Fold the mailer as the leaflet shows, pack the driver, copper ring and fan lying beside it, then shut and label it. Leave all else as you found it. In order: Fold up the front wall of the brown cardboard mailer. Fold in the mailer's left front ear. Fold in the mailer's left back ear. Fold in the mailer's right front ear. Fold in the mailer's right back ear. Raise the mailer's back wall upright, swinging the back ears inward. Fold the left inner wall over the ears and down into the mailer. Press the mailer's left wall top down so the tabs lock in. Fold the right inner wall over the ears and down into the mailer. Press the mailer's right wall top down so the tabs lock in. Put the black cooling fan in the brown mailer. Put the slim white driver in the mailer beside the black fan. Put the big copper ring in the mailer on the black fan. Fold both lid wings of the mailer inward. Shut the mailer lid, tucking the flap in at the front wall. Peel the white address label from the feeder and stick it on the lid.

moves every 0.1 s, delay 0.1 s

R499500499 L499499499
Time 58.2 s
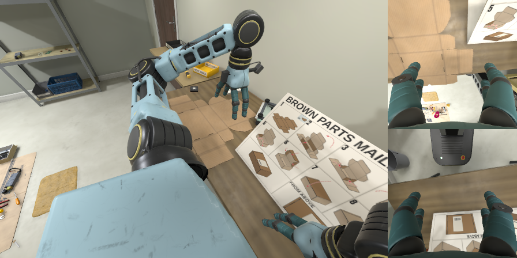C548 R558605253500600500466500594112t519434631i519566631m481566631r481434631e596560187 L536580353500600500534500406112t519566631i519434631m481434631r481566631e467559355 E570548

R499497499 L499496499
R499490499e500491500 L499490499e501490500
R500482499e500482500 L500481498e500482500
R500477498e500476500 L500477498e500476500
R499479498e500479500 L499479498e500478500
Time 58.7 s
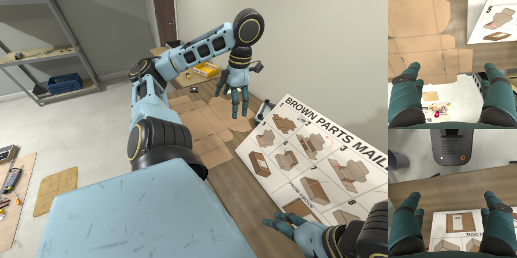C548 R558605253500600500466500594112t519434631i519566631m481566631r481434631e596559187 L536580353500600500534500406112t519566631i519434631m481434631r481566631e467557355 E570548

Re500487500
L499493499
hold
hold
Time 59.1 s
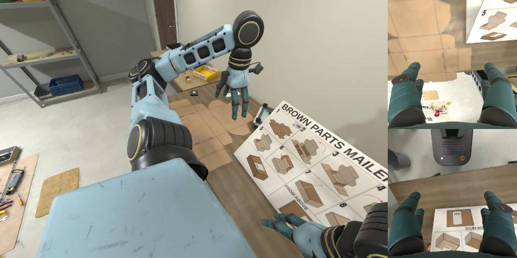C548 R558606253500600500466500594112t519434631i519566631m481566631r481434631e596560187 L536581353500600500534500406112t519566631i519434631m481434631r481566631e467559355 E570548

hold
hold
B499501500
B498506501
B496513501
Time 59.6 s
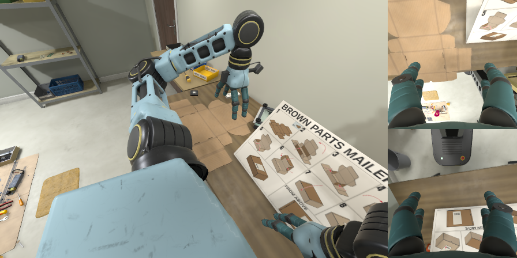C548 R558606253500600500466500594112t519434631i519566631m481566631r481434631e595560188 L535580353500600500534500406112t519566631i519434631m481434631r481566631e466559355 E570548

L498500500 B493520502
B491526502
B488532503
B487538503
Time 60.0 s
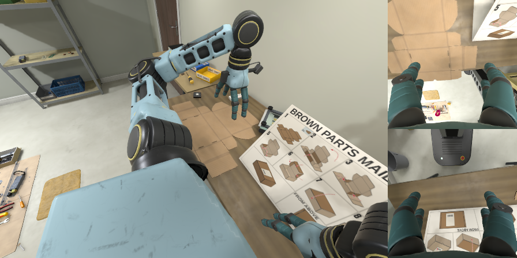C548 R558606253500600500466500594112t519434631i519566631m481566631r481434631e595560188 L535580353500600500534500406112t519566631i519434631m481434631r481566631e466559355 E570548

B484544504
B483549505
B481554505
B480558505
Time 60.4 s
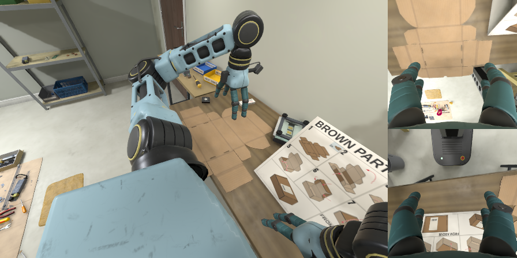C548 R558606253500600500466500594112t519434631i519566631m481566631r481434631e595560188 L535580353500600500534500406112t519566631i519434631m481434631r481566631e466559355 E570548

B478561506
B477563506
B477565506
B477567506
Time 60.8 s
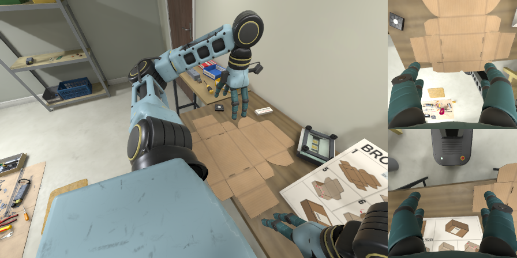C548 R558606253500600500466500594112t519434631i519566631m481566631r481434631e596560187 L535580353500600500534500406112t519566631i519434631m481434631r481566631e467559355 E570548

B476568507
B476568506
B476566506
B477565506
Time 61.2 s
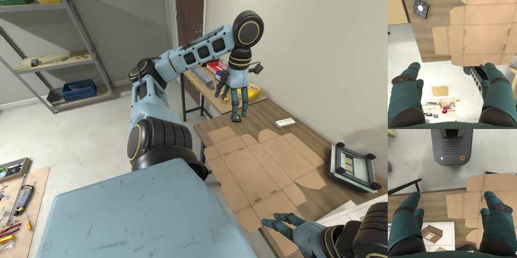C548 R558606253500600500466500594112t519434631i519566631m481566631r481434631e596560187 L535581353500600500534500406112t519566631i519434631m481434631r481566631e467559354 E570548

B477562506
B479560505
B480556505
B482552505
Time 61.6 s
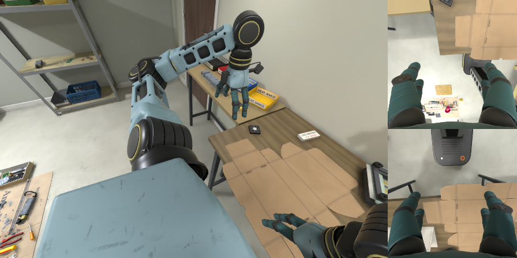C548 R558606253500600500466500594112t519434631i519566631m481566631r481434631e596560187 L536580353500600500534500406112t519566631i519434631m481434631r481566631e467559355 E570548

B483547505
B485542504
B487536503
B490530503
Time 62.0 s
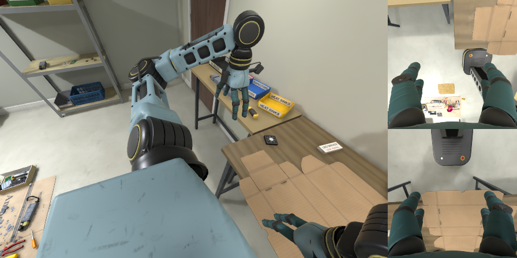C548 R558606252500600500466500594112t519434631i519566631m481566631r481434631e596560186 L536581353500600500534500406112t519566631i519434631m481434631r481566631e467558354 E570548

B492524502
B494517502
B496510501
hold
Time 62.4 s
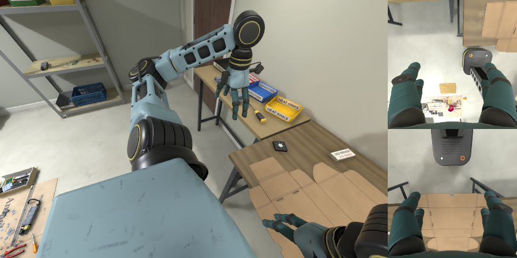C548 R558606252500600500466500594112t519434631i519566631m481566631r481434631e596560186 L536581352500600500534500406112t519566631i519434631m481434631r481566631e467558354 E570548

hold
hold
hold
hold
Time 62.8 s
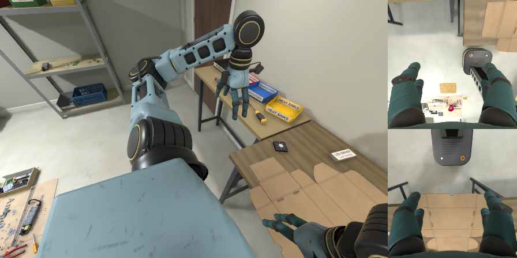C548 R558606253500600500466500594112t519434631i519566631m481566631r481434631e596560187 L535580353500600500534500406112t519566631i519434631m481434631r481566631e466559355 E570548

hold
hold
hold
hold
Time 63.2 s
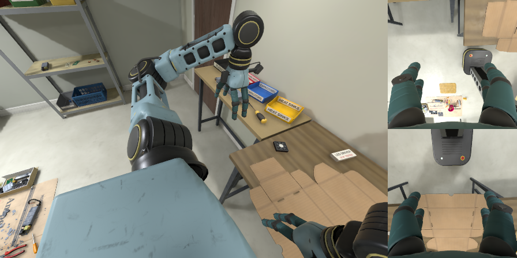C548 R558606253500600500466500594112t519434631i519566631m481566631r481434631e596560187 L536581353500600500534500406112t519566631i519434631m481434631r481566631e467559355 E570548

E490500
E468500
E436500
E402500
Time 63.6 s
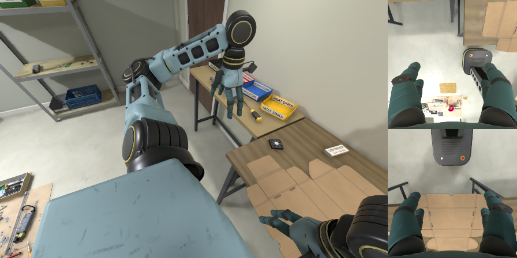C548 R556606258500600500457500590112t519434631i519566631m481566631r481434631e600560196 L523581356500600500543500410112t519566631i519434631m481434631r481566631e455559351 E564548

E373501
E353501
E345501
E349501
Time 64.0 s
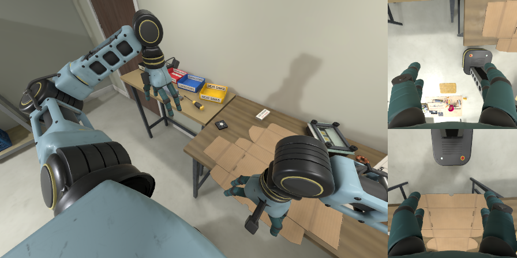C548 R534606282500600500416500554112t519434631i519566631m481566631r481434631e605560253 L456580348500600500584500446112t519566631i519434631m481434631r481566631e400559307 E533548

E364500
E390500
E425500
hold
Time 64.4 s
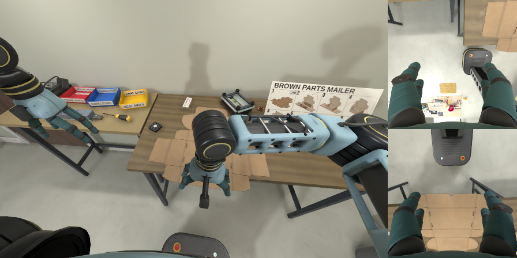C548 R509606291500600500400500509112t519434631i519566631m481566631r481434631e585560297 L409580314500600500600500490112t519566631i519434631m481434631r481566631e378559252 E506548

hold
hold
hold
hold
hold
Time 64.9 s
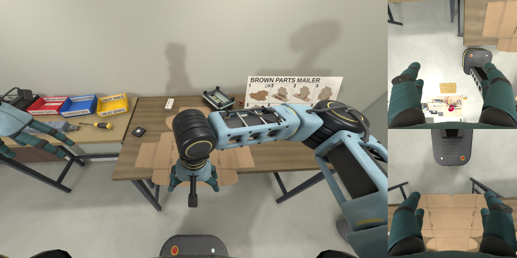C548 R503606291500600500400500500112t519434631i519566631m481566631r481434631e578560304 L402580304500600500600500500112t519566631i519434631m481434631r481566631e376559240 E500548

hold
R500500499
R498501502501501502500
R493503507503503506500
R486505513506505510500
R479506520509506515500
R471506528512507520500
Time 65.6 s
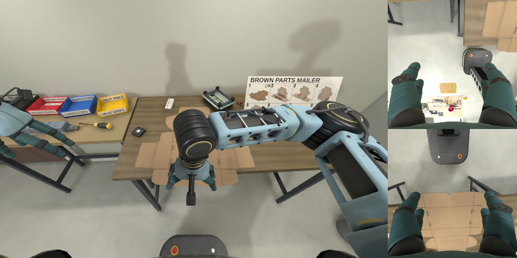C548 R500607294494600504400494503112t519434631i519566631m481566631r481434631e579562304 L402580304500600500600500500112t519566631i519434631m481434631r481566631e376559240 E500548

R465504535515508526500
R461499541519508530500e513511496
R459492545522506534500e515513494
R459484546525503537500e517514493
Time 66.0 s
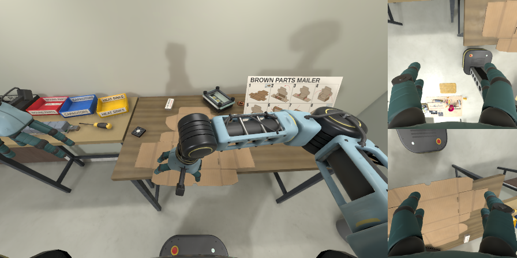C548 R488608306468592521406466508112t519434631i519566631m481566631r481434631e582565303 L402580304500600500600500500112t519566631i519434631m481434631r481566631e376559240 E500548

R459476543527498540500e518518491
R463468536530493540500e520521489
R467461524533487539500e520521488
R473459507536481536500e520522486
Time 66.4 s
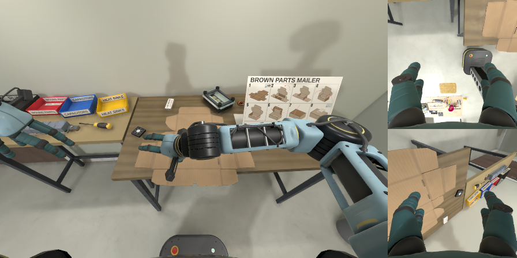C548 R474600320434562543429430491112t519434631i519566631m481566631r481434631e587571300 L402580304500600500600500500112t519566631i519434631m481434631r481566631e376559240 E500548

R479462488537474532500e521524484
R485470467538468527500e521523483
R492484447539463520500e521523482
R501503429539458512500e520521481
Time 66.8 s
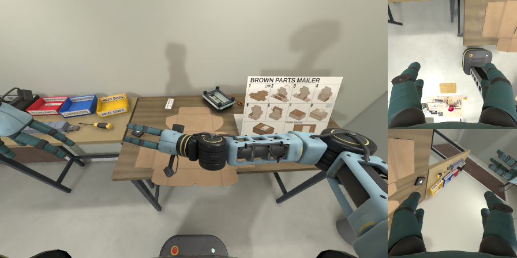C548 R466587317408517536464424446112t519434631i519566631m481566631r481434631e594577295 L401581304500600500600500500112t519566631i519434631m481434631r481566631e376559240 E500548

R509524416538455503500
R517541406535451495500e516515484
R523552398531446486500e507505493
R531559397525443472500e494489508
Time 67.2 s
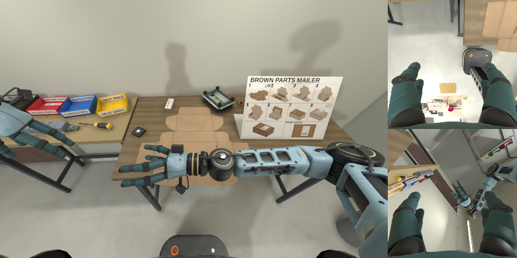C548 R468593290400506492504453412112t519434631i519566631m481566631r481434631e599582290 L401580304500600500600500500112t519566631i519434631m481434631r481566631e376559240 E500548

R541566411523447456500e482472522
R553569441525459443500e473459529
R561569481531475437500e469451530
R564560517537491438500e468449526
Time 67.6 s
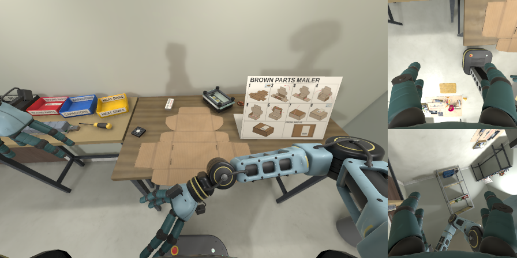C548 R481615262432553450537466413112t519434631i519566631m481566631r481434631e593572297 L401580304500600500600500500112t519566631i519434631m481434631r481566631e376559240 E500548

R561545545542504445500e468448521
R555527561545512455500
R546510567545517466500
R537497565543518475500
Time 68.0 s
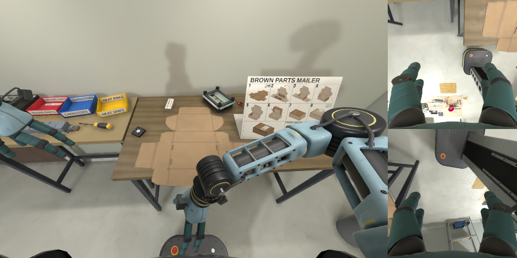C548 R501631275477596486520490402112t519434631i519566631m481566631r481434631e585557302 L401581304500600500600500500112t519566631i519434631m481434631r481566631e376559240 E500548

R528488557538517483500
R520485546532514489500e483472503
R514485534524511494500e487478501
R509489521516507496500
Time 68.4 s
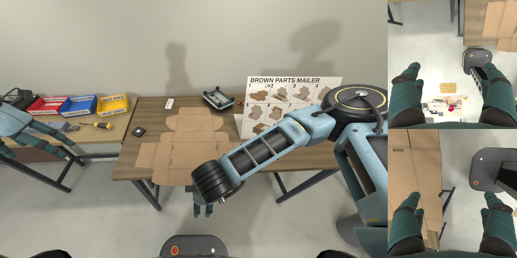C548 R510628294496596528504528404112t519434631i519566631m481566631r481434631e579548303 L401581304500600500600500500112t519566631i519434631m481434631r481566631e376559240 E500548

R505494511
hold
hold
hold
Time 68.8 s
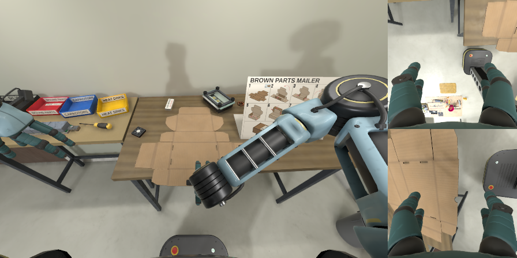C548 R512626299500593537500537407112t519434631i519566631m481566631r481434631e578546303 L402581304500600500600500500112t519566631i519434631m481434631r481566631e376559240 E500548

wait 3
R501499498
hold
R502499498
hold
hold
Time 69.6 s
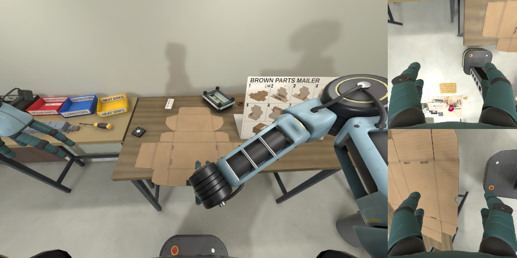C548 R512626299500593537500537407112t519434631i519566631m481566631r481434631e578546303 L401581304500600500600500500112t519566631i519434631m481434631r481566631e376559240 E500548

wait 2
L501500500
L503502503502500500500
L505505508504500499500
L507509514506501499500
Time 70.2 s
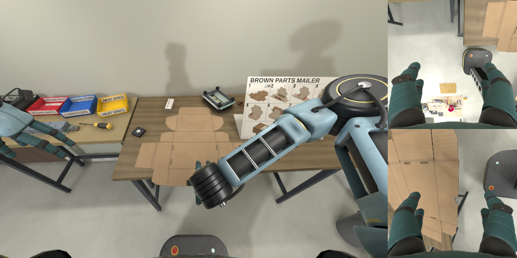C548 R512626299500593537500537407112t519434631i519566631m481566631r481434631e578546303 L402581305500600501600500500112t519566631i519434631m481434631r481566631e376559240 E500548

L509512519508502498500
Re500499500 L512515525511502498500e500504504
L515518530513503498500e501506503
L518520534516504497500e501507504
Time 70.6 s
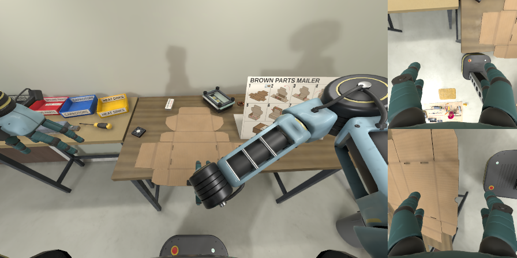C548 R512626299500593537500537407112t519434631i519566631m481566631r481434631e578546303 L404585312502600509600498498112t519566631i519434631m481434631r481566631e376559241 E500548

L521521538518505497500e501505503
L524522540520506497500e501505503
L528522542523508496500e501506504
Re500501500 L532521542524510496500e501508504
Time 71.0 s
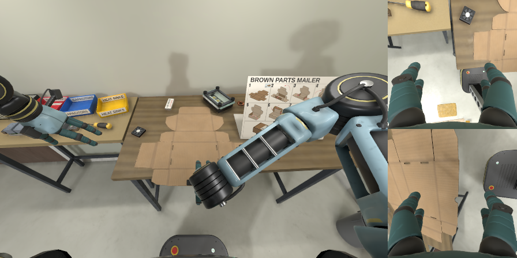C548 R512625299500593537500537407112t519434631i519566631m481566631r481434631e578545303 L411592325506596528600496492112t519566631i519434631m481434631r481566631e376560243 E500548

L536519542526512495500e501509505
L542517540528514494500e501510504
L547515535529517493500e501508504
L553510530530519492500e501510504
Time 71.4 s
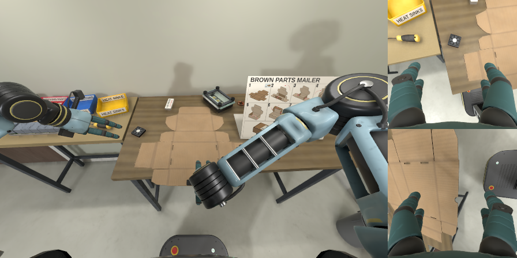C548 R512625299500593537500537407112t519434631i519566631m481566631r481434631e578545303 L422599339516584551597495478112t519566631i519434631m481434631r481566631e377561244 E500548

L555502528535524496500e501510505
L555485529546531506500e502510507
L554469526557537519500e501505507
L556456515564542529500e502504508
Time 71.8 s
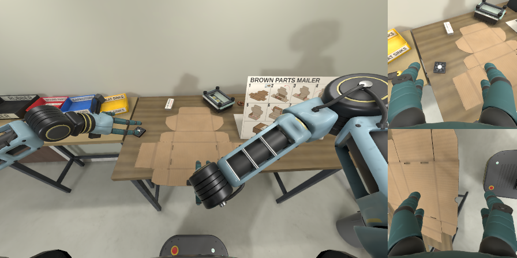C548 R512625299500593537500537407112t519434631i519566631m481566631r481434631e578546303 L439598350534559574587509452112t519566631i519434631m481434631r481566631e377564246 E500548

L562453498567545535500e502506507
L569456479566548537500e502506508
L573461460565551536500e502502509
L568465445559553532500e501495508
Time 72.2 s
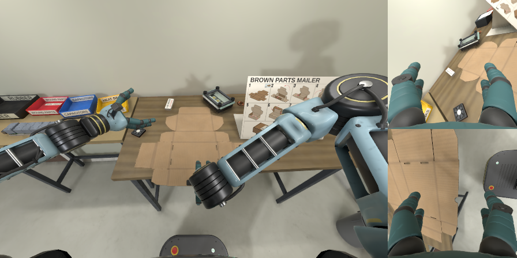C548 R512625299500593537500537407112t519434631i519566631m481566631r481434631e578545303 L459583350559518579544574449112t519566631i519434631m481434631r481566631e377566249 E500548

L554474436548552529500
L535489433535549528500
L516506436524544530500
L499521442517539533500
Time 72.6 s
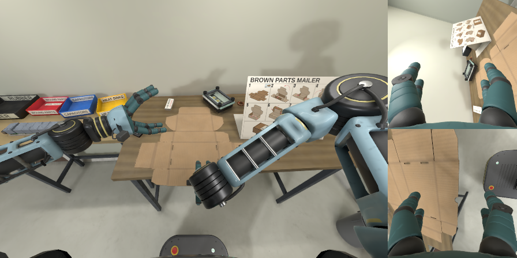C548 R512625299500593537500537407112t519434631i519566631m481566631r481434631e578545303 L476575330590510542496599486112t519566631i519434631m481434631r481566631e377561248 E500548

L485532450512534536500
L473538459508528538500
L463539468505522539500
L457537476502517538500
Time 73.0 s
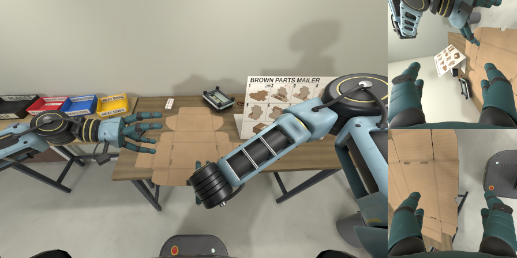C548 R512625299500593537500537407112t519434631i519566631m481566631r481434631e578546303 L472585314590541512458590508112t519566631i519434631m481434631r481566631e376558245 E500548

L454533483501512535500
L454528488500508532500
L456523491499505529500e499497496
L461517494499502525500e499499497
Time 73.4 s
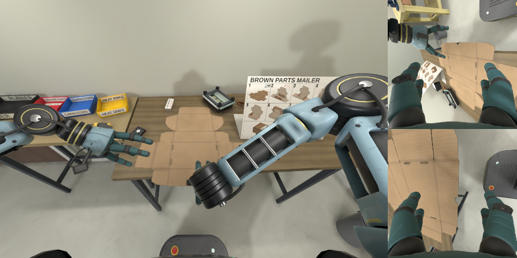C548 R512625299500593537500537407112t519434631i519566631m481566631r481434631e578545303 L459596308573569502432571517112t519566631i519434631m481434631r481566631e376556243 E500548

L467512495499501520500e499500498
L475508497499500515500e499500499
L484504498500500510500e499500500
L492502499e499501501
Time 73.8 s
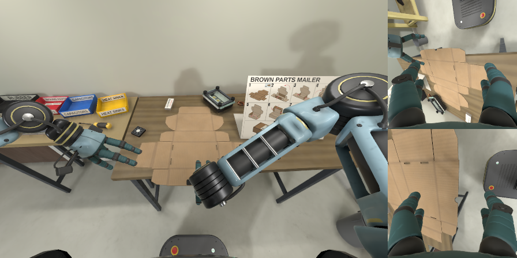C548 R512625299500593537500537407112t519434631i519566631m481566631r481434631e578545303 L446601307553585500416552517112t519566631i519434631m481434631r481566631e376555241 E500548

Le499502502
Le499502502
Le500501502
Le500501502
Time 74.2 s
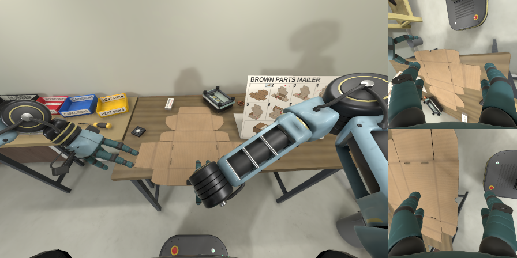C548 R512625299500593537500537407112t519434631i519566631m481566631r481434631e578545303 L444601307550587500415549517112t519566631i519434631m481434631r481566631e376555241 E500548

Le500501502
hold
hold
R501505499503500500500t500511500i500489500m500490500r500511500 L502501498499499500500t500489500i500511500m500511500r500489500
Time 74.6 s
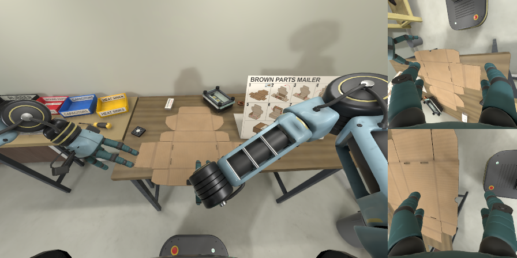C548 R512625299500593537500537407112t519434631i519566631m481566631r481434631e578545303 L444601307550587500415549517112t519566631i519434631m481434631r481566631e376555241 E500548

R501511499506500501500t500512500i500488500m500488500r500512500 L504502499499499499500t500488500i500512500m500512500r500488500
R500518500510500501500t500511500i500489500m500489500r500511500 L505504499498498498500t500489500i500511500m500511500r500489500
R500522500513500500500t500511499i500490499m500490499r500510499 L506505500498497497500t500489499i500511499m500511499r500490499
R500525500515500500500t500511500i500489500m500489500r500511500 L507505500498496497500t500489500i500511500m500511500r500489500
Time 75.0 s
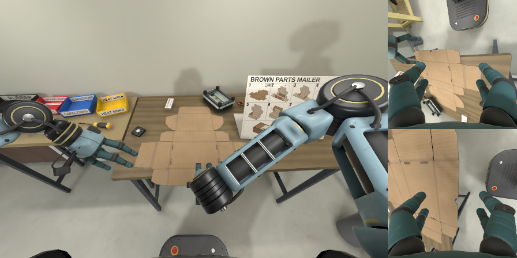C548 R512628299500590544500544410092t519446631i519554631m481554632r481446631e574548305 L445602307551586500415551516092t519554631i519446631m481446631r481554631e376556242 E500548

R500526500516500500500t500511500i500489500m500489500r500511500 L507506500498496496500t500489500i500511500m500511500r500489500
R500525502515500501500t500512500i500488500m500488500r500512500 L507506500498496496500t500488500i500512500m500512500r500488500
R500523504514500501500t500512500i500489500m500489500r500511500 L508506500497497496500t500488500i500511500m500511500r500489500
R500519506512500501500t500511500i500489500m500489500r500511500e479515502 L508506500497497497500t500488500i500511500m500511500r500489500
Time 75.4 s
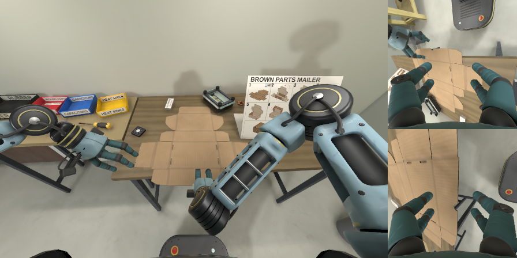C548 R512637300500581558500558419065t519461631i519542631m481542631r481458631e565555306 L447604307555584500417555510065t519539631i519459631m481459631r481542631e376556242 E500548

R501515508509500500500t500505500i500490500m500490500r500510500e484509501 L508506500498497497500t500488500i500512500m500512500r500488500
R501510510506500500500t500504500i500495500m500495500r500505500 L507506499498496497500t500488500i500512500m500512500r500488500
R501506510t500501500i500499500m500499500r500501500 L507506499498496497500t500488500i500512500m500512500r500488500
R501504509502500500500t500507499i500493499m500493499r500507499 L507506499498496496500t500495500i500513500m500513500r500487500
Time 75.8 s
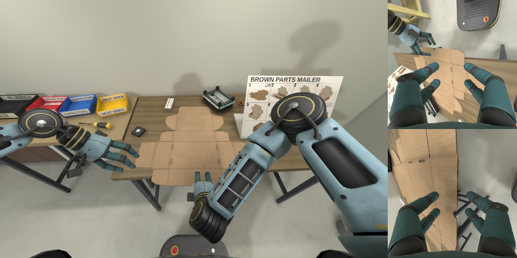C548 R512641303500575566500566425047t519469631i519532631m481532631r481468631e561557306 L449606307558582499419558506037t519525631i519472631m481472631r481529631e376557243 E500548

R501502509t500501500i500499500m500499500r500501500 L507506500498496497500t500495500i500506500m500506500r500494500
R501501510i500498500m500498500r500502500 L506505500498497497500t500497500i500506500m500506500r500494500
R501500510i500501500r500499500 L504503500498498498500t500495499i500505498m500505498r500495498
R501500509 L503501499t500490497i500514495m500514495r500486495
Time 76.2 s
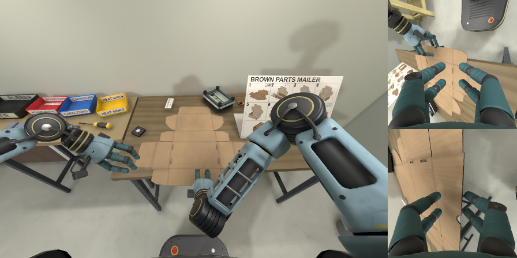C548 R512642307500574567500567426043t519471631i519530631m481530631r481470631e562557306 L451608307561579500421561501021t519518631i519481631m481481631r481520631e376557244 E500548

R501500509 L502500499t500499500i500501500m500501500r500498500
R501500507 Lt500502501
R501500505 Lr500505502
R501500503
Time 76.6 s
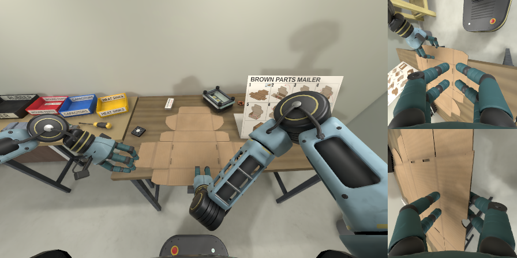C548 R512642310500574567500567426044t519470631i519530631m481530631r481470631e563556306 L452608307561579499421561500015t519516631i519485630m481485630r481515630e376557244 E500548

hold
R501499500
hold
hold
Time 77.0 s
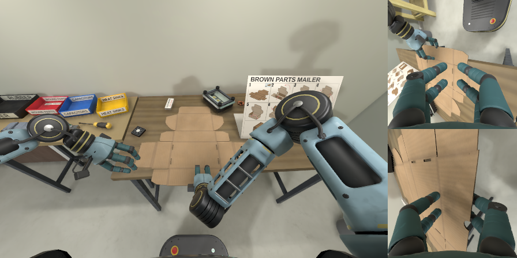C548 R512642310500574567500567426044t519470631i519530631m481530631r481470631e564556306 L452608307561579499421561500017t519517631i519483631m481483631r481517631e376557244 E500548

hold
hold
L502499498
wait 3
R501498498t500505500i500495500m500495500r500505500
R501497497
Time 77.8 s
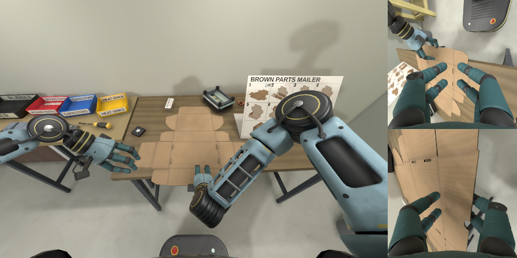C548 R512642310500574567500567426044t519470631i519530631m481530631r481470631e564556306 L452608307561579499421561500017t519517631i519483631m481483631r481517631e376557244 E500548

R501496496t500505500i500495500m500495500r500505500
R501495496t500505500i500495500m500494500r500505500
R502495496t500505500i500495500m500494500r500505500
R502495496t500505500i500495500m500494500r500505500
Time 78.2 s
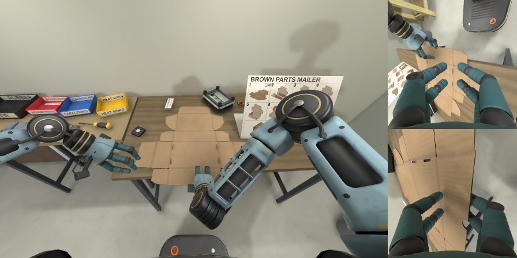C548 R512641309500574567500567426031t519477631i519524631m481524631r481476631e564555306 L452608307561579499421561500017t519517631i519483631m481483631r481517631e376557244 E500548

R501495496t500505500i500495500m500494500r500505500
R501495496t500505500i500495500m500494500r500505500
R501495496t500505500i500495500m500494500r500505500
R502494497499500500500t500505500i500495500m500494500r500505500
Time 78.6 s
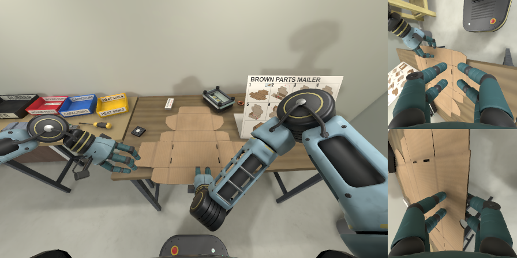C548 R512640308500574567500567426019t519483631i519519631m481518632r481481631e564555306 L452608307561579499421561500017t519517631i519483631m481483631r481517631e376557244 E500548

R502491499496500500500t500505500i500495500m500500499r500505500
R502487503491500500500t500501500i500495500r500505500
R502484506485500501500i500499500r500505500e529478496
R502483508480500502500r500505500e534477493
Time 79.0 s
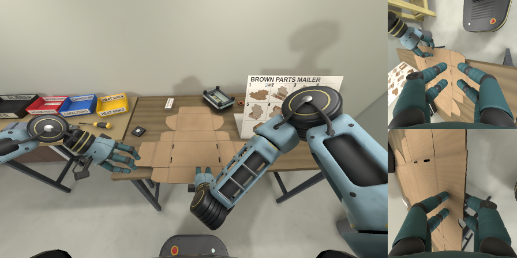C548 R512637309500578563500563422013t519486632i519515632m481516631r481487631e569551305 L452608307562579499421562500017t519517631i519483631m481483631r481517631e376557244 E500548

R502483509477499503500t500508497i500489496m500491497r500509496e538477491
R502484509476499504500t500518491i500472486m500474488r500524487e538482490
R502486509475499504500t500526485i500460473m500462476r500536475e534487490
R502487509475499505500t500525484i500462472m500464475r500535473
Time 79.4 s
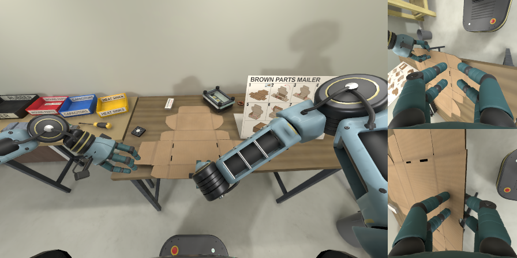C548 R513632311498591542499542409002t519491629i519509629m481510629r481493629e580545303 L452609307562579499421562500017t519517631i519483631m481483631r481517631e376557244 E500548

R502489510475498505500t500523486i500468476m500467477r500532476
R502489510475498505500t500522488r500530478
R502491510475498505500
R503492510474498505500i500468476m500467476
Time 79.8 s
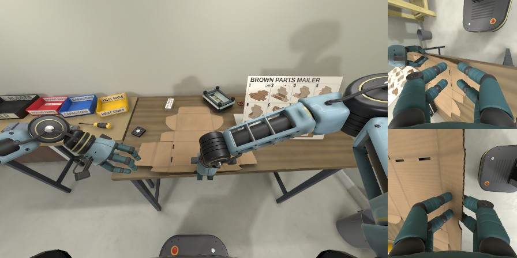C548 R513629314493598516499516401000t519494628i519508629m481510629r481495628e588545300 L452609307562579499421562500017t519517631i519483631m481483631r481517631e376557244 E500548

R503493510474498506500
R503494510474497506500
R503494510475497506500
R503495509476497506500
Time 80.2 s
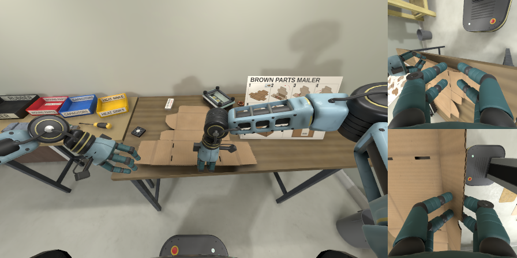C548 R514627317488599488502488401000t519494628i519508629m481510629r481496627e589550300 L452609307561579499421561500017t519517631i519483631m481483631r481517631e376557244 E500548

R503496507480497505500
R502498505485498504500t500519489i500467475m500466475r500528479
R502499503491499503500 L501499499
hold
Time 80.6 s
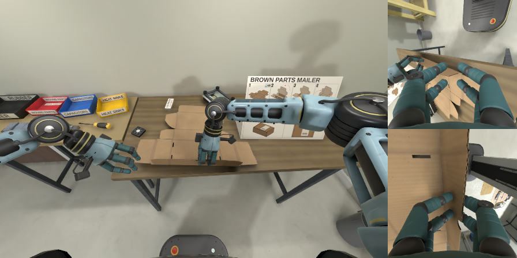C548 R514625319485593467505468406000t519495627i519508629m481509629r481496627e587554301 L452609307561579499421561500017t519517631i519483631m481483631r481517631e376557243 E500548

hold
R501500498499500501500
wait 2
R501500499
L502501499
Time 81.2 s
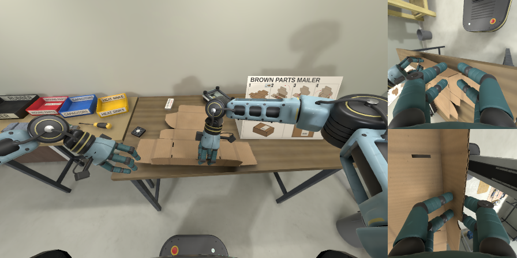C548 R514625319484592465506466406000t519495627i519508629m481509629r481496627e587555301 L452609307561579499421561500017t519517631i519483631m481483631r481517631e376557244 E500548

Rt499518490i500466474m500466474r500528480 L508509499499499500500
L516519500497499501500
L525532501494498501500
L531539505492498501500
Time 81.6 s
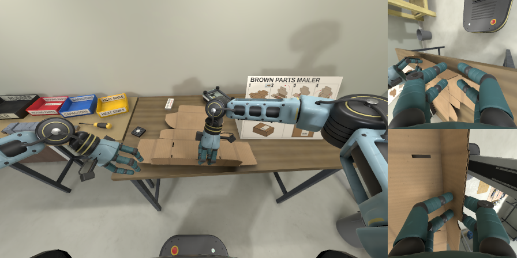C548 R514625319484592465506466406000t519495627i519508629m481509629r481496628e587555301 L455614307561579498421561498017t519517631i519483631m481483631r481517631e377560248 E500548

L530537517493498501500
L526529532495499501500
L525517544
L526508550
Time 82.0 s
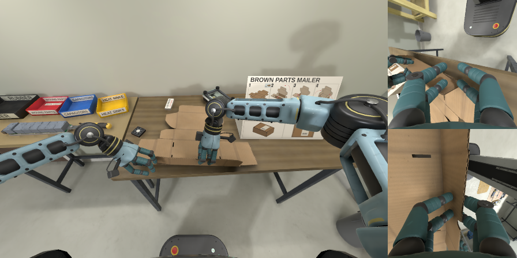C548 R514625319484592465506466406000t519495627i519508629m481509629r481496628e587555301 L463624314561579493421560492017t519517631i519483631m481483631r481517631e380568258 E500548

L532502550
Rt500517491m500466473 L538501545
L545501527
L548503507
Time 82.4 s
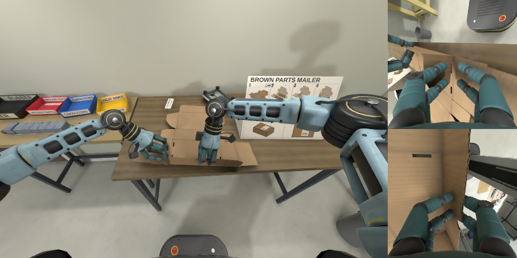C548 R514625319484592465505465406000t519495627i519508629m481509629r481496628e587555301 L475626330560579492420560492016t519517631i519485631m481483631r481517631e392576276 E500548

L542502490
L531502483
L517501486i500496501
hold
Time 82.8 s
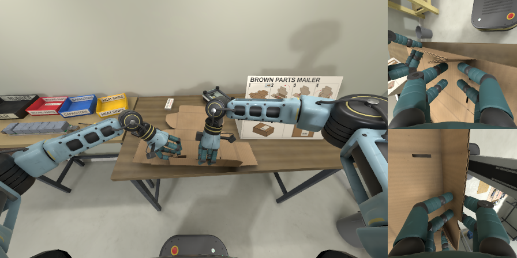C548 R514625319484592465506466406000t519495627i519508629m481509629r481496628e587555301 L486626327560580493420560492017t519517631i519484631m481483631r481517631e396579280 E500548

hold
Li500499500
Rm500465472r500527481 Li500501500
hold
L497499503t500513499i500489500m500488500r500512500
L490498512t500517499i500487500m500487500r500513500
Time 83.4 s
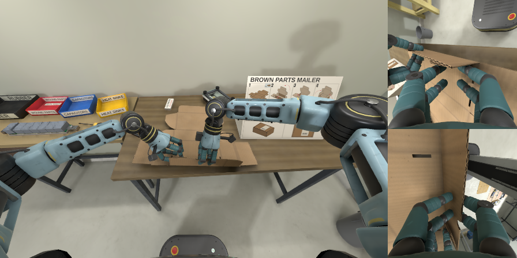C548 R514625319484592465506465406000t519494627i519508629m481509629r481496628e587555301 L487627327560579493420560492018t518517631i519482631m481483631r481517631e396579280 E500548

L479496522t500518499
L467495530t500506500i500492500
L460494535500499498500t500499501
L457494539500499495500t500496501i500499500
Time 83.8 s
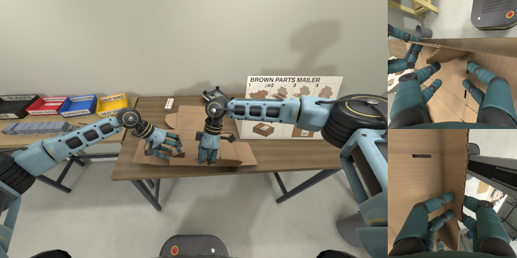C548 R514625319484592465506466406000t519494628i519508629m481509629r481496628e587555301 L480626334561579493420560492048t518534631i519470631m481471631r481529631e395578280 E500548

L459494542501499492500
Rt500517492i500466473m500465471 L462495546501499489500i500501500
L466497548502499488500
L469501550504499487500
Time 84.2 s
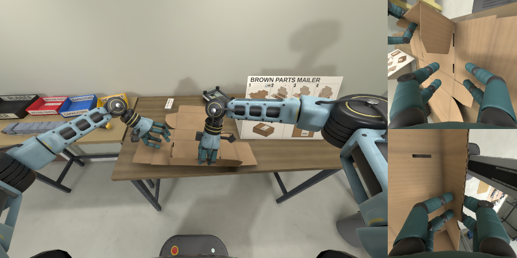C548 R514625319484592465506466406000t519494628i519508629m481509629r481496628e587555301 L466624348568573493427567492045t518531631i519469631m481470631r481530631e398578283 E500548

L475511545506499489500
L482524534506499492500
L490532520505499496500
L496530509
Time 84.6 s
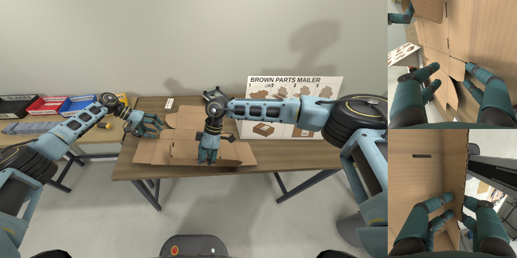C548 R514625319484592465506466406000t519494628i519508629m481509629r481496628e587554301 L458628362576564497436576495045t518530631i519469631m481470631r481530631e407582289 E500548

L499522502
hold
hold
Rm500465470r500527482
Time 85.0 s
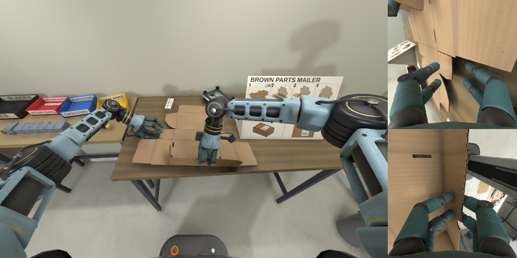C548 R514625319484592465506466406000t519494628i519508629m481509629r481496628e587554301 L457635364577564498436577496045t518530631i519469631m481470631r481530631e409583289 E500548

hold
hold
L511500499
L521499499500500499500
R500501499500500500500 L531494499
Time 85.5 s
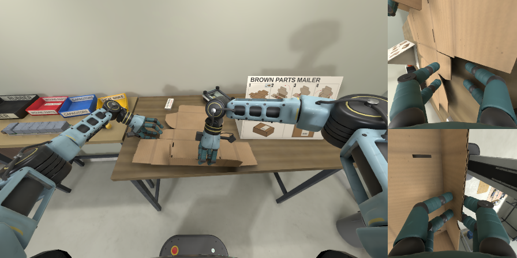C548 R514625319484592465506466406000t519494628i519508629m481509629r481495628e587554301 L458635364577564499436577496045t518530631i519469631m481470631r481530631e409584289 E500548

R500503499500500498500 L535487499
R500505499502500497500 L532478499501500499500
R499506499503500495500 L529471499502500500500
R499507499503500495500 L531471499502500502500
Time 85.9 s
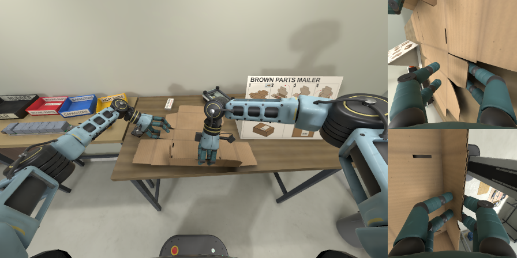C548 R514626319487593466505467406000t519494628i519508629m481509629r481495628e586554301 L469631364577563499437577496045t518531631i519469631m481470631r481530631e410583290 E500548

R498507498503500494500 L536476499502500504500
R499508498503500494500 L542488498502501505500
R499508499504500493500t499516491i500465472m500465469 L545499498502500506500t500498499
R499508499504499493500 L544514498502500506500
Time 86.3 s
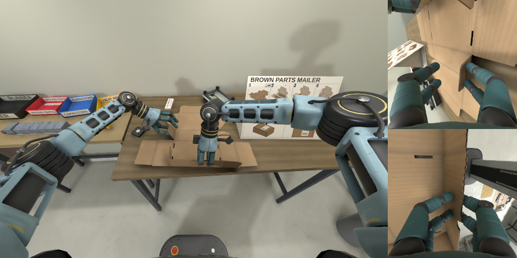C548 R513629319492595470502470405000t519495628i519508629m481508629r481495628e583554302 L480624364574567500433574498046t518531631i519469631m481470631r481531631e413581293 E500548

R498508499504499493500 L539523498502500505500
R499508499 L529526498501500503500
R499508499 L520523499
hold
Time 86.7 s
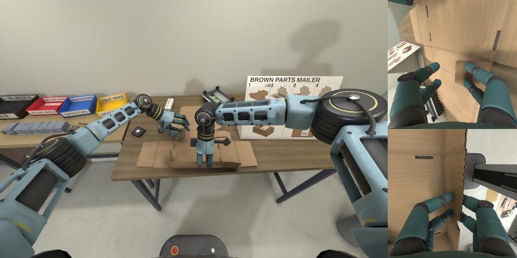C548 R513632319499597474501474403000t518494628i519508629m481508628r481495628e580553303 L492631364571571501429571499044t518529631i519469631m481470631r481530631e419583295 E500548

R500503498501500499500 L504505499t500501501
R500502496507500499500t500516492r500526484 L493492498500500502500
R500502492515500498500 L482481497500500505500
R500502487525500498500 L466473493500500510500
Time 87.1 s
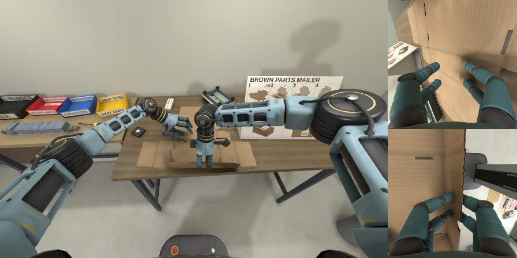C548 R513632319498598478501478402000t518494628i519508629m481508628r481495627e580552303 L493633364570571501429570499044t518530631i519469631m481470631r481530631e419582295 E500548

R500502484533500498500 L455471487501501513500
R501503481537500499500 L453472474504506515500
R501505480539499499500 L457472461508512516500
R501507480539499499500 L465471450511518516500
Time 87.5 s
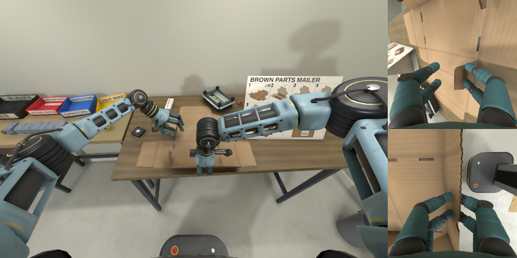C548 R513633315500599515500515401000t518494629i519507629m481508628r481495628e581544302 L479624359560580501420559503045t518530631i519469631m481470631r481530631e406575291 E500548

R500508482538500500500e462498507 L471472446512521516500
R499507485532500500500t500517490m500467471r500528482 L478476453510520513500e471480479
R499506489524500500500 L485483464507516510500
R500504493514500500500 L492490478504510506500
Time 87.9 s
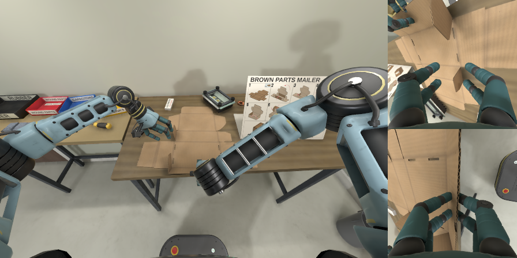C548 R513635311499585553500553415000t518494629i519507629m481507627r481494628e570544304 L470615344546589502414544527045t518530631i519469631m481470631r481530631e395568284 E500548

R501502497507500499500
R501501499m500468473
hold
hold
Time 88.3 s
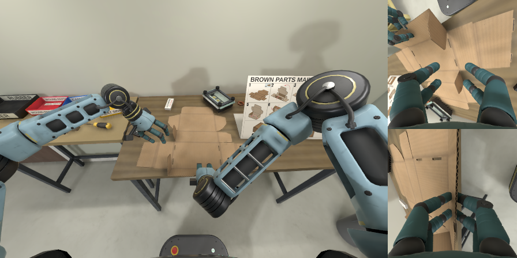C548 R513635310499580560500560420000t518494629i519507629m481507627r481494628e568545305 L468614340542591501414540533045t518530631i519469631m481470631r481530631e394567282 E500548

Rt500513493i500473481m500474481r500522487 Lt500496500i500504500m500504500r500496500
Rt500505498i500490495m500490495r500508497 Lt500492498i500511498m500511498r500490498
Rt500499500i500501500m500501500r500499500 Lt500496500i500504500m500504500r500497500
Rt500497500i500503500m500503500r500497500 Lt500491498i500513497m500513497r500488497
Rt500495500i500505500m500505500r500495500 Lt500501501i500498501m500497501r500502501
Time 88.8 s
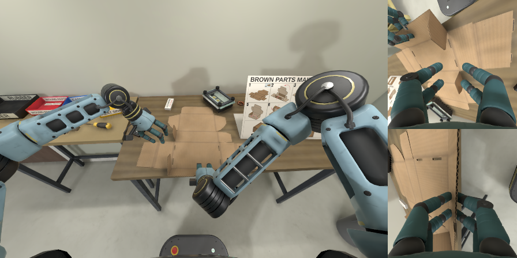C548 R513635310499580560500560420000t518492629i519509629m481509628r481492629e567545305 L468614340542591501414540533032t518525631i519476631m481476630r481524630e394567282 E500548

Rt500488501i500511501m500512502r500489501
Rt500489501i500511501m500513503r500489502 Li500494501m500494501
Rt500492501i500508501m500508503 Lt500502500
Rt500497501i500504501
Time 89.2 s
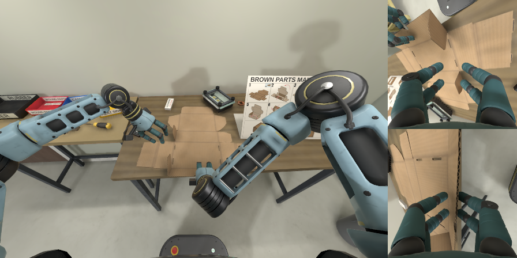C548 R513635310499580560501560420021t518481630i519518630m481519629r481482630e567545304 L468614340542591501414540533034t518525631i519475631m481475631r481525631e394567282 E500548

hold
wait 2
R501499498
R501493493496501500500
R501486486490502500500 L501499497500501501500
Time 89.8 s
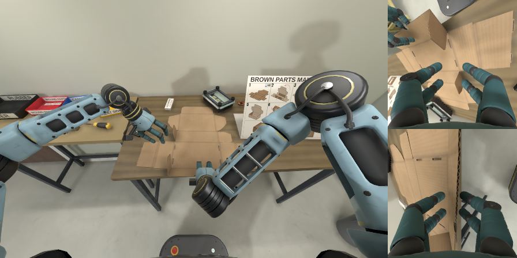C548 R513635310500580559501559420025t518479631i519521631m481521631r481480631e568545304 L468614340542591501414540533036t518526631i519474631m481474631r481525631e394567282 E500548

R502476479483503501500t500499500 L503497490503507503500
R507468475476506503500 L505495481506515505500
R523461482467513509500 L508492469509524508500
R539457492460521516500 L510490460512531511500
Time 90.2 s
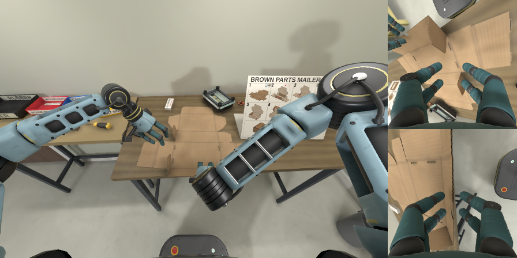C548 R515627303501592539494539408026t518479631i519521631m481521631r481480631e579539301 L469613335538592500418534546036t518526631i519474631m481474631r481526631e394566282 E500548

R550460502460531523500 L513490455514536512500
R554467505464539526500 L516491453514538514500
R554477505469545526500 L520494454515538514500
R552483505473549525500 L525499456515537515500
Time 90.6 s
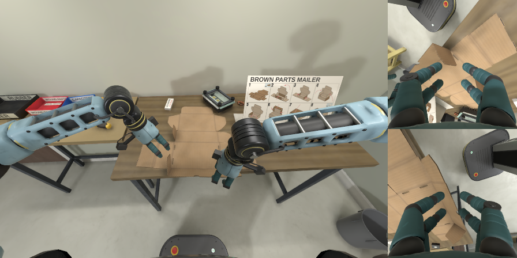C548 R531615303482598502454493412026t518479631i519521631m481521631r481480631e612543283 L473610321525597503440513579036t518526631i519474631m481474631r481526631e393564282 E500548

R552488504475552524500 L532505459516535516500
R552490504477553523500 L538509463517533516500e535498533
R552490504477553522500 L542514467518530516500e545499537
R550491503478550521500 L543519470518527515500e552501537
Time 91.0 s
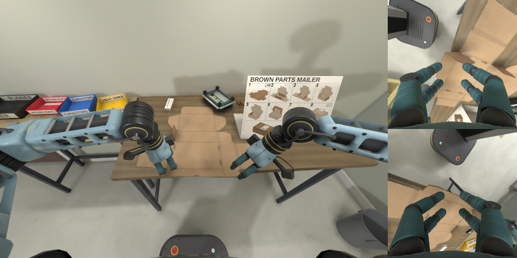C548 R545612305458591494423461450026t518479631i519521631m481521631r481480631e626551263 L482612310512598513470491595036t518526631i519474631m481474631r481526631e399564288 E500548

R541492502481542518500 L539527474519523514500e557505533
R530494501486531513500 L534533479519518511500e556510526
R516496500491518508500 L525532484517512508500e546512518
R507498500496509503500 L516526489513507505500e534511511
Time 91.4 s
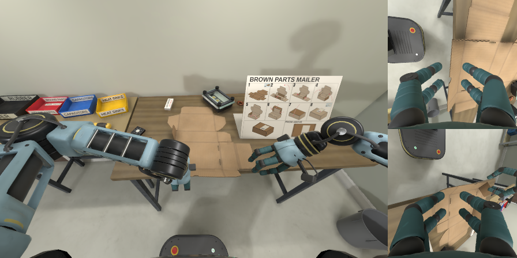C548 R558609306439579501421439499026t518479631i519521631m481521631r481480631e630559240 L495622303501594534499466594036t518526631i519474631m481474631r481526631e420566301 E500548

L508515494508504502500e519507505
L503507497e508502502
hold
hold
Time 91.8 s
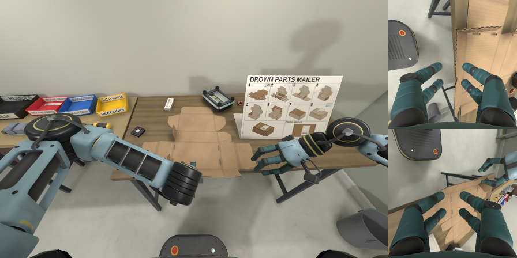C548 R558609306438579502421438502026t518479631i519521631m481521631r481480631e631560239 L498626302501591540503460591036t518526631i519474631m481474631r481526631e425568302 E500548

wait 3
R498499499 L498500499
R497499499 L497500499
hold
hold
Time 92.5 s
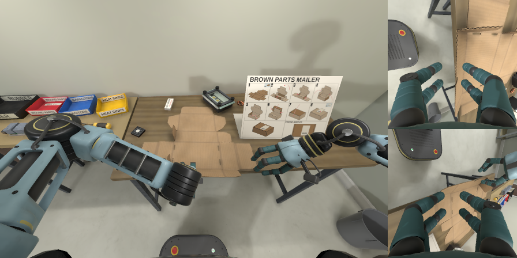C548 R558609306438579502421438502026t518479631i519521631m481521631r481480631e631559239 L497626302501592540503460591036t518526631i519474631m481474631r481526631e424568302 E500548

hold
hold
L499505503500499500500t500495500i500505500m500505500r500495500
L500510507502499500500
L500516513507499500500t500495500
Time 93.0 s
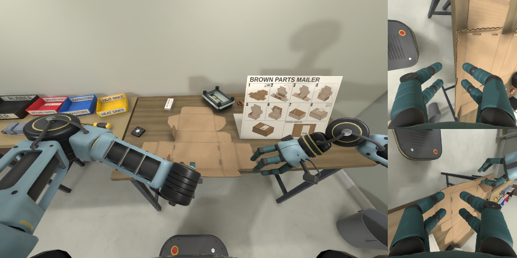C548 R558609306438579502421438502026t518479631i519521631m481521631r481480631e631559239 L497627302501592540502460592032t518524631i519476631m481476631r481524631e424568302 E500548

L500518517512500500500t500495500i500505500m500504500r500495500
L500519518514500500500t500495500i500505500m500504500r500495500
L499516516513500499500t500495500m500504500
L499512512509500499500t500495500i500505500m500504500r500495500
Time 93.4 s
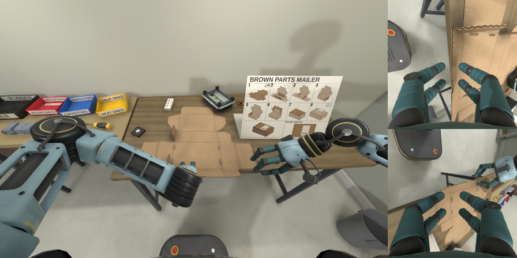C548 R558609306438579502421438502026t518479631i519521631m481521631r481480631e631559239 L498633308500586551502449586020t518517631i519481631m481481631r481518631e426571302 E500548

L499507508506500499500t500495500i500505500m500504500r500495500
L499504503t500495500m500504500
Lt500495500i500505500m500504500r500495500
Lt500495500i500505500m500504500r500495500
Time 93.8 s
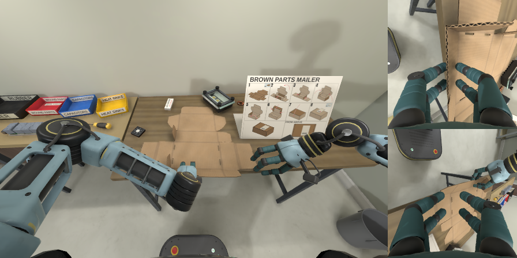C548 R558609306438579502421438502026t518479631i519521631m481521631r481480631e631559239 L498635311501583556501444583009t518511631i519486631m481485631r481513631e426571302 E500548

L499499500499500500500t500495500m500504500r500495500
L496496501495500500500t500495500i500505500m500502500r500495500
L492493503489501499500t500499500i500505500m500498500r500495500
L486489505482501498500t500498499i500502499m500501499r500499499
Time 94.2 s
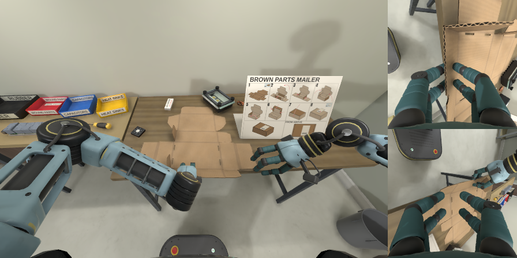C548 R558609306438579502421438502026t518479631i519521631m481521631r481480631e631559239 L497635311501584554501446584001t518507632i519490632m481488631r481508631e424571302 E500548

L483486507476502497500t500488494i500517491m500517492r500485492
L481484509473502496500t500478487i500531479m500532481r500472480
L481484510472502496500t500473481i500539469m500539472r500465471
L482485510471502495500t500474482i500538470r500467474
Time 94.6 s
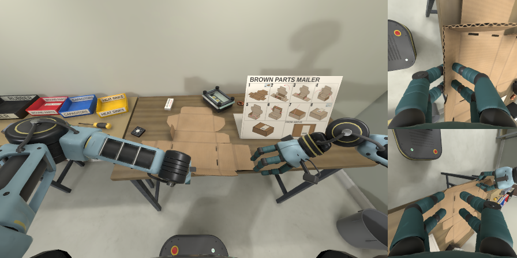C548 R558609306438579502421438502026t518479631i519521631m481521631r481480631e631559239 L492631313504595531502469595000t518505630i519492631m481490630r481504629e413566298 E500548

L482487511471503495500t500475483
L482489512471503495500t500476484r500468475
L483491512471503495500
L483493512471503495500
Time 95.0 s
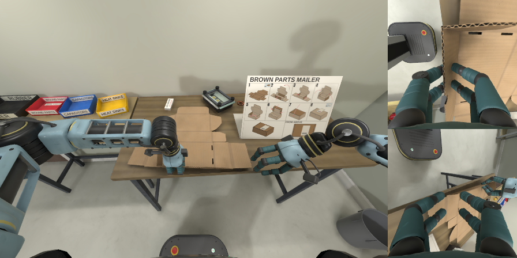C548 R558609306438579502421438502026t518479631i519521631m481521631r481480631e631559239 L486627316509600499505501600000t518504629i519492631m481491630r481503629e408565295 E500548

L484494512472504494500
L486495510477503495500
L490496507483502496500
L494498503490501498500
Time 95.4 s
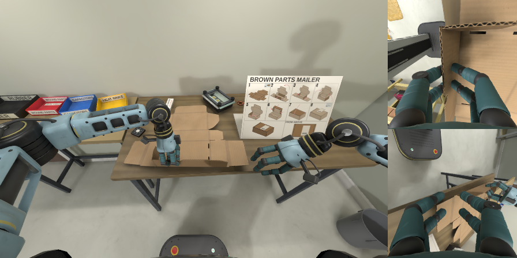C548 R558609306438579502421438502026t518479631i519521631m481521631r481480631e631559239 L482625320514594470509529595000t518504629i519491631m481490630r481503629e410567296 E500548

L497499501
hold
hold
hold
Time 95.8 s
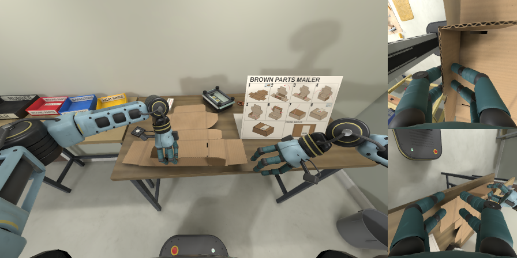C548 R558609306438579502421438502026t518479631i519521631m481521631r481480631e631559239 L481625320514592464510535593000t518504629i519491631m481490630r481503629e410567296 E500548

R488505499499500499500t500503499i500495499m500496499r500503499 L499500499499500499500t500477485i500538469m500537471r500469476
R477511498498501498500t500512496i500482493m500483494r500517494
R462518498496502497500t500504499i500493498m500494499r500506499
R453522498495503497500t500513495i500481492m500481492r500519492
R446525498495503496500t500500501i500500501m500500501r500500501e487487557
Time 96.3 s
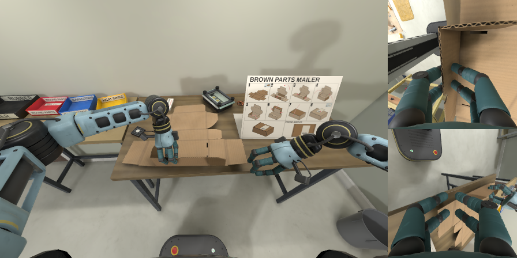C548 R551613306440580500420440505008t518486629i519510628m481511628r481489628e630557248 L481625320514592464510535593000t518504629i519491631m481490630r481503629e410567296 E500548

R446526501495503496500t500507498i500489496m500489496r500511496e483486562
R455521515496502497500t500493504i500512506m500510505r500490505e477486563
R465516532497502498500i500512505m500510504r500490504e472489560
R472510546 Le499498500
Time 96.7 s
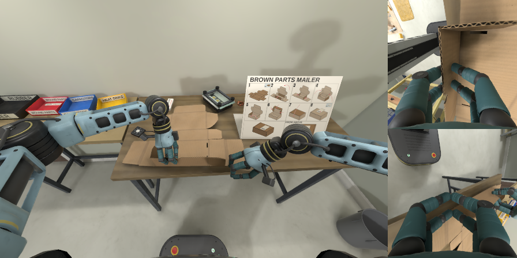C548 R535621308444582497418444510004t518488629i519508628m481509629r481491629e624553268 L481625320514592464510535593000t518504629i519491631m481490630r481503629e411567296 E500548

R474506552
R470504553t500499500m500504501
R465504546i500501500
R457505528
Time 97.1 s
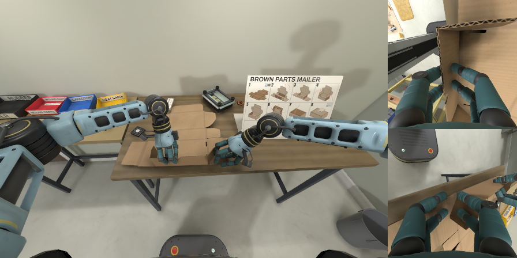C548 R526623324444583496417445511018t518483631i519517631m481516631r481483631e612552284 L481625320514592464509535593000t519504629i519491631m481491630r481504629e410566296 E500548

R453505508m500503501
R459505492m500501500
R470503485i500504501 Lt500478486i500539467m500537470
R483501487i500504501m500499500
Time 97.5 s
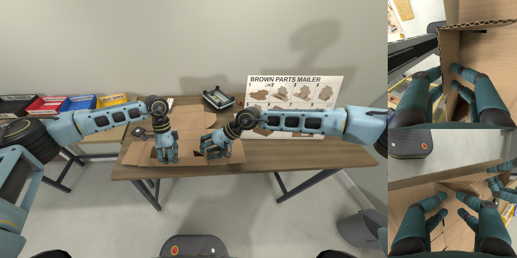C548 R513625328444583496417445511016t518483631i519515630m481518631r481483631e604552292 L481625320514592464510535593000t519504629i519491631m481491630r481504629e411566296 E500548

Ri500504501
hold
hold
Lr500469477
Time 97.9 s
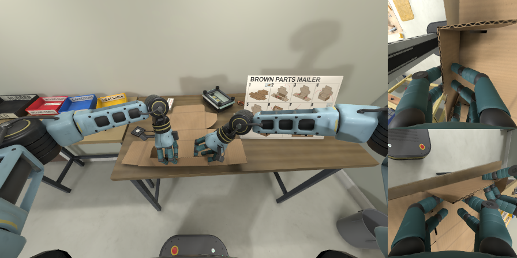C548 R510625326444583497418445511019t518483631i519518631m481517631r481483631e603551292 L481625320514592464510535593000t519504629i519491631m481491630r481504629e411566296 E500548

hold
R504500503t500487500i500514500m500512500r500488500
R510499510t500483499i500518499m500513499r500487500
R520497519i500518499
R530495526t500496500i500512499m500506500r500494500
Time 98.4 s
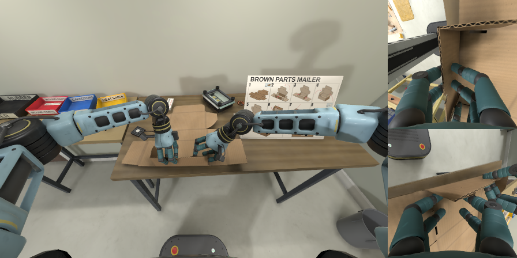C548 R511625327444583497418445511043t518470631i519530631m481526631r481474631e604552292 L481625320514592464510535593000t519504629i519491631m481491630r481504629e411566296 E500548

R537494531i500507499
R540493533i500498500m500501500
R539492535t500502500i500494501
R535491539501500501500t500501500i500493501
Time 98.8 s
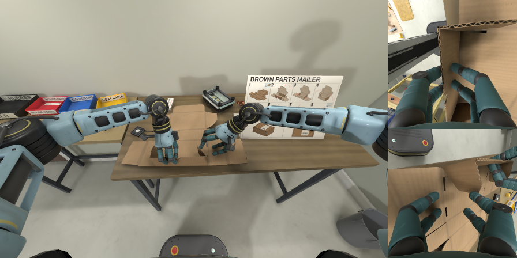C548 R523623337444583497418444511051t518469631i519537630m481530631r481470631e607554289 L481625320514592464510535593000t519504629i519491631m481491630r481504629e411566296 E500548

R532493542501500502500
R529495544502500503500i500497500
R526501542504500503500
R522510537506500504500
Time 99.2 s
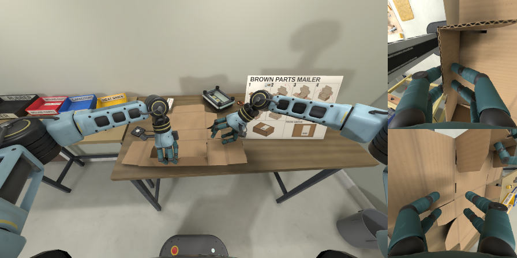C548 R533621351442581497419442511045t518470631i519531631m481530631r481470631e605557291 L481625320514592464510535593000t519504629i519491631m481491630r481504629e411566296 E500548

R516519528 Lt500478487i500540466m500538469r500469478
R510526516504500502500
R504526506
R501521501
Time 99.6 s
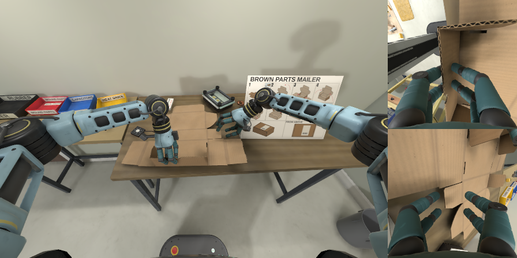C548 R538627360439579500421439507044t518470631i519530631m481530631r481470631e602563292 L481625320514592464510535593000t519504629i519491631m481491630r481504629e410566296 E500548

R500514499501501500500
hold
hold
hold
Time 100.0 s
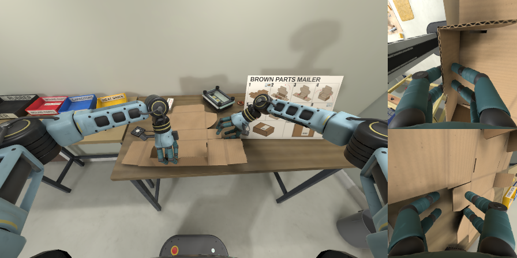C548 R539632360439579501421439507044t518470631i519530631m481530631r481470631e602564292 L481625320514592464510535593000t519504629i519491631m481491630r481504629e410566296 E500548

hold
R488502502500499504500
R478502504501498509500
R470495504501498513500 L500501499500500501500
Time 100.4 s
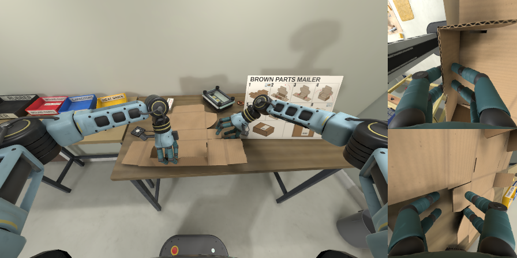C548 R536632361436577501424436507044t518470631i519530631m481530631r481470631e600566293 L481625320514592464510535593000t519504629i519491631m481491630r481504629e410566296 E500548

R470485502502499514500 L500502498501500502500
R473476501502500512500 L501505498502500503500
R474472500502500509500 L501506497503499504500
R471475499 L502508497504499505500
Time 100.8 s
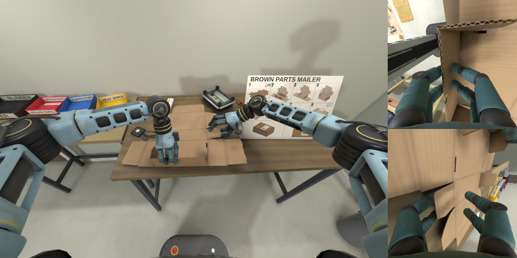C548 R527627362426567502433426505045t518469631i519530631m481530631r481470631e599568294 L481626320511593466509533594000t519504630i519491631m481491630r481504629e411566296 E500548

R465482500501500500500 L502508497504499506500
R459494500501500497500 L502508497504500507500
R457505500501500495500 L502508498504500507500
R459518500502500495500t500502500 L501508498504500507500
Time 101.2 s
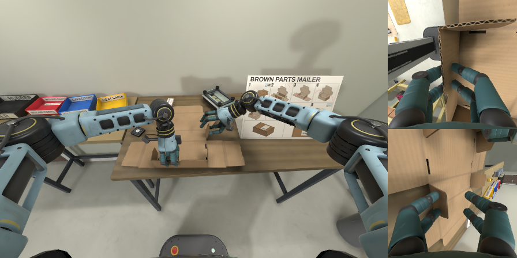C548 R515623363427568502432427504045t518469631i519530631m481530631r481469631e593566297 L482629319505595471505529596000t519504630i519491631m481491630r481504629e413566297 E500548

R463527499 L502508498504500506500t500479487m500538468r500469478
R472528499 L501508498
R482523498501500499500 L501507498501500503500
R491514498
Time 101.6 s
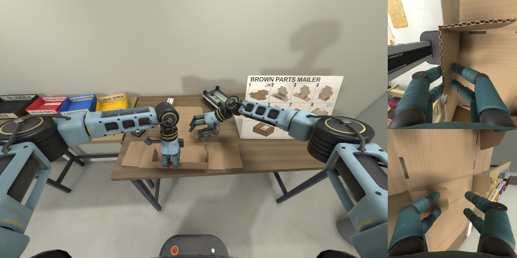C548 R505632363429570503430429503043t518471631i519530631m481530631r481470631e585569300 L482632319500597474503526597000t519504630i519491631m481491630r481504629e415566298 E500548

R497505499t500499500 Lt500479488i500540465r500470479
R506493499500500498500 L500502499
R516482498500500496500
R530475494500500492500e520472497
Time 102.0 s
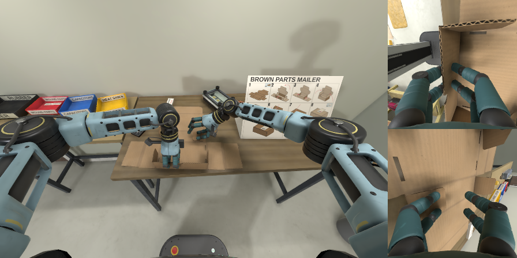C548 R506631363430572503428430503044t518470631i519530631m481530631r481470631e586568301 L482632319500597474503526597000t519504630i519491631m481491630r481504629e415566299 E500548

R540473490499500489500
R539479489499500489500
R532485490499500491500
R520492493499500494500
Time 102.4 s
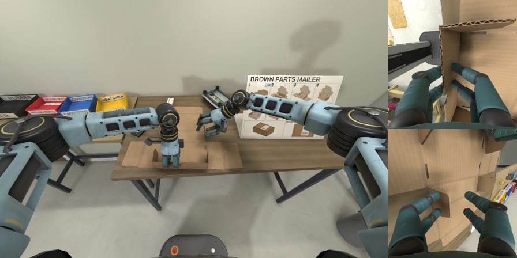C548 R517624360439579503421439503044t518470631i519530631m481530631r481470631e594559298 L482632319500597474503526597000t519504630i519491631m481491630r481504629e415566299 E500548

hold
hold
hold
hold
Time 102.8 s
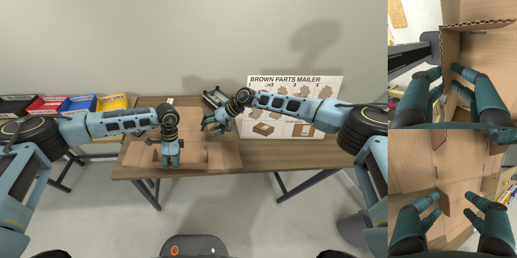C548 R520623359441581503419441503044t518470631i519530631m481530631r481470631e595557298 L482632319500597474503526597000t519504630i519491631m481491630r481504629e415566299 E500548

R499500499500500499500t500501500i500499500m500499500r500501500
R498502500500500493500t500505500i500495500m500495500r500505500 L500503499
R497504501500499485500 L500504500i500540464m500538467r501471480
R496506503499499476500t500505500i500495500m500495500r500505500 L500505500
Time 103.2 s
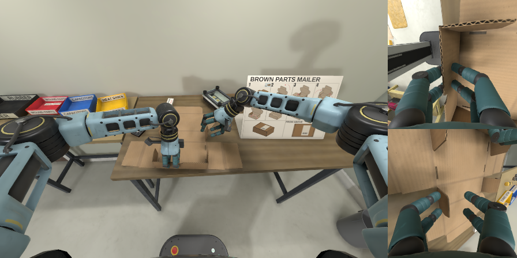C548 R520624359446584502416446503038t518474631i519527631m481527631r481473631e593556299 L482632319500597474503526597000t519504630i519491631m481491630r481504629e415566299 E500548

R495507504499499469500t500501500i500498500m500499500r500502500 L500506501
R495508505499499465500t500507498i500490497m500490497r500511497 L500507501
R495509506500499464500t500501500i500499500m500499500r500501500 L500508501
R496508505500500469500t500506499i500491498m500491498r500509498 Lt500475484i500538471m500536473r500467474
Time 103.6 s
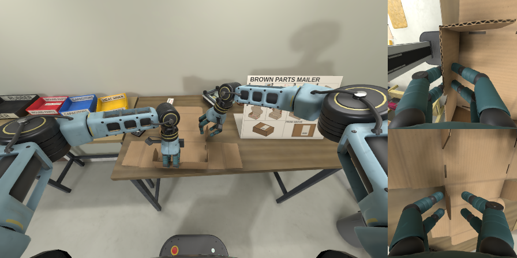C548 R519627361478598500402478502026t518479630i519521630m481521630r481480630e577549305 L482632320500597474503526597000t519504630i519491630m481491630r481504629e416566300 E500548

R497506504500500476500t500498501i500502501m500502501r500497501
R498503502500500485500m500502501
R499501501
Rt500499500
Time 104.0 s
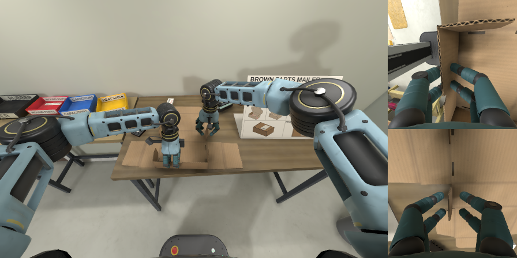C548 R519629362500600500400500502029t518477631i519522631m481522631r481478631e565549306 L482632320499597474503526597000t519502629i519490631m481490630r481502627e416566299 E500548

L500506499500500500500
hold
hold
hold
hold
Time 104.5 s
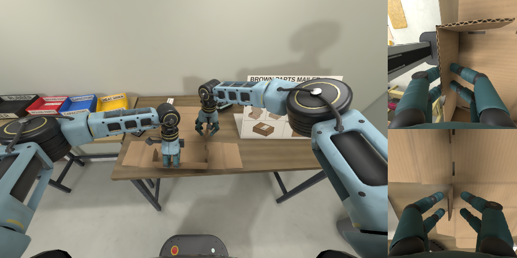C548 R519629362500600500400500502029t518477631i519523631m481523631r481477631e564549306 L482632320499597474503526597000t519502628i519490631m481490631r481501627e416566299 E500548

R502501500
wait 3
R500500500
hold
hold
Rt500489500i500512500m500492501r500508501
Rm500484495r500516495
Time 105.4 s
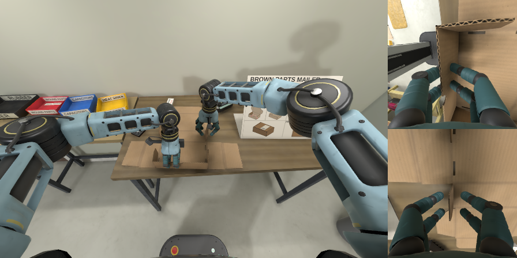C548 R519629362500600500400500502030t518477631i519523631m481523631r481477631e564549306 L482632320499597474503526597000t519502628i519490631m481490631r481501627e416566299 E500548

Ri500510500m500484495r500516495
Rm500484494r500516494
Rm500485493r500515493
Rm500486492r500514492
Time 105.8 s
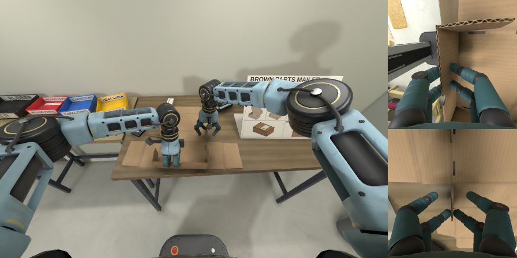C548 R519629362500600500400500502051t518466631i519534631m481507627r481492627e564549306 L482632320499597474503526597000t519502628i519490631m481490631r481501627e416566299 E500548

Rm500486492r500514492
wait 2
R500496496 L500507500
R499493490500500501500 L500509500
R499489483
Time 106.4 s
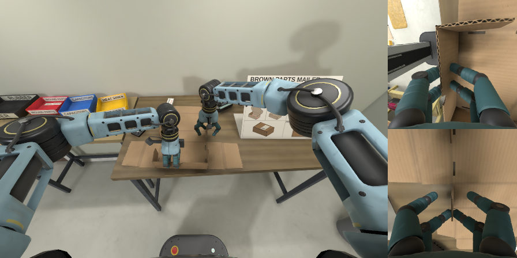C548 R519628361500600500400500502052t518466631i519534631m481507627r481493627e565548306 L482632320499597474503526597000t519501628i519489631m481489631r481501627e416566299 E500548

R499488478
R500490474 Lt500480486i500540469m500539471r500472478
R499493472
R499497470
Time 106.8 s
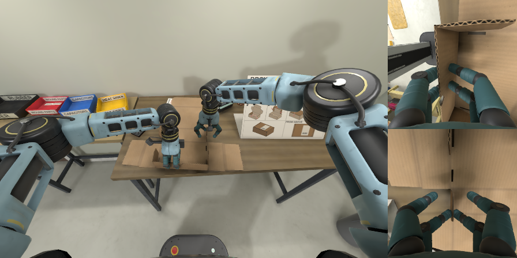C548 R519625354500600501400500502052t518466631i519534631m481507627r481493627e571543304 L482633320499597474504526596000t519499627i519488632m481487631r481498625e416567299 E500548

R499501469
R499505469
R500509471
R499513472
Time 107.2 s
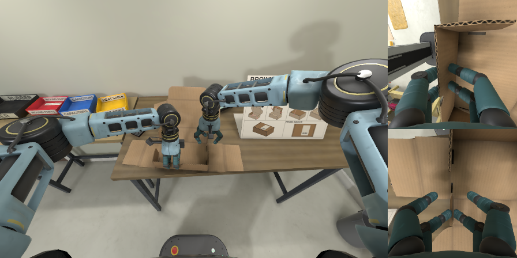C548 R518626345500600501400499502052t518466631i519534631m481507627r481493627e575539303 L482633320499597474504526596000t519499627i519488632m481487631r481498625e416567299 E500548

R499515475
R499514479
R500513485
R500509491
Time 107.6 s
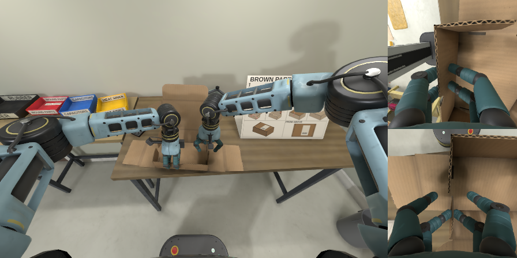C548 R518629338499600501400499502052t518466631i519534631m481507627r481493627e576538303 L482633320499597474504526596000t519499627i519488632m481487631r481498625e416567300 E500548

hold
hold
hold
hold
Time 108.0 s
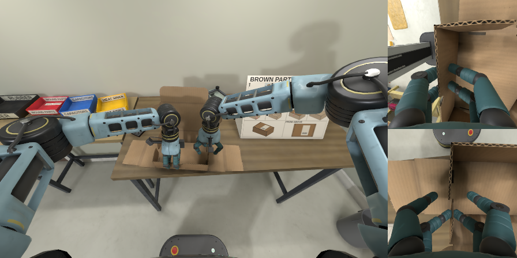C548 R518630337500600501400500502052t518466631i519534631m481507627r481493627e576539303 L482633320499597474504526596000t519499627i519488632m481487632r481498625e416567300 E500548

R501505498499502500500 L500506502
R502507496499503500500 L500506504
R504509494499504500500
R504510495499504500500
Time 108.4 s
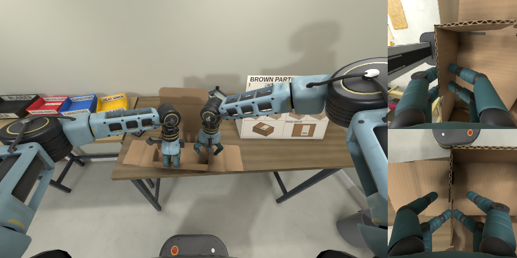C548 R519632336499600501400499505052t518466631i519534631m481507627r481493627e576539303 L482633321499597474504526596000t519499627i519488632m481487632r481498625e417567300 E500548

R503508496
hold
hold
hold
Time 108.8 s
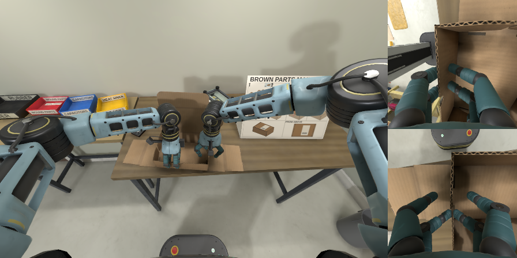C548 R519633335499600500400499507052t518466631i519534631m481507627r481493627e577539303 L482633321499596474504526596000t519499627i519488632m481487632r481498625e417567300 E500548

hold
Rt500517500i500490501
Rt500518500i500486499
Rt500518500i500486499
Rt500518498i500486498
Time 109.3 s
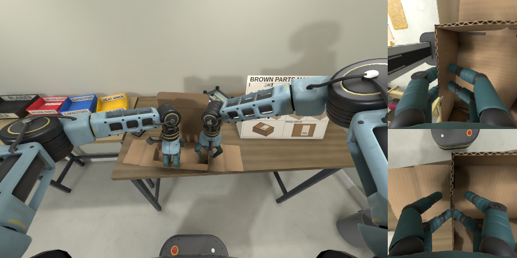C548 R519633335499600500400499507028t518481631i519525631m481507627r481493627e577539303 L482633321499596474504526596000t519499627i519488632m481487632r481498625e417567300 E500548

Rt500516497i500487498
Ri500488498
Ri500488497
Rt500503498i500488496
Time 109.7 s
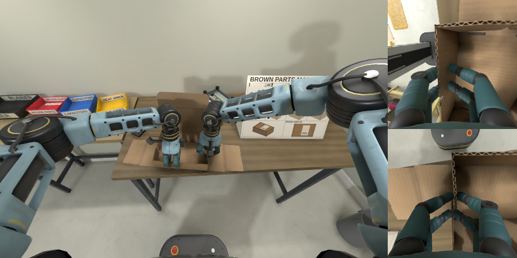C548 R519633335499600500400499507000t518496629i519513629m481507627r481493627e577539303 L482633321499596474504526596000t519499627i519488632m481487632r481498625e417567300 E500548

hold
Rt500504498
Rt500507497i500491497
Rt500510495
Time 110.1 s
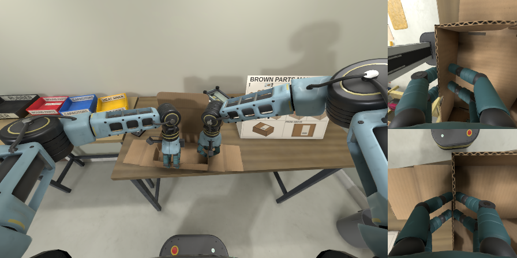C548 R519633335499600500400499507000t518495629i519510629m481507627r481493627e577539303 L482633321499596474504526596000t519499627i519488632m481487632r481498625e417567300 E500548

Rt500513493
Rt501514492i500491496
Rt500500501i500494498m500501502r500499502 Lt500487492i500532481m500532481r500481487
Rt500509495i500477488m500485493r500514494 L500503501t500496498i500510496m500510496r500494497
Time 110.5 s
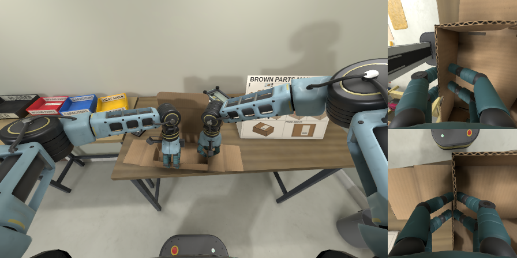C548 R519633335499600500400499507000t519498628i519512630m481507627r481493627e577539303 L482633321499596474504526596000t519499627i519488632m481487632r481498625e417567300 E500548

Rt500518488i500464475m500472482r500527482 L500500501t500501500i500499500m500499500r500501500
Rt500522484i500463473m500469477r500531477 L500498501t500504501i500497500m500497500r500504501
Rt500522485i500465474m500470478r500530478 L500494500t500508501i500496499m500496499r500507501
L500486499t500515503i500495499m500495499r500515504
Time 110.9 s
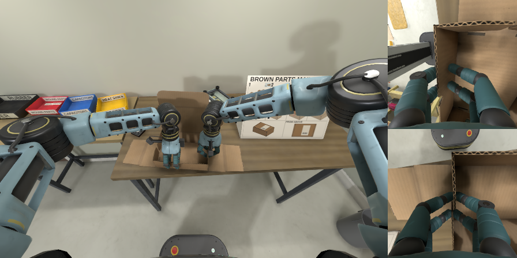C548 R519633335499600500400499507000t519497628i519510629m481506627r481493627e577539302 L482633321499597474504526596001t519502627i519484633m481483632r481500625e417566299 E500548

Rt500521486 L499477499t500514503i500496499m500496499r500515504
L496466500501497499500i500499499m500499499r500512504
L489460501501491497500t500504502m500503500r500507503
L474460505501478491500i500502500r500504502
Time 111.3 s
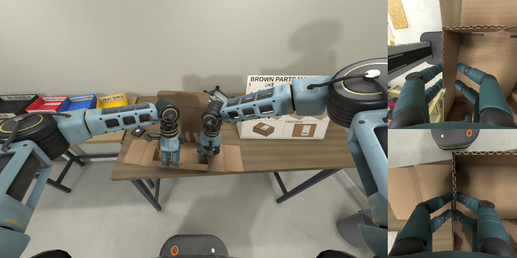C548 R519633334499600500400499507000t519497628i519510629m481506627r481493627e577539302 L482625321500597475502525597019t519516630i519481631m481479631r481514630e414563298 E500548

L456465508502465486500t500501501i500501500
L443472511502455481500
L436477513501451479500r500501500
L435481515496450479500
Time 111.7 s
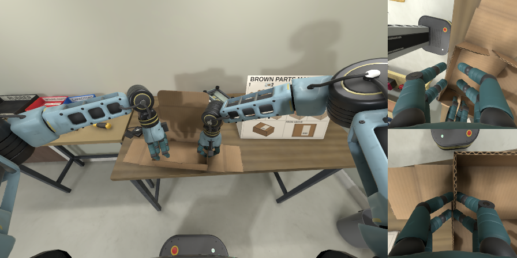C548 R519633334499600500400499507000t519497628i519510629m481506627r481493627e577539302 L469614324524595482470525592019t519517631i519482631m481482631r481517631e393561283 E500548

L435485518489451479500
L437489521480453479500
R502501500500500501500 L438493524473457478500
R503499500501500506500 L438496526469460476500
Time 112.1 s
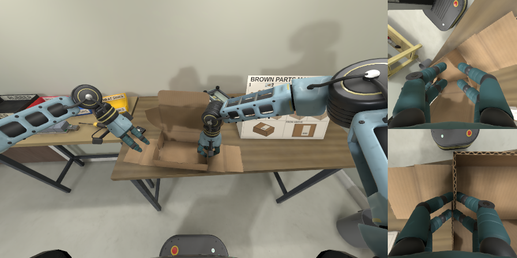C548 R519633335499600500400499507000t519497628i519510629m481506627r481493627e577539302 L449609331553584491435547560019t519517631i519482631m481483631r481517631e383561267 E500548

R504497500501500512500e523500494 L438500526469463476500
R506495500502500520500 L439510524475471479500
R507492499502500525500 L442519520482480484500
R508491498503500529500 L453523514490489490500
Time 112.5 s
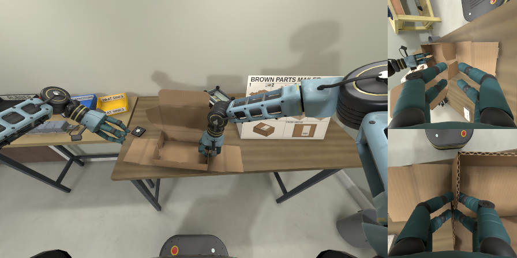C548 R520632334485599501401485507000t519498628i519510630m481506628r481494627e588540299 L429610339577564492437577513019t519517631i519482631m481483631r481517631e384565268 E500548

R508490499503500530500t499520487i500465475m500469476r500530477 L467521509496495494500
R508491499503500531500 L483514504
R507491499502500529500
R506493498502500525500 L499502499
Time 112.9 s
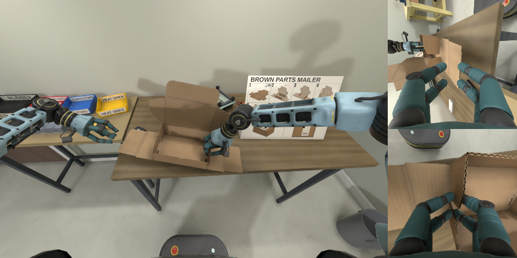C548 R521629334454589503411454506000t519498628i519510630m481507628r481494627e604548291 L418616343582557494443582504019t519517631i519482631m481483631r481517631e387568272 E500548

R505494499502501518500
R503497499501500511500t500519488i500464474m500468475r500529479
hold
hold
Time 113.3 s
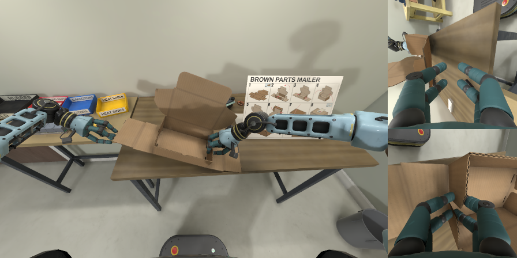C548 R522627334438578505422438505000t519498628i519510630m481507628r481494627e610554286 L417616343582557494443582504019t519517631i519482631m481483631r481517631e386568272 E500548

R501500499500500501500
hold
Rm500467474
hold
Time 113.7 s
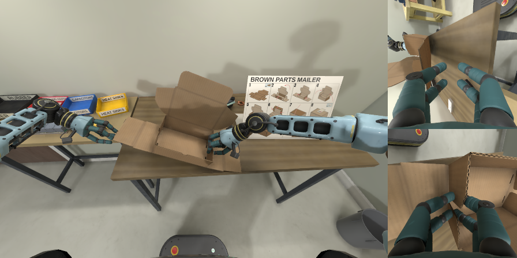C548 R522627334437578505422437505000t519498628i519510630m481507628r481494627e611554286 L417616343582557494443582505019t519517631i519482631m481483631r481517631e387568272 E500548

hold
R501499498 L502499499
hold
Rt499518489m500467473
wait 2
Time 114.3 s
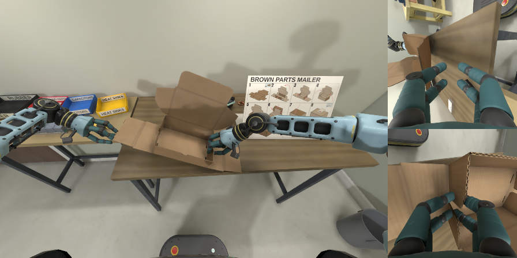C548 R522627334437578505422437505000t519498628i519510630m481507628r481494627e611554286 L418616343582557494443582505019t519517631i519482631m481483631r481517631e387568272 E500548

R500499499500498501500 L502502495500499500500t500507500i500494500m500493500r500507500
R500499499500495501500 L504505491500498500500t500518500i500482500m500482500r500518500
R500499499500493501500 L507508486499497500500i500483500
R501500499501493501500 L510508484500496500500
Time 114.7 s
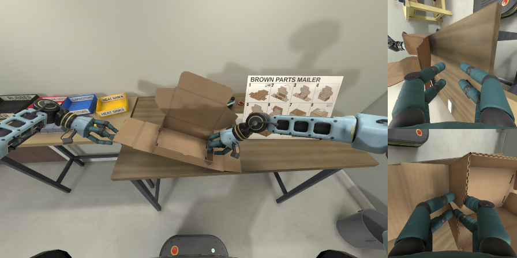C548 R522627334437578503422437503000t519498628i519510630m481507628r481494627e610555286 L418617341582557495443582504039t519528632i519473632m481473632r481527631e385568269 E500548

R501503499501494499500 L512508484500496500500r500506500
R500506499500496497500 L515508486500497500500
R498510499500497490500 L517509490500498499500
R496512499500499482500m500467471 L519510493
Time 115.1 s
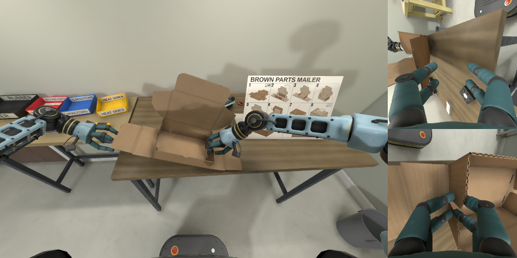C548 R522629334439579499421439498000t519498628i519510630m481507628r481494627e608555288 L422620337582557498443582501054t519535631i519465631m481465631r481535631e382568264 E500548

R494511499500500472500 L520511496500499498500
R492509499500501464500 L520511498500500498500
R492506499501502459500 L521509498500500497500e503503507
R492504500501502456500 L522507499500500497500
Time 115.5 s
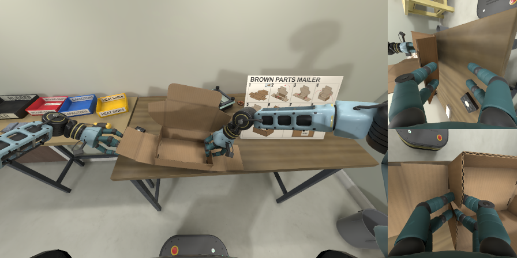C548 R520633334465594498406465498000t518498628i519510630m481506628r481494627e593545297 L428624336583556499444583501054t519535631i519465631m481465631r481535631e382569264 E500548

R492502500501502455500 L524503499500500496500
R492502500501502454500t500518489m500468473 L524500499500500496500m500499500
R492503500501502456500 L521498499500500496500i500499500
R493504500501501459500i500466476m500469475r500531477 L515497499
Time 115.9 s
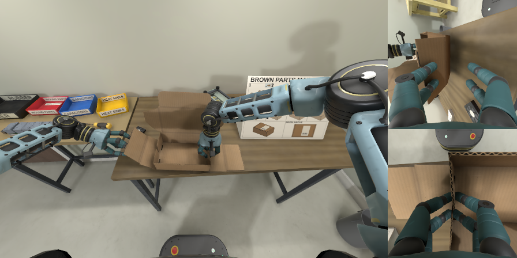C548 R519634334513599499401513500000t518496629i519509629m481505627r481493628e566539304 L436625336586552498448586501054t519535631i519465631m481465631r481535631e383570265 E500548

R494504499501501465500 L509498499
R495504498501501472500t500521487i500468478m500471476r500532475e444528497 L505498499m500498499
R497504498501501481500e465525497 Li500499500
R499503498500500490500t501523485i500470480m500472478r500534474
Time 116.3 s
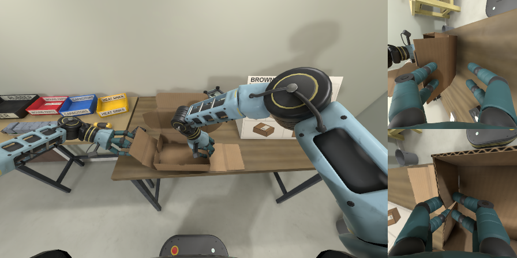C548 R518634335546589499411546501000t518494630i519507628m481504626r481492629e550544303 L438625336586550499450586501054t519535631i519465631m481465631r481535631e384570265 E500548

hold
Ri500471481m500473480r500535473
hold
Li500498500m500499501
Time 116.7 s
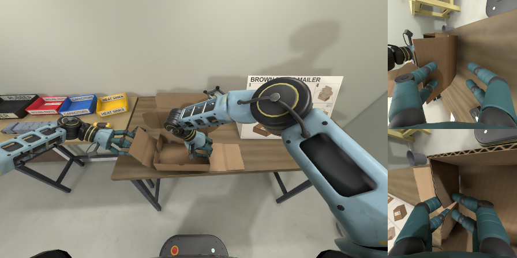C548 R517634335552585499415552501000t518493630i519507628m481504625r481491629e546547303 L438624336586550499450586501054t519535631i519465631m481464630r481535631e383570265 E500548

R501504498t500525485r500535472
R501506498
R500507498e496512501 L506498499500500499500i500499500
R498507498t501525484i500472482r500536471e498515501 L513496498500500498500
R497506498e497518502 L523493498500500497500i500500499
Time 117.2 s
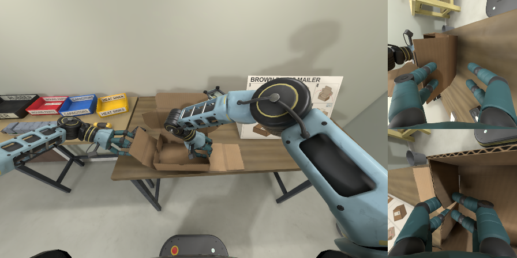C548 R517634335552585499415552501000t517493631i519507628m481504625r481490629e546548304 L439624336587550499450587501055t519535631i519464631m481464631r481535631e384570265 E500548

R496506498m500474481e495517501 L532491497500500497500i500501500
R495505498500500501500t501526482i500468476m500474482r500534475e499514502 L538490498
R495504498500500505500e506508503 L542490498500500501500
R496504498500500509500e515504504 L543493498500500508500
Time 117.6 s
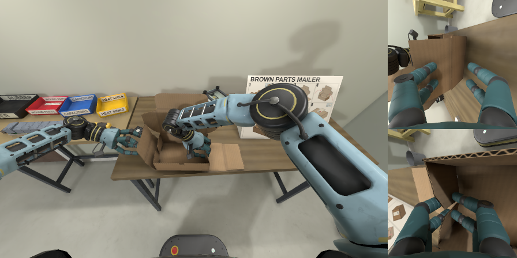C548 R515634335551586499414551502000t517493630i519507628m481504625r481490629e547551304 L449621335588548499452588500054t519535631i519465631m481464631r481535631e383570266 E500548

R498504499500500512500e520499504 L544495498500500516500
R501503499500500514500 L540499498500501523500
R502503499500500514500 L533502499501500527500
R502503499500500515500 L525506499501500530500
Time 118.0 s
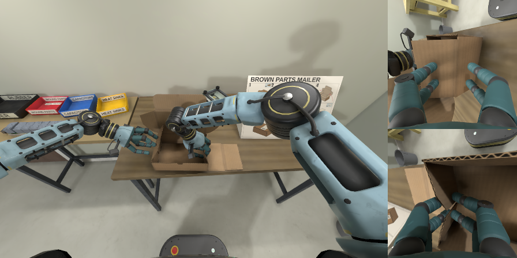C548 R514634335539592499408539502000t517494630i519506628m481503625r481490629e555549305 L462620335578562498438578500054t519535631i519465631m481465631r481535631e386567271 E500548

R502503499500500515500t501525484 L518510500501500531500
R503503499500500515500 L513510500501500528500
R503502499500500515500 L510509500501500523500
R503502499500500513500 L507506500501500516500i500499500
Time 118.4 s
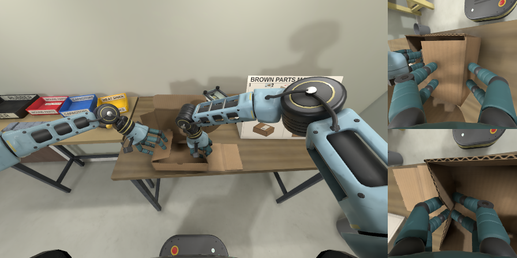C548 R514634335526596500404526502000t517494629i519506628m481503625r481491629e562548306 L466623335558582499418558501054t519536631i519465631m481464631r481536631e389564276 E500548

R502503499 L504503500500500509500
R501503499500500505500
Rt501524485m500473480r500533476 Lr500498500
hold
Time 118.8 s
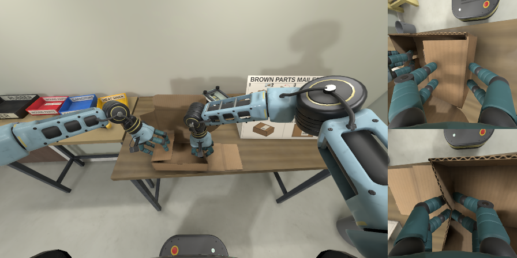C548 R514634335516599500401516502000t517494629i519507628m481503626r481491629e568548305 L467625335546589500411546501056t519536631i519464631m481464631r481537631e391562280 E500548

Lm500501500
L501502500500500501500i500505500m500505500r500499500
L499507500500500508500t500500499r500500499e506494508
L497512500500500515500m500505500
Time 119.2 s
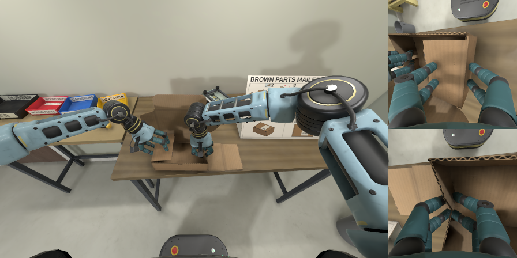C548 R514634335515599500401515502000t517494629i519507628m481503626r481491629e569548305 L467625335545589500411545501055t519536631i519465631m481465631r481537631e391562280 E500548

L497517501500500522500i500505500m500505500
L498518500500500526500t500500501i500505500m500505500r500500501
L500518500500500526500t500493500i500509499m500509499r500490500
Rt501523486m500473479 L500518500500500524500
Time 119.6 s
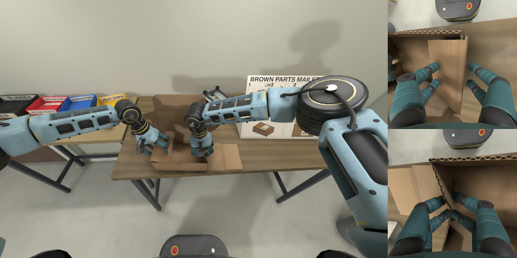C548 R514634335515599500401515502000t517495629i519507628m481503626r481491629e568548305 L466631335520598499402520501049t519535631i519470631m481470631r481535631e398559288 E500548

L499516500501500521500t500493499i500508499m500508498r500490499
L499513500501500518500t500494500i500508499m500508499r500492499
L498510499501500514500t500494500i500507499m500508499r500493499
L497509499500500510500t500495500i500507499m500507499r500494499
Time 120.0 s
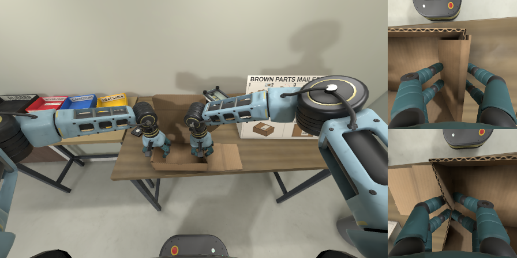C548 R514634335515599500401515502000t517494629i519507628m481503626r481491629e568547305 L465635335499600500400499501032t519526630i519478630m481478630r481524630e405558294 E500548

L496507499500500506500t500495499i500507499m500506499r500494499
L496505499t500495499i500506499m500506499r500495499
L495503500500500500500t500495499i500506499m500506499r500495499
Ri500467475m500472479r500532477 L494502500500500497500i500507499m500507499r500494499
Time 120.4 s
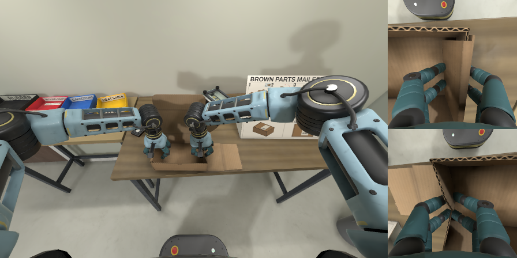C548 R513634335515599500401515502000t517495629i519507628m481503626r481491629e568547305 L464637335494600500400494501023t519521630i519481630m481481630r481520629e407558295 E500548

L494502500500500494500t500496500i500509498m500509498r500493499
L495502499500500492500t500496499i500510497m500510497r500492498
L495502499500500490500t500496499i500512496m500512496r500492498
L496502499499500489500t500496499i500513496m500513496r500491497
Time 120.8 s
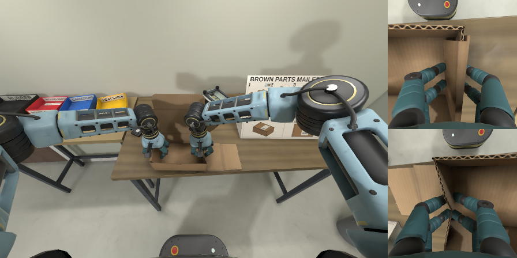C548 R513634335515599500401515502000t517495629i519507628m481503626r481491629e568547305 L463637335502600500400502501019t519518629i519483630m481483630r481518629e403559292 E500548

L497501499499500488500t500496499i500513496m500513496r500490497
Rt501522487m500472478 L497500500500500487500t500496498i500513495m500512495r500490496
L498499500500500488500t500495498m500511495r500489496
L498499500500500489500t500495498i500511495m500511495r500489496
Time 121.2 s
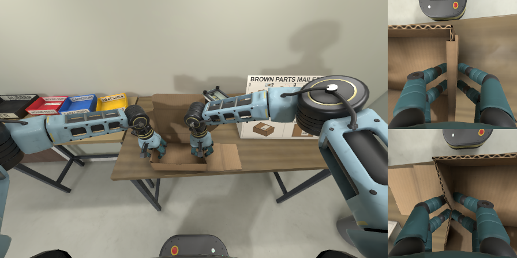C548 R514634335515599500401515502000t518494629i519507628m481503626r481491629e569547305 L462637335515599500401515501010t519515628i519489628m481488628r481514628e398561288 E500548

Li500511495r500489496
Lt500495499i500512495m500512495r500489496
Lt500493498i500513494m500513494r500485494
Lt500490497i500515493m500515493r500483493
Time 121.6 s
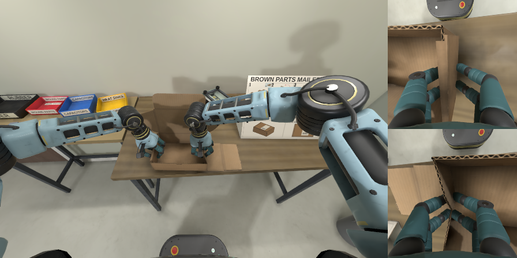C548 R514634335515599500401515502000t518494629i519507628m481503626r481491629e569547305 L462637335521598500402521501005t519512628i519492628m481491628r481512628e397562286 E500548

Li500516492m500516492r500482492
Lt500489496i500517491m500517491r500481491
Lt500495498i500509496m500509496r500490496
Lt500501500i500500499m500500499r500501500
Lt500503500i500498500m500498500r500503500
Rt501522488i500467474m500472477 Lt500504500i500496500m500496500r500504500
Lt500511501i500486501m500486501r500511501
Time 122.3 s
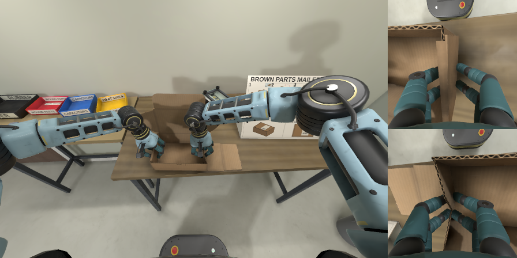C548 R514634335515599500401515502000t518494629i519507628m481503626r481491629e569547305 L462637335521598500402521501009t519515628i519490628m481489628r481515628e397562286 E500548

Lt500515502i500483502m500484502r500515502
Lt500510502i500486502m500486502r500511502
Lt500505502i500491502m500491502
hold
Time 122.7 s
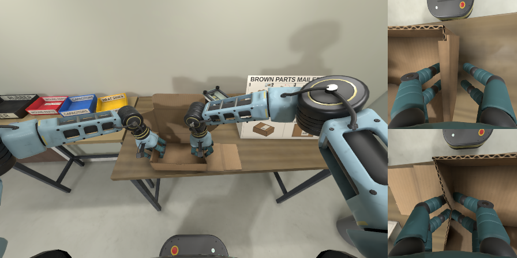C548 R514634335515599500401515502000t518494630i519507628m481503626r481491629e569547305 L462637335521598500402521501037t519528630i519475630m481475630r481527630e397562286 E500548

Lr500501501
Lt500501500r500501501
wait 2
Rt501521488m500471476
L501494499500500501500
L501485499500500504500
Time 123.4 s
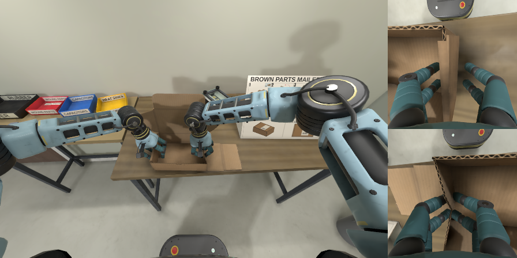C548 R514634335515599500401515502000t518494630i519507628m481503626r481491629e569547305 L462637335521598500402521501041t519529631i519472631m481472631r481529631e397561286 E500548

L501473499500500508500
R502503499 L501462500500500513500
L505458500500500514500
L514461500500500514500e522476518
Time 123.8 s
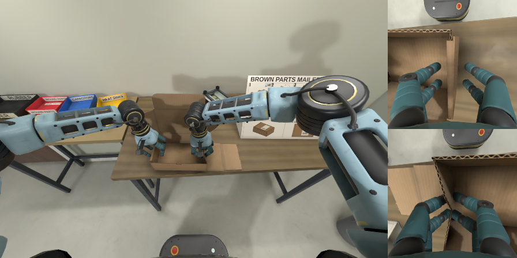C548 R514634335515599500401515502000t518494630i519507628m481503626r481491629e569547305 L462628335512599500401512501041t519529631i519472631m481472631r481529631e399556288 E500548

L521472499500500511500
L523485499
L519495499
hold
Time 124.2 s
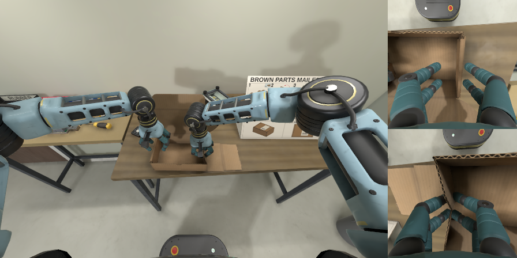C548 R514634335515599500401515502000t518494630i519507628m481503626r481491629e568548305 L467620335500600500400500501041t519529631i519472631m481472631r481529631e405552293 E500548

hold
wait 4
L501500500
Rm500471475r500532478
hold
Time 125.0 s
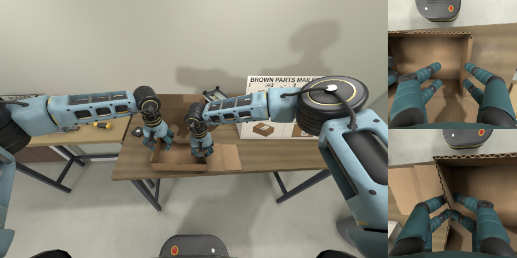C548 R514634335515599500401515502000t518494630i519507628m481503625r481491629e568548305 L469620335500600500400500501041t519529631i519472631m481472631r481529631e406552294 E500548

hold
L500503499
L500507497
L500511496501500500500
L501511497
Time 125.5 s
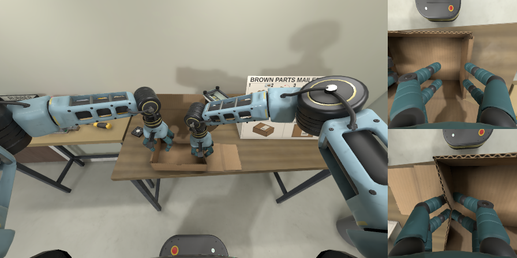C548 R514634335515599500401515502000t518494630i519507628m481503625r481491629e568548305 L469622335500600500400500501041t519529631i519472631m481472631r481529631e406553294 E500548

L501512497
L500513498499500500500r500501500
hold
Lt500500501r500501501
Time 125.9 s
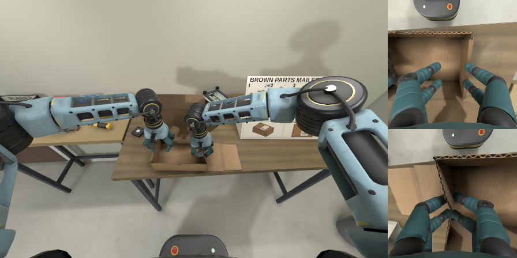C548 R514634335515599500401515502000t518494630i519507628m481503625r481491629e568548306 L469622335498600501400498502041t518529630i519472631m481472631r481528630e407553295 E500548

Rt501520489i500466473m500470474
L500512498t500500502
hold
Lt500501502r500502502
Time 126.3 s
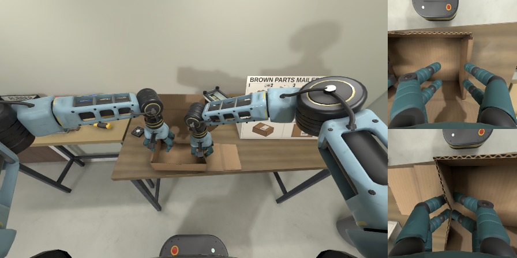C548 R514634335515599500401515502000t518494630i519507628m481503625r481491629e568548306 L469622336497600501400497502041t518529630i519472631m481472631r481528630e407553296 E500548

hold
hold
R500500500
hold
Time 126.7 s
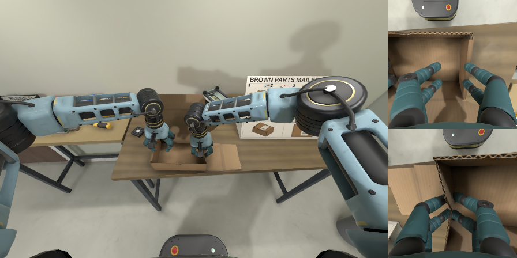C548 R514634335515599500401515502000t518494630i519507628m481503625r481491629e568548306 L469622336497600501400497502041t518529631i519472631m481472631r481529631e407553296 E500548

Lr500502502
Lt501500502
hold
hold
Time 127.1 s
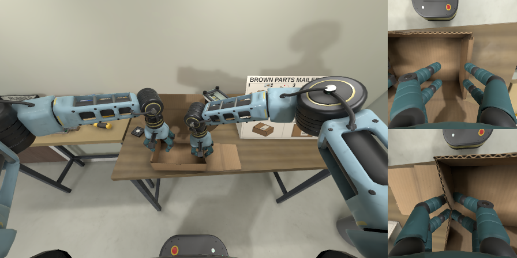C548 R514634335515599500401515502000t518494630i519507628m481503625r481491629e568548306 L469622335497600501400497502041t519529631i519472631m481472631r481529631e407553296 E500548

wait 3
Rt500513494i500477486m500480486r500521489 L499500496500502497500t500494500i500505500m500505500r500495500
Rt500502499i500496498m500497498r500503499 L500488494500508497500r500494500
Rt500498500i500502500m500502500r500498500 L505484488501523497500t500494499i500505500
R500499499t500496500i500504500m500504500r500496500 L510484482501539498500t500495499i500505500m500504500r500494499
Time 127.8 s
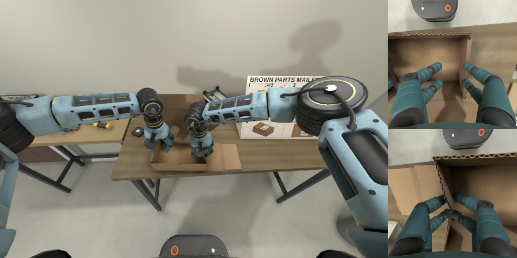C548 R514634335515599500401515502000t517493630i519508629m481504626r481490629e569547305 L469620334498600500400498507033t518524632i519475631m481475631r481525632e406552294 E500548

R502492498t501490500i500507500m500508502r500493500 L514490476502551499500t500493498i500508498m500508498r500490497
R505483497t501489500i500510501m500514504r500491501 L515495474502556500500t500484495i500523492m500523492r500476491
R507471498t501492501i500507502m500510504 L515497474502557500500t500497499i500506498m500506498r500494498
R509461498500500502500m500507503r500498501 L515498474502558501500t500504502i500495502m500496502r500506502e502497501
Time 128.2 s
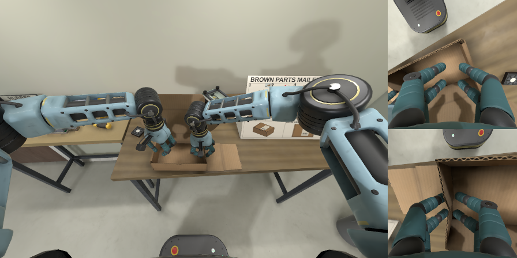C548 R514631334515599500401515502016t518483630i519515629m481513628r481482630e570545304 L473617327500600503418498557008t518513628i519489628m481488628r481510627e405551293 E500548

R515457498500500508500i500502502m500503502r500500501 L516499474502558501500e503498502
R523458498500500516500i500501501 L515501475502557501500e503499502
R531465498500500524500m500502501 L515510477502551501500e503505503
R536474498500500529500 L513521481501543500500t500501500e505508504
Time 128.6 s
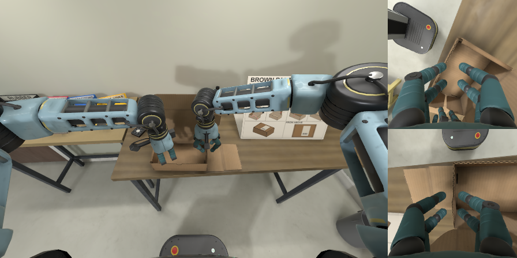C548 R519618334505600500400505502021t519481631i519519631m481518631r481481631e585540299 L478617319502600505469496595023t518520631i519480631m481481631r481520631e406551293 E500548

R538479498501500532500 L509531487501528500500
R538483498501500533500 L505536493500515500500m500499500
R539486498500500533500 L502532497
R541489497500500533500 L501524498
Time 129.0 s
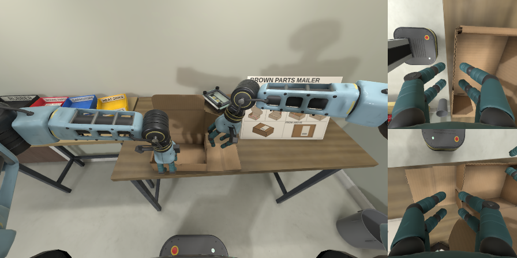C548 R530611333469595501405469501021t519481631i519519631m481519631r481481631e609546286 L481627315503600505500495600025t518521631i519480631m481480631r481520631e407556295 E500548

R548497497500500533500 L500514499
R554504498501500533500
R560514498501500531500
R560520499501500529500
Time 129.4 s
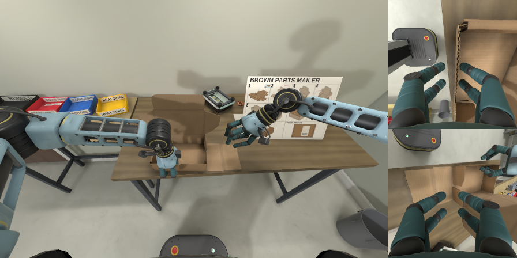C548 R544610333437577500423437501021t519481631i519519631m481519631r481481631e623556268 L481632315503600505501495600025t518521631i519480631m481479631r481520631e407557295 E500548

R551520499501500523500
R538516499501500517500
R521509499
hold
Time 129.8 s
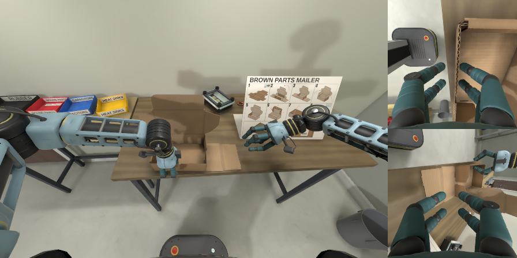C548 R560616333419559501441419501021t519481631i519519631m481519631r481481631e626561262 L481632315503600505501495600025t518521631i519480631m481479631r481520631e407557295 E500548

hold
R500499499500500500500
hold
hold
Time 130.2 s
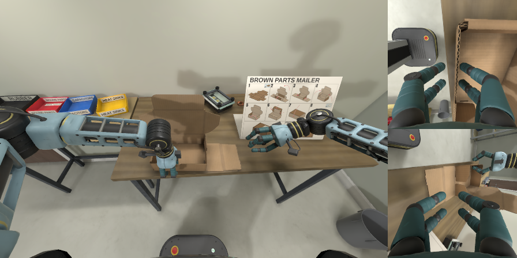C548 R562616333418557501443418501021t519481631i519519631m481519631r481481631e626561262 L481632315503600505501495600025t518521631i519480631m481479631r481520631e407557295 E500548

hold
R498500498
R497500498 L498500499
hold
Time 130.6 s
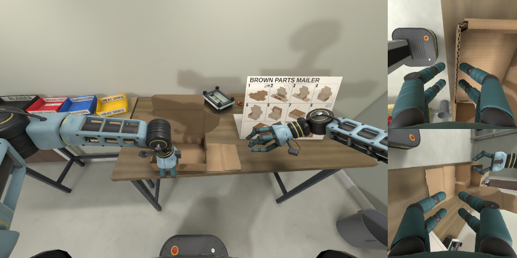C548 R561616333418557501443418501021t519481631i519519631m481519631r481481631e626561262 L481632315503600505501495600025t518521631i519480631m481479631r481520631e407557295 E500548

R498499499
hold
L499499499
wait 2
L499499500500500501500t500495500i500505500m500505500r500495500
L499499502
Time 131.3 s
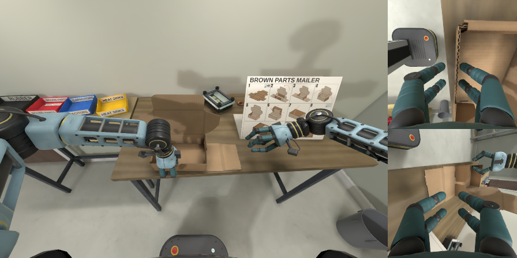C548 R561616333418557501443418501021t519481631i519519631m481519631r481481631e626561262 L481632315503600505501495600025t518521631i519480631m481479631r481520631e407557295 E500548

L499498503500501502500t500495500i500505500
L500498504500501502500t500495500i500505500m500505500r500495500
Lt500495500i500505500m500505500r500495500
L500499501500500501500t500495500i500505500m500505500
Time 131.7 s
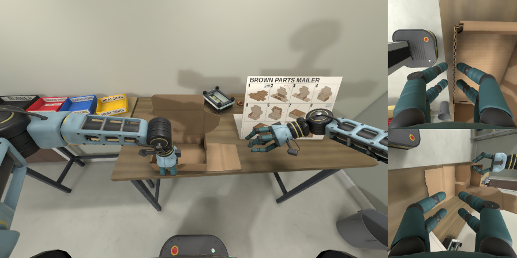C548 R561616333418557501443418501021t519481631i519519631m481519631r481481631e626561262 L481631317501600505501495600012t518514631i519486631m481485631r481515631e409557296 E500548

Lt500495500i500505500m500505500r500495500
Lt500495500i500505500m500505500r500495500
Lt500495500i500505500m500505500r500495500
Lt500495500i500505500m500505500r500495500
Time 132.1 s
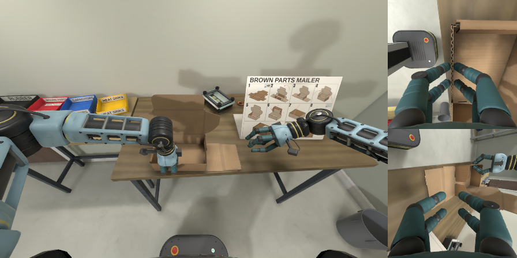C548 R561616333418557501443418501021t519481631i519519631m481519631r481481631e626561262 L481631317500600505501495600001t518508631i519491631m481491631r481509631e409557296 E500548

Lt500498499i500502499m500501499r500499499
Lt500488493i500517490m500517491r500484491
R499500501 L498499500500500499500t500479486i500531478m500531479r500470479
R499500502 L498497502500500498500t500473481i500539468m500538469r500463470
R499499505 L497496505500500496500i500538470m500537471r500464472
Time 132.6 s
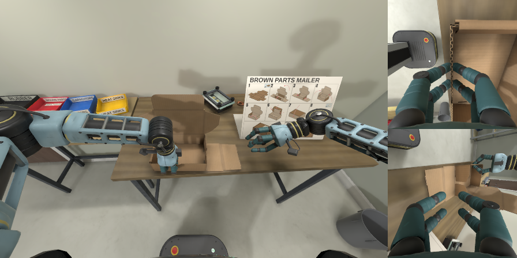C548 R561616333418557501443418501021t519481631i519519631m481519631r481481631e626561262 L480631317501600505501495600000t518505630i519493630m481493630r481506630e408557296 E500548

R499499507 L496495507500500494500t500475483
R499499508 L494493509500500491500
R499499509 L492491509500500488500
R499499509 L489489509500500485500
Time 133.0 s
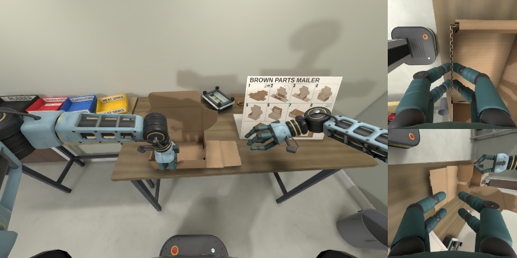C548 R561616336418557501443418501021t519481631i519519631m481519631r481481631e625562264 L479629320509599504501496600000t518505630i519493630m481494630r481506630e404557293 E500548

R499499508 L487489508500500483500
R499499506 L487490507501500482500
R499499504 L488492506501500483500
L489494503500500485500
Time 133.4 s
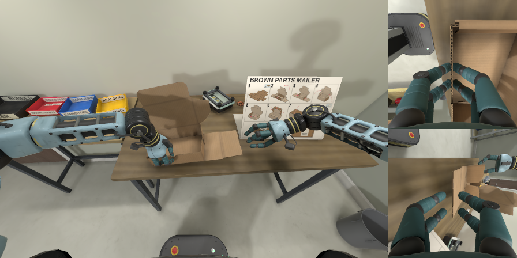C548 R561616339418557501443418501021t519481631i519519631m481519631r481481631e624562267 L476626323528596504500495600000t518505630i519493630m481494630r481506630e395559285 E500548

R499500501 L490494501500500488500
L493496499500500491500
L496497499
R500499499
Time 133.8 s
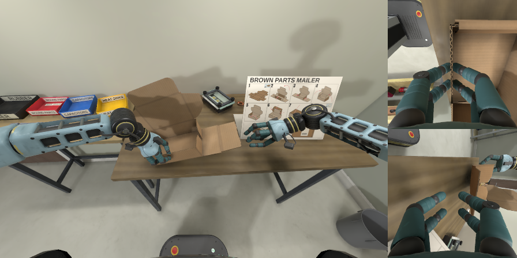C548 R561616339418557501443418501021t519481631i519519631m481519631r481481631e624562267 L474625323538592504500495600000t518505630i519493630m481494630r481506630e390560279 E500548

hold
hold
hold
R494504501t500494500i500506500m500506500r500494500
R488508504t500483500i500517500m500517500r500483500 L499499499
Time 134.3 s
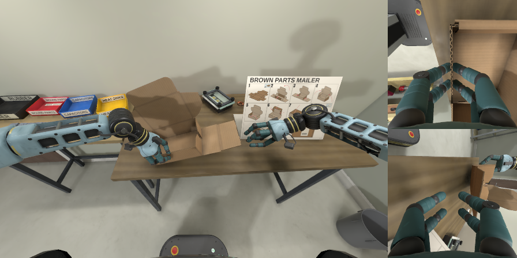C548 R561616339418557501443418501023t519480631i519519631m481520631r481480631e624562267 L474624323539592504500495600000t518505630i519493630m481494630r481506630e390560279 E500548

R479513506r500484500
R472515507500499500500 L499499499
R467517505500499501500m500505500 L500499499
R465517502500500503500t500499500 L502500499500500502500
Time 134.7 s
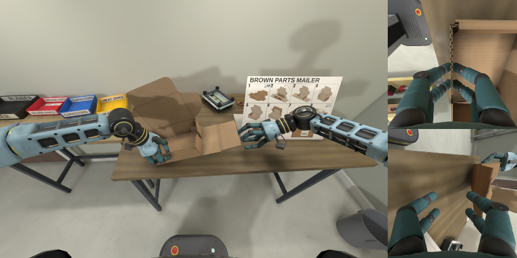C548 R553621342418557500443418500054t519465631i519534631m481535631r481465631e621564272 L474624323539592504500495600000t518505630i519493630m481494630r481506630e390560279 E500548

R463513500500500505500 L504502499500500506500
R463508499500500507500e490507513 L507504499500500509500
R462501499501500507500 L510506499500500513500e521494524
R462495499501500507500 L512508499501500516500
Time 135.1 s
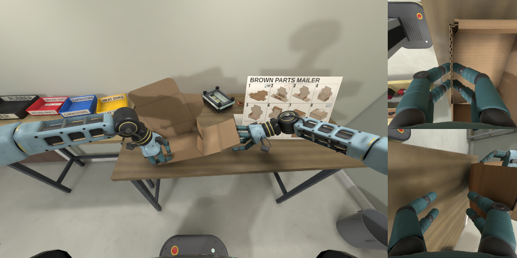C548 R541624342414551500449414500055t519464631i519535631m481535631r481465631e617566277 L476625323531595504500496600000t518505630i519493630m481494630r481506630e393559283 E500548

R462491499 L512509498501500518500
R462490499500501503500 L512510498501500518500
R460490499500501499500 L510510498500500517500
R460492499500500495500i500502500 L509510499500500515500
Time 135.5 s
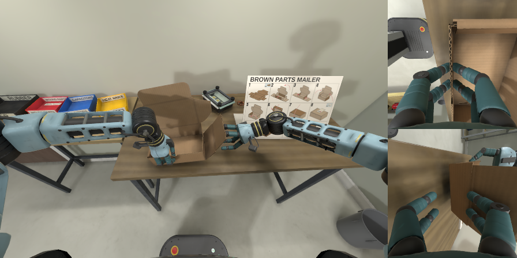C548 R529621342412548500452412500053t519464631i519534631m481535631r481465631e614567280 L479628323513599505501495600000t519505630i519493630m481494630r481506630e403557292 E500548

R460494498500500488500i500503500 L507509499500500512500
R463498498500500481500 L505508499501500509500t500476484i500538469
R468501499500500475500i500503500 L503506499
R473505499500500472500 L501504498
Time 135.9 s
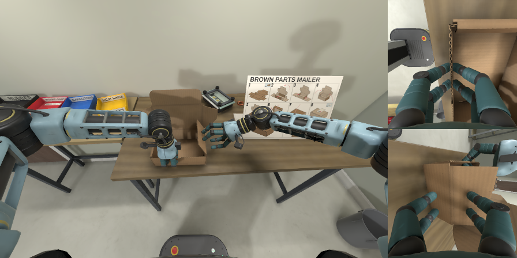C548 R517621342421562500438421500053t519464631i519534631m481535631r481465631e608560288 L480631323501600505501495600000t519505630i519493630m481494630r481506630e410557296 E500548

R479508499500500469500i500505501 L500503498500501501500
R485510500500500469500
R490509500501501473500i500501500
R494507500501501480500i500498500m500501500
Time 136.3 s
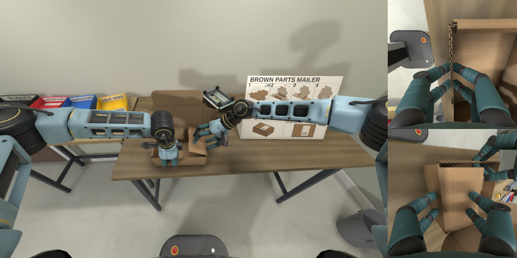C548 R512624342445584500416445500057t519464631i519538631m481535631r481465631e595546297 L481631323500600505501495600000t519505630i519493630m481494630r481506630e411556297 E500548

R497504500501501488500
R499502500500500494500
hold
Ri500498500
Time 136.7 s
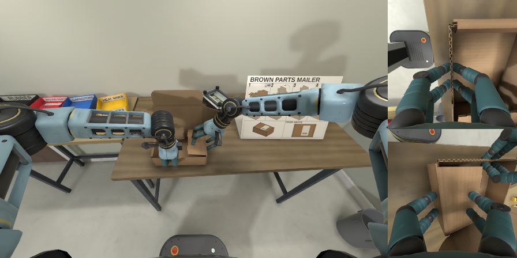C548 R511625342454589500411454500056t519464631i519537631m481536631r481465631e590543298 L481631323500600505501495600000t519505630i519493630m481494630r481506630e411557297 E500548

R500500499500500499500
hold
hold
hold
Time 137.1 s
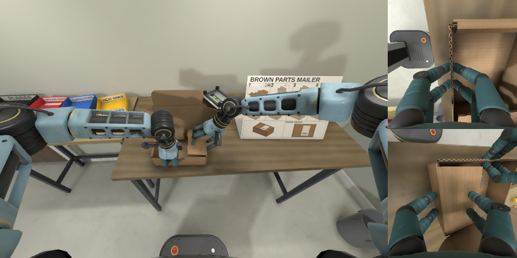C548 R511625342455589500411455500056t519464631i519536631m481536631r481465631e590542298 L481631323500600505501495600000t519505630i519493630m481494630r481506630e411556297 E500548

R500506500500499492500t500505500i500495500m500495500r500505500
R501512501500499484500
R500516501500499477500t500505500r500505500
R499518501500499474500t500498500i500495500m500495500r500505500
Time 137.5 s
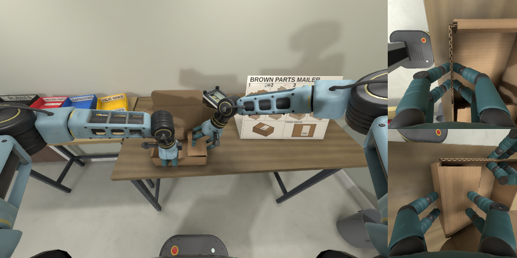C548 R512628342466594500406466500049t519468631i519534631m481533631r481468631e583540300 L481631323500600505501495600000t519505630i519493630m481494630r481506630e411557297 E500548

R499518500500500474500i500501500m500501500r500505500
R500518499500500476500t500497500r500505500
R501515499501500479500i500502500m500502500r500505500
R502513499501500482500r500505500
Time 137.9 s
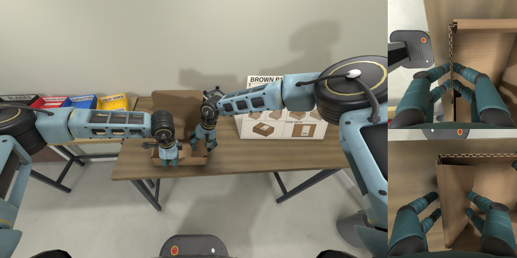C548 R512634342493600499400493499053t519466631i519534631m481535631r481474631e568538303 L481631323500600505501495600000t519505630i519493630m481494630r481506630e411556297 E500548

R503510499501500486500r500505500 Lt500476486m500536471
R503509499500500490500r500505500
R504506499500500494500r500505500e494508502
R504505499r500505500e502509502
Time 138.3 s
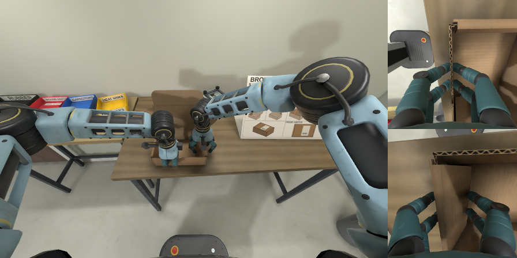C548 R514637342506600500400506499053t519466631i519535631m481535631r481479631e561540304 L481631323500600505501495600000t519505630i519493630m481494630r481506630e411556297 E500548

R505503500500500501500r500505500
R505502499500500504500r500505500
R505501500500500506500r500505500
R504500500500500508500r500505500
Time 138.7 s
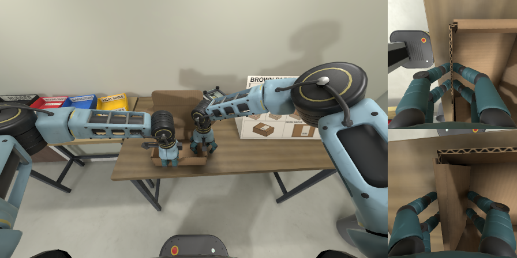C548 R515638342504600500400504499053t519466631i519535631m481535631r481484631e565541304 L481631323500600505501495600000t519505630i519493630m481494630r481506630e411557297 E500548

R503499499500500510500m500499500r500505500
R503499499500500511500t500506499i500490499m500490499r500509497
R503499499500500512500t500518496i500472493m500472493r500524487
R502499500500500512500t500528491i500458483m500458483r500536475
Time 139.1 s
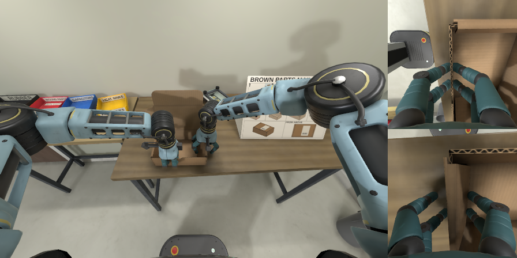C548 R516638342492600500400492499040t519472630i519528631m481528630r481489630e571542304 L481631323500600505501495600000t519505630i519493630m481494630r481506630e411557297 E500548

R501498500500500512500t500525490i500461481m500461481r500536473
R501498499500500510500t500514494i500468484m500468484r500535474
R500498498500500507500t500503499i500481490m500479490r500531477
R500498498500499504500m500479489
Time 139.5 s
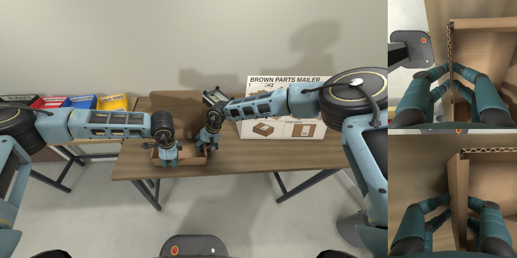C548 R516638343481598500402481500004t519491624i519511626m481513626r481493628e578543303 L481631323500600505501495600000t519505630i519493631m481494630r481506630e411556297 E500548

Ri500480489
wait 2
Ri500484492m500483492r500524485
Rt500501500i500495498m500494498r500509496
Rt500499500i500501500m500501500r500499500
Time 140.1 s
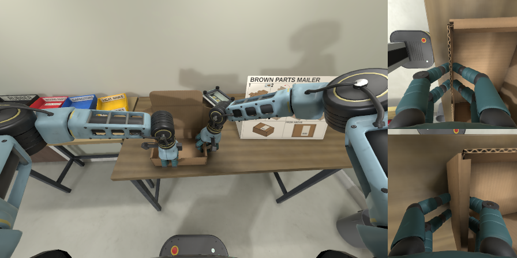C548 R516638343480598500402480500005t519491624i519512627m481513627r481493628e579543302 L481631323500600505501495600000t519505630i519493631m481494630r481506630e411556297 E500548

Rt500497500i500503500m500503500r500497500
Rt500495501i500505500m500505500r500496500
Rt500486504i500512502m500513502r500482501
Rt500485505i500512503m500511503r500479501
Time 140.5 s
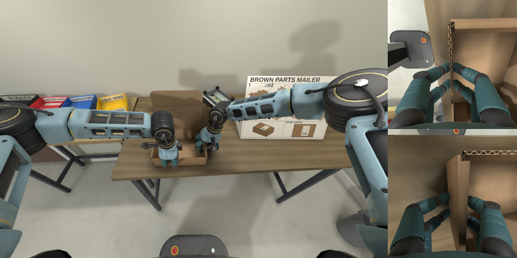C548 R516637342479598500402479500013t519487625i519516627m481517627r481488629e579543302 L481631323500600505501495600000t519505630i519493630m481494630r481506630e411557297 E500548

Rt500488504i500511503m500509503r500484501
Rt500494503m500505502r500493501 Lt500477485i500539468m500536470
Rr500499501
Rt500498501i500502501m500502501
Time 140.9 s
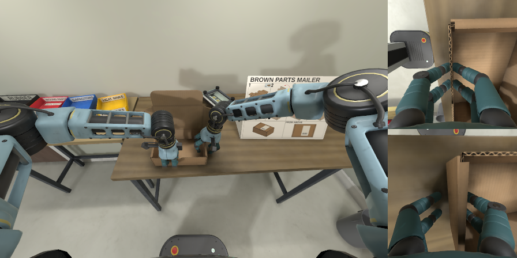C548 R516637342479598500402479499039t519472631i519527630m481527631r481471631e579543302 L481631323500600505501495600000t519505630i519493630m481494630r481506630e411557297 E500548

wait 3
R500498500
R500490499500500497500
R499480499500500494500
R498467499500500489500 L500502499
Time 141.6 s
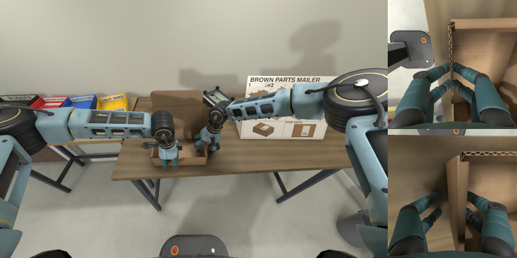C548 R516636342481598500402481499042t519471631i519529631m481529631r481471631e578541302 L481631323500600505501495600000t519505630i519493630m481494630r481506630e411557297 E500548

R496459499500500487500
R489459499500500486500
R482466499500500488500
R478479499500500491500
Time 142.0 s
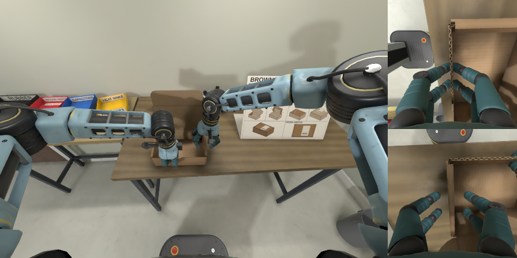C548 R514624342494600500400494499042t519471631i519529631m481529631r481471631e571534301 L481631323500600505501495600000t519505630i519493630m481494630r481506630e411557297 E500548

R478490499
R485498499
hold
R498500499
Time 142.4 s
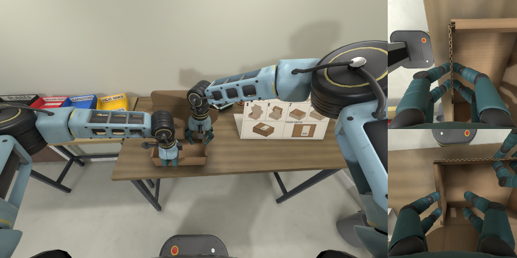C548 R508620342501600500400501499042t519471631i519529631m481529631r481471631e564533302 L481631323500600505501495600000t519505630i519493630m481494630r481506630e411556297 E500548

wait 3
R501500499
R502500499
hold
hold
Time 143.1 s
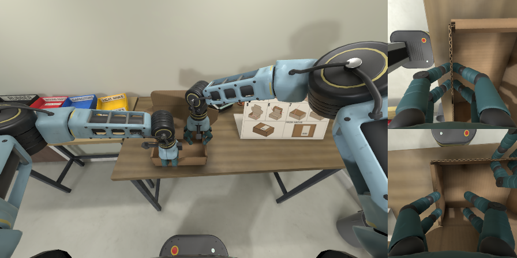C548 R508620342500600500400500499042t519471631i519529631m481529631r481471631e564533302 L481631323500600505501495600000t519505630i519493630m481494630r481506630e411557297 E500548

hold
hold
R500502500
R499507500500499501500
R499511500
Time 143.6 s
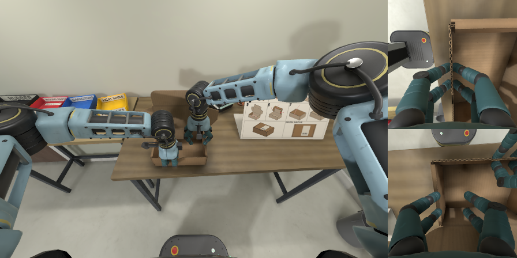C548 R508621343500600500400500499042t519471631i519529631m481529631r481471631e564534302 L481631323500600505501495600000t519505630i519493630m481494630r481506630e411557297 E500548

R499512500 Lt499477486i500539467
R500512500501499500500
R500512500
hold
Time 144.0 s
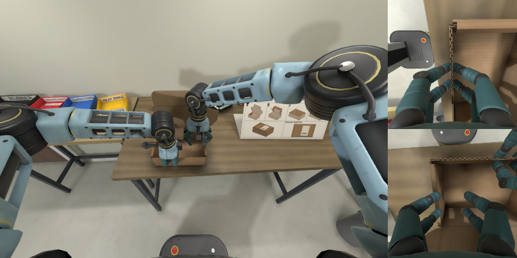C548 R507622343501600501400501498041t519472630i519529631m481529631r481472630e563535303 L481631324500600505501495600000t518505630i519493630m481494630r481506630e411557298 E500548

R500511500t500499501r500499501
R501512500t500499502
hold
R501512500r500499502
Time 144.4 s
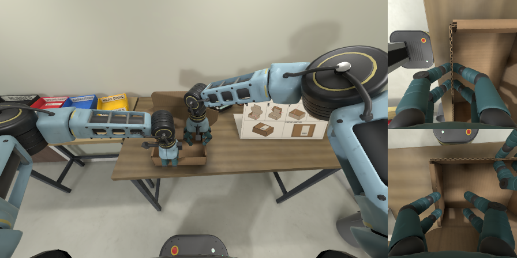C548 R507622344502600500400502498041t519472630i519529631m481529631r481472630e562535303 L481631324500600505501495600000t518505630i519493630m481494630r481506630e411557298 E500548

hold
R501512500500500503500
Rt500498502
hold
hold
R501513500 L501500501500500500500
Rr500498501
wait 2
R501503500t500497501 Lt500485493i500527483m500524485r500476486
R503492500500499503500 Lt500497499i500505498m500504498r500496498
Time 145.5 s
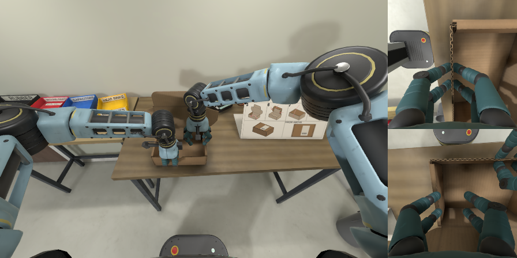C548 R507622344503600500400503498041t519471631i519529631m481529631r481471631e562535303 L481631324500600505501495600000t518505630i519493630m481494630r481506630e411557298 E500548

R509478499500495504500r500498501 Lt500502500i500498500m500498500r500502500
R518466497501490503500 L500498499t500504500i500496500m500496500r500504500
R530465493501483503500t500501500r500501500 L500486497t500509500i500493500m500493500r500508500
R541474490501476502500t500502499r500501499 L498470496500501500500t500523500i500479500m500478500r500522500
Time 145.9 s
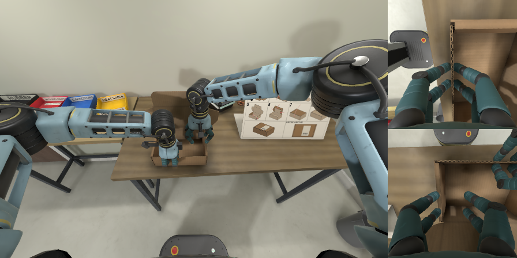C548 R510615342500600500400500492044t519469632i519529631m481529631r481469632e570530299 L481631323500600505501495600003t518509631i519490631m481491630r481510630e411556296 E500548

R549483490500471501500 L486455501t500530500i500469500m500469500r500531500
R552488490500469501500r500501499 L471450508499503500500t500528500i500472500m500471500r500528500
R554491492500467500500 L450461516498504500500m500481500
R553492492500467500500 L434476521498506500500r500509500
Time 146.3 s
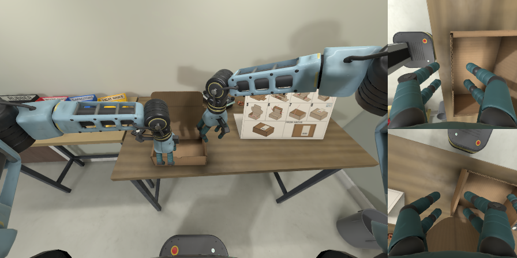C548 R525610340498600501408498462042t519471631i519529631m481529631r481471631e586528295 L475618325500600505503495600062t518540631i519462631m481462631r481538631e404551292 E500548

R554493495500466500500 L424489524498507501500
R554494497500465500500 L420495526498507501500i500498500
R555496500500463500500 L421497530498508501500e476502474
R555498502501462499500e536518481 L425499536498510501500e486501484
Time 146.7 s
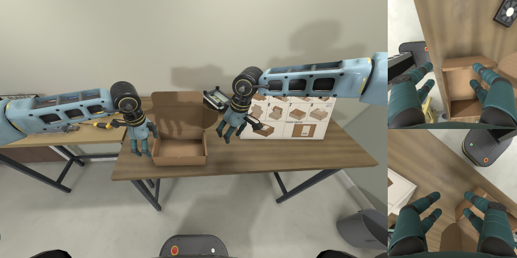C548 R543607338496600500429498430042t519471631i519529631m481529631r481471631e601530288 L452613333501600502510498599071t518544631i519457631m481456631r481543631e392551281 E500548

R555499505501462499500e532520482 L436502548499513501500
R554500506501463499500e528519483 L449505560499516501500
R554500507501463499500e523514483 L466509571500518501500
R552500507501464499500 L481511575501520501500
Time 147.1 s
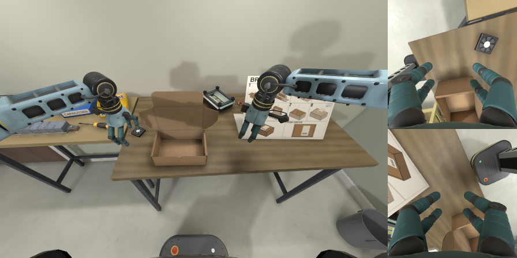C548 R558606340496600500459499409042t519471631i519529631m481529631r481471631e609535283 L434613346501600500522500598072t518544631i519456631m481456631r481544631e392552281 E500548

R543500506501469499500 L494511565501518501500
R532500504501477499500 L502508549502514501500
R518499501501486499500 L504505528502509501500
R508499499
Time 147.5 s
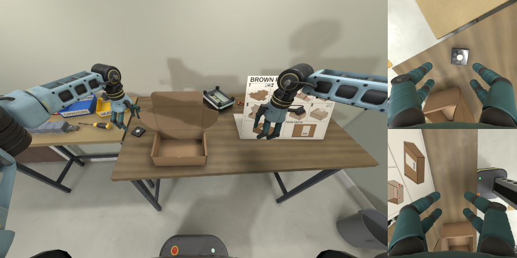C548 R573607342497600500496500400042t519471631i519529631m481529631r481471631e615539277 L429617368501600499542501591072t518544631i519456631m481456631r481544631e409555295 E500548

hold
hold
hold
R500500500
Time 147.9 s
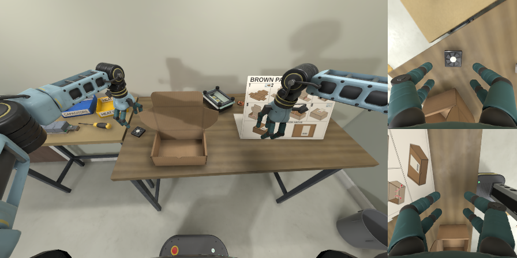C548 R574607342497600500500500400042t519471631i519529631m481529631r481471631e615539277 L430617371500600500545500589072t518544631i519456631m481456631r481544631e410555296 E500548

hold
hold
L500499498
hold
hold
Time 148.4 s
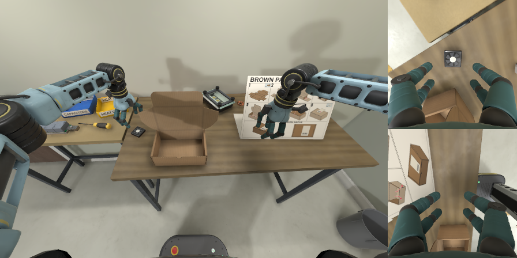C548 R574607342497600500500500400042t519471631i519529631m481529631r481471631e615539277 L430617371500600500545500589072t518544631i519456631m481456631r481544631e410555296 E500548

hold
L500511499
L500523500500499501500
L499537500
L499544500
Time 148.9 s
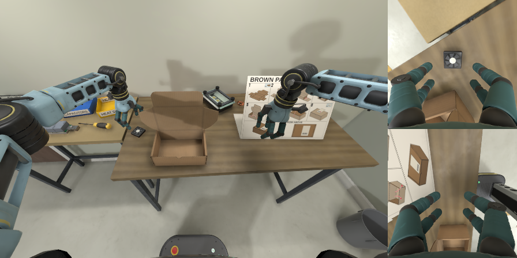C548 R574607342497600500500500400042t519471631i519529631m481529631r481471631e615539277 L430623371500600500544500590072t518544631i519456631m481456631r481544631e411557297 E500548

L499545500
L500541499
L499532498
L499523498
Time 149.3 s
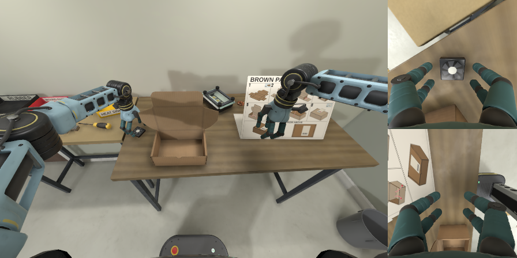C548 R574607342497600500500500400042t519471631i519529631m481529631r481471631e615539277 L430637371499600500544501590072t518544631i519456631m481456631r481544631e414564298 E500548

L500513498
hold
hold
hold
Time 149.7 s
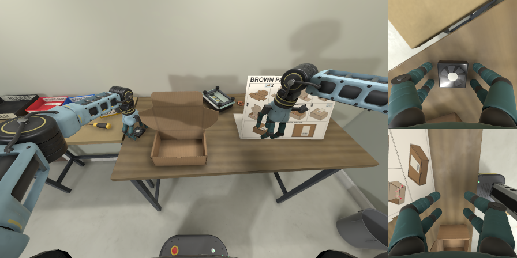C548 R574607342497600500500500400042t519471631i519529631m481529631r481471631e615539277 L430640371499600500544500590072t518544631i519456631m481456631r481544631e415566298 E500548

hold
L499500499t500495500i500505500m500505500r500495500
L499500499500500499500
Lt500495500m500505500r500495500
Lt500495500i500505500m500505500r500495500
Lt500495500i500505500m500505500r500495500
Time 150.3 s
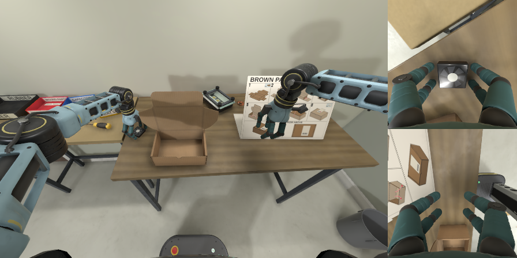C548 R574607342497600500500500400042t519471631i519529631m481529631r481471631e615539277 L429640371500600500544500590063t518539631i519460631m481461631r481539631e415566298 E500548

Lt500495500i500505500m500505500r500495500
Lt500495500i500505500m500505500r500495500
Lt500495500i500505500m500505500r500495500
Lt500499500i500501500m500501500r500499500
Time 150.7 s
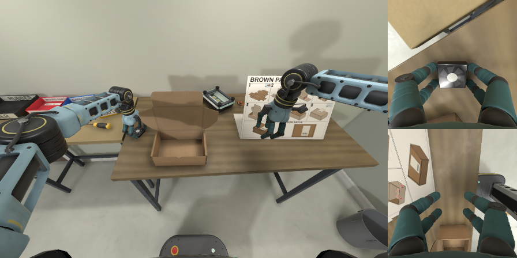C548 R574607342497600500500500400042t519471631i519529631m481529631r481471631e615539277 L429640371500600500544500590052t518534631i519465631m481465631r481534631e415566298 E500548

Lt500495499i500508499m500508499r500492499
Lt500490498i500516497m500516497r500484497
Lt500486497i500522495m500522495r500479495
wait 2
L500484498
L499469496
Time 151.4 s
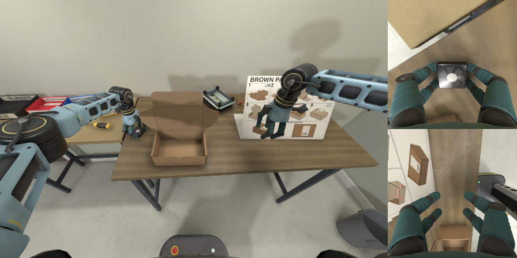C548 R574607342497600500500500400042t519471631i519529631m481529631r481471631e615539277 L429640371500600500544500590049t518532631i519466631m481467631r481532631e414566298 E500548

L497452488500498500500
R500499498 L495444475500494500500
L493446459500489500500
L494453445500485500500
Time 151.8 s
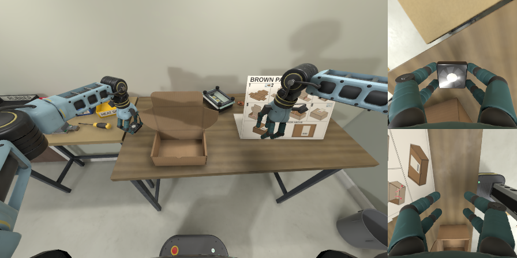C548 R574607342497600500500500400042t519471631i519529631m481529631r481471631e615539277 L428624365500600501539499592049t518532631i519466631m481467631r481532631e404557292 E500548

R499499498500500500500 L502463435499482500500e455480458
L514472433499480500500
L532480439498479499500
R501500500 L548486450498480499500
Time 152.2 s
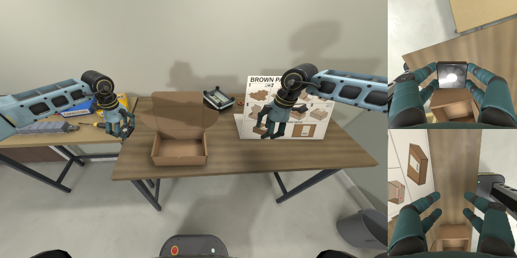C548 R574607342497600500500500400042t519471631i519529631m481529631r481471631e615539277 L432614346500600502519498598049t518532631i519466631m481467631r481532631e391552280 E500548

R501500500 L562491467498483499500
L570495482498487500500
L575498495499491500500e537494537
L577499502499494500500e547493541
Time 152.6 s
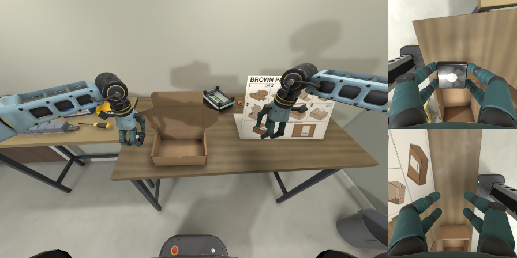C548 R574607342497600500500500400042t519471631i519529631m481529631r481471631e615539277 L452611338500600500503500600049t518532631i519466631m481467631r481532631e396550286 E500548

L577500506500496499500
L577501507500497499500
L576502508
L574503508
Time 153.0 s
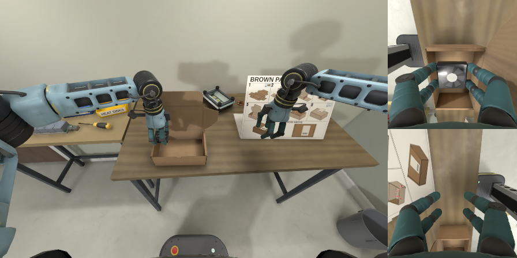C548 R574607342497600500500500400042t519471631i519529631m481529631r481471631e615539277 L477611340499600500499500600049t518532631i519466631m481467631r481532631e413549298 E500548

L562502507
L547501505
L527501502
hold
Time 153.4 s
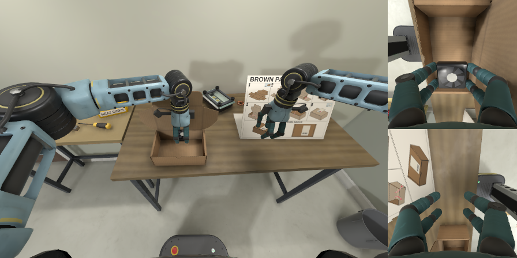C548 R574607342497600500500500400042t519471631i519529631m481529631r481471631e614539277 L494612342499600500498500600049t518532631i519466631m481467631r481532631e428550303 E500548

hold
hold
hold
hold
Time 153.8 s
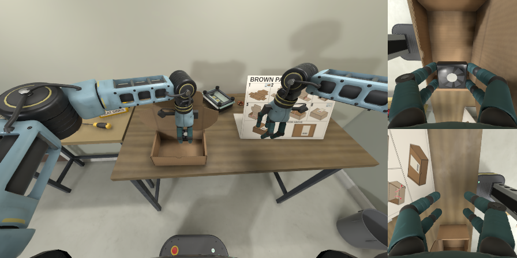C548 R574607342497600500500500400042t519471631i519529631m481529631r481471631e615539277 L495612343500600500498500600049t518532631i519466631m481467631r481532631e429550304 E500548

hold
L499499499
L498499500
hold
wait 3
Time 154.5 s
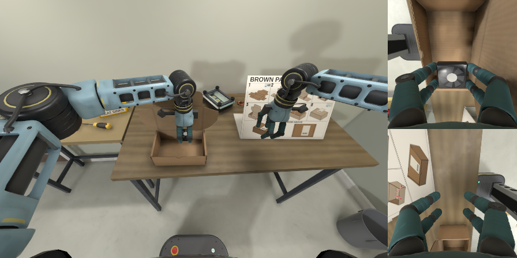C548 R574607342497600500500500400042t519471631i519529631m481529631r481471631e615539277 L495612343500600500498500600049t518532631i519466631m481467631r481532631e429550304 E500548

L499508498
L499519498
L499532498
L499541499500501500500
L500546499
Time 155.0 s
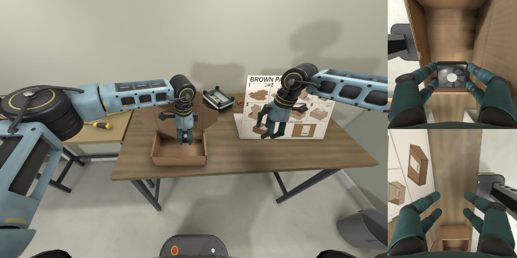C548 R574607342497600500500500400042t519471631i519529631m481529631r481471631e615539277 L495619343500600500498500600049t518532631i519466631m481467631r481532631e429554304 E500548

L500548499
L500542498
L499534498
L499523498
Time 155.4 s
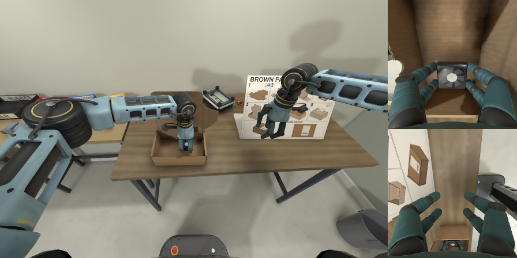C548 R574607342497600500500500400042t519471631i519529631m481529631r481471631e615539277 L495634343500600499499501600049t518532631i519466631m481467631r481532631e431561304 E500548

L499515498
L499507499
L499503499
hold
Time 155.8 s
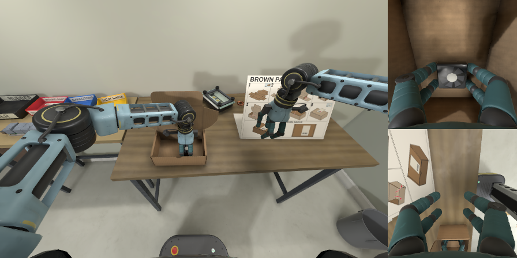C548 R574607342497600500500500400042t519471631i519529631m481529631r481471631e615539277 L495639343500600500499500600049t518532631i519466631m481467631r481532631e432563304 E500548

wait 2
Rt500498501i500502501m500502501r500498501
Rt500489502i500511502m500511502r500489502
Rt500476502i500524502m500524502r500476502
Rt500472500i500532500m500532500r500468500
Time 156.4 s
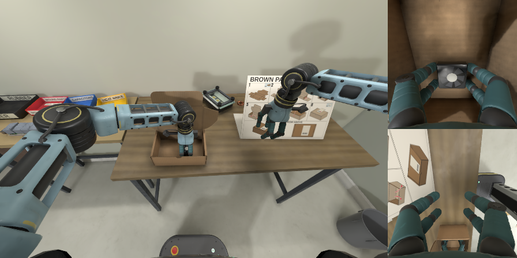C548 R574607342497600500500500400053t519465633i519534632m481534633r481466632e615539277 L495639343500600500499500600049t518532631i519466631m481467631r481532631e432563304 E500548

Rt500475498i500528498m500528498r500472498
Rt500484497
hold
hold
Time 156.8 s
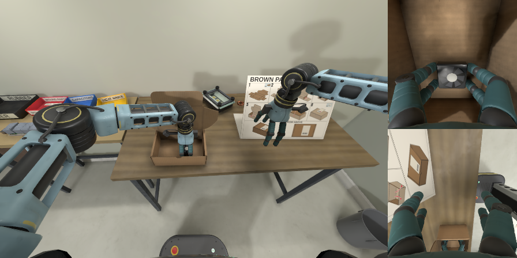C548 R574607342497600500500500400112t519436631i519564632m481564632r481436632e615539277 L495639343500600500499500600049t518532631i519466631m481467631r481532631e432563304 E500548

Rt500499500
Rt500513500i500488500m500489500r500512500 Lt500494499i500511498m500511498r500490498
Ri500488500 Lt500501500i500500499m500500499r500501500
Rt500511500i500489500m500489500r500511500 Lt500502500i500498500m500498500r500502500
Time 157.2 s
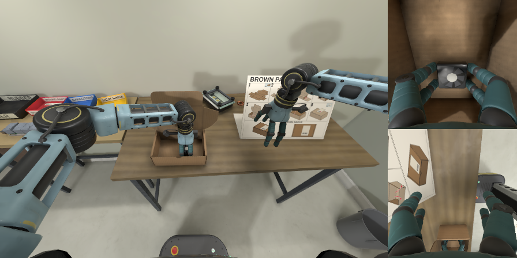C548 R574607342497600500500500400097t519444631i519557632m481558632r481442632e615539277 L495639343500600500499500600051t518533631i519466631m481466631r481533631e432563304 E500548

Rt500511499i500490499m500490499r500510499 Lt500504500i500496500m500496500r500504500
Rt500512495i500490499m500490499r500511499 Lt500506500i500495500m500495500r500505500
Rt500512492i500489495m500490497r500511495 Li500495500m500495500r500505500
Rt500515485i500488488m500489489r500512488 Li500498500m500497500r500503500
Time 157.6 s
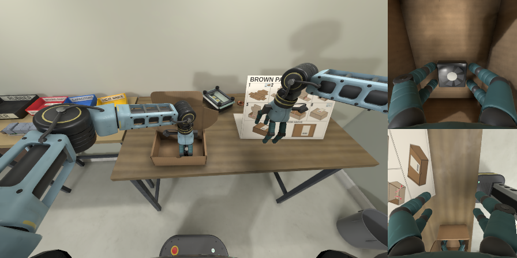C548 R574607342497600500500500400071t519458627i519546630m481546631r481455630e615539277 L495639343500600500499500600061t518539631i519461631m481461631r481538631e432563304 E500548

Rt500506492i500486485m500485485r500514485 Lm500499500
Rt500505493i500495491m500494491r500505491
Rt500503496i500495493m500495493r500505493
Rt500501499i500499500m500500499r500501500
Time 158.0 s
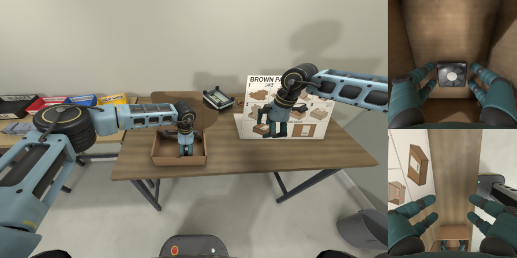C548 R574607342497600500500500400052t519467617i519535618m481535619r481465618e615539277 L495639343500600500499500600063t518540631i519460631m481460631r481539631e432563304 E500548

Rt500506498i500490497m500490497r500510497
Rt500502499i500497499m500497499r500503499
Rt500506498i500491497m500492498r500509497
Rt500498500i500502499m500501498r500498499 L499492499
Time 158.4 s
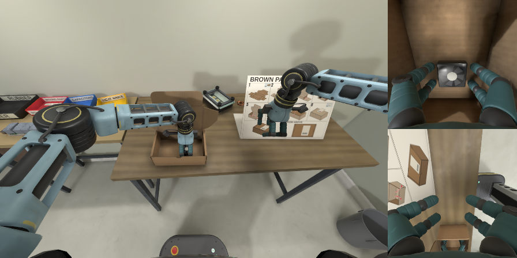C548 R574607342497600500500500400041t519471615i519529616m481530617r481472616e615539277 L495639343500600500499500600063t518540631i519460631m481460631r481539631e432563304 E500548

L499478499
L499460499
L499443499
L494434498500496500500e489468497
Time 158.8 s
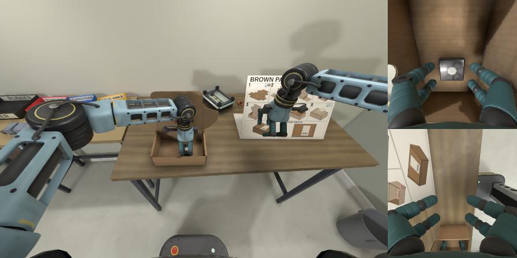C548 R574607342497600500500500400046t519469615i519531615m481531615r481470615e615539277 L495629343500600500499500600063t518540631i519460631m481460631r481539631e430558304 E500548

L484432497500488500500e482467494
L469442496500476500500e472471490
L453458494499463500500e462477485
L442474493499454500500e454486480
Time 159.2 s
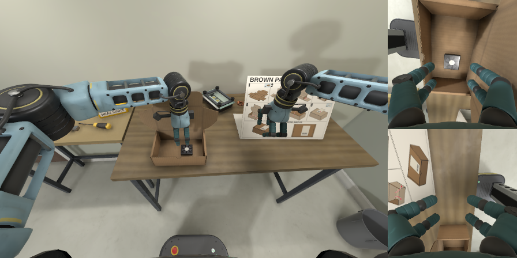C548 R574607342497600500500500400046t519469615i519531615m481531615r481469615e615539277 L487610342500600501479499598063t518540631i519460631m481460631r481539631e422548301 E500548

L437484493499449500500e453491477
L436489494499447500500
L437491497499446500500
L438494499499446500500
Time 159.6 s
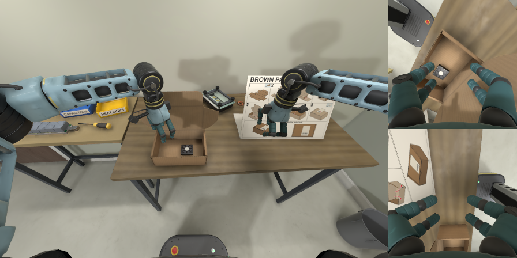C548 R574607342497600500500500400046t519469615i519531615m481531615r481469615e615539277 L468605340501600501429500570063t518540631i519460631m481460631r481539631e407546293 E500548

L438496500499446501500
L445497500499452501500
L456498500499462501500
L471498500500474500500
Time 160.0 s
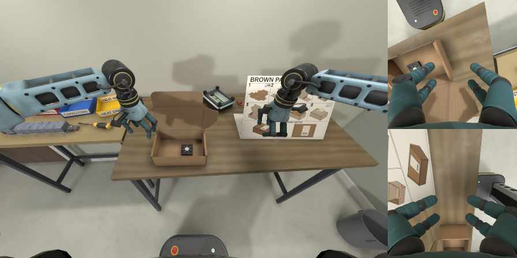C548 R575607342497600500500500400046t519469615i519531615m481531615r481469615e615539277 L450604341500600500403500523063t518540631i519460631m481460631r481539631e397546285 E500548

L485499500
hold
hold
hold
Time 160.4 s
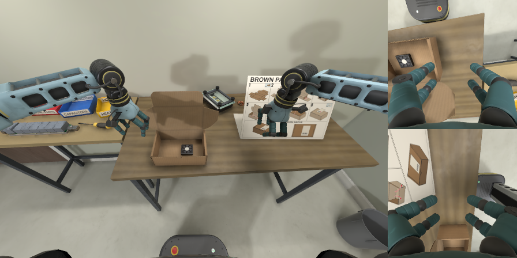C548 R574607342497600500500500400046t519469615i519531615m481531615r481469615e615539277 L446604341501600500401501511063t518540631i519460631m481460631r481539631e395546283 E500548

hold
hold
hold
R499499498
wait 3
R500499499
R500496499e499496502 L500496499e502494502
R500490499e499491502 L500490499e502488502
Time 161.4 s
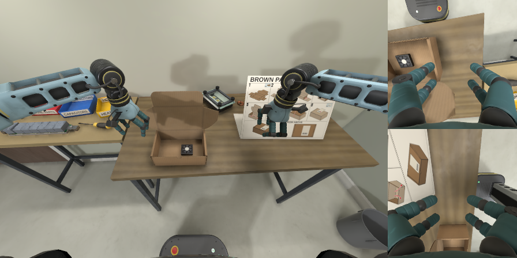C548 R574606342497600500500500400046t519469615i519531615m481531615r481469615e615539277 L446604341500600500401500511063t518540631i519460631m481460631r481539631e395546283 E500548

R500482499e499483502 L500482499e502481502
R500475499e498476502 L500476498e502475502
R500468499e498471501 L500469498e502472501
R500467499e498471501 L500467498e502472501
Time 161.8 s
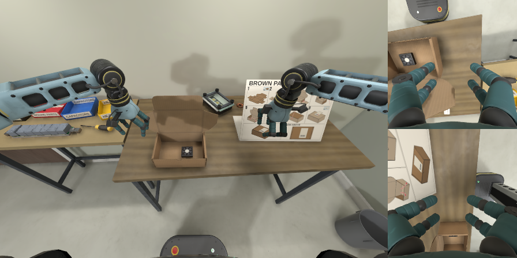C548 R574606342497600500500500400046t519469615i519531615m481531615r481469615e615539277 L446603341500600500401500511063t518540631i519460631m481460631r481539631e395546283 E500548

R500470499e499474501 L500469499e502474502
R500472499e499475502 L500472499e502474502
R500473499e499474502 L500473499e502474502
R500472499e499473502 L500472499e502473502
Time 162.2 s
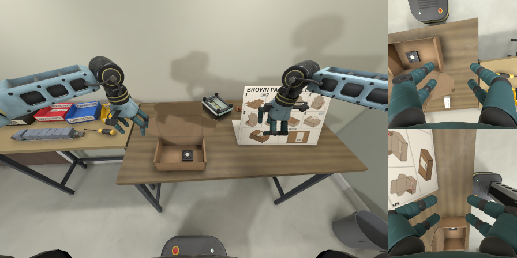C548 R574605342497600500500500400046t519469615i519531615m481531615r481469615e615538277 L446602341500600500401500511063t518540631i519460631m481460631r481539631e395545283 E500548

R499472498e499472502 L500472499e502472502
R499470498e499471502 L499470498e502471502
R500471498e499471502 L499471498e502471502
R500471499e499471502 L499471498e501471502
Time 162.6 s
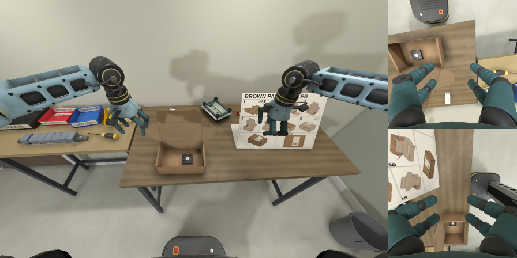C548 R574605342497600500500500400046t519469615i519531615m481531615r481469615e615538277 L446602341500600500401500511063t518540631i519460631m481460631r481539631e395545283 E500548

R500471499e499470502 L500471499e502471502
R500469499e498469502 L500470499e502470502
R500470499e498470502 L500470499e502471502
R500474498e499473502 L500475499e502473502
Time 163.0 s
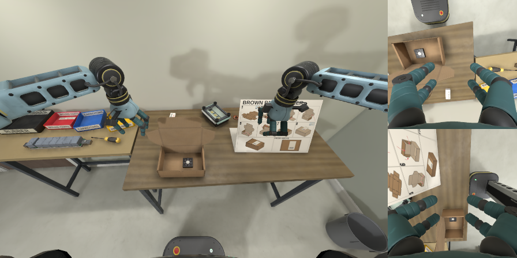C548 R574605342497600500500500400046t519469615i519531615m481531615r481469615e615538277 L446602341500600500401500511063t518540631i519460631m481460631r481539631e395545283 E500548

R500482498e499478503 L500482499e502478502
L500490499
R500496499
hold
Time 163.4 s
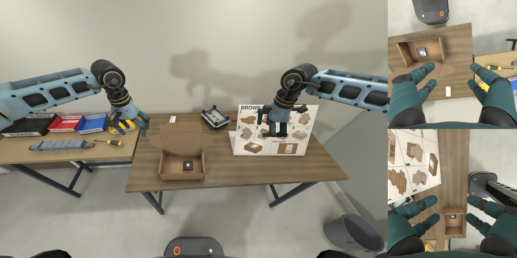C548 R574607342497600500500500400046t519469615i519531615m481531615r481469615e615539277 L446604341500600500401500511063t518540631i519460631m481460631r481539631e395546283 E500548

hold
hold
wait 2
B504499501
B511498502
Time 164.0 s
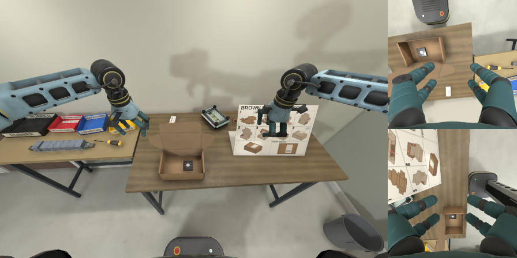C548 R574607342497600500500500400046t519469615i519531615m481531615r481469615e615539277 L446604341500600500401500511063t518540631i519460631m481460631r481539631e395546284 E500548

B520497504
B528496505
B535495506
B541493507
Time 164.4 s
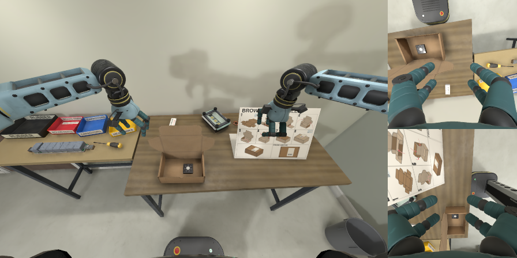C548 R574607343497600500500500400046t519469615i519531615m481531615r481469615e615539281 L446604342501600501401500511063t518540631i519460631m481460631r481539631e395546287 E500548

B546493508
L500499497 B550492509
B554492509
B556491510
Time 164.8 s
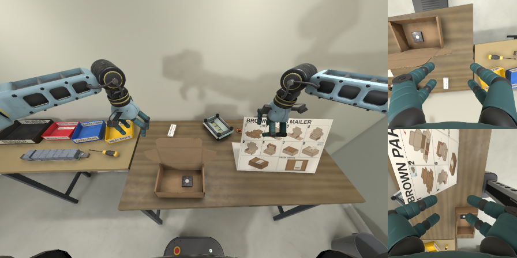C548 R574607342497600500500500400046t519469615i519531615m481531615r481469615e615539281 L446604341500600500401500511063t518540631i519460631m481460631r481539631e395546286 E500548

B556492510
B555492510
B554492509
L499498497500500500500 B551492509
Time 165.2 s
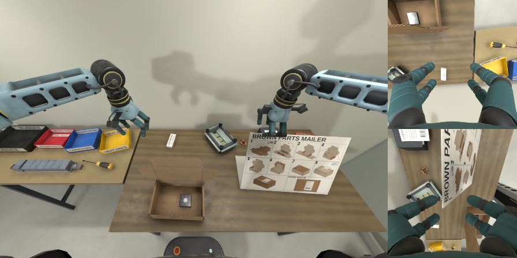C548 R574607342497600500500500400046t519469615i519531615m481531615r481469615e615539280 L446604341500600500401500511063t518540631i519460631m481460631r481539631e395546285 E500548

B547492508
B542493508
B536494507
B529496505
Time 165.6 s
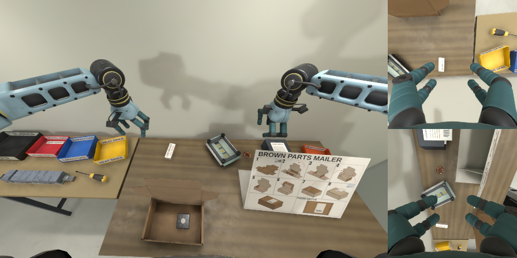C548 R574607342497600500500500400046t519469615i519531615m481531615r481469615e615539278 L446604341500600500401500511063t518540631i519460631m481460631r481539631e395546284 E500548

B522497503
B514498502
hold
hold
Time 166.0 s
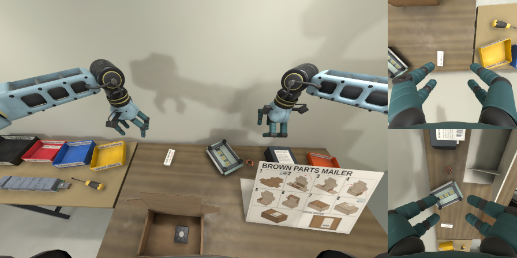C548 R574607341497600500500500400046t519469615i519531615m481531615r481469615e615539275 L446604340500600500401500511063t518540631i519460631m481460631r481539631e395546282 E500548

hold
R508508502500501499500 L505512501t500497500i500504500m500504500r500496500 B500500500
R516519509500503499500 L510527508500501500500t500493500i500510500m500511500r500490500
R524535514500504498500 L517545513500502500500t500497500i500504500m500505500r500495500
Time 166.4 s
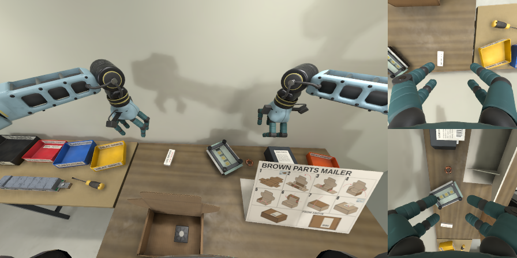C548 R575607343498600500499500400046t519469615i519531615m481531615r481469615e615540279 L447605342500600500401500511060t518538631i519462631m481462631r481538631e396547286 E500548

R526547514500504498500e500523508 L523556516500503500500t500501500i500499500m500499500r500502500
R520557508500503498500 L526562515500504500500
R512562502 L527564514501504500500r500504500
R505564499501501499500 L527565514
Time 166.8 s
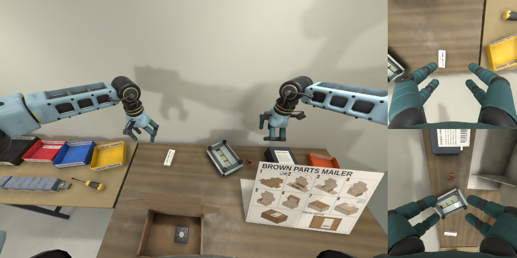C548 R582623346499600499495499400046t519469615i519531615m481531615r481469615e614547280 L454623346500600499401500514058t518537631i519464631m481464631r481536631e404554292 E500548

R501565498 L526566514501503500500
R499566499 L525566516501503500500
R499565499 L525564516501504500500
R499554499e488529512 L521554513
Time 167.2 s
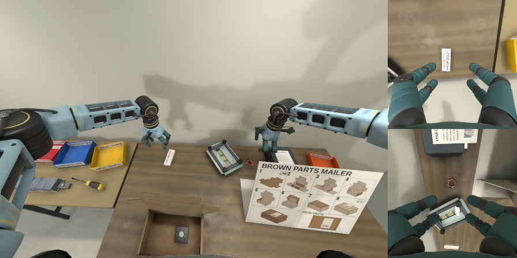C548 R583644347500600499495499400046t519469615i519531615m481531615r481469615e611556285 L462644352500600499402500517059t518538631i519463631m481463631r481537631e416565299 E500548

R500540498e492525507 L516540508
R499523497e496516504 L509523503502501500500e518513504
L504510500e509505502
hold
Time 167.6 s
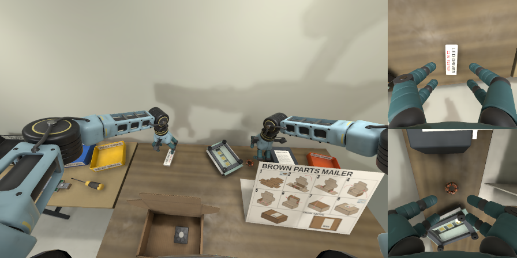C548 R583657346500600500495500400046t519469615i519531615m481531615r481469615e609561286 L467657354499600500402500520059t518538631i519463631m481463631r481537631e423570300 E500548

hold
hold
hold
hold
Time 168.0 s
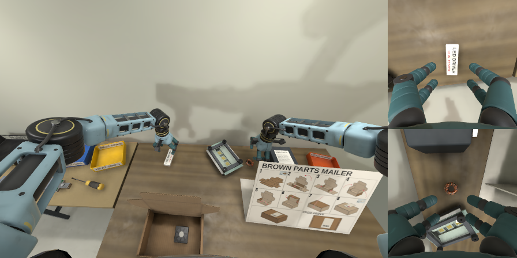C548 R583657347500600500495500400046t519469615i519531615m481531615r481469615e609562286 L468657355500600500402500520059t518538631i519463631m481463631r481537631e423570301 E500548

R499509500 L500511499
R499521500 L499523500500501499500
R499534501 L499536500
R499540501 L499543500
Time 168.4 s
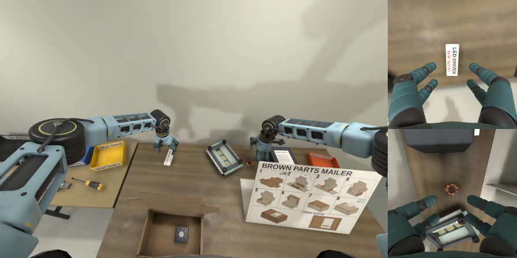C548 R583661347500600500495500400046t519469615i519531615m481531615r481469615e607565288 L468662355500600500402500520059t518538631i519463631m481463631r481537631e425574301 E500548

R499541501 L500544499500500500500
R499539499 L500541499
R499537499 L499533498
R500535498 L499523498
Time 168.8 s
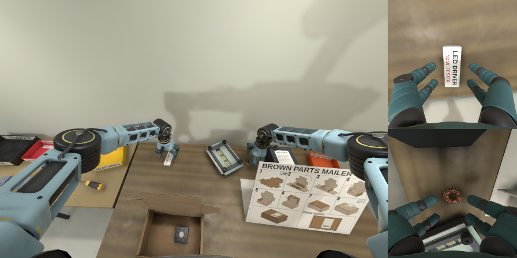C548 R583675347500600500495500400046t519469615i519531615m481531615r481469615e602573290 L468676355500600500402500521059t518538631i519463631m481463631r481537631e432582299 E500548

R499528498 L499513498
R499521498
L499501498500500500500
R499505498
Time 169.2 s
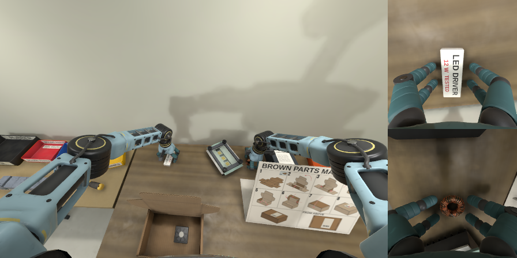C548 R583684347500600500495500400046t519469615i519531615m481531615r481469615e598579291 L468680355500600500402500521059t518538631i519463631m481463631r481537631e434584299 E500548

hold
L500499499
hold
Ri500501500m500501500
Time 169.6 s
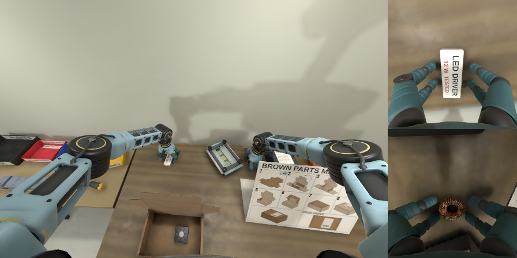C548 R583685347500600500495500400046t519469615i519531615m481531615r481469615e598579291 L468680356500600500402500521059t518538631i519463631m481463631r481537631e435585299 E500548

hold
hold
Rr500499500
L499499499
L499499500
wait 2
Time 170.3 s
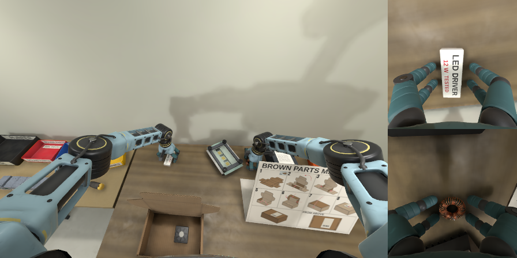C548 R583685347500600500495500400046t519469615i519531615m481531615r481469615e598579291 L468680356500600500402500521059t518538631i519463631m481463631r481537631e435585299 E500548

hold
R500502499t500505496i500496496m500496496r500504496 L500499498t500495500i500505500m500505500r500495500
R500503499 L500499497
R500504499r500504496 Lt500495500i500505500m500505500r500495500
R499504499t500503497i500497497m500497497r500503497 Lt500495500i500505500m500505500r500495500
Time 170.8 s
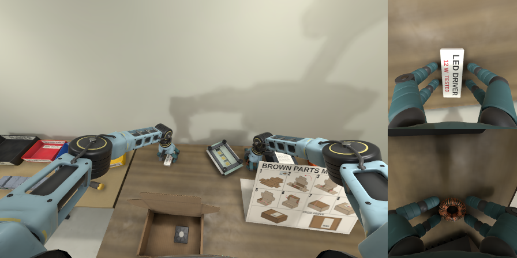C548 R583685347500600500495500400037t519473611i519527611m481527611r481473611e597580291 L468680355500600500402500521050t518533631i519467631m481467631r481533631e435584299 E500548

Rt500503498i500497498m500497498r500503498 Lt500495500i500505500m500505500r500495500
Rt500503499i500496499m500496499r500503499 Lt500495500i500505500m500505500r500495500
Rt500504499i500496499m500496499r500504499 Lt500495500i500505500m500505500r500495500
Rt500505500i500495500m500495500r500505500 Lt500496500i500505500m500505500r500495500
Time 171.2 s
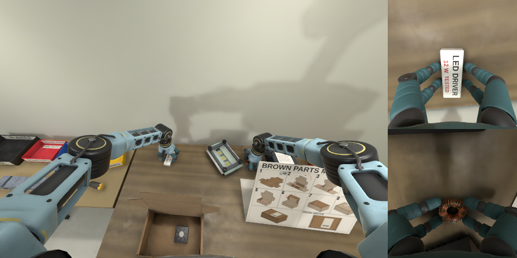C548 R583686348500600500495500400030t519477609i519523609m481523609r481476609e597580291 L468680356500600500402500521039t518528631i519472631m481472631r481528631e435584299 E500548

Rt500505500i500495500m500495500r500505500 Lt500496500i500505500m500505500r500495500
Rt500501499i500499499m500498499r500501499 Lt500496500i500505500m500505500r500495500
Rt500502498i500495497m500495497r500505497 Lt500498499i500503499m500503499
R500501498t500505496i500491494m500491494r500509494 Lt500494498i500511497m500511497r500489497
Rt500506496i500490494m500490494r500510494 Lt500489497i500519494m500518494r500482494
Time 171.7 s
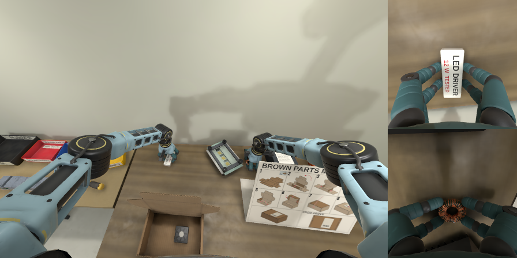C548 R583686348500600500495500400026t519479609i519521608m481521609r481478609e597580291 L468680355500600500402500521034t518525631i519474631m481475631r481525631e435584299 E500548

Ri500491495m500491495 Lt500488497i500520494m500520494r500480493
R500497498i500492496 L500495498
R500492498 L500488498m500519494
R500485498 L500476498
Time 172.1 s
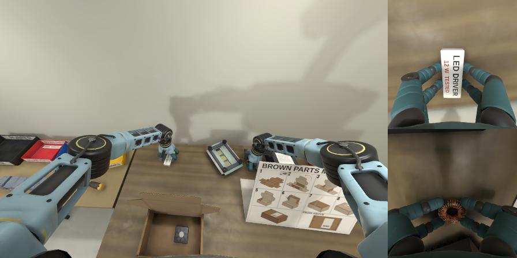C548 R583686347500600500495500400024t519480608i519520608m481520608r481479608e597580291 L468680355500600500402500521032t518524630i519476631m481476631r481524631e434584299 E500548

R499477499 L499462498
R499463499 L499447499
R499447499 L500434498500499500500
R498433498500502500500e523458493 L505425497500498500500
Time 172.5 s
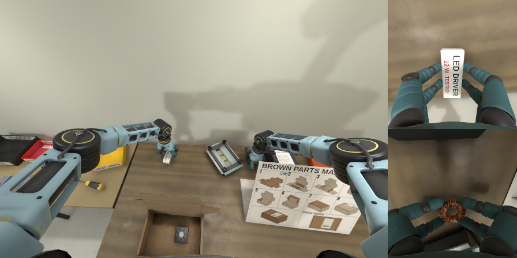C548 R583678347500600500495500400024t519480608i519520608m481520608r481479608e603573290 L468668355500600500402500521032t518524630i519476631m481476631r481524631e426575300 E500548

R496425498499505500500 L511421494500497500500
R489424496499513500500 L517421491500495500500
R481426496499524500500 L523423488499493500500e496461502
R473428494499535500500 L527424486499492500500
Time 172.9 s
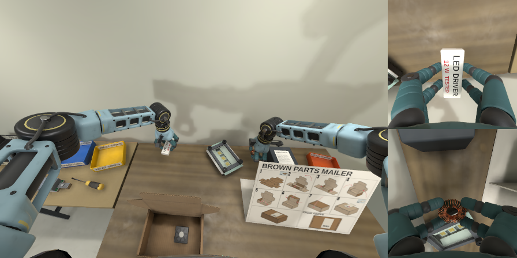C548 R581655347500600501487501401024t519480608i519520608m481520608r481479608e610559286 L471643354500600501401500517032t518524630i519476631m481476631r481524631e420562301 E500548

R467430494499543500500 L529425486499492500500
R463431493499548501500 L530425485499492500500
R461432492499550501500 L531425485499491500500
R461432492499551501500e491470503 L529433486499492500500
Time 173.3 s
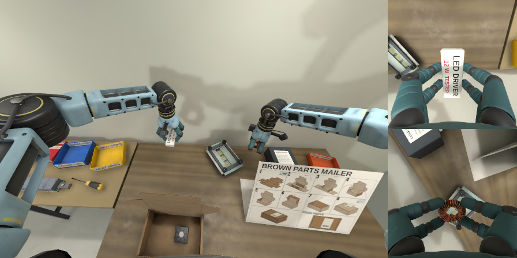C548 R571633345500600501443501418024t519480608i519520608m481520608r481479608e611550285 L481619350500600500400500508032t518524630i519476631m481476631r481524631e422550301 E500548

R461432492499551500500 L523446488500493500500
R465439493499546500500 L515464492
R471451494499537500500
R480467495499525500500 L502492497
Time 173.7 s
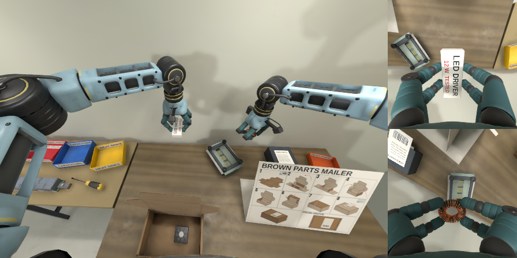C548 R560612343500600501409500459024t519480608i519520608m481520608r481479608e607540286 L488602347500600501400500500032t518524630i519476631m481476631r481524631e425544302 E500548

R488482497
L500499499
hold
hold
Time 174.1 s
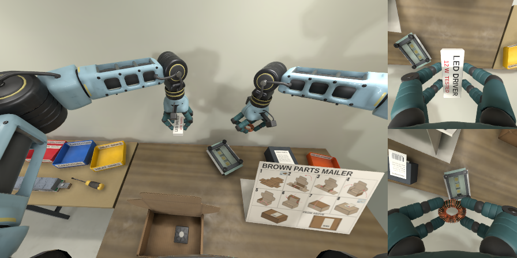C548 R556606343500600500403500474024t519480608i519520608m481520608r481479608e606538286 L489601346500600500400500500032t518524630i519476631m481476631r481524631e426544302 E500548

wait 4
L499500498
R499499499
hold
hold
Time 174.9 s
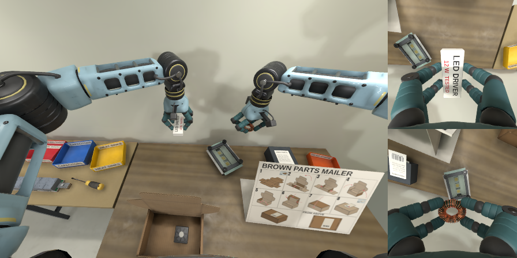C548 R556606343500600500403500474024t519480608i519520608m481520608r481479608e606538286 L488601346500600500400500500032t518524630i519476631m481476631r481524631e426544302 E500548

hold
B495501499
B487504498
R499499497 B476508497
B466511495
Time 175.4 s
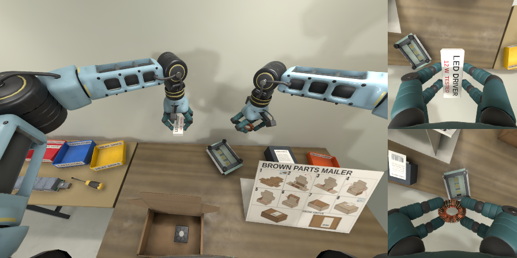C548 R556607342500600499403500474024t519480608i519520608m481520608r481479608e605538282 L488602345500600500400500500032t518524630i519476631m481476631r481524631e424543298 E500548

B456513494
B448516493
B442518492
B437520491
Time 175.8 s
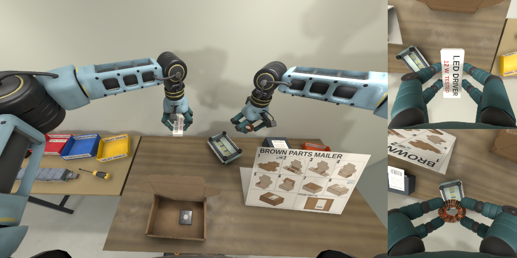C548 R556606342500600500403500474024t519480608i519520608m481520608r481479608e605538282 L488601345500600500400500500032t518524630i519476631m481476631r481524631e424544298 E500548

L498500500 B433521491
B431521491
B432521490
B433521490
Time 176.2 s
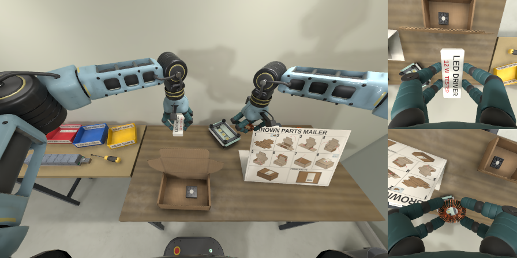C548 R556606343500600500403500474024t519480608i519520608m481520608r481479608e605538282 L488601346500600500400500500032t518524630i519476631m481476631r481524631e425544298 E500548

B436520491
B440518492
B447517492
B454515493
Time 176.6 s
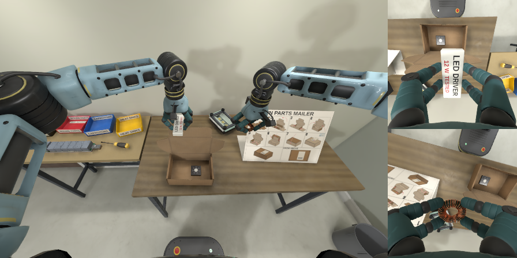C548 R556606343500600500403500474024t519480608i519520608m481520608r481479608e606538284 L488601347500600501400500500032t518524630i519476631m481476631r481524631e425544300 E500548

B463512495
B472508496
B482505497
hold
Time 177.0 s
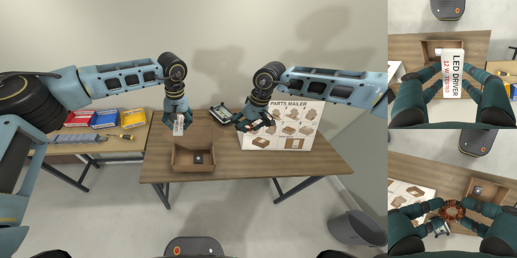C548 R556606344500600500403500474024t519480608i519520608m481520608r481479608e606539287 L488601347500600501400500500032t518524630i519476631m481476631r481524631e426544303 E500548

hold
hold
hold
hold
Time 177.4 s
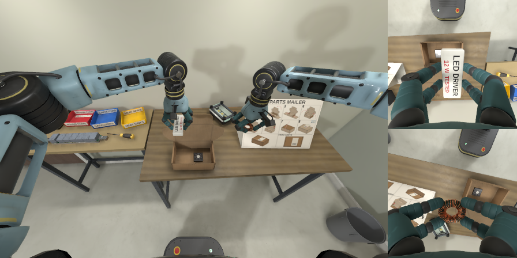C548 R556607343500600499403500474024t519480608i519520608m481520608r481479608e606538286 L488602346500600500400500500032t518524630i519476631m481476631r481524631e425544301 E500548

L499497495500500500500
L499498496
hold
hold
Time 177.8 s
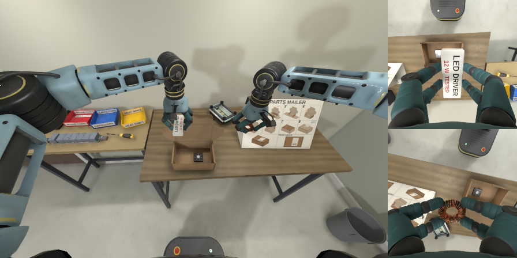C548 R556606343500600500403500474024t519480608i519520608m481520608r481479608e606538287 L488601346500600500400500500032t518524630i519476631m481476631r481524631e426544302 E500548

hold
hold
hold
hold
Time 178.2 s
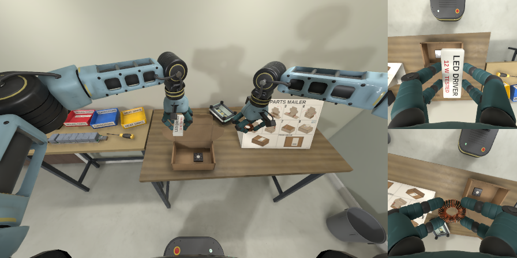C548 R556606343500600500403500474024t519480608i519520608m481520608r481479608e606538286 L488601346500600500400500500032t518524630i519476631m481476631r481524631e426544301 E500548

R499500498 L499501498
R499505499e498507502 L499505499e502507501
R499512499e498514502 L499513499e502514501
R500520499e498522502 L499520499e502522501
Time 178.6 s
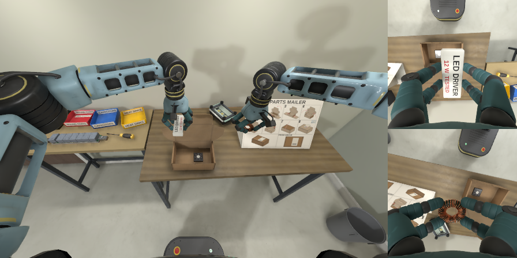C548 R556606343500600500403500474024t519480608i519520608m481520608r481479608e606539286 L488602346500600500400500500032t518524630i519476631m481476631r481524631e426545302 E500548

R500527499t500504498i500492495e499527502 L500527499e502527501
R500531499e499528502 L500530498e502529501
R499530498e498528502 L500530498e502529501
R499529498e498529502 L499530498e501529501
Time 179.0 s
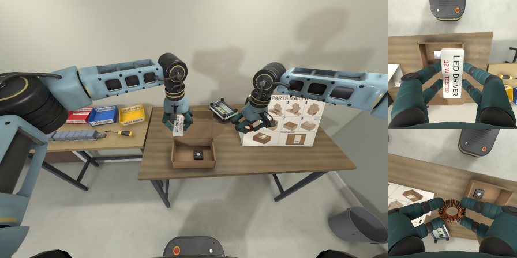C548 R556608343500600500403500474024t519480608i519520608m481520608r481479608e606540286 L488603346500600500400500500032t518524630i519476631m481476631r481524631e426546302 E500548

R499526498r500507497e498528501 L499527498e501528500
R499528499e499529502 L499528499e501530501
R499525499e498526502 L499524499e502527501
R499525499e498526502 L499525499e502527501
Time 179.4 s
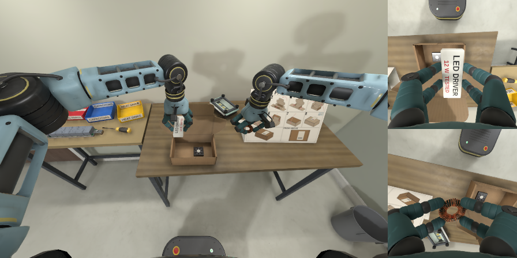C548 R556608343500600500403500474023t519481607i519519607m481520608r481480607e606540287 L488603346500600500400500500032t518524630i519476631m481476631r481524631e426546302 E500548

R500524499e498526501 L499525498e501526500
R500527498e499529501 L499527498e501528500
R500528498e499529501 L499528498e501529500
R499527498e499529501 L499527499e502529501
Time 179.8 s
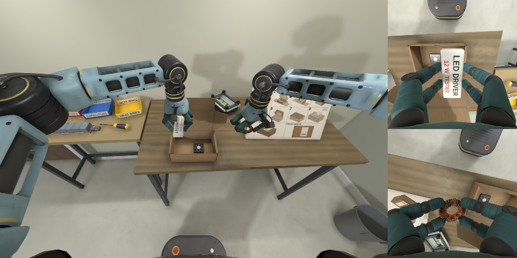C548 R556608343500600500403500474023t519481607i519519607m481520608r481480607e606539286 L488603346500600500400500500032t518524630i519476631m481476631r481524631e426545302 E500548

R499527499e498529502 L499527499e502529501
R499525499e498528502 L499526499e502529501
R500523499e498527501 L500523499e502527500
R500516499e499522500 L500516499e502522500
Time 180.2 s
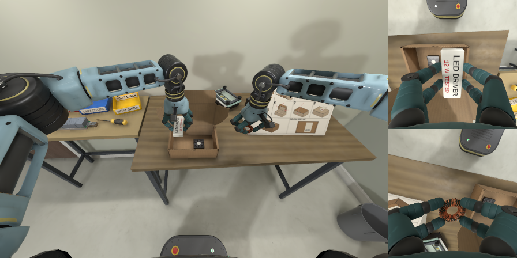C548 R556608343500600500403500474023t519481607i519519607m481520608r481480607e606540286 L488603346500600500400500500032t518524630i519476631m481476631r481524631e426546302 E500548

hold
hold
L499500498
hold
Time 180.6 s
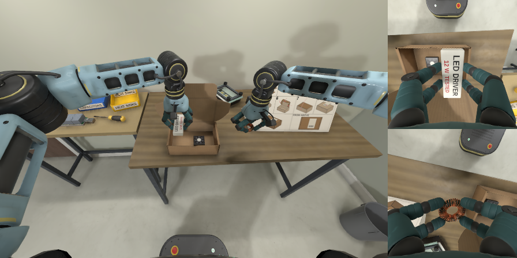C548 R556606343500600500403500474023t519481607i519519607m481520608r481480607e606538286 L488601346500600500400500500032t518524630i519476631m481476631r481524631e426544302 E500548

hold
R499500499
hold
L501505503
L503514508
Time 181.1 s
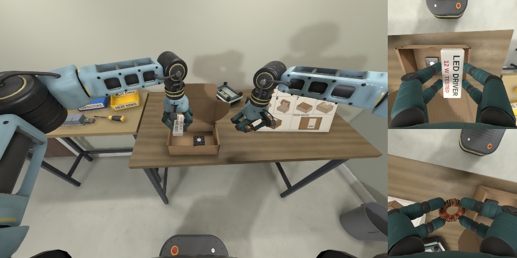C548 R556606343500600500403500474023t519481607i519519607m481520608r481480607e606538286 L488601346500600500400500500032t518524630i519476631m481476631r481524631e426544302 E500548

L506526515500499500500
L508537521
L509545522
L508550519
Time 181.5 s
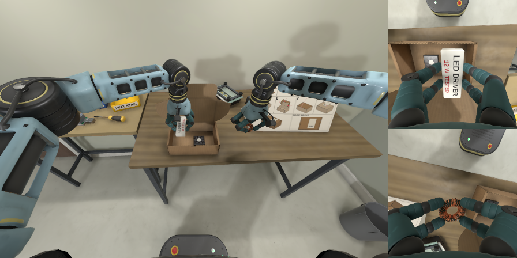C548 R556606343500600500403500474023t519481607i519519607m481520608r481480607e606538286 L491611353500600499400500499032t518524630i519476631m481476631r481524631e432549304 E500548

L505554512
L502556506
L500553501
L499546499
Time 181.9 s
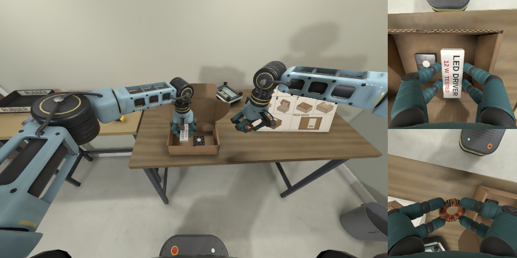C548 R556606343500600500403500474023t519481607i519519607m481520608r481480607e606538286 L492629356500600499400500499032t518524630i519476631m481476631r481524631e437558305 E500548

L499535499
L499523499
L499513499
L500506498
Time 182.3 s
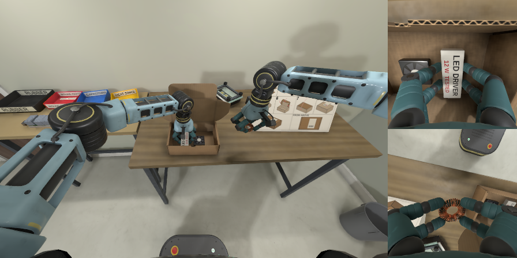C548 R556606343500600500403500474023t519481607i519519607m481520608r481480607e606538286 L492639356500600500400500499032t518524630i519476631m481476631r481524631e439563305 E500548

hold
Rt500503499m500492494
hold
hold
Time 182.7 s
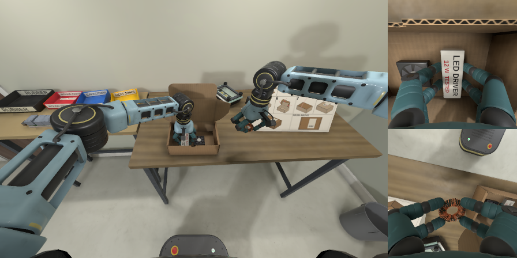C548 R556606343500600500403500474023t519481607i519519607m481519608r481480607e606538286 L492639356500600500400500499032t518524630i519476631m481476631r481524631e439563305 E500548

Lt500492498i500514496m500513496r500486495
Lt500498500i500504499m500504499r500496499
Lt500501500i500499500m500499500r500501500
Lt500503500i500497500m500497500r500503500
Lt500505500i500494500m500494500r500506500
Lt500508500i500492500m500492500r500508500
Lt500506500r500506500
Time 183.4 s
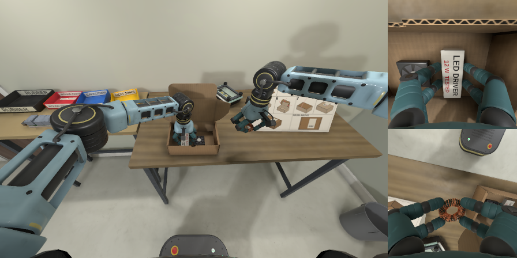C548 R556606343500600500403500474023t519481607i519519607m481519608r481480607e606538286 L492639356500600500400500499038t518527631i519473631m481473631r481527631e439563305 E500548

Li500496500m500496500
hold
hold
L499496499
L499484499
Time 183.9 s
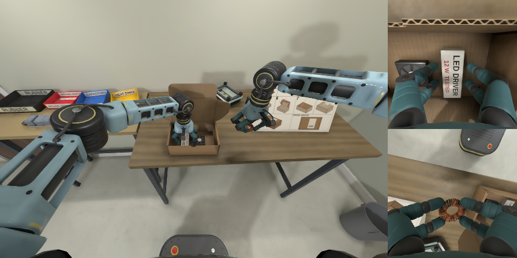C548 R556606343500600500403500474023t519481607i519519607m481519608r481480607e606538286 L492639356500600500400500499050t518533631i519467631m481467631r481533631e439563305 E500548

L499469499
L499451499
L497438498500501500500
L489432496500508499500
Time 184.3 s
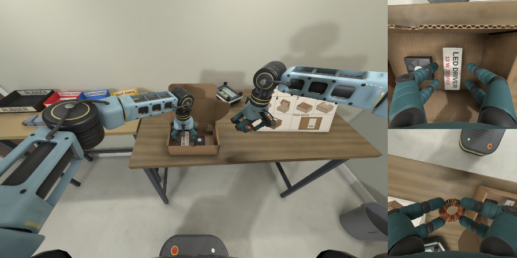C548 R556606343500600500403500474023t519481607i519519607m481519608r481480607e606538286 L492629356500600500400500499050t518533631i519467631m481467631r481533631e436557305 E500548

R497499499 L479435492501517499500
R486501502 L464447488501530498500
R473502505500501500500 L451460484502540498500
R458505509500502500500 L443471482502547497500
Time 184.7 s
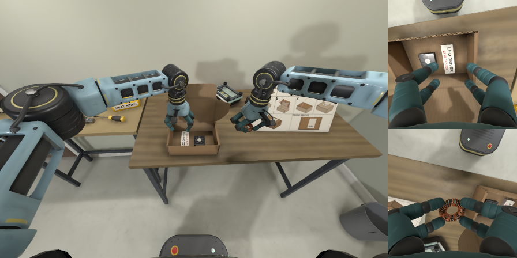C548 R554606343500600500403500474023t519481607i519519607m481519608r481480607e603538288 L485609354502600501402501520050t518533631i519467631m481467631r481533631e424549302 E500548

R448506512500503500500 L439476481502550497500
R442507513501503500500 L439478480502552497500
R440507514501503500500 L439479480502552497500
R440507514501503500500 L440479480502552497500e454497465
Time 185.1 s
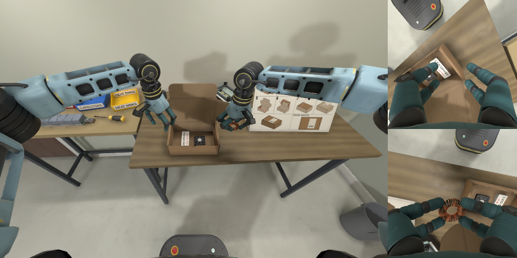C548 R538608347500600499403500477023t519481607i519519607m481519608r481480607e591539297 L467601348506600503427503568050t518533631i519467631m481467631r481533631e406547293 E500548

R440507514 L442480481502550498500e461499467
R440508514501503501500 L452483484502541498500
R442507513 L465488487501531499500
R452506511501502501500 L480493492
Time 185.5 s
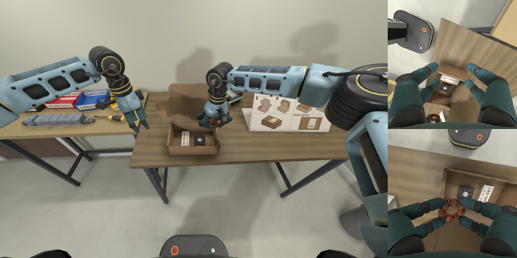C548 R519611353501600499402501480023t519481607i519519607m481519608r481480607e573542303 L450595343510599501471502596050t518533631i519467631m481467631r481533631e394547283 E500548

R466504508501502501500 L492497496500509500500
R481502504
hold
hold
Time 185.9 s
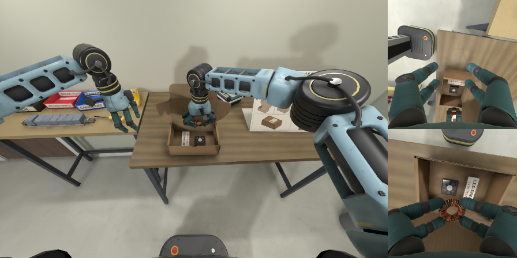C548 R508613355500600499402500482023t519481607i519519607m481519608r481480607e564545304 L446594342511599500482502598050t518533631i519467631m481467631r481533631e394548281 E500548

hold
hold
L500499499
hold
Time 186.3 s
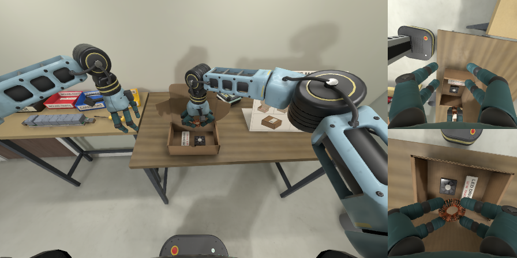C548 R507613355500600500402500482023t519481607i519519607m481519608r481480607e564545304 L446594342511599500482502598050t518533631i519467631m481467631r481533631e393548281 E500548

R503499499
R504499499 L502498498
hold
hold
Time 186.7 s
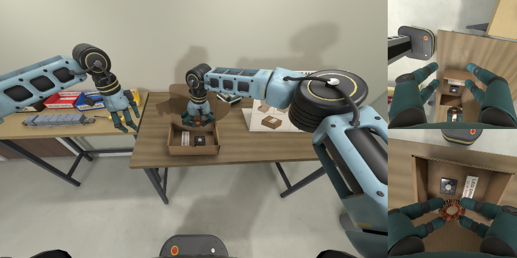C548 R508613355500600500402500482023t519481607i519519607m481519608r481480607e564545304 L446594342511599500482502598050t518533631i519467631m481467631r481533631e393548281 E500548

L502499499
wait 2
R500509499
R500520499
R500535499
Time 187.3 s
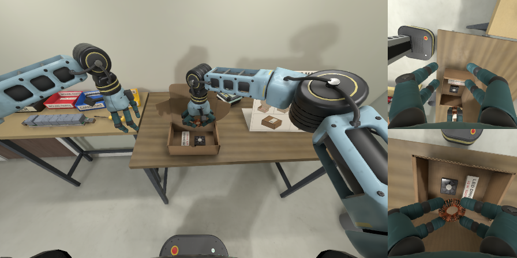C548 R508614355500600500402500482023t519481607i519519607m481519608r481480607e564546305 L446594342511599500482502598050t518533631i519467631m481467631r481533631e393548282 E500548

R500544499
R500550499
R501550498
R501543498
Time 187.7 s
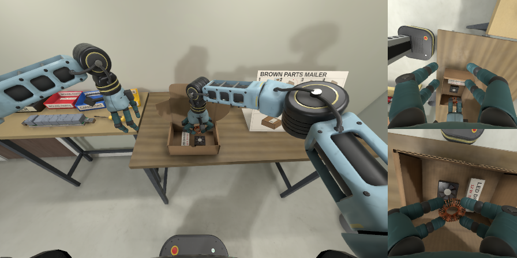C548 R507628356500600500402500482023t519481607i519519607m481519608r481480607e562554305 L446594342511599500482502598050t518533631i519467631m481467631r481533631e393547281 E500548

R501534498
R501523499
R501514499
R501507499
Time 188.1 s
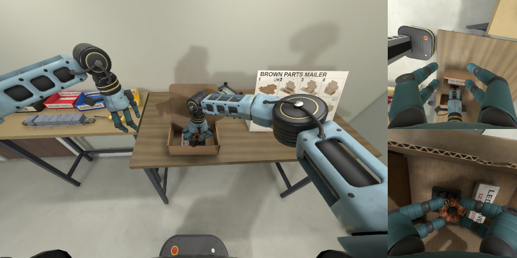C548 R507639355500600500402500482023t519481607i519519607m481519608r481480607e560559305 L446594342511599500482502598050t518533631i519467631m481467631r481533631e393547281 E500548

hold
hold
R501500498500501500500
hold
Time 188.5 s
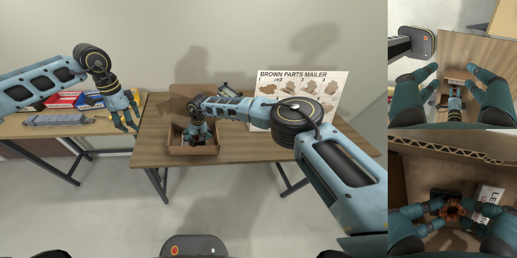C548 R507641356500600500402500482023t519481607i519519607m481519608r481480607e560560305 L446594342511599500482502598050t518533631i519467631m481467631r481533631e393548282 E500548

hold
hold
R501498499t500502500i500496499m500495497r500503499
Rt500500499i500501500m500500501r500501500
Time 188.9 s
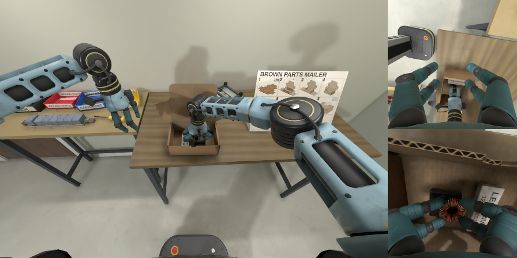C548 R507641355500600500402500483023t519480608i519519607m481519608r481480608e560560305 L446594342511599500482502598050t518533631i519467631m481467631r481533631e393548282 E500548

R501497499t500498500i500502500m500502500r500498500
R501494499t500496500i500504500m500504500r500496500
R501484499t500494503i500506503m500506502r500494503
R502470499m500506503
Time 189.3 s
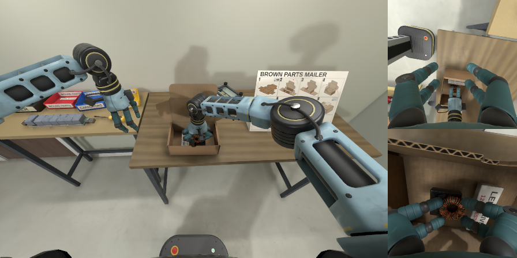C548 R507639356500600500402500483030t519477608i519523608m481523608r481477608e560559305 L446594342511599500482502598050t518533631i519467631m481467631r481533631e393547281 E500548

R503454498500499500500t500496503i500504503r500496503
R506442495500497500500m500502502
R514438490500492500500
R521440485500487500500e530463493
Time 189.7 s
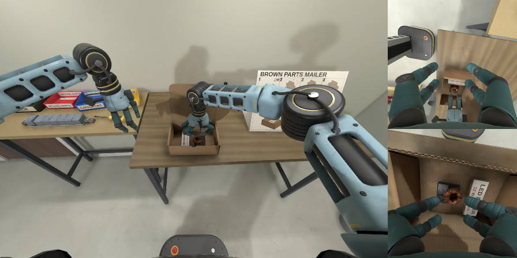C548 R509623355500600500402500480037t519473611i519526611m481527611r481473611e565549305 L446594342511599500482502598050t518533631i519467631m481467631r481533631e393548281 E500548

R523451484500486500500
R521465486499488500500
R514480490
R507491495499496500500
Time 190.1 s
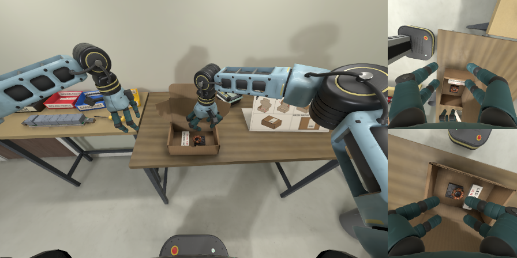C548 R515610351500600500406500467037t519473611i519527611m481527611r481473611e574541303 L446594342511599500482502598050t518533631i519467631m481467631r481533631e393548282 E500548

hold
hold
hold
hold
hold
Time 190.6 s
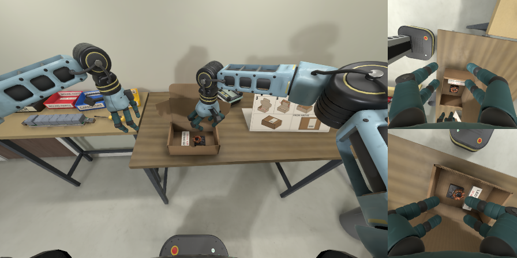C548 R516609350500600500406500465037t519473611i519527611m481527611r481473611e575540302 L446594342511599500482502598050t518533631i519467631m481467631r481533631e393547282 E500548

Rt500498503i500502503m500502503r500498503
Rt500490511i500511511m500510511r500489511
Rt500477518i500525518m500524518r500475518
Rt500468516i500533517m500533517r500467517
Rt500474509i500528510m500529510r500472510
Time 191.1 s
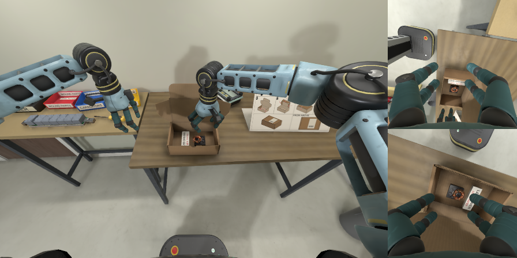C548 R516609350500600500406500465081t519451629i519548628m481547628r481452628e575540302 L446594342511599500482502598050t518533631i519467631m481467631r481533631e393547282 E500548

hold
Rt500493500i500509500m500509500r500492500
Ri500504500
Rr500498500
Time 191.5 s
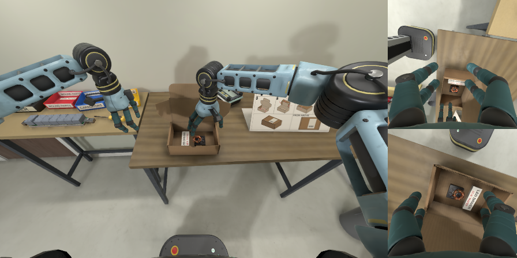C548 R516609350500600500406500465112t519434631i519566631m481566631r481435631e575540302 L446594342511599500482502598050t518533631i519467631m481467631r481533631e393547282 E500548

R508496496500497500500t500512500i500487500m500488500r500512500 L501499499501507500500t500495500i500505500m500505500r500495500
R520490491501493500500i500487500 L500498499502519500500
R534484488501479500500t500511500i500488500r500512500 L500497499504536500500i500505500r500495500
R545480488502460501500t500511499i500489499m500490499r500511499 L500496499505551501500t500496500i500505500m500505500r500495500
R551479490503444502500t500511500i500488500m500489500r500511500 L501495500507561501500t500498500i500504499r500496499
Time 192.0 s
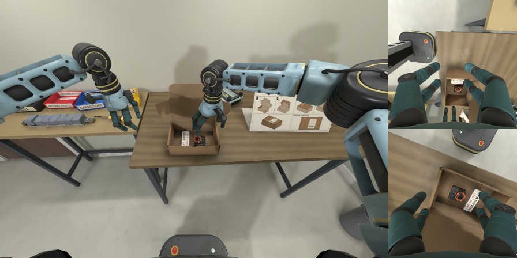C548 R520607348500600501409500458092t519446631i519554631m481555632r481446631e580539301 L446594342511599500499500600042t518529631i519471631m481471631r481529631e394548281 E500548

R553479491503434502500t500511500i500488500m500489500r500512500 L501495500507567501500t500493499i500510498m500510498r500490498e503499503
R553480492503431502500t500512500i500488500m500488500r500512500 L501494503508569500500t500498500i500503500m500503500r500496500e503499503
R552480492503430502500t500512500i500488500m500489500r500512500 L500493505508569499500t500493499i500510498m500510498r500490498e504498504
R551481492503430502500t500512500i500488500m500489500r500512500 L501491512509569498500t500502501i500497501m500497501r500504501
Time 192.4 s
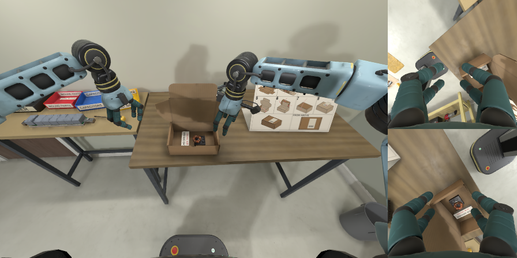C548 R538599345495600503463501407062t519461631i519540631m481542631r481460631e600539292 L446592342510599500571493570030t518524630i519478630m481477630r481522630e394548283 E500548

R550481493504430502500t500511500i500488500m500488500r500512500 L503488520510569497500
R546481496504430502500t500505500i500495500m500488500r500505500e527505478 L506485529511569496500
R540482501505430502500t500504500i500495500m500495500r500505500e518502484 L508482536512569494500
R528483508507430502500t500501500i500499500r500501500 L511482540513569493500
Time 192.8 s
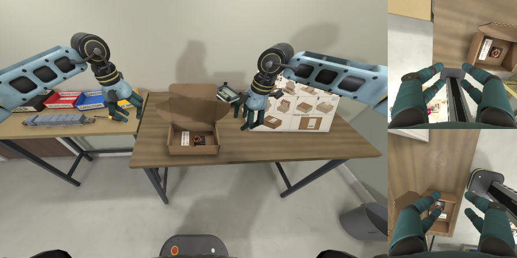C548 R554593344491600502539505408040t519473631i519529631m481529631r481471631e610541284 L447588350514599501599486499033t518525631i519476631m481475631r481525631e398548287 E500548

R515484515509430502500t500505499i500493499m500495499r500507499 L514483542514568493500
R505485522511431503500t500501500i500499500m500498500r500501500 L521490540516568494500
R498485526512431503500t500505499i500493498m500491498r500508498 L533499538520567494500
R495485528512431504500t500499500i500501500m500499500r500500501 L538506532521560495500
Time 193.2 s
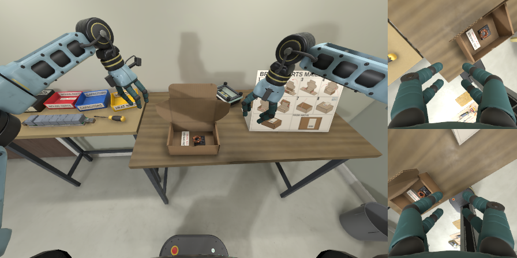C548 R559588349486599502592514463034t519476631i519525631m481526631r481474631e609542285 L452583363523597501569485429034t518525631i519475631m481475631r481526631e410548295 E500548

R493485528513431504500i500501500r500499500 L537510524518547496500
R492487529513431504500i500502501r500498501 L527508515514531497500
R488489529514431504500m500502500
R480494530516432504500e468502521 L506502502504507499500
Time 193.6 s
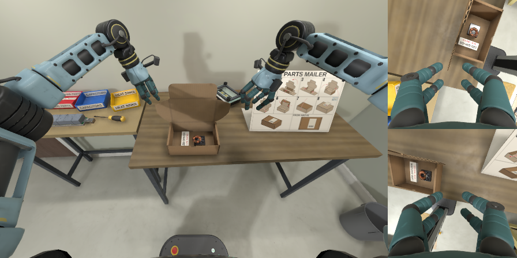C548 R557584357480598502594518530034t519475631i519525631m481524631r481475631e604543289 L462586371529596505527497404034t518525631i519475631m481475631r481526631e416549299 E500548

R467502530520433504500m500501500
R461508527521440504500
R464510522519453503500
R474508514513469502500
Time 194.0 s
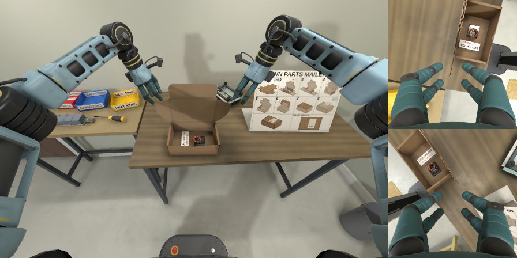C548 R547584369473596504540508591035t519475631i519526631m481525631r481475631e592545297 L464586372530595507521500402034t518525631i519475631m481475631r481526631e417550299 E500548

R485505507508483501500
hold
hold
L500499498
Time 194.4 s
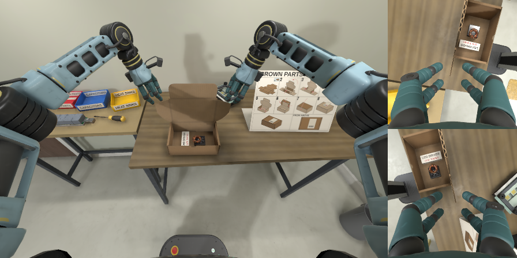C548 R542586372471595506520500598035t519475631i519526631m481525631r481475631e590546299 L464586372530595507521500402034t518525631i519475631m481475631r481526631e417550299 E500548

hold
hold
R500499498
hold
hold
L499500498
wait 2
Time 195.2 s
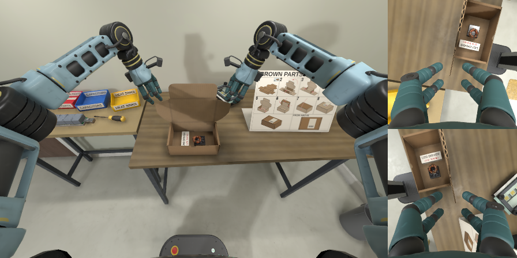C548 R542586372471595507520499598035t519475631i519526631m481525631r481475631e590546299 L464586372530595507521500402034t518525631i519475631m481475631r481526631e416550299 E500548

L500499498
hold
R500501499t500504500i500495500m500495500r500506500 L501500498t500495500i500505500m500505500r500495500
R497508500499500501500 L503507499
R494517501t500504500i500495500r500506500 L505516500499499500500t500495500m500505500
R492523502t500504500i500495500m500495500r500506500 L507523500t500495500i500505500m500505500r500495500
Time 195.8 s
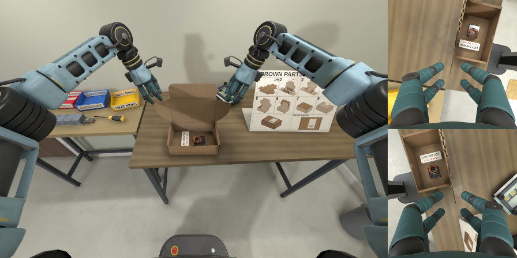C548 R542586372470595507520499598029t519478631i519523631m481523631r481478631e590546299 L464587372530595507521500402028t518522631i519478631m481478631r481523631e416550299 E500548

R491526503499499500500t500504500i500495500m500496500r500506500 L507525501499498500500t500495500i500504500m500505500r500495500
R491526503499499500500t500504500i500495500m500496500r500506500 L508526500499498500500t500495500i500504500m500505500r500495500
R491525502499499501500t500504500i500495500m500495500r500506500 L508524500t500495500i500504500m500505500r500495500
R494518501t500504500i500495500r500506500 L506517499t500495500i500504500m500505500r500495500
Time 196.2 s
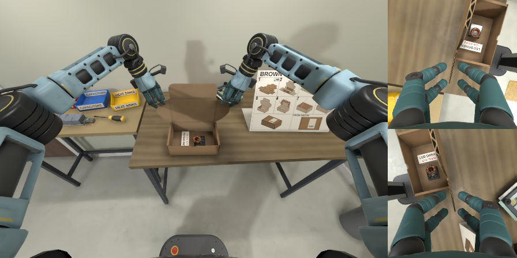C548 R538595373470595505520501598018t519483631i519517631m481517631r481485631e586551301 L467596372530595506523499403016t518516631i519483631m481484631r481517631e418554300 E500548

Rt500504500i500495500m500496500r500506500 L503509499t500495500i500504500m500505500r500495500
R499503499500500500500t500504500i500495500m500496500r500506500 Lt500495500i500504500m500505500r500495500
R500500498500501500500t500504500i500495500m500496500r500506500 L500500498500499500500t500499500i500504500m500500499r500495500
R500499496500506500500t500504500i500495500m500496500 L500500496500494500500i500504500m500499500r500495500
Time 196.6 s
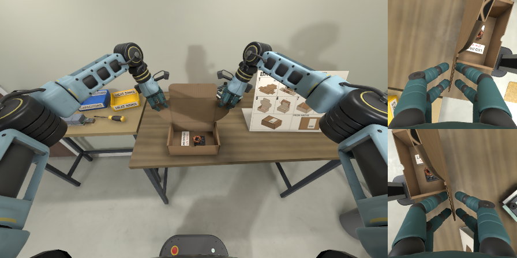C548 R537599374469595504519502598008t519487631i519511631m481513631r481492631e586552301 L468599372530595506524498403007t518511632i519488631m481488631r481511631e418555300 E500548

R499499494500513500500t500499500i500495500m500501500 L501500495500488500500i500504500r500495500
R499499491500520499500t500501500i500497500m500499500 L502500492500480500500i500504500r500495500
R498500489500526499500t500508497i500489495m500487495r500513494 L502499490500474500500i500504500
R498500488500529499500t500516492i500480487m500475487r500523486 L503499489500470500500t500495498i500505498m500508497r500495497e485496492
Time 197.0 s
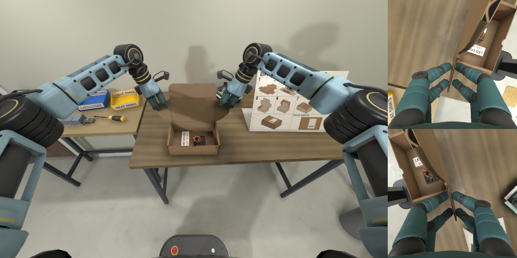C548 R537599372471595508533502594002t519488631i519506631m481514632r481495631e590551299 L468599371528595510537499407003t518512631i519492631m481485632r481506631e414555298 E500548

R497500489500531500500t500521488i500473481m500467480r500529479 L503499488500469500500t500487494i500516492m500521491r500485491e487494493
R496499489500531500500t500520489i500475482r500527480e510492494 L505500489500469500500t500480489i500524484m500531483r500476483
R495499489500532500500t500519490i500476483r500526481e506490496 L505499489500469501500t500479489i500525483m500531482r500476484
R495499490500532500500 L506499490500469501500
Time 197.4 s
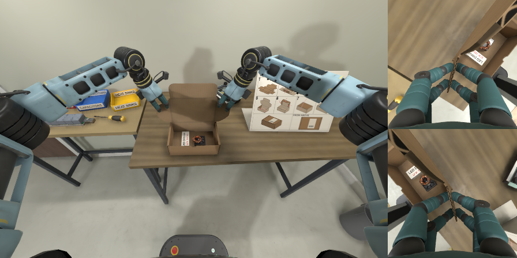C548 R536599369476595518563501578000t519490630i519504629m481512631r481499630e595549297 L469599368523595519566499425000t518510630i519496629m481488631r481501628e410553296 E500548

R494499490499532500500 L506499491500468501500i500523484
R493500491499532500500 L507500491500468500500
R492499492500532500500 L507500492500468500500
R492500493500532500500 L508499493500468500500
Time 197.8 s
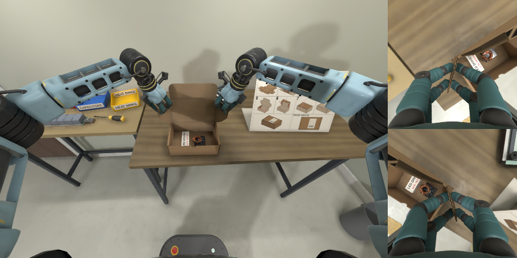C548 R534599367484596524586501551000t519490630i519504629m481512631r481499630e594546297 L471599366514596526588500452000t518510630i519496629m481488631r481501628e411552296 E500548

R491500493500532500500 L509499494500468500500
R491500494500532500500 L510500494500468500500
R491500494500532499500 L510500494501469500500
R491501494502532500500 L510501494502469500500
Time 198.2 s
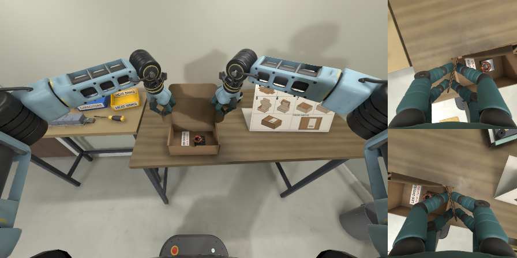C548 R531599365494596528598501519000t519490630i519504629m481512631r481499630e591544298 L474599364504596529599500485000t518510630i519496629m481488631r481501628e414550298 E500548

R490502494503531500500 L510501494504469500500
R491503492506530501500 L510503492506470499500
R492505490510528501500 L509505490510473499500
R495509484517520501500 L506509484517481499500
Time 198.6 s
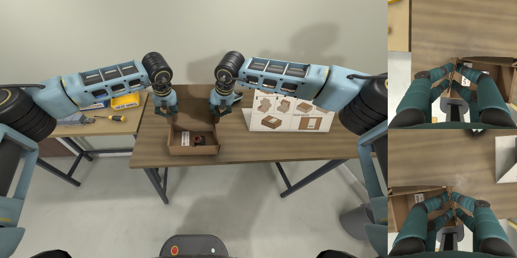C548 R528600364504594533599501485000t519490630i519504629m481512631r481499630e587542299 L477600363494594533598500519000t518510630i519496629m481488631r481501628e418549300 E500548

R498513478523510501500 L503513479523490500500
R500517474528503501500 L500517475528498500500
R502520474530499501500i500477485m500468480r500526482e518502492 L499520474530502501500
R502522476530496499500 L498522476530504501500
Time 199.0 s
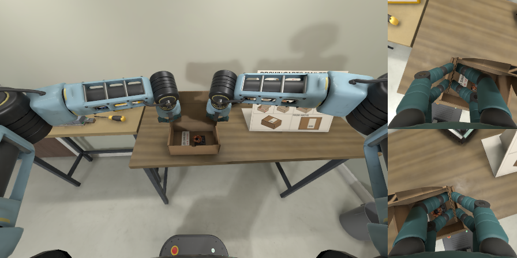C548 R528603358509583555596507474000t519490630i519503629m481512631r481499630e592542298 L478603357489583555596493529000t518510630i519497629m481488631r481501628e413551298 E500548

R503523478529494498500 L498523478529505502500
R502520482524494498500 L498520482524505502500
R501515486518495499500 L498515486518504502500
R501509491 L499509491510503501500
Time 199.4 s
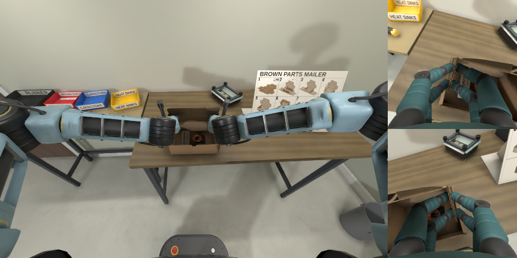C548 R528609352506562578598512483000t519490630i519504629m481511631r481498630e594545297 L478609351491561578597488520000t518510630i519497629m481488631r481501628e410556297 E500548

R500504495505499500500
R500501497
hold
L499500499
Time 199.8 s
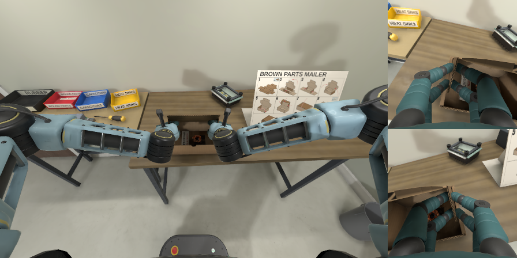C548 R528611351505556583598513485000t519491630i519504629m481511631r481498630e594546297 L478611350493556582598487518000t518509630i519496629m481488631r481501629e409557296 E500548

Rt500518491m500468479
hold
Rt500514493i500482489m500474485r500520487 Li500522485m500530481
Rt500505498i500494497m500491496r500507496
R501499499t500499500i500501500m500501500r500499500
R501497499t500497500i500503500m500503500r500497500
R500496498t500495500i500505500m500505500r500495500
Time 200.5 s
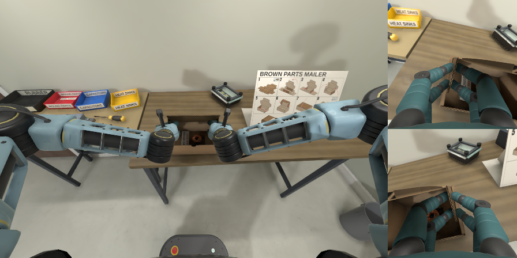C548 R528611350505556582598513485000t519488630i519505630m481513631r481497630e594546297 L477611350493556582598487517000t518509630i519496629m481488631r481501629e409557296 E500548

R500492491497500500500t500488500i500517500m500511499r500481500
R501487482494500500500t500487500i500515501
R501481472491501500500t500494501m500505500r500487500
R500477464489502502500i500505501r500494500
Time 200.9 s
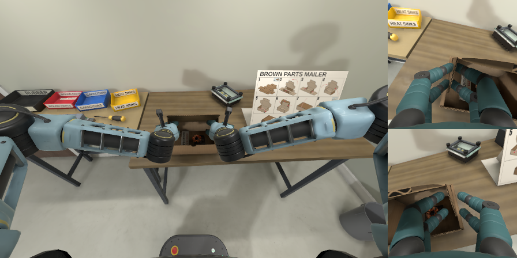C548 R529607346505561579598513484028t519476631i519520630m481523631r481480631e596544296 L477611350493557582598487518000t518509630i519496629m481488631r481501629e409557296 E500548

R493473462489508510500
R486470464491515519500m500499500e500489497
R478470470494522527500t500501500
R474471474496527531500
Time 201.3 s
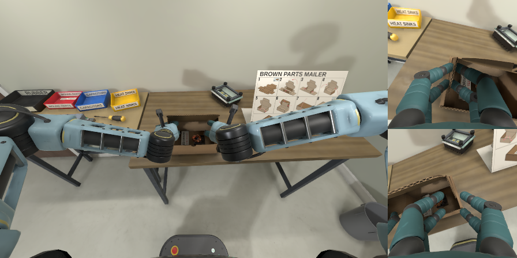C548 R526600336504568573594523474028t519477631i519521631m481523631r481478631e597541294 L477611350493557582598487518000t518509630i519496629m481488631r481501629e409557296 E500548

R472472477497529533500
R472472480498530534500
R473471486500530534500
R474471493502530534500
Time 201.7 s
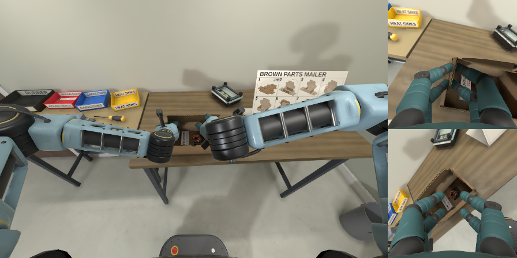C548 R516590328501572570562555444027t519478631i519521631m481522631r481478631e591541297 L477611350493557582598487518000t518509630i519496629m481488631r481501629e409557296 E500548

R477470502504530534500
R479471510506529533500e483500507
R483481519507526528500e486503507
R487494525507521522500e488506506
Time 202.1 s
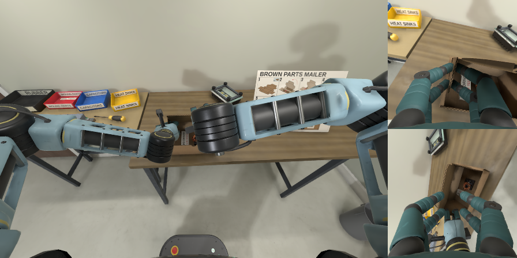C548 R509581331498568574517573434027t519478631i519521631m481522631r481478631e586541300 L477611350493557582598487518000t518509630i519496629m481488631r481501629e409557296 E500548

R492509527506513514500
R496519525
R499521520503502503500
R500517515
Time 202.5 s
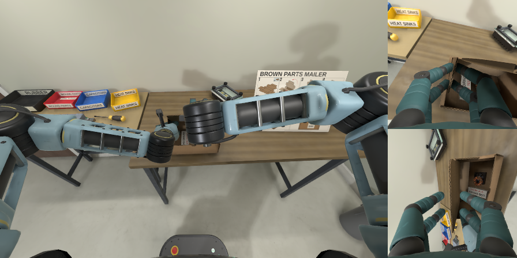C548 R507584339499564577500577436027t519478631i519521631m481522631r481478631e584545301 L477611350493557582598487518000t518509630i519496629m481488631r481501629e409556296 E500548

R500511508
R500505503501499500500
hold
hold
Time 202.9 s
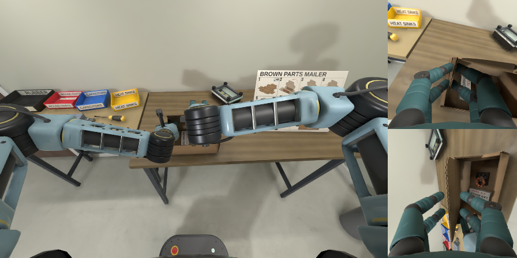C548 R507587341499563578500578437027t519478631i519521631m481522631r481478631e584546302 L477611350493557582598487518000t518509630i519496629m481488631r481501629e409556296 E500548

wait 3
R499499499
hold
Lt501481490i499522486m500530480
hold
hold
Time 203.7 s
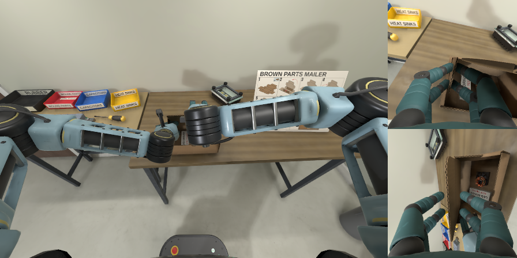C548 R507587341499563578500578437027t519478631i519521631m481522631r481478631e584546302 L477611350493557582598487518000t519509630i519496629m481489630r481502629e409556296 E500548

R501503499500499499500t500505500i500495500m500495500r500504500 Lt500490496i500512494m500517492r500488493
R502506500500498499500 L500499499t499500500i500501500m500499500r500499500
R502505501t500505500r500504500 L500498500t500502500i500498500m500498500r500502500
R502501502t500505500i500495500m500495500r500504500 L500497500t500504500i500496500m500496500r500504500
R501498502t500501500i500495500m500495500r500504500 Lt500510500i500487500m500491500r500516501
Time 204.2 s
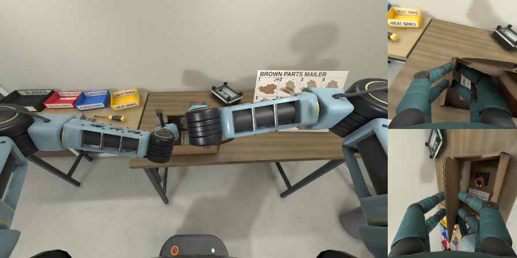C548 R507588342498563578502578437018t519483631i519517631m481518631r481482631e585547301 L477610350493557582598487518001t518511631i519494630m481485631r481503629e409556296 E500548

R501497501i500495500m500495500r500504500 L500497498t500512500i500485501m500489500r500517501
R500496501i500495500m500495500r500504500 L500493490498500500500t500507500i500488501m500494500r500514501
Ri500495500m500495500r500499500 L499488481495500500500i500494501m500499500r500507501e496489497
R500497500i500495500m500495500r500499500 L498481469490500500500m500502500
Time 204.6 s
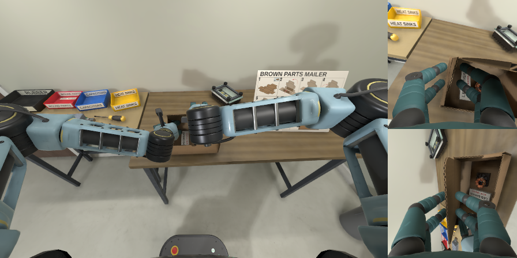C548 R507588342498563578502578437012t519484631i519511631m481512631r481485631e585547301 L477609348493558581598487518025t518522631i519480630m481477631r481519630e408555295 E500548

Ri500495500m500495500 L493479463486500499500
Ri500495500m500495500 L473484468481499496500
Rm500495500 L451494482477499493500r500501500
Rt500509497i500490495m500490495r500512496 L444503512475503490500
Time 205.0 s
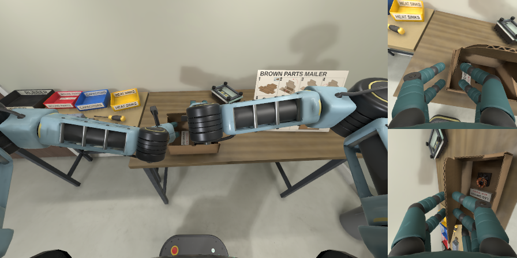C548 R507587343498563578502578437006t519483631i519506631m481507631r481484631e584546301 L473604338494570571597488520026t518521631i519479631m481479631r481520631e399551288 E500548

Rt500517493i500480488m500480488r500524489 L450508541475508488500
Rt500521490i500474481m500474482r500531483 L467508566478514488500
Rm500477483r500528484 L482507579481517488500
Ri500476483m500477484 L500508583485518488500e531504533
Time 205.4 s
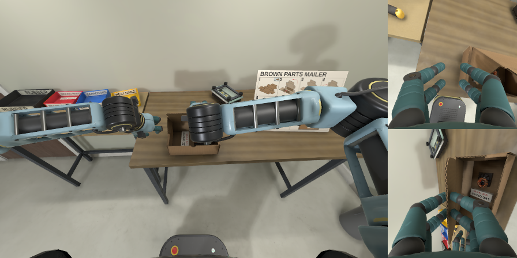C548 R508587343498563578502578437000t519488630i519502629m481501629r481488630e585546302 L459607351509587549597482515026t518521631i519479631m481479631r481521631e393552282 E500548

L516512580488518487500
L536517570493516487500
L554522558497513488500
L567525545500511489500
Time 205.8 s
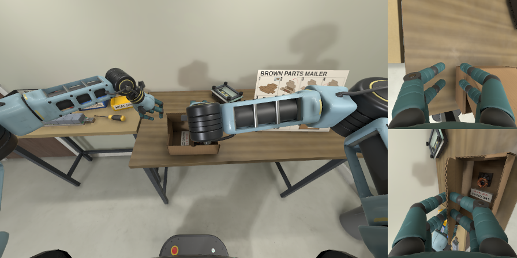C548 R507586343498563578502578437000t519488630i519501629m481501628r481488630e585546301 L464611375529590532595469500026t518521631i519479631m481479631r481521631e408556295 E500548

L575527534501509490500
L579526517501507492500
L580524502501504493500
L570519492500502495500
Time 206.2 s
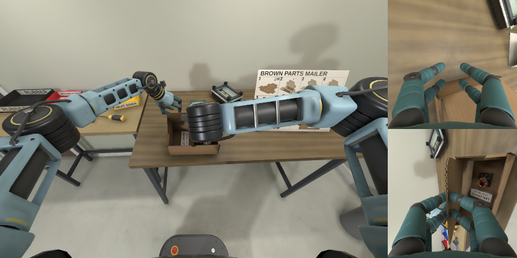C548 R507586342498563578502578437000t519488630i519501629m481501628r481488630e585546301 L487619386542586528591459491026t518521631i519479631m481479631r481521631e429563303 E500548

L553514490500501496500
L532508492
Rm500478485 L516504495
hold
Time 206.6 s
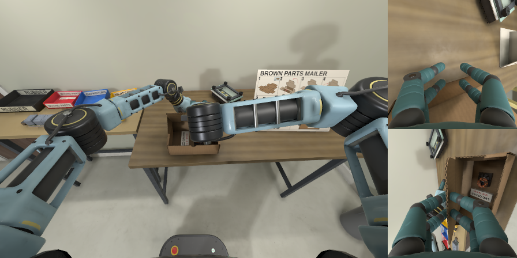C548 R507586343498563578502578437000t519488630i519501629m481501628r481488630e585546301 L503623384546585527589455490026t518521631i519479631m481479631r481521631e437566305 E500548

hold
hold
hold
R500500498505500500500 L500499495t500496500i500505500m500505500r500496500
R500500496510500500500 L500500492
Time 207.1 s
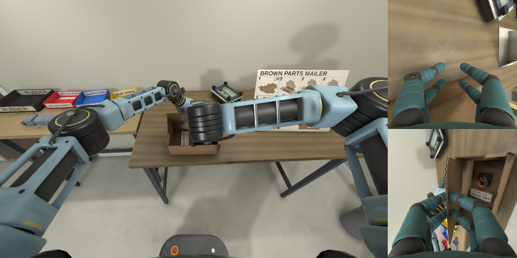C548 R507586343498563578502578437000t519488630i519501629m481501628r481488630e585546301 L504623384546584527589455490026t518521631i519479631m481479631r481521631e437566305 E500548

R500500495517500500500e495499502 L500500488m500505500r500496500
R499499494521501501500e491497503 L501501485500501500500t500496500i500505500m500505500r500496500
R499500493524500501500e486491503 L501500486i500505500m500505500r500496500
R499502493525500501500e479485503 L500501488t500496500m500505500r500496500
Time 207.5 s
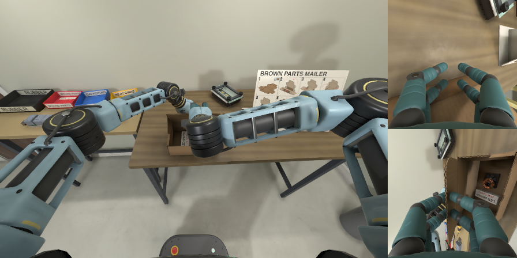C548 R507587342498548588502588452000t519488630i519501629m481501628r481488630e582546301 L504624380546584527589455489015t518516631i519485631m481485631r481516631e433566304 E500548

R499504495525500501500e472480503 Lt500496500i500505500m500505500r500496500
R500506495525500501500i500477485m500479486r500528483e465479503 Li500505500m500505500r500496500
R500509495522500500500e459480502 L500500497t500496500i500505500m500505500r500496500
R501512494518500500500e455482500 Lt500496500i500505500m500505500r500496500
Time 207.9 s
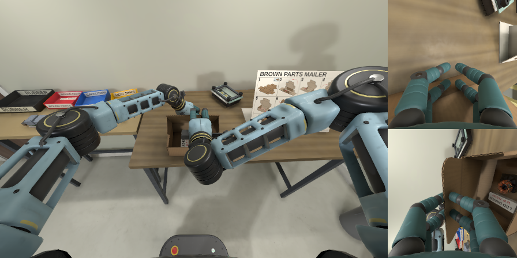C548 R507588340497522597500598478000t519487630i519501628m481501628r481487630e573540303 L504625379546584527589455489005t518512631i519491631m481490631r481512631e432566304 E500548

R500515492512500500500i500478485m500480487r500529482e458487499 Li500505500m500505500r500496500
R500518492e463492498 Lt500496500r500496500
R500521493e468497498 Lt500496500i500502500r500501500
R501523496t500519490i500479486m500481488e472500498 Lt500496500r500501500
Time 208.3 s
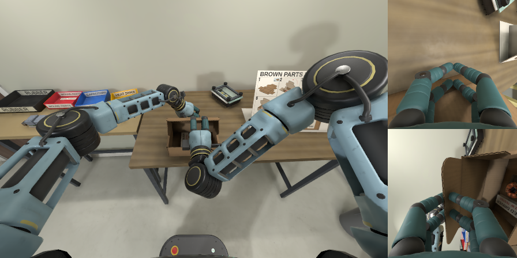C548 R507593338497509600500600491000t519487630i519500628m481500628r481487630e560536302 L504625379546584527589455489000t518508631i519494631m481494632r481508631e432566304 E500548

R501526501498501499500e475500498 L501500499t500498499i500506498m500506498r500495499
R501526506497501499500i500482489m500484490r500530481e479501498 Lt500497498i500507497m500508497r500493498
R500522508496501500500e487502499
R500516507496501500500t500518491i500479486m500481488r500529482 Lm500507497
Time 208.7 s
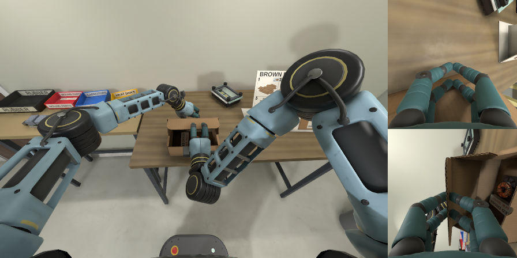C548 R508600338497509600501600491000t519488629i519501629m481501628r481488630e553536302 L504625379546584527589455488000t518507631i519495631m481495632r481508631e432566305 E500548

R500510504i500477484m500478486r500528483
hold
Rt500516492i500475482m500476484r500527484
hold
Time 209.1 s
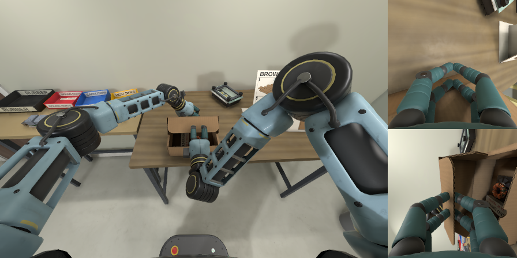C548 R507602339497510599500599490000t519489629i519503630m481503629r481489629e552536302 L504625379546584527589455488000t518507631i519495631m481495632r481507631e432566304 E500548

Lt500497499m500506497
hold
R500503498497500499500 Lt500498499
R500505492496500499500 Li500505498r500495498
R500509485494500499500
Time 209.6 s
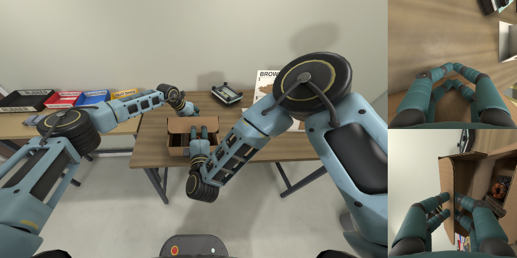C548 R507603338497511599500599489000t519489628i519503630m481503629r481489629e552536302 L504625379546584527589455488000t518508631i519495631m481495631r481507631e432566304 E500548

R500514478492500500500t500515493
R500519476490500500500
R500523476490500500500 Lm500505498
R500526479490501499500 Lr500496498
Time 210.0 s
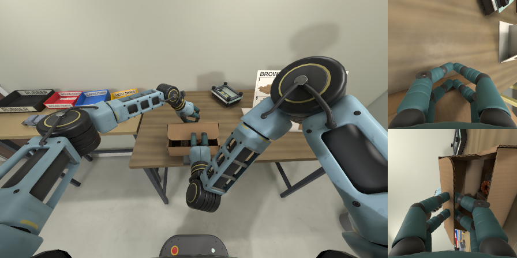C548 R507608331497519598500598481000t519489628i519503630m481503630r481489629e552539303 L504625379546585527589455489000t518508631i519495631m481495631r481507631e432566304 E500548

R500529481490501499500
R500527485490500499500i500474481m500475483r500526485
R500523489492500499500 Lt500498499i500504498
R500516493494500499500e498506501
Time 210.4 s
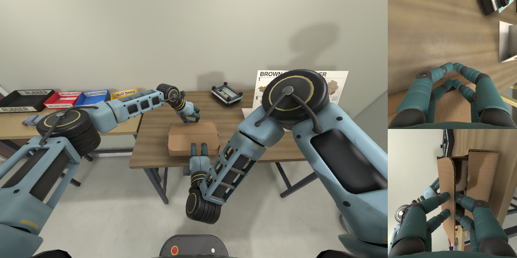C548 R508616326497527596501596473000t519489628i519503630m481504630r481489629e550545304 L504625379546584527589455489000t518508631i519495631m481495631r481507631e432566304 E500548

R500510496
hold
Li500504498
hold
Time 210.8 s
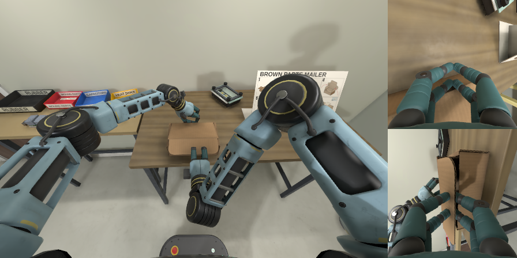C548 R508618325497529596501596471000t519490628i519504630m481504630r481489629e549546304 L504625379546584527589455489000t518508631i519495631m481495631r481507631e432566304 E500548

Rt500514494i500473480m500474482
Rt500511496i500478486m500480487r500520490 Lm500504497
R500498498t500504499i500492496m500493496r500507497
R500495497t500499500i500501500m500501500r500499500
R500490499t500497500i500503500m500503500r500497500 Lt500498499r500497498
R500486502498500500500t500495500i500504500m500504500r500495500
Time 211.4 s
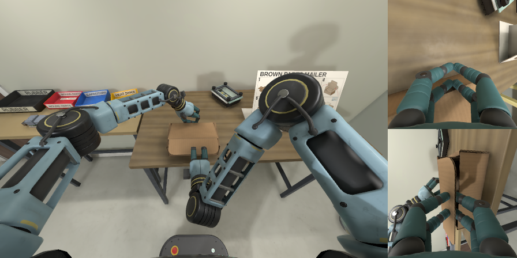C548 R508617324497530595501595470002t519488629i519506631m481506630r481488629e550545303 L504625378546585527589455489000t518508631i519495631m481494631r481507631e432566304 E500548

R500481505497500500500t500480501i500525499m500525500r500481501
R500478507496500500500t500473502i500530500m500530500r500470501
R500477508494500500500t500480502i500524500m500524500r500469500 Li500503498
R500476507492500500500t500493501r500475498
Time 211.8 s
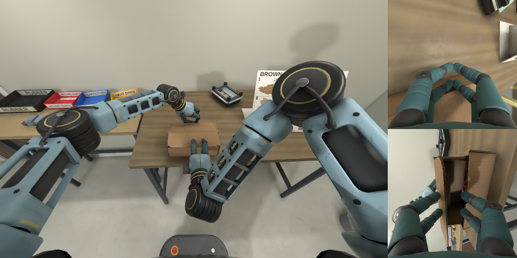C548 R508611327497534594501594466051t519464631i519531631m481531631r481463631e555538303 L504625378546585527589455489000t518508631i519495631m481495630r481508630e432566304 E500548

R500478502490500500500r500495500
R500481497489500500500r500508501
R500483493490500500500
R500483493491500500500r500509501e518484493
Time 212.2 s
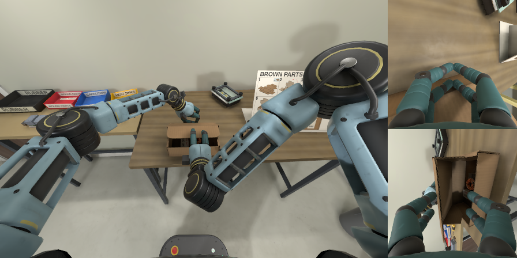C548 R507605327498545589501589455055t519464631i519535631m481535631r481460631e563532301 L504625378546585527589455489000t518508630i519495631m481495630r481508630e432566304 E500548

R500479492491500500500
R501476492489500500500
R501472494488500499500
R501471497487500499500
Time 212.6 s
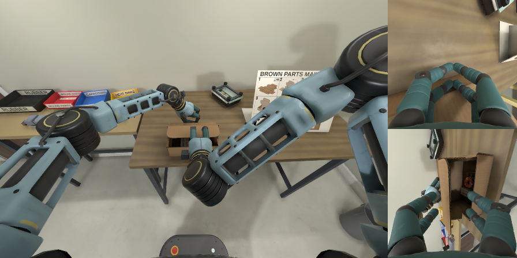C548 R508598325498555583502584445055t519464631i519535631m481535631r481464631e570526298 L504625378546584527589455489000t518508630i519495631m481495630r481508630e432566304 E500548

R500472503486500500500
R499473509486500500500
R499475515487500500500
R499477517488500500500
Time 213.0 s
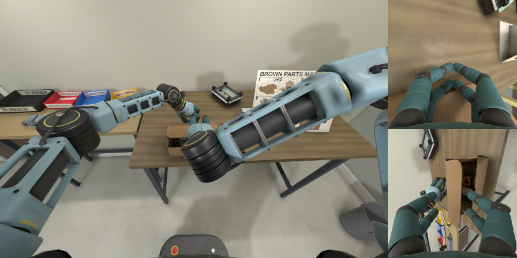C548 R507589327498567574502574433055t519464631i519535631m481535631r481464631e578523295 L504625378546584527589455489000t518508630i519495631m481495630r481508630e432566304 E500548

R500482516491500500500e512497495
R500487512493500500500e508497496 Lm500503498
hold
Lr500497499
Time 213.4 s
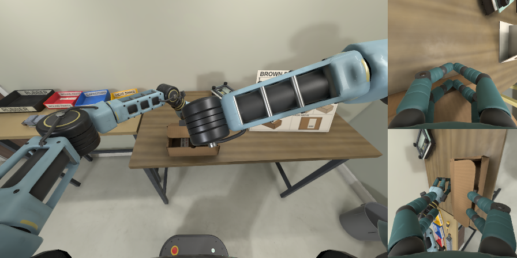C548 R507585331499574567502567426055t519464631i519535631m481535631r481464631e581522293 L504625378546585527589455489000t518508630i519495631m481494630r481507630e432566304 E500548

hold
R500499499
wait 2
R499505509493500500500 L500499497
R499511518487500500500 L500499496
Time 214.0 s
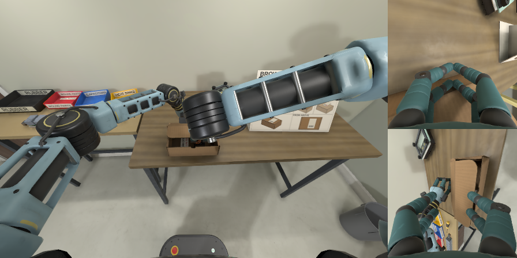C548 R507584331499574567502567426055t519464631i519535631m481535631r481464631e581522293 L504625378546585527589455489000t518508630i519495631m481494630r481508630e432566304 E500548

R499521523482501500500 L500499496500501500500m500504499
R499528520481501500500 L501500496
R500531512484500500500
R500530504488500500500
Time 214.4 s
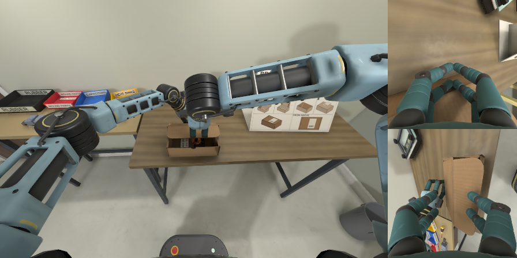C548 R507593338500587549502549413055t519464631i519535631m481535631r481464631e581529297 L504625377546585526589455488000t518508630i519495631m481495630r481508630e431566303 E500548

R500527501492500500500
R500526502495500500500m500500501
R500525505495500500500
R500525507495500500500m500500501
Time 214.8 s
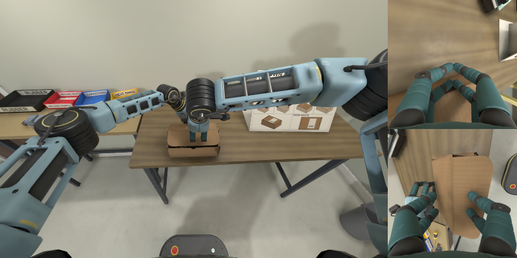C548 R507602339500591542502542409055t519464631i519535631m481536631r481464631e580534299 L505625377546585526589455488000t518508630i519495631m481494630r481508630e431566304 E500548

R500523511495500500500
R500522514494500500500
R501520516495500500500
R501519515496500500500
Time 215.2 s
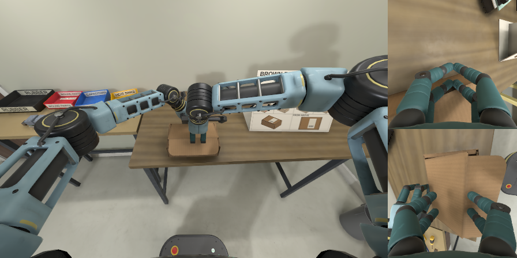C548 R507609343500594535502535406055t519464631i519535631m481538631r481464631e578538301 L505625377546585526589455488000t518508630i519495631m481494630r481508630e431566304 E500548

R500520507500500501500m500496500e496507503
R500520498504500501500e497504502
R500517492507500500500m500492499e499502501
R500513491507500500500m500491499e499503501
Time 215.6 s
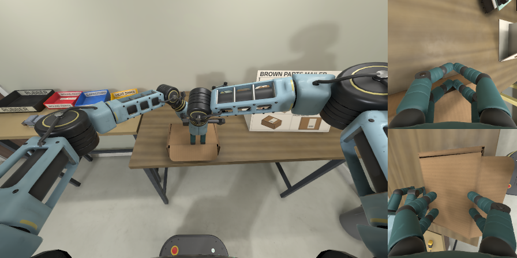C548 R507615344499593536502536407055t519464631i519535631m481540631r481464631e577541302 L505625377546585526589455488000t518508630i519495631m481494630r481508630e431566304 E500548

R500508493m500491499
hold
Ri500502501m500493500
hold
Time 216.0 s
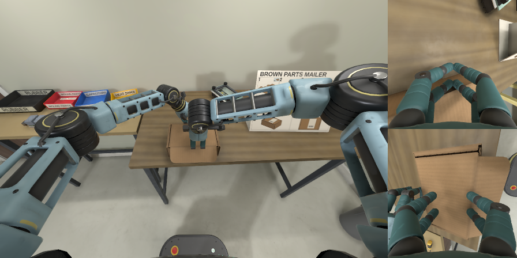C548 R507617343499592540502540408053t519464631i519533630m481536631r481464631e577541302 L505625377546585526589455488000t518508630i519495631m481495630r481508630e431566304 E500548

Ri500504501
Rm500494500
R500495498502501500500t500512500i500490500m500498500r500512500
R500487496504501500500i500489500m500499500
R500475492507500500500t500512500m500500499r500512500
R500464488509500500500t500501499i500496499m500491499r500504499
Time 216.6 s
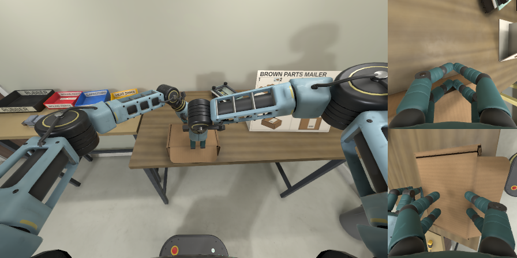C548 R507615342499591542502542409035t519474631i519526631m481535631r481473631e578539301 L505625377546585526589455488000t518508630i519495631m481495630r481508630e431566303 E500548

R501458482512500500500t500499499i500497498m500490499r500502498
R501458475516500501500t500506498i500490497m500483498r500510497
R501464467520500500500t500508498i500489497m500486498r500511497
R501472460525500500500t500508499i500490498m500488498r500511498e493475491
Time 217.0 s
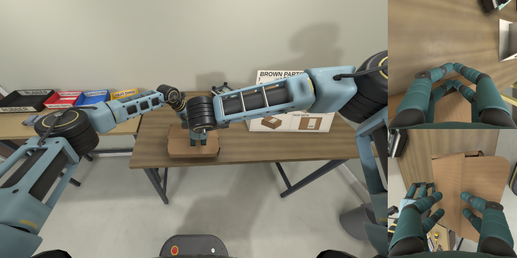C548 R507602337499584554502554416024t519478630i519519629m481523630r481480629e580531298 L505625377546585526589455488000t518508630i519495631m481495630r481508630e431566304 E500548

R501484456529500500500t500507499i500491498m500491498r500509498e479478495
R501497456532500500500t500496502i500508503m500505502r500493503
R501512460534500501500m500507503
R501526466535500501500r500490503 L499499499
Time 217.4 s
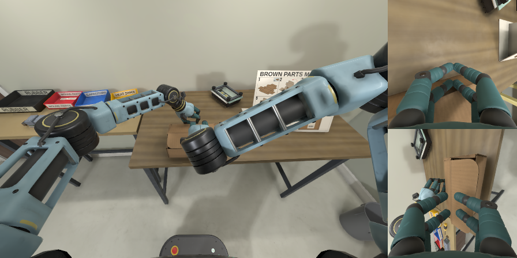C548 R508597324499562578502578438015t519482630i519514629m481516629r481485629e570526298 L505625377546585526589455488000t518508630i519495631m481495630r481508630e431566304 E500548

R500531473532500501500
R499527479526499501500
R499518485517499501500
R500510491i500501500
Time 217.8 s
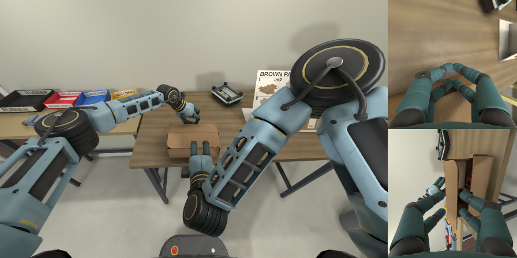C548 R508605316498532595501595468027t519478631i519521631m481522631r481478631e549536301 L505625377546585526589455488000t518508630i519495631m481495630r481508630e431566304 E500548

hold
R501501499501501500500
hold
hold
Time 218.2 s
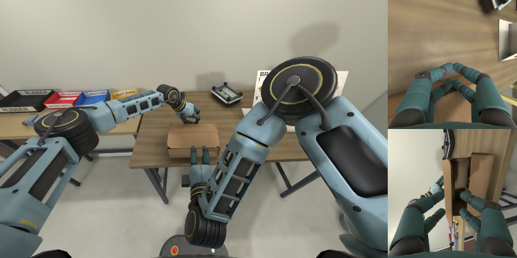C548 R508607315497527596501596473027t519478631i519522631m481522631r481478631e546538301 L504625377546585526589455488000t518508630i519495631m481495630r481508630e431566304 E500548

R500500503501500500500t500505500i500495500m500495500r500505500
R500501507502500500500
R500502513503500500500t500505500i500495500m500495500r500505500
R500503516503501500500t500505500i500495500m500495500r500505500e499498499
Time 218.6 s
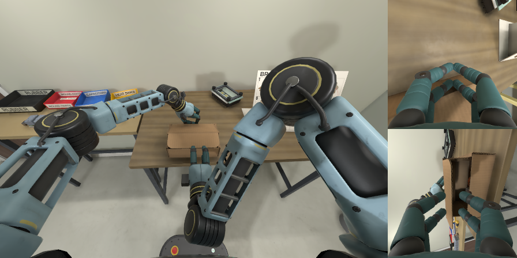C548 R508607317498526596501596474020t519483631i519518631m481518631r481482631e546538301 L504625377546585526589455488000t518508630i519495631m481495630r481508630e431566304 E500548

R500504519504501500500t500505500i500495500m500495500r500505500
R499504519504501500500t500505500i500495500m500495500r500505500
R500503516t500505500i500495500m500495500r500505500
R500502512502500500500t500505500i500495500m500495500r500505500
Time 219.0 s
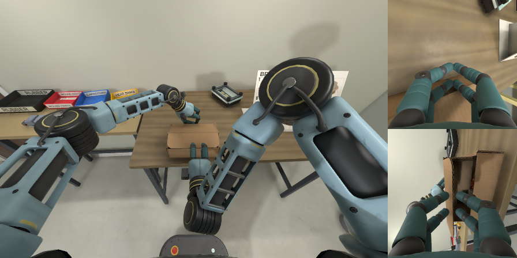C548 R507608323499522598500598478009t519488631i519513631m481513631r481487631e546538301 L504625377546585526589455488000t518508630i519495631m481495630r481508630e431566304 E500548

Rt500505500i500495500m500495500r500505500
R501500503501500500500t500499500i500495500m500495500r500505500
R500500500t500498500i500495500m500497500r500505500
R500499500t500504499i500495498m500495498r500505498
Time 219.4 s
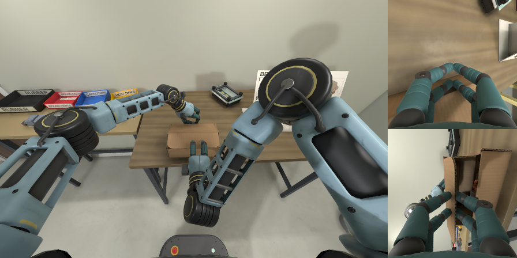C548 R507609326499521598500598479002t519491631i519509632m481509632r481491632e546538301 L504625377546585526589455488000t518508630i519495631m481495630r481508630e431566304 E500548

R500497501502500500500t500510496i500489494m500488494r500512494
R500494503504500500500t500514494i500482490m500481490r500519490
R500491507507500500500i500481489m500481489r500519489
R500489510508500500500i500482490r500518490
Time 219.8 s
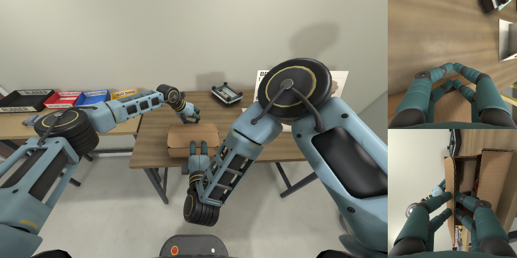C548 R507608326499518598500598482000t519493630i519507631m481507631r481493631e545538301 L504625377546585526589455488000t518508630i519495631m481495630r481508630e431566304 E500548

R500490513508500500500
R501492515508500500500m500482490
R501495517507500500500r500517491 Li500504498
R501498518505500500500
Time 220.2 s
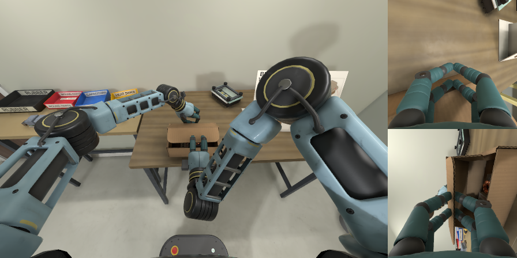C548 R507604330499509600500600491000t519493631i519507630m481507631r481493631e544537300 L504625378547584526589455488000t518508630i519495631m481495630r481508630e431566304 E500548

R500501519503500500500
R500503519
R500504516
R501505512
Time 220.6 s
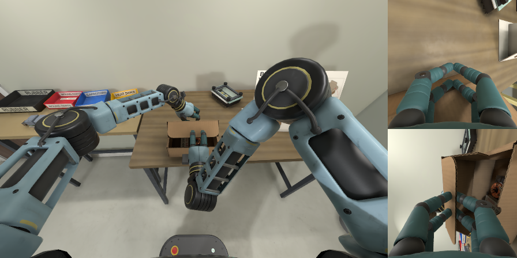C548 R507604336499505600501600495000t519493630i519508631m481508631r481493630e544538301 L504625378547584527589455488000t518508630i519495630m481494631r481508630e431566304 E500548

hold
hold
hold
R500504500t500509497i500485493m500485493r500513495
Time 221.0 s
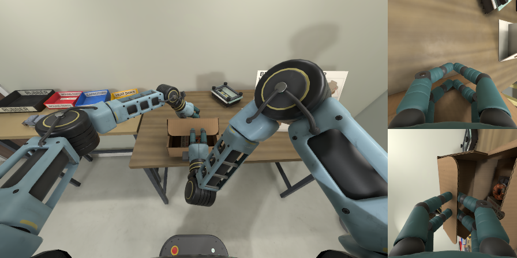C548 R507604338499504600500600496000t519493630i519509631m481508631r481493630e545538301 L504625378547584527588455488000t518508630i519495630m481494631r481508630e432566304 E500548

R500504498499499500500t500503499i500495498m500495498r500504498
R500505498t500499500i500501500m500501500r500499500
R500505499t500497500i500503500m500503500r500497500 Lt500499499
R500506500t500495500i500504499m500504499r500495500
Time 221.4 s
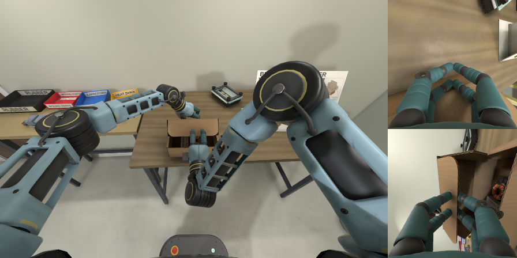C548 R507605337498504600500600496003t519492630i519511632m481510632r481491630e544539301 L504625378547584526588455488000t518508630i519495630m481494631r481508630e431566304 E500548

R500507501t500487501i500512499m500512499r500487501
R500510501t500486500i500510499m500511499r500486500e495505500
R501513502498500500500t500487500i500507500m500508500r500487500
R501515502496500500500t500492500m500503500r500491500
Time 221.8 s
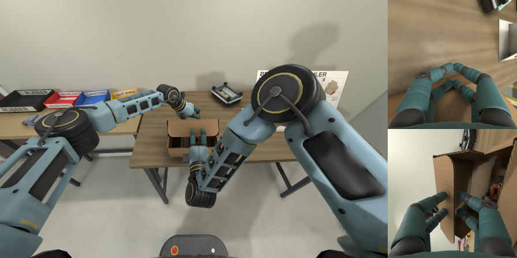C548 R507608337498504600500600496026t519478631i519520631m481520631r481478631e543540301 L504625378547584526588455488000t518509630i519495630m481494631r481508630e431566304 E500548

R501516502493500500500t500497500i500498500m500498500r500498500
R501516501488500500500t500507499i500491497m500491497r500511498
R501516498482500500500t500510499m500491497r500513498
R501515494478500500500r500512498
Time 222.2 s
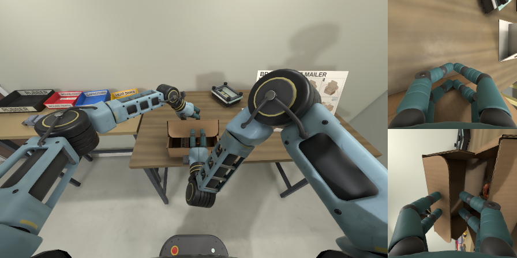C548 R507613338498512599501599488025t519475630i519517630m481517630r481475630e545541301 L504625378547584526588455488000t518509630i519495630m481494631r481508630e431566304 E500548

R501514492476500499500t500505499i500496499m500496499r500509498
R501514491475500499500t500504500i500499500m500498500r500507499
R501514491474500499500t500504500i500498500m500498500r500507499
R500513491474500500500t500503500e525485499 Lt500498500
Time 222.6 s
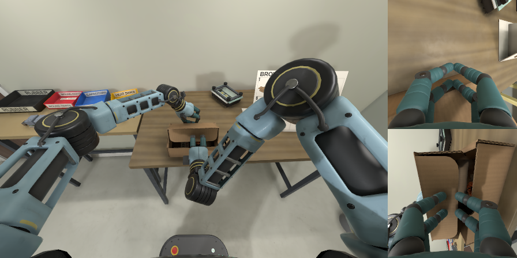C548 R507618335498537593501593463013t519483629i519512629m481512629r481485629e552537302 L504625378547584526588455488000t518509630i519495630m481494631r481508630e431566304 E500548

R500513491474500500500t500494502i500509503m500509503r500493503
R500512492475500500500
R500511493477499500500t500491502m500509502r500492502 Lt500498499
R500508494481499500500
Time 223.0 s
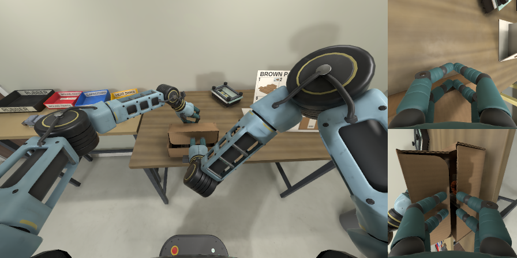C548 R507623332499561579502579439022t519480631i519518631m481518631r481482631e559534301 L504625377547584526589455488000t518509631i519495630m481494631r481508630e431566304 E500548

R500506495485499500500t500495501i500502500m500502500r500497500
Rr500499500
R500502498
Rt500499501
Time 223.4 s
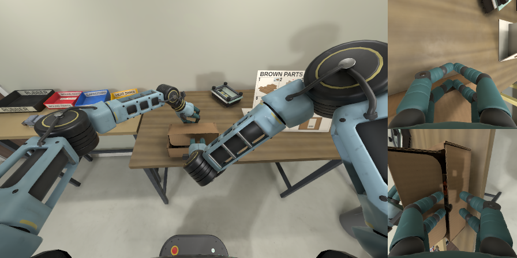C548 R507625331499572569502569428028t519476631i519521631m481521631r481479631e563533301 L504625377546585526589455488000t518508630i519495630m481494631r481508630e431566304 E500548

hold
Rt500500501
hold
R500500500t500501500 L501496497499500502500
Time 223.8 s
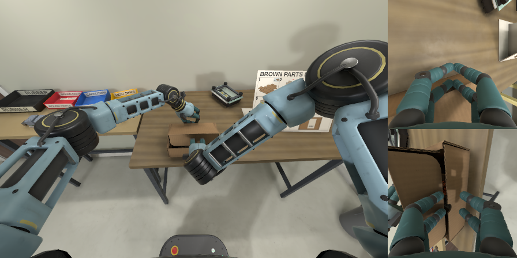C548 R507625331499573569502569427028t519478632i519521631m481521631r481479631e563533301 L504625377546585526589455488000t518508630i519495630m481494631r481508630e431566304 E500548

R500500502 L502490494497499505500
R500500503 L503485491495498507500
Rt500499500 L504485490493498508500m500505498
L503487486493498507500
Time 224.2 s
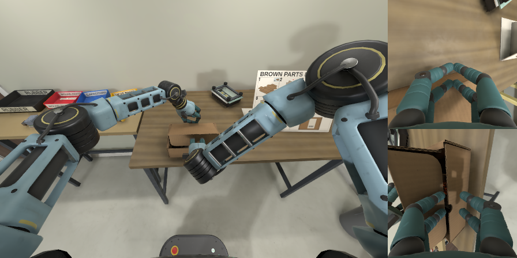C548 R507625331498573569502569427026t519479631i519521631m481521631r481480631e563533301 L505622376541588523591460491000t518508630i519495630m481494631r481508630e433563304 E500548

Rt500498500 L502489481
Rr500499501 L501488475
Rt500498500 L500487470
R500499499r500498501 L500487467
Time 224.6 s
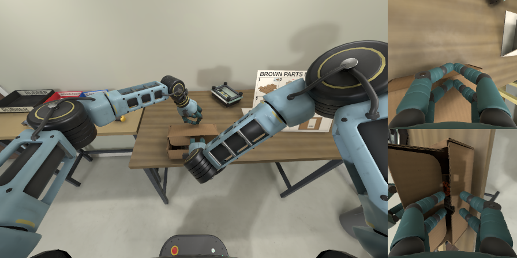C548 R507625332498573569502569427026t519479631i519521631m481521631r481480631e563533301 L505618369537591520593463494000t518508630i519495630m481495630r481508630e430559304 E500548

R500499498t500498500 L500489467m500503499
R501500496 L501491469
R501500495r500497501 L501493473
R501500495 L501495480
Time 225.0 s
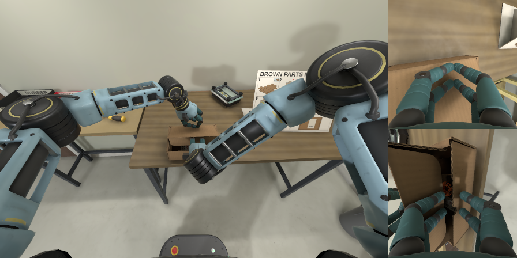C548 R507625331498573569502569427026t519479631i519521631m481521631r481480631e563533301 L505614360537591521593463494000t518508630i519495630m481496630r481509631e424556303 E500548

Rr500496501 Lm500502499
hold
Rt500497501 Li500503499
hold
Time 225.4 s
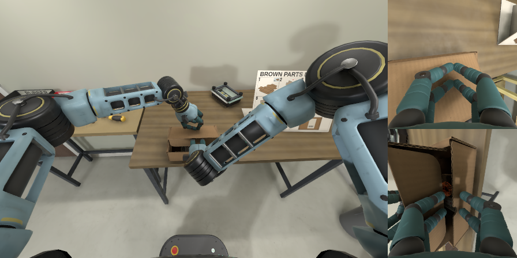C548 R507625330498573569502569427026t519479631i519521631m481521631r481480631e563533301 L505613357537591520593463494000t518508630i519495630m481496630r481509631e423555302 E500548

Rr500495501
Lr500497498
L500502498m500501499
L501503498
R500498499 L501505498
R500498496 L501507498
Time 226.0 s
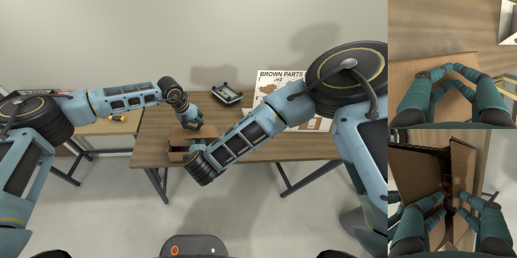C548 R507625330499573569502569427027t519479631i519521631m481521631r481479631e563533301 L505614357537591520593463494000t518508630i519495631m481497629r481509630e423555302 E500548

R500497493 L501509498
R501497489t500499500e499497499 L501510499
R501497487r500495500e496495498 L501510499
R501495486 L501509500m500499501
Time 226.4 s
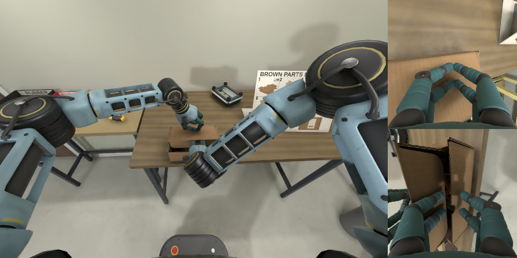C548 R507625328498573569502569427027t519479631i519521631m481521631r481479631e563532301 L505615357537591520593463494000t518508630i519495631m481498628r481510630e423556302 E500548

R501493485 L500509500
R503489483498500500500 L500509500
R505485481496500500500r500498501 L500509500r500496499
R509481483493500500500t500501500r500502500 L500508499
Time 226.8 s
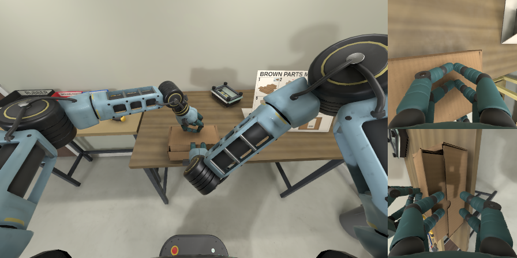C548 R508622323498573568502568427027t519478631i519521631m481521631r481475631e563530300 L505618357537591519593463494000t518508630i519495631m481498628r481510630e423557302 E500548

R512478486491499500500r500503500 L501507499m500498501
R515477490489499500500r500503500 L501506500i500504498
R514477493488499500500 L501505500
R512481495490499500500
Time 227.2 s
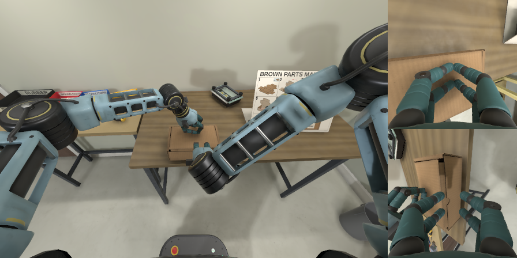C548 R512616319498580560503560420026t519479631i519521631m481521631r481478631e573524297 L505620357537591519593463494000t518508630i519495630m481497628r481510631e423558302 E500548

R508485496493499500500
R505492497
R502496498498500500500e504495496
hold
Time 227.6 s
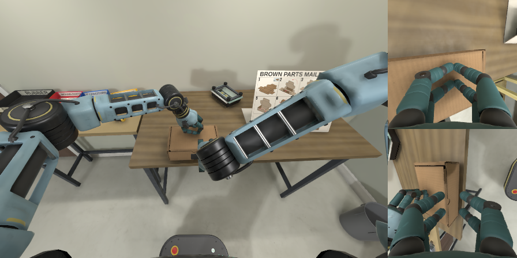C548 R514611317497584554504554416026t519479631i519521631m481521631r481479631e579522294 L505620357537591519593463494000t518508630i519495630m481497628r481510631e423558303 E500548

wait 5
R501500500
hold
hold
hold
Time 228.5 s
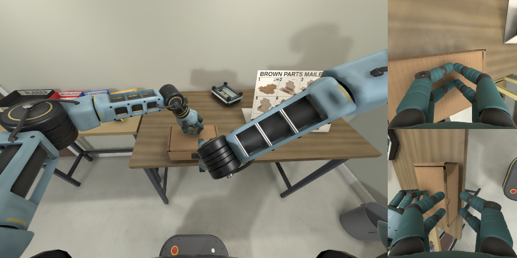C548 R514611317497585553504553415026t519479631i519521631m481521631r481479631e578521294 L505620357537591519593463494000t518508630i519495630m481497628r481510631e423558302 E500548

L500504500
L500506500
L500508500
L500508500
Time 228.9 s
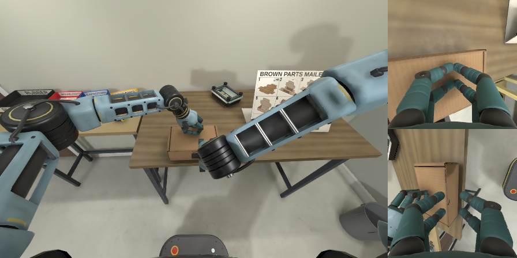C548 R514611317497585553504553415026t519479631i519521631m481521631r481479631e578521294 L505621357537591519593463494000t518508630i519495630m481497628r481510631e423559302 E500548

hold
L500506500r500497498
hold
L501504500r500496498
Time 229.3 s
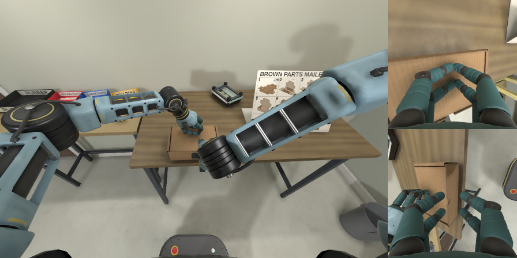C548 R514611318497585553504553415026t519479631i519521631m481521631r481479631e579521294 L505622357537591519593463494000t518508630i519495630m481499626r481511631e423559303 E500548

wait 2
R507498498497500500500t500505500i500495500m500495500r500506500 L501497500t500500499i500501499m500494503r500498499
R514496497493501499500 L501490500t500506500i500493500m500486504r500505500
R523494495489501499500t500505500i500495500m500495500 L499480499t500512501i500484501m500477505r500512501
R528492493486501499500t500505500i500495500m500495500r500506500 L493471497500499498500t500513501i500483501m500478503r500514501
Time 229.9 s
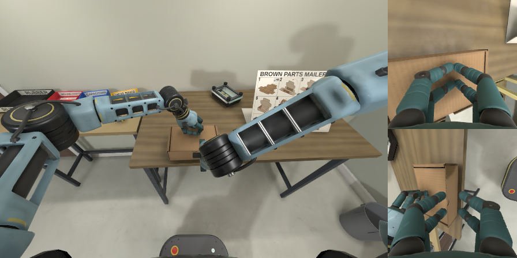C548 R517611317498587550504550413019t519483631i519518631m481517631r481483631e583521292 L505621357537591519593463494003t518511630i519493630m481493629r481513630e423558302 E500548

R530491491485501500500t500505500i500495500m500495500r500506500 L477469492499498492500m500486502r500509501
R531491491484501500500t500505500i500495500m500495500r500506500 L460472487497497485500t500504500i500494500m500495500r500504500e449499477
R531491491484502499500t500505500i500495500m500495500r500506500 L446478483495497480500t500501500e435506464
R531492492483502499500t500505500i500495500m500495500r500506500 L439481480494497477500m500501500r500499500
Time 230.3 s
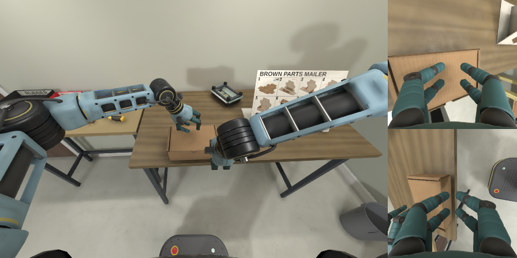C548 R526608314498594534503534406008t519489631i519512631m481512631r481489631e596522286 L498612354545587519589455497028t518522631i519478631m481476631r481524631e409557296 E500548

R531492492483502499500t500505500i500495500m500495500r500506500 L436484479494497476500t500499500
R532492492483501499500t500505500i500495500m500495500 L435484479494496476500m500501500
R533492491483501499500t500502499i500498499m500498499r500503499 L436484479494496476500i500501500m500501500r500499500
R532492492484501499500t500506497i500491496m500491496r500510495e522509484 L438485480494496477500m500501500
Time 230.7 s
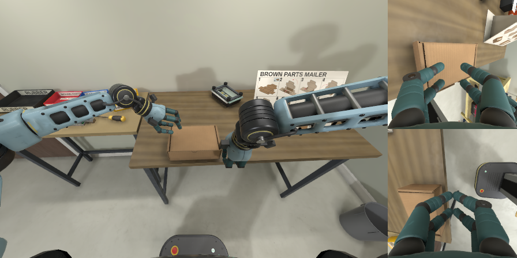C548 R537606311499599516501516401000t519494631i519508632m481508632r481494632e607526280 L478606348566574516574433503028t518522631i519478631m481477631r481523631e390562279 E500548

R527493493486501499500i500490496m500490496e516507487 L448487483495497481500r500499500
R520495495490501499500t500505498i500492497m500492497r500508497e510504491 L460491488496498485500m500501500r500498500
R512497496494501500500t500503499i500495498m500494498r500506498 L476494493m500501500
R506499498497500500500
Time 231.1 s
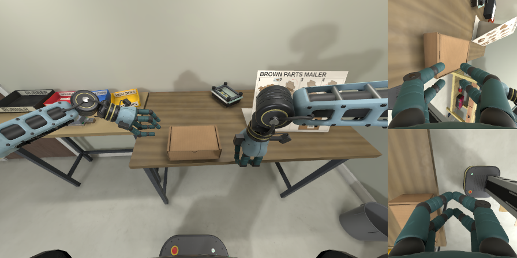C548 R545604309500600502500502400000t519495631i519507631m481507631r481495631e612528276 L462602343579559515559420510027t518522631i519479631m481478631r481522631e383563267 E500548

Rm500495498
Rt500503499r500506498
hold
Rr500505497
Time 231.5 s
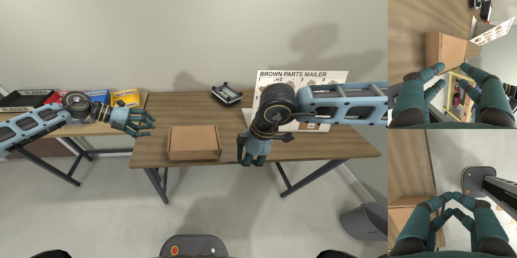C548 R546604309500600500500500400000t519494631i519507631m481507631r481495632e612528275 L461601343580558515557418510026t518522631i519479631m481479631r481521631e382563266 E500548

B502499499
Ri500496498 B508495495
L501500499 B517488490
Rt500502499m500495498 B527481485
Rm500496498r500505498 B536475481
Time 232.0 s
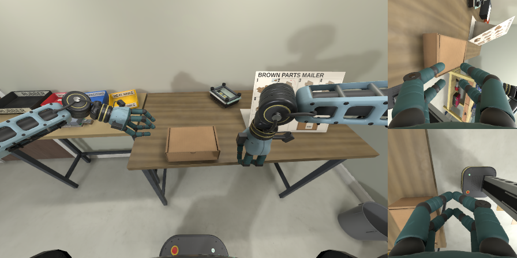C548 R546603310500600500500500400000t519494631i519507631m481507631r481495631e615529278 L461601343580557515557418510026t518522631i519479631m481479631r481521631e385563270 E500548

B543470476
B549465472
Rr500504498 B553462470
Rm500496498 B556460468
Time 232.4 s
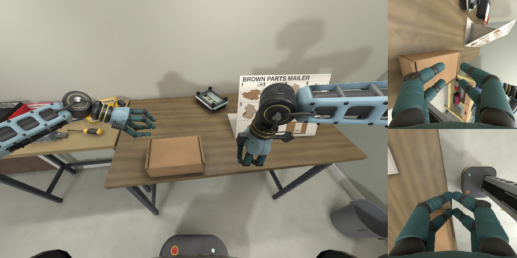C548 R546604309500600500500500400000t519494631i519507631m481507631r481495631e615529278 L461601343580558515557418510026t518522631i519479631m481479631r481521631e385563270 E500548

B557459467
B557459467
Ri500496498 B556460468
B553462470
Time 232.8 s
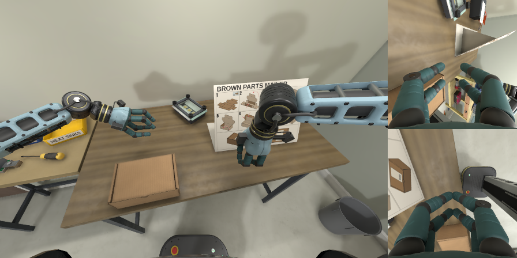C548 R546604309500600500500500400000t519494631i519507631m481507631r481495631e614528277 L461601342580558515557418510026t518522631i519479631m481479631r481521631e385563270 E500548

B548466473
B541471476
B534476480
B526481485
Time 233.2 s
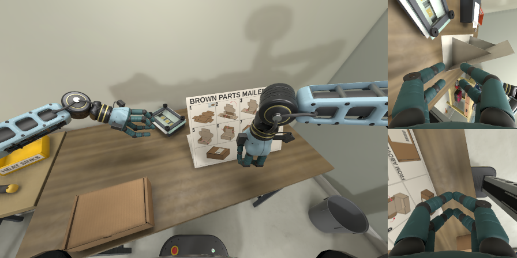C548 R546604308500600500500500400000t519494631i519507631m481507631r481495631e613528275 L460601342580558515557419510026t518522631i519479631m481479631r481521631e383563267 E500548

B517488491
Rm500497498 B508495496
hold
hold
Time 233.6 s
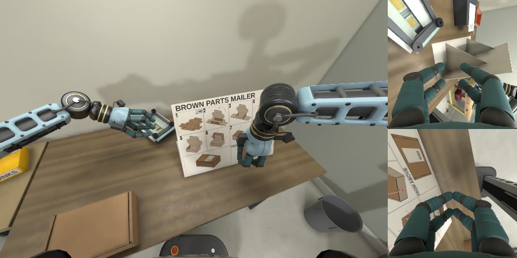C548 R545604308499600500500500400000t519494631i519507631m481508631r481495631e611528274 L460601342580558515557419510026t518522631i519479631m481479631r481521631e381563264 E500548

Ri500497498
Rr500503498
hold
hold
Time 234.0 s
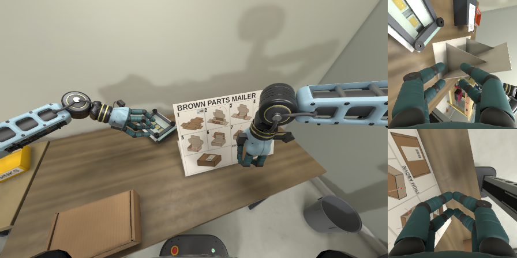C548 R546604309500600500500500400000t519494631i519507630m481508630r481495631e612528276 L461601343580558515557418510026t518522631i519479631m481479631r481521631e383563266 E500548

Rt500501499
hold
hold
hold
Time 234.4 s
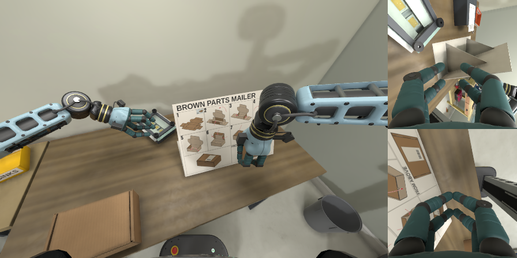C548 R546604309500600500500500400000t519494630i519507630m481508630r481495630e612528276 L461601342580558515557418510026t518522631i519479631m481479631r481521631e382563266 E500548

hold
Ri500496499 L510501505501498498500
L521503512501495496500
L535506521502492494500
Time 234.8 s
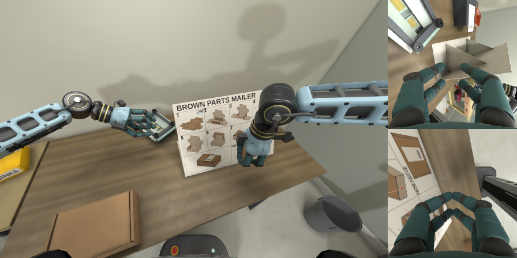C548 R546604309500600500500500400000t519494630i519507630m481508630r481495630e612528276 L463601344581556517555417511026t518522631i519479631m481479631r481521631e383564267 E500548

L544508527502490493500
Rt500502499 L550510530503489492500
L552512531503489491500
L554514529503491491500
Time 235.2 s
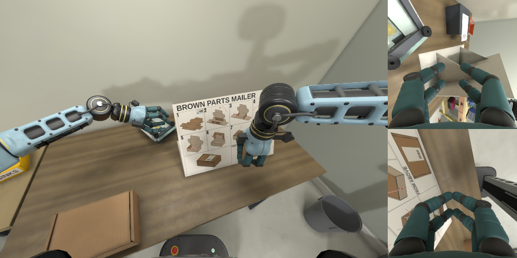C548 R546604309500600500500500400000t519494630i519507631m481508630r481495630e612528275 L478604354583549526547413515026t518522631i519479631m481479631r481521631e389568276 E500548

L554516527503493491500
L554519525503495492500
L554522524503497492500
L554524522503499493500
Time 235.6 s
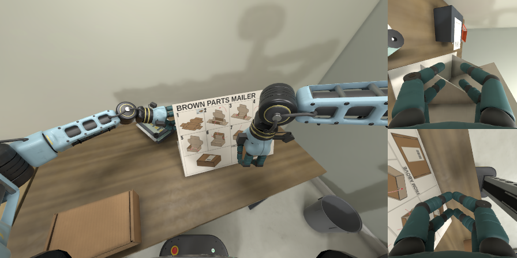C548 R546604309500600500500500400000t519494630i519507631m481508630r481495630e612528275 L495610363586540532538409515026t518522631i519479631m481479631r481521631e400576286 E500548

L552524520503500493500
L544521516503500494500
L533516512
L519509506
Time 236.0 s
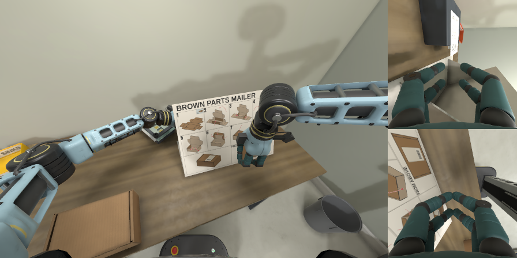C548 R546604309500600500500500400000t519494630i519507631m481508630r481495630e612528275 L510617369588534532532406512026t518522631i519479631m481479631r481521631e414585292 E500548

L509504502
hold
hold
hold
hold
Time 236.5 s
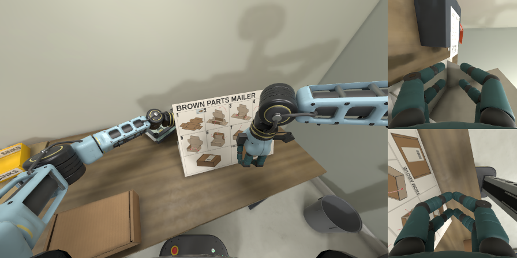C548 R546604309500600500500500400000t519494630i519507631m481508630r481495630e612528275 L512618370588533533531406511026t518522631i519479631m481479631r481521631e416586292 E500548

hold
L505504502501500498500
L510508505501500496500
L518514508502500494500
L523517510502500493500
L526515510502500494500
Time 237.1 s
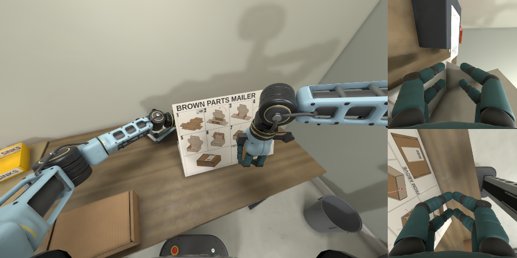C548 R546604309500600500500500400000t519494630i519507631m481508630r481495630e612528275 L516621372590529533527404510026t518522631i519479631m481479631r481521631e423591293 E500548

L525511509502500495500
L524505507
L521503506501499498500
L517500504
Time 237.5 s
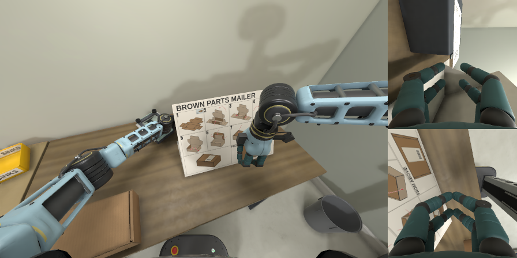C548 R546604309500600500500500400000t519494630i519507631m481508630r481495630e612528275 L524625375591523533522403508026t518522631i519479631m481479631r481521631e434595293 E500548

L512500503501500499500
L507499501
hold
hold
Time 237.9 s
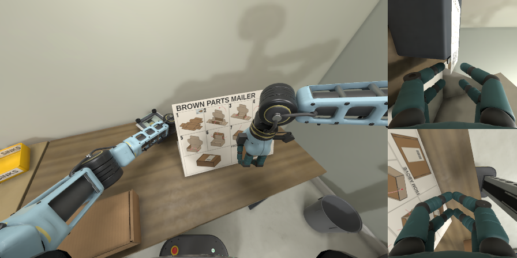C548 R546604309500600500500500400000t519494630i519507631m481508630r481495630e612528275 L528625376592522533521402507026t518522631i519479631m481479631r481521631e439595294 E500548

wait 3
L499499499
L498499499
hold
hold
Lt500495500i500505500m500505500r500494500
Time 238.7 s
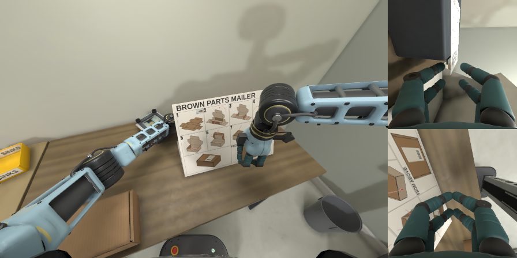C548 R546604309500600500500500400000t519494630i519507631m481508630r481495630e612528275 L528625376592522533521402507026t518522631i519479631m481479631r481521631e438595294 E500548

hold
Li500505500m500505500r500494500
Lt500495500i500505500m500505500r500494500
Li500505500m500505500r500494500
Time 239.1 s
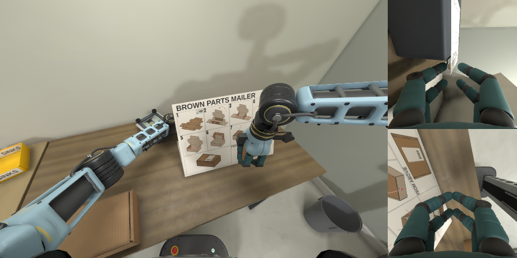C548 R546604309500600500500500400000t519494630i519507631m481508630r481495630e612528275 L528625376592522533521402507016t518516631i519484631m481484631r481514631e438595294 E500548

Lt500495500i500505500m500505500r500494500
Lt500495500i500505500m500505500r500494500
Lt500495500i500505500m500505500r500494500
Lt500495500i500505500m500505500r500495500
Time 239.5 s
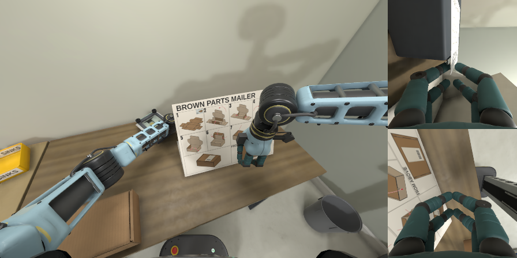C548 R546604309500600500500500400000t519494630i519507631m481508630r481495630e612528275 L528625376592522533521402507004t518510631i519490631m481490631r481508631e438595294 E500548

Lt500495500i500505500m500505500
Lt500497500i500503500m500503500r500498499
Lt500497498i500506497m500506497r500493496
L500499499t500494496i500511494m500511494r500487493
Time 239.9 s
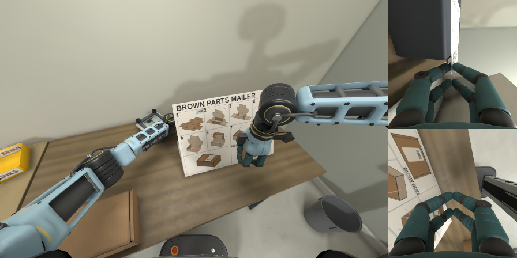C548 R546604309500600500500500400000t519494630i519507631m481508630r481495630e612528275 L528625376592522533521402507000t518507631i519492632m481492632r481505631e438595294 E500548

Lt500491495i500514492m500515492r500484492
Lm500514493
Li500512494
hold
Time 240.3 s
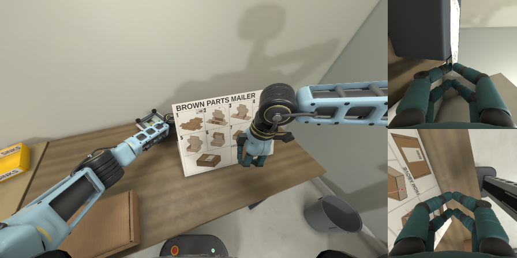C548 R546604309500600500500500400000t519494630i519507631m481508630r481495630e611528275 L528625376592522533521402507000t518506630i519494630m481493631r481504631e439595294 E500548

hold
hold
hold
L499497499499499500500
L498494498498499499500
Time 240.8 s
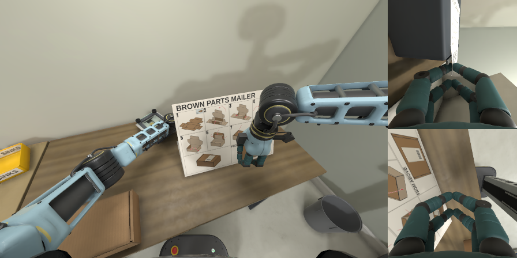C548 R546604309500600500500500400000t519494630i519507631m481508630r481495630e611528275 L528625376592522533521402508000t518506630i519494630m481493631r481504631e438595294 E500548

L498488498496499499500
L498483499495500498500
L498477498495500498500
L498471498495500498500
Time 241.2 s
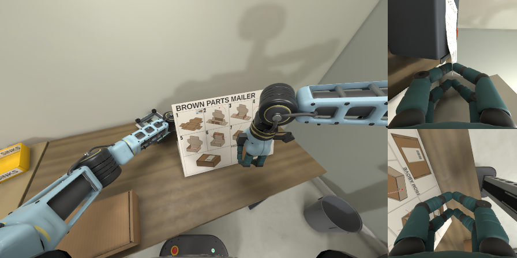C548 R546604309500600500500500400000t519494630i519507631m481508630r481495630e611528275 L528620376592522533519403512000t518506630i519494630m481493631r481504631e436593295 E500548

L498467498496500499500
L499464499497500499500e487478509
L500467499497500499500
L500473499
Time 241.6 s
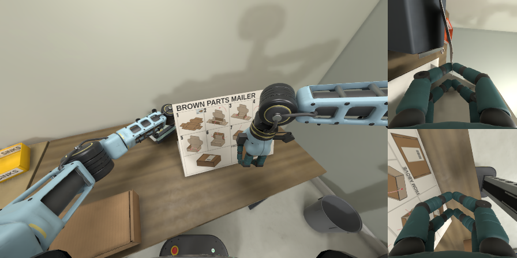C548 R546604309500600500500500400000t519494630i519507631m481508630r481495630e612528275 L528610376592523532518403516000t518506630i519494630m481493631r481504631e432587298 E500548

L500482498
L499490498
hold
hold
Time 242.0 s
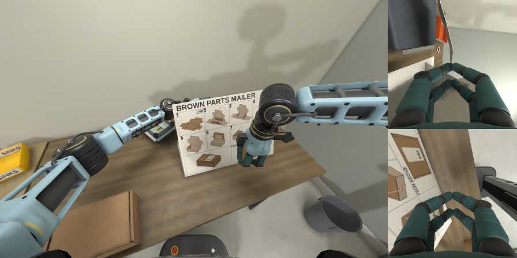C548 R546604309500600500500500400000t519494630i519507631m481508630r481495630e612528275 L528606376592523532518403518000t518506630i519494630m481493631r481504631e430584299 E500548

hold
L487498494
L474497489501501499500
L456496482501502499500
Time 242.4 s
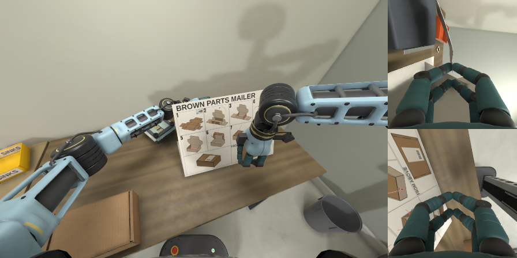C548 R546604309500600500500500400000t519494630i519507631m481508630r481495630e611528275 L525605375592523532518403518000t518506630i519494630m481493631r481504631e426584298 E500548

L444495477
L436495474502503499500
L434495473502503499500
L434495473502504499500
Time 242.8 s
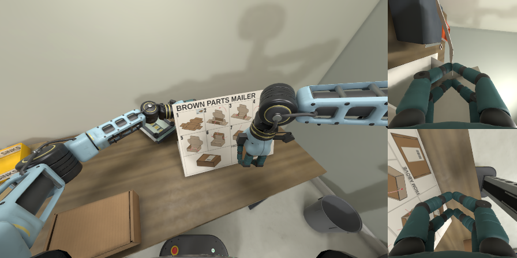C548 R546604309500600500500500400000t519494630i519507631m481508630r481495630e612528275 L506604368593521531517403515000t518506630i519494630m481493631r481504631e410585289 E500548

Ri500497499 L434495473502504499500
L434495472502505498500
L434496471502505498500
Ri500497498 L435496469501506497500
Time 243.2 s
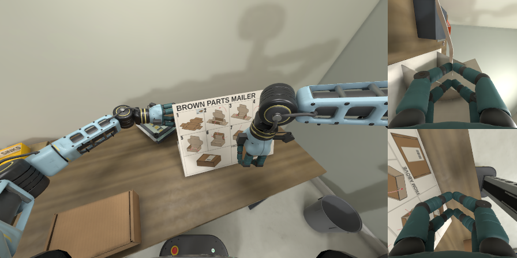C548 R546604309500600500500500400000t519494630i519507631m481508630r481495630e612528275 L485602359594519528516402513000t518506630i519494630m481493631r481504631e396584277 E500548

L437497467501508497500
L438497465501509497500e475488469
L441497465501510496500e479487472
L451497469501509497500e484488478
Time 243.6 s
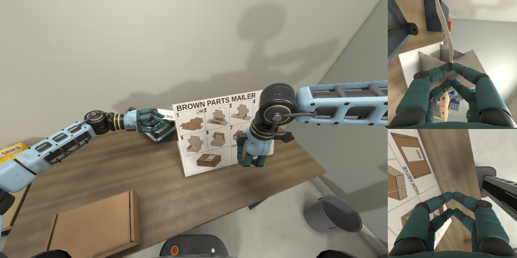C548 R546604309500600500500500400000t519494630i519507630m481508630r481495630e612528275 L465602349597516520515402511000t518506630i519494630m481493631r481504631e387581266 E500548

L464498476501508497500e490492486
L479498485
hold
L497499497
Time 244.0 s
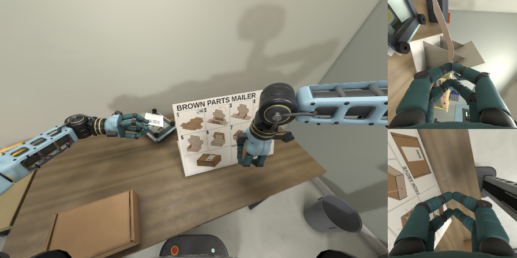C548 R546603309500600500500500400000t519494630i519507630m481508630r481495630e612528276 L456601343598514514513401509000t518506630i519494630m481493631r481504631e384578262 E500548

hold
hold
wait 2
L501500499
L502500499
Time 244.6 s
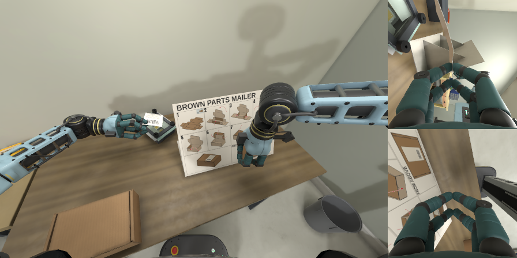C548 R546603309500600500500500400000t519494630i519507630m481508630r481495630e612528276 L456601343598514513513401509000t518506630i519494630m481493631r481504631e384578262 E500548

hold
hold
hold
hold
B495504504
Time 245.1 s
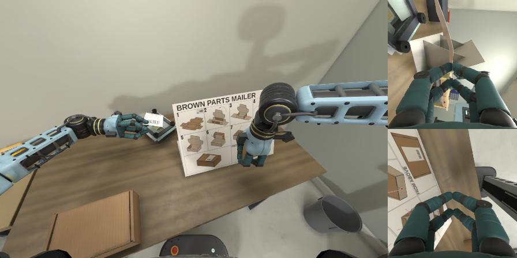C548 R546603309500600500500500400000t519494630i519507630m481508630r481495630e612528275 L456601343598514513513401509000t518506630i519494630m481493631r481504631e384578262 E500548

B486510511
B474517519
B464523526
B456529533
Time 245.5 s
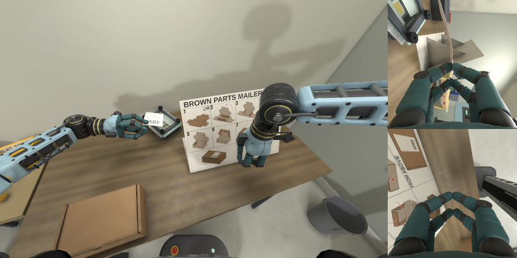C548 R545604308500600500500500400000t519494630i519507630m481508630r481495630e611528274 L456601342598514513513401509000t518506630i519494630m481493631r481504631e383578260 E500548

B449533538
B445535541
B442536543
Ri500496499 B442537543
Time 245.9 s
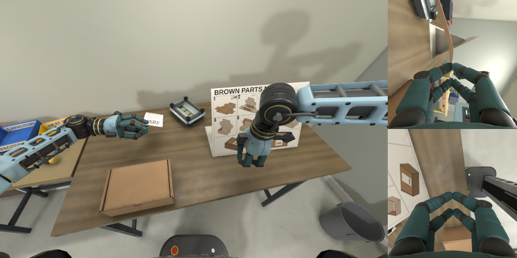C548 R546603309500600500500500400000t519494630i519507630m481508630r481495630e612528275 L456601342598514513513401509000t518506630i519494630m481493631r481504631e384578262 E500548

B444536542
B449533538
B455528534
B463524527
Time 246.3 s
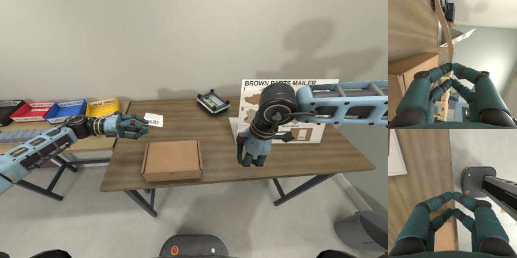C548 R546603310500600500500500400000t519494630i519507630m481508630r481495630e613528276 L456601343598513513512401509000t518506630i519494630m481493631r481504631e386578263 E500548

B473518520
B484511512
hold
hold
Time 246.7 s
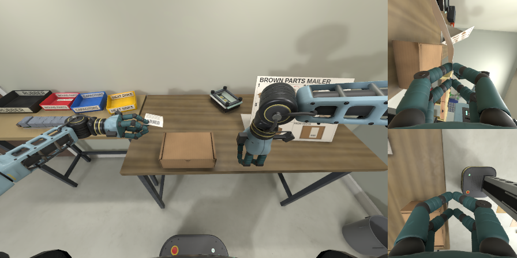C548 R546603310500600500500500400000t519494630i519507630m481508630r481495630e613529277 L457601343598513513512401509000t518506630i519494630m481493631r481504631e385579264 E500548

hold
hold
hold
hold
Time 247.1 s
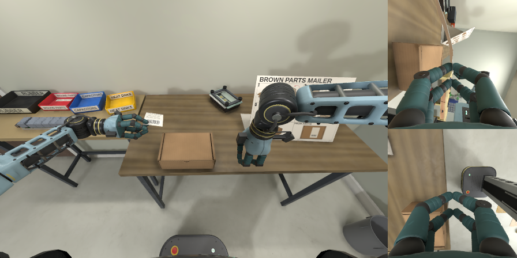C548 R546603309500600500500500400000t519494630i519507630m481508630r481495630e612528275 L456601343598514513513401509000t518506630i519494630m481493631r481504631e384578262 E500548

hold
hold
R493500507501500500500 L511501496500501500500
R484500514 L521501490499502500500
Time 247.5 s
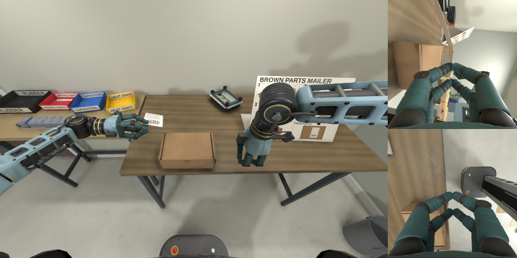C548 R545603309500600500500500400000t519494630i519507630m481508630r481495630e611528276 L456601343598514513513401509000t518506630i519494630m481493631r481504631e384578262 E500548

R473499524502500500500 L535503483499504500500
R465499531503500500500 L543504480498505500500
R461500535504500500500 L550505478498505500500
R458500537504500501500 L552505477498505500500
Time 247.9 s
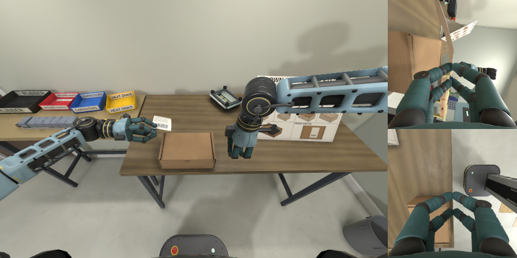C548 R536603319501600502500502400000t519494630i519507630m481508630r481495630e601526285 L469603337599514508513401510000t518506630i519494630m481493631r481504631e385580263 E500548

R458500537504500501500 L553505476498505500500
R458500537504500501500 L552505476498505500500
R459500537505500501500 L550506477498505500500
R459500538 L546508479498505500500
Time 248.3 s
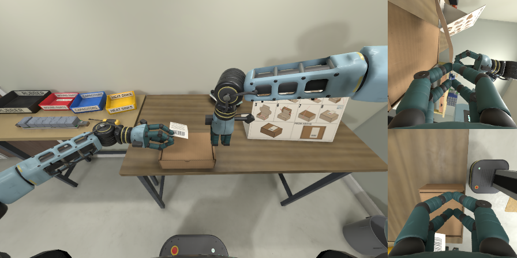C548 R522604331500600506500506400000t519494630i519507630m481508630r481495630e587527294 L486605330599514502513402512000t518506630i519494630m481493631r481504631e389584266 E500548

R459500538505500501500e453507518 L536513483498504501500
R459501537i500497499 L524518488497503503500e510507510
R463506533504500501500 L512520492495502505500e505501508
R468513528504500500500 L503518494493502507500
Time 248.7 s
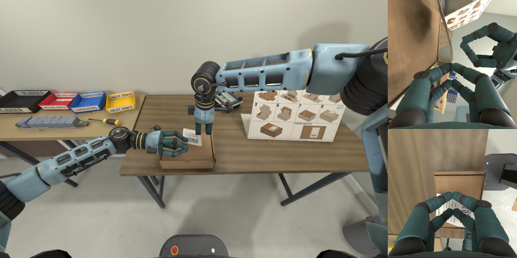C548 R509604343500600509500509400000t519494630i519507631m481508630r481495630e572530299 L495610325599516498516402515000t518506630i519494630m481493631r481504631e392587269 E500548

R479521519 L499514495493501508500
R490525510 L498509496494501507500
R497523503
R501518500
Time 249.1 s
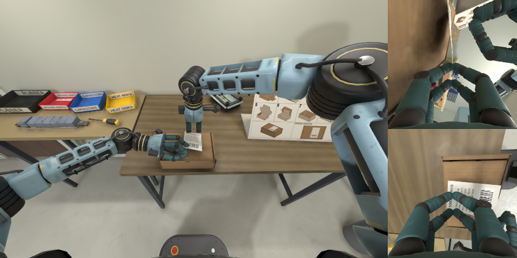C548 R503611348500599511500511401000t519494630i519507631m481508630r481495630e565535302 L495614324597523495523405521000t518506630i519494630m481493631r481504631e392585270 E500548

R501511499501500501500 L501500498499500501500
hold
R501501499
hold
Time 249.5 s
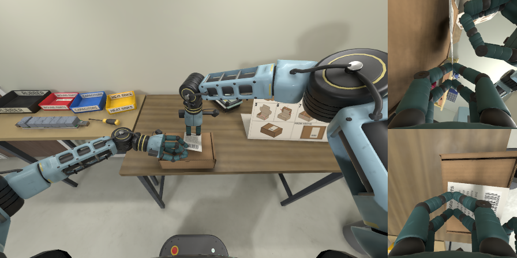C548 R503614348500599512500512401000t519494630i519507631m481508630r481495630e565536302 L495614324597524495524405522000t518506630i519494630m481493631r481504631e392585270 E500548

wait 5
R502502498 L501499500499500500500
R502505498 L501499500498500500500
R501510498 L501499501497499500500
R501513499 L501499501496499500500
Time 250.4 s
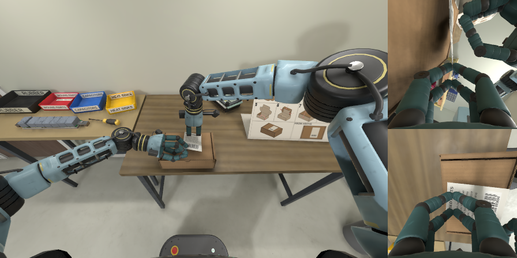C548 R503615348500599512500512401000t519494630i519507631m481508630r481495630e565536302 L495614324597523495524406523000t518506630i519494630m481493631r481504631e392585271 E500548

R501516499 L501499501495499500500
R501516499 L501499501495499500500
R501513499 L501499501496499500500
R501509499 L501499500497499500500
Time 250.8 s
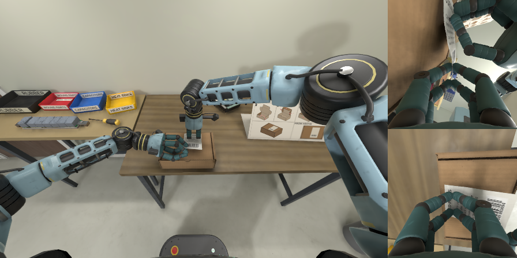C548 R503620348500599512500512401000t519494630i519507631m481508630r481495630e564539303 L495614325597523495524407529000t518506630i519494630m481493631r481504631e392585271 E500548

L501499500
R501503498
Ri500497499
Rm500498499
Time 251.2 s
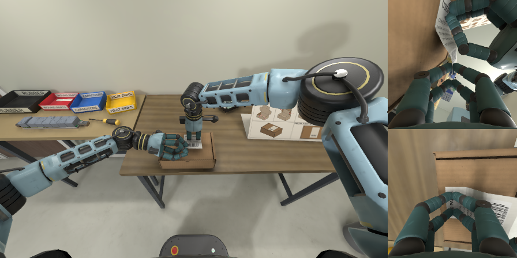C548 R503621348500599512500512401000t519494630i519506630m481507630r481494630e564539304 L495614325597523495523408531000t518506630i519494630m481493631r481504631e392585272 E500548

hold
R501502499500500500500r500503498
R501504499i500498499 Lt500496499i500506498m500507497r500493497
R501506499 Lt500501500i500500501m500499500r500499500
R501507500r500503499 L501499499t500502500i500498500m500498500r500502500
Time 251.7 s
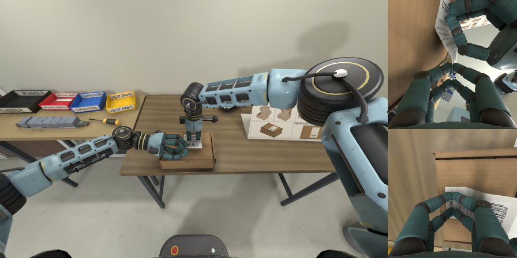C548 R503621348500599512500512401000t519493630i519506630m481507629r481494630e564539304 L495614325597523495523408531000t518506630i519494630m481493631r481504631e392585272 E500548

R501507500 Lt500504500i500496500m500496500r500504500
Rt500504498i500495498m500495498r500507497 L501498500t500508500i500492500m500494500r500510500
Rt500509496i500488495m500488495r500514493 Li500491500
Rt500513494i500483492m500483492r500519490 L501499500i500491500
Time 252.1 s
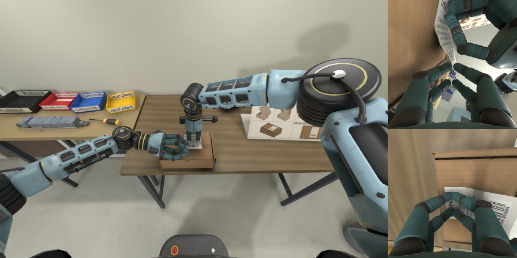C548 R503622349500599512500512401000t519493630i519505629m481506629r481494630e564540304 L495613326597523495523408531007t518512630i519489631m481488631r481510631e392585272 E500548

L501500497t500502501i500493500m500498500
Rm500483492r500519491 L501500495i500495500
Rt500501501i500500502m500501502r500500501 L500500492m500499500
L500499487
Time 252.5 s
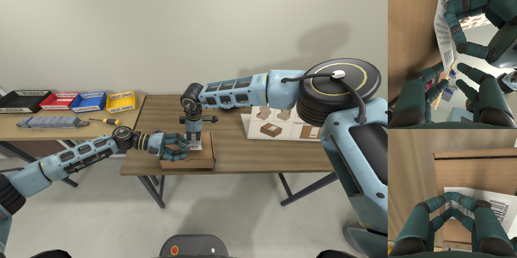C548 R503622349500599512500512401000t519494630i519505629m481506629r481495630e564540304 L495613325597523495523408531019t518516631i519481631m481485631r481515631e392585272 E500548

Rm500500502r500500501 L500498481i500502500
Rt500502500m500498501 L500497475i500504500
Ri500498501m500497501r500503500 L500497472500500500500i500505499
Rt500505498i500496498m500496498r500507497 L502498470502497500500i500506499
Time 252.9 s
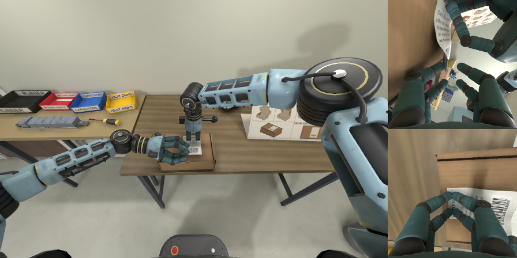C548 R503621348500599512500512401000t519493632i519506630m481507630r481493632e564539304 L495613320597523496523407530020t518516631i519479632m481484631r481515631e389584268 E500548

Rt500510496i500488495m500489495r500515493 L504501472506491500500i500506498
Rt500514493i500483491m500483491r500521488 L506504476511485500500i500506499
Rt500511495i500486494m500487494r500516492 L508508482514481501500i500504499
Ri500487494 L510509485516479501500
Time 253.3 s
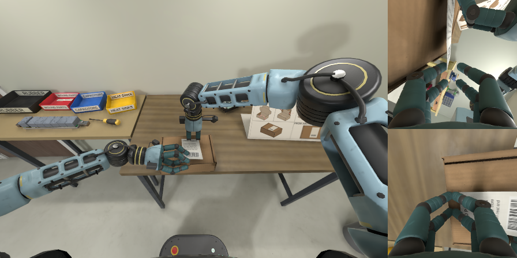C548 R503621349500599512500512401000t519494631i519505630m481505630r481494631e564540304 L496614312597523508520405525014t518516631i519485631m481484631r481515631e385582260 E500548

Ri500486493m500487493r500517491 L510510487517478500500
Rt500512494i500485492m500486492r500518490 L510509487517478500500
Rt500513494i500484492m500484492r500519490 L510510487517478500500i500499500
Ri500483491r500520489 L510511488517478500500
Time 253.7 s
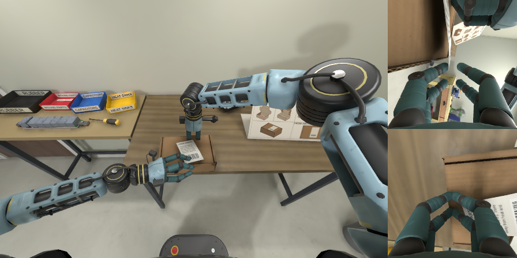C548 R503621349500599513500513401000t518494631i519505630m481505630r481495631e564540304 L499617308592519535516402511013t518516631i519487630m481484631r481515631e385588251 E500548

L511513489517478500500
L508520494514480500500i500498501
L506530500510485500500
L503536508505490501500
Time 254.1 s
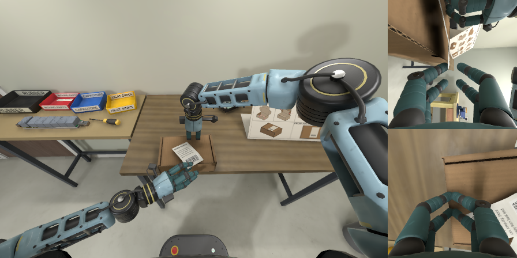C548 R503621349500599513500513401000t518495631i519505630m481505630r481495631e564540304 L502621306581510557514401497014t518516631i519485631m481484631r481515631e395604233 E500548

L501534515502495501500i500499500
L500524518
L500513517i500499500
L500506515i500493503
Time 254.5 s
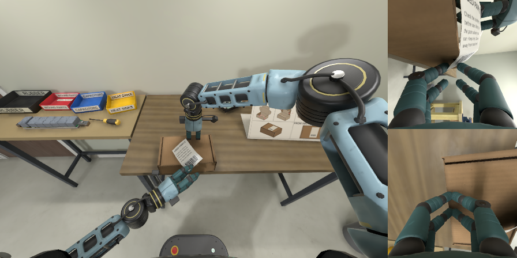C548 R503621350500599513500513401000t518494631i519505630m481505630r481494631e564540305 L502630310578508562515401494010t518516631i519490629m481484631r481515631e406612223 E500548

Rm500486492 Li500491504
Li500489504
Rt500513493m500490494 Li500487505
Lt501499500i500486505
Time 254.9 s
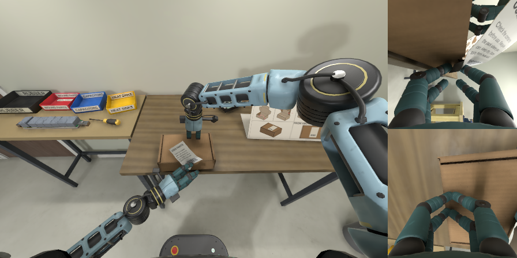C548 R503621350499599514500514401000t518495631i519505630m481499627r481490632e564540305 L502631312577508563515401494009t518516631i519491628m481484631r481515631e407613224 E500548

Li500484505
Lt502499499i500483505
Li500482505
Rt500512494 Li500481505
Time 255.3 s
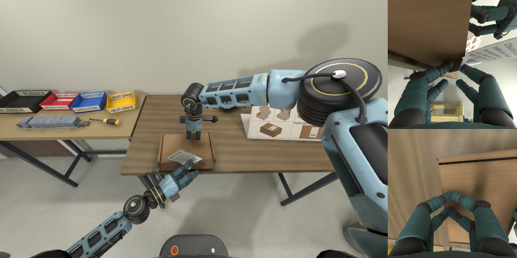C548 R503621350499599514500514401000t518495631i519505630m481499627r481490632e564540305 L502631312577508563516401494010t519515631i519489629m481484631r481515631e407613225 E500548

Rt500505497i500493496m500500499r500515494 Li500481505
Rt500501499i500498499m500505502r500509497 Li500481504
Ri500499499 Li500481504
Rm500503501 Lt500500501i500481504
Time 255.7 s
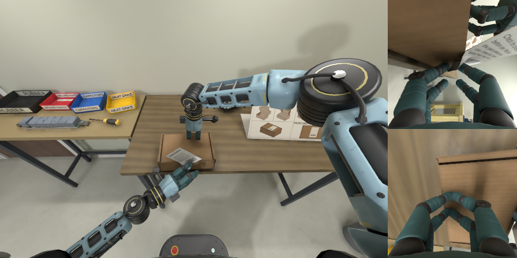C548 R503621350499599514500514401000t518493631i519506630m481503628r481490632e564540305 L502631312577508563516401494012t520515630i519487630m481484631r481515631e407613225 E500548

Lt499500501i500481504
Rt500502499 Lt499496501i500499503m500506500r500494500
Lt499495500i500502501
Rt500505498i500495498m500496499r500512496 Lt500494500i500503501r500494500
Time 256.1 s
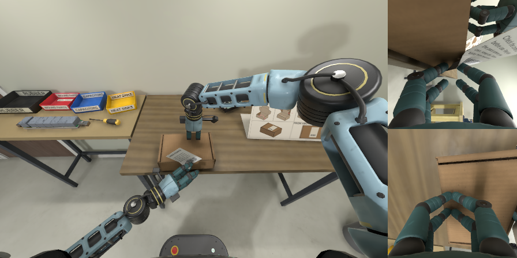C548 R503622350499599514500514401000t518493631i519506630m481505629r481490632e564540305 L502631312577509563516401494010t519513631i519487631m481487631r481513631e407613225 E500548

Rt500510495i500488494m500489495r500519491 Lt500494500i500504501m500506500r500494500
Rt500513493i500483491m500485492r500524488 Lt500495500i500504501m500506500r500494500
Lt500495500i500505500
Rt500512494i500484492m500487493 L501498503i500506500
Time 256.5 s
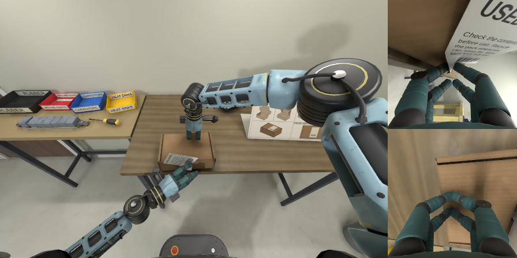C548 R503622350499599513500513401000t518494630i519505629m481503628r481492631e564540305 L502632313577509563516401495001t519506631i519489632m481493632r481507632e407613225 E500548

Lt500497499i500505498m500505498r500495498
Lt500495497i500510495m500510495r500490495
Rt500513494i500483492 Lt500492496i500514493m500513493r500486493
hold
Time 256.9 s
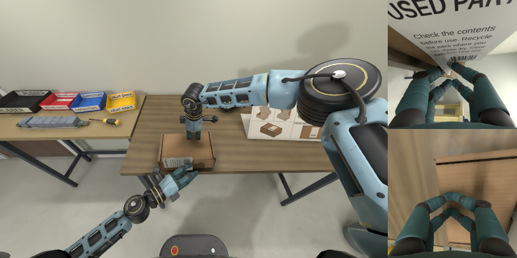C548 R503622350499599513500513401000t518494630i519505629m481503628r481492631e564540304 L502632313577509563516401495000t519505631i519491631m481494631r481506632e407613225 E500548

Lm500513494
hold
R501507497499500499500
hold
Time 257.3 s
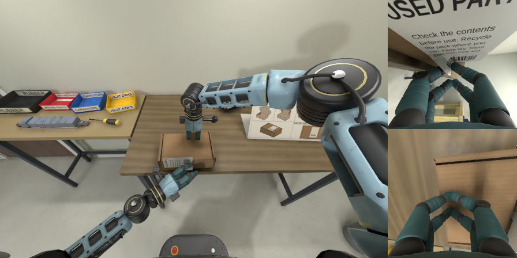C548 R503622349500599513500513401000t518494630i519504629m481503628r481492631e564540304 L502632313577509563516401495000t519504631i519491631m481494631r481505631e407613225 E500548

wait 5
R502496496t500511495i500486493m500489494r500519491
R501485494t500502498i500497498m500499499r500508496
R496473487498499499500t500492500i500509501m500510502r500495499
R488466479497499500500t500489500i500513501m500514502r500490500 Lt500494497i500510496m500511495r500489495
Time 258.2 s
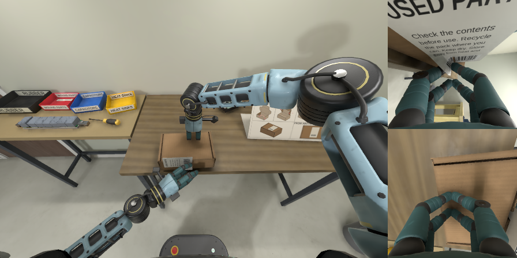C548 R503620348500599512500512401000t518493630i519505630m481505629r481493631e565537303 L502632313577509563516401495000t519504631i519492631m481494631r481505631e407613224 E500548

R480471467495498500500 Lt500497499i500506498m500507497r500492497
R474481460493498500500 Li500505498m500506497r500493497
R470489456492497500500
R469493456492497500500 Lr500493497
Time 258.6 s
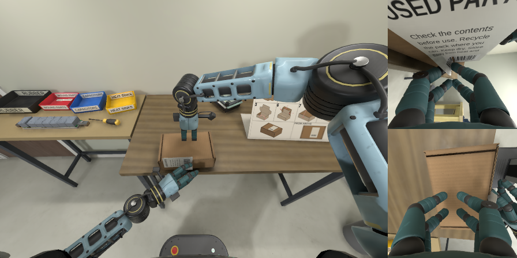C548 R497611338500600507502507400018t518483631i519517631m481517631r481484631e562533302 L502631313577509563515401494000t519504631i519491631m481494631r481506632e406613224 E500548

R468494455492497500500r500499500
R469496455492498500500
R474503463493498500500
R481512472494499500500
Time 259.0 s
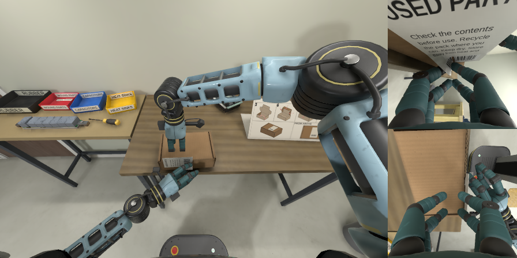C548 R486609324500600499505499400019t518483631i519518631m481518631r481483631e555533301 L502631313577509563515401494000t519504631i519491631m481494631r481506632e407613224 E500548

R490520483
R496523491
R500520497
R501515499
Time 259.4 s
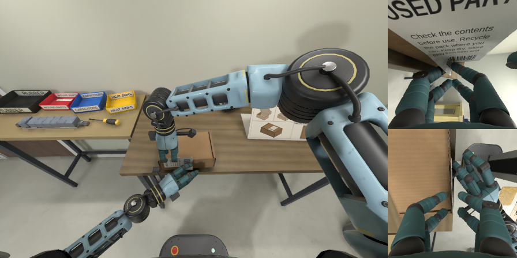C548 R483615318501600495505494400019t518483631i519518631m481518631r481482631e552537302 L502631313577509563515401494000t519504631i519491631m481494631r481506632e407613224 E500548

R501508499
hold
hold
R501500499
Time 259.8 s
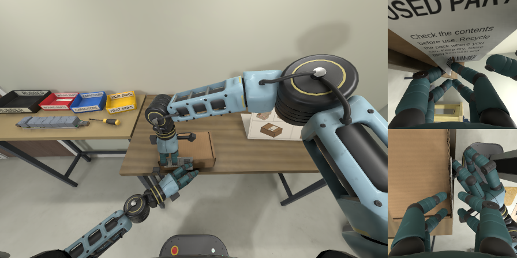C548 R482618318500600494506494400019t518483631i519518631m481518631r481482631e552538302 L502631313577509563515401494000t519504631i519491631m481494631r481506632e407613224 E500548

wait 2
Rt500504500i500496500m500496500r500505500
hold
Ri500496500m500496500r500505500
Rt500504500i500496500m500496500r500505500
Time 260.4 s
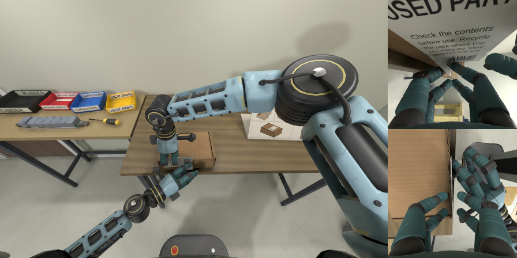C548 R482618318500600495506494400013t518486631i519515631m481515631r481486631e552538302 L502631313577509563515401494000t519504631i519491631m481494631r481506632e407613224 E500548

Ri500496500m500496500r500505500
Rt500504500i500496500m500496500r500505500
Rt500504500i500496500m500496500r500505500
Rt500504500i500496500m500496500r500505500
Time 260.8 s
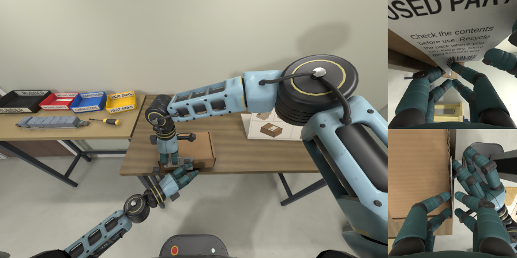C548 R483618318500600495506494400005t518490631i519511631m481511631r481491631e552538302 L502631313577509563515401494000t519504631i519491631m481494631r481506632e407613224 E500548

Rt500504500i500496500m500496500
Rt500504500i500496500m500496500
Rt500501500i500499499m500498499r500503499
Rt500503498i500494497m500493497r500508496
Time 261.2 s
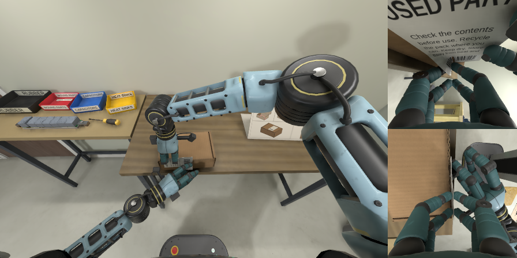C548 R482618318500600495506495400000t518493631i519508631m481508632r481494632e552538302 L502631313577509563515401494000t519504631i519491631m481494631r481506632e407613224 E500548

Rt500506497i500489495m500489495r500512494
Rt500506497i500489495m500489495r500512494
hold
Ri500491496
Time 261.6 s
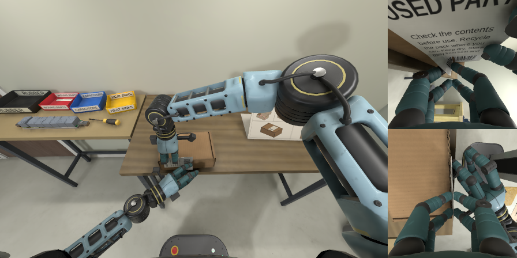C548 R483618318500600495506495400000t518494630i519507630m481508631r481495631e552538302 L502631313577509563515401494000t519504631i519491631m481494631r481506632e407613224 E500548

hold
hold
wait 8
Lt500498499i500502500m500503499r500497499
Lt500501500i500501500m500501500r500501500
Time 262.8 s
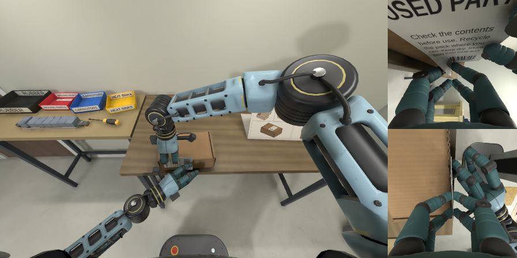C548 R483618318500600495506495400000t518494630i519507630m481507631r481495631e552538302 L502631313577509563515401494000t519504631i519491631m481493631r481506632e407613224 E500548

Lt500502500i500498500m500498500r500502500
Lt500504500i500496500m500496500r500504500
Lt500512500i500489500m500490500r500510500
Lt500517500i500480499m500485499r500516499
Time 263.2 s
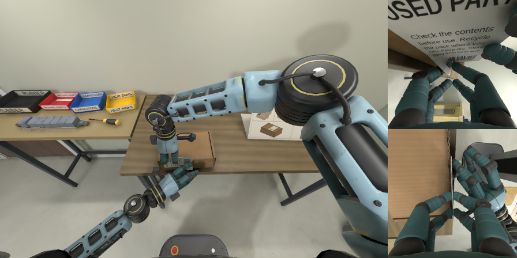C548 R482618318500600495506495400000t518494630i519507630m481507631r481495631e552538302 L502631313577509563515401494005t519509631i519488631m481489632r481510632e407613224 E500548

Li500479499r500513499
Lt500511500i500481498
Lt500507500i500484499
Li500485500
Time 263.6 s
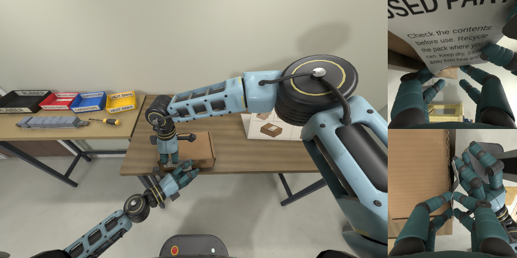C548 R482619318500600495505495400000t519494630i519507630m481507631r481495631e552538303 L502631313578508563516401494032t518523631i519475629m481477631r481523631e406613225 E500548

Lt500502500i500491501m500501500r500498500
Lt500495499i500504500m500506498r500493498
Lt500490498i500516499m500511497r500489497
L501499498t500492499i500515499m500509498
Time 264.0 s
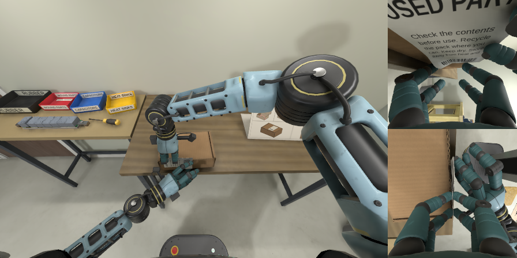C548 R483618318500600494505494400000t518494630i519507630m481507631r481495631e552538302 L502631313577509563515401494031t518521630i519474630m481482629r481518630e407613224 E500548

Lt500498500i500506500m500502500r500499500
L501500497m500497501r500503501
L501500497i500500501
hold
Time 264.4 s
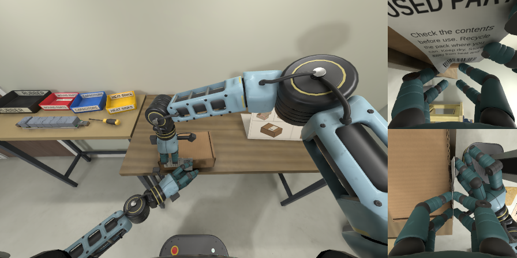C548 R483618318500600495506494400000t518494630i519507630m481507631r481495631e552538302 L502631312577509563515401494023t518519630i519480630m481483629r481516630e407613224 E500548

Lt500501501i500500501m500498501r500503501
Lt500502501i500498501m500498501
Lm500497501r500503501
Lt500502500i500498500r500503500
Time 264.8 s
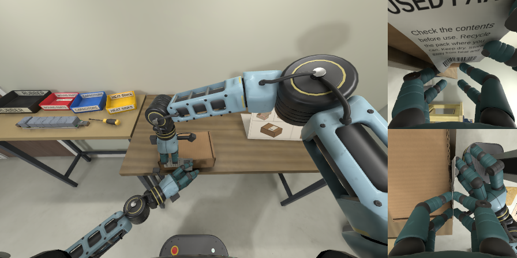C548 R482618318500600495506494400000t518494630i519507630m481507631r481495631e552538302 L502631312577509563515401494025t518520631i519479631m481481630r481519630e407613224 E500548

Li500498500
Lm500498500r500502500
hold
R501497499 L501499498i500499500
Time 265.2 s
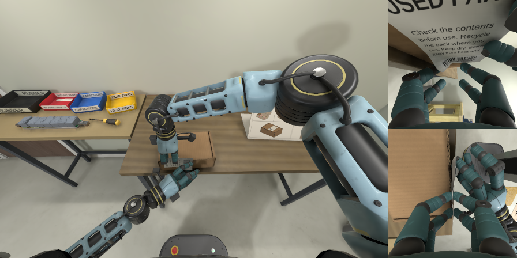C548 R482618318500600495506494400000t518494630i519507630m481507631r481495631e552538302 L502631312577509563515401494028t518522631i519478631m481479630r481521630e407613224 E500548

R501495499 L502499497
R501493499 L502500495
R501492499 L503500494
R501491499 L503500493
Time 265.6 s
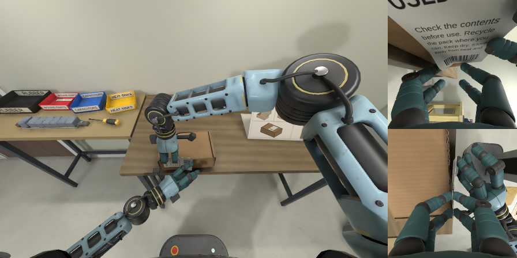C548 R483617318500600494506494400000t518494630i519507630m481507631r481495631e552537302 L502631311577509563515401494029t518522631i519477631m481478630r481521630e407612223 E500548

R501491499 L503499492
R501491499e499493498 L503500492
R501491499 L503500492t500501501m500498501r500502501
R501491499 L504499492
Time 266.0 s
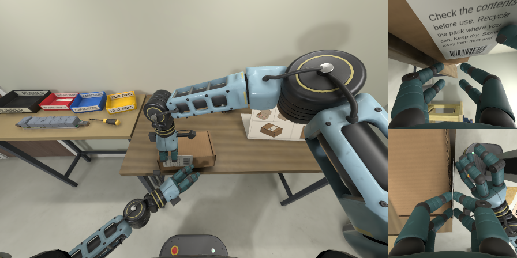C548 R483614318500600495506495400000t518494630i519507630m481507631r481495631e552535302 L503632309577509563515401494029t518522631i519477631m481478631r481521631e408612220 E500548

R501492499 L504499493t500501500
R501494499 L503499494r500501500
hold
L501500498
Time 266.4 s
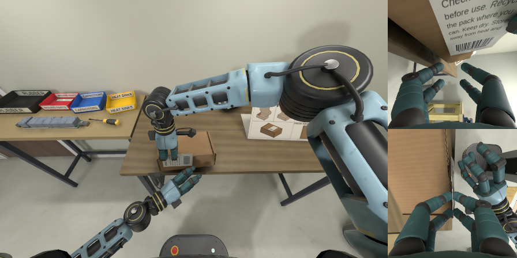C548 R483613318501600495506495400000t518494630i519507630m481507631r481495631e553534301 L504632307577509563515401495030t518523631i519477631m481477631r481523631e408612219 E500548

hold
hold
hold
R501501499 L487499497498504500500t500496500i500504500m500506500r500495500
R501503500 L472498495495508500500
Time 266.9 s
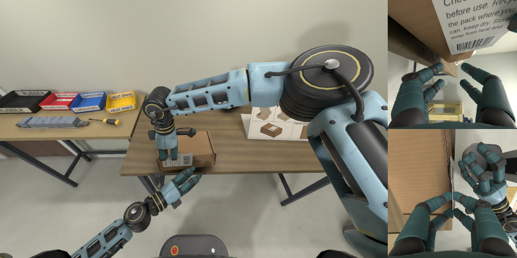C548 R483613318501600495506495400000t518494630i519507630m481507631r481495631e553534301 L504632307578509563515401494030t518523631i519477631m481477631r481523631e408612219 E500548

R500505500 L453497492492514501500t500496500i500504500m500506500r500495500
R500507501 L440495491490518501500t500496500i500504500m500506500r500495500
R500508501 L433491494489520502500t500496500i500504500m500506500r500495500
R501509502 L431486498490520504500t500496500i500504500m500506500r500495500
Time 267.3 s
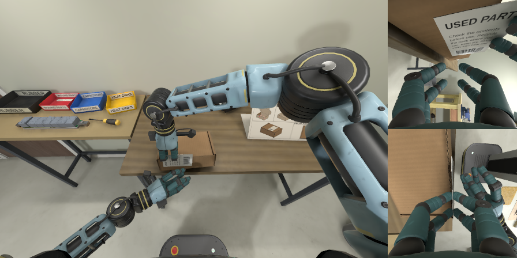C548 R482614319500600494506494400000t518494630i519507630m481507631r481495631e552536302 L489631305586514549516401501020t518518631i519482631m481484631r481517631e395601219 E500548

R501509501 L433480507491519508500t500496500i500504500m500506500r500495500
R502508501 L436474516493518511500t500496500i500504500m500506499r500495500
R501507501 L443470528494517515500t500496500i500504500m500506499r500495500e468450545
R501505501 L452468538495516517500t500496500i500504500m500506500r500495500e476457553
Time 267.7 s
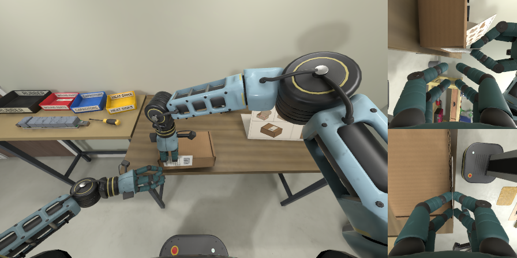C548 R483617319500600494506494400000t518494630i519507630m481507631r481495631e552537302 L467625307592526528526404507010t518513631i519486631m481491631r481511631e383585228 E500548

L465469546496513518500t500496500i500504500r500495500e489478555
L478472552496510519500t500496500i500504500r500495500e503505553
L490475557497508519500t500496501i500501501e516524558
L500477563498507521500t500496500i500498500e526528570
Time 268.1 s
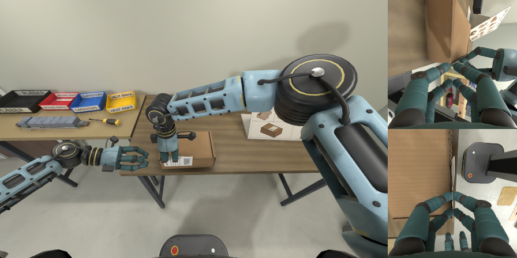C548 R483619320500600494506494400000t518494630i519507630m481507631r481495631e552538302 L456617321588545512545411506001t518508631i519491631m481494632r481508632e382583245 E500548

L514479564498506523500t500498499i500504499m500507497r500493497e534521580
L531482560498505527500t500494497i500511496m500512495r500487495
L548488546498503529500t500494497i500513495m500514493r500485493
L562494530499501530500
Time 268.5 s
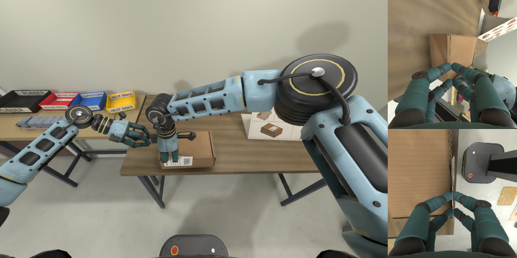C548 R483618319500600495506495400000t518494630i519507630m481507631r481495631e552537302 L460612340575566504566425505000t518505630i519493630m481495632r481506632e394588271 E500548

Ri500493496m500489494r500510495 L569500515500500528500t500498499i500504499m500507497r500493497
L572505507501500526500t500499499i500503499m500506497r500494497
L560512503501500521500m500505497
L542519501501500514500r500494497
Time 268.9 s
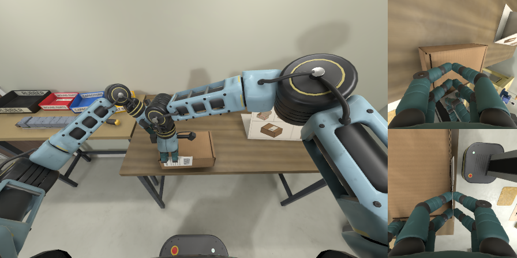C548 R482618319500600495506494400000t518494630i519507630m481507630r481495631e551537302 L480613346551586502586449506000t518506630i519493631m481494632r481506632e409586288 E500548

L522523500
L510524499501500503500
L503521498r500495497
L502516498
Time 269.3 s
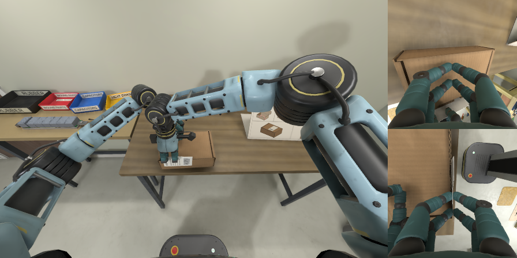C548 R482618319500600495506494400000t518495630i519507630m481507630r481495631e551537302 L488621347542591502591458505000t518506630i519493631m481494631r481506631e414587290 E500548

L501512498i500502499m500505497
Lt500498499m500503498
Li500499500m500502499r500494497
L503508499499500500500i500498501
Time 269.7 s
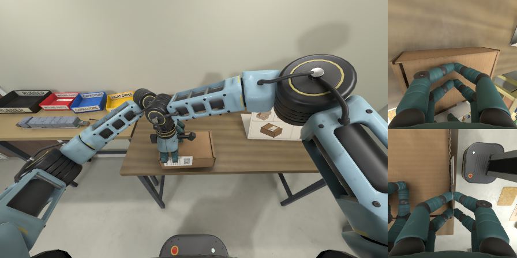C548 R482619320500600495505495400000t519495630i519507630m481507630r481495631e552538303 L487622347542591503591458505000t518508631i519497628m481497629r481509632e414588291 E500548

hold
Li500497502m500500501
R501499499500498500500 Lt500497499r500493497
R501499498500494500500 Lr500494497
R501499496500489500500 Lm500499501
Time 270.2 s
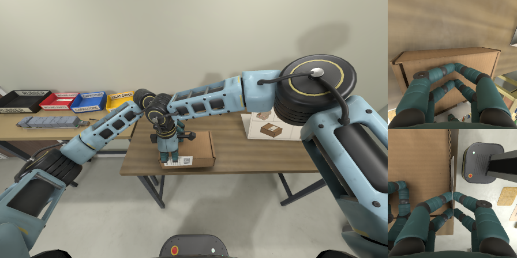C548 R482619320501600495507495400000t519494630i519507630m481507630r481495631e552538303 L487622348542591503591458505000t518509631i519497627m481498628r481509632e414588291 E500548

R502499494500485500500 Li500496502
R502499493500482500500 Lt500498499
R503499493500480500500
R503499492500480500500 Lr500494498
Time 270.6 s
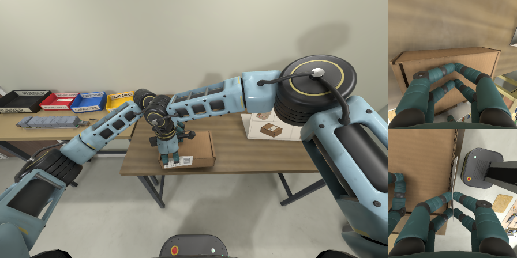C548 R483619318502600495526495403000t519495630i519507630m481507630r481495631e552538303 L487622348542591503591458505000t518509631i519497627m481498628r481509631e414588291 E500548

R503499492500480500500 Lm500498501
R503498492500481500500 Lr500495498
R504498492500481500500
R504498493500481501500
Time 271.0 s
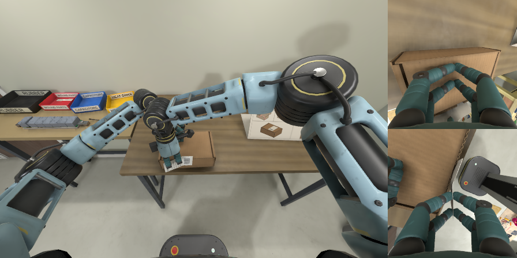C548 R483618315503600496546495411000t519495630i519507630m481507630r481495631e553538303 L487622348542591503591458505000t518509631i519497626m481498627r481510631e414588291 E500548

R505500493500481500500
R505501494499482500500
R504501493499483500500 Li500495503m500497501
R504500493499484500500 Lt500498499
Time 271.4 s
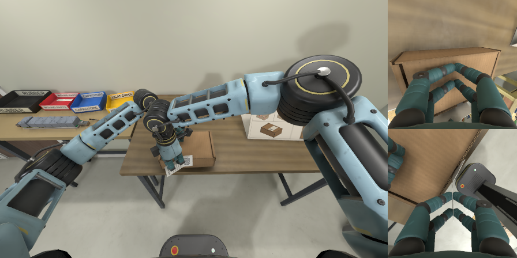C548 R484618313504600496561495421000t518495630i519507630m481507630r481495631e554538303 L487622348542591504591458505000t518509631i519497626m481498627r481510631e414588291 E500548

R504500493500484500500
R505500493500484500500
R505500493500485500500 Li500495503r500496498
R505500493500486500500
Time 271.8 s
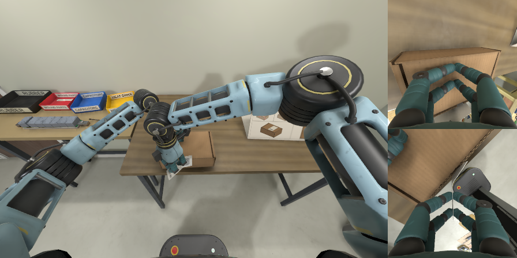C548 R486618311505600497576494435000t518495630i519507630m481507630r481495631e555538303 L487623348542591504590458505000t518509631i519497626m481497627r481509631e414588291 E500548

R504500493500487500500
R503500493500488500500
R503500493500490500500
R502500492500493500500
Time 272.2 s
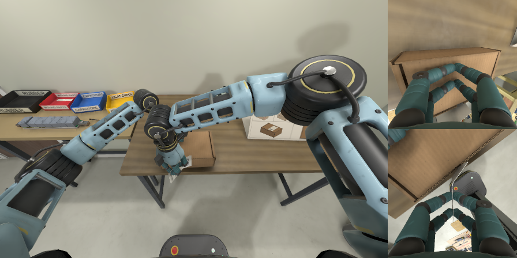C548 R486618309505600497584494446000t518495630i519507630m481507630r481495631e556538303 L487623348542591504591458505000t518509631i519497626m481498627r481510631e414588291 E500548

R501500492 Lm500497502
hold
R501500496
hold
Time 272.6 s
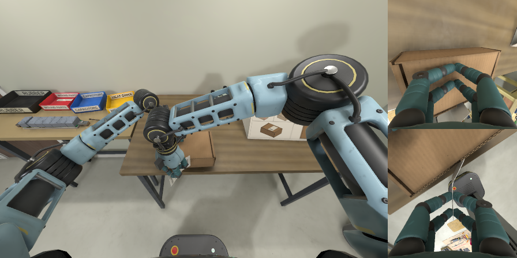C548 R486618307505600498586494449000t518495630i519507630m481507630r481495631e556538303 L487623348542591504591458505000t518509631i519497626m481498627r481510631e414588291 E500548

R501499499
Li500494503m500496502
Lt500499500
R501500500
Lr500496498
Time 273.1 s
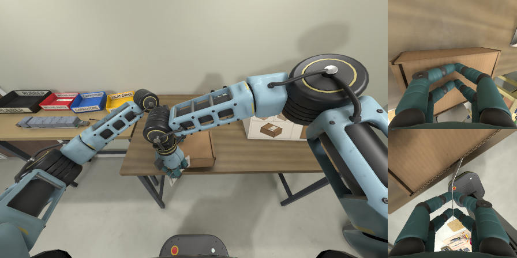C548 R486618306505600498586494449000t518495630i519507630m481507630r481495631e556538303 L487623348542591504591458505000t518510631i519497626m481497627r481510631e414588291 E500548

R501501500 Lt500498499m500496502
R501501501
Ri500493498m500490496r500511495 Li500495503
Lr500497499
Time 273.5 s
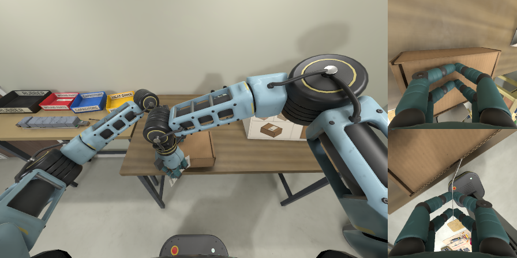C548 R486619307505600498586494449000t518495630i519507630m481507630r481495631e556538303 L487623348542591503591458505000t518510631i519497625m481497626r481510631e414588291 E500548

hold
hold
hold
hold
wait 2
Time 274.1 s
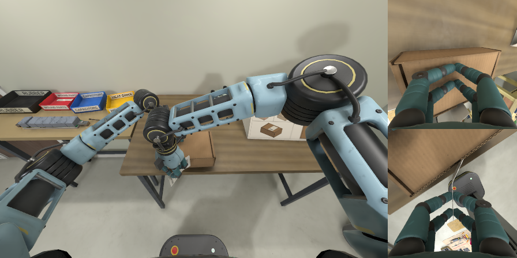C548 R486619307505600498586494449000t518495630i519507631m481507631r481495631e556538303 L487623348542591503591458505000t518510631i519497625m481498626r481510631e414588291 E500548

hold
hold
hold
Lt500498499
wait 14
R502497497500505502500
R503493494500511503500
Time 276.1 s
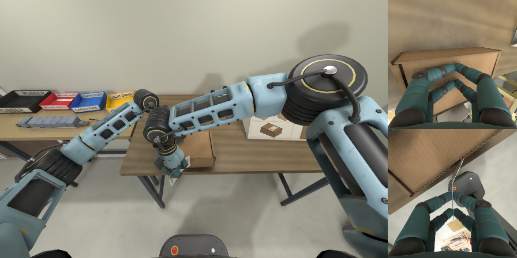C548 R486618307505600498586495448000t518495630i519507631m481507631r481495631e556538303 L487623348542591503591458505000t518510630i519497625m481498626r481510631e414588291 E500548

R506487493500520504500
R508482495499529505500
R510479499499536505500e520483495
R511479502499539504500e520482494
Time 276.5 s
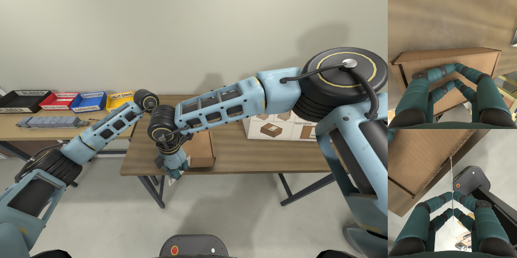C548 R488614305499600497568499427000t518495630i519507631m481507631r481495631e561534302 L487623348542591503590458505000t518510630i519497625m481498626r481510631e414588291 E500548

R512479504499540503500e519481492 L500502498
R512479505498541503500e519483492 L498498498499501499500
R512478506498541504500i500492497 L494492497499501498500
R512479506498541504500 L491486496499501497500
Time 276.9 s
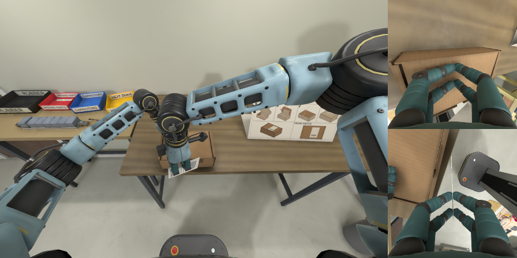C548 R491607306493600497529499404000t518495630i519507631m481507631r481495631e567528299 L486622347543590503590457505000t518509630i519496627m481495628r481509631e412587290 E500548

R511481508497540504500 L489482495499501496500t500498500
R511485512494540505500 L487481495500501496500t500495499i500503499m500504498r500493497
R512491518491539508500 L486483494500501496500t500501501i500496503m500492502r500504501
R512496524488538511500 L485485494500500495500t500500501m500493502r500504502
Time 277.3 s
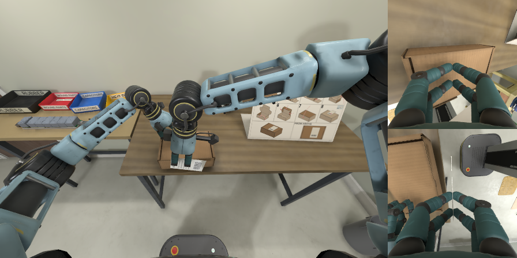C548 R495601310486599497484494401000t518494630i519507631m481507631r481495631e574525297 L483616346546589502588453504000t518507630i519493629m481493628r481507630e409586288 E500548

R512500528486536513500 L484488492500500494500t500499501i500497502m500493502
R512502531486535514500 L482490491500500493500i500501501r500501501
R512504531485535514500 L482493490500500492500r500498500
R511504531485535514500 L483494489500501492500t500499500i500503500r500496499
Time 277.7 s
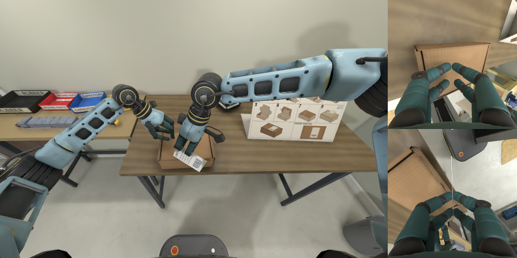C548 R497601318471595491453477415000t518494630i519507631m481507631r481495631e581529297 L478613343552585502585448505000t518506631i519491631m481487630r481511632e404586284 E500548

R511504531485535515500 L489496491500500493500t500499500i500504500m500496501r500501500
R511504531486535515500 L496497493500500495500t500499499i500501499m500498500r500499499
R512505531485535515500 L502499496t500495498i500506497m500504498r500494497
R511507532485535515500 L507499497t500492497i500510495m500511496r500488495
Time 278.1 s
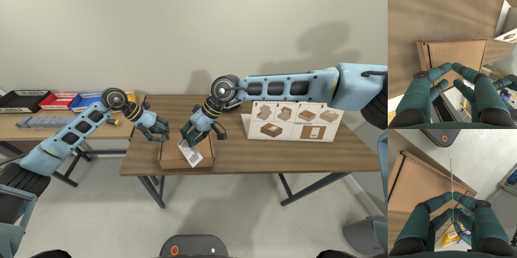C548 R501603330450586491429453448000t518494630i519507631m481507631r481495631e592537296 L475612341558581502581442504000t518506631i519492631m481485630r481508631e399587279 E500548

R509514535482533514500 L510500499t500495498i500507497m500507498r500493497
R507521537480529514500 L513501499t500498499i500503499m500501500r500499500
R508527532482522511500 L517502500
R509529524486515507500 L519504500500500501500
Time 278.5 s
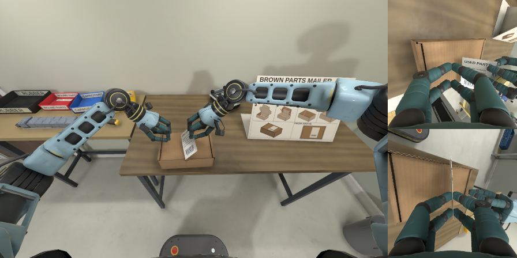C548 R503608341435575493426434486000t518494630i519507631m481507631r481495631e595546297 L478612341558581502581442505000t518505631i519492631m481489629r481504629e401587281 E500548

R510526514492508502500 L521504500
R510522506496504499500 L522505499m500501500
R509518501499501498500 L522505499500500501500i500503498r500499500
R508516499501500497500 L522505499500500501500
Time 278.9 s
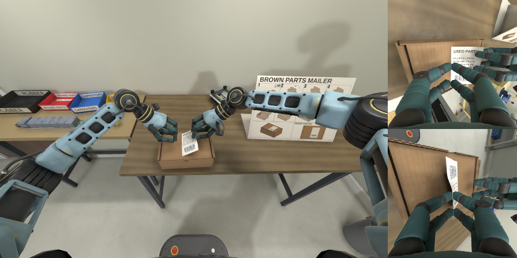C548 R505615345433574492426433496000t518494630i519507631m481507631r481495631e594551297 L484614341558582502582442505000t518505631i519492631m481489629r481504629e404588283 E500548

R506513499501500498500 L522505500500500502500
R504510499 L521505500
R502506499 L518504500
L513503499
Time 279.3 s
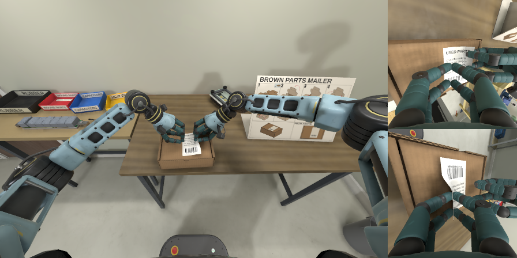C548 R507620345434575493425434496000t518494630i519507631m481507631r481495631e594553298 L492616341556583502583444505000t518505631i519492630m481489630r481504630e410589286 E500548

L508501499
hold
L501500499
hold
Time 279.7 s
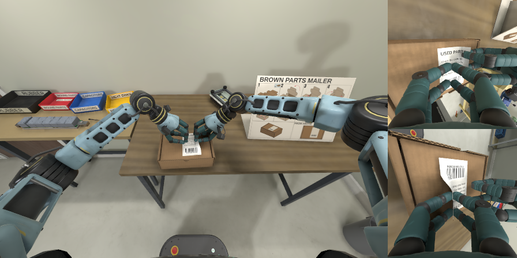C548 R507620345434575493425434496000t518494630i519507631m481507631r481495631e594553298 L494616341556583502583444505000t518505631i519492630m481489630r481504630e411589287 E500548

Lt500498499
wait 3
R499499498
hold
R499498498
hold
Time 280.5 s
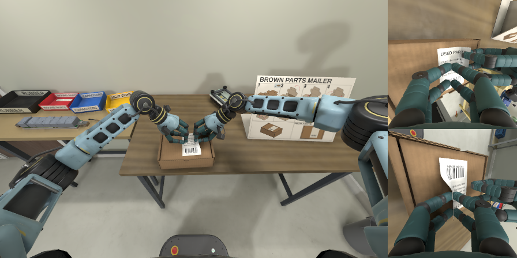C548 R507620345434575493425434496000t518494630i519507631m481507631r481495631e594553298 L494616341556583502583444505000t518505631i519492630m481489630r481504630e411589287 E500548

Ri500492496m500490495
hold
hold
L500504499500500501500
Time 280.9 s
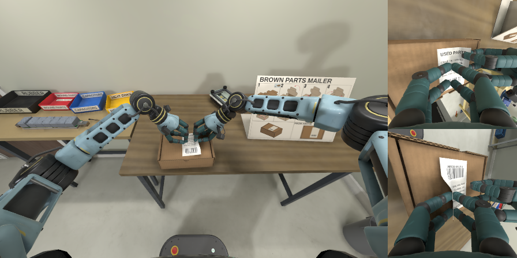C548 R507620345434575493425434496000t518494630i519507631m481507630r481495631e594553298 L494616341556583502583444505000t518505631i519492630m481489630r481504630e411589287 E500548

L500508499t500499499
L500514499501500502500
L500517499e504508497
L500516499
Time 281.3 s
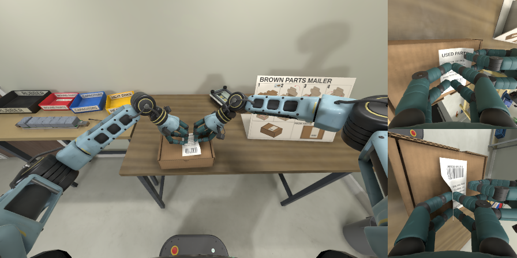C548 R507620345434575493425434496000t518494630i519507631m481507630r481495631e594553298 L494619342555583502583445505000t518505630i519492630m481489630r481504630e411591287 E500548

L500513499501500501500
hold
Lr500498499
R500501499 Li500499501
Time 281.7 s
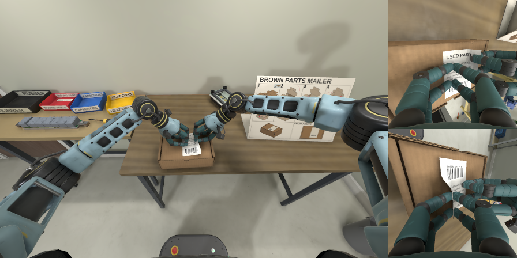C548 R507620345435575493425434496000t518494630i519507631m481507630r481495631e594553298 L493622342554584503584445504000t518507631i519496628m481493628r481506630e412592286 E500548

hold
hold
Lt500497499i500498501
R500499499t500503499i500496498m500495498r500505498
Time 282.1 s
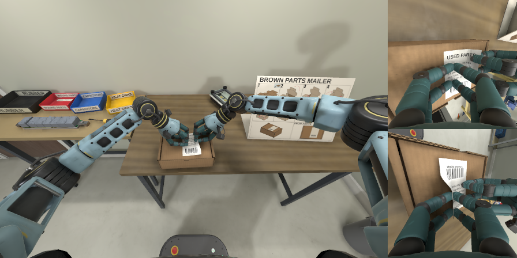C548 R507620346435575493425434496000t518494630i519507631m481507630r481495631e594553298 L493622342554584503584446504000t518508631i519496628m481493627r481506630e411592287 E500548

R500497499t500499500i500499500m500501500r500501500
R500496499t500498500i500502500m500502500r500498500 Lt500498499i500497501
R500495499t500496500i500504500m500504500r500496500
R501495499t500489500i500511500m500511500r500486500
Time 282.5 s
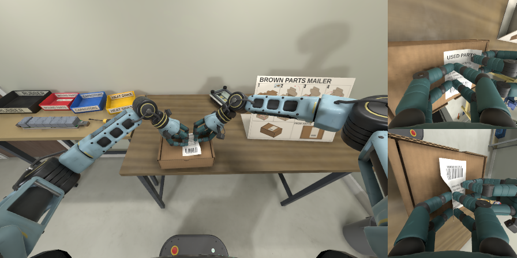C548 R507619345435575493425434496000t518493630i519508631m481509631r481494631e594553298 L493622342554584503584446504000t518508631i519496628m481493627r481506630e412592287 E500548

R501496499t500482500i500514500m500514500r500479499
R501497499t500482500i500512500m500511500r500479499
R502497500t500486499r500483498
R501499500t500491500 L500499499500500500500t500498499i500496502
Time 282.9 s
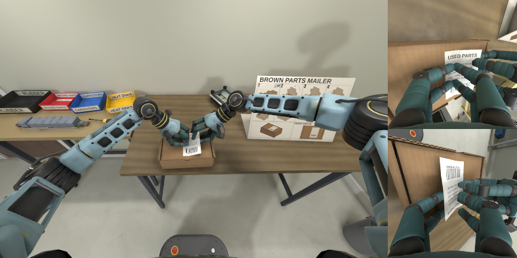C548 R507618345434575493425434496029t518475631i519521631m481521631r481477630e594552298 L494622342555584503584445504000t518508631i519497627m481495627r481507631e412592286 E500548

Rr500491500
Rt501498501 Lr500496498
Rt501499501r500495502 Li500497501
Rt501500501
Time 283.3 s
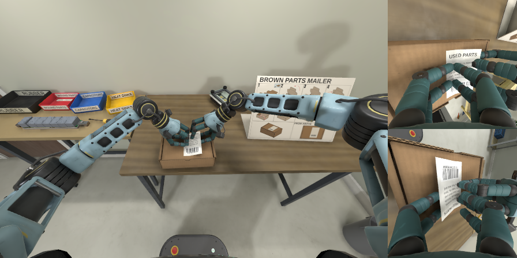C548 R506618345434575493425434496035t519472630i519523631m481523631r481473629e594552298 L494622342555584503584445504000t518508631i519495628m481493628r481506630e412592287 E500548

Rt500501500r500496502 Lr500497499
Ri500496499m500496499r500499501
R501499499t499505499i500491498m500491498r500506500
R501497500t500507499i500488497m500488497r500509499
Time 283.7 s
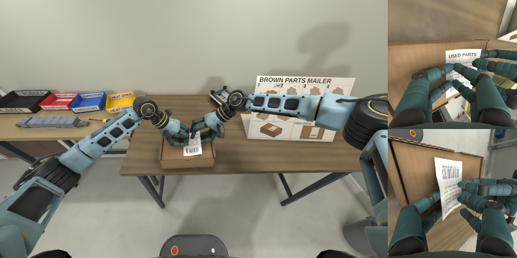C548 R507618345434575493425434496032t519473631i519521630m481521630r481475630e594552298 L494622342555584503584445504000t518508630i519494628m481493628r481506630e411592286 E500548

R503496500t500507499r500509499 Lt500498499
R505497500t500506499i500495498r500508498 Li500499501
R507498499i500501500m500501500r500504499
R507498499t500502500i500505501m500505501r500501500
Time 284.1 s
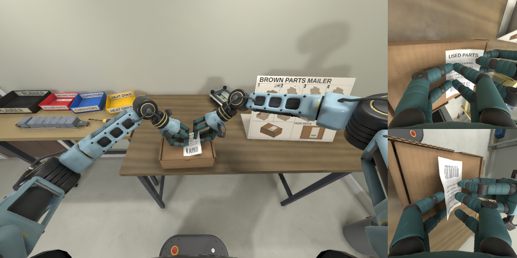C548 R508617345434575493425434496014t519481629i519511628m481511628r481484629e595552297 L494622342555584503584445504000t518508630i519494628m481493628r481506630e412592286 E500548

R507498499t500499501i500506502m500507502r500498501 Lt500498500
R507499500t500498501i500506502m500506502r500496502
R507499500t500498501i500505502m500505502
R507499500t500496501i500507502m500506502r500494502
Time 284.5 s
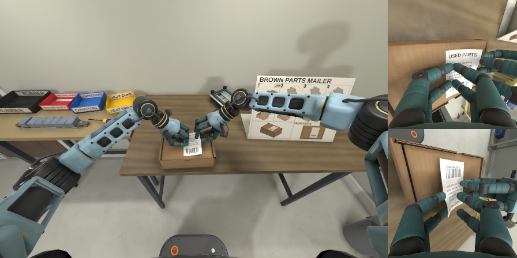C548 R510617345434575493425434496021t519480630i519517630m481517630r481482630e597552296 L494622342555584503584445504000t518508631i519494628m481493628r481506630e411592286 E500548

hold
Lt500497499
Rm500502500r500498500
hold
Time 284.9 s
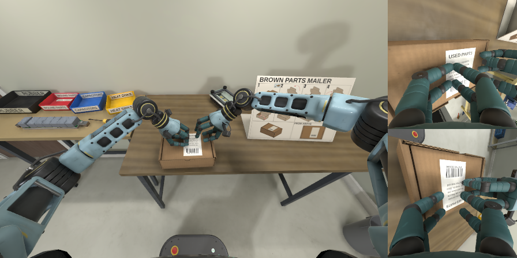C548 R512617345434575493425434496030t519477631i519523631m481523631r481477631e597552296 L494622342555584503584445504000t518507631i519494628m481493628r481506630e411592286 E500548

hold
R499498499501500494500t500505500i500495500m500495500r500505500 L496495499500500501500
R498497498501500489500 L492488498500500502500t500498499
R496494498502501482500t500505500i500494500m500495500r500505500 L482483496499500504500
R494493497502501478500t500505500i500495500m500495500r500505500 L474483494499500506500
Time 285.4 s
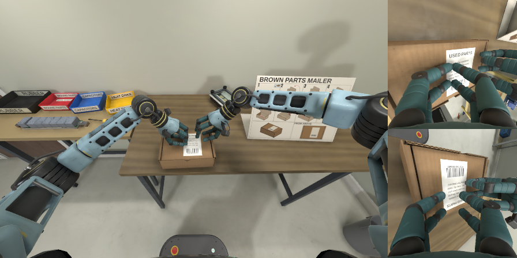C548 R511616345442581493419441495021t519482631i519519631m481519631r481481631e594547297 L491619341553585503585447504000t518507630i519493629m481490629r481505630e410590286 E500548

R493492497503501474500t500505500i500495500m500495500r500505500 L467487492499500508500t500500501i500497502m500501502r500499501
R493492497503501474500t500505500i500495500m500495500r500505500 L463493492500500509500i500498502
R487495497504501476500t500505500i500495500m500495500r500505500 L464501492500500509500m500502501
R481498497503501480500t500505500i500495500m500495500r500505500 L468508492499500508500t500499500i500501501m500504500
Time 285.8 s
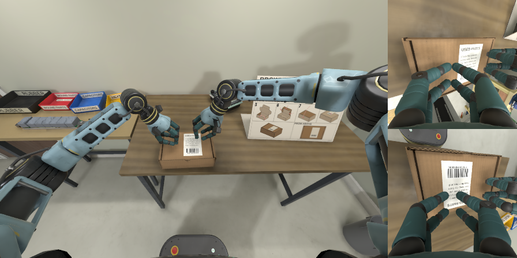C548 R510614345466594497406466495010t519487631i519513631m481513631r481487631e583536299 L480617339545589503589455504000t518507631i519491631m481490631r481505631e404587284 E500548

R474503497502501486500t500505500i500495500m500495500r500505500 L479516494499500506500i500502500m500505500
R470506497t500505500i500495500m500495500r500505500 L488520496i500499500m500503500
R470509497t500505500i500495500m500495500r500505500 L496520498t500495497i500506497m500508496r500491496
R473511498t500504500i500495500m500495500r500505500 L500515499t500490495i500513493m500515492r500484492
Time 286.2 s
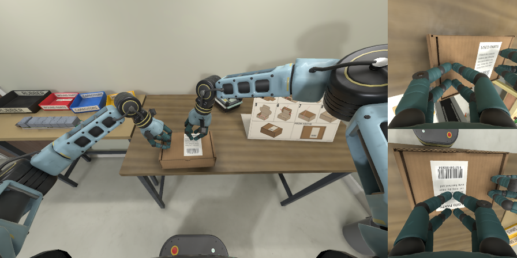C548 R501616344478598498402478495000t519493631i519508631m481508631r481492631e570535302 L475622338541591502591459504000t518506631i519493630m481493631r481506632e402587282 E500548

R480514498t500503499i500494498m500495498r500505498 Lm500513493
R487518499t500504498i500493497m500494497r500506497 L503510499t500497499i500500501m500501499r500494497
R494516500i500493497m500494497r500506497 Li500498501
R498513500t500504498 Lt500497499m500499501r500494497
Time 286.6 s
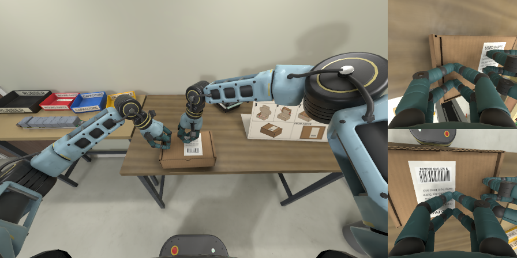C548 R495621344478598498402478495000t519494631i519507632m481506631r481494631e565538304 L474623339541591503591459504000t518507631i519496627m481496628r481507632e402587282 E500548

hold
Rm500494498 Lt500497499i500497502m500498501
R501505500t500506498i500491496m500491497r500507498
Rt500510496i500484492m500484492r500514494
Rt500513494i500479489m500479489r500518491 Li500497502r500494497
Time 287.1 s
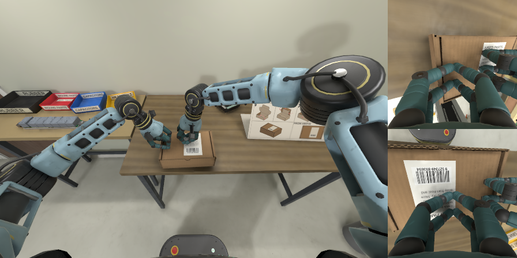C548 R495622345478598499403478495000t519495631i519507632m481507631r481496630e564539304 L474623339540591503591460504000t518507631i519496627m481496628r481507632e402587282 E500548

Lt500498499
R500503500 Lm500498501
hold
R502502500 Lm500497501r500495497
R507502501 Lt500495498i500500502m500501501r500491496
R513503501 Lt500490495i500507498m500508497r500484492
R519503501 Lt500486493i500511495m500512494r500479488
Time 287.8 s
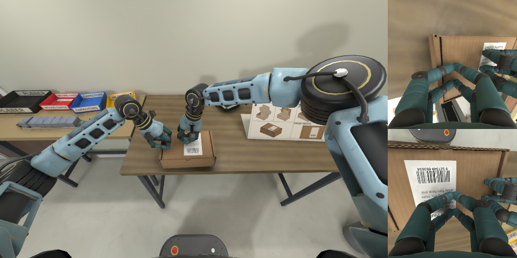C548 R496622345478598499403478495000t519496630i519506632m481507631r481497629e566538304 L474623339541591503591459504000t518508631i519496626m481496627r481507631e402587282 E500548

R524504501 Lm500512494
R526505501 Li500511496m500512495r500479489
R525506499 Lt500486494
R523507495i500479488 Lm500513495
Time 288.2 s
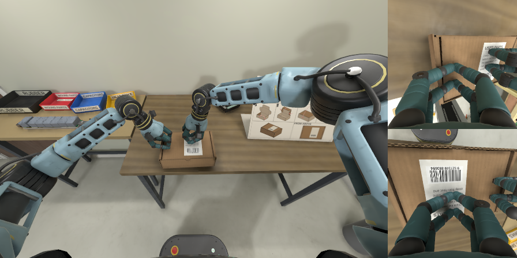C548 R502622345478597499403478495000t519497630i519507632m481507632r481497629e571538303 L475623339541591503591459504000t518507631i519497626m481497627r481506631e402587282 E500548

R519507489
R514507483 Lt500485493i500512495r500478488
R509506478
R505506476
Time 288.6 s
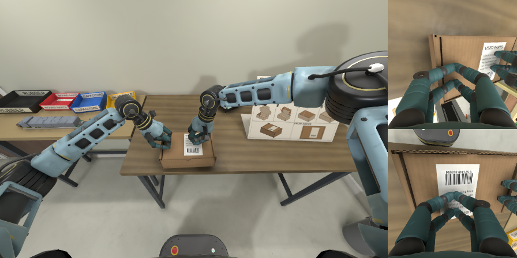C548 R507622342477597500403477495000t518497630i519507632m481508632r481498629e576535302 L475623339541591503591459504000t518507631i519498627m481497627r481507632e402587282 E500548

R499505478
R491504483
R485502488 Lm500513494
R480501492
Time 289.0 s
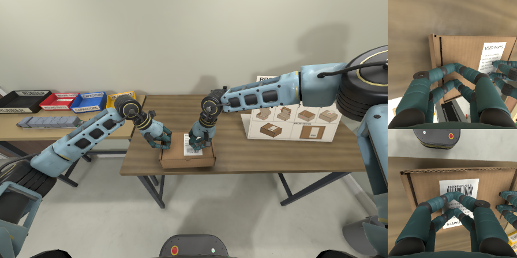C548 R506622336478598500403478495000t518497630i519507632m481508632r481497629e575533301 L474623339541591503591459504000t518507631i519498627m481497628r481507632e401587282 E500548

R478500496
R477499498
R480499498
R484499499
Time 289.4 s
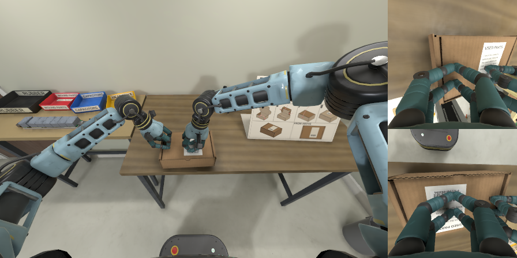C548 R499622335478598499402478495000t519496630i519507632m481507632r481497630e570533302 L474623339541591503591459504000t518507631i519498627m481497628r481507632e402587282 E500548

R490499499
hold
hold
hold
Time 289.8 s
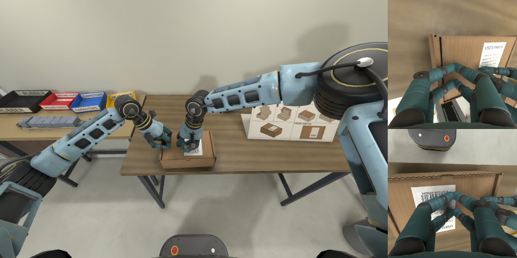C548 R495622334478598499403478495000t519496630i519507632m481507632r481497630e568534302 L474623339541591503591459504000t518507631i519498627m481498628r481507632e402587282 E500548

hold
R501501499502499500500t500508495i500483491m500483491r500512493
R501504498505499501500t500502499i500493497m500493497r500502499
R500506497508499501500t500501499i500495497m500495497r500501499
R501507498509500501500t500501499
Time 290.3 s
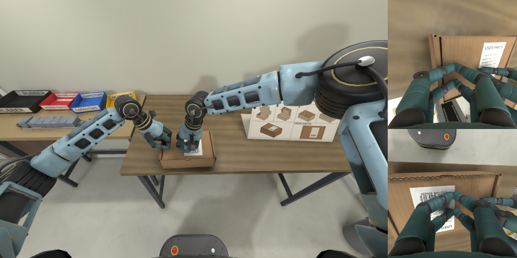C548 R495622334477597503403478494000t519496630i519507632m481507632r481495630e568532302 L474623339541591503591459504000t518507631i519498627m481497628r481507632e402587282 E500548

R503507498507500501500t500505497i500488494m500488494r500509495
R506505499t500510496i500480490m500481490r500516492
R511504500t500510496i500479489m500480489r500517491
R516504500501500500500r500517491
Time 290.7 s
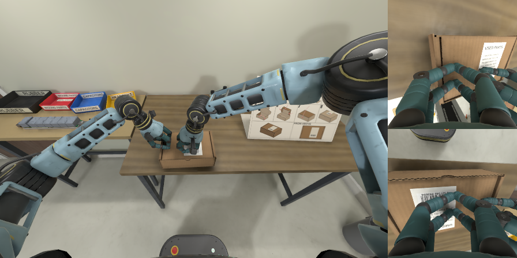C548 R496622334476597508403477492000t518499629i519508632m481506631r481496630e568530301 L475623339541591503591459504000t518507631i519498627m481498628r481507632e402587282 E500548

R521505501
R524506501i500477488 L502507500
R523507502t500509496i500476488m500480489r500517491
R523508502
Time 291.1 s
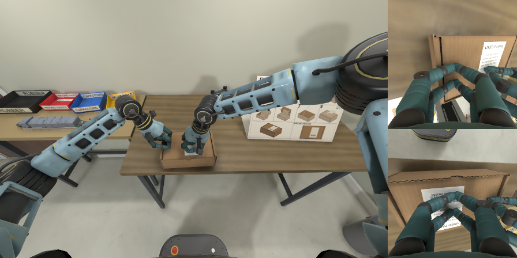C548 R502622334476597509403476492000t518499629i519509632m481506631r481496630e573529300 L475623339541591503591459504000t518507631i519498627m481498628r481507632e402588282 E500548

R521508502
R518508502
R515508501t500504498i500480491m500485493r500512494
Rt500498501i500483494m500491497r500507498
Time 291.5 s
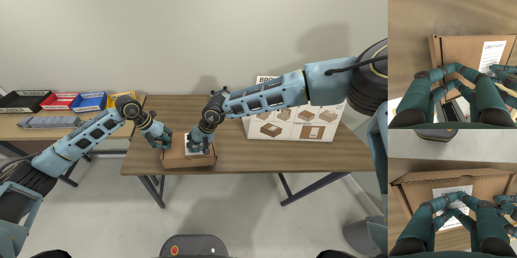C548 R506622335475596509403475493000t518503627i519515634m481506631r481496630e577529300 L475623339541591503591459504000t518508631i519498627m481498628r481507632e402588283 E500548

Rm500491496
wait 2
Ri500477492r500506497
R506506501i500478492 L501505500t500485493i500510495m500511494r500478488
R507497501t500488503i500489496m500501499r500494501 L498497500t500497498i500498501m500499500r500491495
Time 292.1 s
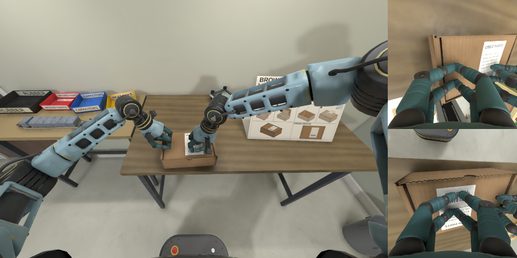C548 R507622335475596509403475493003t518500629i519519635m481508632r481496630e578529299 L475623339541591503591459504000t518508631i519498627m481498628r481507632e402588283 E500548

R511485500t500470505i500512499m500524502r500472503 L494486499t500522502i500473506m500474505r500519501
R516472496502497498500t500458504i500531498m500538500r500460502 L487473495499498500500t500537500i500457505m500457504r500538500
R523462489503494499500t500457500i500535499m500537499r500462500 L480462488501496499500i500454502m500457502r500539499
R531462481505490501500 L472462477501494497500t500523498i500460497m500464498r500528498
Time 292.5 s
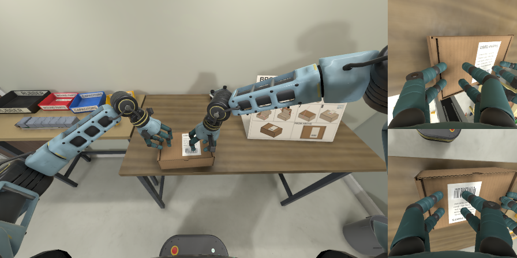C548 R511616333476597509403477490059t518462633i519537633m481537633r481464633e582524293 L471616336541591503591459506056t518538633i519466633m481466633r481535633e398585279 E500548

R538467475506487502500t500489498i500511498m500511498r500488498 L467467469502492496500i500483498m500482498
R543473472507485502500t500498499e560502465 L464473465502491495500i500496499m500495499
R545476471507484502500t500501500e566517462 L463477464502490495500i500503501m500502500
R546477470507483502500e568531459 L463478464501490495500
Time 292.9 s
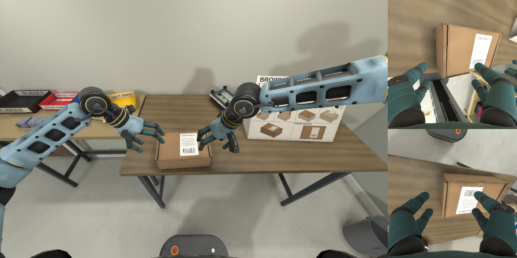C548 R524606325472595513407476474080t518451631i519548631m481548631r481452631e601523283 L460606328545589510588454513082t518548631i519450630m481450631r481548631e386578267 E500548

R545478471507484502500e563538456 L464479464501490495500
R538482476506486502500 L471482469501492496500i500501500
R529487482504490501500 L478486476501494497500i500501500
R517493489 L488492486
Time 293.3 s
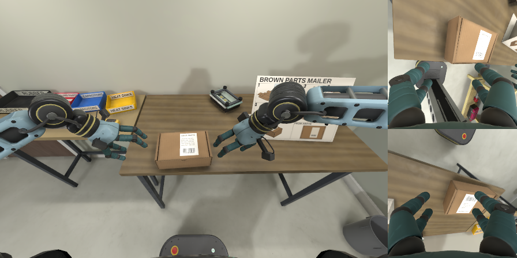C548 R536599318467593515413476457080t518452631i519548631m481548631r481452631e618534270 L450600318548586516584450521080t518548631i519452631m481452631r481548631e377562249 E500548

hold
L498499498499499500500
hold
hold
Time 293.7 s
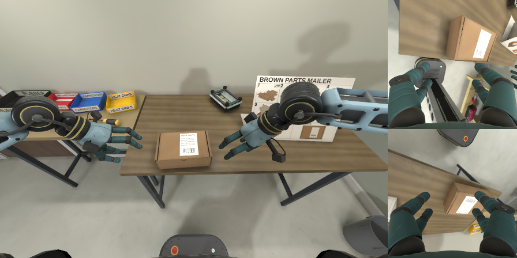C548 R538599316467593514414476455080t518452631i519548631m481548631r481452631e620535268 L448600316548586517583449523080t518548631i519452631m481452631r481548631e376558246 E500548

hold
hold
R494502505501493498500t500506500i500494500m500494500r500505500 L500500499
R485505512501486495500t500512500i500488500m500488500r500511500
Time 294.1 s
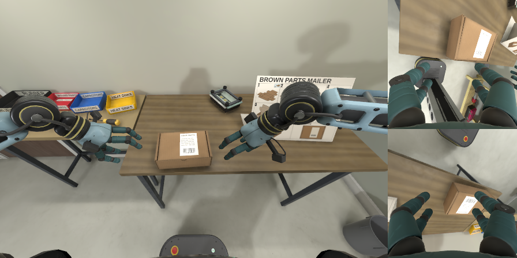C548 R538599317467593514414477454079t518453631i519547631m481547631r481453631e620535268 L448599316548586517583449523080t518548631i519452631m481452631r481548631e376558246 E500548

R475509519502477492500t500512500m500488500r500511500
R467511524503471491500t500512500i500488500m500488500r500511500
R463513527503467490500t500512500i500488500m500488500r500511500
R461514528503466489500t500512500i500488500m500488500r500512500
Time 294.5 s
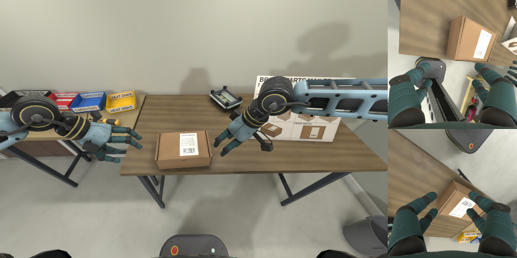C548 R529602324473596507429485431049t518468631i519534631m481533631r481465631e608531282 L448600316548586517583449523080t518548631i519452631m481452631r481548631e376558246 E500548

R460514528503465489500t500511500i500488500m500488500r500512500
R460514527503465489500t500505500i500494500m500495500r500507500
R460514527504465489500t500504500i500494500m500495500r500506500
R461514527504465489500t500503499i500496499m500496499r500504499
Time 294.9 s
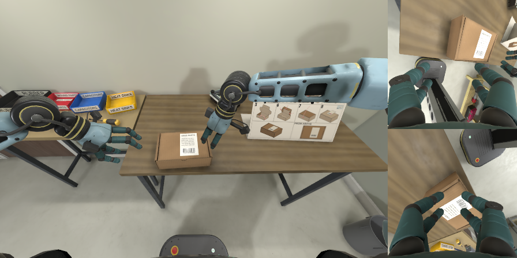C548 R517607333485599501459495409030t518478631i519523631m481523631r481476631e590532295 L448600316548586517583449523080t518548631i519452631m481452631r481548631e376558245 E500548

R461514527504466489500t500507498i500490497m500489497r500510497
R463516526503467490500t500500501i500499500m500499500r500502500
R469518521503472492500t500498501
R477521516503478494500t500497501
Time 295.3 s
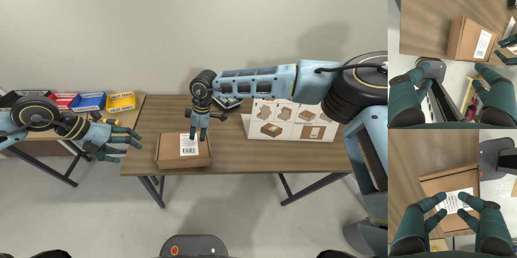C548 R505612341496600500495500400023t518480631i519519631m481519630r481480631e571538303 L448600316548586517583449523080t518548631i519452631m481452631r481548631e377558245 E500548

R487521510503486496500
R494521506
R498520502501497499500
R500518500
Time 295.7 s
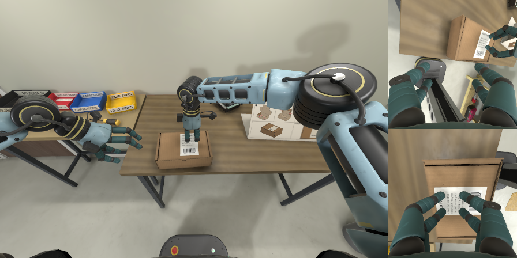C548 R501619344500600501507501400025t518479631i519521631m481521631r481479631e564543304 L448600316548586517583449523080t518548631i519452631m481452631r481548631e377558245 E500548

R501515499
R501511499
hold
hold
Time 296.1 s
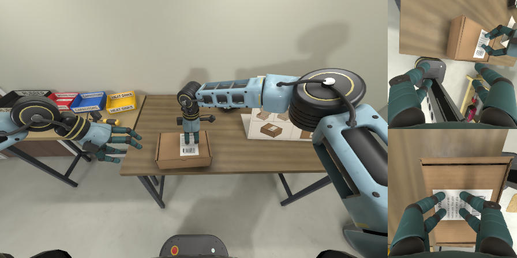C548 R501622345500600502508502400025t518480631i519520631m481521631r481480631e563544305 L448600316548586517583449523080t518548631i519452631m481452631r481548631e376558246 E500548

Rr500499500
hold
Rt500499501i500501500r500498501
hold
R501504499
R501499499t500498501
R502494495
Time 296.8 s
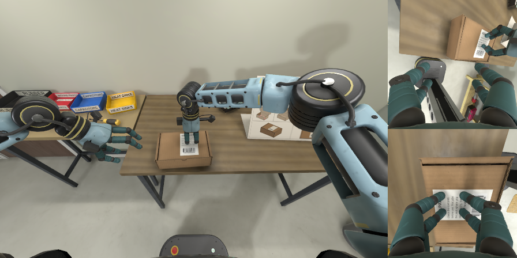C548 R501622345500600502508502400025t518480631i519521631m481521631r481480631e563544305 L448600317548586517583449523080t518548631i519452631m481452631r481548631e377558246 E500548

R502491488r500497501e505490498
R503490480r500499500e508486497
R503493473t500501500
R504500474r500501500
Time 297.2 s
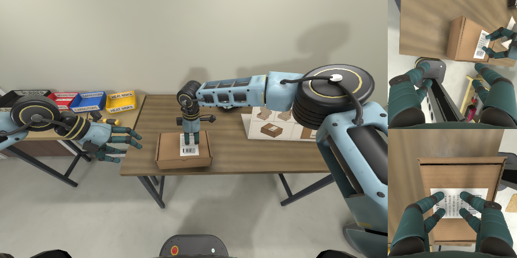C548 R501619341500600502508502400027t518478632i519521631m481521631r481478631e566540303 L448600316548586517583449523080t518548631i519452631m481452631r481548631e377558245 E500548

R503509480r500501500
R502513489
R501513494
R501509497
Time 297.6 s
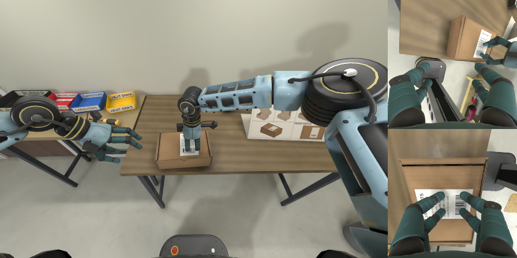C548 R502622335500600502507502400026t519479631i519521631m481521631r481479631e567540304 L448600316548586517583449523080t518548631i519452631m481452631r481548631e377558246 E500548

hold
hold
hold
R501507498502500501500r500501500
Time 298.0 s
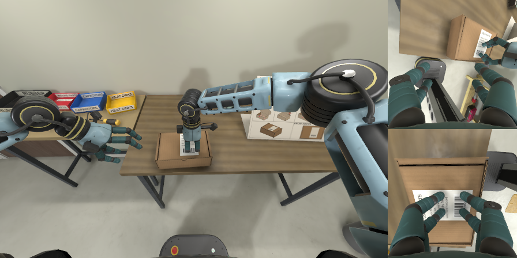C548 R502622336500600503507503400026t519479631i519521631m481521631r481478631e567540304 L448600316548586517583449523080t518548631i519452631m481452631r481548631e377558246 E500548

R501508497506500502500
R501508497509500502500
R501508498510500502500
Ri500502502
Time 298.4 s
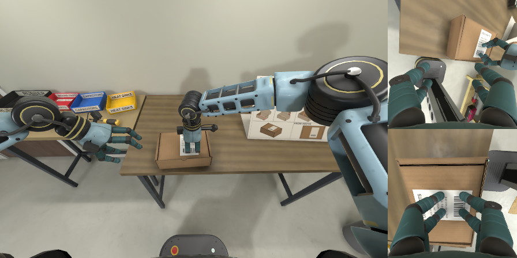C548 R501622335498600510507510401024t519479631i519519629m481519630r481479631e568538304 L448600317548586517583449523080t518548631i519452631m481452631r481548631e376558247 E500548

R501508501505500501500i500504503m500503502
Rm500504502
Ri500505503m500505502
Ri500506504m500506503
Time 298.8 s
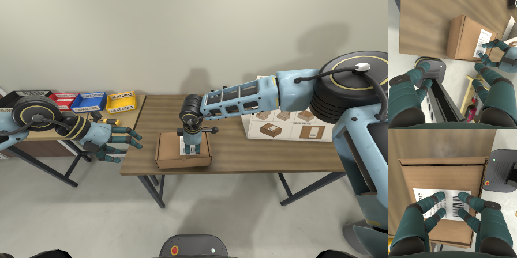C548 R502622335498599514507515401023t519479631i519518629m481518630r481479631e568537304 L448600317548586517583449523080t518548631i519452631m481452631r481548631e376558247 E500548

Ri500507504
R501502502t500488499i500520503m500520502r500488500
R501492501t500477500i500537501m500536500r500476500
R507479498501500502500t500475500i500545498m500544498r500474500
R517467492501501503500i500543495m500540495
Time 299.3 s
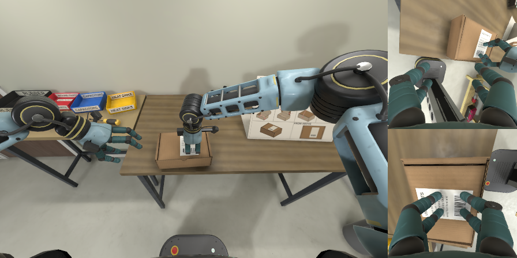C548 R502620335498599514507514401054t519464632i519534632m481537632r481466632e570535302 L448600316548586517583449523080t518548631i519452631m481452631r481548631e377558246 E500548

R531461485502501505500i500517497m500511498
R543465480502502506500i500495500m500494500
R551472478502502507500i500486502m500487502
R554477477501502508500i500488502e565491466
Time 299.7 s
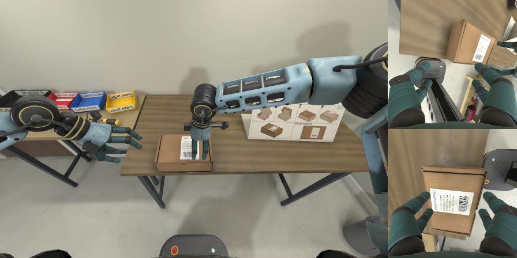C548 R511609331493598517505517402090t519452631i519558630m481556630r481452631e586529296 L448599316548586517583449523080t518548631i519452631m481452631r481548631e377558246 E500548

R555479477501502508500i500493501
R555479476501503508500m500497501
R549481478501503507500
R540485482501502505500
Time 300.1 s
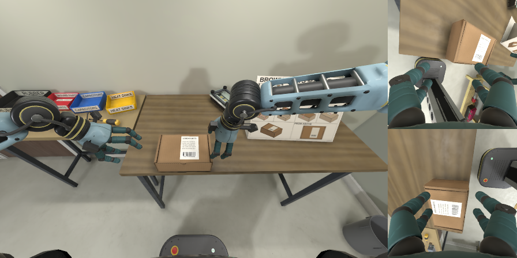C548 R528603323484597519501519402081t519452631i519549631m481549631r481452631e607529282 L448600316548586517583449523080t518548631i519452631m481452631r481548631e376558245 E500548

R527490488500501503500
hold
hold
hold
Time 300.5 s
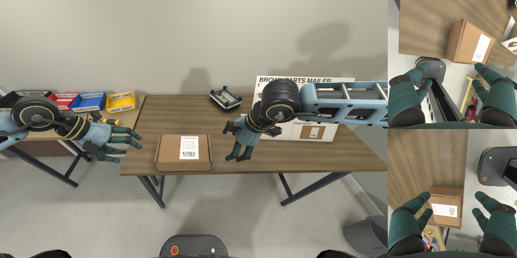C548 R536599320480596520499520402080t519452631i519549631m481548631r481452631e614532275 L448600316548586517583449523080t518548631i519452631m481452631r481548631e376558246 E500548

R501500498
R501500498
hold
hold
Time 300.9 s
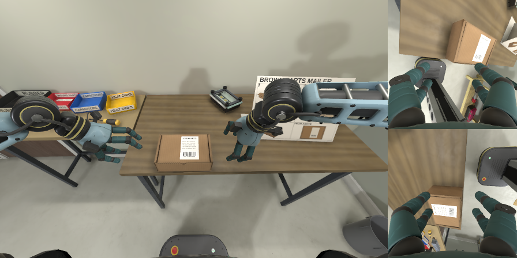C548 R536599320480596519499519402080t519452631i519549631m481548631r481452631e614532275 L448600316548586517583449523080t518548631i519452631m481452631r481548631e376558246 E500548

hold
hold
hold
hold
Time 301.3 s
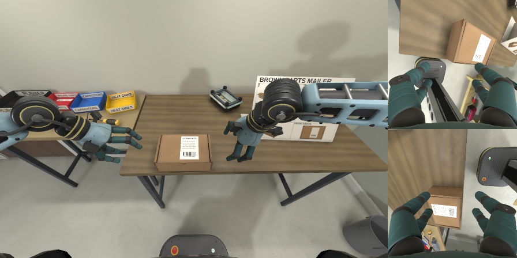C548 R536599320480596519499519402080t519452631i519549631m481548631r481452631e614532275 L448600316548586517583449523080t518548631i519452631m481452631r481548631e376558246 E500548

hold
hold
hold
hold
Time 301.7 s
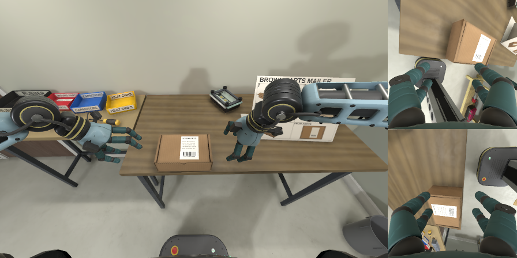C548 R536599320480596519499519402080t519452631i519549631m481548631r481452631e614532275 L448600316548586517583449523080t518548631i519452631m481452631r481548631e376558246 E500548

done
